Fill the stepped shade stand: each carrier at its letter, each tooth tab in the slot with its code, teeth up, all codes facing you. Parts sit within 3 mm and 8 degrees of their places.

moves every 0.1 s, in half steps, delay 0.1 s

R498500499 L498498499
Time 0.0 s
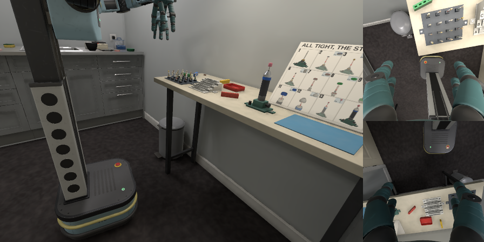C526 R481498445500600500456500590112t519434631i519566631m481566631r481434631e453426376 L468507545500600500544500410112t519566631i519434631m481434631r481566631e400463579

B503501501
B510503505
B520506510
R502500505 L502504505 B530508515
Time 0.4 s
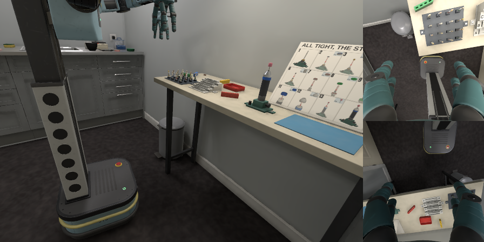C526 R482497446500600500456500590112t519434631i519566631m481566631r481434631e455426378 L468506545500600500544500410112t519566631i519434631m481434631r481566631e401463580

B539511519
B546513522
B551515524
B554516526
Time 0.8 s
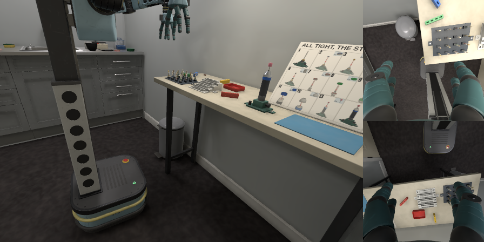C526 R497498465500600500450500587112t519434631i519566631m481566631r481434631e470426392 L477507563500600500550500413112t519566631i519434631m481434631r481566631e406463591

B555516527
B554516526
B550515524
B545513522
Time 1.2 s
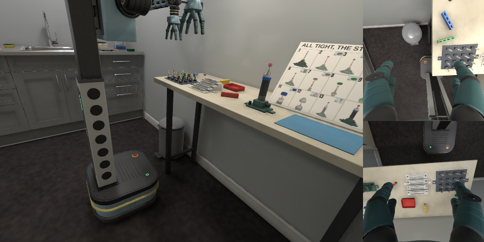C526 R511498487500600500445500583112t519434631i519566631m481566631r481434631e492426415 L485507584500600500555500417112t519566631i519434631m481434631r481566631e413463609

B537511518
B529508514
B519505509
hold
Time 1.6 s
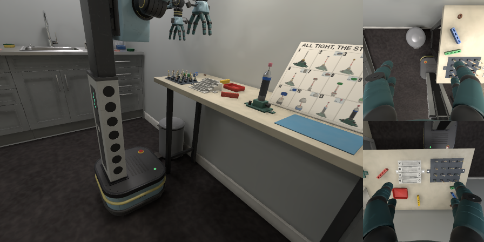C526 R522498508500600500440500580112t519434631i519566631m481566631r481434631e506426432 L490507602500600500560500420112t519566631i519434631m481434631r481566631e417463622

hold
hold
hold
hold
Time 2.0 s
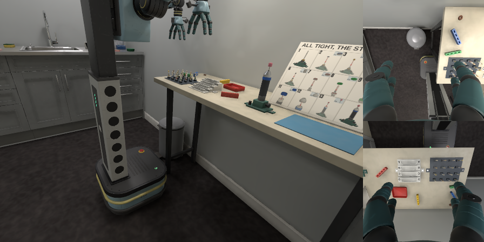C526 R522497507500600500440500580112t519434631i519566631m481566631r481434631e508426434 L490506602500600500560500420112t519566631i519434631m481434631r481566631e417463624

hold
hold
hold
hold
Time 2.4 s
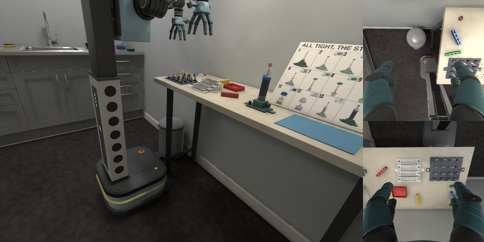C526 R523498508500600500440500580112t519434631i519566631m481566631r481434631e508426435 L490507603500600500560500420112t519566631i519434631m481434631r481566631e418463624

L489482500
L476470508
L442470522
L403482535
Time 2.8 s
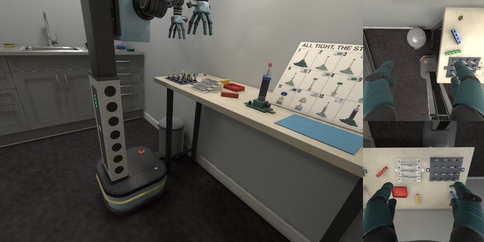C526 R523498508500600500440500580112t519434631i519566631m481566631r481434631e508426435 L489505603500600500560500420112t519566631i519434631m481434631r481566631e416463624

L375498546
L361508549
L358514550
L361518549
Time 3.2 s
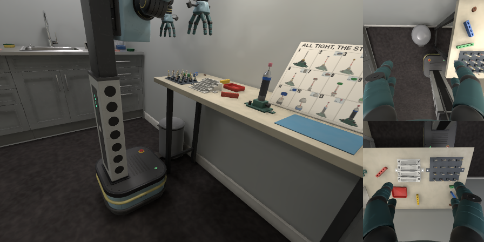C526 R523497508500600500440500580112t519434631i519566631m481566631r481434631e508426434 L472503610501600500560500420112t519566631i519434631m481434631r481566631e398465626

L363518550
L368518547
L386514539
L412510528
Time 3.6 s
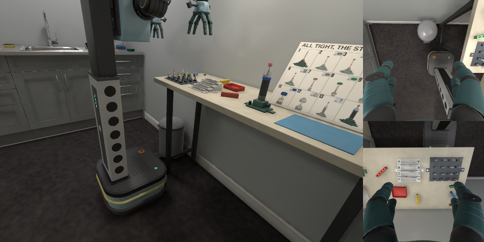C526 R523498508500600500440500580112t519434631i519566631m481566631r481434631e508426435 L447507619501600500560499420112t519566631i519434631m481434631r481566631e375470623

L447506516
hold
hold
hold
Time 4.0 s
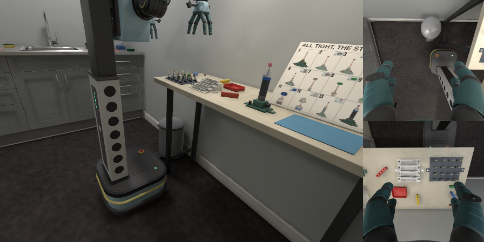C526 R522497508500600500440500580112t519434631i519566631m481566631r481434631e508426435 L438508622500600500560500420112t519566631i519434631m481434631r481566631e364472618

hold
hold
hold
hold
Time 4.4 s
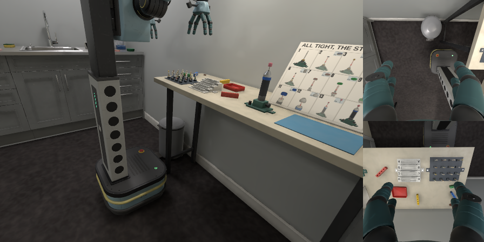C526 R523497508500600500440500580112t519434631i519566631m481566631r481434631e508426435 L438508622500600500560500420112t519566631i519434631m481434631r481566631e364472618

L497498497
hold
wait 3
R501500498
R506498496502504501500
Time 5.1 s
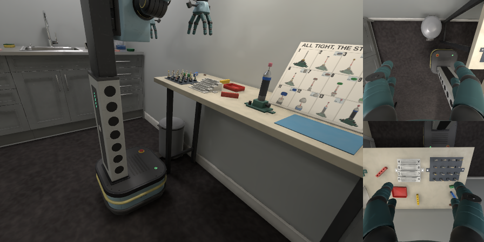C526 R523497508500600500440500580112t519434631i519566631m481566631r481434631e508426435 L437508622500600500560500420112t519566631i519434631m481434631r481566631e364472618

R515496489506510502500
R525494480510518506500
R535494471517524511500
R544496464522530515500
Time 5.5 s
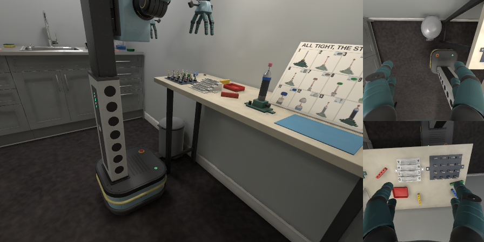C526 R525497507498600502444497583112t519434631i519566631m481566631r481434631e508427432 L437508622500600500560500420112t519566631i519434631m481434631r481566631e364472618

R551502458524536520500e510576431
R550514455526540527500e513594428
R546532458529540535500e518614432
R536550469531536542500e522632442
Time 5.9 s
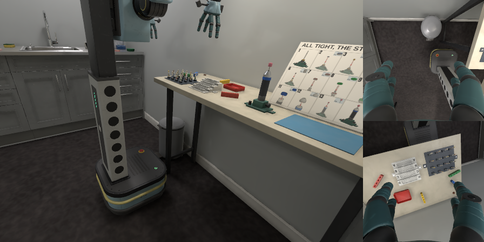C526 R534498500487597520465477591112t519434631i519566631m481566631r481434631e510439421 L437508622500600500560500420112t519566631i519434631m481434631r481566631e364472618

R521570485531530548500e526648456
R503586510528522554500e535662481
R481598538526510560500e544672509
R462602571522498560500e552672544
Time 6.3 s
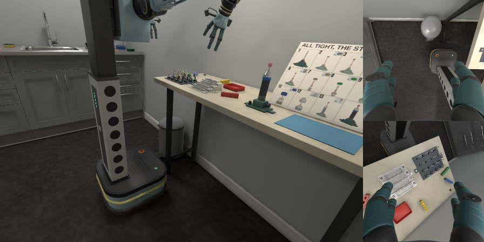C526 R537507498469587538488456589112t519434631i519566631m481566631r481434631e514462413 L438508622500600500560500420112t519566631i519434631m481434631r481566631e364472618

R446598601517486556500e556668577
R435590627512474547500e561650614
R429580648507464537500e563622647
R426570658501456524500e560586671
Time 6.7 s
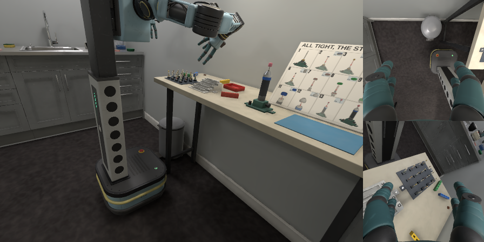C526 R530523513441567545501445583112t519434631i519566631m481566631r481434631e523491423 L438508621500600500560500420112t519566631i519434631m481434631r481566631e364472618

R421560660496450509500e555550691
R417550652490446494500e543514697
R419544636484444481500e530484698
R429536616478444468500e516456691
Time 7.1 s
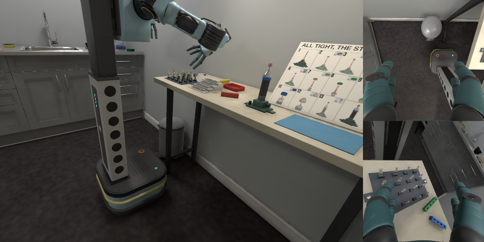C526 R516534539424560524483445582112t519434631i519566631m481566631r481434631e532502453 L438508622500600500560500420112t519566631i519434631m481434631r481566631e364472617

R443530596475448458500e499438678
R461524577477454450500e487424660
R481516561478460446500e474424638
R498508549482466446500e468426616
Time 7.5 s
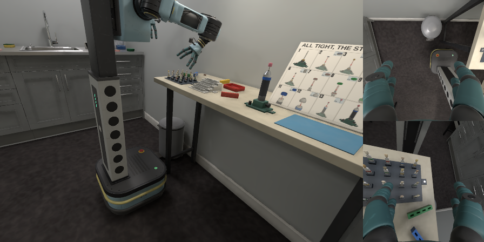C526 R505541557437577488445466576112t519434631i519566631m481566631r481434631e533494484 L437508622500600500560500420112t519566631i519434631m481434631r481566631e364472617

R509500538484472449500e464430593
R516494530488478454500e465444574
R517490522490484464500e469454559
R514490514493490474500e476466540
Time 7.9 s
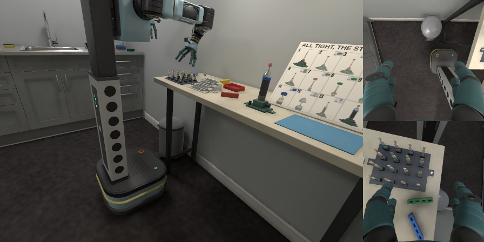C526 R507542563461588473428489569112t519434631i519566631m481566631r481434631e527483501 L437508622500600500560500420112t519566631i519434631m481434631r481566631e364472617

R509494505498494484500
R504496501
hold
hold
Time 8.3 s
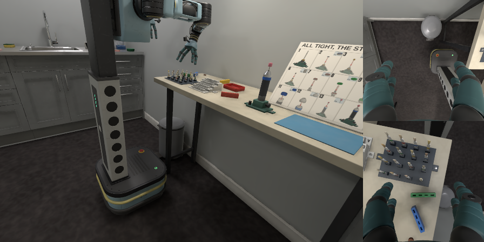C526 R509541565473591469424500565112t519434631i519566631m481566631r481434631e524478506 L437508622500600500560500420112t519566631i519434631m481434631r481566631e364473618

hold
L499498497
hold
R498498495
R498498493
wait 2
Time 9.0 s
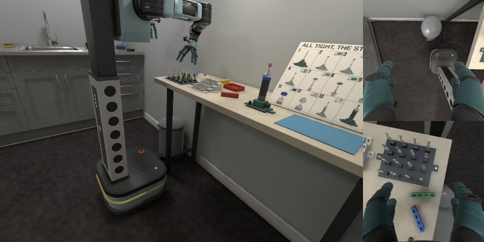C526 R509541565473591469424500565112t519434631i519566631m481566631r481434631e524478506 L437508622500600500560500420112t519566631i519434631m481434631r481566631e364473618

hold
R500520496t500504500i500495500m500495500r500505500
R499542497t500505500
R499576497498500499500t500505500
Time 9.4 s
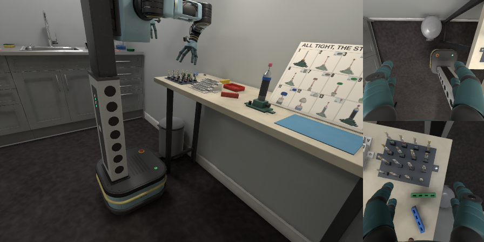C526 R509542565473591469424500565111t519436631i519564631m481564631r481437631e524478506 L437508622500600500560500420112t519566631i519434631m481434631r481566631e364473618

R499596497t500504500i500496500m500496500r500504500
R500594496t500501500i500499500m500499500r500501500
R500576496t500510502i500484503m500484503r500516503
R500544496t500502500i500498500m500498500r500502500
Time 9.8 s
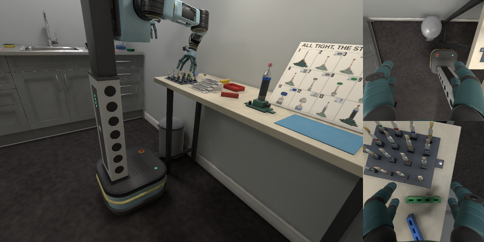C526 R509557565473591468424501565102t519441631i519559631m481559631r481441631e522485508 L437508622500600500560500420112t519566631i519434631m481434631r481566631e364473618

Rt500510501i500484502m500484502r500516502
R499504497t500497499i500504499m500504499r500495499
Rt500497499i500505498m500505498r500495498
Rm500509498
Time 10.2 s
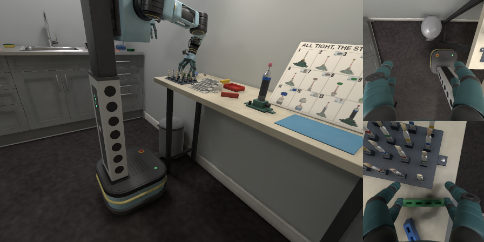C526 R509561565474591468424501565085t519448632i519549633m481549633r481450633e521488508 L437508622500600500560500420112t519566631i519434631m481434631r481566631e364473618

Rm500504498
hold
Rm500493500r500507500
Rm500481502r500519502
Rm500480502r500520502
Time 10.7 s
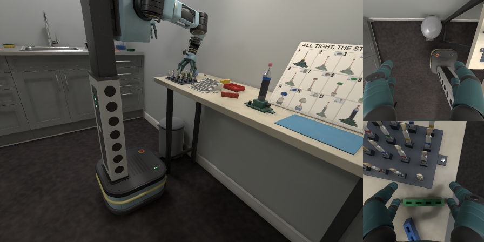C526 R509561565474591469424501565098t519443631i519557631m481556631r481444631e521488508 L437508622500600500560500420112t519566631i519434631m481434631r481566631e364473618

Rm500482501r500518501
Rm500480500r500520500
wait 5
R499478497
R500452496500498500500
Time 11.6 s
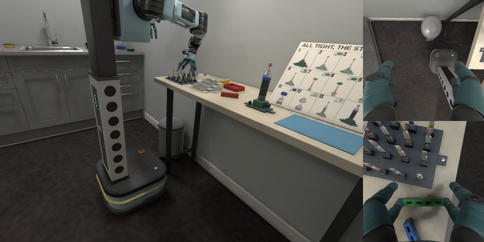C526 R509561565474591469424501565098t519443631i519557631m481548632r481453632e521488508 L437508622500600500560500420112t519566631i519434631m481434631r481566631e364473618

R506418485500486500500
R512400470500468500500
R521416450500442500500
R528444434500422500500
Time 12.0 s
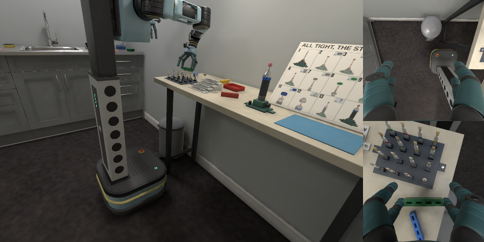C526 R510548562477592467418500557098t519443631i519557631m481548632r481453632e524482506 L437508622500600500560500420112t519566631i519434631m481434631r481566631e364473618

R532474424497410501500
R533488421497404501500
R534494419497404501500
R535496417497402501500
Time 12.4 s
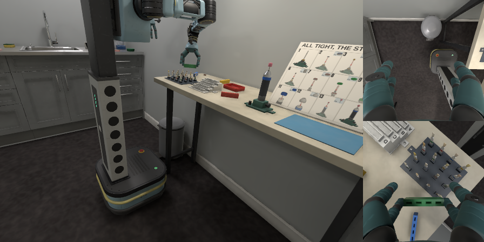C526 R516543551496592460401500510098t519443631i519557631m481548632r481453632e529476500 L437508622500600500560500420112t519566631i519434631m481434631r481566631e364473618

R535496417498402499500
R535496417498402499500
R535496417498404499500
R535496417498404499500
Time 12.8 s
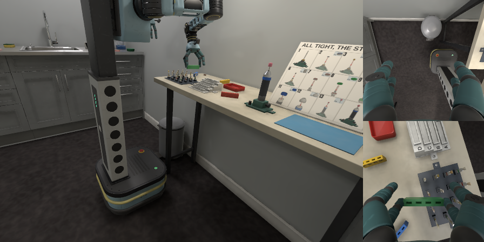C526 R521543539516592463407501462098t519443631i519557631m481547632r481453632e534472489 L437508622500600500560500420112t519566631i519434631m481434631r481566631e364473617

R535496415498404499500
R535496415498404499500
R535496415497404501500
R535496415497404501500e495484354
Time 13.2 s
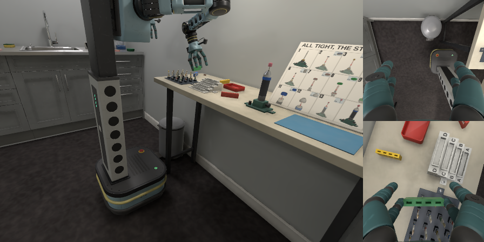C526 R529542524535591479447501415098t519443631i519557631m481547632r481453632e538468471 L437508622500600500560500420112t519566631i519434631m481434631r481566631e364473617

R535496417498404499500e479492344
R536496418500404500500e458508327
R544496425500404500500e436532316
R555498429500406500500e414552318
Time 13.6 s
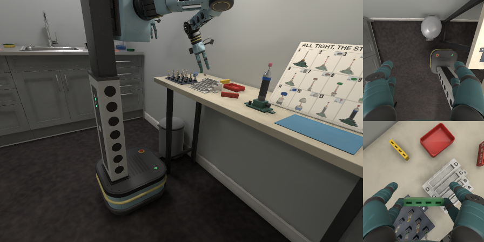C526 R535541511540591501500501400098t519443631i519557631m481547632r481453632e535466445 L437508622500600500560500420112t519566631i519434631m481434631r481566631e364472617

R551510425501406498500
R539526421499412497500
R515544433499436497500
R498552456499464497500
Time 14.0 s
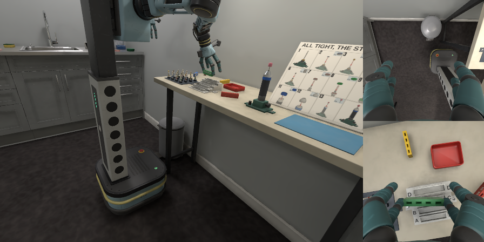C526 R543544500534592521551501414098t519443631i519557631m481547632r481453632e519475416 L438508622500600500560500420112t519566631i519434631m481434631r481566631e364472617

R491542479
hold
R496508499500498500500
hold
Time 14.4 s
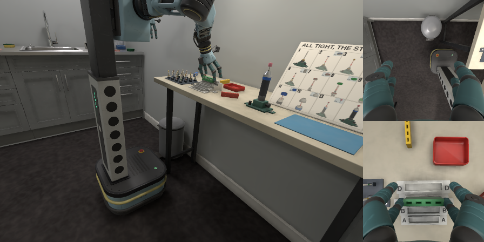C526 R543550496533591524559500420098t519443631i519557631m481547632r481453632e513478410 L438508622500600500560500420112t519566631i519434631m481434631r481566631e364472618

hold
hold
R498504499
R498512499503500499500
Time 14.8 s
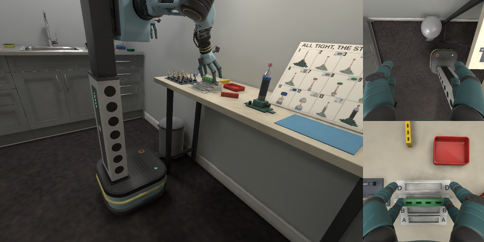C526 R542550496532591525560500420098t519443631i519557631m481547632r481453632e512478410 L437508622500600500560500420112t519566631i519434631m481434631r481566631e364472618

R499518497
R499518497
R499512497
hold
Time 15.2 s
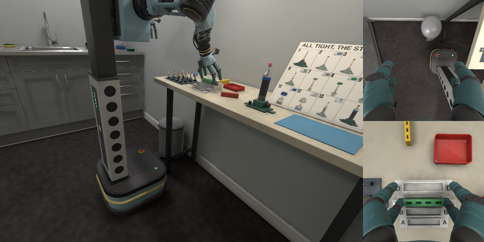C526 R542553496533591525560501420098t519443631i519557631m481547632r481453632e513479410 L438508622500600500560500420112t519566631i519434631m481434631r481566631e364472618

hold
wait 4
R497500501
hold
hold
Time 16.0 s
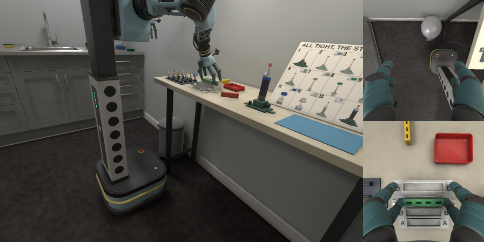C526 R542554496533591526560501420098t519443631i519557631m481547632r481453632e513478411 L438508622500600500560500420112t519566631i519434631m481434631r481566631e364472618

hold
Rm500508500r500492500
Rm500509500r500491500
Rm500510499r500490499
Rm500509499r500491499
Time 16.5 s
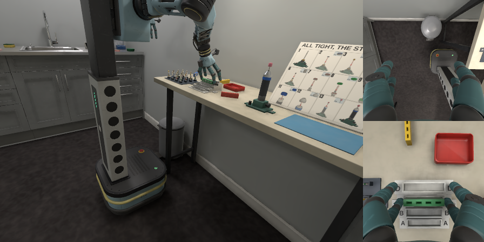C526 R542554496533591526560501420098t519443631i519557631m481550633r481451633e513478411 L438508622500600500560500420112t519566631i519434631m481434631r481566631e364472618

Rm500504499r500496499
Rm500500499r500499499
hold
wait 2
R500480500r500501500
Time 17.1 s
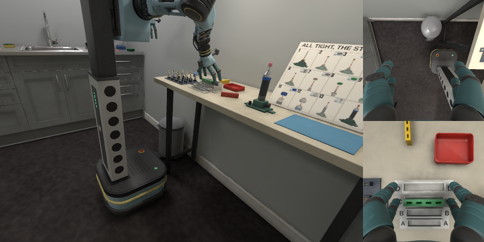C526 R542554496533591526560501420098t519443631i519557631m481557631r481442631e513478411 L438508622500600500560500420112t519566631i519434631m481434631r481566631e364472618

R502464505499506502500
R516456525495526507500
R531464547493552512500
R545482567491570518500
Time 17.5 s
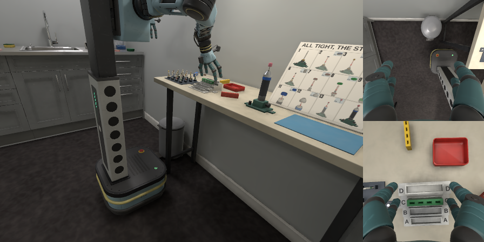C526 R543549497533591524557501418098t519443631i519557631m481557631r481443631e514478412 L437508622500600500560500420112t519566631i519434631m481434631r481566631e364472618

R552496576492580521500
R551506580494582521500
R549508577496584522500
R548508576500584522500
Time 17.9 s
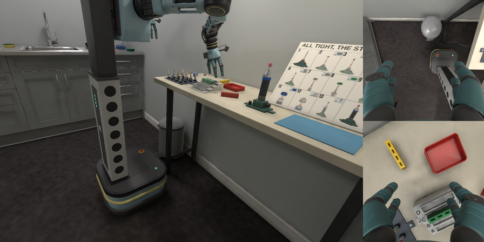C526 R552548510527596504511501401098t519443631i519557631m481557631r481443631e531472433 L438508622500600500560500420112t519566631i519434631m481434631r481566631e364472618

R550508575504584523500
R550510575507584522500
R551512573509584521500
R551512573512582518500
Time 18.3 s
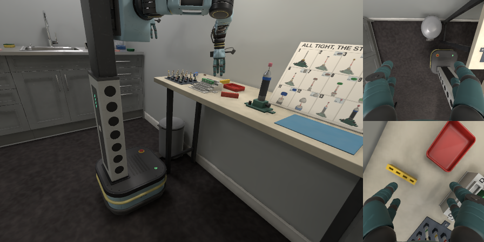C526 R559550521514599495469500405098t519443631i519557631m481557631r481443631e538472452 L437508622500600500560500420112t519566631i519434631m481434631r481566631e364472617

R549514568513578516500
R540518552513562511500
R527524534510544506500
R515518517507524503500
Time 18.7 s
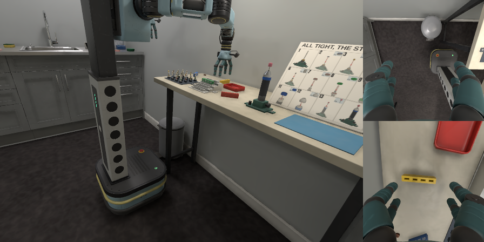C526 R567552534501600497430499428098t519443631i519557631m481557631r481443631e539476467 L438508622500600500560500420112t519566631i519434631m481434631r481566631e364472617

R507510505504510500500
hold
hold
hold
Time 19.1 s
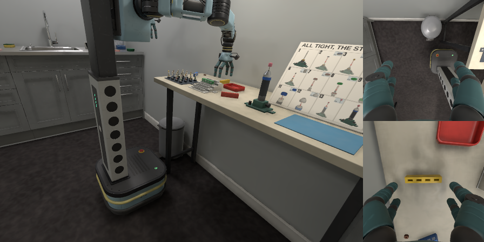C526 R569555536500600500423500436098t519443631i519557631m481557631r481443631e538478469 L437508622500600500560500420112t519566631i519434631m481434631r481566631e364472617

hold
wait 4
R501514496
R501530496
R501542496
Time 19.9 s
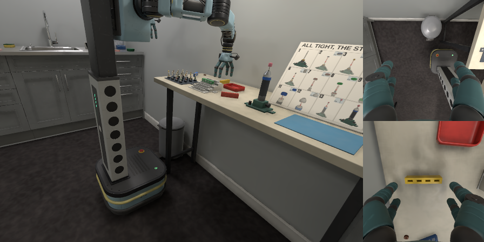C526 R569555536500600500423500436098t519443631i519557631m481557631r481443631e538478469 L437508622500600500560500420112t519566631i519434631m481434631r481566631e364472617

R501540498
R499528497
hold
hold
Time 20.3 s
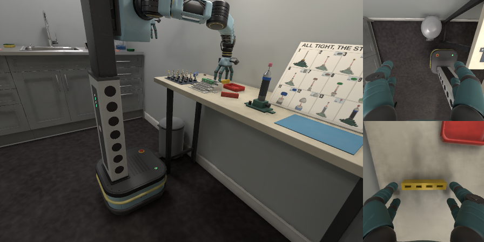C526 R569562536500600500423500436098t519443631i519557631m481557631r481443631e538482470 L438508622500600500560500420112t519566631i519434631m481434631r481566631e364472617

hold
hold
R499500497t500512500i500487500m500488500r500512500
hold
Rt500511500i500488500m500488500r500511500
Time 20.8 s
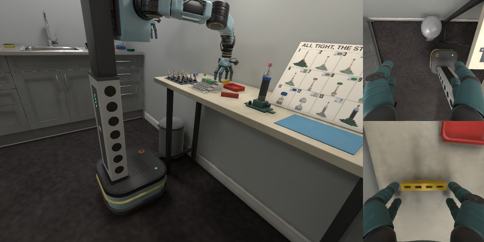C526 R569562536500600500423500436093t519446631i519555631m481555631r481445631e538482470 L437508622500600500560500420112t519566631i519434631m481434631r481566631e364472617

Rt500499500i500501500m500488500r500511500
Ri500501500m500488500r500511500
Rm500489500r500511500
Rt500505500i500492501m500498500r500501500
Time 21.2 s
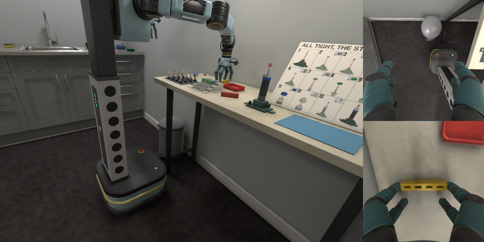C526 R569563536500600500423500436083t519451631i519550631m481538631r481461631e538482470 L437508622500600500560500420112t519566631i519434631m481434631r481566631e364472617

Rt500510500i500485501m500495500r500505500
Rt500513500i500481500m500491499r500509499
hold
R499488497r500506499
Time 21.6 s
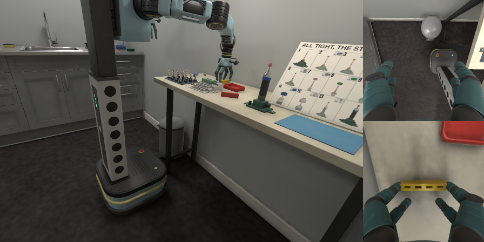C526 R569563536500600500423500436079t519453631i519548631m481531631r481468631e538482470 L437508622500600500560500420112t519566631i519434631m481434631r481566631e364472617

R499466497
R487444484500488500500m500499500
R467428459500464500500
R443432431500440500500
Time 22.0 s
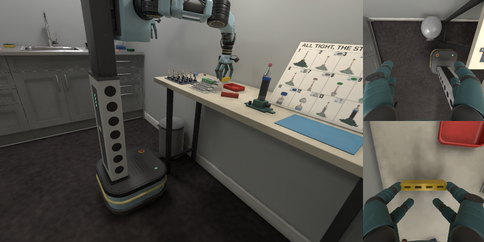C526 R569557535500600500425500434079t519453631i519548631m481527630r481472630e538480469 L438508622500600500560500420112t519566631i519434631m481434631r481566631e364472617

R426448409500422500500e493466386
R416466396499412502500e482474381 Le502498501
R413476393499406502500
R411480392499404504500
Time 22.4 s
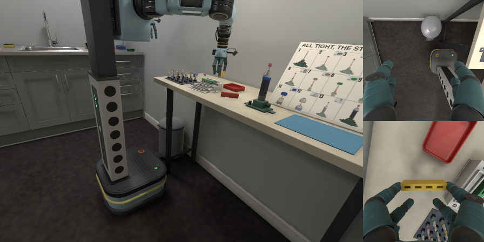C526 R557549520502600501460501408079t519453631i519548631m481527630r481472630e537474451 L437508622500600500560500420112t519566631i519434631m481434631r481566631e364472617

R411482392499404504500
R411480392497404503500
R412482391497404501500
R414496396497408501500
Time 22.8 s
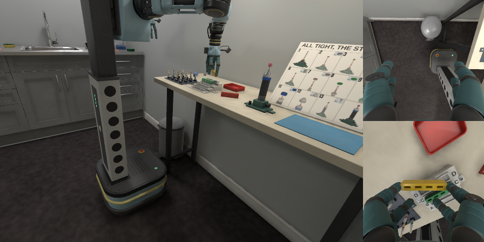C526 R543545503501600501514501401079t519453631i519548631m481527630r481472630e530474431 L438508622500600500560500420112t519566631i519434631m481434631r481566631e364472617

R421524405499416502500
R437548426499434504500
R462562453499460504500
R483554478497480501500
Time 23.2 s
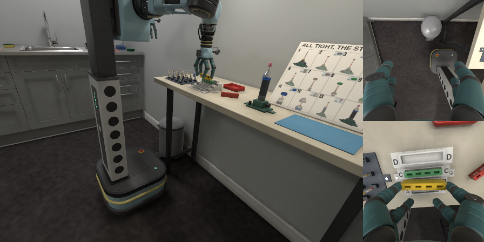C526 R531549488500600501556501417079t519453631i519548631m481527630r481472630e518476415 L437508622500600500560500420112t519566631i519434631m481434631r481566631e364472617

hold
R497514497500498500500
R496502499
hold
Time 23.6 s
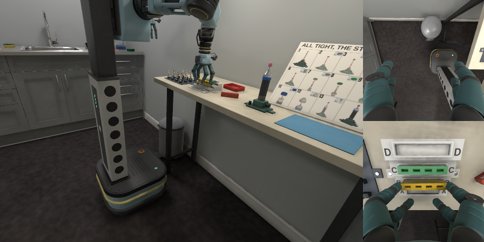C526 R530555487500600500561500420079t519453631i519548631m481527630r481472630e517477414 L438508622500600500560500420112t519566631i519434631m481434631r481566631e364472618

hold
hold
hold
hold
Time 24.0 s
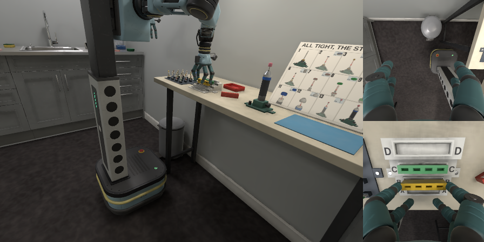C526 R530555486500600500560501420079t519453631i519548631m481527630r481472630e517477414 L438508622500600500560500420112t519566631i519434631m481434631r481566631e364472618

R499498502
hold
hold
hold
hold
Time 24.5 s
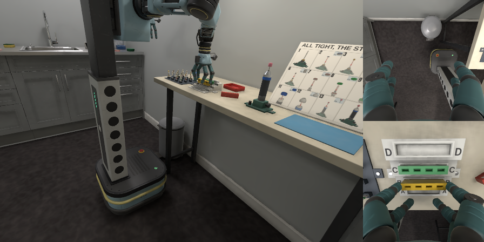C526 R530555487500600500560500420079t519453631i519548631m481527630r481472630e517477415 L438508622500600500560500420112t519566631i519434631m481434631r481566631e364472617

R497506497
R495514496498502499500
R495518496
R496518499
R498512499500500500500
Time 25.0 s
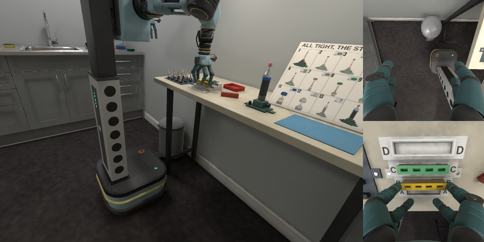C526 R529557486500600500560500420079t519453631i519548631m481527630r481472630e518477415 L438508622500600500560500420112t519566631i519434631m481434631r481566631e364472617

hold
hold
hold
Rt500506500i500491500
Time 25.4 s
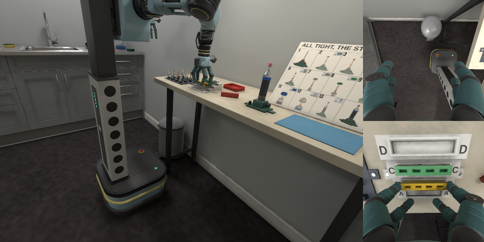C526 R529558487500600500560500420079t519453631i519548631m481527630r481472630e518477415 L437508622500600500560500420112t519566631i519434631m481434631r481566631e364472618

Rt499500500i500499500
Rt500498500i500502500m500502500r500498500
Rt500496500i500504500m500505500r500495500
Rt500490500i500510500m500517500r500483500
Rt500485500i500515500m500528501r500473501
Rt500492500i500509500m500525501
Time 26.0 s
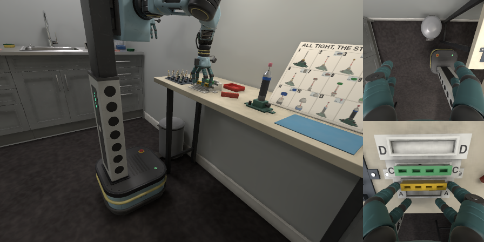C526 R529558487500600500560500420089t518448631i519553631m481532631r481467631e518477415 L438508622500600500560500420112t519566631i519434631m481434631r481566631e364472618

Rt500501500i500501500m500516500r500485500
Ri500495500
hold
R498488499
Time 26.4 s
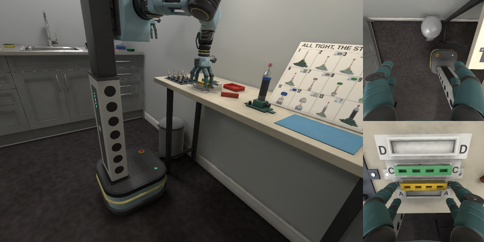C526 R529558487500600500560500420100t518443631i519559631m481556631r481444631e518477415 L438508622500600500560500420112t519566631i519434631m481434631r481566631e364472618

R498470499m500501500
R497450518499506502500
R497438552499516504500
R494446592495526507500e572480584 Le500502500
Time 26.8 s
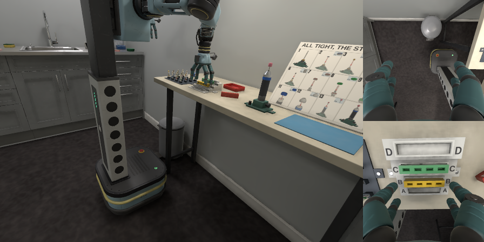C526 R529553488500600500558500419098t518443631i519557631m481557631r481444631e518477415 L437508622500600500560500420112t519566631i519434631m481434631r481566631e364472618

R494466620495534509500
R495486635494538510500
R492496641496540511500
R492498643498542510500
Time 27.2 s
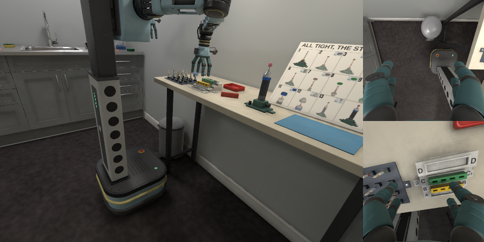C526 R528548507494600496542499409098t518443631i519557631m481557631r481444631e530474432 L438508622500600500560500420112t519566631i519434631m481434631r481566631e364472618

R490500642498542510500
R492500643500542511500e523502640
R490502642500542511500
R492502643502542511500
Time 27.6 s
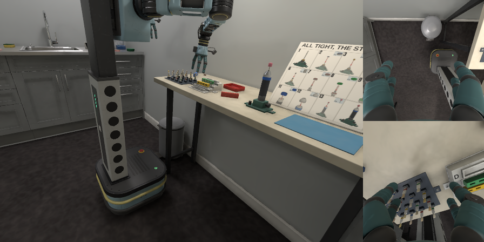C526 R527548528488599496522499402098t518443631i519557631m481557631r481444631e538474456 L437508622500600500560500420112t519566631i519434631m481434631r481566631e364472617

R492502643502542511500
R492502641504542512500
R492502641505542510500
R493504639505542510500
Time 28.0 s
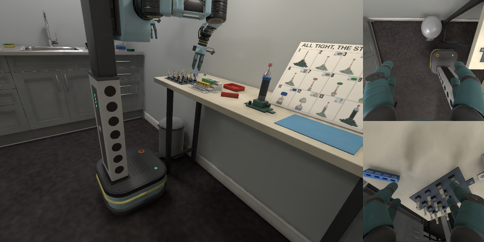C526 R525548555479598499495498400098t518443631i519557631m481557631r481444631e537476478 L437508622500600500560500420112t519566631i519434631m481434631r481566631e364472617

R494508637505542508500
R496520616505536508500
R497532580505526504500
R499536542506514502500
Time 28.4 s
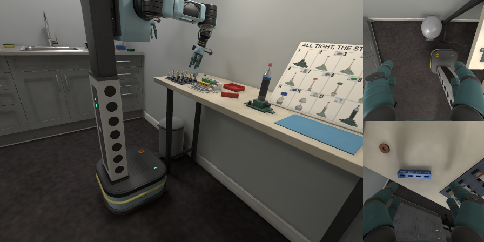C526 R524550577474596505474498404098t518443631i519557631m481557631r481444631e529480498 L437508622500600500560500420112t519566631i519434631m481434631r481566631e364472617

R501526515
hold
hold
hold
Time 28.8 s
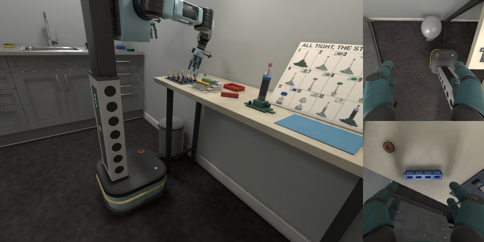C526 R524554581474596508470500405098t518443631i519557631m481557631r481444631e526484503 L437508622500600500560500420112t519566631i519434631m481434631r481566631e364472617

hold
hold
hold
R500498494
hold
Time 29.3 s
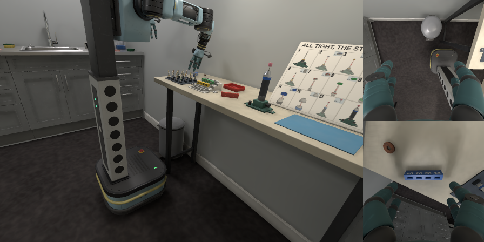C526 R524554581474596508470500405098t518443631i519557631m481557631r481444631e526484502 L437508622500600500560500420112t519566631i519434631m481434631r481566631e364472617

hold
hold
R499514497
R501528498500502500500
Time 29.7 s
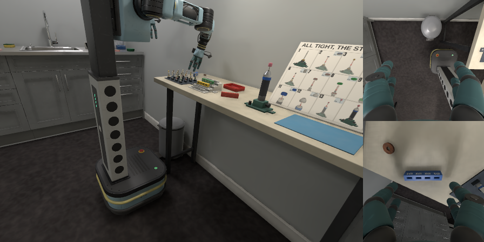C526 R524554581474596508470500405098t518443631i519557631m481557631r481444631e526484502 L437508622500600500560500420112t519566631i519434631m481434631r481566631e364472617

R501540498
R501540496
R501528496
R500514496
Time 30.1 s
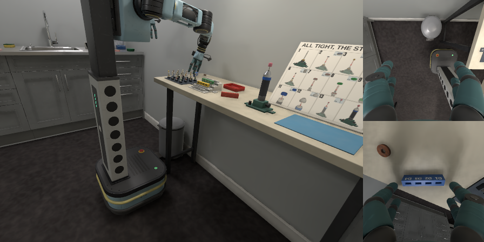C526 R524559581474596508469500405098t518443631i519557631m481557631r481444631e525487503 L437508622500600500560500420112t519566631i519434631m481434631r481566631e364472617

hold
hold
hold
Rt500506500i500495500m500495500r500505500
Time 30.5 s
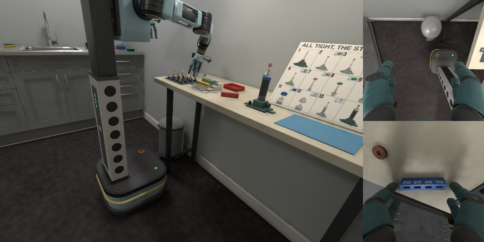C526 R524561581474596509469500405098t518443631i519557631m481557631r481444631e525488503 L437508622500600500560500420112t519566631i519434631m481434631r481566631e364472617

Rt500512500i500488500m500489500r500511500
Rt500511500m500489500r500511500
Rt500511500i500489500m500489500r500511500
Rt500499500i500502500m500489500r500511500
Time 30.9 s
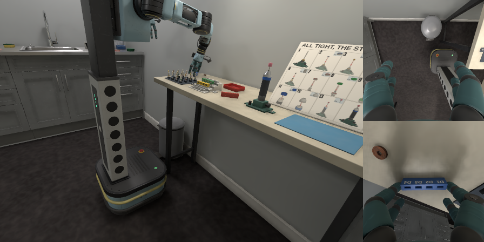C526 R524561581474596509469500405081t518453631i519549631m481548631r481453631e525488503 L437508622500600500560500420112t519566631i519434631m481434631r481566631e364472617

Rm500489500r500511500
Rt500501500i500498500m500499500r500501500
Rt500506500i500491501m500498500r500502500
Rt500510500i500485500m500493499r500507499
Rt500512500i500483500m500489499r500511499
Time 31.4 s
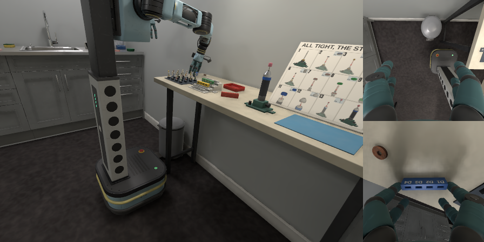C526 R524561581474596509469500405081t518453631i519550631m481539631r481461631e525488503 L437508622500600500560500420112t519566631i519434631m481434631r481566631e364472617

R499496497i500483500
R500478496500502500500t500513500i500482500m500493499r500508499
R502458488500508500500
R513444456500530500500
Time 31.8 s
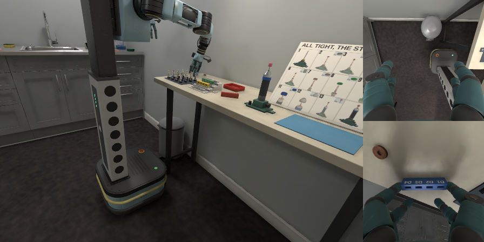C526 R524561581474596509469500405079t518454631i519549631m481530631r481471631e525487503 L437508622500600500560500420112t519566631i519434631m481434631r481566631e364472617

R524444421500558500500
R531454392500578500500e564450362
R533466378499590502500e552452351
R532474375501592503500
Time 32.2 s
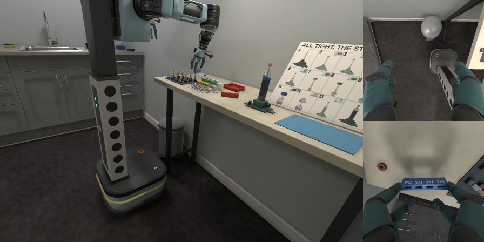C526 R527553574477596514451501413079t518454631i519549631m481527630r481474630e534481488 L437508622500600500560500420112t519566631i519434631m481434631r481566631e364472617

R532478375500594504500
R531478377499594504500
R533478378499594504500
R533478378499594502500
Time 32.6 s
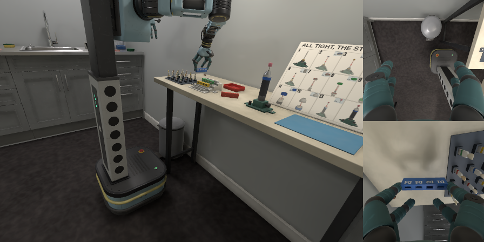C526 R534548552489596525410501456079t518454631i519549631m481527630r481474630e539474464 L437508622500600500560500420112t519566631i519434631m481434631r481566631e364472617

R533480378499594502500
R533480378499596502500
R535480378497596501500
R535480378497596501500
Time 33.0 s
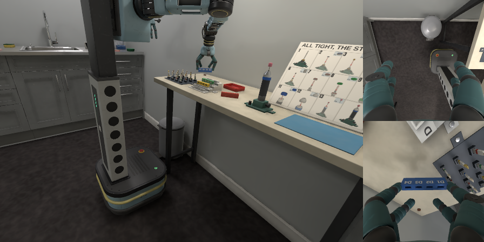C526 R539545534501596528400500502079t518454631i519549631m481527630r481474630e535472442 L437508622500600500560500420112t519566631i519434631m481434631r481566631e364472617

R534480380497594501500
R533490382499594502500
R533506388500588500500
R524528417498566499500
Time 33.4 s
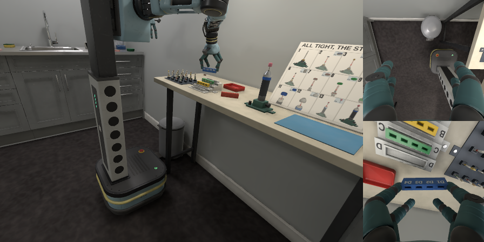C526 R546541512516596523419499559079t518454631i519549631m481527630r481474630e526474425 L438508622500600500560500420112t519566631i519434631m481434631r481566631e364472618

R513544449498538499500
R504538478497516501500
hold
hold
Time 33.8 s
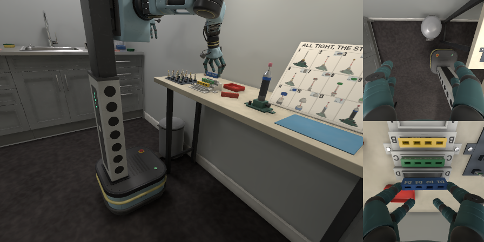C526 R549547501522596517440499580079t518454631i519549631m481527630r481474630e522476419 L438508622500600500560500420112t519566631i519434631m481434631r481566631e364472618

hold
hold
hold
hold
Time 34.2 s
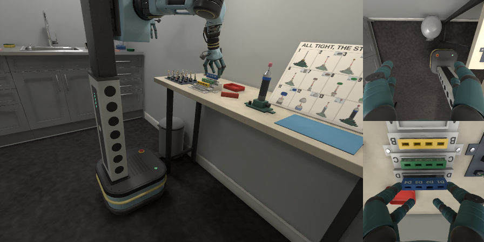C526 R549548501522596517440500580079t518454631i519549631m481527630r481474630e522476419 L437508622500600500560500420112t519566631i519434631m481434631r481566631e364472618

hold
R499498502
hold
hold
R498500499
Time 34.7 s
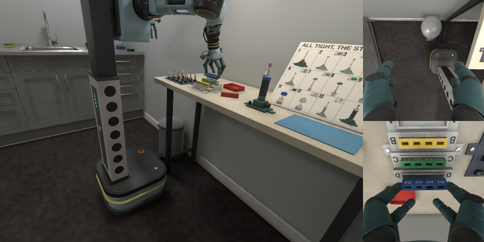C526 R549548501522596517440500580079t518454631i519549631m481527630r481474630e522476420 L438508622500600500560500420112t519566631i519434631m481434631r481566631e364472618

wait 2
R500508496
R498514493
R498520493501502498500
R500520496
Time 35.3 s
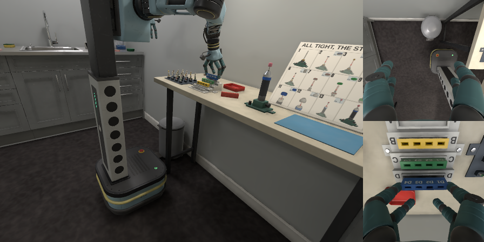C526 R549549501522596516440500580079t518454631i519549631m481527630r481474630e522476420 L438508622500600500560500420112t519566631i519434631m481434631r481566631e364472618

R499514497
R498508499500500500500
R498502499
hold
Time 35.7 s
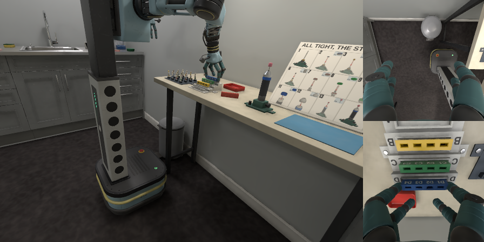C526 R549551501522596517441500581079t518454631i519549631m481527630r481474630e522477420 L438508622500600500560500420112t519566631i519434631m481434631r481566631e364472618

hold
Rt500506500i500491500
Rt500499500i500499500
Rt500498500i500502500m500502500r500498500
Rt500496500i500504500m500505500r500495500
Rt500490500i500510500m500517501r500483501
Rt500485500i500515500m500528501r500471501
Rt500491500i500509500r500474501
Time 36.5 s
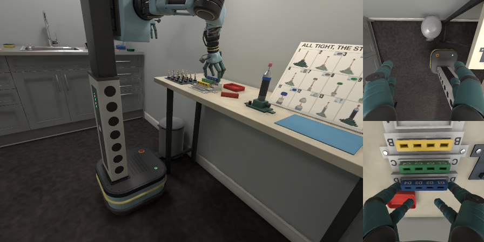C526 R549552501522596516441500580089t518449631i519554631m481532630r481469630e522477420 L438508622500600500560500420112t519566631i519434631m481434631r481566631e364472618

Rt500499500i500501500
Ri500494500
Rt500503500m500503500
R498488499
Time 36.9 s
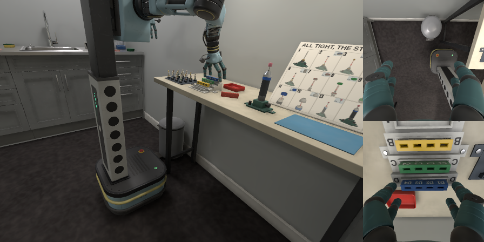C526 R549552501522596516441500580105t518441631i519562631m481555631r481445632e522477420 L438508622500600500560500420112t519566631i519434631m481434631r481566631e364472618

R498472499
R504456484499492502500
R515450456497478503500
R530460424496462505500
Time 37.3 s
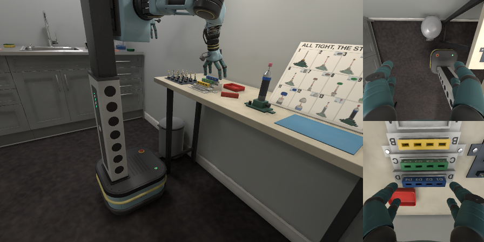C526 R549548501522596517440500580098t518443631i519557631m481557631r481444631e521476419 L438508622500600500560500420112t519566631i519434631m481434631r481566631e364472618

R539486399493450506500
R544510386491444507500
R546524381489440506500e451512466
R546530381489440506500e464514477
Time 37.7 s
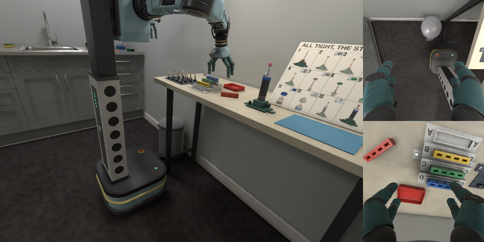C526 R555544486514597518422500562098t518443631i519557631m481557631r481443631e512477410 L437508622500600500560500420112t519566631i519434631m481434631r481566631e364472618

R545532384489442506500
R535538404490450505500
R524542432491466501500
R513536462494480500500
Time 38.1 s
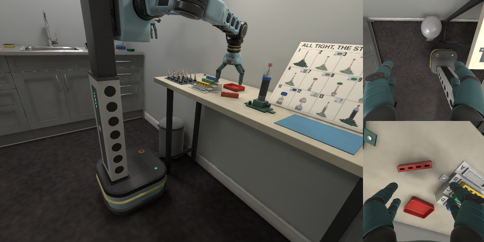C526 R563550468504599516406499534098t518443631i519557631m481557631r481443631e507479406 L438508622500600500560500420112t519566631i519434631m481434631r481566631e364472618

R504522484
hold
hold
hold
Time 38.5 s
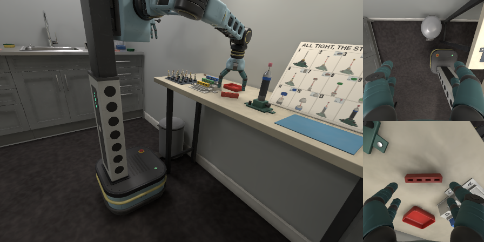C526 R564554463503599514403499525098t518443631i519557631m481557631r481443631e508478407 L438508622500600500560500420112t519566631i519434631m481434631r481566631e364472618

hold
hold
R500514500
R499528502501500498500
R497538501
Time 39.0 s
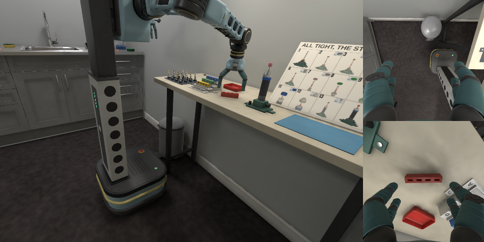C526 R564555463503599514403500525098t518443631i519557631m481557631r481443631e508478407 L438508622500600500560500420112t519566631i519434631m481434631r481566631e364472618

R498538499
R498526499
hold
hold
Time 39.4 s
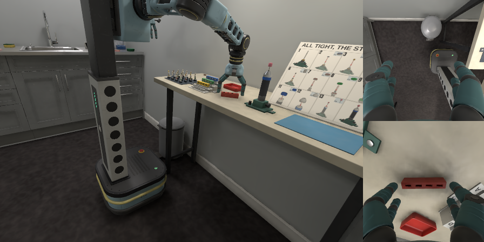C526 R565561463504599514403500525098t518443631i519557631m481557631r481443631e509478408 L438508622500600500560500420112t519566631i519434631m481434631r481566631e364472618

hold
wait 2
Rt500506500i500494500m500495500r500505500
Rt500512500i500488500m500489500r500511500
Rt500512500i500488500m500489500r500511500
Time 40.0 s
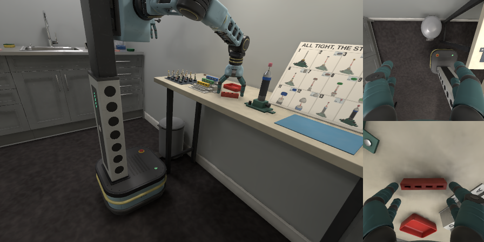C526 R565562463504599514403500525096t518444631i519556631m481556631r481444631e510478408 L438508622500600500560500420112t519566631i519434631m481434631r481566631e364472618

Rt500511500i500488500m500489500r500511500
Rt500499500i500501500m500489500r500511500
Rm500489500r500511500
Rt500501500i500498500m500499500r500501500
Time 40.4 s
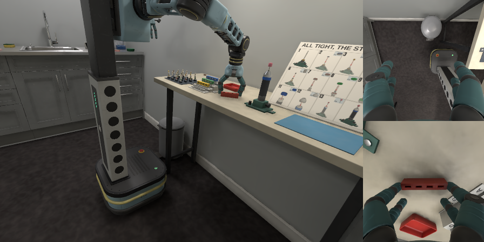C526 R565562463504599514403500525082t518452631i519550631m481542631r481459631e510478408 L438508622500600500560500420112t519566631i519434631m481434631r481566631e364472618

Rt500506500i500491501m500498500r500502500
Rt500510500i500486500m500494499r500506499
Rt500511500i500483500m500489499r500510499
R498496499m500491499
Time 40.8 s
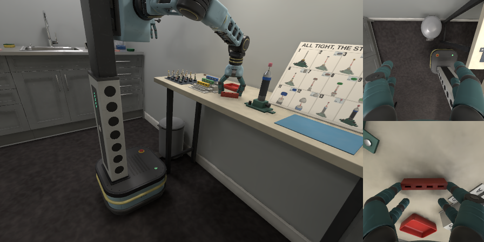C526 R565562463504599514403500525079t518453631i519549631m481536631r481464631e510478408 L438508622500600500560500420112t519566631i519434631m481434631r481566631e364472618

R498480499t500513500i500481500m500492499r500508499
R496458500500496500500
R485436505500478500500
R473428509500456500500
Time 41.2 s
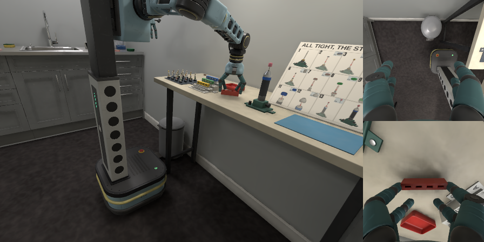C526 R564558463504599514403500524079t518454631i519549631m481527630r481473630e509478407 L438508622500600500560500420112t519566631i519434631m481434631r481566631e364472618

R461442517500434500500
R453462520500420500500e491506496
R448482523499412502500
R448488523499410502500
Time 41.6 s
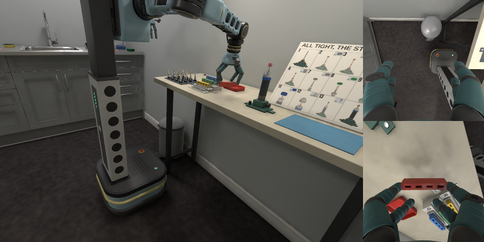C526 R558549466499599514401501488079t518454631i519549631m481527630r481474630e506478405 L438508622500600500560500420112t519566631i519434631m481434631r481566631e364472618

R446492522500410500500
R446490524500410500500
R446492524500410500500
R446492524499410502500
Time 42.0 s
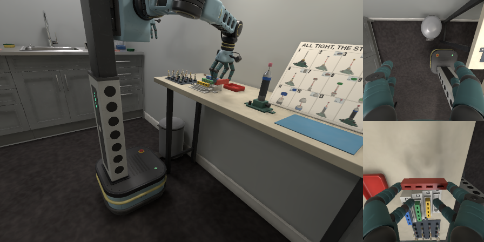C526 R549547470492599511420501440079t518454631i519549631m481527630r481474630e506478405 L438508622500600500560500420112t519566631i519434631m481434631r481566631e364472618

R448492523499410502500
R446492524500410500500
R446492524502410501500
R446490524502410501500
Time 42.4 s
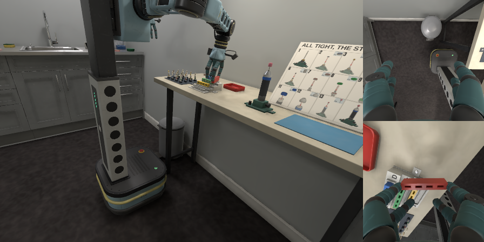C526 R542547473488599506455500411079t518454631i519549631m481527630r481474630e507478407 L438508622500600500560500420112t519566631i519434631m481434631r481566631e364472618

R446492522499410502500
R446492522499410502500
R446492524500412500500
R446498524502412501500
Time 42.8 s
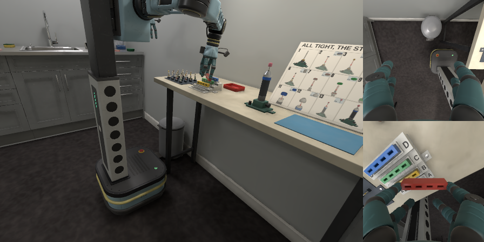C526 R532545478486599498513500401079t518454631i519549631m481527630r481474630e510477409 L438508622500600500560500420112t519566631i519434631m481434631r481566631e364472618

R451526522500420500500
R459554518499430502500
R472570511499454502500
R485566505
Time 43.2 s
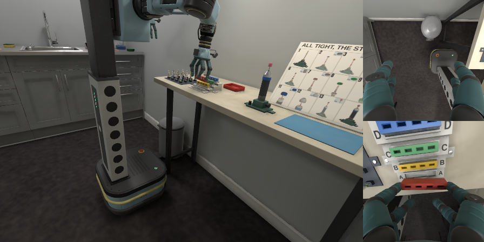C526 R524550481488599492555500416079t518454631i519549631m481527630r481474630e515477412 L437508622500600500560500420112t519566631i519434631m481434631r481566631e364472618

R494544500
hold
hold
hold
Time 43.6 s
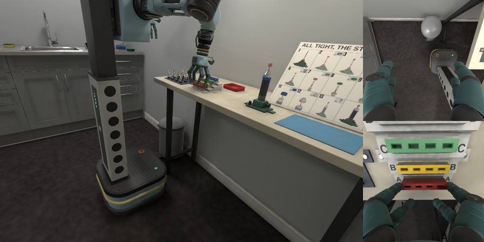C526 R523557481488599491560500420079t518454631i519549631m481527630r481474630e518478415 L438508622500600500560500420112t519566631i519434631m481434631r481566631e364472618

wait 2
R498506499503500499500
R497514501
R497520501
R497520501
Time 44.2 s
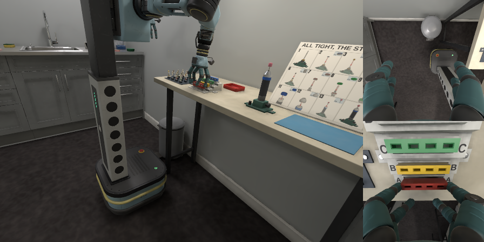C526 R523558482489599492560501420079t518454631i519549631m481527630r481474630e517478415 L438508622500600500560500420112t519566631i519434631m481434631r481566631e364472618

R500514500
hold
hold
hold
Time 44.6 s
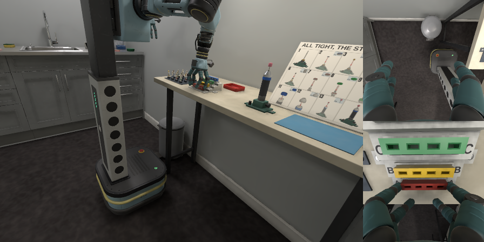C526 R523561482489599492560501420079t518454631i519549631m481527630r481474630e518478416 L438508622500600500560500420112t519566631i519434631m481434631r481566631e364472618

Rt500506500i500491500
Rt500499500i500499500
Rt500498500i500502500m500502500r500498500
Rt500496500i500504500m500505500r500495500
Rt500490500i500510500m500517501r500483501
Rt500485500i500515500m500528501r500472501
Rt500492500i500509500r500475501
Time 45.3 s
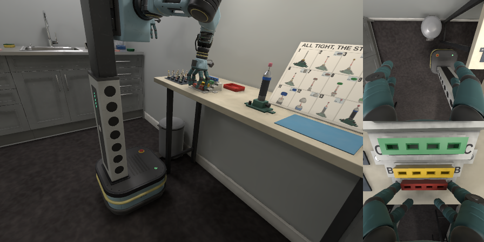C526 R523561482489599492560501420089t518449631i519553631m481532630r481468630e518478416 L438508622500600500560500420112t519566631i519434631m481434631r481566631e364472618

Rt501500500i500501500m500516500
Rt500504500i500494500
hold
R497490501i500497500
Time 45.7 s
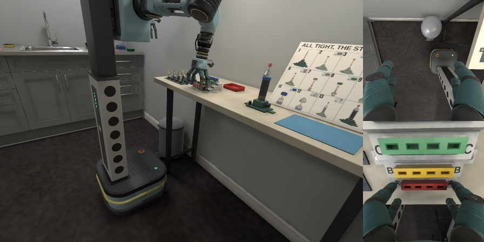C526 R523561482489599492560501420104t519442631i519561631m481555631r481445632e518478416 L438508622500600500560500420112t519566631i519434631m481434631r481566631e364472618

R496472505498504499500m500501500
R496464505497506501500
hold
hold
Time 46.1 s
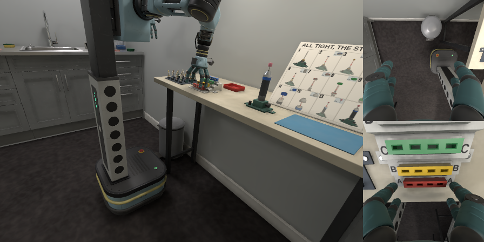C526 R523558482489599492559500419098t518443631i519557631m481557631r481444631e518478415 L438508622500600500560500420112t519566631i519434631m481434631r481566631e364472618

hold
hold
R491488522498526506500t500506500i500494500m500495500r500505500
R482476547494554510500t500512500i500488500m500489500r500511500
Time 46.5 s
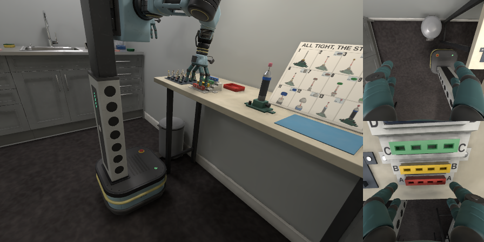C526 R522556483488599492558500418098t518443631i519557631m481557631r481444631e518478415 L438508622500600500560500420112t519566631i519434631m481434631r481566631e364472618

R476472566491576518500t500512500i500488500m500489500r500511500
R474476573492582521500t500512500i500488500m500489500r500511500
R471480575496584522500t500512500i500488500m500489500r500511500
R470480572498584523500t500512500i500488500m500489500r500511500
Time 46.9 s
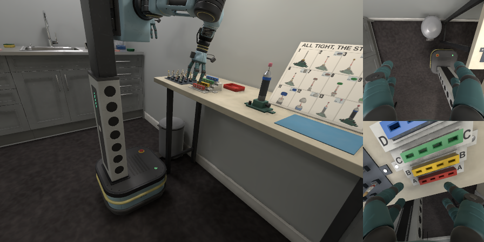C526 R519553492477597494526500403073t518456631i519545631m481546631r481454631e524478422 L438508622500600500560500420112t519566631i519434631m481434631r481566631e364472618

R471480570501586524500t500512500i500488500m500489500r500511500
R471480570504586523500t500512500i500488500m500489500r500511500
R471482570507586522500t500512500i500488500m500488500r500512500e505494504
R471482570509584521500t500512500i500488500m500488500r500512500
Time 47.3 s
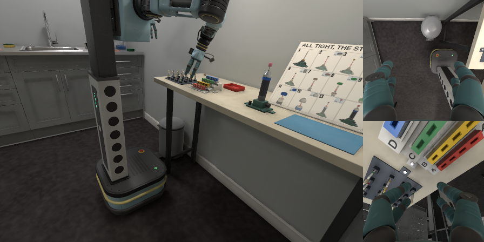C526 R514549504465593507477499403044t518471631i519532631m481534631r481467632e527479426 L438508622500600500560500420112t519566631i519434631m481434631r481566631e364472618

R471482570514584520500t500505500i500488500m500487500r500513500
R472482566514580518500t500505500i500495500m500488500r500506500
R475490553514566514500t500504500i500494500m500494500r500507500
R481498538512548509500t500503499i500495498m500495498r500506498
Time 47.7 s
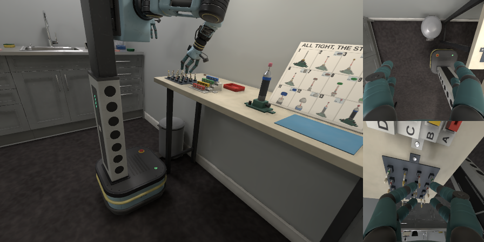C526 R509547517463588529435498424022t518481631i519519631m481520632r481480632e527478426 L438508622500600500560500420112t519566631i519434631m481434631r481566631e364472618

R488502521509528505500t500511496i500482494m500484494r500518493
Rt500504499i500495498m500494498r500506498
Rt500507498i500490496m500488496r500511496
Rt500495502i500507503m500507503r500493503
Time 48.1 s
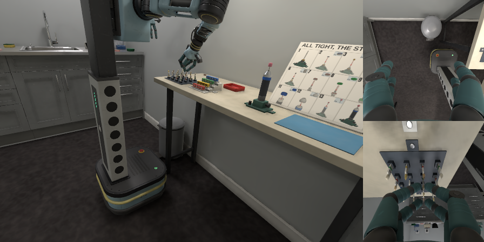C526 R507546522467585541420498440004t518489629i519509629m481510629r481490629e527479426 L437508622500600500560500420112t519566631i519434631m481434631r481566631e364472618

R499500497
hold
hold
R501518498
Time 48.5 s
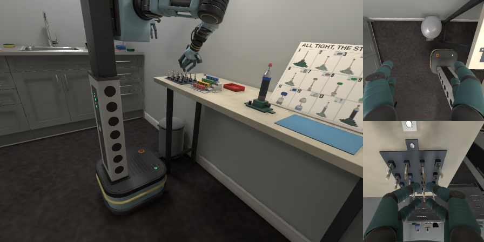C526 R507546522467585542420498440011t518486631i519513630m481514631r481487630e526479425 L438508622500600500560500420112t519566631i519434631m481434631r481566631e364472618

R501534496500498500500
R501548496
R500546496
R499534497
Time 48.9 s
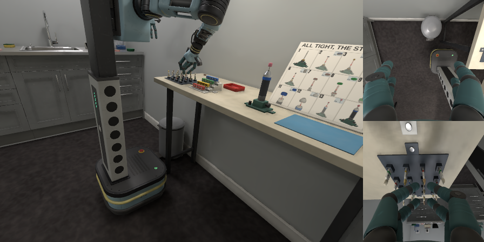C526 R507551522467585541420498440013t518485631i519515631m481515631r481485631e527480426 L437508622500600500560500420112t519566631i519434631m481434631r481566631e364472618

hold
hold
hold
hold
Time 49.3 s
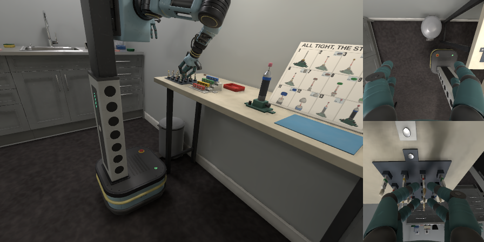C526 R507555522467585541420498439013t518485631i519515631m481515631r481485631e528481427 L437508622500600500560500420112t519566631i519434631m481434631r481566631e364472618

Rt500504500i500495500m500495500r500504500
hold
Rt500504500i500495500m500495500r500505500
Rt500504500i500495500m500495500r500505500
Rt500504500i500495500m500495500r500504500
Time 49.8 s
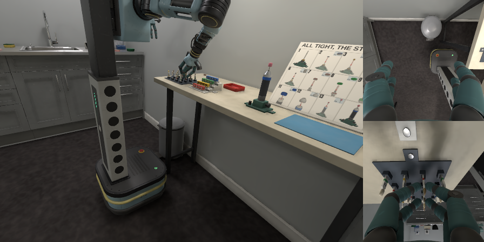C526 R507555522467585541420498440006t518488631i519511631m481511631r481488631e528481427 L438508622500600500560500420112t519566631i519434631m481434631r481566631e364472618

Rt500504500i500495500m500495500r500505500
R499488497t501500500i500499500m500498500r500503500
R499470497t500512494i500481490m500482490r500517491
R507452483t500523486i500466475m500467475r500532476
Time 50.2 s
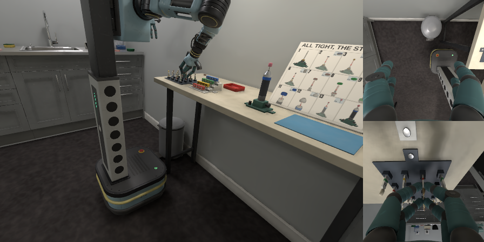C526 R507555522467585541420498440000t518491631i519508632m481507632r481493631e527481427 L438508622500600500560500420112t519566631i519434631m481434631r481566631e364472618

R520440459499500502500t500530478i500458461m500459461r500541462
R537444426497498501500t500529479i500459462m500460463r500539464
R551460402497498503500m500460463r500539464
R559476388497496503500
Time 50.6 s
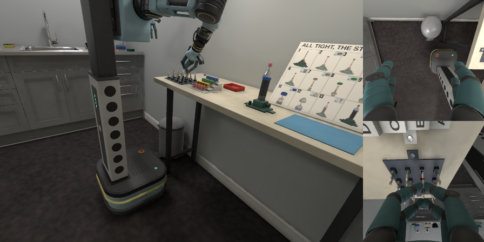C526 R510546517467585541420498440000t519494629i519506631m481504630r481495630e523478420 L438508622500600500560500420112t519566631i519434631m481434631r481566631e364472618

R564488381498496506500t500528481i500459462
R564490381
R564492381496496505500e437494458
R555492393e450498470
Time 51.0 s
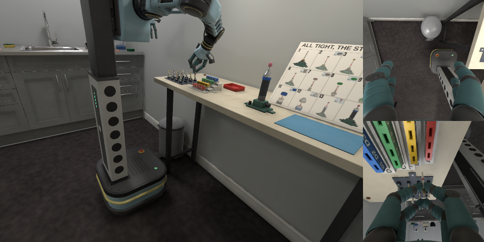C526 R519543500465585540421496439000t519494629i519506631m481504630r481495630e510476409 L437508622500600500560500420112t519566631i519434631m481434631r481566631e364472618

R544496414e464500482
R529500443e480500490
R514502469e493502497
R505502487
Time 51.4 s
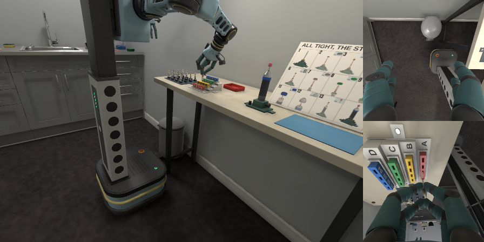C526 R529542483463585538422494438000t519494629i519506631m481504630r481495630e503475404 L438507622500600500560500420112t519566631i519434631m481434631r481566631e364472618

hold
hold
hold
R497516497499500502500
R495534496501500503500
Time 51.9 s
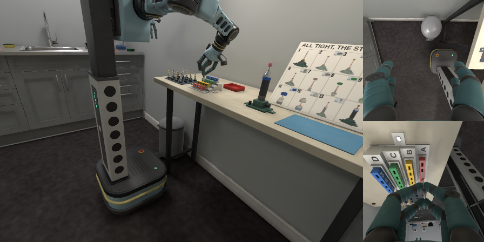C526 R530542481463585538422494438000t519494629i519506631m481504630r481495630e503476404 L438508622500600500560500420112t519566631i519434631m481434631r481566631e364472618

R495546496
R497546497
R497540497
R499532497
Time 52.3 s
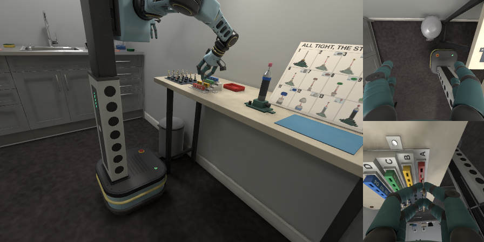C526 R529549481461584538422493438000t519494629i519506631m481504630r481495630e504476405 L438508622500600500560500420112t519566631i519434631m481434631r481566631e364472618

R498520499
R498510499
hold
hold
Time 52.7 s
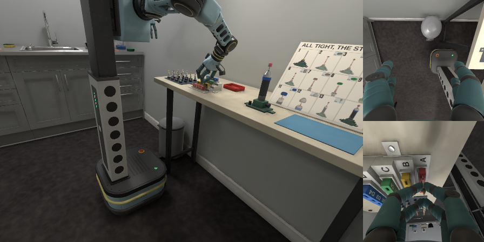C526 R529553481462584538422493438000t518494629i519506631m481504630r481495630e506476405 L438508622500600500560500420112t519566631i519434631m481434631r481566631e364472618

hold
Rt500515492i500475484m500476485r500523485
Rt500501500i500501500m500499500r500499500
Rt500498500i500502500m500502500r500498500
Rt500496500i500504500m500504500r500496500
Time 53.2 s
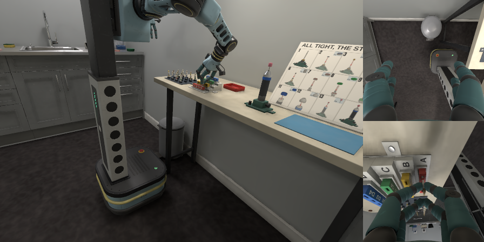C526 R529553481462584538422493438000t518493630i519507631m481505630r481494630e506476405 L438508622500600500560500420112t519566631i519434631m481434631r481566631e364472618

Rt500493500i500506500m500507500r500494500
Rt500492500i500507499m500507500r500494500
Rt500496501i500505500m500506500
Ri500502500r500497501
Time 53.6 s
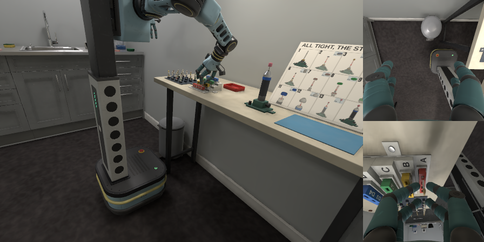C526 R529553481462584538422493438013t519485630i519514631m481512631r481488630e506476405 L438508622500600500560500420112t519566631i519434631m481434631r481566631e364472618

R498488499
R498470499
R495452517r500499500
R488442547
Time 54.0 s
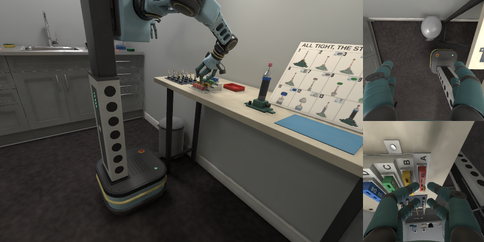C526 R529551481462584538422493438014t519485631i519515631m481514631r481485631e505476405 L438508622500600500560500420112t519566631i519434631m481434631r481566631e364472618

R481452583501502498500
R474472612
R469492630503502497500
R469504636
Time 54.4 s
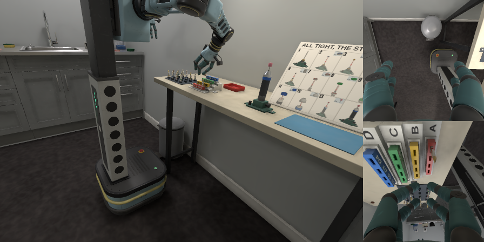C526 R527543494463585538422494438014t519485631i519515631m481515631r481485631e509476408 L438508622500600500560500420112t519566631i519434631m481434631r481566631e364472618

R466508637503502497500
R466508637503502497500e583510595
R465508639e579508606
R468508638504504495500e572502618
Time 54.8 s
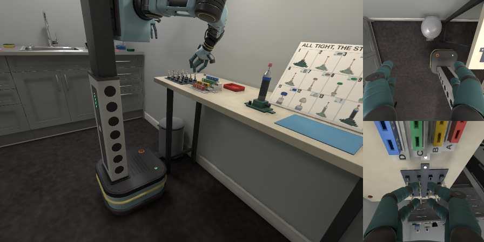C526 R522545514464585539421495438014t519485631i519515631m481515631r481485631e523478421 L438508622500600500560500420112t519566631i519434631m481434631r481566631e364472618

R470516628
R474534610
R480546580503502497500
R489550545
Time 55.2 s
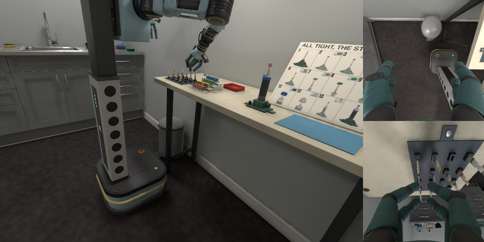C526 R517548538466585540421497439014t519485631i519515631m481515631r481485631e534479440 L438508622500600500560500420112t519566631i519434631m481434631r481566631e364472618

R494540515
R497524501
hold
R501504498
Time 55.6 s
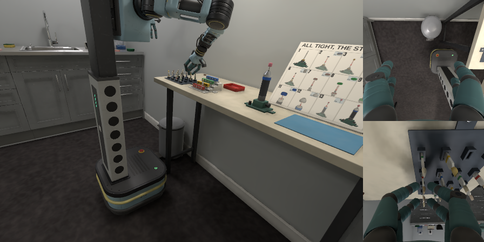C526 R515555542467585541420498440014t519485631i519515631m481515631r481485631e536482447 L437508622500600500560500420112t519566631i519434631m481434631r481566631e364472617

hold
R501500498
Rt500504500i500495500m500496500r500505500
hold
Rt500504500m500496500r500505500
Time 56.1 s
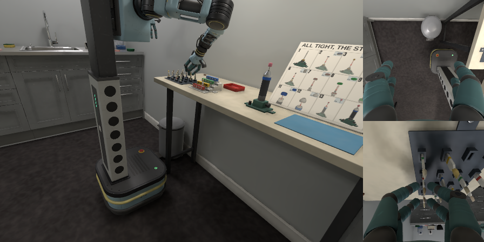C526 R516555542467585541420498440012t519486631i519514631m481514631r481486631e536482447 L437508622500600500560500420112t519566631i519434631m481434631r481566631e364472617

Rt500504500i500495500m500496500r500505500
Rt500504500i500495500m500496500r500505500
Rt500504500i500495500m500496500r500505500
R499496497t500499500i500499500m500496500r500504500
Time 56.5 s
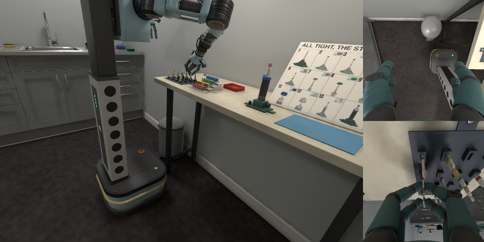C526 R516555542467585541420498440001t518491631i519509631m481509631r481492631e536482447 L437508622500600500560500420112t519566631i519434631m481434631r481566631e364472617

R499480497t500501500i500498499m500499500r500501500
R500462494t500513493i500480489m500482490r500518489
R504444467t500525485i500465475m500467476r500534475
R508440435499498502500t500531478i500458462m500459463r500541462
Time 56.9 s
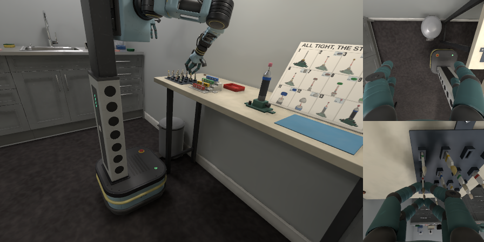C526 R516552542467585541420498440000t518492631i519507631m481507631r481495631e536481446 L438508622500600500560500420112t519566631i519434631m481434631r481566631e364472617

R515452401
R519470379499498504500
R523484369496498505500t500528480
R523490365496496505500
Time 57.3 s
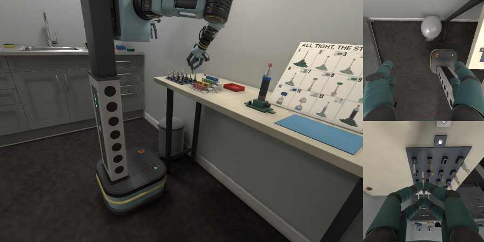C526 R518544529467585541420498440000t518494630i519506630m481505630r481496630e530478432 L437508622500600500560500420112t519566631i519434631m481434631r481566631e364472617

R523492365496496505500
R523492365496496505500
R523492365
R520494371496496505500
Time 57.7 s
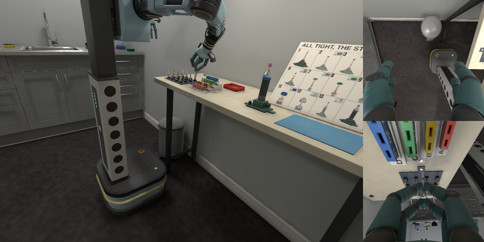C526 R523542507464585539421495439000t518494629i519506630m481505630r481496630e518477415 L438508622500600500560500420112t519566631i519434631m481434631r481566631e364472618

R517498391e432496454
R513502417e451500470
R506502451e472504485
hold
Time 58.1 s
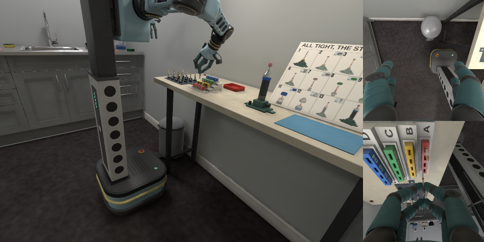C526 R526542488462584538422493438000t518494629i519506630m481505630r481496630e506476405 L437508622500600500560500420112t519566631i519434631m481434631r481566631e364472618

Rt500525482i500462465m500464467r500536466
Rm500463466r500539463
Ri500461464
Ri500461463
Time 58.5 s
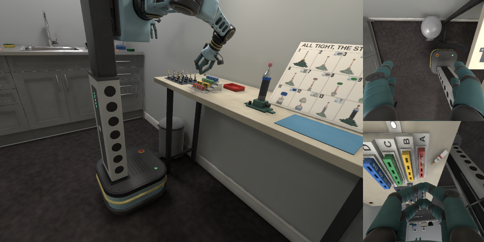C526 R526542485462585537422492438000t518497628i519504630m481504629r481496630e504476404 L438508622500600500560500420112t519566631i519434631m481434631r481566631e364472618

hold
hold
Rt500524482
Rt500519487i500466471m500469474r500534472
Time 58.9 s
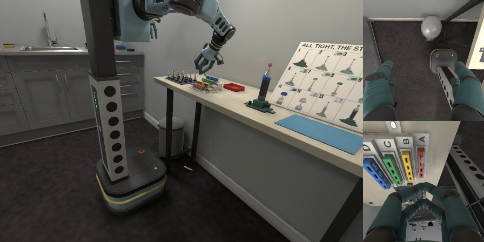C526 R526542485462585537422492438000t518497628i519505631m481504629r481496630e504476404 L438508622500600500560500420112t519566631i519434631m481434631r481566631e364472618

Rt500513491i500473480m500476482r500526480
Rt500508495i500481487m500484489r500518487
Rt500501499i500491494m500493495r500509494
Rt500495501i500501499m500503500r500499499
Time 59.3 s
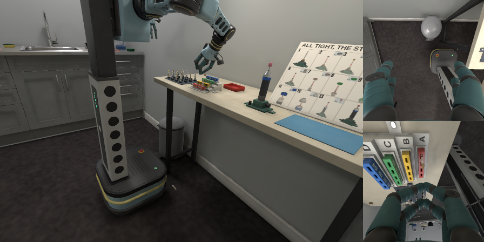C526 R526542485462585537422492437000t518495628i519505630m481505629r481495630e504476404 L438508622500600500560500420112t519566631i519434631m481434631r481566631e364472618

Rt500493503i500503502m500505503r500497502
Rm500505502r500496502
hold
Rt500500501i500499501m500500501r500500501
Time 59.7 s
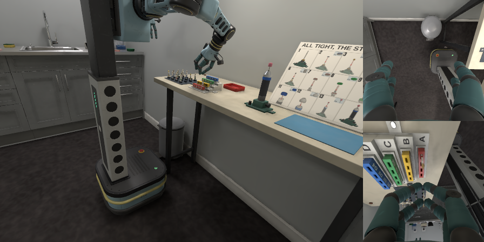C526 R526542485462585537422492437003t518489630i519508631m481510630r481492631e504476404 L438508622500600500560500420112t519566631i519434631m481434631r481566631e364472618

Rt500501500i500498500r500502500
Rt500503500
Rt500498500i500498500m500497500r500502500 B499500500
Rt500498500m500496500r500502500 B493497500
Rt500499500i500499499m500500499r500500499 B481492500
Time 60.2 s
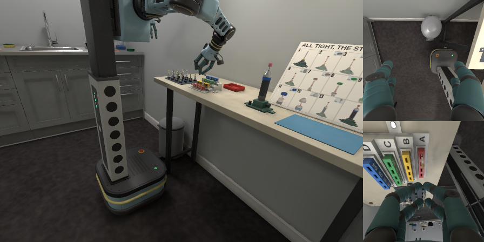C526 R526542485462585537422492438001t518490631i519507632m481509631r481493631e504476404 L438508622500600500560500420112t519566631i519434631m481434631r481566631e364472618

Rt500514494i500480488m500482489r500519489 B468486500
Rt500525486i500465473m500467475r500534474 B456481500
Rt500502501i500502501m500498501r500500501 B448477500
Rt500500502m500500502 B443474500
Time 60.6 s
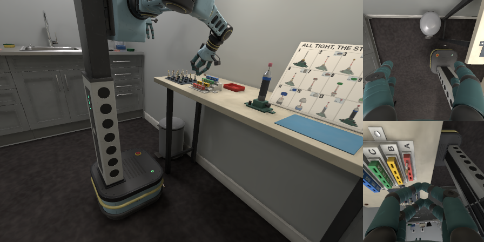C526 R520542475462585537422492437000t518492629i519502629m481506629r481496630e497476393 L431508611500600500560500420112t519566631i519434631m481434631r481566631e357472606

Ri500504501m500500501r500498501 B441474500
Rt500503500i500501500m500499500 B442475500
Rt500511494i500483491m500483491r500517491 B447477500
Rt500522486i500467476m500468476r500533476 B455480500
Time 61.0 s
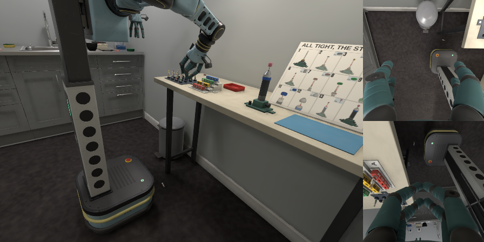C526 R507542451462585537422492438000t518492632i519506631m481507631r481493631e485476371 L418507587500600500560500420112t519566631i519434631m481434631r481566631e345472584

Rt500522484i500465472m500466472r500535472 B465485500
Rt500515490i500474482m500474482r500526482 B477490500
Rt500509494i500483489m500484489r500517489
Rt500502498i500493495m500493495r500508495
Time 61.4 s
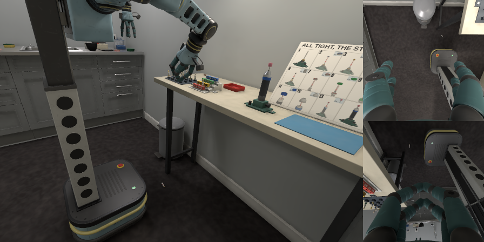C526 R499542436462585538422493438000t518494629i519504630m481505630r481495630e477476356 L410507573500600500560500420112t519566631i519434631m481434631r481566631e337472569

Rt500498501i500500499m500500499r500500499
Rt500498501i500501500m500500499
Rr500500499
Ri500499500r500501499
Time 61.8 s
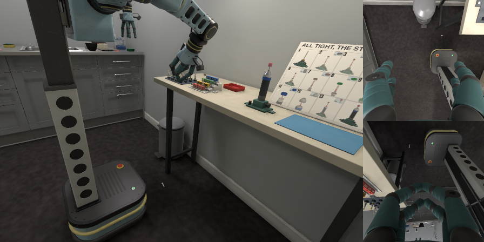C526 R499542437462585537422492438000t518491630i519505629m481507630r481494630e477476356 L411508574500600500560500420112t519566631i519434631m481434631r481566631e337472569

Rt500511493i500483489m500482489r500518489
Rt500522485i500468474m500468475r500532474
Rt500524482i500466468m500465469r500535468
Rt500518489i500474479m500473479r500527479
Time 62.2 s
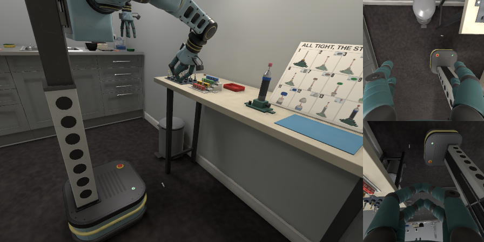C526 R499542436462585537422492437000t518493628i519503628m481505628r481495628e477476356 L410507573500600500560500420112t519566631i519434631m481434631r481566631e337472569

Rt500511494i500481487m500481487r500519487
Rt500505498i500490494m500489494r500511494
Rt500498501i500499499m500499499r500501499
Rt500495502i500505502m500504501r500496501
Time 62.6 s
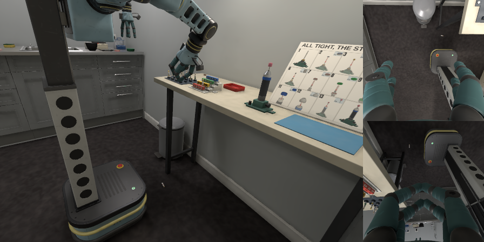C526 R499542436462585537422492437000t518492628i519503628m481506628r481495628e477476356 L410508573500600500560500420112t519566631i519434631m481434631r481566631e336472569

Rm500503501
Rt500498501i500503501r500498501
Rt500513494i500482489m500481490r500519489
Rt500525485i500466473m500466474r500534474
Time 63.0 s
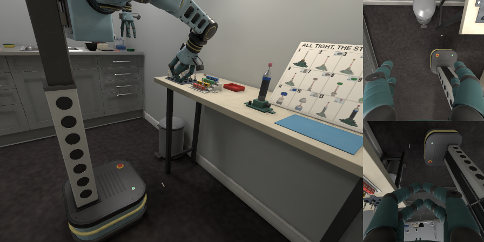C526 R499542436462585537422492437003t518488629i519507629m481509629r481492629e477476356 L410508573500600500560500420112t519566631i519434631m481434631r481566631e337472569

Rt500527481i500465467m500464467r500536467
Rt500520487i500473477m500471476r500529476
Rt500513492i500480485m500479485r500522484
Rt500507496i500488492m500487492r500514491
Rt500501500i500497499m500496498r500504498
Rt500496502i500506503m500504502r500496502
hold
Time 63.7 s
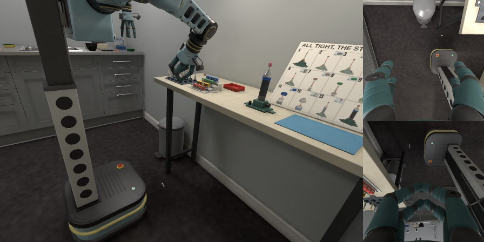C526 R499542436462585537422492437000t518490628i519503627m481506627r481494627e477476356 L410508573500600500560500420112t519566631i519434631m481434631r481566631e336472569

hold
Rt500512494i500483489m500482489r500518489
R498500499t501525485i500467473m500466474r500534473 L498500499
R498504499t501527481i500464466m500463466r500537466 L498504499
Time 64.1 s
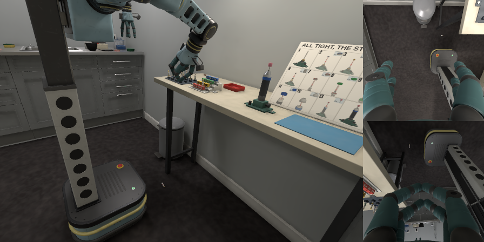C526 R499542436462585537422492437000t518492627i519503627m481506627r481495627e477476356 L410508573500600500560500420112t519566631i519434631m481434631r481566631e336472569

R498512499t500521487i500471476m500470475r500531475e500512500 L498512499e500512500
R498520499t500515492i500478484m500477483r500523483e500522500 L498520499e500522500
R498528499t500508496i500486491m500485490r500516490e500534500 L498530499e502534501
R498536499t500502499i500495497m500494496r500507496e500540500 L498536499e502540501
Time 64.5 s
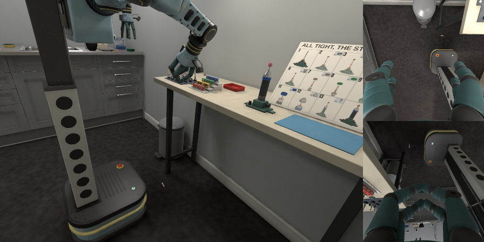C526 R499544436462585537422492438000t518492627i519502626m481505627r481495627e477477356 L410510573500600500560500420112t519566631i519434631m481434631r481566631e336474569

R498544499t500496502i500504502m500502501r500498501e500546500 L499544497e500546500
R498552499t500496503i500506503m500503502r500496502e502550501 L499552497e500550500
R498560499e502552501 L499560497e498554499
R499564497t500510496i500487493m500487493r500513493e504554501 L498564499e498556499
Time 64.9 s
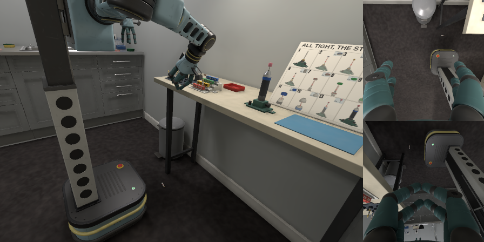C526 R499551436462585537422492438000t519489629i519505627m481508628r481493628e477484356 L410516573500600500560500420112t519566631i519434631m481434631r481566631e336481569

R499562497t500523486i500469477m500470478r500530477e502556501 L498562499e498556499
R498556499t500529480i500463466m500464467r500536466e502556501 L498556499e500554500
R498552499t500523485i500469473m500469473r500531472e500554500 L498552499e500554500
R498554499t500517490i500476481m500476481r500524481e502554501 L498554499e500554500
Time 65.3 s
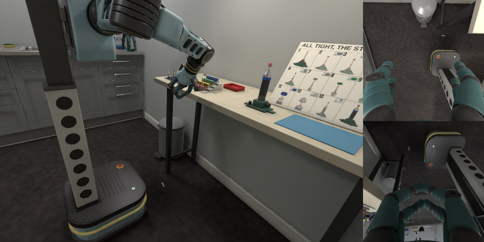C526 R499562436462585537422492437000t519493627i519502626m481505626r481496626e477494356 L410528573500600500560500420112t519566631i519434631m481434631r481566631e336490569

R498552499t500511494i500483489m500483489r500517489e500554500 L498552499e500554500
R500552500t500505498i500492495m500491495r500509495e502554501 L498554499e500554500
R498552499t500499501i500501501m500500501r500501501e502554501 L498554499e500554500
R498552499t500496502i500506503m500504503r500496503e500554500 L498552499e500554500
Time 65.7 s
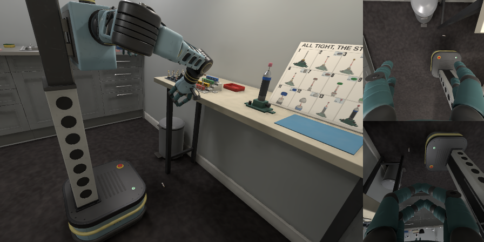C526 R499570436462585537422492437000t519492628i519502626m481506626r481495626e477502356 L410536573500600500560500420112t519566631i519434631m481434631r481566631e336499569

R498554499r500497502e500554500 L498554499e500554500
R498552499m500502501e500554500 L498552499e500554500
R498552499t500508497i500489494m500488494r500512494e500554500 L498552499e500554500
R498554499t500521488i500471480m500471480r500529480e502554501 L498554499e500554500
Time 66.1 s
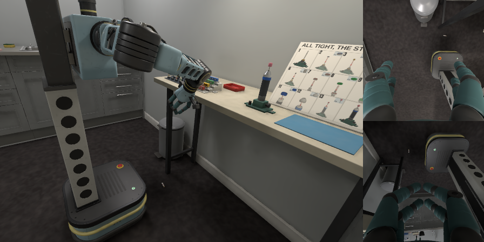C526 R499580436462585537422492437003t519488630i519507629m481509629r481492629e477511356 L410546573500600500560500420112t519566631i519434631m481434631r481566631e336508569

R498554499t500529480i500462465m500462466r500538465e502554501 L498554499e500554500
R498554499t500522485i500469474m500468473r500532473e502554501 L498554499e500554500
R501552498t500516491i500477483m500475482r500525482e500554500 L498552499e500554500
R501550498t500510495i500484490m500483489r500517489e500554500 L498550499e502554501
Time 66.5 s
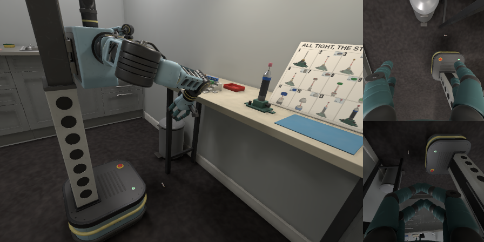C526 R499589436462585537422492437000t519493627i519502626m481505627r481496627e477520356 L410555573500600500560500420112t519566631i519434631m481434631r481566631e336517569

R500554500t500504498i500493496m500492495r500508495e500556500 L499554497e500554500
R498554499t500498502i500502502m500501501r500499501e500554500 L499554497e500554500
R498554499t500496502i500505503m500504502r500496502e500554500 L499552497e500554500
R498552499i500505502e500554500 L498550499e502554501
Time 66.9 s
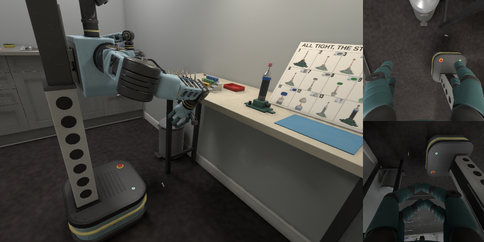C526 R499597436462585537422492437000t519491628i519503627m481506627r481494627e477530356 L410563573500600500560500420112t519566631i519434631m481434631r481566631e336526569

R498554499i500503501m500502501r500499501e500554500 L498552499e500554500
R498552499t500512494i500484490m500483490r500517490e500554500 L498552499e500554500
R498554499t500524485i500468475m500467475r500533475e500554500 L498554499e500554500
R498550499t500528480i500464466m500463466r500537465e500554500 L498552499e502554501
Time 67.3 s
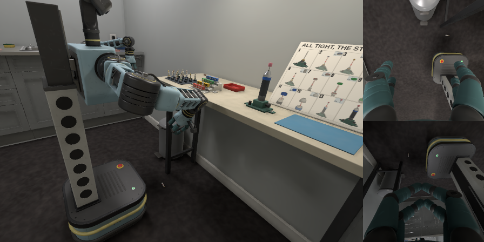C526 R499607436462585537422492437000t519492628i519503627m481506627r481495628e477538356 L410573573500600500560500420112t519566631i519434631m481434631r481566631e336535569

R498552499t500522485i500469473m500467472r500532471e500554500 L498554499e502554501
R498552499t500516490i500476482m500475481r500526480e500554500 L500554500e502554501
R500554500t500510494i500484489m500482488r500518488e500554500 L498554499e500554500
R500554500t500504498i500492495m500491494r500509494e502554501 L498554499e500554500
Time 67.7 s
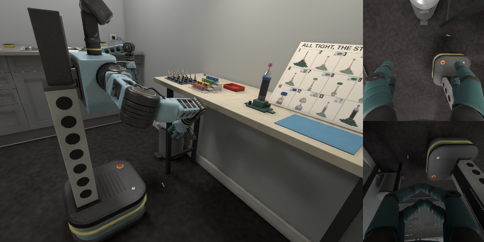C526 R499616436462585537422492438000t519492627i519502626m481505627r481496627e477547356 L410582573500600500560500420112t519566631i519434631m481434631r481566631e336544569

R500554500t500498501i500502501m500499500r500501500e502554501 L498552499e500554500
R498552499t500496502i500506503m500504502r500496502e500554500 L498552499e502554501
R498554499t500497502r500497502e500554500 L500554500e502554501
R499554497e500554500 L498554499e500554500
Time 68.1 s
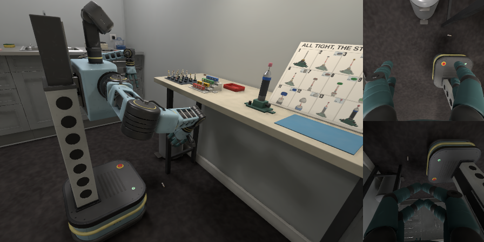C526 R499624436462585537422492437000t519489628i519504627m481507628r481494628e477556356 L410590573500600500560500420112t519566631i519434631m481434631r481566631e336553569

R499554497t500512495i500484491m500483491r500517491e500554500 L498554499e500554500
R500552500t500524485i500468475m500467476r500533475e500554500 L498552499e500554500
R500550500t500528481i500464467m500463467r500537466e500554500 L498550499e502554501
R500546500t500521486i500471475m500469474r500531473e498556499 L500546500e504554501
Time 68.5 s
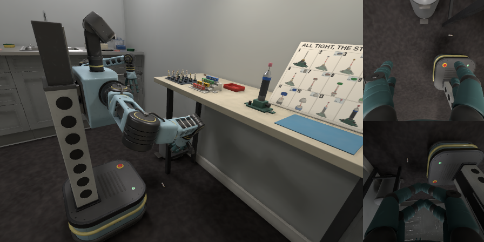C526 R499634436462585537422492438000t519492627i519502626m481505627r481496627e477565356 L410600573500600500560500420112t519566631i519434631m481434631r481566631e336562569

R498540499t500515491i500478483m500476482r500524481e496552499 L500540500e504550501
R498530499t500509495i500486491m500484490r500517489e498542499 L499530497e504540501
R498522499t500503499i500494497m500492496r500508496e500528500 L499522497e502526501
Rt500497502i500503502m500502501r500499501e500516500 L498514499e500514500
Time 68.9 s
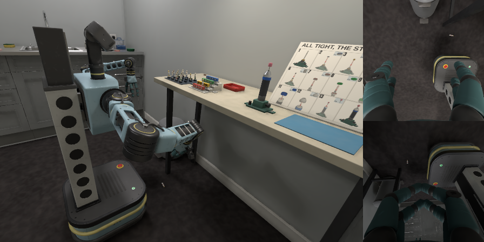C526 R499641436462585537422492438000t519491628i519502626m481505627r481495627e477574356 L410606573500600500560500420112t519566631i519434631m481434631r481566631e337570569

Rt500496502i500506503m500504502r500497502
hold
Rt500505498i500494497m500494497r500506496
Rt500519490i500475484m500475484r500525483
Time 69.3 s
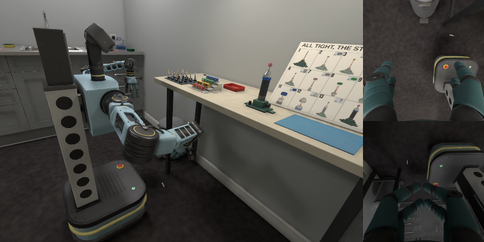C526 R499642436462585537422492438002t519488629i519506628m481509628r481493629e476576356 L410607573500600500560500420112t519566631i519434631m481434631r481566631e337572569

Rt500528481i500463468m500464468r500536467
Rt500524484i500468472m500467471r500532471
Rt500518489i500475480m500474480r500525480
Rt500512494i500483488m500482488r500518488
Rt500506497i500491494m500490494r500510494
Rt500500501i500500499m500499500r500502500
R498502499t500496502i500506502m500504502r500496502
R500506500t500496502m500503502r500497502e502506501 L498506499e500506500
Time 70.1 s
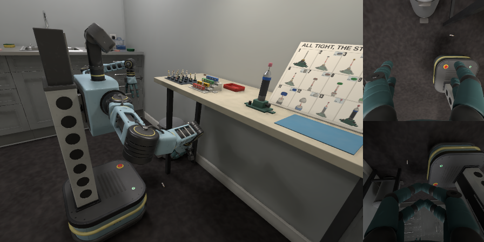C526 R499642436462585537422492438000t519491628i519503626m481506627r481495627e476576356 L410608573500600500560500420112t519566631i519434631m481434631r481566631e337572569

R500516500t500499500i500502501m500500501r500500501e502514501 L498514499e500516500
R500526500t500514493i500481489m500480488r500520488e502526501 L498526499e500528500
R498536499t500526484i500466473m500465473r500535472e500536500 L499536497e502538501
R498546499t500526482i500465469m500464467r500536467e500546500 L499546497e502546501
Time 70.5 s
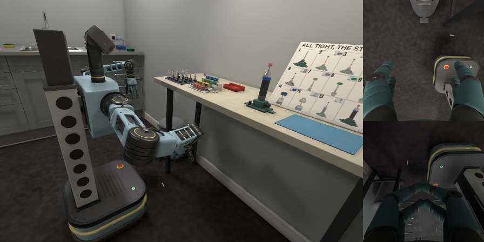C526 R499645436462585537422492438000t519492628i519503626m481506627r481495627e477578356 L410610573500600500560500420112t519566631i519434631m481434631r481566631e336574569

R498556499t500519488i500473479m500471477r500529477e502552501 L500556500e500552500
R498566499t500513493i500481487m500479485r500521485e504554501 L500566500e498556499
R498566499t500507496i500489493m500487492r500513491e504556501 L500566500e498556499
R498560499t500501500i500498499m500496498r500504498e502554501 L498560499e498556499
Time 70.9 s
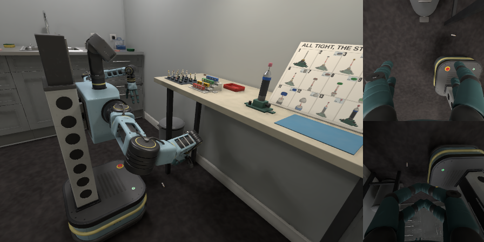C526 R499654436462585537422492437000t519492628i519502625m481505627r481495627e477586356 L410620573500600500560500420112t519566631i519434631m481434631r481566631e336582569

R500554500t500496502i500506503m500504502r500496502e500556500 L498554499e500554500
R500552500t500496502e500554500 L498552499e500554500
R500550500e500554500 L500550500e500554500
R498552499t500508497i500490495m500489495r500512494e500554500 L500552500e500554500
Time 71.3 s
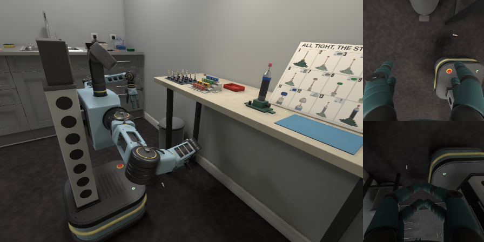C526 R499664436462585537422492437002t519488630i519506628m481509628r481492629e477595356 L410630573500600500560500420112t519566631i519434631m481434631r481566631e336592569

R498552499t500521488i500472480m500471480r500529480e500554500 L500552500e500554500
R500554500t500529480i500462466m500462466r500538465e500554500 L498554499e500554500
R500552500t500522486i500470476m500468474r500531474e500554500 L498552499e500554500
R500554500t500516491i500478484m500476482r500524482e500554500 L498554499e500554500
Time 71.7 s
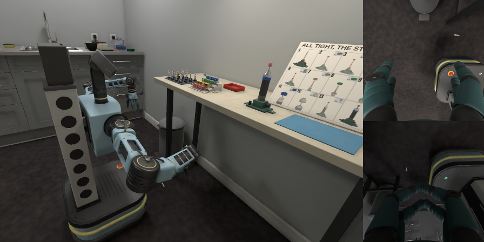C526 R499673436462585537422492438000t519492628i519501625m481505627r481496627e477604356 L410639573500600500560500420112t519566631i519434631m481434631r481566631e336601569

R499554497t500510495i500486491m500484490r500516490e500554500 L498552499e500554500
R499552497t500504499i500494497m500493496r500507496e500554500 L500552500e502554501
R500552500t500497502i500504502m500502501r500498501e500554500 L500552500e502554501
R500554500t500496502i500506503m500503502r500496502e502554501 L500554500e500554500
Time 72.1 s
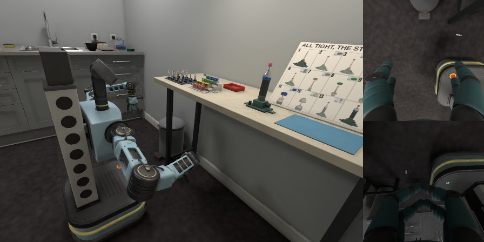C526 R499682436462585537422492438000t519491628i519502626m481506627r481495627e477613356 L410647573500600500560500420112t519566631i519434631m481434631r481566631e336610569

R500552500e500554500 L498552499e500554500
R498552499t500507497i500491496m500490495r500510495e500554500 L498552499e500554500
R498554499t500521488i500472480m500472480r500528480e500554500 L498554499e500554500
R498554499t500529480i500462466m500463466r500537466e500554500 L500554500e500554500
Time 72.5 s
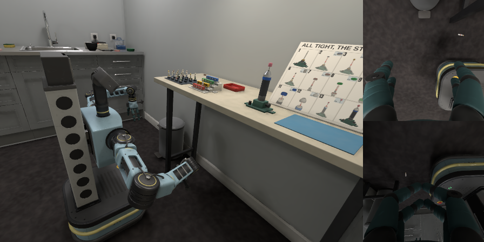C526 R499690436462585537422492438000t519489629i519505628m481507628r481493628e477622356 L410655573500600500560500420112t519566631i519434631m481434631r481566631e336619569

R500554500t500524484i500468472m500468471r500532471e502554501 L500554500e500554500
R500552500t500518489i500476481m500475480r500525480e500554500 L501552498e500554500
R500552500t500512493i500483488m500483488r500517488e500554500 L499552497e500554500
R500552500t500505498i500492495m500491495r500509495e500554500 L498552499e500554500
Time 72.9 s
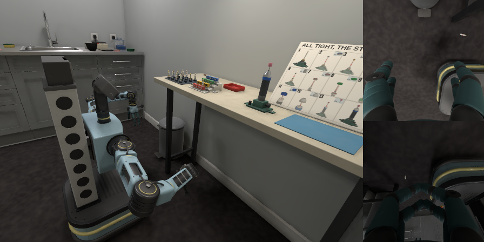C526 R499700436462585537422492437000t519492628i519502626m481505626r481496626e477631356 L410665573500600500560500420112t519566631i519434631m481434631r481566631e336628569

R500550500t500499501i500501500m500499500r500501500e500554500 L498550499e500554500
R500546500t500496502i500506502m500504502r500496502e498554499 L500546500e502554501
R498536499i500505502m500503502r500497502e496550499 L500538500e504548501
R498526499t500499501i500502501m500500501r500500501e496538499 L500526500e504536501
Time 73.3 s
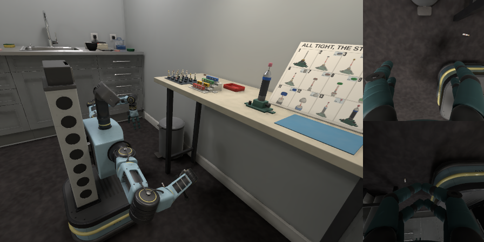C526 R499708436462585537422492438000t519489629i519505627m481508628r481493628e477640356 L410674573500600500560500420112t519566631i519434631m481434631r481566631e336637569

Rt500514493i500481489m500480489r500520489 L498514499
Rt500526484i500466473m500465473r500535473
Rt500526482i500466470m500464469r500535468
R500502500t500519488i500474479m500472478r500528477
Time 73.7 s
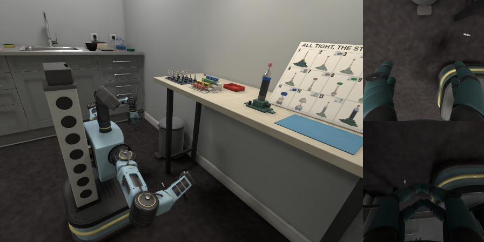C526 R499710436462585537422492438000t519492628i519501625m481505627r481496627e476645356 L410676573500600500560500420112t519566631i519434631m481434631r481566631e337641569

Rt500513492i500482487m500479485r500521485
Rt500507496i500490494m500487492r500512492
Rt500501500i500499499m500497498r500503498
Rt500496502i500507503m500504502r500496502
Ri500506503
hold
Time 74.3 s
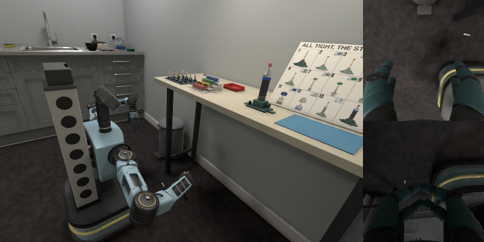C526 R499711436462585537422492438000t519489629i519505627m481508628r481493628e477645356 L410676573500600500560500420112t519566631i519434631m481434631r481566631e337641569

Rt500510495i500486493m500485492r500515492
Rt500523486i500469477m500468477r500532476
Rt500529480i500463466m500463466r500537465
Rt500522486i500470475m500468474r500531473
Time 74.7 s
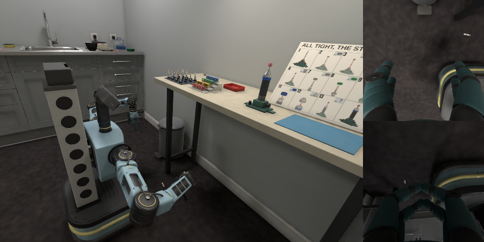C526 R499711436462585537422492438000t519491628i519502626m481506627r481495627e477645356 L410676573500600500560500420112t519566631i519434631m481434631r481566631e337641569

Rt500516491i500477483m500476482r500524482
Rt500510495i500485490m500484489r500516489
Rt500504499i500494497m500492496r500508496
Rt500498502i500503502m500501501r500499501
Rt500496502i500506503m500504502r500496502
hold
Rt500505498i500494497m500494497r500506497
Rt500519490i500475483m500475483r500525483
Rt500528481i500463468m500463468r500537468 L500500500
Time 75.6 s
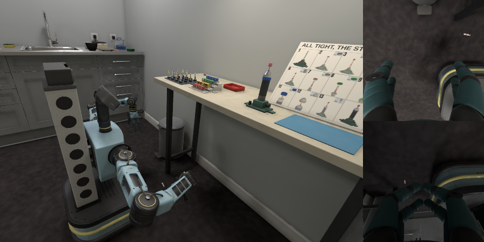C526 R499711436462585537422492438001t519489629i519506628m481508628r481493628e477645356 L410676573500600500560500420112t519566631i519434631m481434631r481566631e337641569

Rt500524484i500467472m500466471r500534471
Rt500518489i500475481m500474480r500526480
Rt500512494i500482488m500481488r500519488
Rt500506497i500491494m500490494r500510494
Rt500500501i500499500m500499500r500501500
Rt500496502i500506502m500504502r500496502
Rt500496502i500505502m500503502
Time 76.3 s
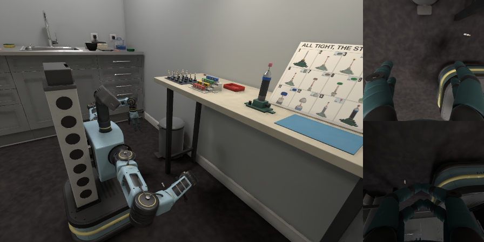C526 R499711436462585537422492438000t519491628i519502626m481506627r481495627e477645356 L410676573500600500560500420112t519566631i519434631m481434631r481566631e337641569

hold
Rt500512494i500485491m500483491r500517491
Rt500524485i500468476m500467476r500533476
Rt500528480i500464467m500463466r500537466
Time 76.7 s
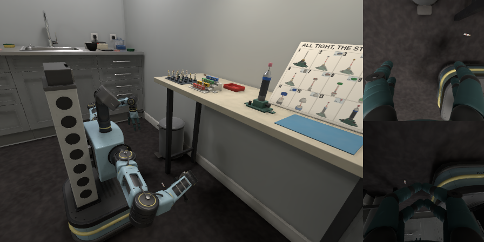C526 R499711436462585537422492438000t519492628i519503626m481506627r481495627e477645356 L410676573500600500560500420112t519566631i519434631m481434631r481566631e337641569

Rt500522485i500470475m500468473r500532472
Rt500516490i500478483m500475481r500525481
Rt500510494i500486490m500483488r500517488
Rt500504498i500494497m500491495r500509495
Rt500498501i500503502m500501500r500499500
Rt500496502i500506503m500504502r500496502
Rt500497502m500503502
Rt500503499i500497498m500494497r500506497
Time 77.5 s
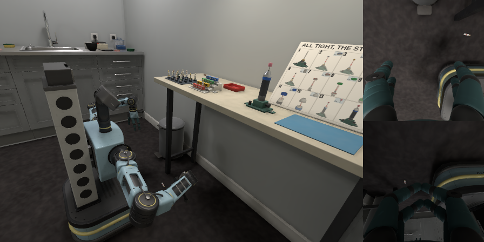C526 R499711436462585537422492438000t519490629i519503626m481507627r481494627e477645356 L410676573500600500560500420112t519566631i519434631m481434631r481566631e337641569

Rt500518491i500477485m500475484r500525484
Rt500528481i500464469m500463468r500537468
Rt500524484i500469473m500466471r500533471
Rt500518489i500477482m500473480r500526480
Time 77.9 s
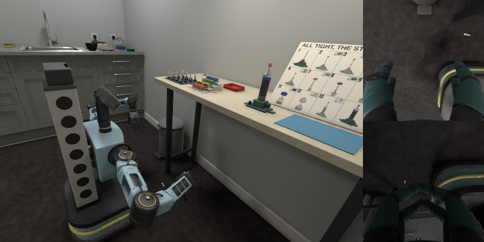C526 R499711436462585537422492438000t519492628i519501625m481505627r481496627e477645356 L410676573500600500560500420112t519566631i519434631m481434631r481566631e337641569

Rt500512493i500485489m500481487r500519487
Rt500505498i500493496m500489494r500510494
Rt500499501i500502501m500498500r500501500
Rt500496502i500507503m500504502r500496502
Ri500506503
Rt500498501r500498501
Rt500512495i500484492m500483491r500517491
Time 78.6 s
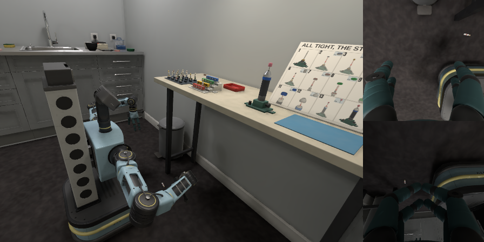C526 R499711436462585537422492438000t519489629i519505626m481508628r481493628e477645356 L410676573500600500560500420112t519566631i519434631m481434631r481566631e337641569

Rt500524485i500468476m500467475r500533475
Rt500528480i500464467m500463466r500537466
Rt500521486i500472476m500470475r500530474
Rt500514492i500480485m500477484r500523483
Rt500508496i500488492m500485491r500515490
Rt500502499i500496498m500494497r500506497
Rt500496502i500506503m500503502r500497502
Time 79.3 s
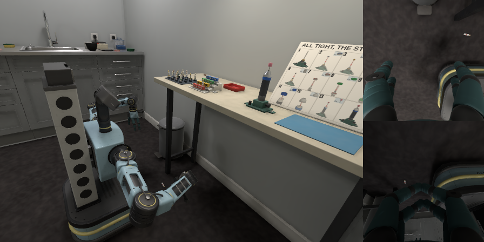C526 R499711436462585537422492438000t519491628i519502625m481505627r481495627e477645356 L410676573500600500560500420112t519566631i519434631m481434631r481566631e337641569

Rt500496502i500506503m500504502r500497502
hold
Rt500508497i500490495m500489494r500511494
Rt500521488i500472481m500471480r500529480
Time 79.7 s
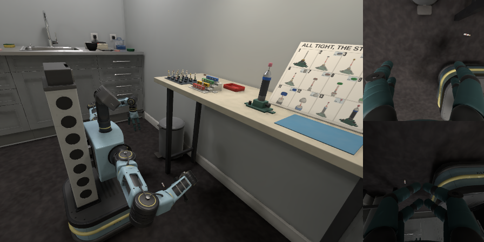C526 R499711436462585537422492438003t519488630i519507628m481509629r481492629e477645356 L410676573500600500560500420112t519566631i519434631m481434631r481566631e337641569

Rt500529480i500462467m500462466r500538465
Rt500523485i500469474m500468473r500532472
Rt500517490i500477483m500475482r500525481
Rt500511494i500485490m500483489r500517488
Rt500505498i500493496m500491495r500509495
Rt500499501i500503501m500501500r500499500
Rt500496502i500506503m500504502r500497502
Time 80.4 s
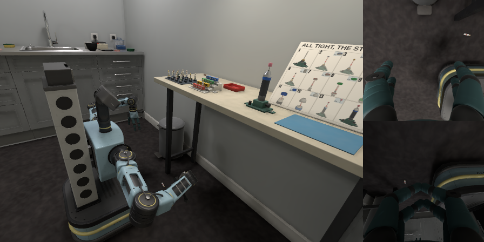C526 R499711436462585537422492438000t519491628i519502626m481506627r481495627e477645356 L410676573500600500560500420112t519566631i519434631m481434631r481566631e337641569

hold
Rt500502499i500498499m500496498r500504498
Rt500517491i500478486m500477486r500523485
Rt500527482i500465470m500464470r500536469
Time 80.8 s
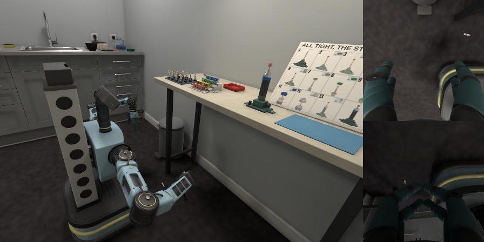C526 R499711436462585537422492438000t519490629i519504627m481507628r481494628e477645356 L410676573500600500560500420112t519566631i519434631m481434631r481566631e337641569

Ri500468471m500466470
Rt500518489i500475480m500473479r500527479
Rt500512493i500483488m500481487r500520486
Rt500506497i500491494m500489493r500512493
Rt500500501i500501500m500498499r500503499
Rt500496502i500507503m500504502r500496502
Rt500496502
Rt500501500i500500501m500498499r500501499
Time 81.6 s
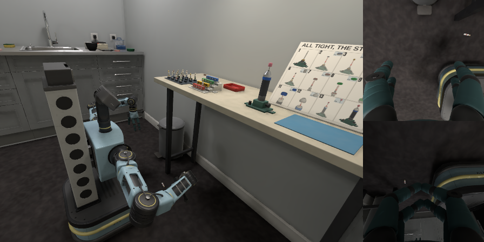C526 R499711436462585537422492438000t519490629i519504626m481507627r481494628e477645356 L410676573500600500560500420112t519566631i519434631m481434631r481566631e337641569

Rt500515492i500480487m500479487r500521486
Rt500527483i500465472m500465472r500535471
Rt500526481i500466468m500464468r500536467
Rt500519488i500473478m500471477r500529477
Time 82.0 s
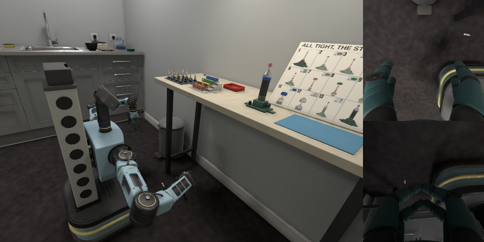C526 R499711436462585537422492438000t519492628i519501625m481505626r481495626e477645356 L410676573500600500560500420112t519566631i519434631m481434631r481566631e337641569

Rt500513492i500481486m500479485r500522485
Rt500507496i500489493m500487492r500514492
Rt500501500i500498499m500495498r500505498
Rt500496503i500507504m500504503r500496503
hold
Ri500505502
Rt500509496i500488494m500487493r500513493
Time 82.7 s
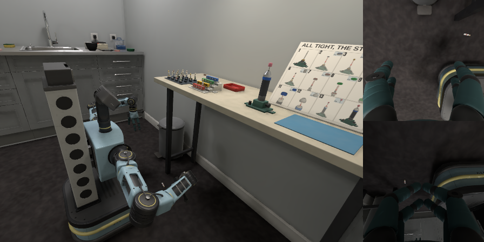C526 R499711436462585537422492438003t519488630i519507628m481509629r481492629e477645356 L410676573500600500560500420112t519566631i519434631m481434631r481566631e337641569

Rt500523487i500470479m500470479r500530478
Rt500529479i500462466m500462465r500538464
Rt500523485i500470475m500468473r500532473
Rt500517490i500478483m500476482r500525482
Rt500511494i500485490m500484489r500517489
Rt500504498i500494496m500492495r500508495
Rt500498502i500503502m500501501r500499501
Rt500496502i500506503m500504502r500496502
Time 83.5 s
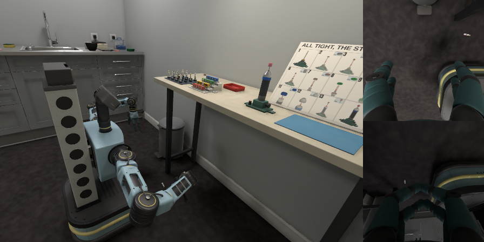C526 R499711436462585537422492438000t519491628i519502626m481506627r481495627e477645356 L410676573500600500560500420112t519566631i519434631m481434631r481566631e337641569

Rm500503502
Rt500502499i500498500m500498499r500502499
Rt500517491i500478486m500478486r500522486
Rt500528483i500465471m500464471r500536471
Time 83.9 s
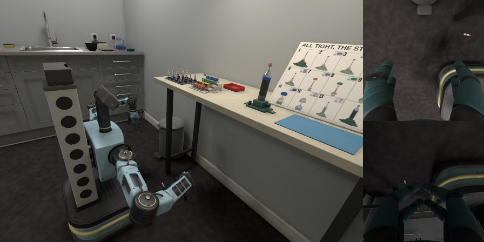C526 R499711436462585537422492438002t519488630i519506628m481509629r481492629e477645356 L410676573500600500560500420112t519566631i519434631m481434631r481566631e337641569

Rt500526482i500466469m500465469r500535468
Rt500520488i500474479m500472479r500528478
Rt500514492i500481486m500480486r500521485
Rt500507496i500489493m500488492r500512492
Rt500501500i500498499m500497499r500503499
Rt500496502i500506502m500504502r500496502
Ri500506502
hold
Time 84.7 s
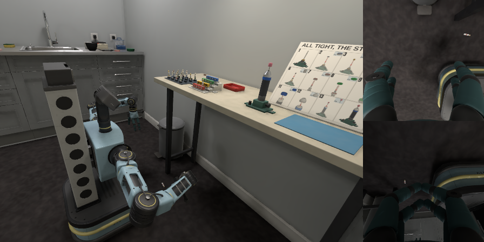C526 R499711436462585537422492438000t519490629i519503627m481507628r481494628e477645356 L410676573500600500560500420112t519566631i519434631m481434631r481566631e337641569

Rt500500501i500501501m500499500r500501500
Rt500502500i500498501m500497500r500502500
Rt500503500i500497501r500503501
Rt500503499i500496500m500497500r500503500
Rt500503500m500497500r500503500
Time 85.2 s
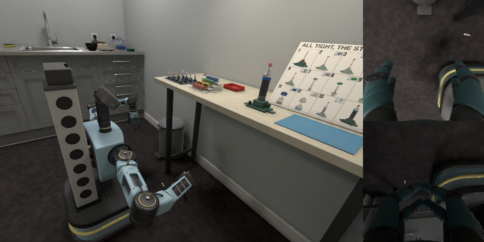C526 R499711436462585537422492438000t519489630i519506629m481508629r481493629e477645356 L410676573500600500560500420112t519566631i519434631m481434631r481566631e337641569

Rt500505498i500493498m500493498r500507497
Rt500517491i500477486m500476486r500524485
Rt500519489i500474482m500473482r500527481 L501504496500502500500t500492500i500508500m500508500r500492500
Rt500509495i500487491m500485491r500515491 L510518487500512500500t500488500i500512500m500512500r500488500
Rt500494500i500507499m500505499r500495499 L524538473500524500500t500489500i500512500m500512500r500488500
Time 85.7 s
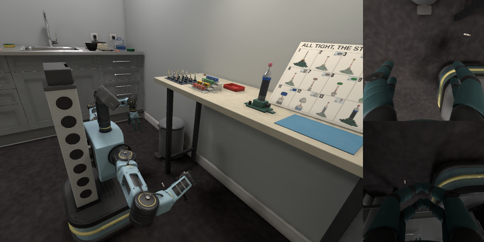C526 R499711436462585537422492438000t519492629i519502628m481505629r481495629e477645356 L410677573500600500560500420107t519562631i519438631m481438631r481562631e337641569

Rt500486502i500519502m500516502r500483502 L537562459500536500500t500489500i500511500m500511500r500489500
Ri500519503m500516502r500483502 L548578448500546500500t500489500i500511500m500511500r500489500
Ri500513503r500488503 L553588441501552498500t500489495i500511496m500511496r500489496
Rt500498500m500505501r500495501 L554590437499554497500t500489488i500511491m500511491r500489491
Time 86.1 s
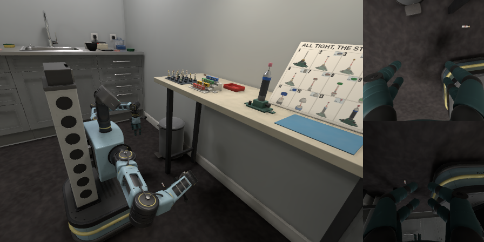C526 R499711436462585537422492438022t519480631i519518630m481518630r481482630e477645356 L416687566499600500542501409079t519547631i519452631m481452631r481548631e341641571

Ri500501501m500501501r500499501 L557590436499556497500t500484482i500515484m500515484r500485484
Rt500501500i500499500m500499500r500501500 L557590436499556497500t500486485i500515484m500515484r500485484
Rt500501500m500498500 L556590438499556497500t500489489i500512487m500512487r500488487
Rt500501500 L558592439499554497500t500491494i500509491m500509491r500491491
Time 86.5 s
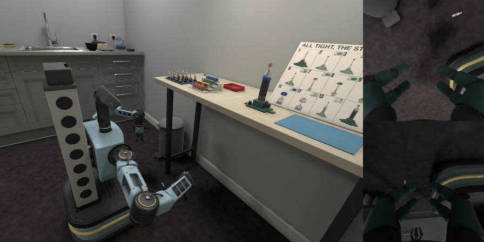C526 R499711436462585537422492438024t519480631i519520631m481521631r481480631e477645356 L426702556499600500511500401043t519529613i519469616m481469616r481531616e351644575

Rt500501500i500499500r500501500 L560592440499554497500t500491497i500508495m500508495r500492495
Rt500501500r500501500 L561592442499554497500t500490499i500509497m500509497r500491497
Rt500501500i500499500m500499500r500501500 L563590443499554497500t500495500i500509499m500509499r500491499e596532501
Rt500501500i500499500r500502500 L564590446500554496500t500495500i500506499m500506499r500494499
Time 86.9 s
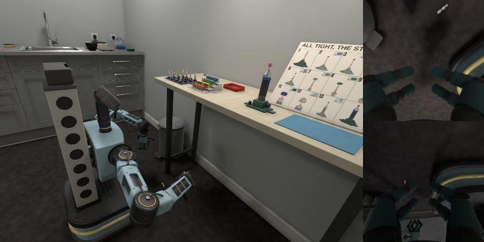C526 R499711436462585537422492438023t519481631i519519631m481519631r481480631e477645356 L435716547499600500484500401025t519519609i519478610m481478610r481522610e366649578

Rt500501500 L568590447501554496500i500505500m500505500r500495500
Rr500501500 L569590450501554496500t500497499i500503498m500503498r500497498
L572590453501554498500t500499500i500501500m500501500r500499500
L573588455499552497500i500501500m500501500r500499500
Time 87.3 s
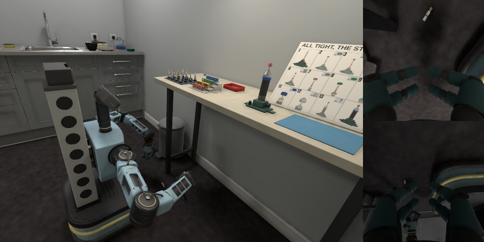C526 R499711436462585537422492438021t519482631i519519631m481519631r481482631e477645356 L447733538499600500452500412013t519514609i519485609m481485609r481515609e383655576

L576588459499552497500
L578588464500552496500
L580588467500550496500
L577590468500548496500
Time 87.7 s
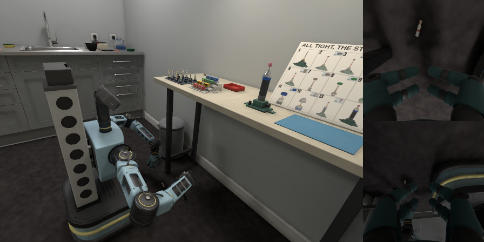C526 R499711436462585537422492438020t519482631i519518631m481519631r481482631e477645356 L458746532498600500431499428012t519514609i519485609m481485609r481515609e399663570

L572594470500544496500
L561596475500538496500
L543586483501526496500
L525570490501516496500
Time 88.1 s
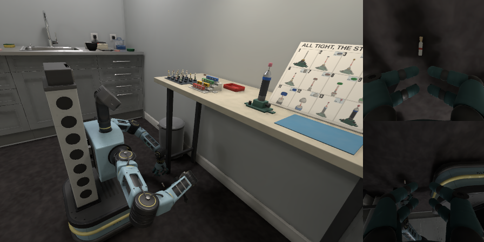C526 R499711436462585537422492438020t519482631i519518631m481519631r481482631e477645356 L470762527499600499414499448012t519514609i519485609m481485609r481515609e411671559

L512542496
hold
hold
hold
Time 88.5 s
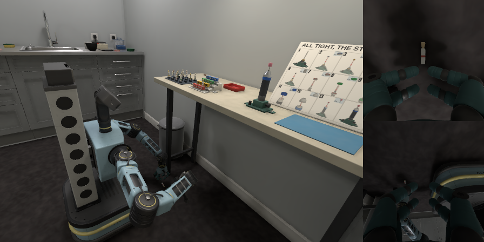C526 R499711436462585537422492438020t519482631i519518631m481519631r481482631e477645356 L474771525500600500411500454012t519514609i519485609m481485609r481515609e414676553

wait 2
L501500503
hold
L501500503
hold
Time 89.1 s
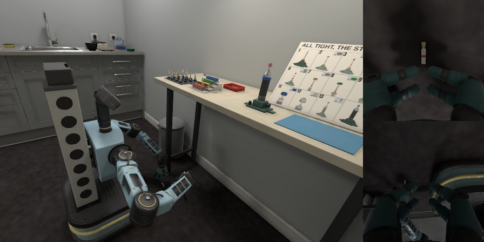C526 R499711436462585537422492438020t519482631i519518631m481519631r481482631e477645356 L474771526500600500411500454012t519514609i519485609m481485609r481515609e414676553

hold
L500522500
L500544500
L499558497
L498552499500500500500
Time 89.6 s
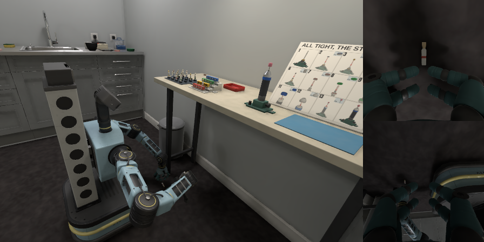C526 R499711436462585537422492438020t519482631i519518631m481519631r481482631e477645356 L474774526500600500411500454012t519514609i519485609m481485609r481515609e414678551

L500534500
hold
hold
hold
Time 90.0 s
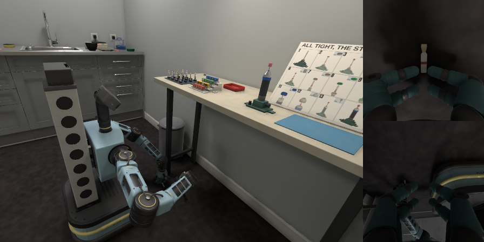C526 R499711436462585537422492437020t519482631i519518631m481519631r481482631e477645356 L474781526500600500411500454012t519514609i519485609m481485609r481515609e415682547

hold
L500502500
L500504500
L500506500
L500508500
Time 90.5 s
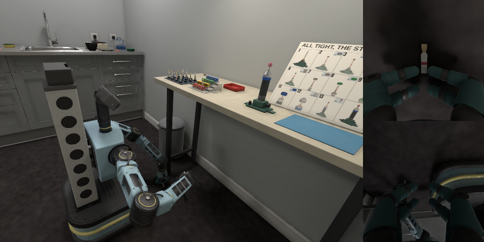C526 R499711436462585537422492438020t519482631i519518631m481519631r481482631e477645356 L474781526500600500411500454012t519514609i519485609m481485609r481515609e415682546

L500508500
L498508499
L500506500
L500498500
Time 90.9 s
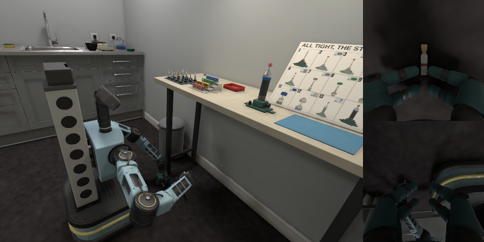C526 R499711436462585537422492438020t519482631i519518631m481519631r481482631e477645356 L474783526500600500411500454012t519514609i519485609m481485609r481515609e415683545

hold
Lt500501500
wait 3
Lt500498500i500502500m500502500r500498500
Lt500495500i500505500m500505500r500495500
hold
Lt500495500i500505500m500505500r500495500
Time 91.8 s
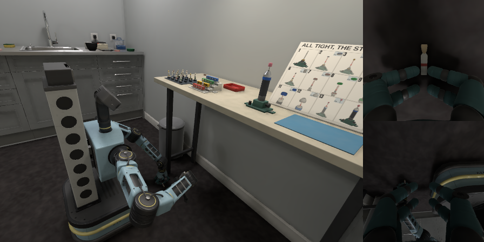C526 R499711436462585537422492437020t519482631i519518631m481519631r481482631e477645356 L474783526500600500411500454011t519514609i519486609m481486609r481514609e415682545

Lt500495500i500505500m500505500r500495500
L500500500t500497500i500505500m500505500r500495500
L500502500t500499500i500501500m500503500r500497500
Lt500498498i500502498m500502498r500498498
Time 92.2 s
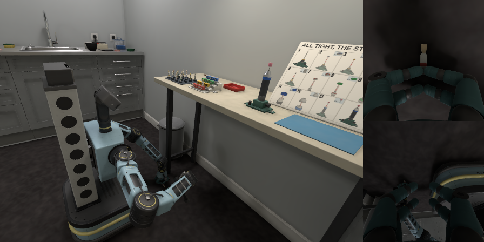C526 R499711436462585537422492438020t519482631i519518631m481519631r481482631e477645356 L474782526500600500411500454000t519508609i519492609m481493609r481507609e415682546

L498502499t500497498i500504497m500503497r500497497
Lt500497498
hold
Lt500497498
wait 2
L500492500
L500484500
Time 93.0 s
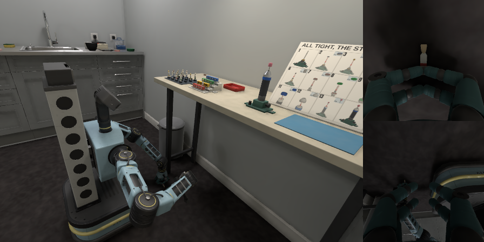C526 R499711436462585537422492437020t519482631i519518631m481519631r481482631e477645356 L474782526500600500411500454000t519508609i519491609m481494608r481506608e415682546

L500478500
L500474500
L500460500
L500444500
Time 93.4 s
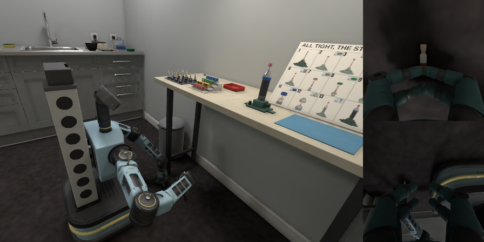C526 R499711436462585537422492437020t519482631i519518631m481519631r481482631e477645356 L474780526500600500411500454000t519508609i519491609m481494608r481506608e415681548

L500436500
L500440500
L500458500
Lt500497499i500505496
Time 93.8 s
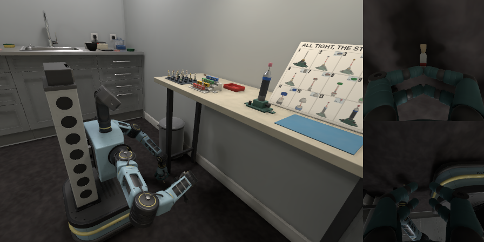C526 R499711436462585537422492438020t519482631i519518631m481519631r481482631e477645356 L474770526500600500411501454000t519508609i519491609m481494608r481506608e414676553

hold
hold
hold
L486484503
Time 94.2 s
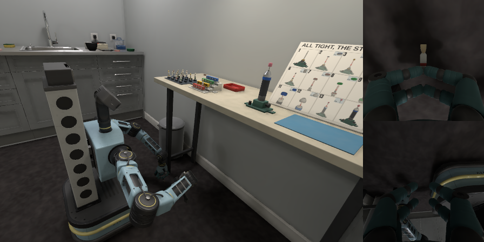C526 R499711436462585537422492437020t519482631i519518631m481519631r481482631e477645356 L474768526500600500411500454000t519508609i519491609m481494608r481506608e414675554

L472464506
L451438511500502500500
L437420514
L427406517499504502500
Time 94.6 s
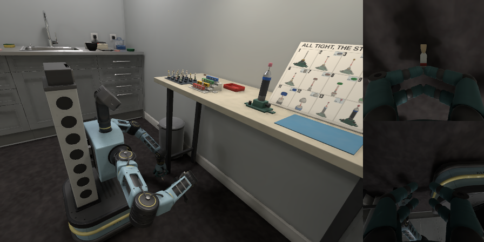C526 R499711436462585537422492437020t519482631i519518631m481519631r481482631e477645356 L470763526500600500411500454000t519508610i519491609m481494608r481506608e411672559

L426400519499504502500
L426396519499504502500
L430396520499504502500
L432394521501504503500
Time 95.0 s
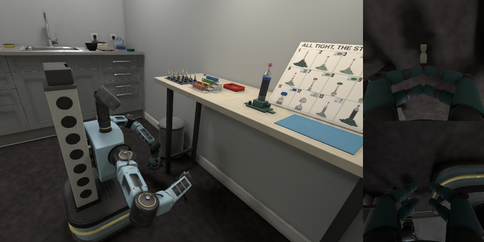C526 R499711436462585537422492438020t519482631i519518631m481519631r481482631e477645356 L460749529501600500410501456000t519508610i519491609m481494608r481506608e400662569

L436392522500506504500
L437390523
L440390526499506504500
L442390527
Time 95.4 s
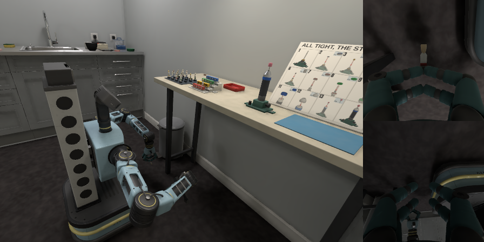C526 R499711436462585537422492437020t519482631i519518631m481519631r481482631e477645356 L448729533501600500409501459000t519508610i519492609m481494608r481506608e388653576

L444388528499506502500
L445388526
L447390525501506503500
L455406523
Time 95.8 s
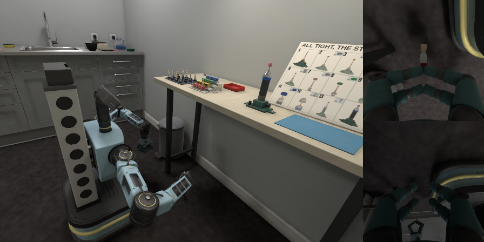C526 R499711436462585537422492438020t519482631i519518631m481519631r481482631e477645356 L439713536501600500408501461000t519508610i519492609m481494608r481506608e374645578

L463426518501504503500
L476456512t500496497i500504498
hold
L497492503
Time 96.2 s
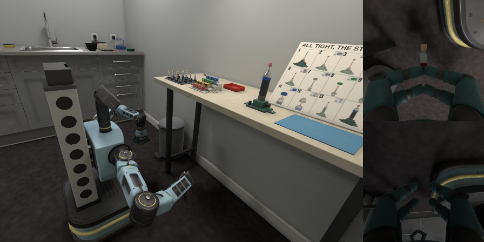C526 R499711436462585537422492438020t519482631i519518631m481519631r481482631e477645356 L432697540501600500407501464000t519508610i519492609m481494608r481506608e365641578

hold
L500498500
hold
R500498500 L498498499
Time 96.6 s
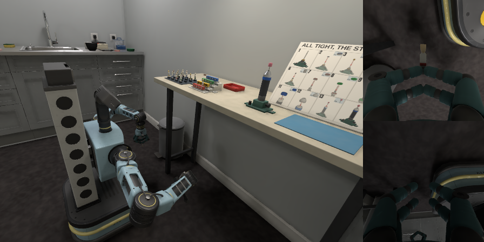C526 R499711436462585537422492437020t519482631i519518631m481519631r481482631e477645356 L431696540500600500407500464000t519507609i519491610m481494608r481506608e365641578

R500492500 L498494499e500490500
R500486500 L500486500e500480500
R498478499e500478500 L500478500e500472500
R498470499e500472500 L500470500e500468500
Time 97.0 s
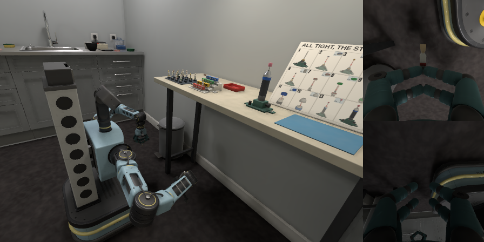C526 R499710436462585537422492438020t519482631i519518631m481519631r481482631e477644356 L431695540500600500407500464000t519507609i519491610m481494608r481506608e365639578

R498460499e500462500 L500460500e500462500
R500452500e500458500 L500452500e500456500
R500444500e498458499 L498446499t500498498i500506496e500454500
R500446500e498456499 L498446499e500454500
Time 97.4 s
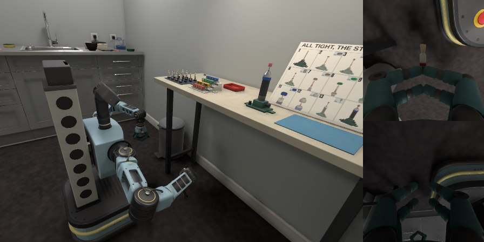C526 R499705436462585537422492437020t519482631i519518631m481519631r481482631e476638356 L431690540500600500407500464000t519507609i519491610m481494608r481506608e365633578

R500446500e500452500 L498448499e500452500
R498448499e502448501 L500448500e502450501
R500446500e502446501 L500446500e500446500
R500448500e500450500 L500450500e502450501
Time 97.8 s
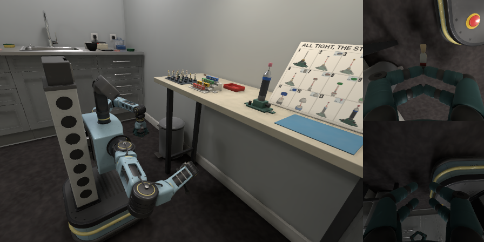C526 R499695436462585537422492438020t519482631i519518631m481519631r481482631e476630356 L431680540500600500407500464000t519508609i519491610m481494608r481506608e365625578

R500446500e500448500 L498448499e500448500
R498446499e500446500 L498446499e500446500
R498444499e500444500 L498444499e500444500
R498446499e502446501 L500446500e500446500
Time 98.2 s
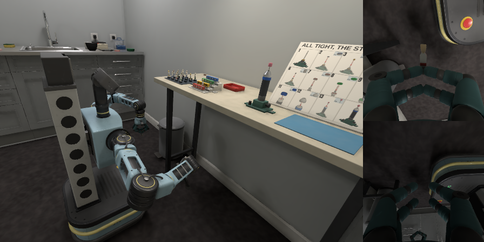C526 R499686436462585537422492438020t519482631i519518631m481519631r481482631e476622356 L431672540500600500407500464000t519508609i519491610m481494608r481506608e365617578

R500452500e502452501 L500452500e499452502
R500450500e502450501 L499450502e500450500
R500446500e502448501 L497446501e500448500
R498440499e500442500 L498442499e500442500
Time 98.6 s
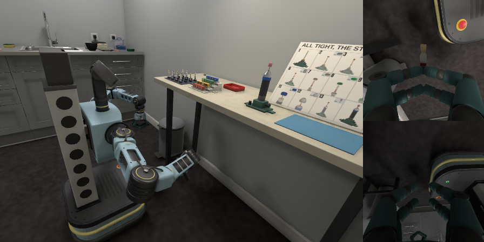C526 R499679436462585537422492438020t519482631i519518631m481519631r481482631e476613356 L431664540500600500407500464000t519508609i519491610m481494608r481506608e365608578

R498438499e500442500 L498440499e500442500
R498442499e500442500 L500442500e500442500
R500444500e502446501 L500444500e500446500
R499454502e502452501 L498454499e500452500
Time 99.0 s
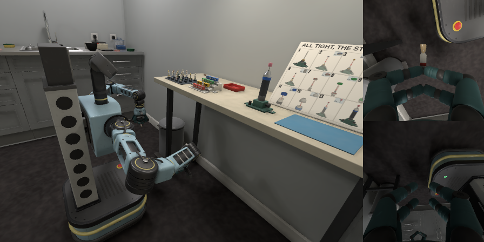C526 R499668436462585537422492437020t519482631i519518631m481519631r481482631e476604355 L431653540500600500407500464000t519508609i519491610m481494608r481506608e365598578

R499454502e502456501 L498454499e500456500
R497456501e502456501 L498456499e500458500
R498456499e500456500 L500456500e499458502
R498454499e500454500 L500454500t500498499i500506495e502454501
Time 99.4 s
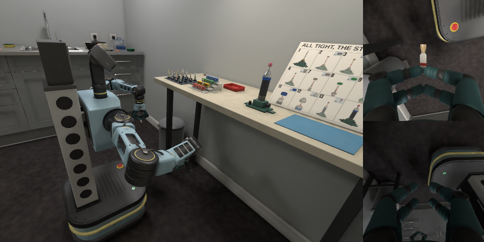C526 R499660436462585537422492437020t519482631i519518631m481519631r481482631e476596356 L431646540500600500407500464000t519508609i519491610m481494608r481506608e365591578

R500446500e500450500 L500448500e500448500
R500452500e502452501 L498452499e500450500
R498452499e500454500 L498454499e500454500
R498456499e500456500 L498458499e500458500
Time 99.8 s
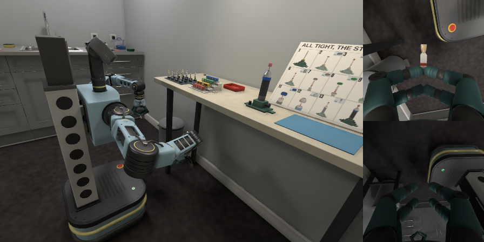C526 R499652436462585537422492438020t519482631i519518631m481519631r481482631e476588356 L432638540500600500407500464000t519508610i519492609m481494608r481506608e365582578

R498456499e500456500 L497456501e500458500
R498452499e502454501 L497452501e500454500
R500446500e502450501 L498446499e500448500
R500446500e502448501 L498448499e500448500
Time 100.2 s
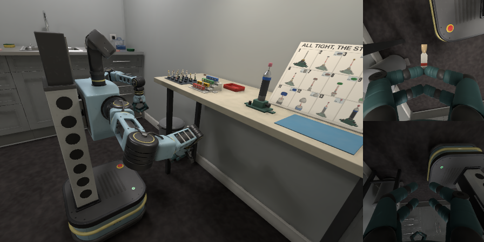C526 R499645436462585537422492438020t519482631i519518631m481519631r481482631e476580355 L431630540500600500407500464000t519509610i519492608m481494608r481506608e365575578

R500450500e502450501 L500450500e502450501
R498450499e502448501 L500450500e500450500
R498452499e500452500 L500452500t500496497i500504498e502452501
R498450499e500452500 L498450499e500452500
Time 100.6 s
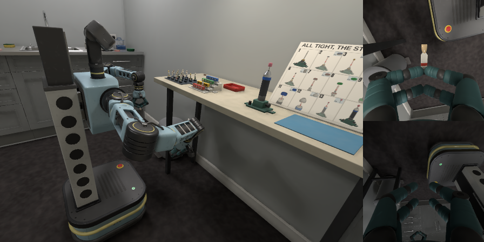C526 R499636436462585537422492438020t519482631i519518631m481519631r481482631e476572356 L431622540500600500407500464000t519509610i519492608m481494608r481506608e365567578

R498450499e500452500 L498450499e500452500
R498450499e502452501 L498452499e500452500
R498456499e502454501 L498456499e500454500
R499456502e502458501 L498458499e499456502
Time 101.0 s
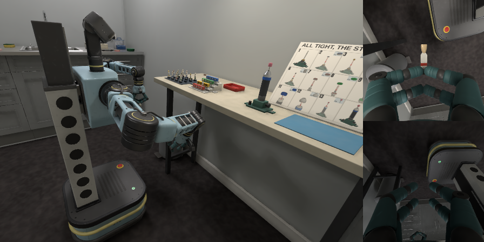C526 R499628436462585537422492438020t519482631i519518631m481519631r481482631e476564355 L431614540500600500407500464000t519508610i519492609m481494608r481506608e365559578

R499452502e502454501 L497452501e500452500
R500446500e502446501 L497446501e500448500
R498446499e502442501 L498444499e500444500
R498450499e502444501 L498450499e500446500
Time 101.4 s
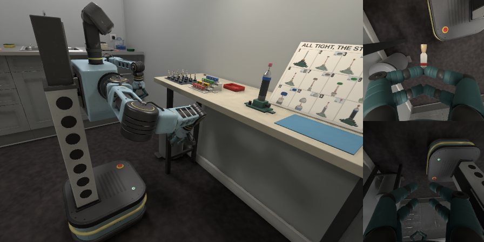C526 R499620436462585537422492438020t519482631i519518631m481519631r481482631e476556356 L431606540500600500407500464000t519508610i519492609m481494608r481506608e365551578

R498456499e502450501 L500456500e502452501
R498462499e504456501 L498464499e500458500
R498472499e502466501 L498472499e500468500
R498482499e502478501 L498482499e500480500
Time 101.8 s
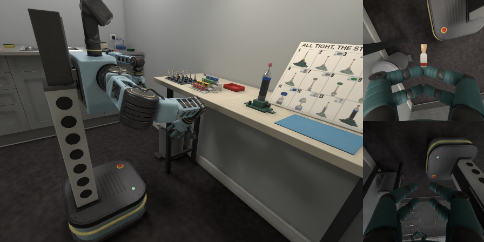C526 R499613436462585537422492438020t519482631i519518631m481519631r481482631e476547356 L431598540500600500407500464000t519508609i519492609m481494608r481506608e365542578

hold
hold
R499496502
hold
hold
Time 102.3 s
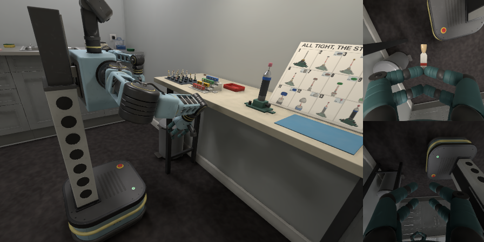C526 R499611436462585537422492438020t519482631i519518631m481519631r481482631e477544356 L431596540500600500407500464000t519508609i519492609m481494608r481506608e365540578

R498498499
hold
R498496499e500498500 L498496499e502498501
R498488499e500492500 L498490499e500490500
R498478499e500482500 L498480499e500480500
R498468499e500472500 L500468500e499470502
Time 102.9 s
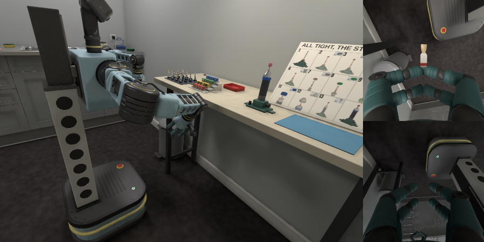C526 R499610436462585537422492438020t519482631i519518631m481519631r481482631e477544356 L431596540500600500407500464000t519508609i519492609m481494608r481506608e365540578

R498458499e502460501 L498458499e500460500
R498448499e500454500 L497448501e500452500
R500438500e500448500 L497438501e500446500
R498434499e498446499 L498434499e500442500
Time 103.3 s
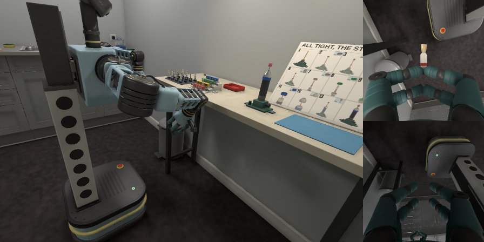C526 R499604436462585537422492437020t519482631i519518631m481519631r481482631e476538356 L431590540500600500407500464000t519508609i519492609m481494608r481506608e365534578

R498440499e500444500 L498438499e500444500
R498448499e502448501 L498448499e502448501
R498446499e502446501 L498448499e500448500
R497446501e502450501 L498448499e500448500
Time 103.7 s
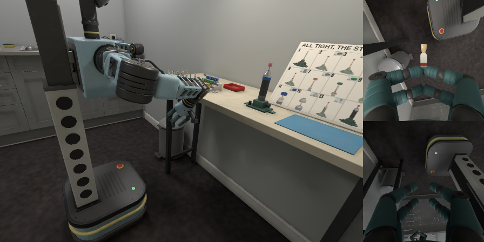C526 R499594436462585537422492438020t519482631i519518631m481519631r481482631e476530355 L431579540500600500407500464000t519508609i519492609m481494608r481506608e365524578

R498452499e502454501 L498452499e502454501
R498450499e502454501 L497450501e500452500
R500450500e502450501 L499450502e500450500
R498448499e502450501 L497448501e500450500
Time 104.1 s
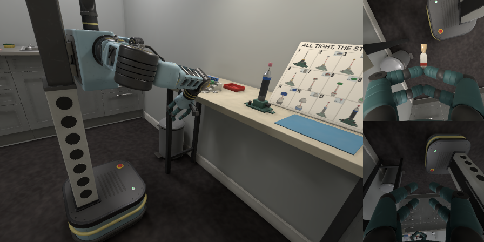C526 R499586436462585537422492438020t519482631i519518631m481519631r481482631e476521355 L431571540500600500407500464000t519508609i519492609m481494608r481506608e365516578

R497450501e502450501 L498450499e500450500
R498452499e502452501 L498452499e502454501
R498450499e502450501 L498450499e500450500
R498452499e502452501 L498452499e502454501
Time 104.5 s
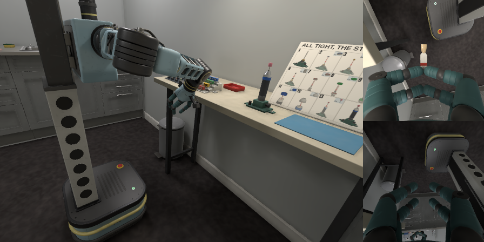C526 R499578436462585537422492438020t519482631i519518631m481519631r481482631e476513356 L431563540500600500407500464000t519508609i519492609m481494608r481506608e365508578

R498448499e500450500 L498448499e500448500
R497448501e502450501 L498450499e500450500
R498450499e502452501 L498452499e500452500
R498456499e502458501 L498458499e502458501
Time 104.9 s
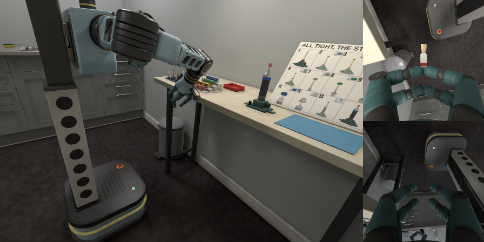C526 R499569436462585537422492438020t519482631i519518631m481519631r481482631e476505355 L432555540500600500407500464000t519508609i519492609m481494608r481506608e365500578

R498454499e500456500 L498454499e500456500
R498456499e502456501 L497456501e500456500
R497456501e502454501 L497456501e500454500
R497452501e502452501 L497452501e500452500
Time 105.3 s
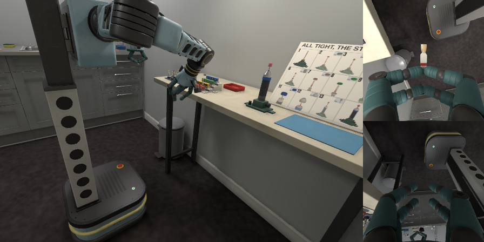C526 R499562436462585537422492438020t519482631i519518631m481519631r481482631e476497355 L432547540500600500407500464000t519508609i519492609m481494608r481506608e365492578

R498450499e502450501 L498450499e500450500
R498454499e502454501 L498454499e502454501
R498452499e502452501 L498454499e500452500
R498450499e502454501 L498452499e502454501
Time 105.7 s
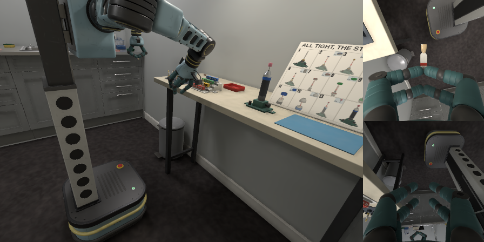C526 R499554436462585537422492438020t519482631i519518631m481519631r481482631e476489356 L432540540500600500407500464000t519508609i519492609m481494608r481506608e365484578

R498448499e502450501 L498448499e500450500
R498452499e500454500 L498450499e502454501
R498458499e504452501 L498458499e502454501
R498468499e504456501 L498470499e500460500
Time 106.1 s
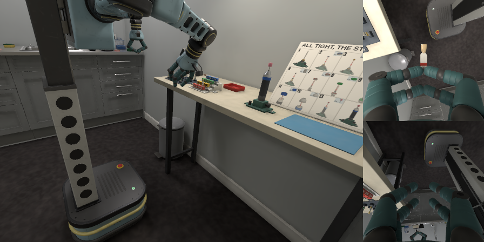C526 R499546436462585537422492437020t519482631i519518631m481519631r481482631e476481355 L432531540500600500407500464000t519508609i519492609m481494608r481506608e365476578

R497480501e504470501 L498482499e499472502
hold
hold
hold
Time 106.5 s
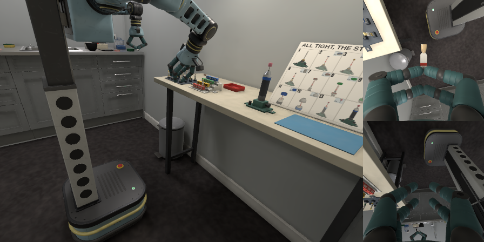C526 R499542436462585537422492438020t519482631i519518631m481519631r481482631e477476356 L432528540500600500407500464000t519508609i519492609m481494608r481506608e365471578

hold
hold
B506503500
R498498499 B516507500
L499500504 B529512500
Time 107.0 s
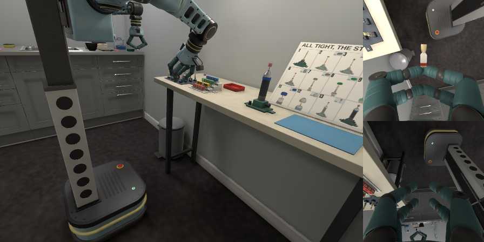C526 R499542437462585537422493438020t519482631i519518631m481519631r481482631e477476356 L432527540500600500407500464000t519508609i519492609m481494608r481506608e366471579

B539516500
B548520500
B553523500
B556525500
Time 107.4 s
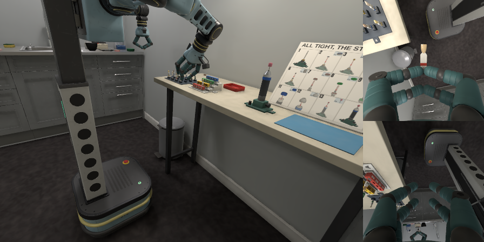C526 R506542448462585537422493438020t519482631i519518631m481519631r481482631e485476370 L438527552500600501407500464000t519508609i519492609m481494608r481506608e373471593

B556524500
B554523500
B548520500
B539517500
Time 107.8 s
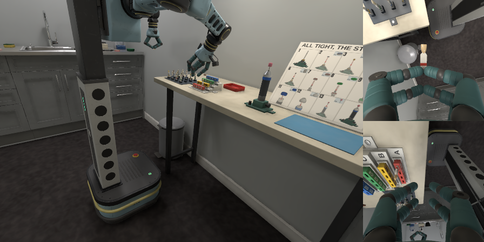C526 R518542470462585537422492438020t519482631i519518631m481519631r481482631e497476392 L451528574500600500407500464000t519508609i519492609m481494608r481506608e386471614

B529512500
B517508500
hold
hold
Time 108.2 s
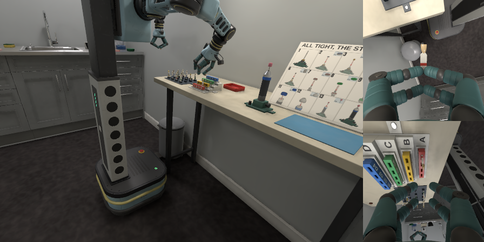C526 R527542485462585537422492437020t519482631i519518631m481519631r481482631e504476404 L459528589500600500407500464000t519508609i519492609m481494608r481506608e393471626

hold
hold
hold
hold
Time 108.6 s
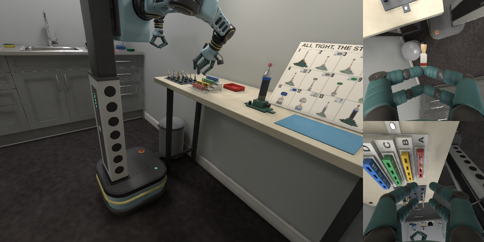C526 R526542484462585537422493438020t519482631i519518631m481519631r481482631e504476404 L459527588500600501407500464000t519508609i519492609m481494608r481506608e393471627

hold
hold
hold
hold
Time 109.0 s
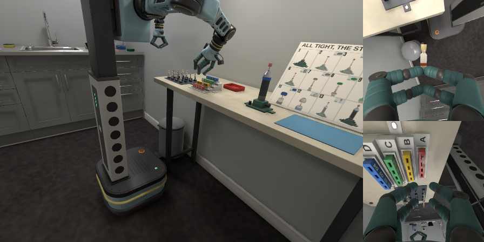C526 R527542485462585537422492438020t519482631i519518631m481519631r481482631e504476404 L459528589500600500407500464000t519508609i519492609m481494608r481506608e393471627

hold
R497496514497492490500 L520502493501504492500
R494490528495482481500 L543504484502510484500
R489482549494468466500 L572506474503516471500
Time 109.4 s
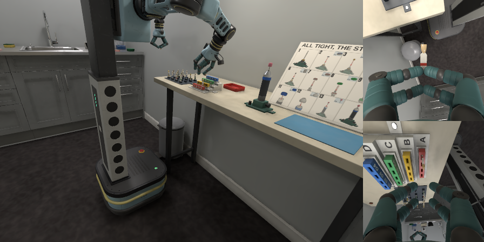C526 R527542485462585537423493437020t519482631i519518631m481519631r481482631e505476404 L460528589500600500407501464000t519508609i519492609m481494608r481506608e393471627

R485478565495456453500 L591508469501520464500
R483474577500446444500 L604510465501522460500
R483474583504440439500 L609510463500522457500
R488472586512436440500 L610510461498522454500
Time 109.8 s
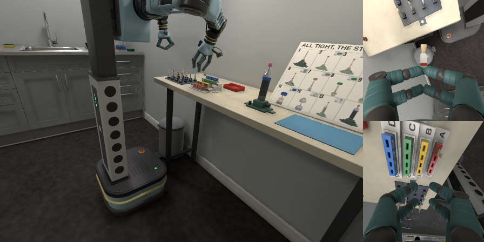C526 R525539494476593527439507421020t519482631i519518631m481519631r481482631e511476409 L474529584517598501405517473000t519508609i519492609m481494608r481506608e401472627

R496474588519434441500 L610510461497520454500
R505474592526432444500 L610510461497520454500e544522491
R510476596532428446500 L609510463494520455500e545524490
R507476593539426449500 L609510463494520455500e542528491
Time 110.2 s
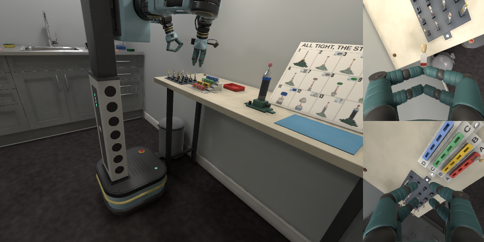C526 R525535509498595530478529407020t519482631i519518631m481519631r481482631e520476417 L493531578540591497409539484000t519508609i519492609m481494608r481506608e410476626

R498476587544422453500 L611510464491520456500e546534486
R484476575548420459500 L611512464490518455500
R472476566551418462500 L609510463489518457500
R466480566555416470500 L594510468489514461500
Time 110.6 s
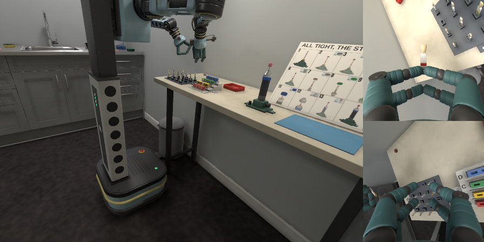C526 R525531525505585552529549418020t519482631i519518631m481519631r481482631e523476420 L513533572560579488420559492000t519508609i519492609m481494608r481506608e419480624

R468484571553420475500 L575508473491512469500
R482494574541440484500 L547504484493508478500
R497502569527464491500e537508549 L523502492
R503506548
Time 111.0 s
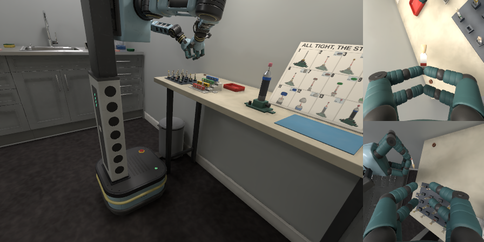C526 R520528535490569571565559452020t519482631i519518631m481519631r481482631e524478422 L526534568571567480430571493000t519508609i519492609m481494608r481506608e425486621

R501502524
hold
R498500499
R498500499
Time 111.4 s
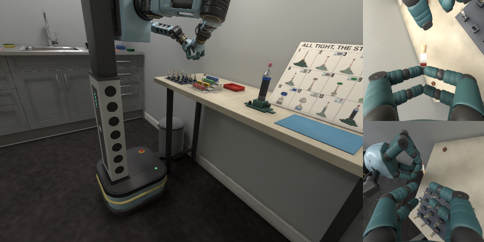C526 R520529543483564575571561464020t519482631i519518631m481519631r481482631e528478427 L528534567573565478433574494000t519508609i519492609m481494608r481506608e425487621

hold
hold
hold
L496498500
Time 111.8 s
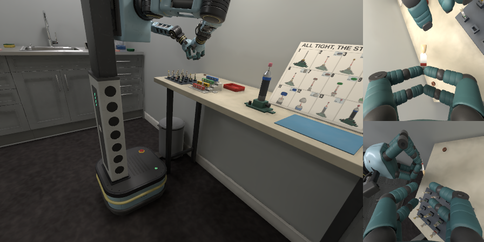C526 R520529543483564575570561464020t519482631i519518631m481519631r481482631e528479427 L528534567573564478433574494000t519508609i519492609m481494608r481506608e425487621

hold
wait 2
R501504513504498501500
R506510528506496502500
R509514542507494503500
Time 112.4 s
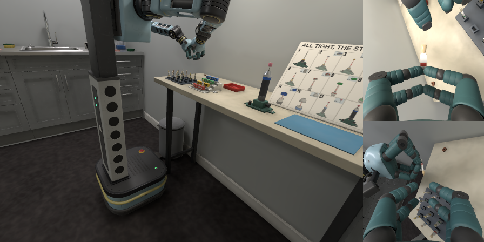C526 R520529544483563576570561464020t519482631i519518631m481519631r481482631e528479427 L528534567573564478433574494000t519508609i519492609m481494608r481506608e424487621

R509516549505494504500
R508512546
R504508538
R501504524
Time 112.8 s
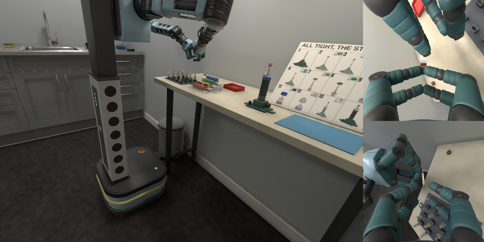C526 R522531550479561577570564468020t519482631i519518631m481519631r481482631e532481434 L528534567573565478433574494000t519508609i519492609m481494608r481506608e424487621

hold
hold
hold
Rt500504500i500496500m500496500r500505500
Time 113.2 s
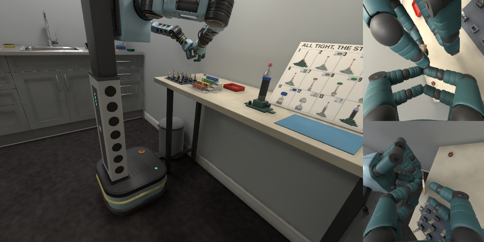C526 R522532554479560577570564469020t519482631i519518631m481519631r481482631e533481437 L528534567573564478433574494000t519508609i519492609m481494608r481506608e424487621

hold
Rt500505500i500496500m500496500r500505500
Rt500505500i500496500m500496500r500505500
Rt500505500i500496500m500496500r500505500
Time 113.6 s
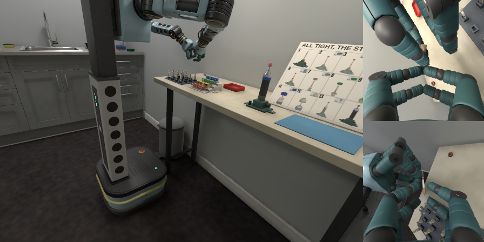C526 R522532554479560577570564469012t519487631i519515631m481515631r481487631e533481437 L528534567573564478433574494000t519508609i519492609m481494608r481506608e424487621

Rt500505500i500496500m500496500r500505500
Rt500505500i500496500m500496500r500505500
Rt500505500i500496500m500496500r500505500
Rt500499500i500496500m500496500r500504500
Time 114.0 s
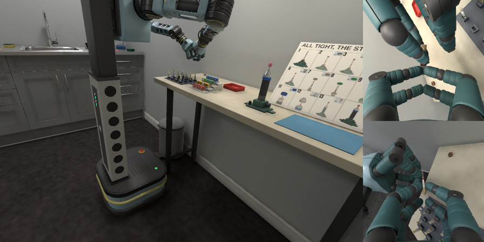C526 R522532554479560577570564469002t519492631i519510631m481510631r481492631e533481437 L528534567573564478433574494000t519508609i519492609m481494608r481506608e424487621

Rt500499500i500501500m500496500
Ri500501500m500496500
Rt500508497i500490496m500491496r500511495
Rt500520489i500472483m500474483r500528481
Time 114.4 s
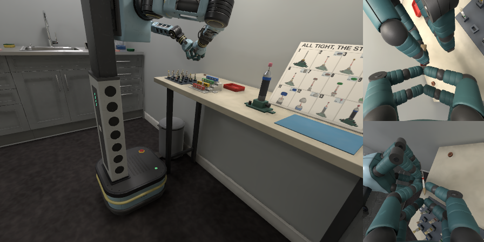C526 R522532554479560577570564469001t519492631i519509631m481507631r481494632e533481437 L528534567573564478433574494000t519508609i519492610m481494608r481506608e424487621

Rt500529480i500460468m500461467r500540465
Rt500530478i500458463m500460463r500542460
Rt500529479r500541461 Lt500499499i500503498m500501499r500499499
Rt500528480 Lt500501500i500500499m500501500r500501500
Rm500461464 Lt500502500i500498500m500498500r500502500
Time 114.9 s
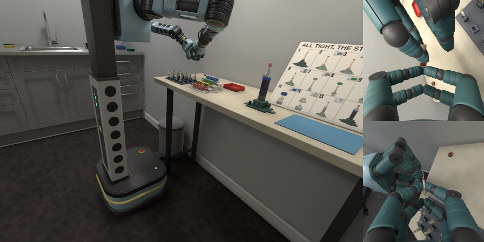C526 R522532554479560577570564469000t519495629i519507630m481505630r481496631e533481437 L528534567573564478433574494000t519508609i519492610m481494608r481506608e425487621

Lt500505500i500495500m500496500r500504500
Lt500510500i500489500m500489500r500510500
Lt500511500i500489500m500487501r500512501
hold
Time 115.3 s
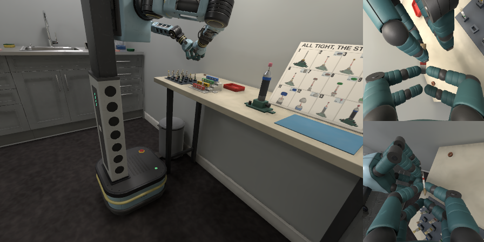C526 R522532554479560577570564469000t518495629i519507630m481505630r481496631e533481437 L528534567573564478433574494010t519513609i519487610m481490608r481511608e424487621

Lr500506500
hold
hold
L493496508
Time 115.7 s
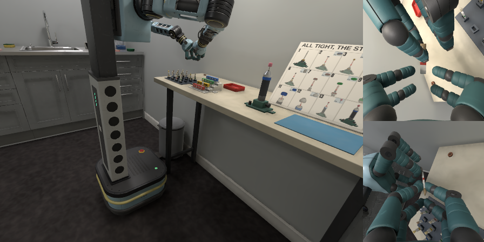C526 R522532554479560577570564469000t518495629i519507630m481505630r481496631e533481437 L528534567573564478433574494026t519521609i519479610m481479609r481521609e424487621

L484488526
L461480549500496504500
R496498500 L435470569505492510500
L408466578505486519500
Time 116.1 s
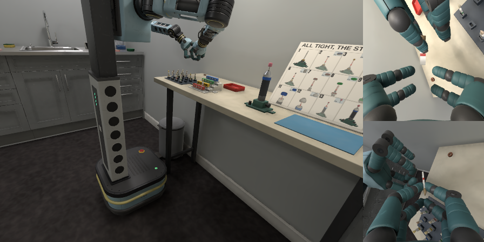C526 R523532554479560577570564469000t518495629i519507630m481505630r481496631e533481437 L525532572573565479432573493026t519521609i519479610m481479609r481521609e421486622

L389462575509482527500
R497498492496506500500 L380462571508480533500
R498500478489518502500 L375462567509478538500
R498500456478536507500 L375464567506476539500
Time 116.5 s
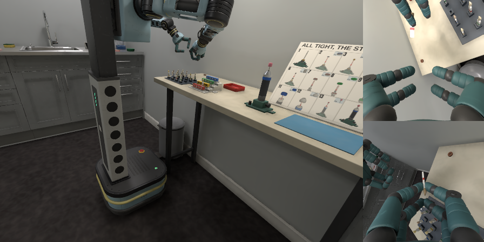C526 R522532554480561577569564467000t518495629i519507630m481505630r481496631e533481437 L507526585564576489424563489026t519521609i519479610m481479609r481521609e406478626

R499500435465554512500 L373464567504474540500
R500498418458570520500 L373464567504474540500e415468493
R503498411452578524500 L373464567501474541500
R503498405452578529500 L373464567501474541500
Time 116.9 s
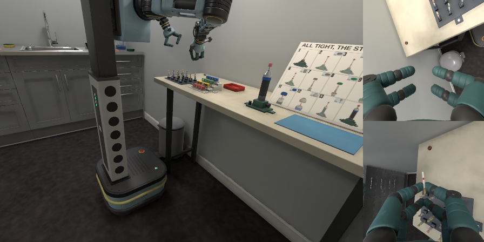C526 R523532543497574567550560437000t518495629i519507630m481505630r481496631e531479432 L486520596548588499414547478026t519521609i519479610m481479609r481521609e390473626

R505500403453576533500 L375466567499474540500
R505502403457574539500 L375466567497472542500
R504502403459572544500 L375466567495472541500
R504502403464568548500 L375464567493472540500
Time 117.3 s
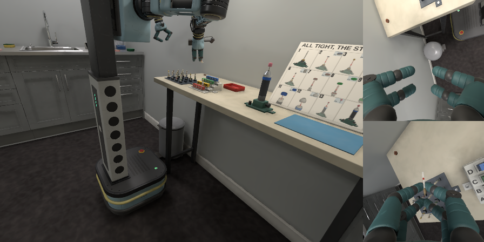C526 R524533529506587548511547413000t518495629i519507630m481505630r481496631e528477426 L467516606531595503411530466026t519521609i519479610m481479609r481521609e377471623

R504502401467566552500 L375466567493472540500
R505502399473564554500 L386468561493474536500
R507502400478560556500 L408474550492478531500
R507504400486558557500t500527481i500458462 L436482533496484522500
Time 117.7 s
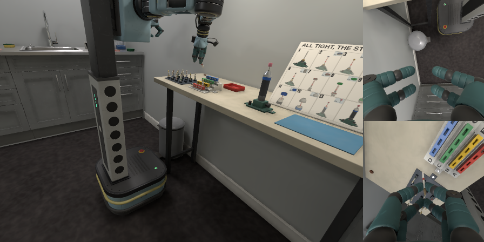C526 R525533510493595529460524412000t518495629i519507630m481505630r481496631e522476419 L445510619508600501414508450026t519521609i519479610m481479609r481521609e367472619

R508504398492556559500 L465490519
R507510400499554558500e423504440
R507518400504550555500e422506446 L496498500500498504500e506504502
R504532418507540543500e438508461 Le504498501
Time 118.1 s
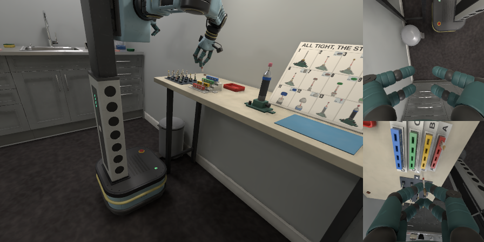C526 R526534496474592530432505426000t518495630i519507630m481505630r481496631e511475409 L439508622501600500416501446026t519521609i519479610m481479609r481521609e364473617

R503544448506524528500
R499542476
R498530493
hold
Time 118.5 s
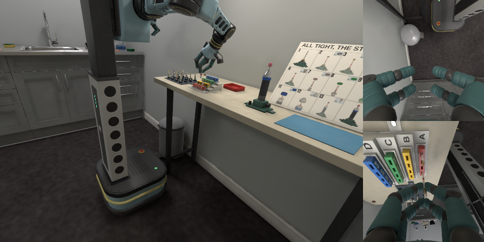C526 R526541485462584539421493440000t518495630i519507630m481505630r481496631e503476404 L439508622500600500416500445026t519521609i519479610m481479609r481521609e365472618

hold
hold
hold
hold
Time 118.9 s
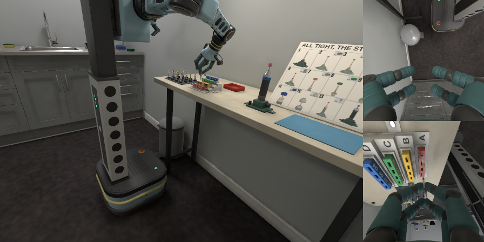C526 R526542486462584539421492440000t518495630i519507630m481505630r481496631e504476404 L439508622500600500416500445026t519521609i519479610m481479609r481521609e365472618

hold
R499516497
R500534496
R500546496
R501546498
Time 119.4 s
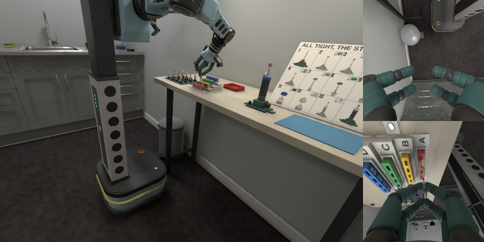C526 R526545485462584539421492440000t518495630i519507630m481505630r481496631e504476404 L439508622500600500416500445026t519521609i519479610m481479609r481521609e365472618

R499540497
R499532497
R496520499
R498510499
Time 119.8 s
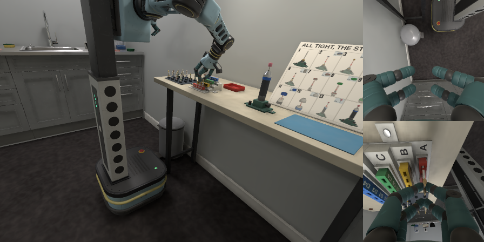C526 R527552485462584539421492439000t518495630i519507630m481505630r481496631e506477406 L439508622500600500416500445026t519521609i519479610m481479609r481521609e365472618

hold
hold
hold
Rt500515492i500475484m500477485r500525484
Rt500499500i500499500m500499500r500501500
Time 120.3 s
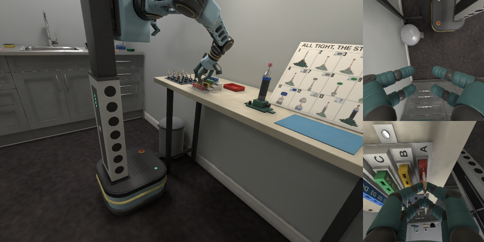C526 R527553485462584539421492440000t518495630i519507630m481505630r481496631e507477406 L439508622500600500416500445026t519521609i519479610m481479609r481521609e365472618

Rt500498500i500502500m500502500r500498500
Rt500496500i500504500m500504500r500496500
Rt500494500i500507500m500505500r500491500
Rt500492501i500507500m500506500r500492500
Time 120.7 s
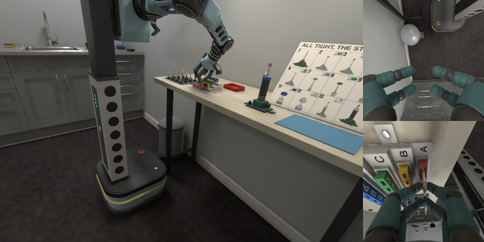C526 R527553485462584539421492440002t518492630i519510631m481508631r481493631e507477406 L439508622500600500416500445026t519521609i519479610m481479609r481521609e365472618

Rt500495501i500504500
hold
R498490499
R498470499r500499500
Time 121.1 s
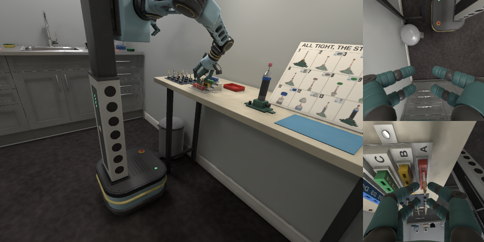C526 R527553485462584539421492440014t518485631i519515631m481514631r481486631e507477406 L439508622500600500416500445026t519521609i519479610m481479609r481521609e365472618

R485456516
R461454545501502498500
R434466575
R418482595503500497500
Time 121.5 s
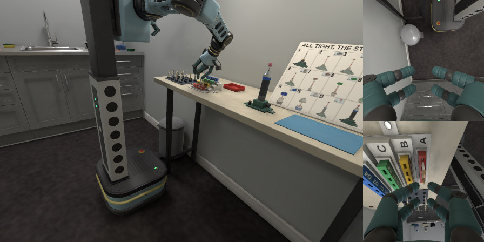C526 R525547487463584539420493440014t518485631i519515631m481514631r481485631e506476405 L439508622500600500416500445026t519521609i519479610m481479609r481521609e365472618

R410494604503500497500
R409502606503500497500
R409502608503500497500m500501500
R410504609503500497500e588512588
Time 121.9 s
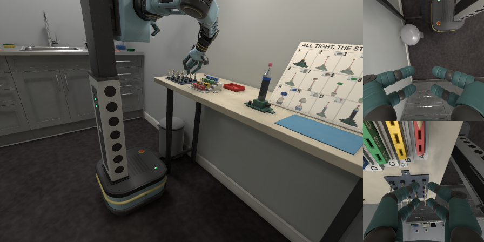C526 R511545504465585539420495440014t518485631i519515631m481514631r481485631e514477411 L439508622500600500416500445026t519521609i519479610m481479609r481521609e365472618

R417512603505500498500
R425530587503500497500
R442544561503500497500
R464548533
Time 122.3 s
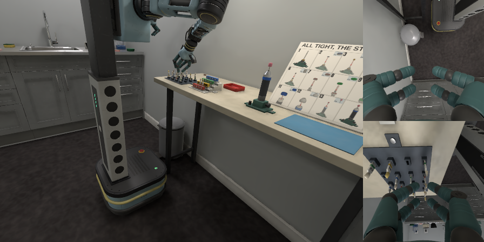C526 R498548521466585540420497440014t518485631i519515631m481515631r481485631e527479426 L439508622500600500416500445026t519521609i519479610m481479609r481521609e365472618

R483540511
hold
hold
hold
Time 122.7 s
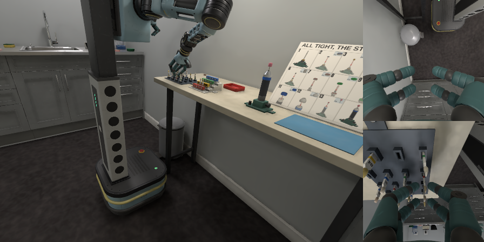C526 R493554525467585541420498440014t518485631i519515631m481515631r481485631e531482433 L439508622500600500416500445026t519521609i519479610m481479609r481521609e365472618

hold
hold
hold
hold
R500500496
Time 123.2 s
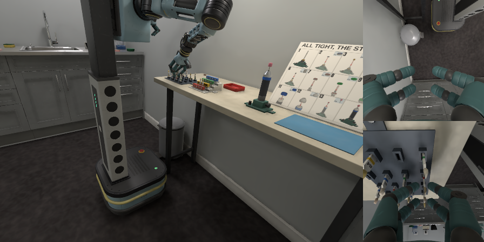C526 R493555525467585541420498440014t518485631i519515631m481515631r481485631e531483433 L439508622500600500416500445026t519521609i519479610m481479609r481521609e365472618

hold
hold
hold
Rt500505500i500496500m500496500r500506500
hold
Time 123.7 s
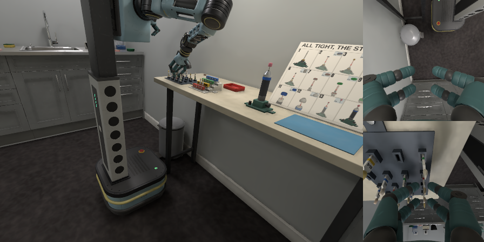C526 R493555525467585541420498440014t518485631i519515631m481515631r481485631e531483433 L439508622500600500416500445026t519521609i519479610m481479609r481521609e365472618

Rt500505500
Rt500505500i500496501m500496501r500506500
Rt500505500i500496500m500496500r500506500
Rt500505500i500496500m500496500
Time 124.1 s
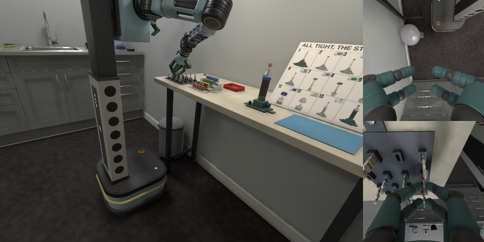C526 R493555525467585541420498440003t518492631i519511631m481511631r481492631e531483433 L439508622500600500416500445026t519521609i519479610m481479609r481521609e365472618

R500496500t500501500i500499500m500495500
R498478499t500499500m500495500
R503454497t500507496i500489495m500490495r500511494
R521426489t500515493i500479489m500481489r500521488
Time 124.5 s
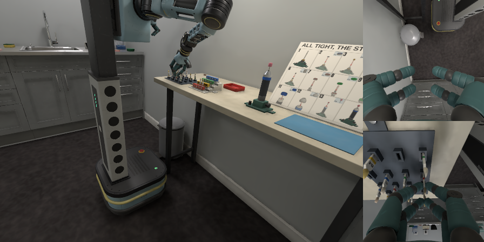C526 R493553525467585541420498440001t518493632i519510632m481507632r481494632e531482433 L439508622500600500416500445026t519521609i519479610m481479609r481521609e365472618

R544412474499500502500t500520489i500472483m500474483r500529481
R560432440t500518490
R567462406499498504500r500527482
R575490385498496506500
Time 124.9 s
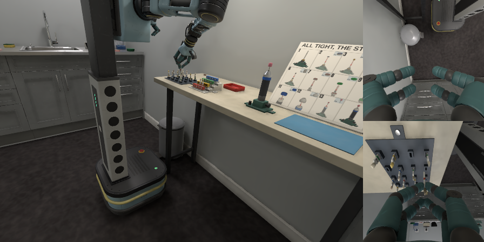C526 R500541520467585541420498440000t518496630i519509631m481506631r481496631e526478425 L439508622500600500416500445026t519521609i519479610m481479609r481521609e365472618

R581500379496496505500
R589504382496496505500
R588506388
R577508408497498503500
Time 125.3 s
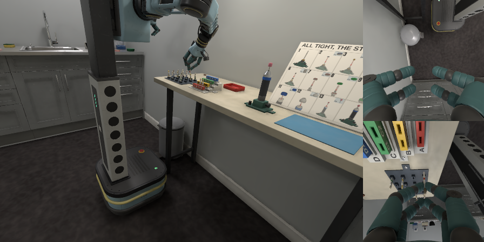C526 R514541500464585539421495439000t518496630i519509631m481506631r481496631e512477409 L439508622500600500416500445026t519521609i519479610m481479609r481521609e365472618

R558510428e474504484 Le498500499
R534508457
R515504478
hold
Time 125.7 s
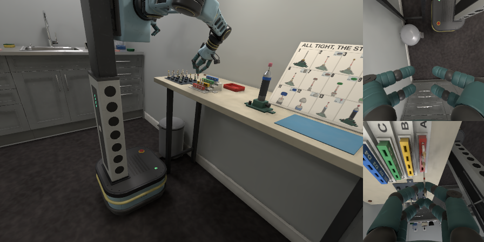C526 R524542490463584538422493438000t518496630i519509631m481506631r481496631e506476405 L439508622500600500416500445026t519521609i519479610m481479609r481521609e365472618

hold
R498500499498500499500
hold
hold
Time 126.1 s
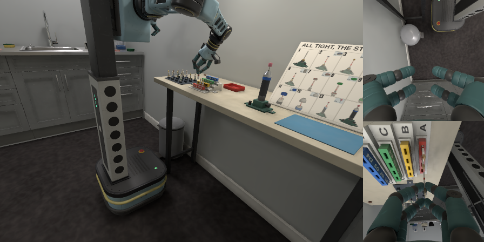C526 R524542489463585538422493438000t518496630i519509631m481506631r481496631e505477405 L439508622500600500416500445026t519521609i519479610m481479609r481521609e365472618

hold
R498516499503500497500
R496534499506500496500
R497546497506500496500
R497546497505500498500
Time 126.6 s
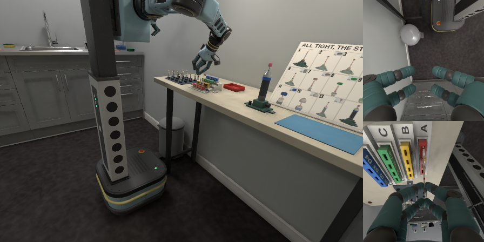C526 R524544489464585538422494438000t518496630i519509631m481506631r481496631e506477405 L439508622500600500416500445026t519521609i519479610m481479609r481521609e365472618

R499540497
R498532499
R498520499
hold
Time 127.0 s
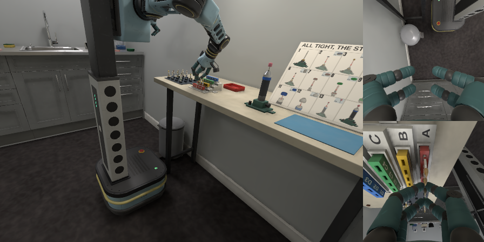C526 R524551489464584540422496438000t518496630i519509631m481506631r481496631e507477406 L439508622500600500416500445026t519521609i519479610m481479609r481521609e365472618

hold
hold
Rt500512494i500478488m500481489r500521488
Rt500504498i500492497m500493497r500507497
Rt500499500i500501500m500501500r500499500
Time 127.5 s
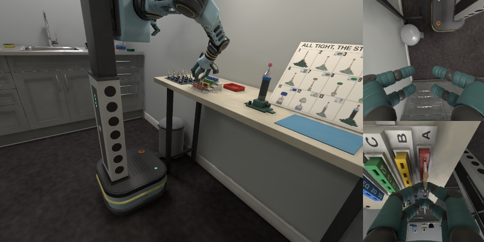C526 R524553489464584540422496438000t518496630i519509631m481506631r481496631e507477406 L439508622500600500416500445026t519521609i519479610m481479609r481521609e365472618

Rt500497500i500503500m500503500r500497500
Rt500496500i500505500m500505500r500495500
Rt500491500i500508500m500506500r500491500
Ri500506500r500492500
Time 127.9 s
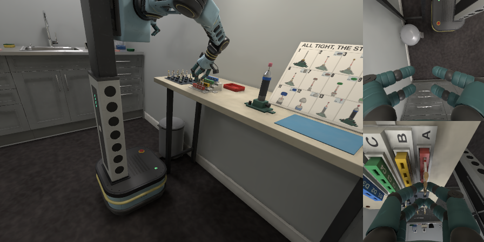C526 R524553489464584540422496438002t518493631i519511631m481509631r481494631e507477406 L439508622500600500416500445026t519521609i519479610m481479609r481521609e365472618

Rt500495500i500501500
R498496499m500502500
R498480499
R497460503
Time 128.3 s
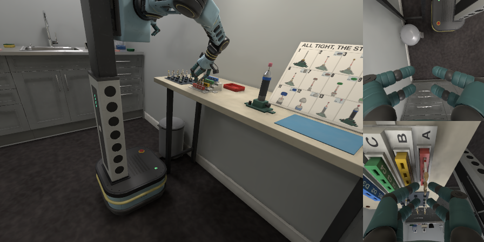C526 R524553489464584540422496438015t518485631i519516631m481514631r481485631e507477406 L439508622500600500416500445026t519521609i519479610m481479609r481521609e365472618

R490440526
R477434553
R467454586
R457480610501502498500
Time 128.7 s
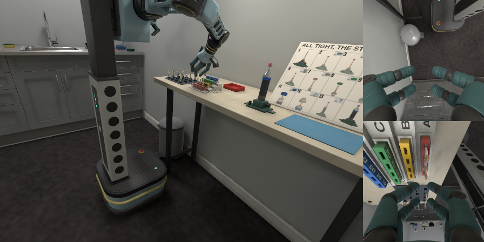C526 R522545492465584540422497438014t518485631i519515631m481515631r481485631e507476406 L439508622500600500416500445026t519521609i519479610m481479609r481521609e365472618

R451502625
R447510630
R445512629503502499500e592508606
R445512629e585504617
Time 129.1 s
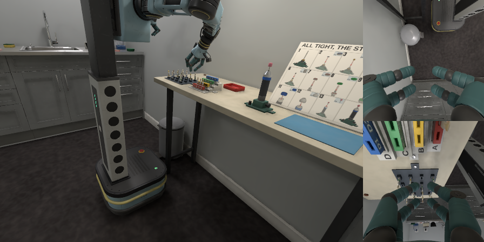C526 R515543512465585540421497438014t518485631i519515631m481515631r481485631e520477417 L439508622500600500416500445026t519521609i519479610m481479609r481521609e365472618

R445512629e577502627
R449514626503504499500e564504632
R455528611
R463544591
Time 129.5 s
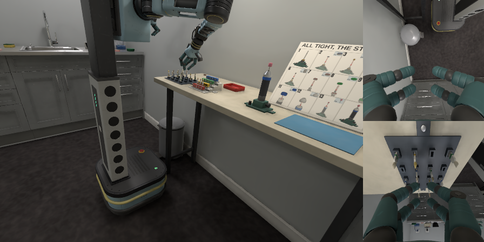C526 R506545533466585540421497439014t518485631i519515631m481515631r481485631e533478438 L439508622500600500416500445026t519521609i519479610m481479609r481521609e365472618

R476552555
R488548525
R496532505
R499518497
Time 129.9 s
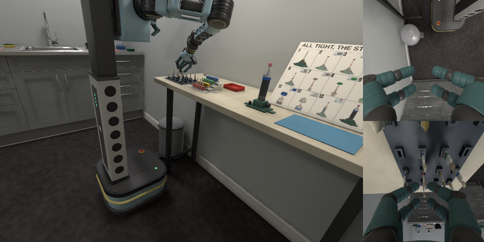C526 R502553545466585541420497440014t518485631i519515631m481515631r481485631e537482452 L439508622500600500416500445026t519521609i519479610m481479609r481521609e365472618

hold
hold
hold
hold
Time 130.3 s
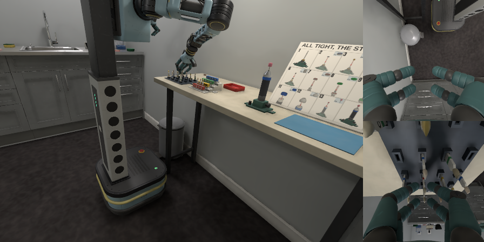C526 R502555545467585541420498440014t518485631i519515631m481515631r481485631e537483452 L439508622500600500416500445026t519521609i519479610m481479609r481521609e365472618

Rt500504501i500495500m500495500r500506500
hold
Rt500504500i500495500m500495500
Rt500506500i500495500m500495500r500506500
Rt500506500i500495500m500495500r500506500
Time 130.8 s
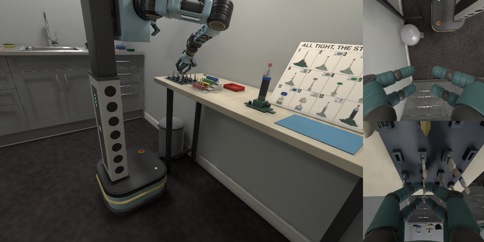C526 R502555545467585541420498440007t518488631i519511631m481511631r481489631e537483452 L439508622500600500416500445026t519521609i519479610m481479609r481521609e365472618

Rt500505500i500495500m500495500
R499488497t500503498i500494497m500495498r500505497
R499472497t500510494i500483491m500485492r500515491
R503448486t500516490i500474484m500476485r500524484
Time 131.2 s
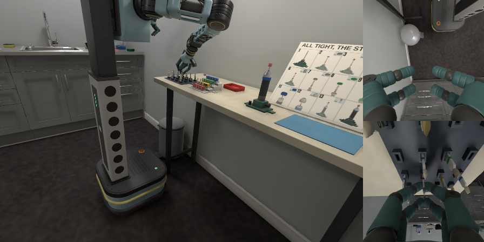C526 R502555545467585541420498440000t518492632i519508632m481507632r481494632e537483452 L439508622500600500416500445026t519521609i519479610m481479609r481521609e365472618

R511430466t500518490i500473483m500474483r500526483
R523432436499498502500
R533454405
R539476382499498504500
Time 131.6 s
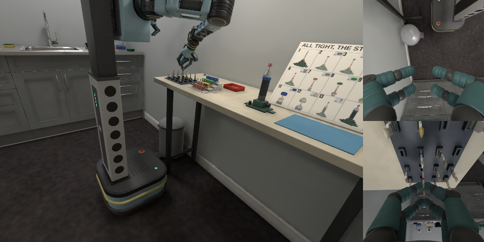C526 R503546542467585542420498440000t518494630i519507631m481506630r481496630e536479445 L439508622500600500416500445026t519521609i519479610m481479609r481521609e365472618

R543490373497498503500
R544496369496496505500
R544498369
R544498371496496505500
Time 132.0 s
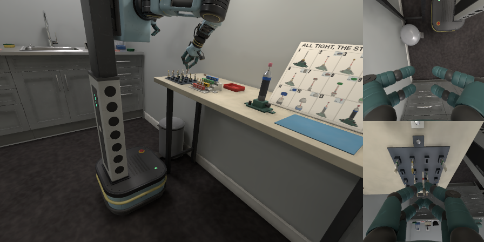C526 R510542524466585541420497440000t518494630i519507631m481506630r481496630e526478425 L439508622500600500416500445026t519521609i519479610m481479609r481521609e365472618

R543498373
R538498386497498503500
R529502408497498503500e441498458
R519504439e462504477
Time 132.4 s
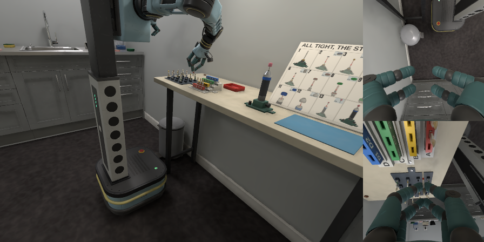C526 R518541501463584539421494439000t518494630i519507631m481506630r481496630e512476410 L439508622500600500416500445026t519521609i519479610m481479609r481521609e365472618

R510504468
hold
hold
hold
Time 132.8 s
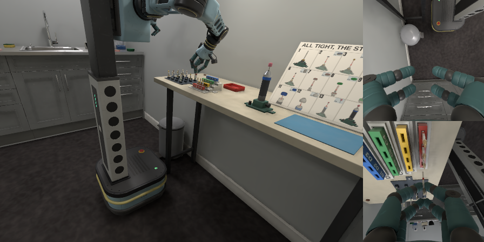C526 R521542493462584538422493438000t518494630i519507631m481506630r481496630e508477406 L439508622500600500416500445026t519521609i519479610m481479609r481521609e365472618

hold
R495516496501500498500
R494534493504500495500
R494546493
R498548495
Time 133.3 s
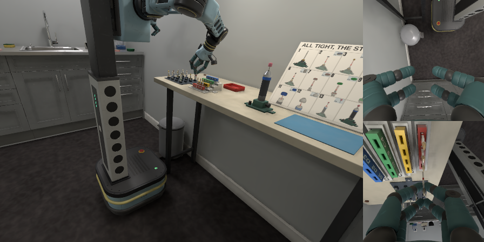C526 R520544493463584538422494438000t518494630i519507631m481506630r481496630e507477406 L439508622500600500416500445026t519521609i519479610m481479609r481521609e365472618

R497542497
R498534499
R498520499
hold
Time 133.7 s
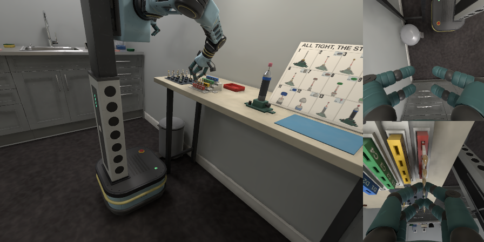C526 R520551492463584539422495438000t518494630i519507631m481506630r481496630e509477407 L439508622500600500416500445026t519521609i519479610m481479609r481521609e365472618

R499502497
hold
Rt500516491i500473482
hold
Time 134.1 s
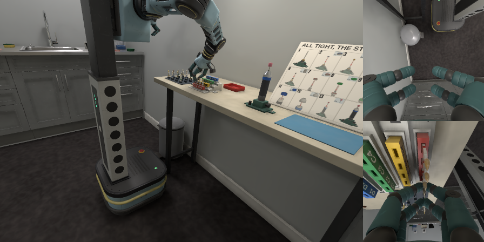C526 R520553492464584539422495438000t518494630i519507631m481506630r481496630e509477407 L439508622500600500416500445026t519521609i519479610m481479609r481521609e365472618

Rt500508496i500485492m500487493r500514493
Rt500501500i500501500m500501500r500501500
Rt500498500i500503500m500502500r500498500
Rt500496500i500504500m500504500r500496500
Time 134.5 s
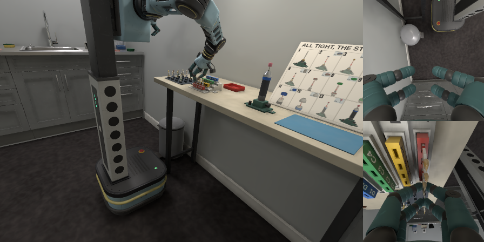C526 R520553492464584539422495438000t518493630i519507631m481507631r481495631e509477407 L439508622500600500416500445026t519521609i519479610m481479609r481521609e365472618

R498500499t500493500i500506500m500506500r500492500
Rt500493500
Rt500496500m500505500r500494500
hold
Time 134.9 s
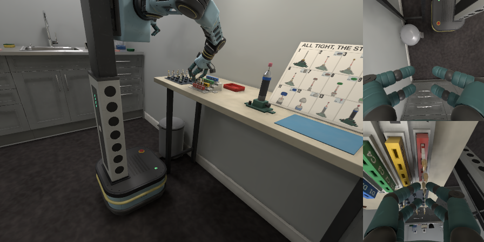C526 R520553492464584539422495438011t518486630i519513631m481512631r481489631e509477407 L439508622500600500416500445026t519521609i519479610m481479609r481521609e365472618

R498488499r500498500
R498470499
R497452514503502499500t500500501
R493440540
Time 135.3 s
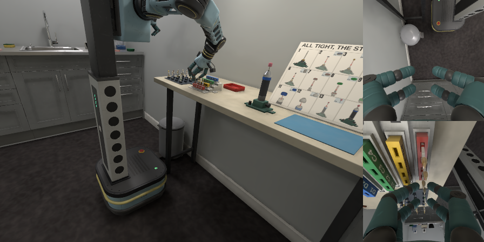C526 R520551492464584539422495438014t518485630i519515631m481515631r481485631e508477407 L439508622500600500416500445026t519521609i519479610m481479609r481521609e365472618

R488450575
R484474603501502498500
R481500621
R480514629
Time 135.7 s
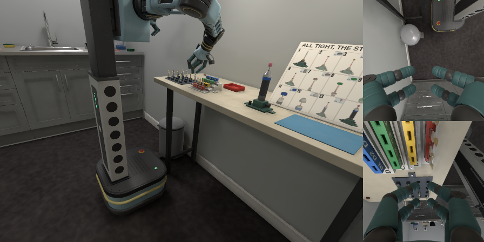C526 R519543502465585540421496439014t518485631i519515631m481515631r481485631e514477411 L439508622500600500416500445026t519521609i519479610m481479609r481521609e365472618

R481526621503502497500
R482540602e568510595
R485550571e548510576
R492552538
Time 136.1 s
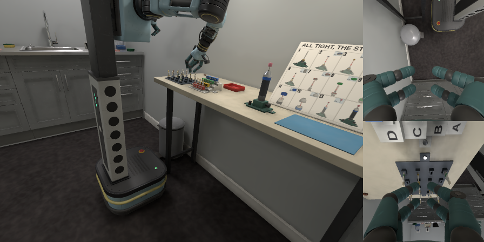C526 R516547523466585541421497439014t518485631i519515631m481515631r481485631e528479427 L439508622500600500416500445026t519521609i519479610m481479609r481521609e365472618

R497540514501502498500
R500524500
hold
hold
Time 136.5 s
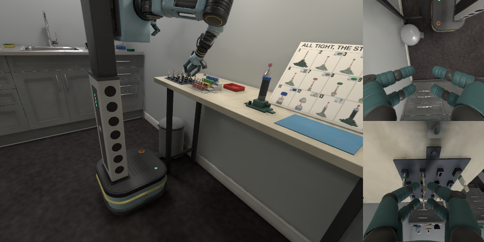C526 R515554528466585541420498440014t518485631i519515631m481515631r481485631e532480434 L439508622500600500416500445026t519521609i519479610m481479609r481521609e365472618

hold
R498500499
Rt500506500i500495500m500496500r500504500
hold
Rt500506499i500495500m500496500r500504500
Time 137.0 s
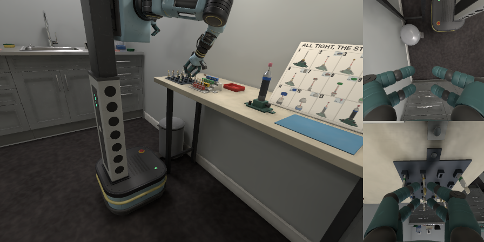C526 R515555528467585541420498440009t518488632i519513631m481514631r481487631e532480434 L439508622500600500416500445026t519521609i519479610m481479609r481521609e365472618

Rt500506499i500495500m500496500r500504500
Rt500505500i500495500m500496500r500504500
Rt501500500i500497500m500496500r500504500
Rt500499500i500500499m500496500r500504500
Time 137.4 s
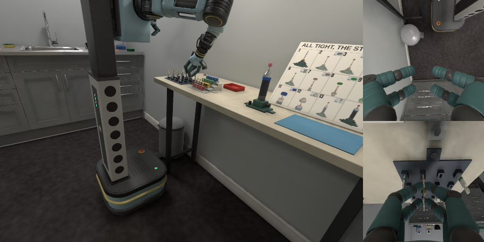C526 R515555528467585541420498440000t518493632i519509632m481509631r481491631e532480434 L439508622500600500416500445026t519521609i519479610m481479609r481521609e365472618

Ri500500499m500496500r500504500
Rt500506498i500492497m500495498r500505498
Rt500513494i500481491m500485492r500515492
Rt500519490i500472484m500476485r500524485
Rt500519490i500472483m500475484r500525484
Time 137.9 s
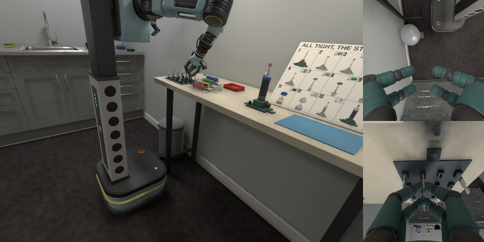C526 R515555528467585541420498440000t518494631i519508631m481506631r481494631e532480434 L439508622500600500416500445026t519521609i519479610m481479609r481521609e365472618

R499496497t500518490
R499480497i500472483
R500460494
R513442471
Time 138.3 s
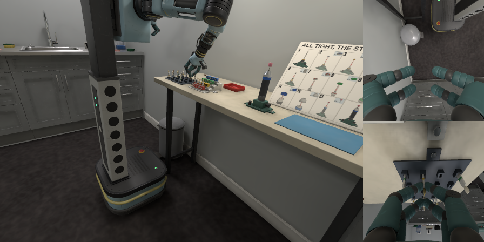C526 R515554528467585541420498440000t518494630i519507631m481505630r481495630e531480433 L439508622500600500416500445026t519521609i519479610m481479609r481521609e365472618

R528434440499500502500
R544444410499498504500
R552462389
R557474381496496505500
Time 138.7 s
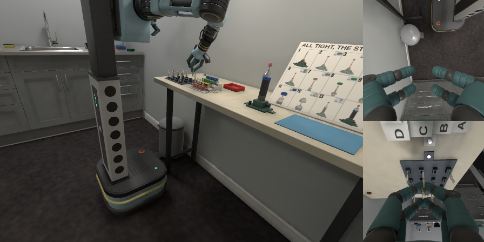C526 R519545520467585541420498440000t518494630i519507631m481505630r481495630e526478424 L439508622500600500416500445026t519521609i519479610m481479609r481521609e365472618

R561480378
R561480378496496505500 L498500499
R556484382496496505500
R547488400
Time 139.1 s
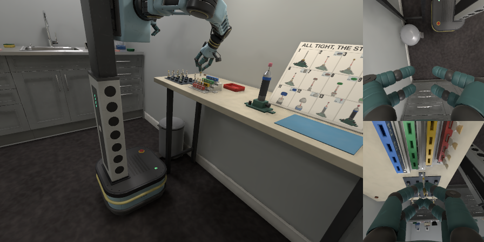C526 R529540500464585540421495439000t518494630i519507631m481505630r481495630e515477412 L439508622500600500416500445026t519521609i519479610m481479609r481521609e365472618

R534494423
R522498455497498501500
R509500478
hold
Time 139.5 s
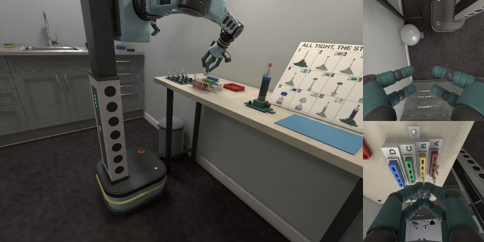C526 R536539487463584538422493438000t518494630i519507631m481505630r481495630e509476407 L439508622500600500416500445026t519521609i519479610m481479609r481521609e365472618

R499500497
hold
hold
R499516497501500498500
R497534497503502497500
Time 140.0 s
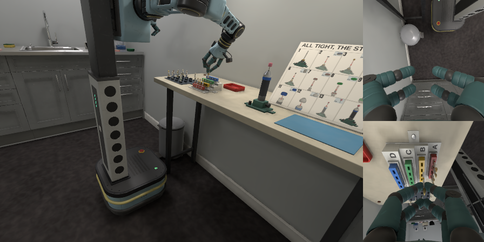C526 R536539486462585537422493438000t518494630i519507631m481505630r481495630e509476407 L439508622500600500416500445026t519521609i519479610m481479609r481521609e365472618

R496546499504502495500
R496546499
R498540499
R499532497
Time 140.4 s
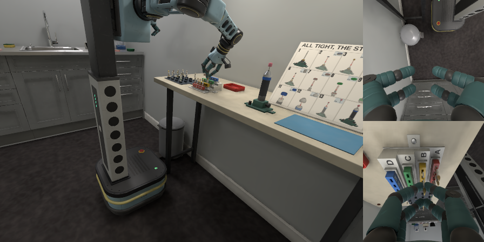C526 R536546486464585539422495438000t518494630i519507631m481505630r481495630e509477407 L439508622500600500416500445026t519521609i519479610m481479609r481521609e365472618

R499520497
hold
R498502499
hold
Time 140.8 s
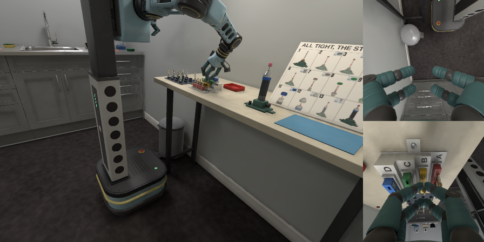C526 R536550485464585539422495438000t518494630i519507631m481505630r481495630e510477408 L439508622500600500416500445026t519521609i519479610m481479609r481521609e365472618

hold
hold
Rt500513493i500478487m500482489r500519489
Rt500505498i500492497m500493497r500507497
Rt500499500i500501500m500501500r500499500
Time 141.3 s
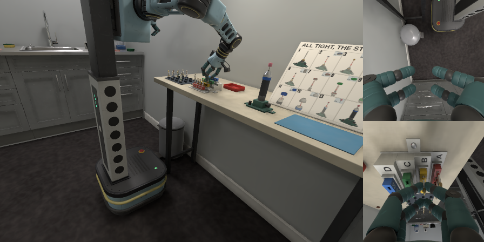C526 R536550486464585539422496438000t518494630i519507631m481505630r481495630e510477408 L439508622500600500416500445026t519521609i519479610m481479609r481521609e365472618

Rt500497500i500503500m500503500r500497500
Rt500495500i500505500m500505500r500495500
Rt500492500i500507499m500506500r500493500
Rt500494500i500505499m500506500
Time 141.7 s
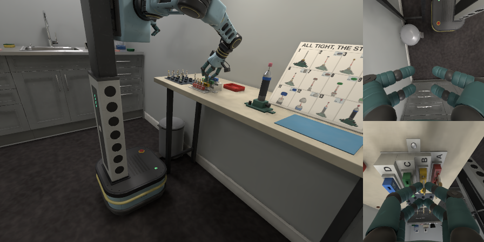C526 R536550486464585539422496438003t518491631i519510631m481508630r481492630e510477408 L439508622500600500416500445026t519521609i519479610m481479609r481521609e365472618

Ri500503500m500504501
R498496499r500497500
R498478499m500502500
R492460505m500501500
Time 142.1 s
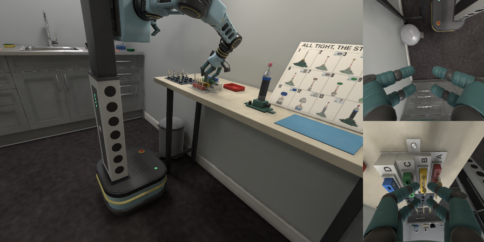C526 R536550486464585539422496438014t518485631i519515631m481514631r481486631e510477408 L439508622500600500416500445026t519521609i519479610m481479609r481521609e365472618

R467454530
R437462561
R413478586
R401494599502502501500
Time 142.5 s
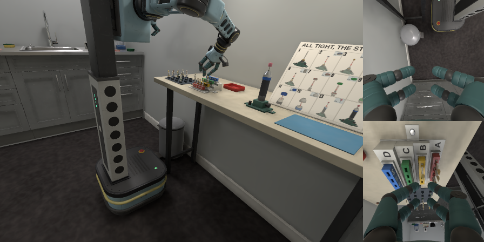C526 R532544490465585539421496438014t518485631i519516631m481515631r481485631e509476407 L439508622500600500416500445026t519521609i519479610m481479609r481521609e365472618

R397502604503502499500
R395506603
R395508603e569508565
R395508603e577506584
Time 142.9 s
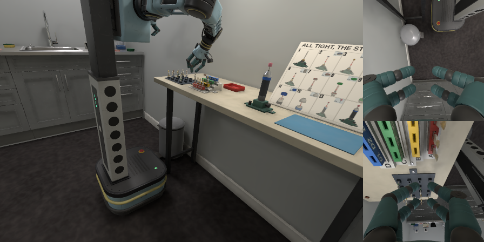C526 R516543506466585539421496439014t518485631i519516631m481515631r481485631e516477413 L439508622500600500416500445026t519521609i519479610m481479609r481521609e365472618

R395508605504502500500e579504600
R395508605
R393508604
R396510601503502499500
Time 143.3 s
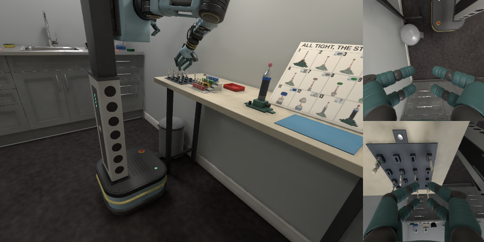C526 R501545522466585540421497439014t518485631i519516631m481515631r481485631e529478429 L439508622500600500416500445026t519521609i519479610m481479609r481521609e365472618

R406524592
R421538577e527532629
R447548548e511534588
R472546523e503526546
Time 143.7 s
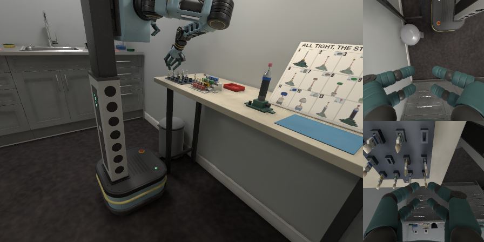C526 R483549540467585540420498440014t518485631i519516631m481515631r481485631e537482452 L439508622500600500416500445026t519521609i519479610m481479609r481521609e365472618

R490534505
hold
hold
hold
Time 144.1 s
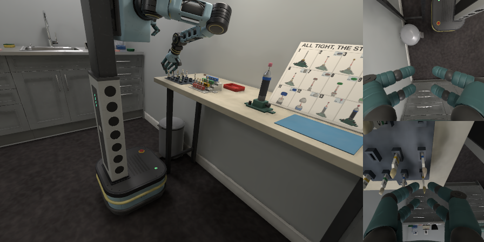C526 R479555543467585541420498440014t518485631i519516631m481515631r481485631e538486458 L439508622500600500416500445026t519521609i519479610m481479609r481521609e365472618

hold
R501500498t500504500i500495500m500496500r500504500
hold
Rt500504500i500495500m500495500
Rt500504500i500495500m500495500r500504500
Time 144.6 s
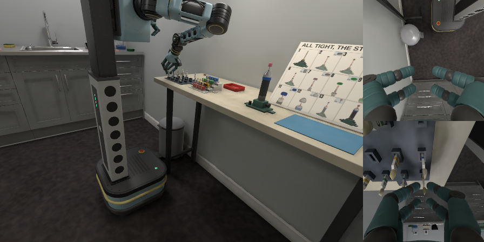C526 R480555543467585541420498440009t518488631i519513631m481512631r481487631e538486458 L439508622500600500416500445026t519521609i519479610m481479609r481521609e365472618

Rt500504500i500495500m500495500r500504500
Rt500504500i500495500m500495500
Ri500498500m500496500r500504500
Rt500499500i500500499r500504500
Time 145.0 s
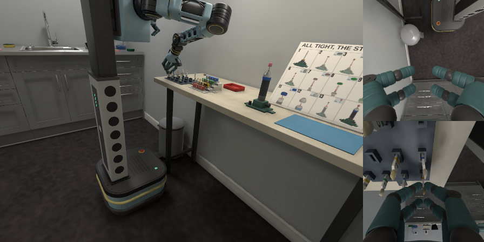C526 R480555543467585541420498440001t518491631i519508632m481507631r481491631e538486458 L439508622500600500416500445026t519521609i519479610m481479609r481521609e365472618

Ri500500499r500504500
Rt500507497i500488495m500490495r500509496
Rt500515493i500478489m500480488r500518489
Rt500520490i500471483m500472482r500526483
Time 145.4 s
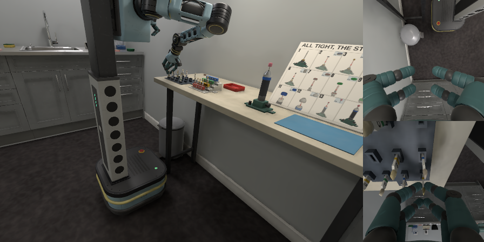C526 R480555543467585541420498440000t518491631i519508631m481506631r481493631e538486458 L439508622500600500416500445026t519521609i519479610m481479609r481521609e365472618

R499488497r500525484
R499466497t500518490m500474483
R509438488
R526416472
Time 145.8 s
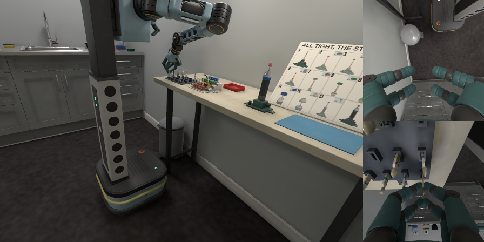C526 R480554543467585541420498440000t518493630i519506631m481504630r481494630e538485458 L439508622500600500416500445026t519521609i519479610m481479609r481521609e365472618

R551420447
R576444420499498502500
R593472403499498504500
R603488394
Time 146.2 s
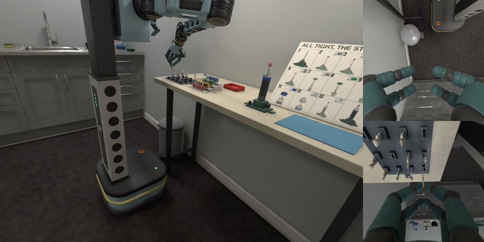C526 R485542538467585542420498440000t518493630i519506631m481504630r481494630e536479445 L438508622500600500416500445026t519521609i519479610m481479609r481521609e365472618

R605494391497498503500
R605496391497498503500
R605498391497496503500
R607498391497496503500
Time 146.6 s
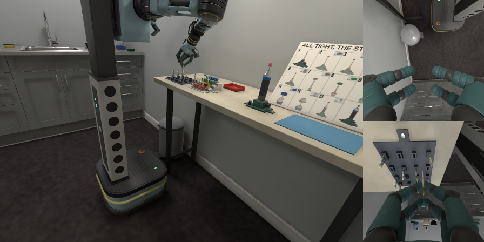C526 R504539519465585540420496439000t518493630i519506631m481504630r481494630e524477421 L439508622500600500416500445026t519521609i519479610m481479609r481521609e365472618

R607496391
R605496391497498503500
R594498401
R575502418495498502500
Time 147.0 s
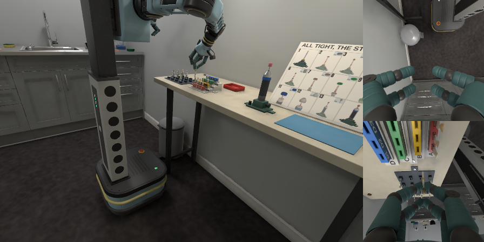C526 R522538501463584539422495438000t518494630i519507631m481504630r481494630e513476410 L439508622500600500416500445026t519521609i519479610m481479609r481521609e365472618

R551504445t500516491i500472481
R528504468
R511502487498500499500
hold
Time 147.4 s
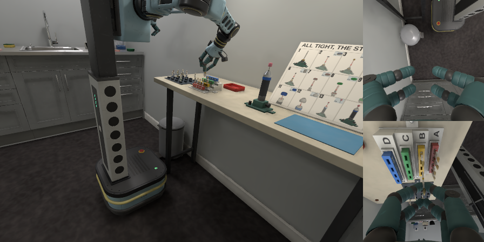C526 R532539490462584538422492438000t518494630i519507631m481504630r481494630e511476408 L439508622500600500416500445026t519521609i519479610m481479609r481521609e365472618

hold
hold
R499518497501500498500e497506501
R497534497503500497500e497508501
R497546497e499508502
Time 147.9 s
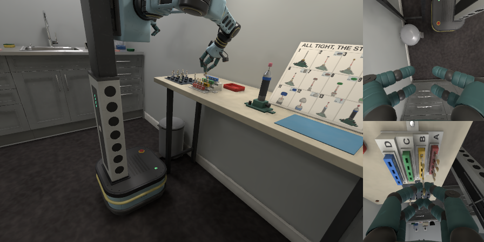C526 R533539490462585537422493438000t518494630i519506631m481504630r481494630e511476408 L439508622500600500416500445026t519521609i519479610m481479609r481521609e365472618

R497546497
R497542497
R499534497
R498522499
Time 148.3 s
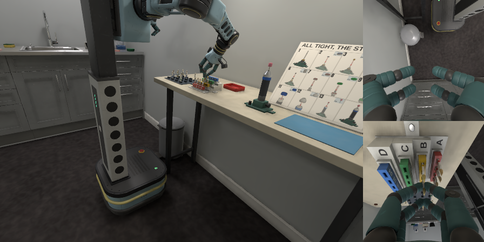C526 R533547490463584538422494438000t518494630i519506631m481504630r481494630e511477409 L439508622500600500416500445026t519521609i519479610m481479609r481521609e365472618

R498510499
hold
hold
Rt500512494i500478487m500480488r500519489
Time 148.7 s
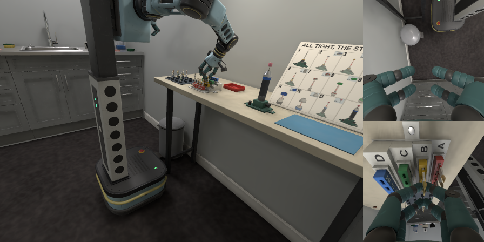C526 R533550490463585538422494438000t518494630i519506631m481504630r481494630e512477409 L439508622500600500416500445026t519521609i519479610m481479609r481521609e365472618

Rt500504499i500492497m500493497r500507497
Rt500499500i500501500m500501500r500499500
Rt500497500i500503500m500503500r500497500
Rt500495500i500505500m500505500r500495500
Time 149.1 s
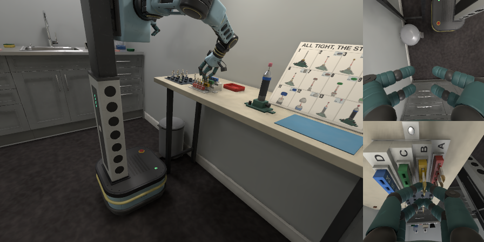C526 R533550490463585538422494438000t518493630i519507631m481505631r481494630e512477409 L439508622500600500416500445026t519521609i519479610m481479609r481521609e365472618

Rt500492500i500507499m500508500r500494500
Rt500495500
Rr500496500
R498496499i500501500
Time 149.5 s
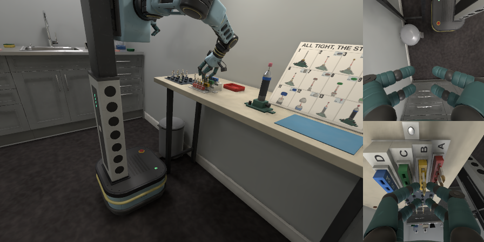C526 R533550490463585538422494438012t518486630i519514631m481512631r481487631e512477409 L439508622500600500416500445026t519521609i519479610m481479609r481521609e365472618

R498480499
R494462504m500501500
R475454531503502499500t500500501
R451460560
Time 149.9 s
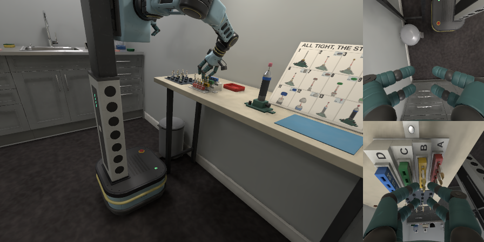C526 R533548490463585539422494438014t518485630i519515631m481514631r481485631e511477409 L439508622500600500416500445026t519521609i519479610m481479609r481521609e365472618

R431478589
R420494602
R415504609503502499500
R413508608e567502565
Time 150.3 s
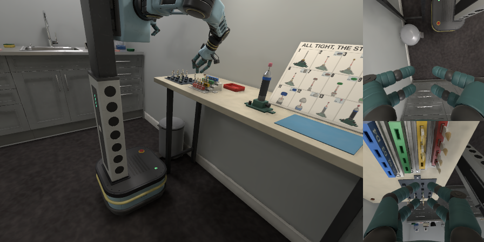C526 R525543500464585539421495438014t518485631i519515631m481515631r481485631e515477412 L439508622500600500416500445026t519521609i519479610m481479609r481521609e365472618

R412510610503502497500
R413510608
R412510610503502497500
R414512606
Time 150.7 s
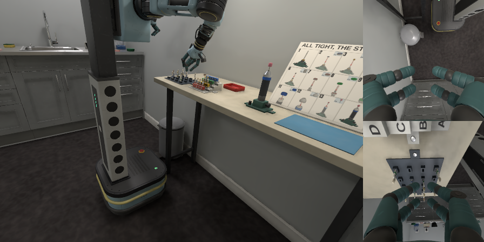C526 R509545520466585540421496439014t518485631i519515631m481515631r481485631e526477425 L439508622500600500416500445026t519521609i519479610m481479609r481521609e365472618

R423526594
R436542576503502499500
R460550547e522520571
R481546522
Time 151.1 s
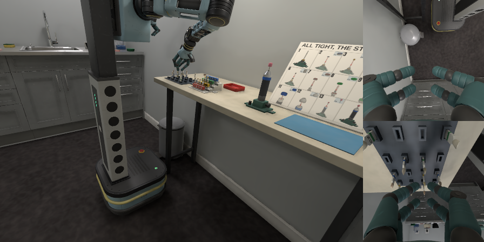C526 R496549537466585540420497439014t518485631i519515631m481515631r481485631e536480444 L439508622500600500416500445026t519521609i519479610m481479609r481521609e365472618

R494532504
hold
hold
hold
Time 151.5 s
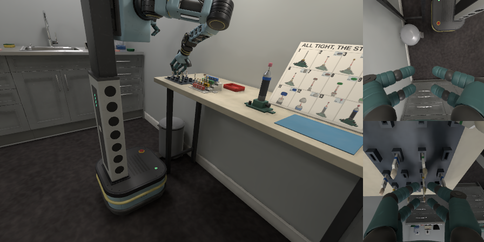C526 R494555540467585541420498440014t518485631i519515631m481515631r481485631e537482449 L439508622500600500416500445026t519521609i519479610m481479609r481521609e365472618

hold
Rt500506500i500496500m500495500r500504500
hold
Rt500506499i500495500m500495500 L499498497
Rt500506499i500495500m500495500r500504500
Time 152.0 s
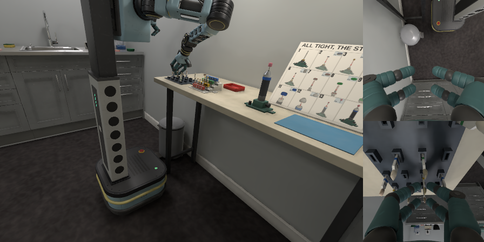C526 R494555540467585541420498440009t518488631i519513631m481513631r481487631e537483449 L439508622500600500416500445026t519521609i519479610m481479609r481521609e365472618

Rt500505500i500495500m500495500r500504500
Rt500502500i500498500m500495500
Rt500499500i500501500m500496500r500504501
Rr500504501
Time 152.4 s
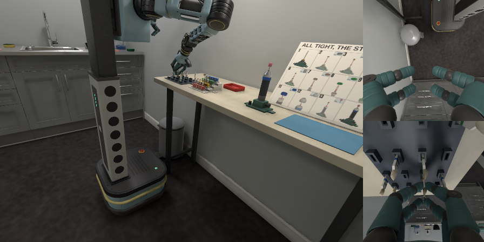C526 R494555540467585541420498440000t518494631i519510632m481507631r481491631e537482449 L439508622500600500416500445026t519521609i519479610m481479609r481521609e365472618

Rt500504498i500493497m500495497r500504498
Rt500512495i500482492m500484492r500514492
Rt500518491i500474486m500475485r500523485
Rt500519489i500472483m500473482r500525483
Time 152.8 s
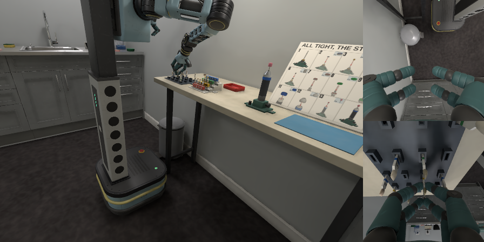C526 R494555540467585541420498440000t518494631i519509631m481506631r481493631e537483449 L439508622500600500416500445026t519521609i519479610m481479609r481521609e365472618

R499488497t500518490m500474483r500525484
R499468497
R506442490
R518416475
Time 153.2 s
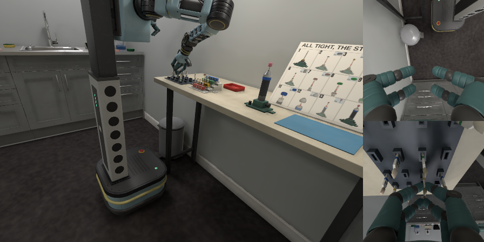C526 R494553539467585541420498440000t518495630i519508631m481504630r481494630e537482448 L439508622500600500416500445026t519521609i519479610m481479609r481521609e365472618

R537420448499498502500
R559442420
R576470399499498504500
R585488387497496503500
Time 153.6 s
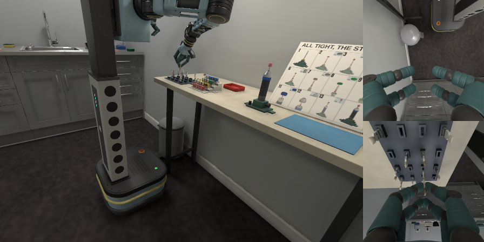C526 R499541533467585541420498440000t518495630i519508631m481504630r481494630e533477437 L438508622500600500416500445026t519521609i519479610m481479609r481521609e365472618

R588494384497496503500
R588496384497496503500
R587496386497498503500
R585496387497498503500
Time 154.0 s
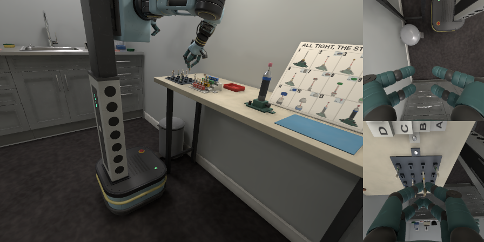C526 R514539515465585540421496439000t518495630i519508631m481504630r481494630e522477419 L439508622500600500416500445026t519521609i519479610m481479609r481521609e365472618

R577498397497498503500
R561500416497498503500
R542502441
R523502468497498501500
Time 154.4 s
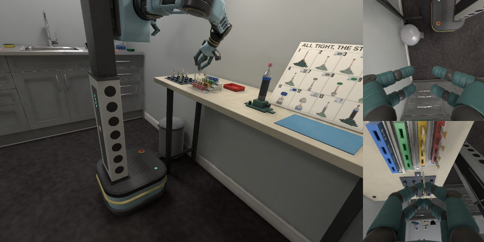C526 R527539498463584539422494438000t518495630i519508631m481504630r481494630e513476410 L439508622500600500416500445026t519521609i519479610m481479609r481521609e365472618

hold
hold
R498500499
hold
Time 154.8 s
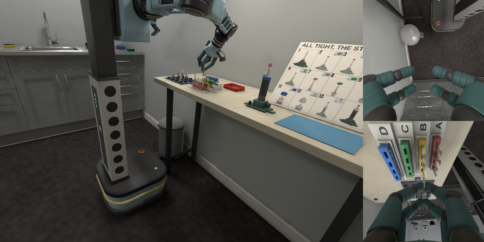C526 R530539494462585538422493438000t518495630i519508631m481504630r481494630e512476409 L439508622500600500416500445026t519521609i519479610m481479609r481521609e365472618

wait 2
R498518499
R498534499501502498500
R496546499
R499546497
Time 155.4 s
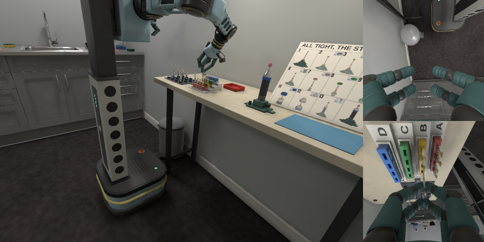C526 R530541494462585538422493438000t518495630i519508631m481504630r481494630e512476410 L439508622500600500416500445026t519521609i519479610m481479609r481521609e365472618

R499540497
R499534497
R498522499
R498510499
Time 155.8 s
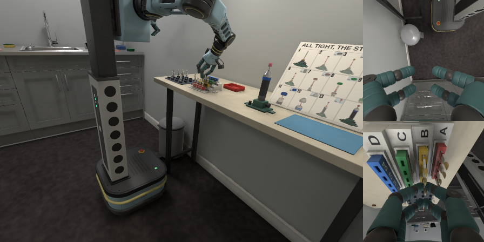C526 R530549494463585538422493438000t518495630i519508631m481504630r481494630e514477411 L439508622500600500416500445026t519521609i519479610m481479609r481521609e365472618

hold
hold
Rt500509496i500485493m500486493r500513493
Rt500501500i500501500m500499500r500499500
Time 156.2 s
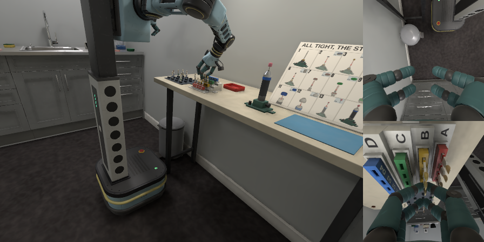C526 R530550494463585538422494438000t518495630i519508631m481504630r481494630e514477411 L439508622500600500416500445026t519521609i519479610m481479609r481521609e365472618

Rt500498500i500502500m500502500r500498500
Rt500496500i500504500m500504500r500496500
Rt500492500i500506500m500509500r500495500
Rt500491500i500507500r500495500
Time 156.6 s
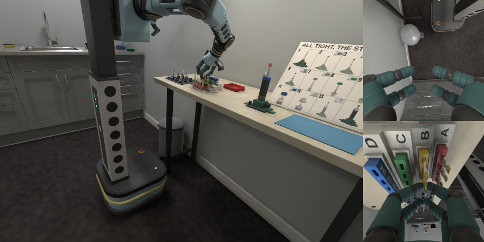C526 R530550494463585538422494438004t518492630i519512631m481507631r481490631e514477411 L439508622500600500416500445026t519521609i519479610m481479609r481521609e365472618

Rt500494500i500502500r500496500
Rm500503500r500497500
R498486499
R498464499m500501500
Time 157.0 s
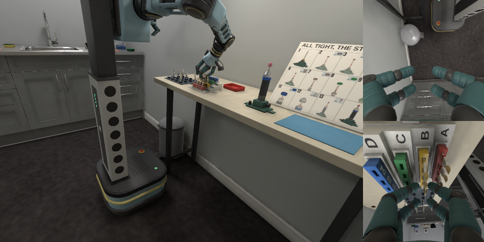C526 R530550494463585538422494438014t518485631i519515631m481514631r481486631e514477411 L439508622500600500416500445026t519521609i519479610m481479609r481521609e365472618

R489450522
R472450560
R457464599503500499500
R447486625e571502566
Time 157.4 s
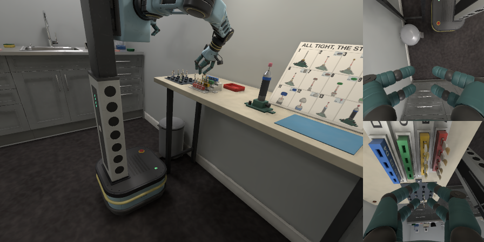C526 R528543499463585538421494438014t518485631i519515631m481515631r481485631e514476411 L439508622500600500416500445026t519521609i519479610m481479609r481521609e365472618

R443500636503502499500e580500587
R441510640503502497500e582498605
R439512639e576498618
R439512639503502497500
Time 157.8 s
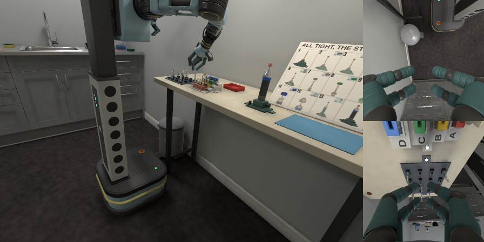C526 R519543522464585539421495439014t518485631i519515631m481515631r481485631e526477424 L439508622500600500416500445026t519521609i519479610m481479609r481521609e365472618

R439512639505502498500
R439512641
R441520634505502498500
R447534621
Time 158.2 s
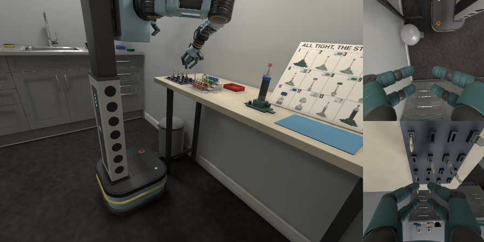C526 R509545545465585540421496439014t518485631i519515631m481515631r481485631e537477447 L439508622500600500416500445026t519521609i519479610m481479609r481521609e365472618

R461546590e506520605
R476552551e500522566
R490544520e498516532
R497528503503502499500
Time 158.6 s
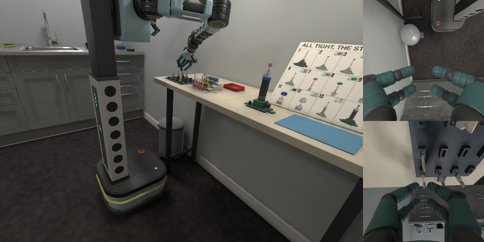C526 R503551559466585540421497439014t518485631i519515631m481515631r481485631e539480466 L439508622500600500416500445026t519521609i519479610m481479609r481521609e365472618

hold
hold
hold
hold
Rt500504500i500495500m500495500r500504500
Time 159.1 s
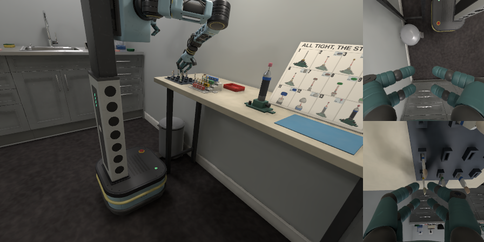C526 R503555560467585541420498440014t518485631i519515631m481515631r481485631e538482467 L439508622500600500416500445026t519521609i519479610m481479609r481521609e365472618

hold
Ri500495500m500495500r500504500
Rt500504500i500495500m500495500r500504500
Ri500495500m500495500r500504501
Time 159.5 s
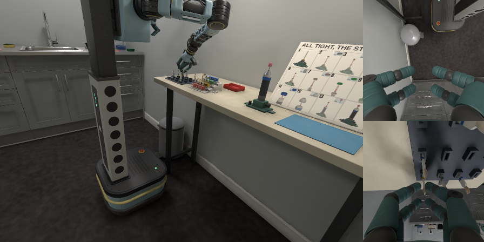C526 R503555560467585541420498440005t518489631i519510631m481510631r481489631e538482467 L439508622500600500416500445026t519521609i519479610m481479609r481521609e365472618

Rt500504501i500495500m500495500r500504501
Rt500500501i500499500m500496500r500505500
Rt500503498i500494497m500495497r500505497
Rt500510494i500483491m500485491r500515491
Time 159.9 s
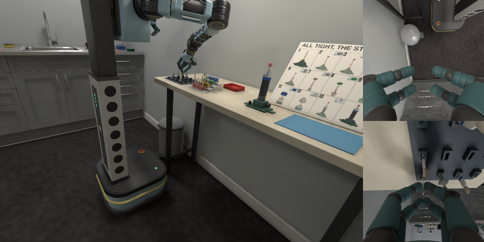C526 R503555560467585541420498440001t518491632i519508632m481506632r481492632e538482467 L439508622500600500416500445026t519521609i519479610m481479609r481521609e365472618

Rt500516491i500474485m500476485r500524485
R499490497t500517491i500473483m500474484r500526484
R499472497m500475484r500525484
R503448486
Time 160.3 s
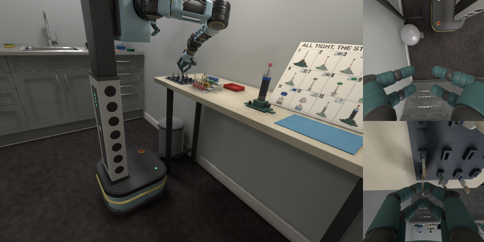C526 R502554560467585541420498440000t518492630i519505631m481504630r481494630e538482467 L439508622500600500416500445026t519521609i519479610m481479609r481521609e365472618

R513428466
R524430434
R534448406499498502500
R543470384
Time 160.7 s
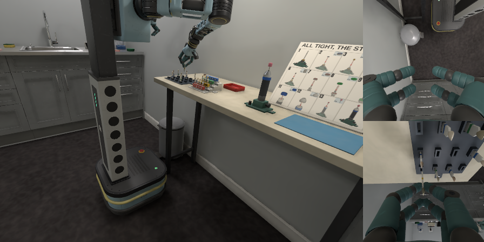C526 R505544554467585542420499440000t518492630i519505631m481504630r481494630e539477460 L438508622500600500416500445026t519521609i519479610m481479609r481521609e365472618

R547486374497496503500
R548490371
R547492373496496505500
R547492373
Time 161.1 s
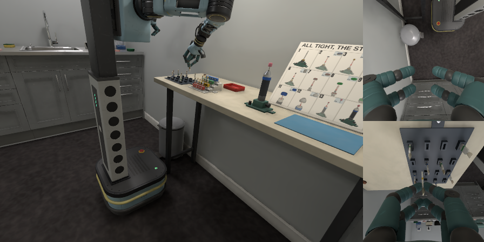C526 R512541536466585541421497439000t518492630i519505631m481504630r481494630e534476439 L439508622500600500416500445026t519521609i519479610m481479609r481521609e365472618

R547492373496498505500
R546492372
R545492374495498502500
R542496387495496502500
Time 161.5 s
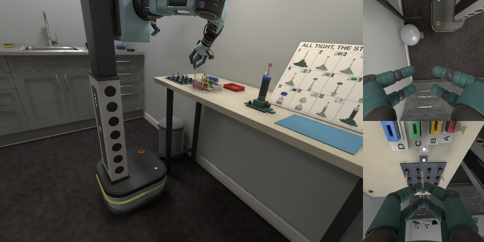C526 R520539516464584540421495439000t518492630i519505631m481504630r481494630e523477421 L439508622500600500416500445026t519521609i519479610m481479609r481521609e365472618

R533500410
R521502440
R511502466
hold
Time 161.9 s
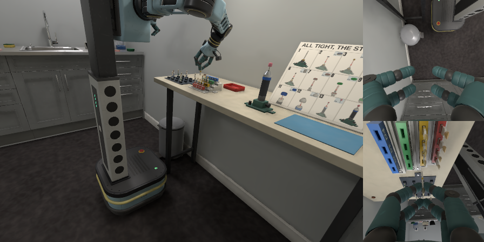C526 R526539500462585538422493438000t518492630i519505631m481504630r481494630e514476411 L439508622500600500416500445026t519521609i519479610m481479609r481521609e365472618

hold
hold
hold
R497516497503500499500
R493534495504502500500
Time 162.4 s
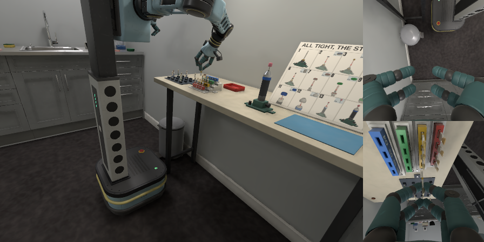C526 R527539498462585537422493437000t518492630i519505631m481504630r481494630e513476411 L439508622500600500416500445026t519521609i519479610m481479609r481521609e365472618

R493546495
R495546496503502499500
R497540497
R498534499
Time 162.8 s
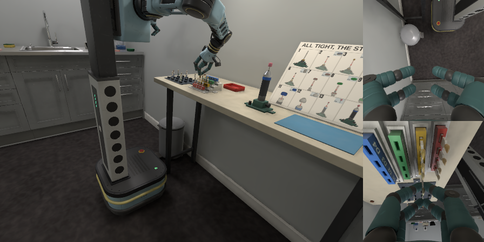C526 R526546497463584539422494438000t518492630i519505631m481504630r481494630e513477411 L439508622500600500416500445026t519521609i519479610m481479609r481521609e365472618

R498522499
hold
hold
hold
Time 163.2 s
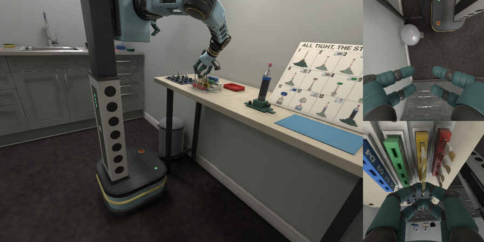C526 R526550497463584539422495438000t518492630i519505631m481504630r481494630e514477411 L439508622500600500416500445026t519521609i519479610m481479609r481521609e365472618

Rt500512494i500480488m500481489r500519489
Rt500504498i500493497m500493497r500507497
Rt500499500i500501500m500501500r500499500
Rt500497500i500503500m500503500r500497500
Rt500495500i500505500m500505500r500495500
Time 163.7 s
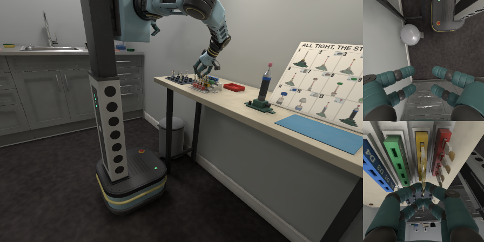C526 R526550497463584539422495438000t518491630i519507631m481506631r481492631e514477411 L439508622500600500416500445026t519521609i519479610m481479609r481521609e365472618

Rt500493500i500508499m500507500r500494500
Rt500495501i500507500m500507501
Rt500498501
R498496499m500503500r500498500
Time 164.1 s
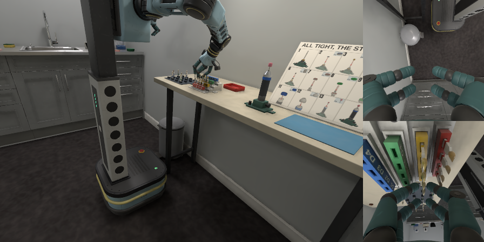C526 R526550497463584539422495438012t518485630i519513631m481512631r481487631e514477411 L439508622500600500416500445026t519521609i519479610m481479609r481521609e365472618

R498476499m500502500
R494456504
R476446527501500498500
R454450557
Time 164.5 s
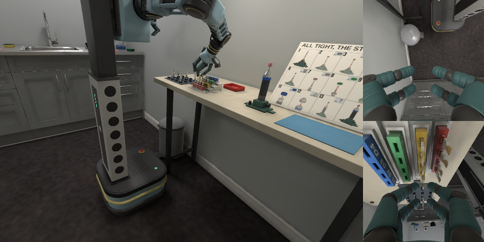C526 R526546498463584540421495438014t518485631i519515631m481515631r481485631e514477411 L439508622500600500416500445026t519521609i519479610m481479609r481521609e365472618

R432474587501502498500
R418500605503502499500e562504556
R411518613503504497500e574504580
R409528613e577504594
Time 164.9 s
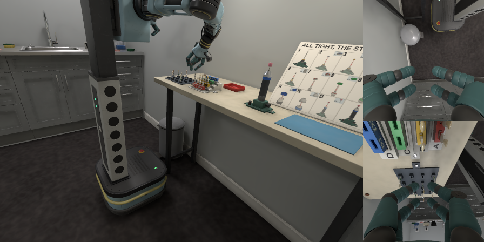C526 R517542510465585540421496439014t518485631i519515631m481515631r481485631e519477416 L439508622500600500416500445026t519521609i519479610m481479609r481521609e365472618

R418538601503502497500e572506603
R429552582503502497500e557518602
R454556553e537518575
R475552525
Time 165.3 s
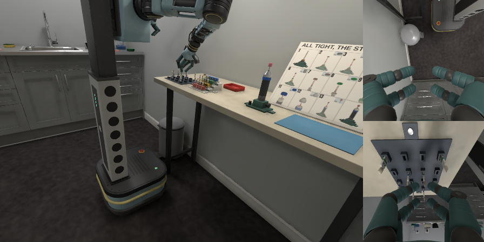C526 R502549529467585541420498440014t518485631i519515631m481515631r481485631e531478432 L439508622500600500416500445026t519521609i519479610m481479609r481521609e365472618

R492536505
hold
hold
hold
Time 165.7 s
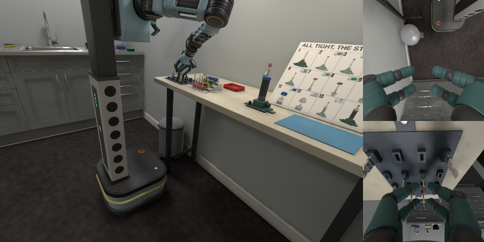C526 R501555530467585542420498440014t518485631i519515631m481515631r481485631e533481438 L439508622500600500416500445026t519521609i519479610m481479609r481521609e365472618

hold
Rt501505500i500496500m500495500r500504500
hold
Rt500505500i500495500m500495500
Rt500505500i500495500m500495500r500504500
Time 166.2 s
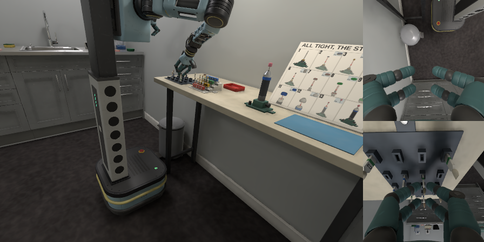C526 R501555530467585542420499440007t519489631i519512631m481511631r481488631e533481437 L439508622500600500416500445026t519521609i519479610m481479609r481521609e365472618

Rt500505500i500496500m500495500r500504500
Rt500505500i500495500m500495500r500504500
Rt500500499i500501500m500496500r500504500
Rt500499500i500500499r500504501
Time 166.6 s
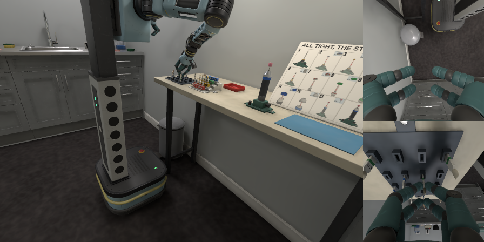C526 R501555530467585542420499440000t519493632i519509632m481506631r481492631e533481437 L439508622500600500416500445026t519521609i519479610m481479609r481521609e365472618

Rt500506498i500492497m500494497r500505498
Rt500513494i500481491m500483490r500516491
Rt500519490i500473485m500474483r500524484
Rt500519489i500472483m500473482r500525483
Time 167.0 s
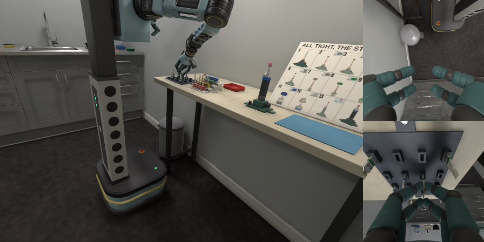C526 R501555530467585542420499440000t519494631i519508631m481505631r481494631e533481437 L439508622500600500416500445026t519521609i519479610m481479609r481521609e365472618

R498496499m500474483
R498480499t500518490
R502460494
R522442476
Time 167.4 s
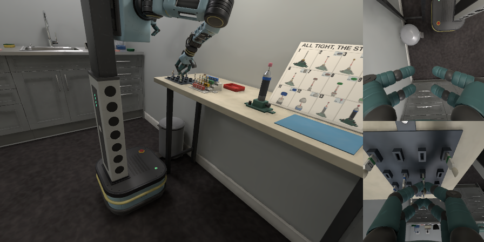C526 R501553531467585542420499440000t519495630i519508631m481504630r481494630e533481437 L439508622500600500416500445026t519521609i519479610m481479609r481521609e365472618

R545434455499500502500
R567444432499498504500
R584458417
R594470408497498503500
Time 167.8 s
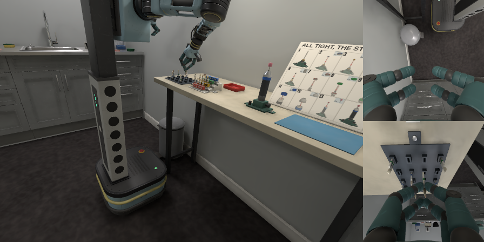C526 R508544523467585541420498440000t519495630i519508631m481504630r481494630e529477428 L439508622500600500416500445026t519521609i519479610m481479609r481521609e365472618

R597476405497498503500
R598476403497496503500
R598478403
R595478404497498503500
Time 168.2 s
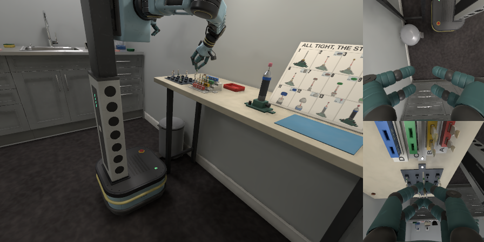C526 R522540510465585540421496439000t519495630i519508631m481504630r481494630e520477416 L439508622500600500416500445026t519521609i519479610m481479609r481521609e365472618

R592480407497498503500
R575486422
R559492442497498501500
R533496464
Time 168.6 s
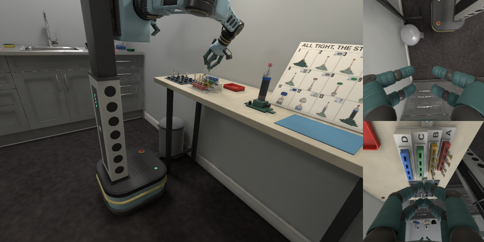C526 R539536494463584539422494438000t519495630i519508631m481504630r481494630e515476412 L439508622500600500416500445026t519521609i519479610m481479609r481521609e365472618

R515498482
hold
hold
hold
R498516499501500498500
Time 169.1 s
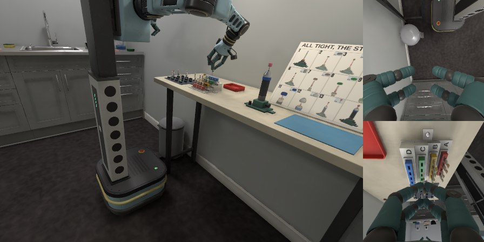C526 R542536491463585538422493438000t519495630i519508631m481504630r481494630e515476412 L439508622500600500416500445026t519521609i519479610m481479609r481521609e365472618

R498534499503500497500
R498546499
R498546499
R499542497
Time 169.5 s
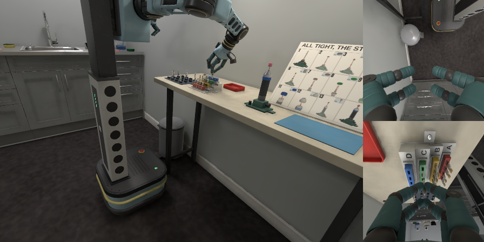C526 R542541491463584539422495438000t519495630i519508631m481504630r481494630e515476412 L439508622500600500416500445026t519521609i519479610m481479609r481521609e365472618

R498534499
hold
R498510499
hold
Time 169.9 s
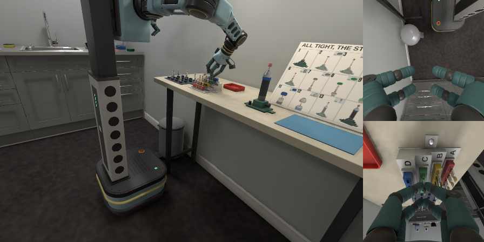C526 R542547491464584539422495438000t519495630i519508631m481504630r481494630e516477413 L439508622500600500416500445026t519521609i519479610m481479609r481521609e365472618

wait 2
Rt500509496i500485493m500486493r500513493
Rt500501500i500501500m500499500r500499500
Rt500498500i500502500m500502500r500498500
Rt500496500i500504500m500504500r500497500
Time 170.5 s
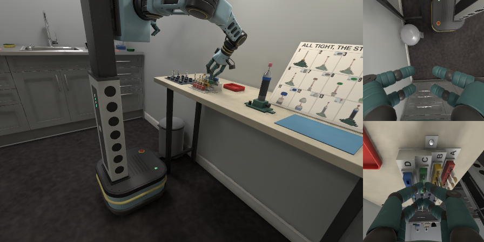C526 R542547491464585539422495438000t519494631i519508631m481505631r481494630e516477413 L439508622500600500416500445026t519521609i519479610m481479609r481521609e365472618

Rt500492500i500506500m500508500r500495500
Rt500491500i500507500m500508500r500495500
Rt500495500i500503500r500495500
hold
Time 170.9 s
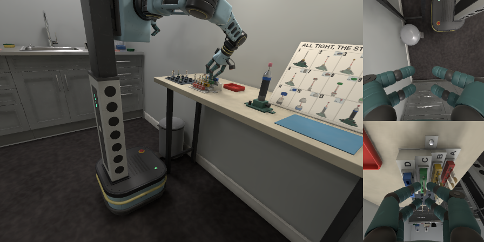C526 R542547491464585539422495438011t519487631i519515631m481511631r481488631e516477413 L439508622500600500416500445026t519521609i519479610m481479609r481521609e365472618

R498486499
R498466499m500501500
R485456518
R461458551
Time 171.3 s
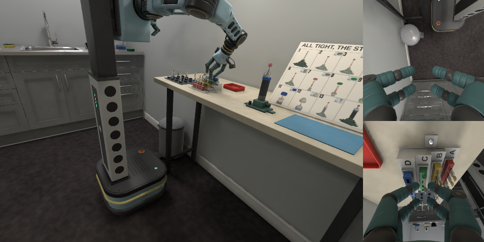C526 R542546491464585539422495438014t519485631i519515631m481514631r481486631e516477412 L439508622500600500416500445026t519521609i519479610m481479609r481521609e365472618

R435474584501502498500
R420492606
R415504613e546500546
R412510616e554498560 Le500496500
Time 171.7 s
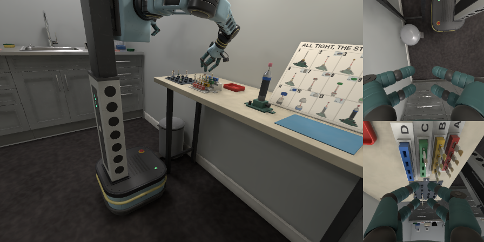C526 R534540502465585539421496438014t519485631i519515631m481515631r481485631e518477414 L439508622500600500416500445026t519521609i519479610m481479609r481521609e365472618

R410512615e562496573
R410514615503502499500e562496584
R410514615
R410514615
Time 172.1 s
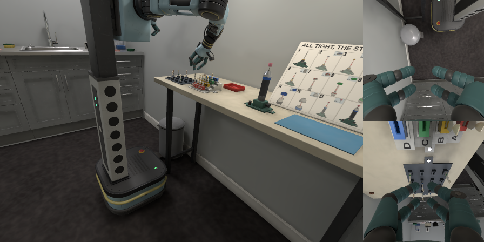C526 R522542519465585539421496439014t519485631i519515631m481515631r481485631e528476426 L439508622500600500416500445026t519521609i519479610m481479609r481521609e365472618

R410514615504502500500
R410514615
R417522607504502500500
R427536594503502499500
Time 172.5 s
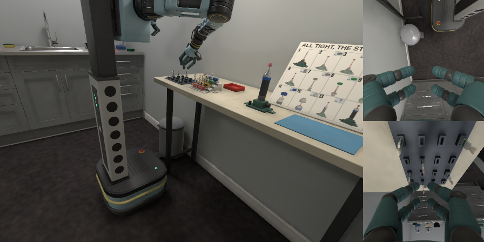C526 R507545538466585540421497439014t519485631i519515631m481515631r481485631e536477446 L439508622500600500416500445026t519521609i519479610m481479609r481521609e365472618

R445548569
R468552539503502499500
R486542514e500516528
hold
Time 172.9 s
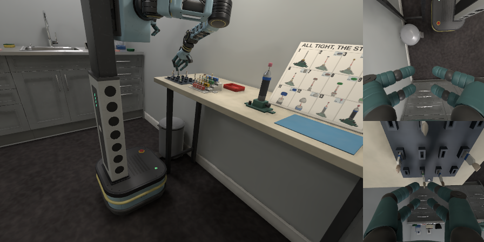C526 R495552554466585540420497440014t519485631i519515631m481515631r481485631e539480463 L439508622500600500416500445026t519521609i519479610m481479609r481521609e365472618

hold
R501502498
hold
hold
Rt500504500i500495500m500495500r500504500
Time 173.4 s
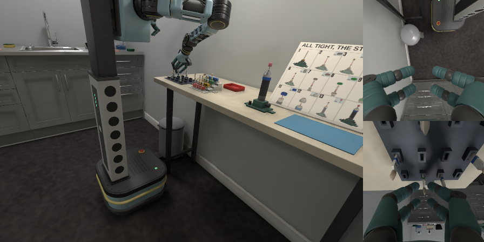C526 R495555554467585541420498440014t519485631i519515631m481515631r481485631e539481464 L439508622500600500416500445026t519521609i519479610m481479609r481521609e365472618

hold
Rt500504500i500495500
Rt500504500i500495500m500495500r500504500
Rt500504500i500495500m500495500
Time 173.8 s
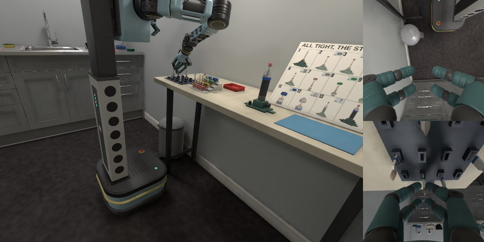C526 R495555554467585541420498440005t519489631i519510631m481511631r481489631e539481464 L439508622500600500416500445026t519521609i519479610m481479609r481521609e365472618

Rt500504500i500495500m500495500r500504500
R499496497t500499500i500499500m500496500r500504501
R499478497t500499500
R502456494t500504499i500494498m500495498r500503499
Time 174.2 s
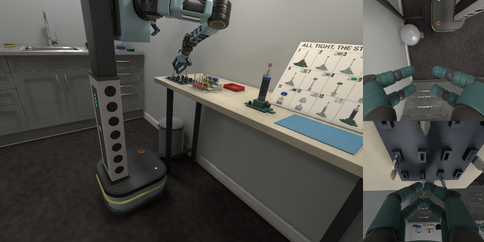C526 R495555554467585541420498440001t519491631i519508632m481506631r481492631e539481464 L439508622500600500416500445026t519521609i519479610m481479609r481521609e365472618

R516432474t500512495i500483492m500485492r500514492
R537424450t500518491i500474485m500476485r500523485
R558436417499498502500t500519490i500472482m500473482r500526483
R574458398t500518490i500472482m500474483
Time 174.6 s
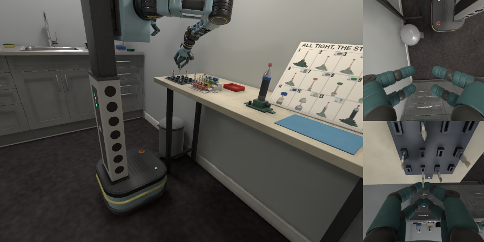C526 R497546551467585542420498440000t519493631i519506631m481505631r481494630e539477458 L439508622500600500416500445026t519521609i519479610m481479609r481521609e365472618

R582476384497498503500
R585484381497498503500
R586486379497498503500
R585486381497496503500
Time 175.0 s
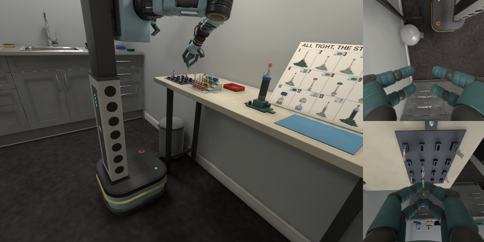C526 R512540531466585541420497440000t519493630i519506631m481504630r481494630e533476437 L439508622500600500416500445026t519521609i519479610m481479609r481521609e365472618

R588486380497496503500
R588486380
R587486381497498503500
R581488386497498503500
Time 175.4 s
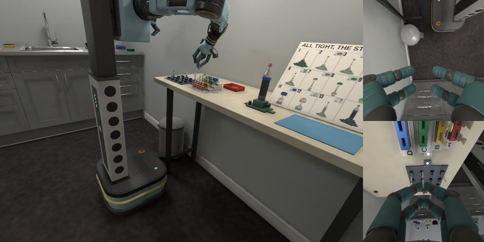C526 R527537512464585540421495439000t519493630i519506631m481504630r481494630e523476420 L439508622500600500416500445026t519521609i519479610m481479609r481521609e365472618

R568492402497498503500
R553498424
R531500454
hold
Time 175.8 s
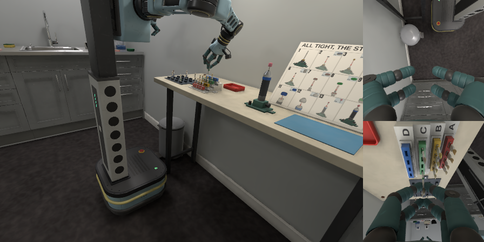C526 R538536497462584539422493438000t519493630i519506631m481504630r481494630e517476413 L439508622500600500416500445026t519521609i519479610m481479609r481521609e365472618

hold
R499500497
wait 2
R497516497501500498500
R495532496503502497500
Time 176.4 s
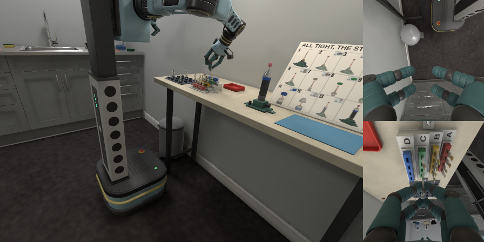C526 R539536495462585538422493438000t519493630i519506631m481504630r481494630e516476413 L439508622500600500416500445026t519521609i519479610m481479609r481521609e365472618

R495546496
R497546497503502497500
R497540497
R499532497
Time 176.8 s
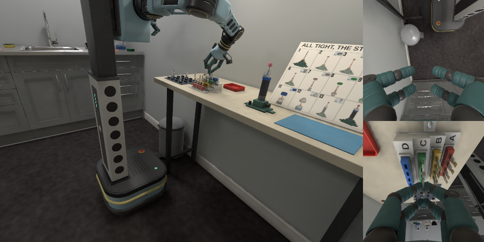C526 R539542495464584539421495438000t519493630i519506631m481504630r481494630e516477413 L439508622500600500416500445026t519521609i519479610m481479609r481521609e365472618

R498520499
R498510499
hold
hold
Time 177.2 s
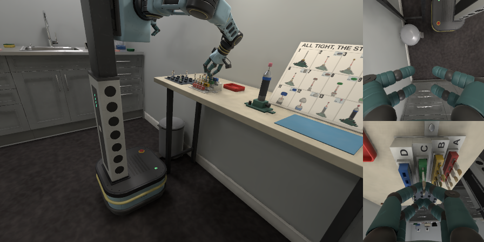C526 R539547495464584540421496439000t519493630i519506631m481504630r481494630e516477413 L439508622500600500416500445026t519521609i519479610m481479609r481521609e365472618

hold
Rt500509496i500485492m500486493r500513493
Rt500500501i500499500m500499500r500499500
Rt500498500i500502500m500502500r500498500
Rt500496500i500504500m500504500r500496500
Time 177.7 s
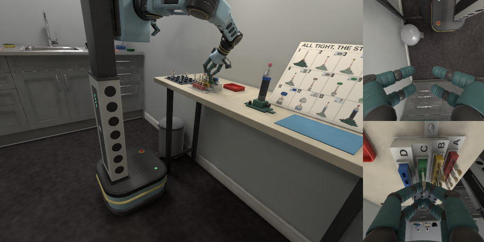C526 R539547495464584540421496439000t519493631i519507631m481505631r481493630e516477413 L439508622500600500416500445026t519521609i519479610m481479609r481521609e365472618

Rt500493499i500508499m500508500r500495500
Rt500492500i500508499m500508500r500494500
Rt500496500i500505499
Ri500502500
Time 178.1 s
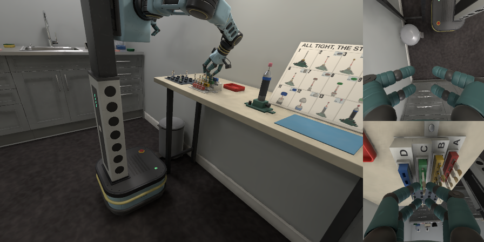C526 R539547495464584540421496439012t519486631i519514631m481512631r481488631e516477413 L439508622500600500416500445026t519521609i519479610m481479609r481521609e365472618

R498488499
R498468499
R489458522i500499500
R473464558
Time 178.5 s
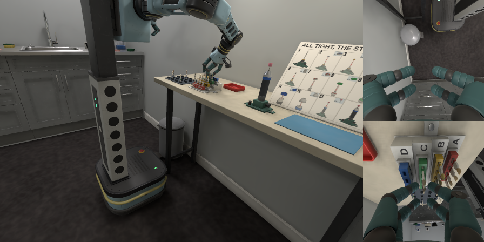C526 R539545495464585540421496439015t519485631i519516631m481515631r481486631e516477413 L439508622500600500416500445026t519521609i519479610m481479609r481521609e365472618

R458482597503500499500
R449504620e558496561 Le501500503
R445516629503502499500
R443524630501502496500
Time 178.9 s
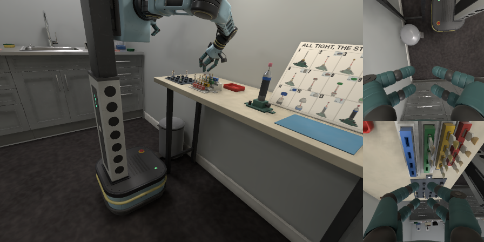C526 R534542507465584540421496439014t519485631i519515631m481515631r481485631e521477418 L439508622500600500416500445026t519521609i519479610m481479609r481521609e365472618

R445532620
R451546603
R465556574503502499500
R479556543
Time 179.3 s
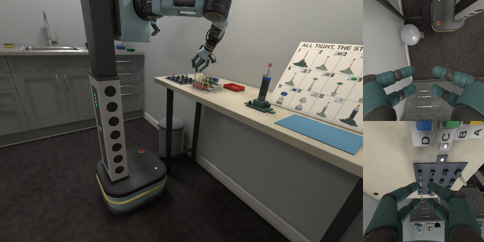C526 R526546526466585540421497439014t519485631i519515631m481515631r481485631e532477433 L439508622500600500416500445026t519521609i519479610m481479609r481521609e365472618

R492544516
R497526503
hold
hold
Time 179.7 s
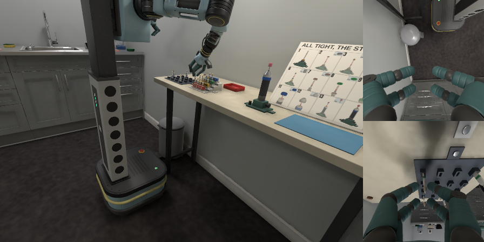C526 R522554533466585541420497439014t519485631i519515631m481515631r481485631e534480440 L439508622500600500416500445026t519521609i519479610m481479609r481521609e365472618

R499500497
hold
Rt500504500i500496500m500495500r500504500
hold
Rt500504500i500496500m500495500
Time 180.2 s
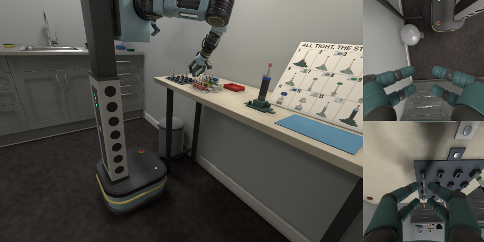C526 R522555533466585541420498440013t519485631i519514631m481514631r481486631e534480440 L439508622500600500416500445026t519521609i519479610m481479609r481521609e365472618

Rt500504500i500496500m500495500r500504500
Rt500504500i500496500m500495500r500504500
Rt500504500i500496500m500495500r500504500
Rt500504500i500496500m500496500r500504500
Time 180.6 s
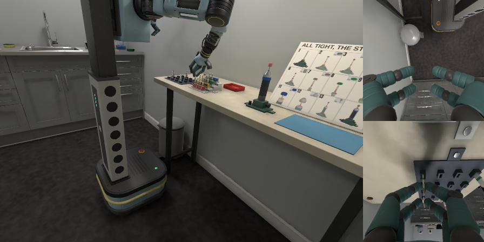C526 R522555533467585541420498440004t519490631i519510631m481509631r481490631e534480440 L439508622500600500416500445026t519521609i519479610m481479609r481521609e365472618

Rt500499500i500499500m500499500r500502500
Rt500506497i500489495m500490495r500510495
Rt500513493i500479488m500480488r500520489
R498496499t500518490i500473483m500473482r500526483
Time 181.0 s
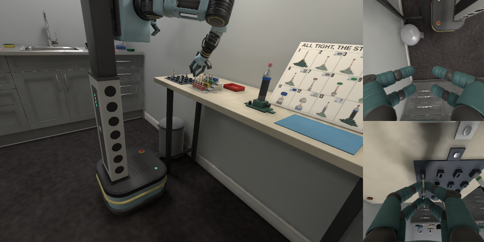C526 R522555533467585541420498440000t519492631i519508631m481506631r481493631e534480440 L439508622500600500416500445026t519521609i519479610m481479609r481521609e365472618

R499478497
R501456492
R513436466
R525428437499498502500
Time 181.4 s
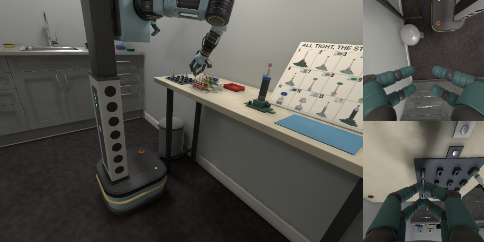C526 R523552533467585541420498440000t519493630i519506630m481504630r481494630e534479439 L439508622500600500416500445026t519521609i519479610m481479609r481521609e365472618

R537434405497498503500
R545448384496496505500
R549460373495496507500
R549466375
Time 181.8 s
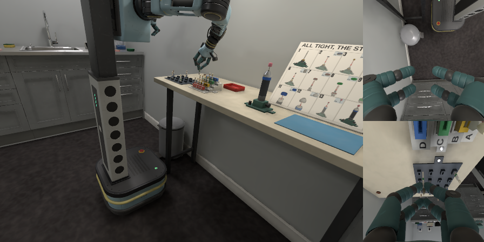C526 R528541520466585540420497439000t519494630i519506630m481504630r481494630e527476426 L439508622500600500416500445026t519521609i519479610m481479609r481521609e365472618

R539474393496496505500
R530482417
R518492449
hold
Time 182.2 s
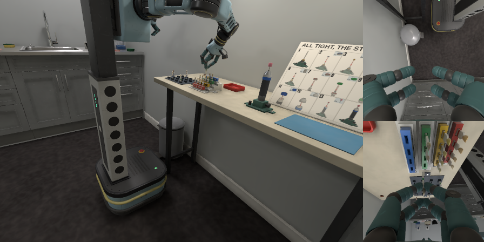C526 R535537502463585539422494438000t519494630i519506630m481504630r481494630e519476415 L439508622500600500416500445026t519521609i519479610m481479609r481521609e365472618

hold
hold
R498498499
R498498499499500502500
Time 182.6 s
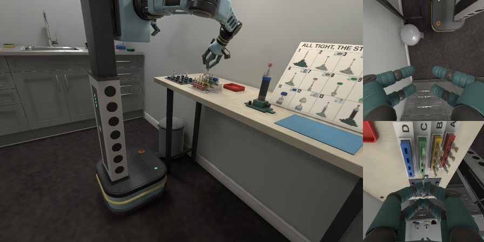C526 R537536499462585538422493438000t519494630i519506630m481504630r481494630e517476414 L439508622500600500416500445026t519521609i519479610m481479609r481521609e365472618

hold
hold
hold
R497516497503500497500
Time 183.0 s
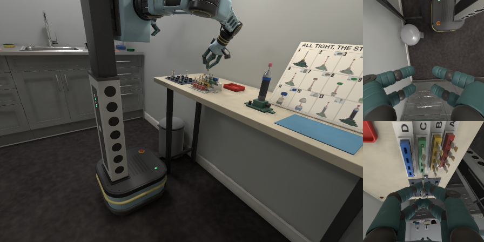C526 R537536499462584538422492438000t519494630i519506630m481504630r481494630e518476414 L439508622500600500416500445026t519521609i519479610m481479609r481521609e365472618

R493532495507500494500
R494546493
R495546496
R497540497
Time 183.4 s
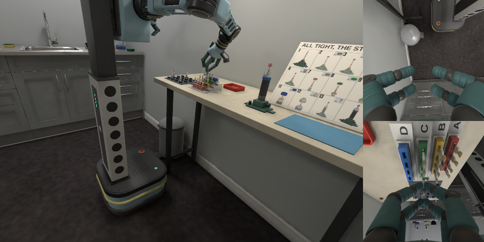C526 R536542499463584540422496438000t519494630i519506630m481504630r481494630e517477413 L439508622500600500416500445026t519521609i519479610m481479609r481521609e365472618

R498532499501502498500
R499520497
R499510497
hold
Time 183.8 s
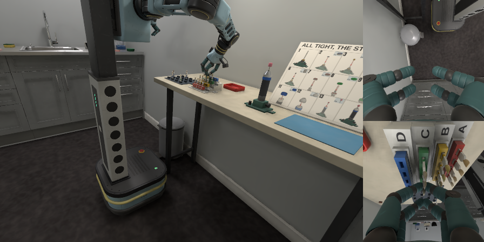C526 R536547499464584540422496438000t519494630i519506630m481504630r481494630e517477414 L439508622500600500416500445026t519521609i519479610m481479609r481521609e365472618

R498500499
hold
hold
hold
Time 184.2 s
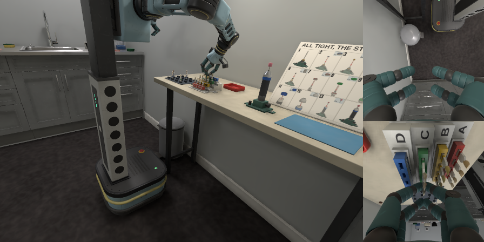C526 R536547498464584540421496438000t519494630i519506630m481504630r481494630e517477414 L439508622500600500416500445026t519521609i519479610m481479609r481521609e365472618

Rt500512494i500480488m500480488r500519489
Rt500504498i500493497m500493497r500507497
Rt500499500i500501500m500501500r500499500
Rt500497500i500503500m500503500r500497500
Rt500495500i500505500m500505500r500495500
Rt500493500i500507500m500508500r500494500
Rt500495500
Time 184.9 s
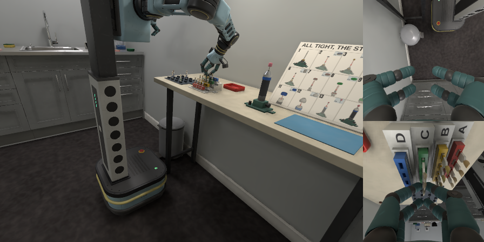C526 R536547498464584540421496438003t519490630i519510631m481508631r481491630e517477414 L439508622500600500416500445026t519521609i519479610m481479609r481521609e365472618

Rt500497501r500496501
R498496499i500501500
R498476499
R493452502m500501500
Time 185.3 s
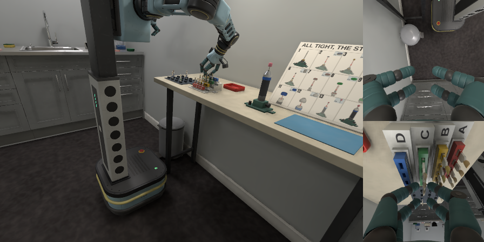C526 R536547499464584540421496438014t519485631i519515631m481514631r481486631e517477414 L439508622500600500416500445026t519521609i519479610m481479609r481521609e365472618

R470436512
R440438526
R408470544501500498500
R386506555501502498500
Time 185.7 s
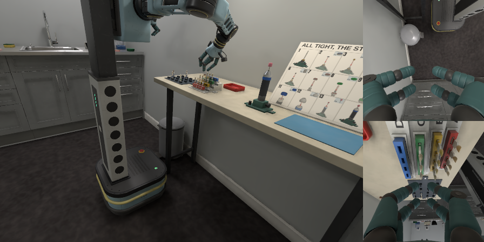C526 R532538500465584540421497439014t519485631i519515631m481515631r481486631e515476412 L439508622500600500416500445026t519521609i519479610m481479609r481521609e365472618

R373534562
R370548563503502499500
R379560556e545512543
R398568546503502499500e547512550
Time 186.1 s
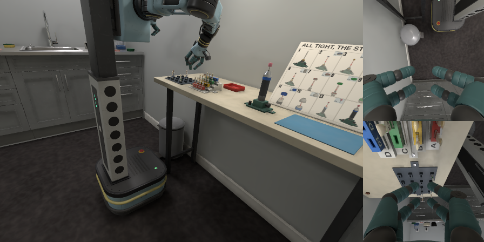C526 R516540509467585540421498439014t519485631i519515631m481515631r481485631e518477414 L439508622500600500416500445026t519521609i519479610m481479609r481521609e365472618

R433566530
R463558511
R487538501
R497520497500500500500
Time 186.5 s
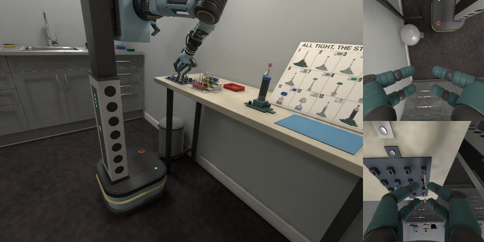C526 R500551516467585541420499440014t519485631i519515631m481515631r481485631e524479422 L439508622500600500416500445026t519521609i519479610m481479609r481521609e365472618

hold
hold
R498500499
hold
Rt500505500i500496500m500495500r500505500
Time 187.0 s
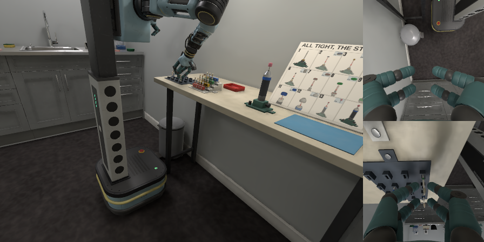C526 R500555516467585541420498440014t519485631i519515631m481515631r481485631e525480422 L439508622500600500416500445026t519521609i519479610m481479609r481521609e365472618

hold
Rt500505500i500496500r500506500
Rt500505500i500496500m500495500r500506500
Rt500505500i500496500m500495500r500506500
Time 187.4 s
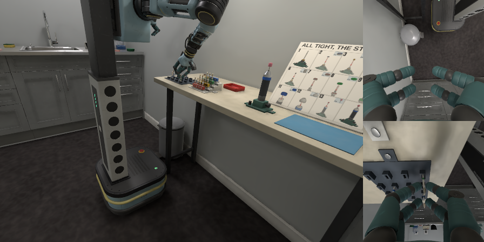C526 R500555516467585541420498440006t519489631i519512631m481511631r481490631e525480423 L439508622500600500416500445026t519521609i519479610m481479609r481521609e365472618

Rt500505500i500496500m500495500
R501488498t500501500i500499500m500499500r500502500
R501468498t500507496i500489495m500490495r500511494
R518446492t500513492i500479488m500480488r500521487
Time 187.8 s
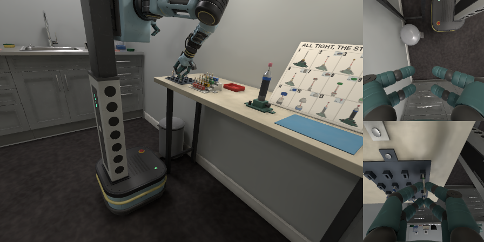C526 R500555516467585541420498440001t519493632i519510631m481508631r481494632e525480422 L439508622500600500416500445026t519521609i519479610m481479609r481521609e365472618

R544430481499500502500t500518490i500473483m500474483r500527482
R577430468499498504500t500516491
R603442456t500516491m500475484
R618454451496496505500
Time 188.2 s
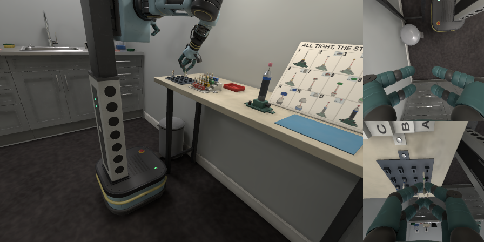C526 R506545514467585541420498440000t519495630i519508630m481506630r481496630e521478417 L439508622500600500416500445026t519521609i519479610m481479609r481521609e365472618

R625460450496496505500
R614468454
R592476461499498504500
R562486473
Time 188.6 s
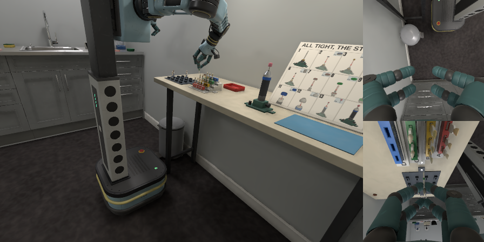C526 R525538506464585539421494439000t519495630i519508630m481506630r481496630e518476415 L439508622500600500416500445026t519521609i519479610m481479609r481521609e365472618

hold
R513498494
hold
hold
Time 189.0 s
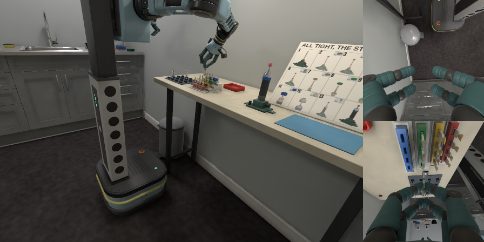C526 R533536503463584538422493438000t519495630i519508630m481506630r481496630e518476415 L439508622500600500416500445026t519521609i519479610m481479609r481521609e365472618

hold
R497516497503500497500
R495534496507500494500
R496546494507500494500
R498546495
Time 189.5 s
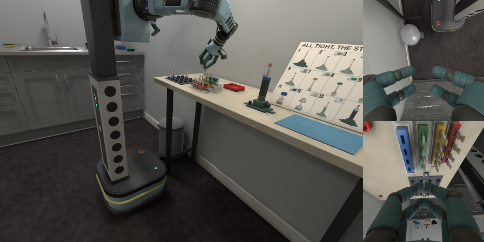C526 R533538503464584539422495438000t519495630i519508630m481506630r481496630e518477415 L439508622500600500416500445026t519521609i519479610m481479609r481521609e365472618

R499540497503500497500
R498532499
R498522499
hold
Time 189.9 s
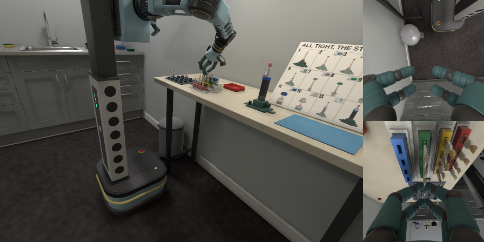C526 R533546502465584541422498438000t519495630i519508630m481506630r481496630e518477415 L439508622500600500416500445026t519521609i519479610m481479609r481521609e365472618

hold
hold
Rt500512494i500480489m500481489r500520488
Rt500504498i500493497m500493497r500507497
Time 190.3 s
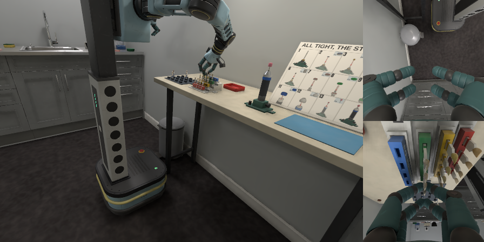C526 R533547502465584542422498438000t519495630i519508630m481506630r481496630e518477415 L439508622500600500416500445026t519521609i519479610m481479609r481521609e365472618

Rt500499500i500501500m500501500r500499500
Rt500497500i500503500m500503500r500497500
Rt500495500i500505500m500505500r500495500
Rt500493500i500507500m500506500r500492500
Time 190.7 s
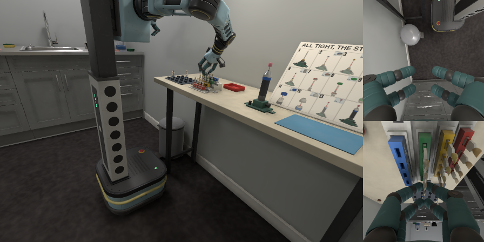C526 R533547502465584541422498438002t519492630i519510630m481509631r481493631e518477415 L439508622500600500416500445026t519521609i519479610m481479609r481521609e365472618

hold
Ri500502500r500495500
R498494499t500498501i500500501m500502501r500497500
R498478499
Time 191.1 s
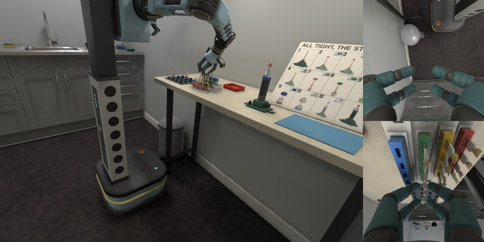C526 R533547502465584541422498438014t519486630i519516630m481514631r481486631e518477415 L439508622500600500416500445026t519521609i519479610m481479609r481521609e365472618

R494460504m500501500
R470454527
R442460555
R418480580
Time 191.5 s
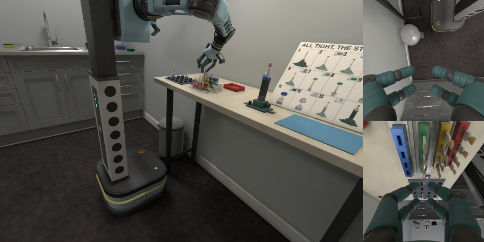C526 R531541505466584541422499438014t519485631i519515631m481515631r481485631e518477414 L439508622500600500416500445026t519521609i519479610m481479609r481521609e365472618

R405500594500502500500e550496554
R401512601e559494570
R398516602500502500500
R397518599
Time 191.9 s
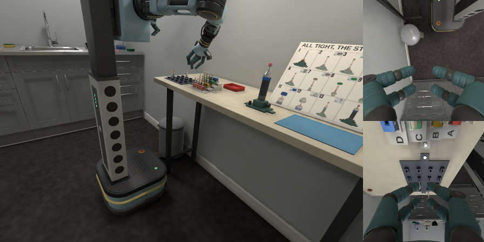C526 R516541520466585541421498439014t519485631i519515631m481515631r481485631e524476422 L439508622500600500416500445026t519521609i519479610m481479609r481521609e365472618

R395518599500502500500
R395518599
R398520598e544508635
R408532587502502501500e531514630
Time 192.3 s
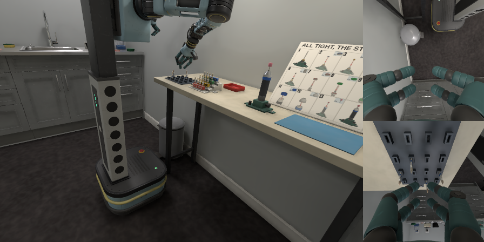C526 R501544535467585540421498439014t519485631i519515631m481515631r481485631e535477440 L439508622500600500416500445026t519521609i519479610m481479609r481521609e365472618

R425546572e519524612
R451554543e508524578
R475550520e502522544
R492534503e499514519
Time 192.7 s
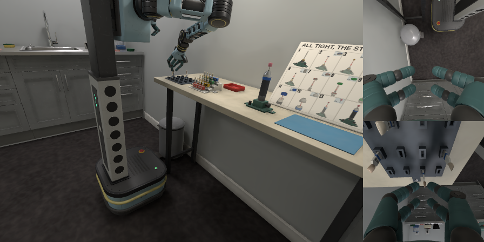C526 R488551548467585540420497440014t519485631i519515631m481515631r481485631e539480460 L439508622500600500416500445026t519521609i519479610m481479609r481521609e365472618

Re498512506
hold
hold
hold
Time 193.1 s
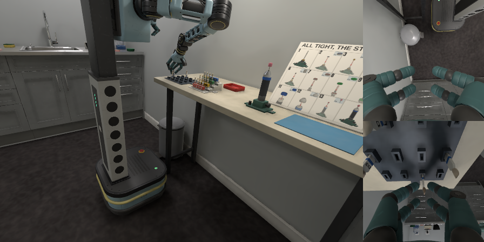C526 R487555548467585541420498440014t519485631i519515631m481515631r481485631e538482462 L439508622500600500416500445026t519521609i519479610m481479609r481521609e365472618

Rt500505500i500494500m500496500r500505500
hold
Rt500505500i500494500m500496500r500505500
Rt500505500i500494500m500496500r500505500
Rt500505500i500494500m500496500r500505500
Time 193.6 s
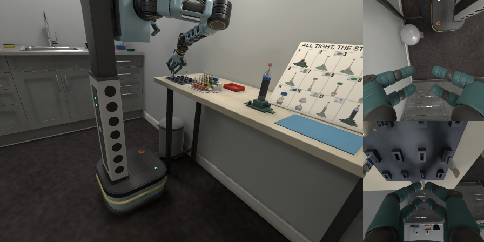C526 R487555548467585541420498440004t519490631i519510631m481512631r481489631e538482462 L439508622500600500416500445026t519521609i519479610m481479609r481521609e365472618

Rt500505500m500496500r500505500
Rt500500499i500499499m500496500r500504500
Rt500503499i500495498m500499500r500501500
Rt500510495i500484492m500489494r500511494
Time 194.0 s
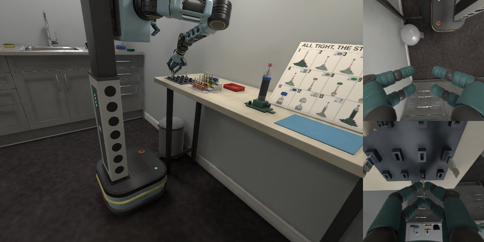C526 R487555548467585541420498440000t519492632i519508633m481508631r481494631e538482462 L439508622500600500416500445026t519521609i519479610m481479609r481521609e365472618

Rt500517492i500475486m500479488r500521487
R499496497t500520489i500470481m500474484r500526483
R499480497
R502460494
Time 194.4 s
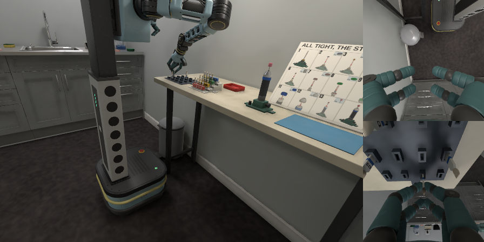C526 R487555548467585541420498440000t519494631i519507632m481506630r481496630e538482462 L439508622500600500416500445026t519521609i519479610m481479609r481521609e365472618

R524442477
R547434456
R573444434499500502500
R588460418
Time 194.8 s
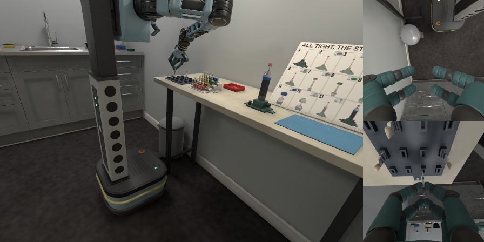C526 R491547546467585541420498440000t519494631i519507632m481506630r481496630e538478456 L438508622500600500416500445026t519521609i519479610m481479609r481521609e365472618

R598472409497498503500
R602476409
R603478407497498503500
R603480407
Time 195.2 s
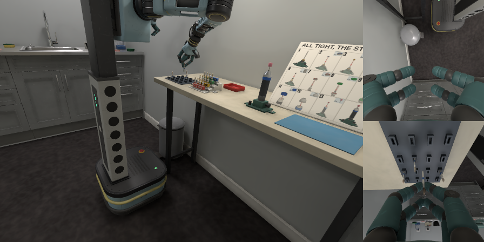C526 R504541534466585541420497440000t519494631i519507632m481506630r481496630e533476436 L439508622500600500416500445026t519521609i519479610m481479609r481521609e365472618

R603480407497498503500
R603480407
R603480407497496503500
R603480407
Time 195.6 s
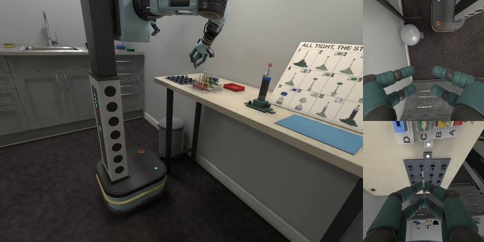C526 R523537517464585539421495439000t519494631i519507632m481506630r481496630e525476422 L439508622500600500416500445026t519521609i519479610m481479609r481521609e365472618

R602480409
R596480413497498501500
R580486426
R560492444
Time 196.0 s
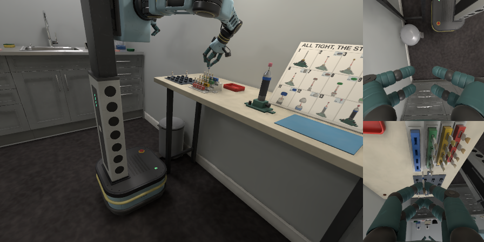C526 R540534503463585538422494438000t519494631i519507632m481506630r481496630e520476417 L439508622500600500416500445026t519521609i519479610m481479609r481521609e365472618

R536498467
R517500483
hold
hold
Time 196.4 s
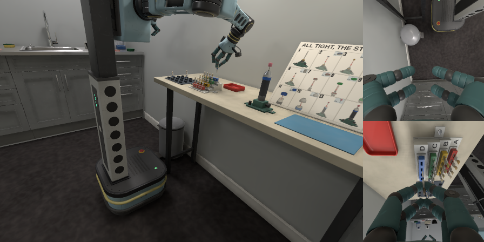C526 R548533496462585538422493438000t519494631i519507632m481506630r481496630e520476417 L439508622500600500416500445026t519521609i519479610m481479609r481521609e365472618

hold
R498516499
R496532500
R496544500501500498500
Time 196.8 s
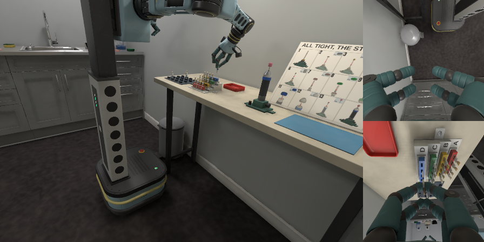C526 R549534495463585538422493438000t519494631i519507632m481506630r481496630e520476417 L439508622500600500416500445026t519521609i519479610m481479609r481521609e365472618

R496546499
R499540497
R499532497
R499520497
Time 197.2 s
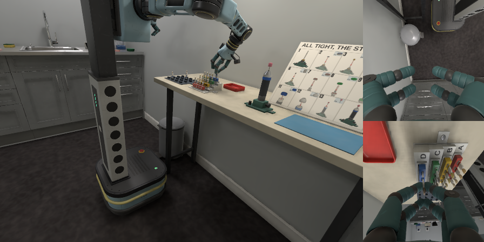C526 R548541495463585538422494438000t519494631i519507632m481506630r481496630e521477417 L439508622500600500416500445026t519521609i519479610m481479609r481521609e365472618

R498510499
hold
hold
hold
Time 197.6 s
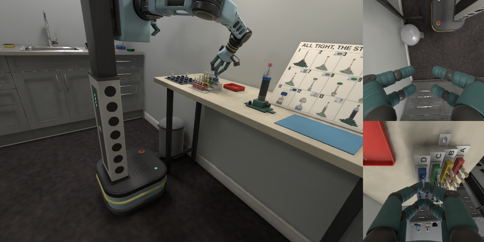C526 R548544495463585538422494438000t519494631i519507632m481506630r481496630e521477418 L439508622500600500416500445026t519521609i519479610m481479609r481521609e365472618

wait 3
R496498500
hold
Rt500518490i500470480
R498498499502502501500
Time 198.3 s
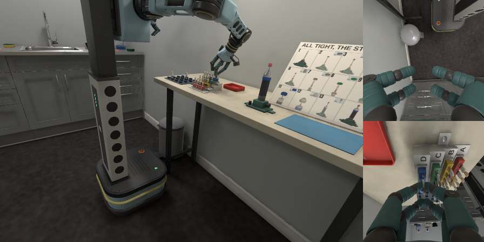C526 R548544496463585538422494438000t519494631i519507632m481506630r481496630e521477418 L439508622500600500416500445026t519521609i519479610m481479609r481521609e365472618

hold
hold
R499500497500500500500t500509496i500484492m500487493r500513493
Rt500501500i500501500m500499500r500499500
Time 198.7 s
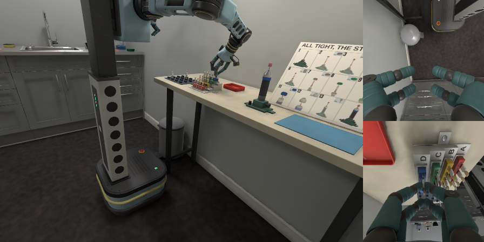C526 R548544496463585539422494438000t519494631i519507632m481506630r481496630e521477417 L439508622500600500416500445026t519521609i519479610m481479609r481521609e365472618

Rt500498500i500502500m500502500r500498500
Rt500496500i500504500m500504500r500496500
Rt500492500i500508499m500507500r500493500
Rt500492500r500493500
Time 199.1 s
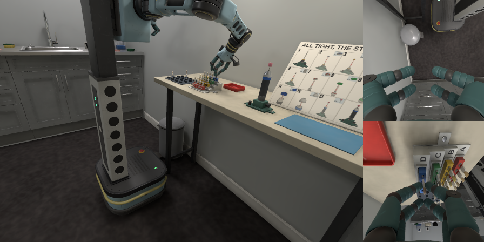C526 R548544495463585538422494438002t519491631i519510632m481508630r481493631e521477418 L439508622500600500416500445026t519521609i519479610m481479609r481521609e365472618

Rt500496500i500504500
Ri500501500m500503501
R497486501
R497466501r500499500
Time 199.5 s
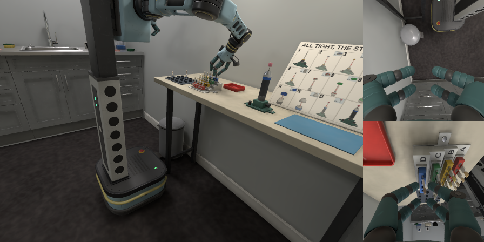C526 R548544495463585538422494438015t519485631i519516632m481514631r481486631e521477418 L439508622500600500416500445026t519521609i519479610m481479609r481521609e365472618

R484456519
R460462553501500498500
R438482587
R423500610503502499500
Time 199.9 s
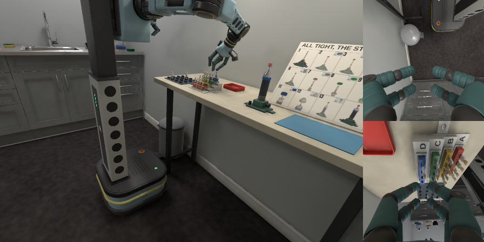C526 R545538500464585538422494438014t519485631i519516632m481515631r481485631e521477417 L439508622500600500416500445026t519521609i519479610m481479609r481521609e365472618

R416514617503502499500
R413520619
R413522619503502497500e548506575
R413522619e548506585
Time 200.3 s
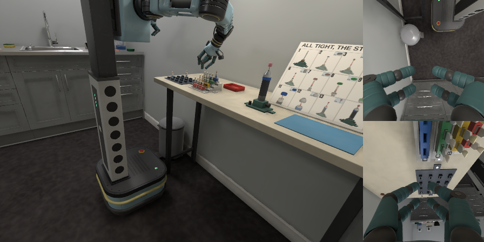C526 R532540519465585539421495439014t519485631i519516632m481515631r481485631e527478425 L439508622500600500416500445026t519521609i519479610m481479609r481521609e365472618

R413522619e547508595
R413522619504502500500e542512607
R418532612505502498500e535514608
R427544598
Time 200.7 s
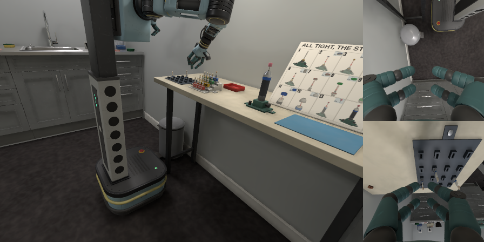C526 R517544539466585540421496439014t519485631i519516632m481515631r481485631e535479440 L439508622500600500416500445026t519521609i519479610m481479609r481521609e365472618

R446554571
R468556539
R486544514
R496526500
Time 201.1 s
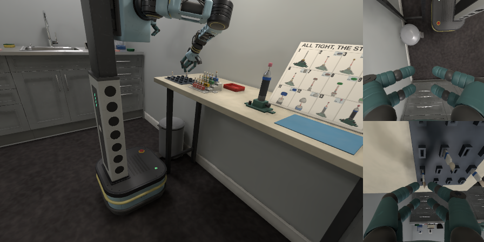C526 R509552551467585541420498440014t519485631i519516632m481515631r481485631e538482455 L439508622500600500416500445026t519521609i519479610m481479609r481521609e365472618

hold
hold
hold
Rt500505500i500494500m500494500r500504501
hold
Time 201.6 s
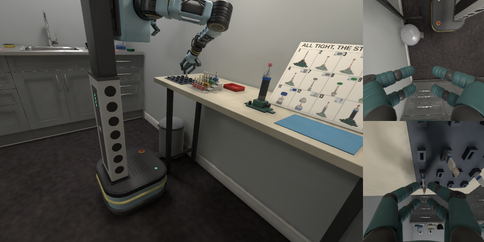C526 R509555551467585541420498440014t519485631i519516632m481515631r481485631e538484456 L439508622500600500416500445026t519521609i519479610m481479609r481521609e365472618

Rt500505500i500494500m500494500r500504501
Rt500505500i500494500m500494500r500506500
Rt500505500i500494500m500494500r500506500
Ri500497499m500497499r500504499
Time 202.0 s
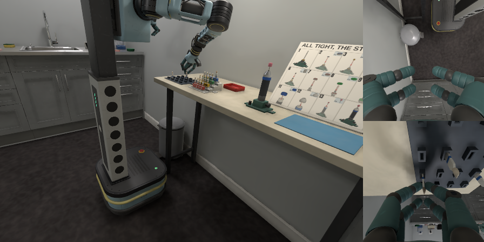C526 R509555551467585542420498440001t519492631i519509632m481507631r481491632e538484456 L439508622500600500416500445026t519521609i519479610m481479609r481521609e365472618

Rt500506497i500488494m500490495r500510495
Rt500513492i500478487m500480488r500520488
R501496498t500518489i500471482m500474483r500526483
R499478497t500517490i500473483
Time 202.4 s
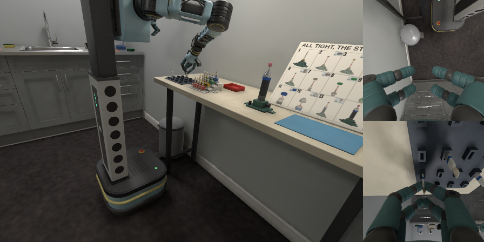C526 R509555551467585542420498440000t519493630i519507631m481505630r481494630e538484456 L439508622500600500416500445026t519521609i519479610m481479609r481521609e365472618

R503456493i500472483r500525484
R521438467
R541430439499500502500i500472482
R562438408
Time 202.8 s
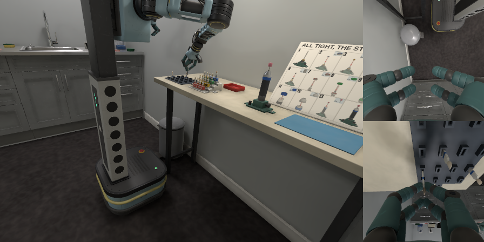C526 R510549550467585542420498440000t519494630i519507631m481505630r481494630e538482454 L439508622500600500416500445026t519521609i519479610m481479609r481521609e365472618

R573454389497498503500
R581464381497498503500
R581470379496496505500
R581470379
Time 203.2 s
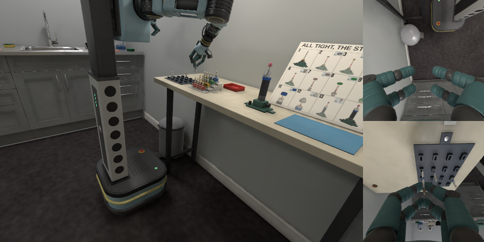C526 R523540531466585541420497440000t519494630i519507631m481505630r481494630e533478436 L439508622500600500416500445026t519521609i519479610m481479609r481521609e365472618

R581472379496496505500
R581472379
R579472385497498503500
R566478401497498503500
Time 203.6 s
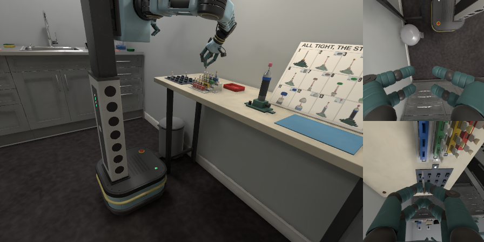C526 R535536514464585539421495439000t519494630i519507631m481505630r481494630e525477423 L439508622500600500416500445026t519521609i519479610m481479609r481521609e365472618

R551486423
R531494454
hold
R503500493
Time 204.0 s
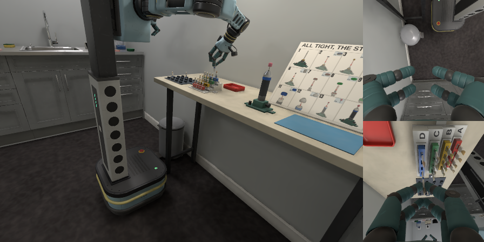C526 R545533500462584538422493438000t519494630i519507631m481505630r481494630e521476418 L439508622500600500416500445026t519521609i519479610m481479609r481521609e365472618

hold
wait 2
R498516499
R496534499500498500500
R496546499
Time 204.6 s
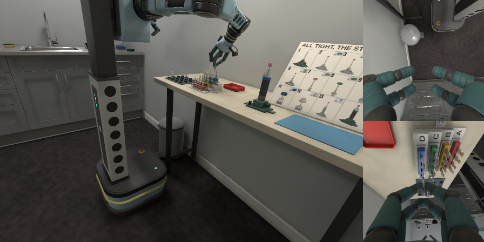C526 R545533500462585538422493438000t519494630i519507631m481505630r481494630e521476418 L439508622500600500416500445026t519521609i519479610m481479609r481521609e365472618

R497548497
R498540499
R499532497
R498520499
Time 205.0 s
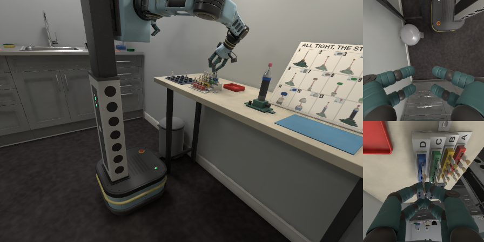C526 R545541500462585537423492437000t519494630i519507631m481505630r481494630e522477419 L439508622500600500416500445026t519521609i519479610m481479609r481521609e365472618

hold
hold
hold
hold
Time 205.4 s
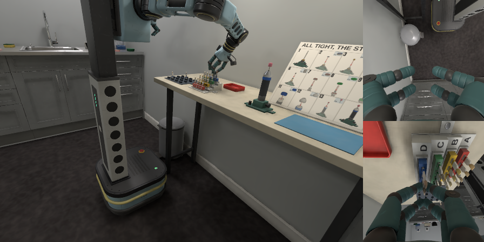C526 R545544500462585537422493437000t519494630i519507631m481505630r481494630e522478419 L439508622500600500416500445026t519521609i519479610m481479609r481521609e365472618

Rt500508496i500485492m500486493r500513493
Rt500500501i500501500m500501500r500501500
Rt500498500i500502500m500502500r500498500
Rt500496500i500504500m500504500r500496500
Rt500493500i500507500m500507500r500494500
Rt500493500m500507500r500494500
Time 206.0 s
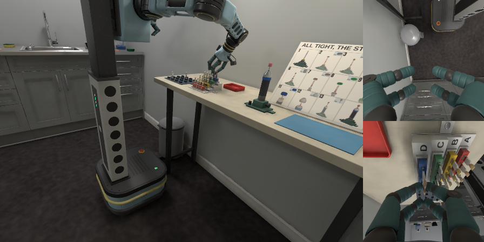C526 R545544500462585537422493437002t519491630i519510631m481507631r481492631e522478419 L439508622500600500416500445026t519521609i519479610m481479609r481521609e365472618

Rt500496500r500495500
Ri500501499m500503500
R498490499
R498470499
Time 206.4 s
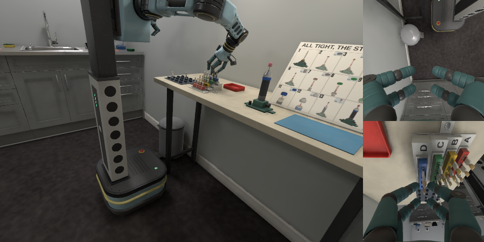C526 R545544500462585537422493437014t519485631i519515631m481514631r481486631e522478419 L439508622500600500416500445026t519521609i519479610m481479609r481521609e365472618

R487450506
R467434517503502499500
R439444534
R412474549
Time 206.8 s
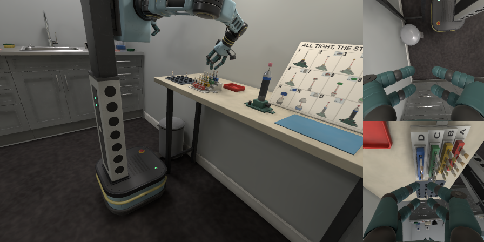C526 R542536501463585538422494438013t519485631i519515631m481515631r481485631e521477418 L439508622500600500416500445026t519521609i519479610m481479609r481521609e365472618

R393504559503500499500
R385522565503502499500
R382528566e519502522 Le501500503
R381530568503502499500
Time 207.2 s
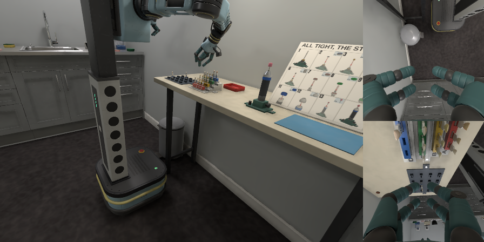C526 R526536511464585539421495439013t519485631i519515631m481515631r481485631e521477417 L439508622500600500416500445026t519521609i519479610m481479609r481521609e365472618

R381530568
R381530568503502499500
R381530568503502499500
R380530567503502497500
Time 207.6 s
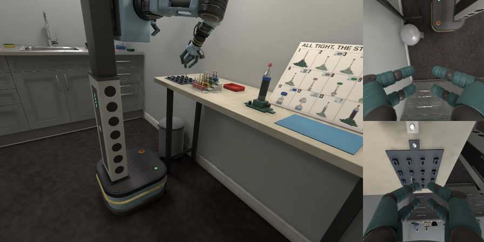C526 R506541522465585540421496439013t519485630i519515631m481515631r481485631e526478424 L439508622500600500416500445026t519521609i519479610m481479609r481521609e365472618

R389538560e546524591
R408550550e538528590
R435558535e526530572
R463556518e513528544
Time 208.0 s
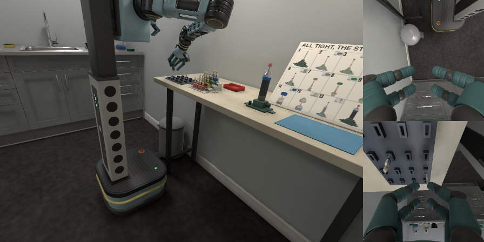C526 R489548532467585540420497440013t519485630i519515631m481515631r481485631e534482439 L439508622500600500416500445026t519521609i519479610m481479609r481521609e365472618

R483542504503502499500e504520519
R494524498
hold
R499502497500500500500
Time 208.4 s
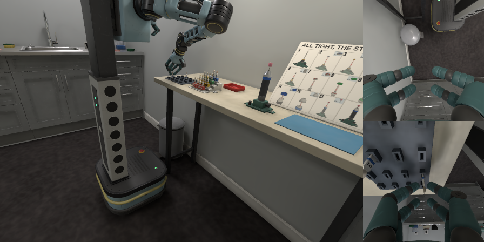C526 R486555534467585542420498440013t519485630i519515631m481515631r481485631e535486444 L439508622500600500416500445026t519521609i519479610m481479609r481521609e365472618

R500500500
hold
hold
Rt500504500i500496500m500496500r500504500
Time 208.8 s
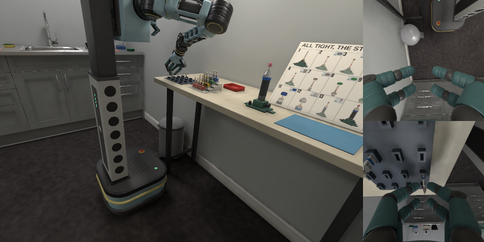C526 R486555534467585541420498440013t519485630i519515631m481515631r481485631e535486445 L439508622500600500416500445026t519521609i519479610m481479609r481521609e365472618

hold
Rm500496500
Rt500504500i500496500m500496500r500504500
Rm500496500r500504500
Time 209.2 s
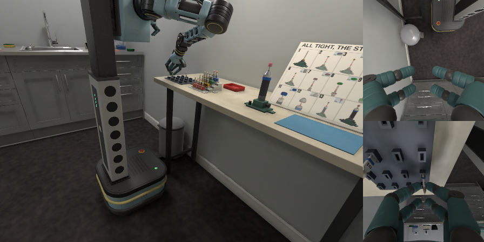C526 R486555534467585541420498440006t519489630i519511631m481511631r481489631e535486445 L439508622500600500416500445026t519521609i519479610m481479609r481521609e365472618

Rt500504500i500496500m500496500
Rt500504500i500496500m500496500r500504500
Rt500499500i500501500m500496500r500504500
Rt500503499i500494498m500495498r500505498
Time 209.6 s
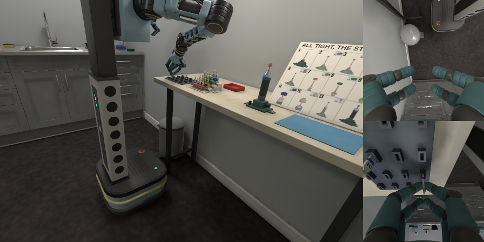C526 R486555534467585541420498440000t519492631i519509631m481507631r481493631e535486445 L439508622500600500416500445026t519521609i519479610m481479609r481521609e365472618

Rt500510495i500484492m500485492r500515492
Rt500517491i500475485m500476484r500524485
Rt500517490i500474484m500475483r500525484
R499496497t500517491m500475484
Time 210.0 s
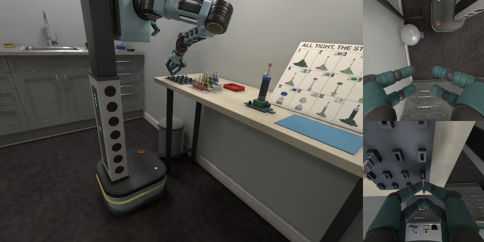C526 R486555534467585541420498440000t519494630i519507630m481505630r481495630e535486445 L439508622500600500416500445026t519521609i519479610m481479609r481521609e365472618

R499478497
R505456493
R533438481
R566432463499498502500
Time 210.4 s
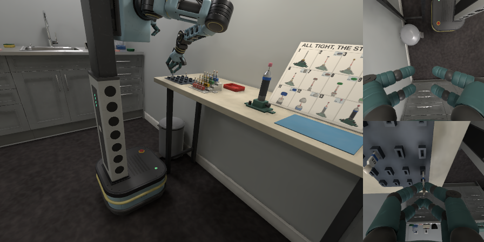C526 R487551533467585541420498440000t519494630i519507630m481505630r481495630e535484444 L439508622500600500416500445026t519521609i519479610m481479609r481521609e365472618

R596440445
R613454435499498504500
R624464428497498503500
R629470428497498503500
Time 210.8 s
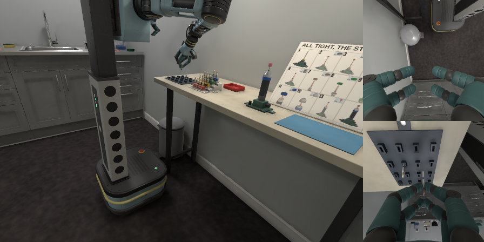C526 R502541525466585541420497440000t519494630i519507630m481505630r481495630e530479430 L439508622500600500416500445026t519521609i519479610m481479609r481521609e365472618

R629470428497498503500
R629470428497496503500
R626470429
R624472430497498501500
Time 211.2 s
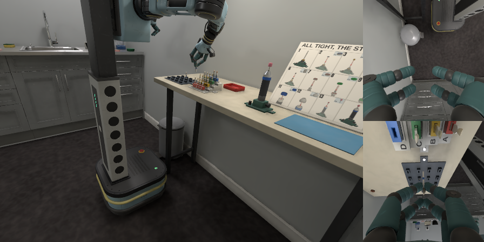C526 R524536514464585539421495439000t519494630i519507630m481505630r481495630e523477420 L439508622500600500416500445026t519521609i519479610m481479609r481521609e365472618

R605480440497498501500
R580488454
R548494471
hold
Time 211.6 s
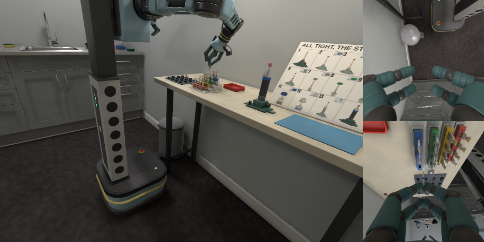C526 R539533505463585538422493438000t519494630i519507630m481505630r481495630e522476418 L439508622500600500416500445026t519521609i519479610m481479609r481521609e365472618

hold
hold
hold
R496518499503500497500
R497534497507502494500
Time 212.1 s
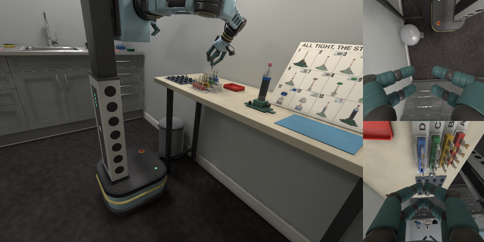C526 R542533503463585538422493438000t519494630i519507630m481505630r481495630e522476419 L439508622500600500416500445026t519521609i519479610m481479609r481521609e365472618

R495548496
R497546497504502495500
R497542497
R498534499501500498500
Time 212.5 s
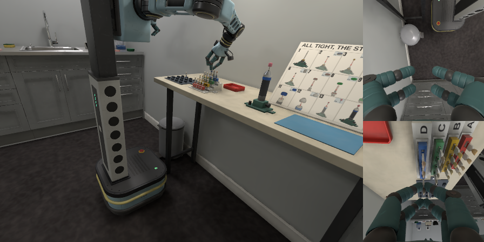C526 R542538503465585540421497438000t519494630i519507630m481505630r481495630e521477418 L439508622500600500416500445026t519521609i519479610m481479609r481521609e365472618

R498522499
hold
hold
hold
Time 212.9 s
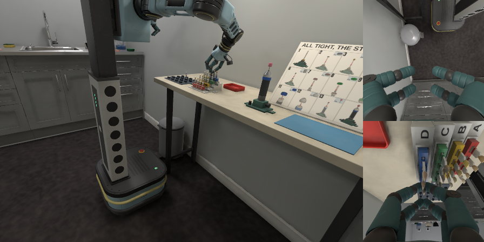C526 R542544503466585540421498438000t519494630i519507630m481505630r481495630e521478418 L439508622500600500416500445026t519521609i519479610m481479609r481521609e365472618

hold
hold
Rt500508496i500486493m500487493r500513493
Rt501500500i500499500m500501500r500501500
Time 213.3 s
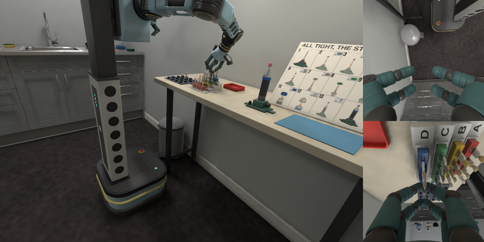C526 R542544503466585540421498438000t519494630i519507630m481505630r481495630e521478418 L439508622500600500416500445026t519521609i519479610m481479609r481521609e365472618

Rt500498500i500502500m500502500r500498500
Rt500496500i500504500m500504500r500496500
Rt500494500i500506500m500506500r500493500
Rt500493500i500507500m500506500
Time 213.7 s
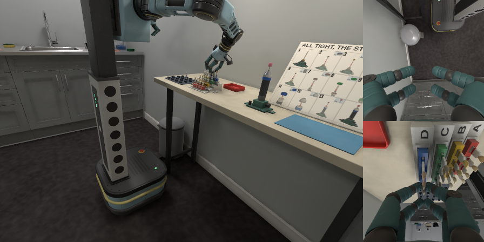C526 R542544503466585540421498438001t519492630i519509631m481507631r481493631e521478418 L439508622500600500416500445026t519521609i519479610m481479609r481521609e365472618

Rt500496501i500504501m500505501r500495501
hold
R498488499m500502500r500498500
R498470499
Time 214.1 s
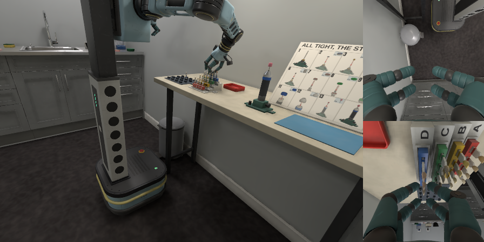C526 R542544503466585540421498438014t519485631i519515631m481513631r481486631e521478418 L439508622500600500416500445026t519521609i519479610m481479609r481521609e365472618

R487454510m500501500r500499500
R466446532
R441462557
R421492577500502500500e526498527
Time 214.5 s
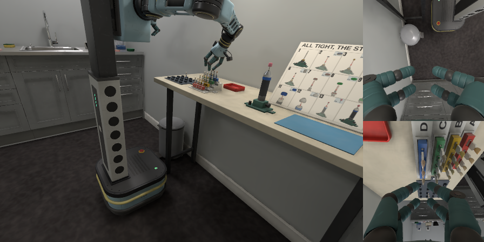C526 R541538505466585540421498438014t519485631i519515631m481515631r481485631e521477418 L439508622500600500416500445026t519521609i519479610m481479609r481521609e365472618

R408520587e535500542
R404534592
R402538591502502501500
R402538593
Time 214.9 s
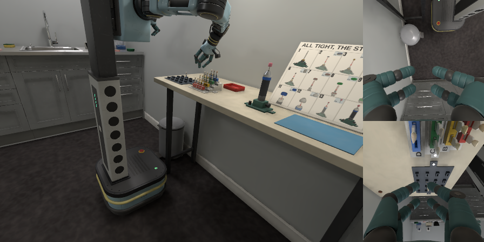C526 R527539518467585540421498439013t519485631i519515631m481515631r481485631e526477424 L439508622500600500416500445026t519521609i519479610m481479609r481521609e365472618

R409544585
R423556571
R444562549503502499500
R468560526e515518544
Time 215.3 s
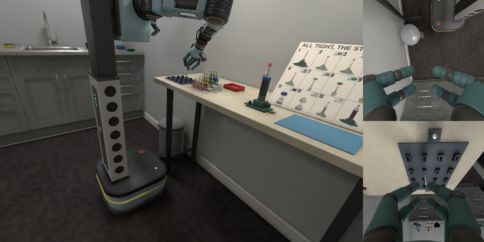C526 R512546533466585540420497439013t519485631i519515631m481515631r481485631e533480437 L439508622500600500416500445026t519521609i519479610m481479609r481521609e365472618

R486544509
hold
R499510497
hold
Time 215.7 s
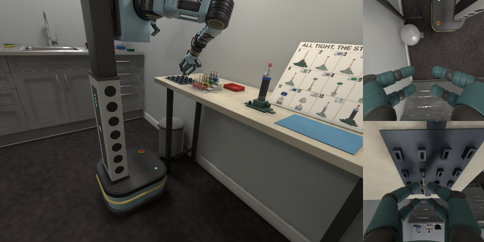C526 R508554537467585541420498440013t519485631i519515631m481515631r481485631e535482442 L439508622500600500416500445026t519521609i519479610m481479609r481521609e365472618

hold
hold
Rt500505500i500494500m500495500r500505500
hold
Rt500505500i500494500m500495500r500505500
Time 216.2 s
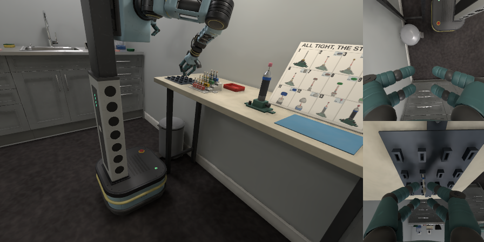C526 R508555536467585541420498440012t519486631i519514632m481514631r481486631e535482442 L439508622500600500416500445026t519521609i519479610m481479609r481521609e365472618

Rt500505500i500494500m500495500r500505500
Rt500505500i500494500m500495500r500505500
Rt500501500i500499499m500495500r500505500
Rt500504498i500493497m500495498r500505498
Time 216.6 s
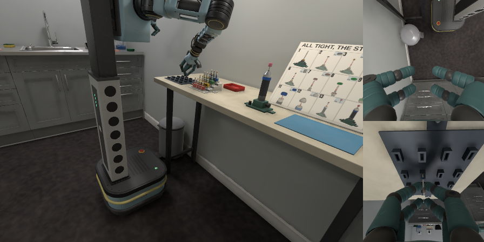C526 R508555536467585541420498440001t519491631i519508632m481509631r481491631e535482442 L439508622500600500416500445026t519521609i519479610m481479609r481521609e365472618

Rt500511494i500482490m500486492r500514492
Rt500517491i500473484m500477485r500523485
Rt500518490i500471482m500475484r500525484
R499496497
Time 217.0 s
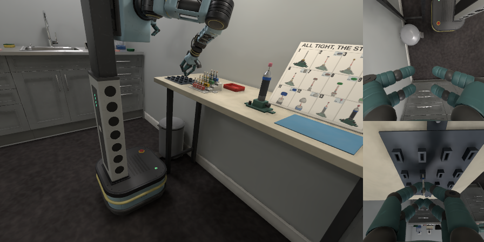C526 R508555536467585541420498440000t519493631i519507631m481506630r481494630e535482442 L439508622500600500416500445026t519521609i519479610m481479609r481521609e365472618

R499482497
R504462495
R518440481
R538428463499498502500
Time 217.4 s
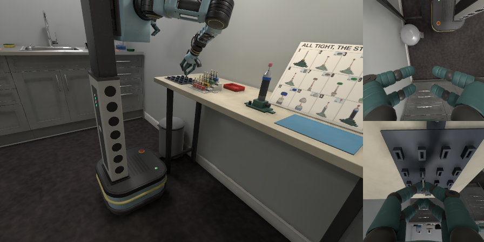C526 R508554536467585542420498440000t519493630i519506631m481505630r481495630e535482441 L439508622500600500416500445026t519521609i519479610m481479609r481521609e365472618

R560432440499498504500
R579444423496496505500
R589456414
R592460411496496505500
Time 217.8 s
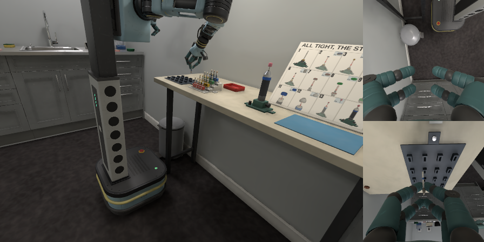C526 R517542529466585541420497440000t519493630i519506631m481505630r481495630e531478431 L439508622500600500416500445026t519521609i519479610m481479609r481521609e365472618

R592464413
R588464416497496503500
R573474430
R555482446497498501500
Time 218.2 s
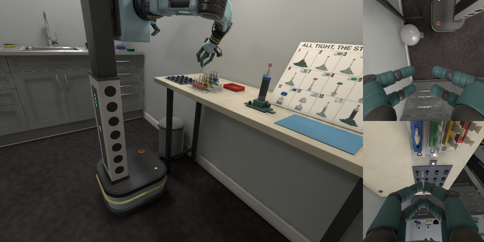C526 R532535514464585539421495438000t519494630i519506631m481505630r481495630e525477422 L439508622500600500416500445026t519521609i519479610m481479609r481521609e365472618

R532492467
hold
hold
hold
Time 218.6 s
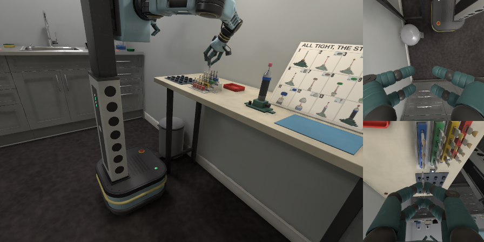C526 R540533508463585538422494438000t519494630i519506631m481505630r481495630e523476420 L439508622500600500416500445026t519521609i519479610m481479609r481521609e365472618

hold
R497516497
R495534496503500499500
R495546496
R497546497
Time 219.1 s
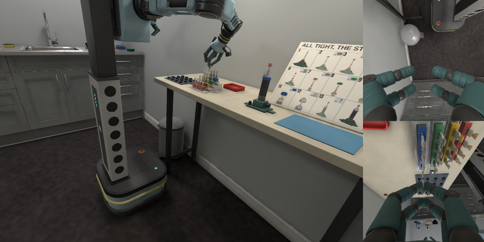C526 R539535507463585538422494438000t519494630i519506631m481505630r481495630e523477420 L439508622500600500416500445026t519521609i519479610m481479609r481521609e365472618

R497540497
R499532497
R498520499
R498510499501500498500
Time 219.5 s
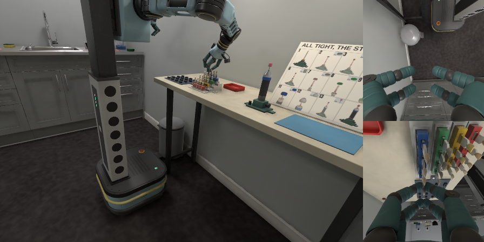C526 R539543507463584539422494438000t519494630i519506631m481505630r481495630e523478421 L439508622500600500416500445026t519521609i519479610m481479609r481521609e365472618

hold
hold
hold
hold
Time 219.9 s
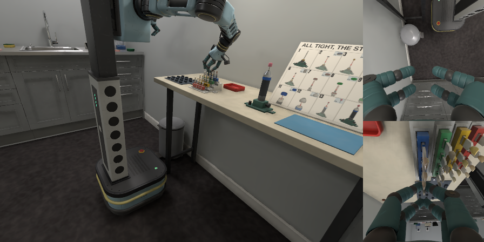C526 R539544507463585539422495438000t519494630i519506631m481505630r481495630e523478421 L439508622500600500416500445026t519521609i519479610m481479609r481521609e365472618

hold
Rt500509496i500485492m500487493r500513493
Rt500499500i500499500m500501500r500501500
Rt500498500i500502500m500502500r500498500
Rt500496500i500504500m500504500r500496500
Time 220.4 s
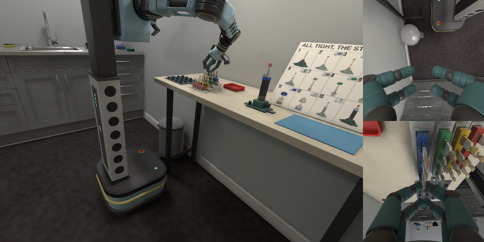C526 R539544507464585539422495438000t519492631i519507632m481507630r481494630e523478421 L439508622500600500416500445026t519521609i519479610m481479609r481521609e365472618

Rt500494500i500508499m500506500r500493500
Rt500493500i500508499m500506500r500493500
Rt500496501i500505500
Rm500503500
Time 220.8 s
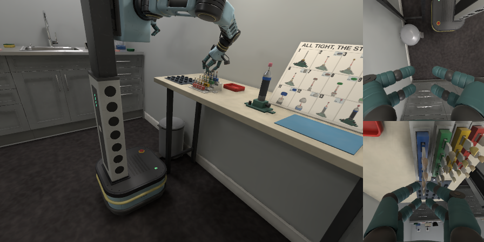C526 R539544507463585539422495438013t519485631i519515631m481512630r481487630e523478421 L439508622500600500416500445026t519521609i519479610m481479609r481521609e365472618

R498488499
R498472499m500501501r500499501
R497444497498504499500i500499500
R493414491495508496500
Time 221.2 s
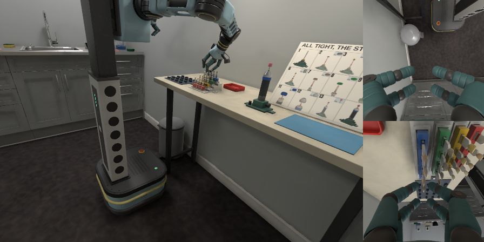C526 R539542507464585539422495438015t519485631i519516631m481515631r481485631e523478420 L439508622500600500416500445026t519521609i519479610m481479609r481521609e365472618

R482398480487522490500
R468400466475540482500
R455418455464556477500
R449438448456564476500
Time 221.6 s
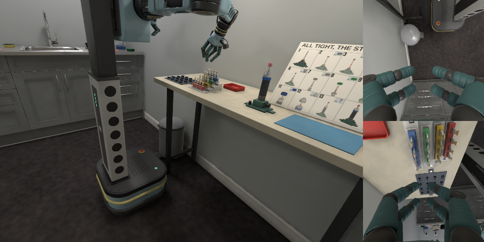C526 R536526504475590536413496450014t519485631i519515631m481515631r481485631e519475415 L439508622500600500416500445026t519521609i519479610m481479609r481521609e365472618

R448456446450566480500
R452468447448566484500
R459474452452558490500
R466480461462548494500
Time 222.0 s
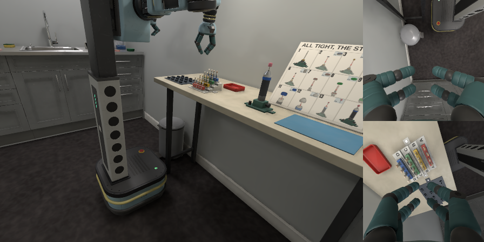C526 R529519494496599515401498487014t519485631i519515631m481515631r481485631e515474412 L439508622500600500416500445026t519521609i519479610m481479609r481521609e365472618

R476486473474532496500
hold
hold
R497500497497502501500
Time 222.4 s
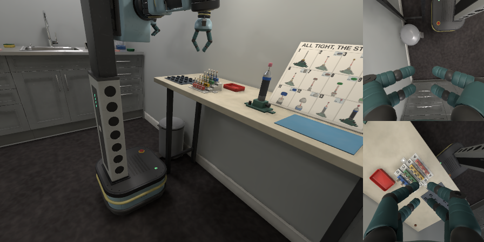C526 R525516490501600501400501505014t519485631i519515631m481515631r481485631e517473414 L439508622500600500416500445026t519521609i519479610m481479609r481521609e365472618

hold
hold
hold
hold
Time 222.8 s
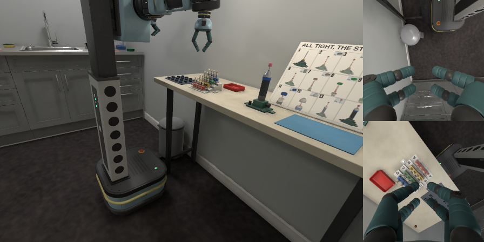C526 R525517490500600500400500506014t519485631i519515631m481515631r481485631e518473414 L439508622500600500416500445026t519521609i519479610m481479609r481521609e365472618

hold
hold
hold
hold
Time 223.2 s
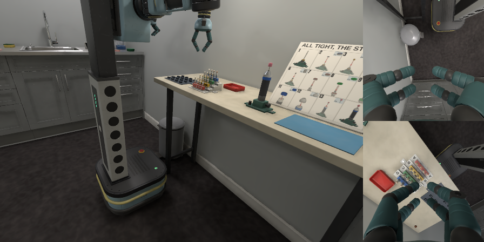C526 R525517490500600500400500506014t519485631i519515631m481515631r481485631e518473414 L439508622500600500416500445026t519521609i519479610m481479609r481521609e365472618

hold
hold
hold
hold
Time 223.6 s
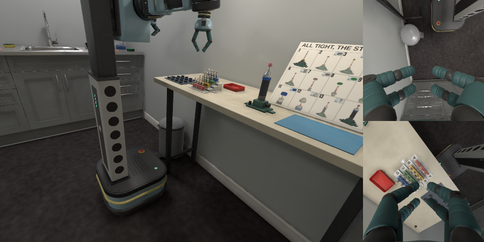C526 R525517490500600500400500506014t519485631i519515631m481515631r481485631e518473414 L439508622500600500416500445026t519521609i519479610m481479609r481521609e365472618

done
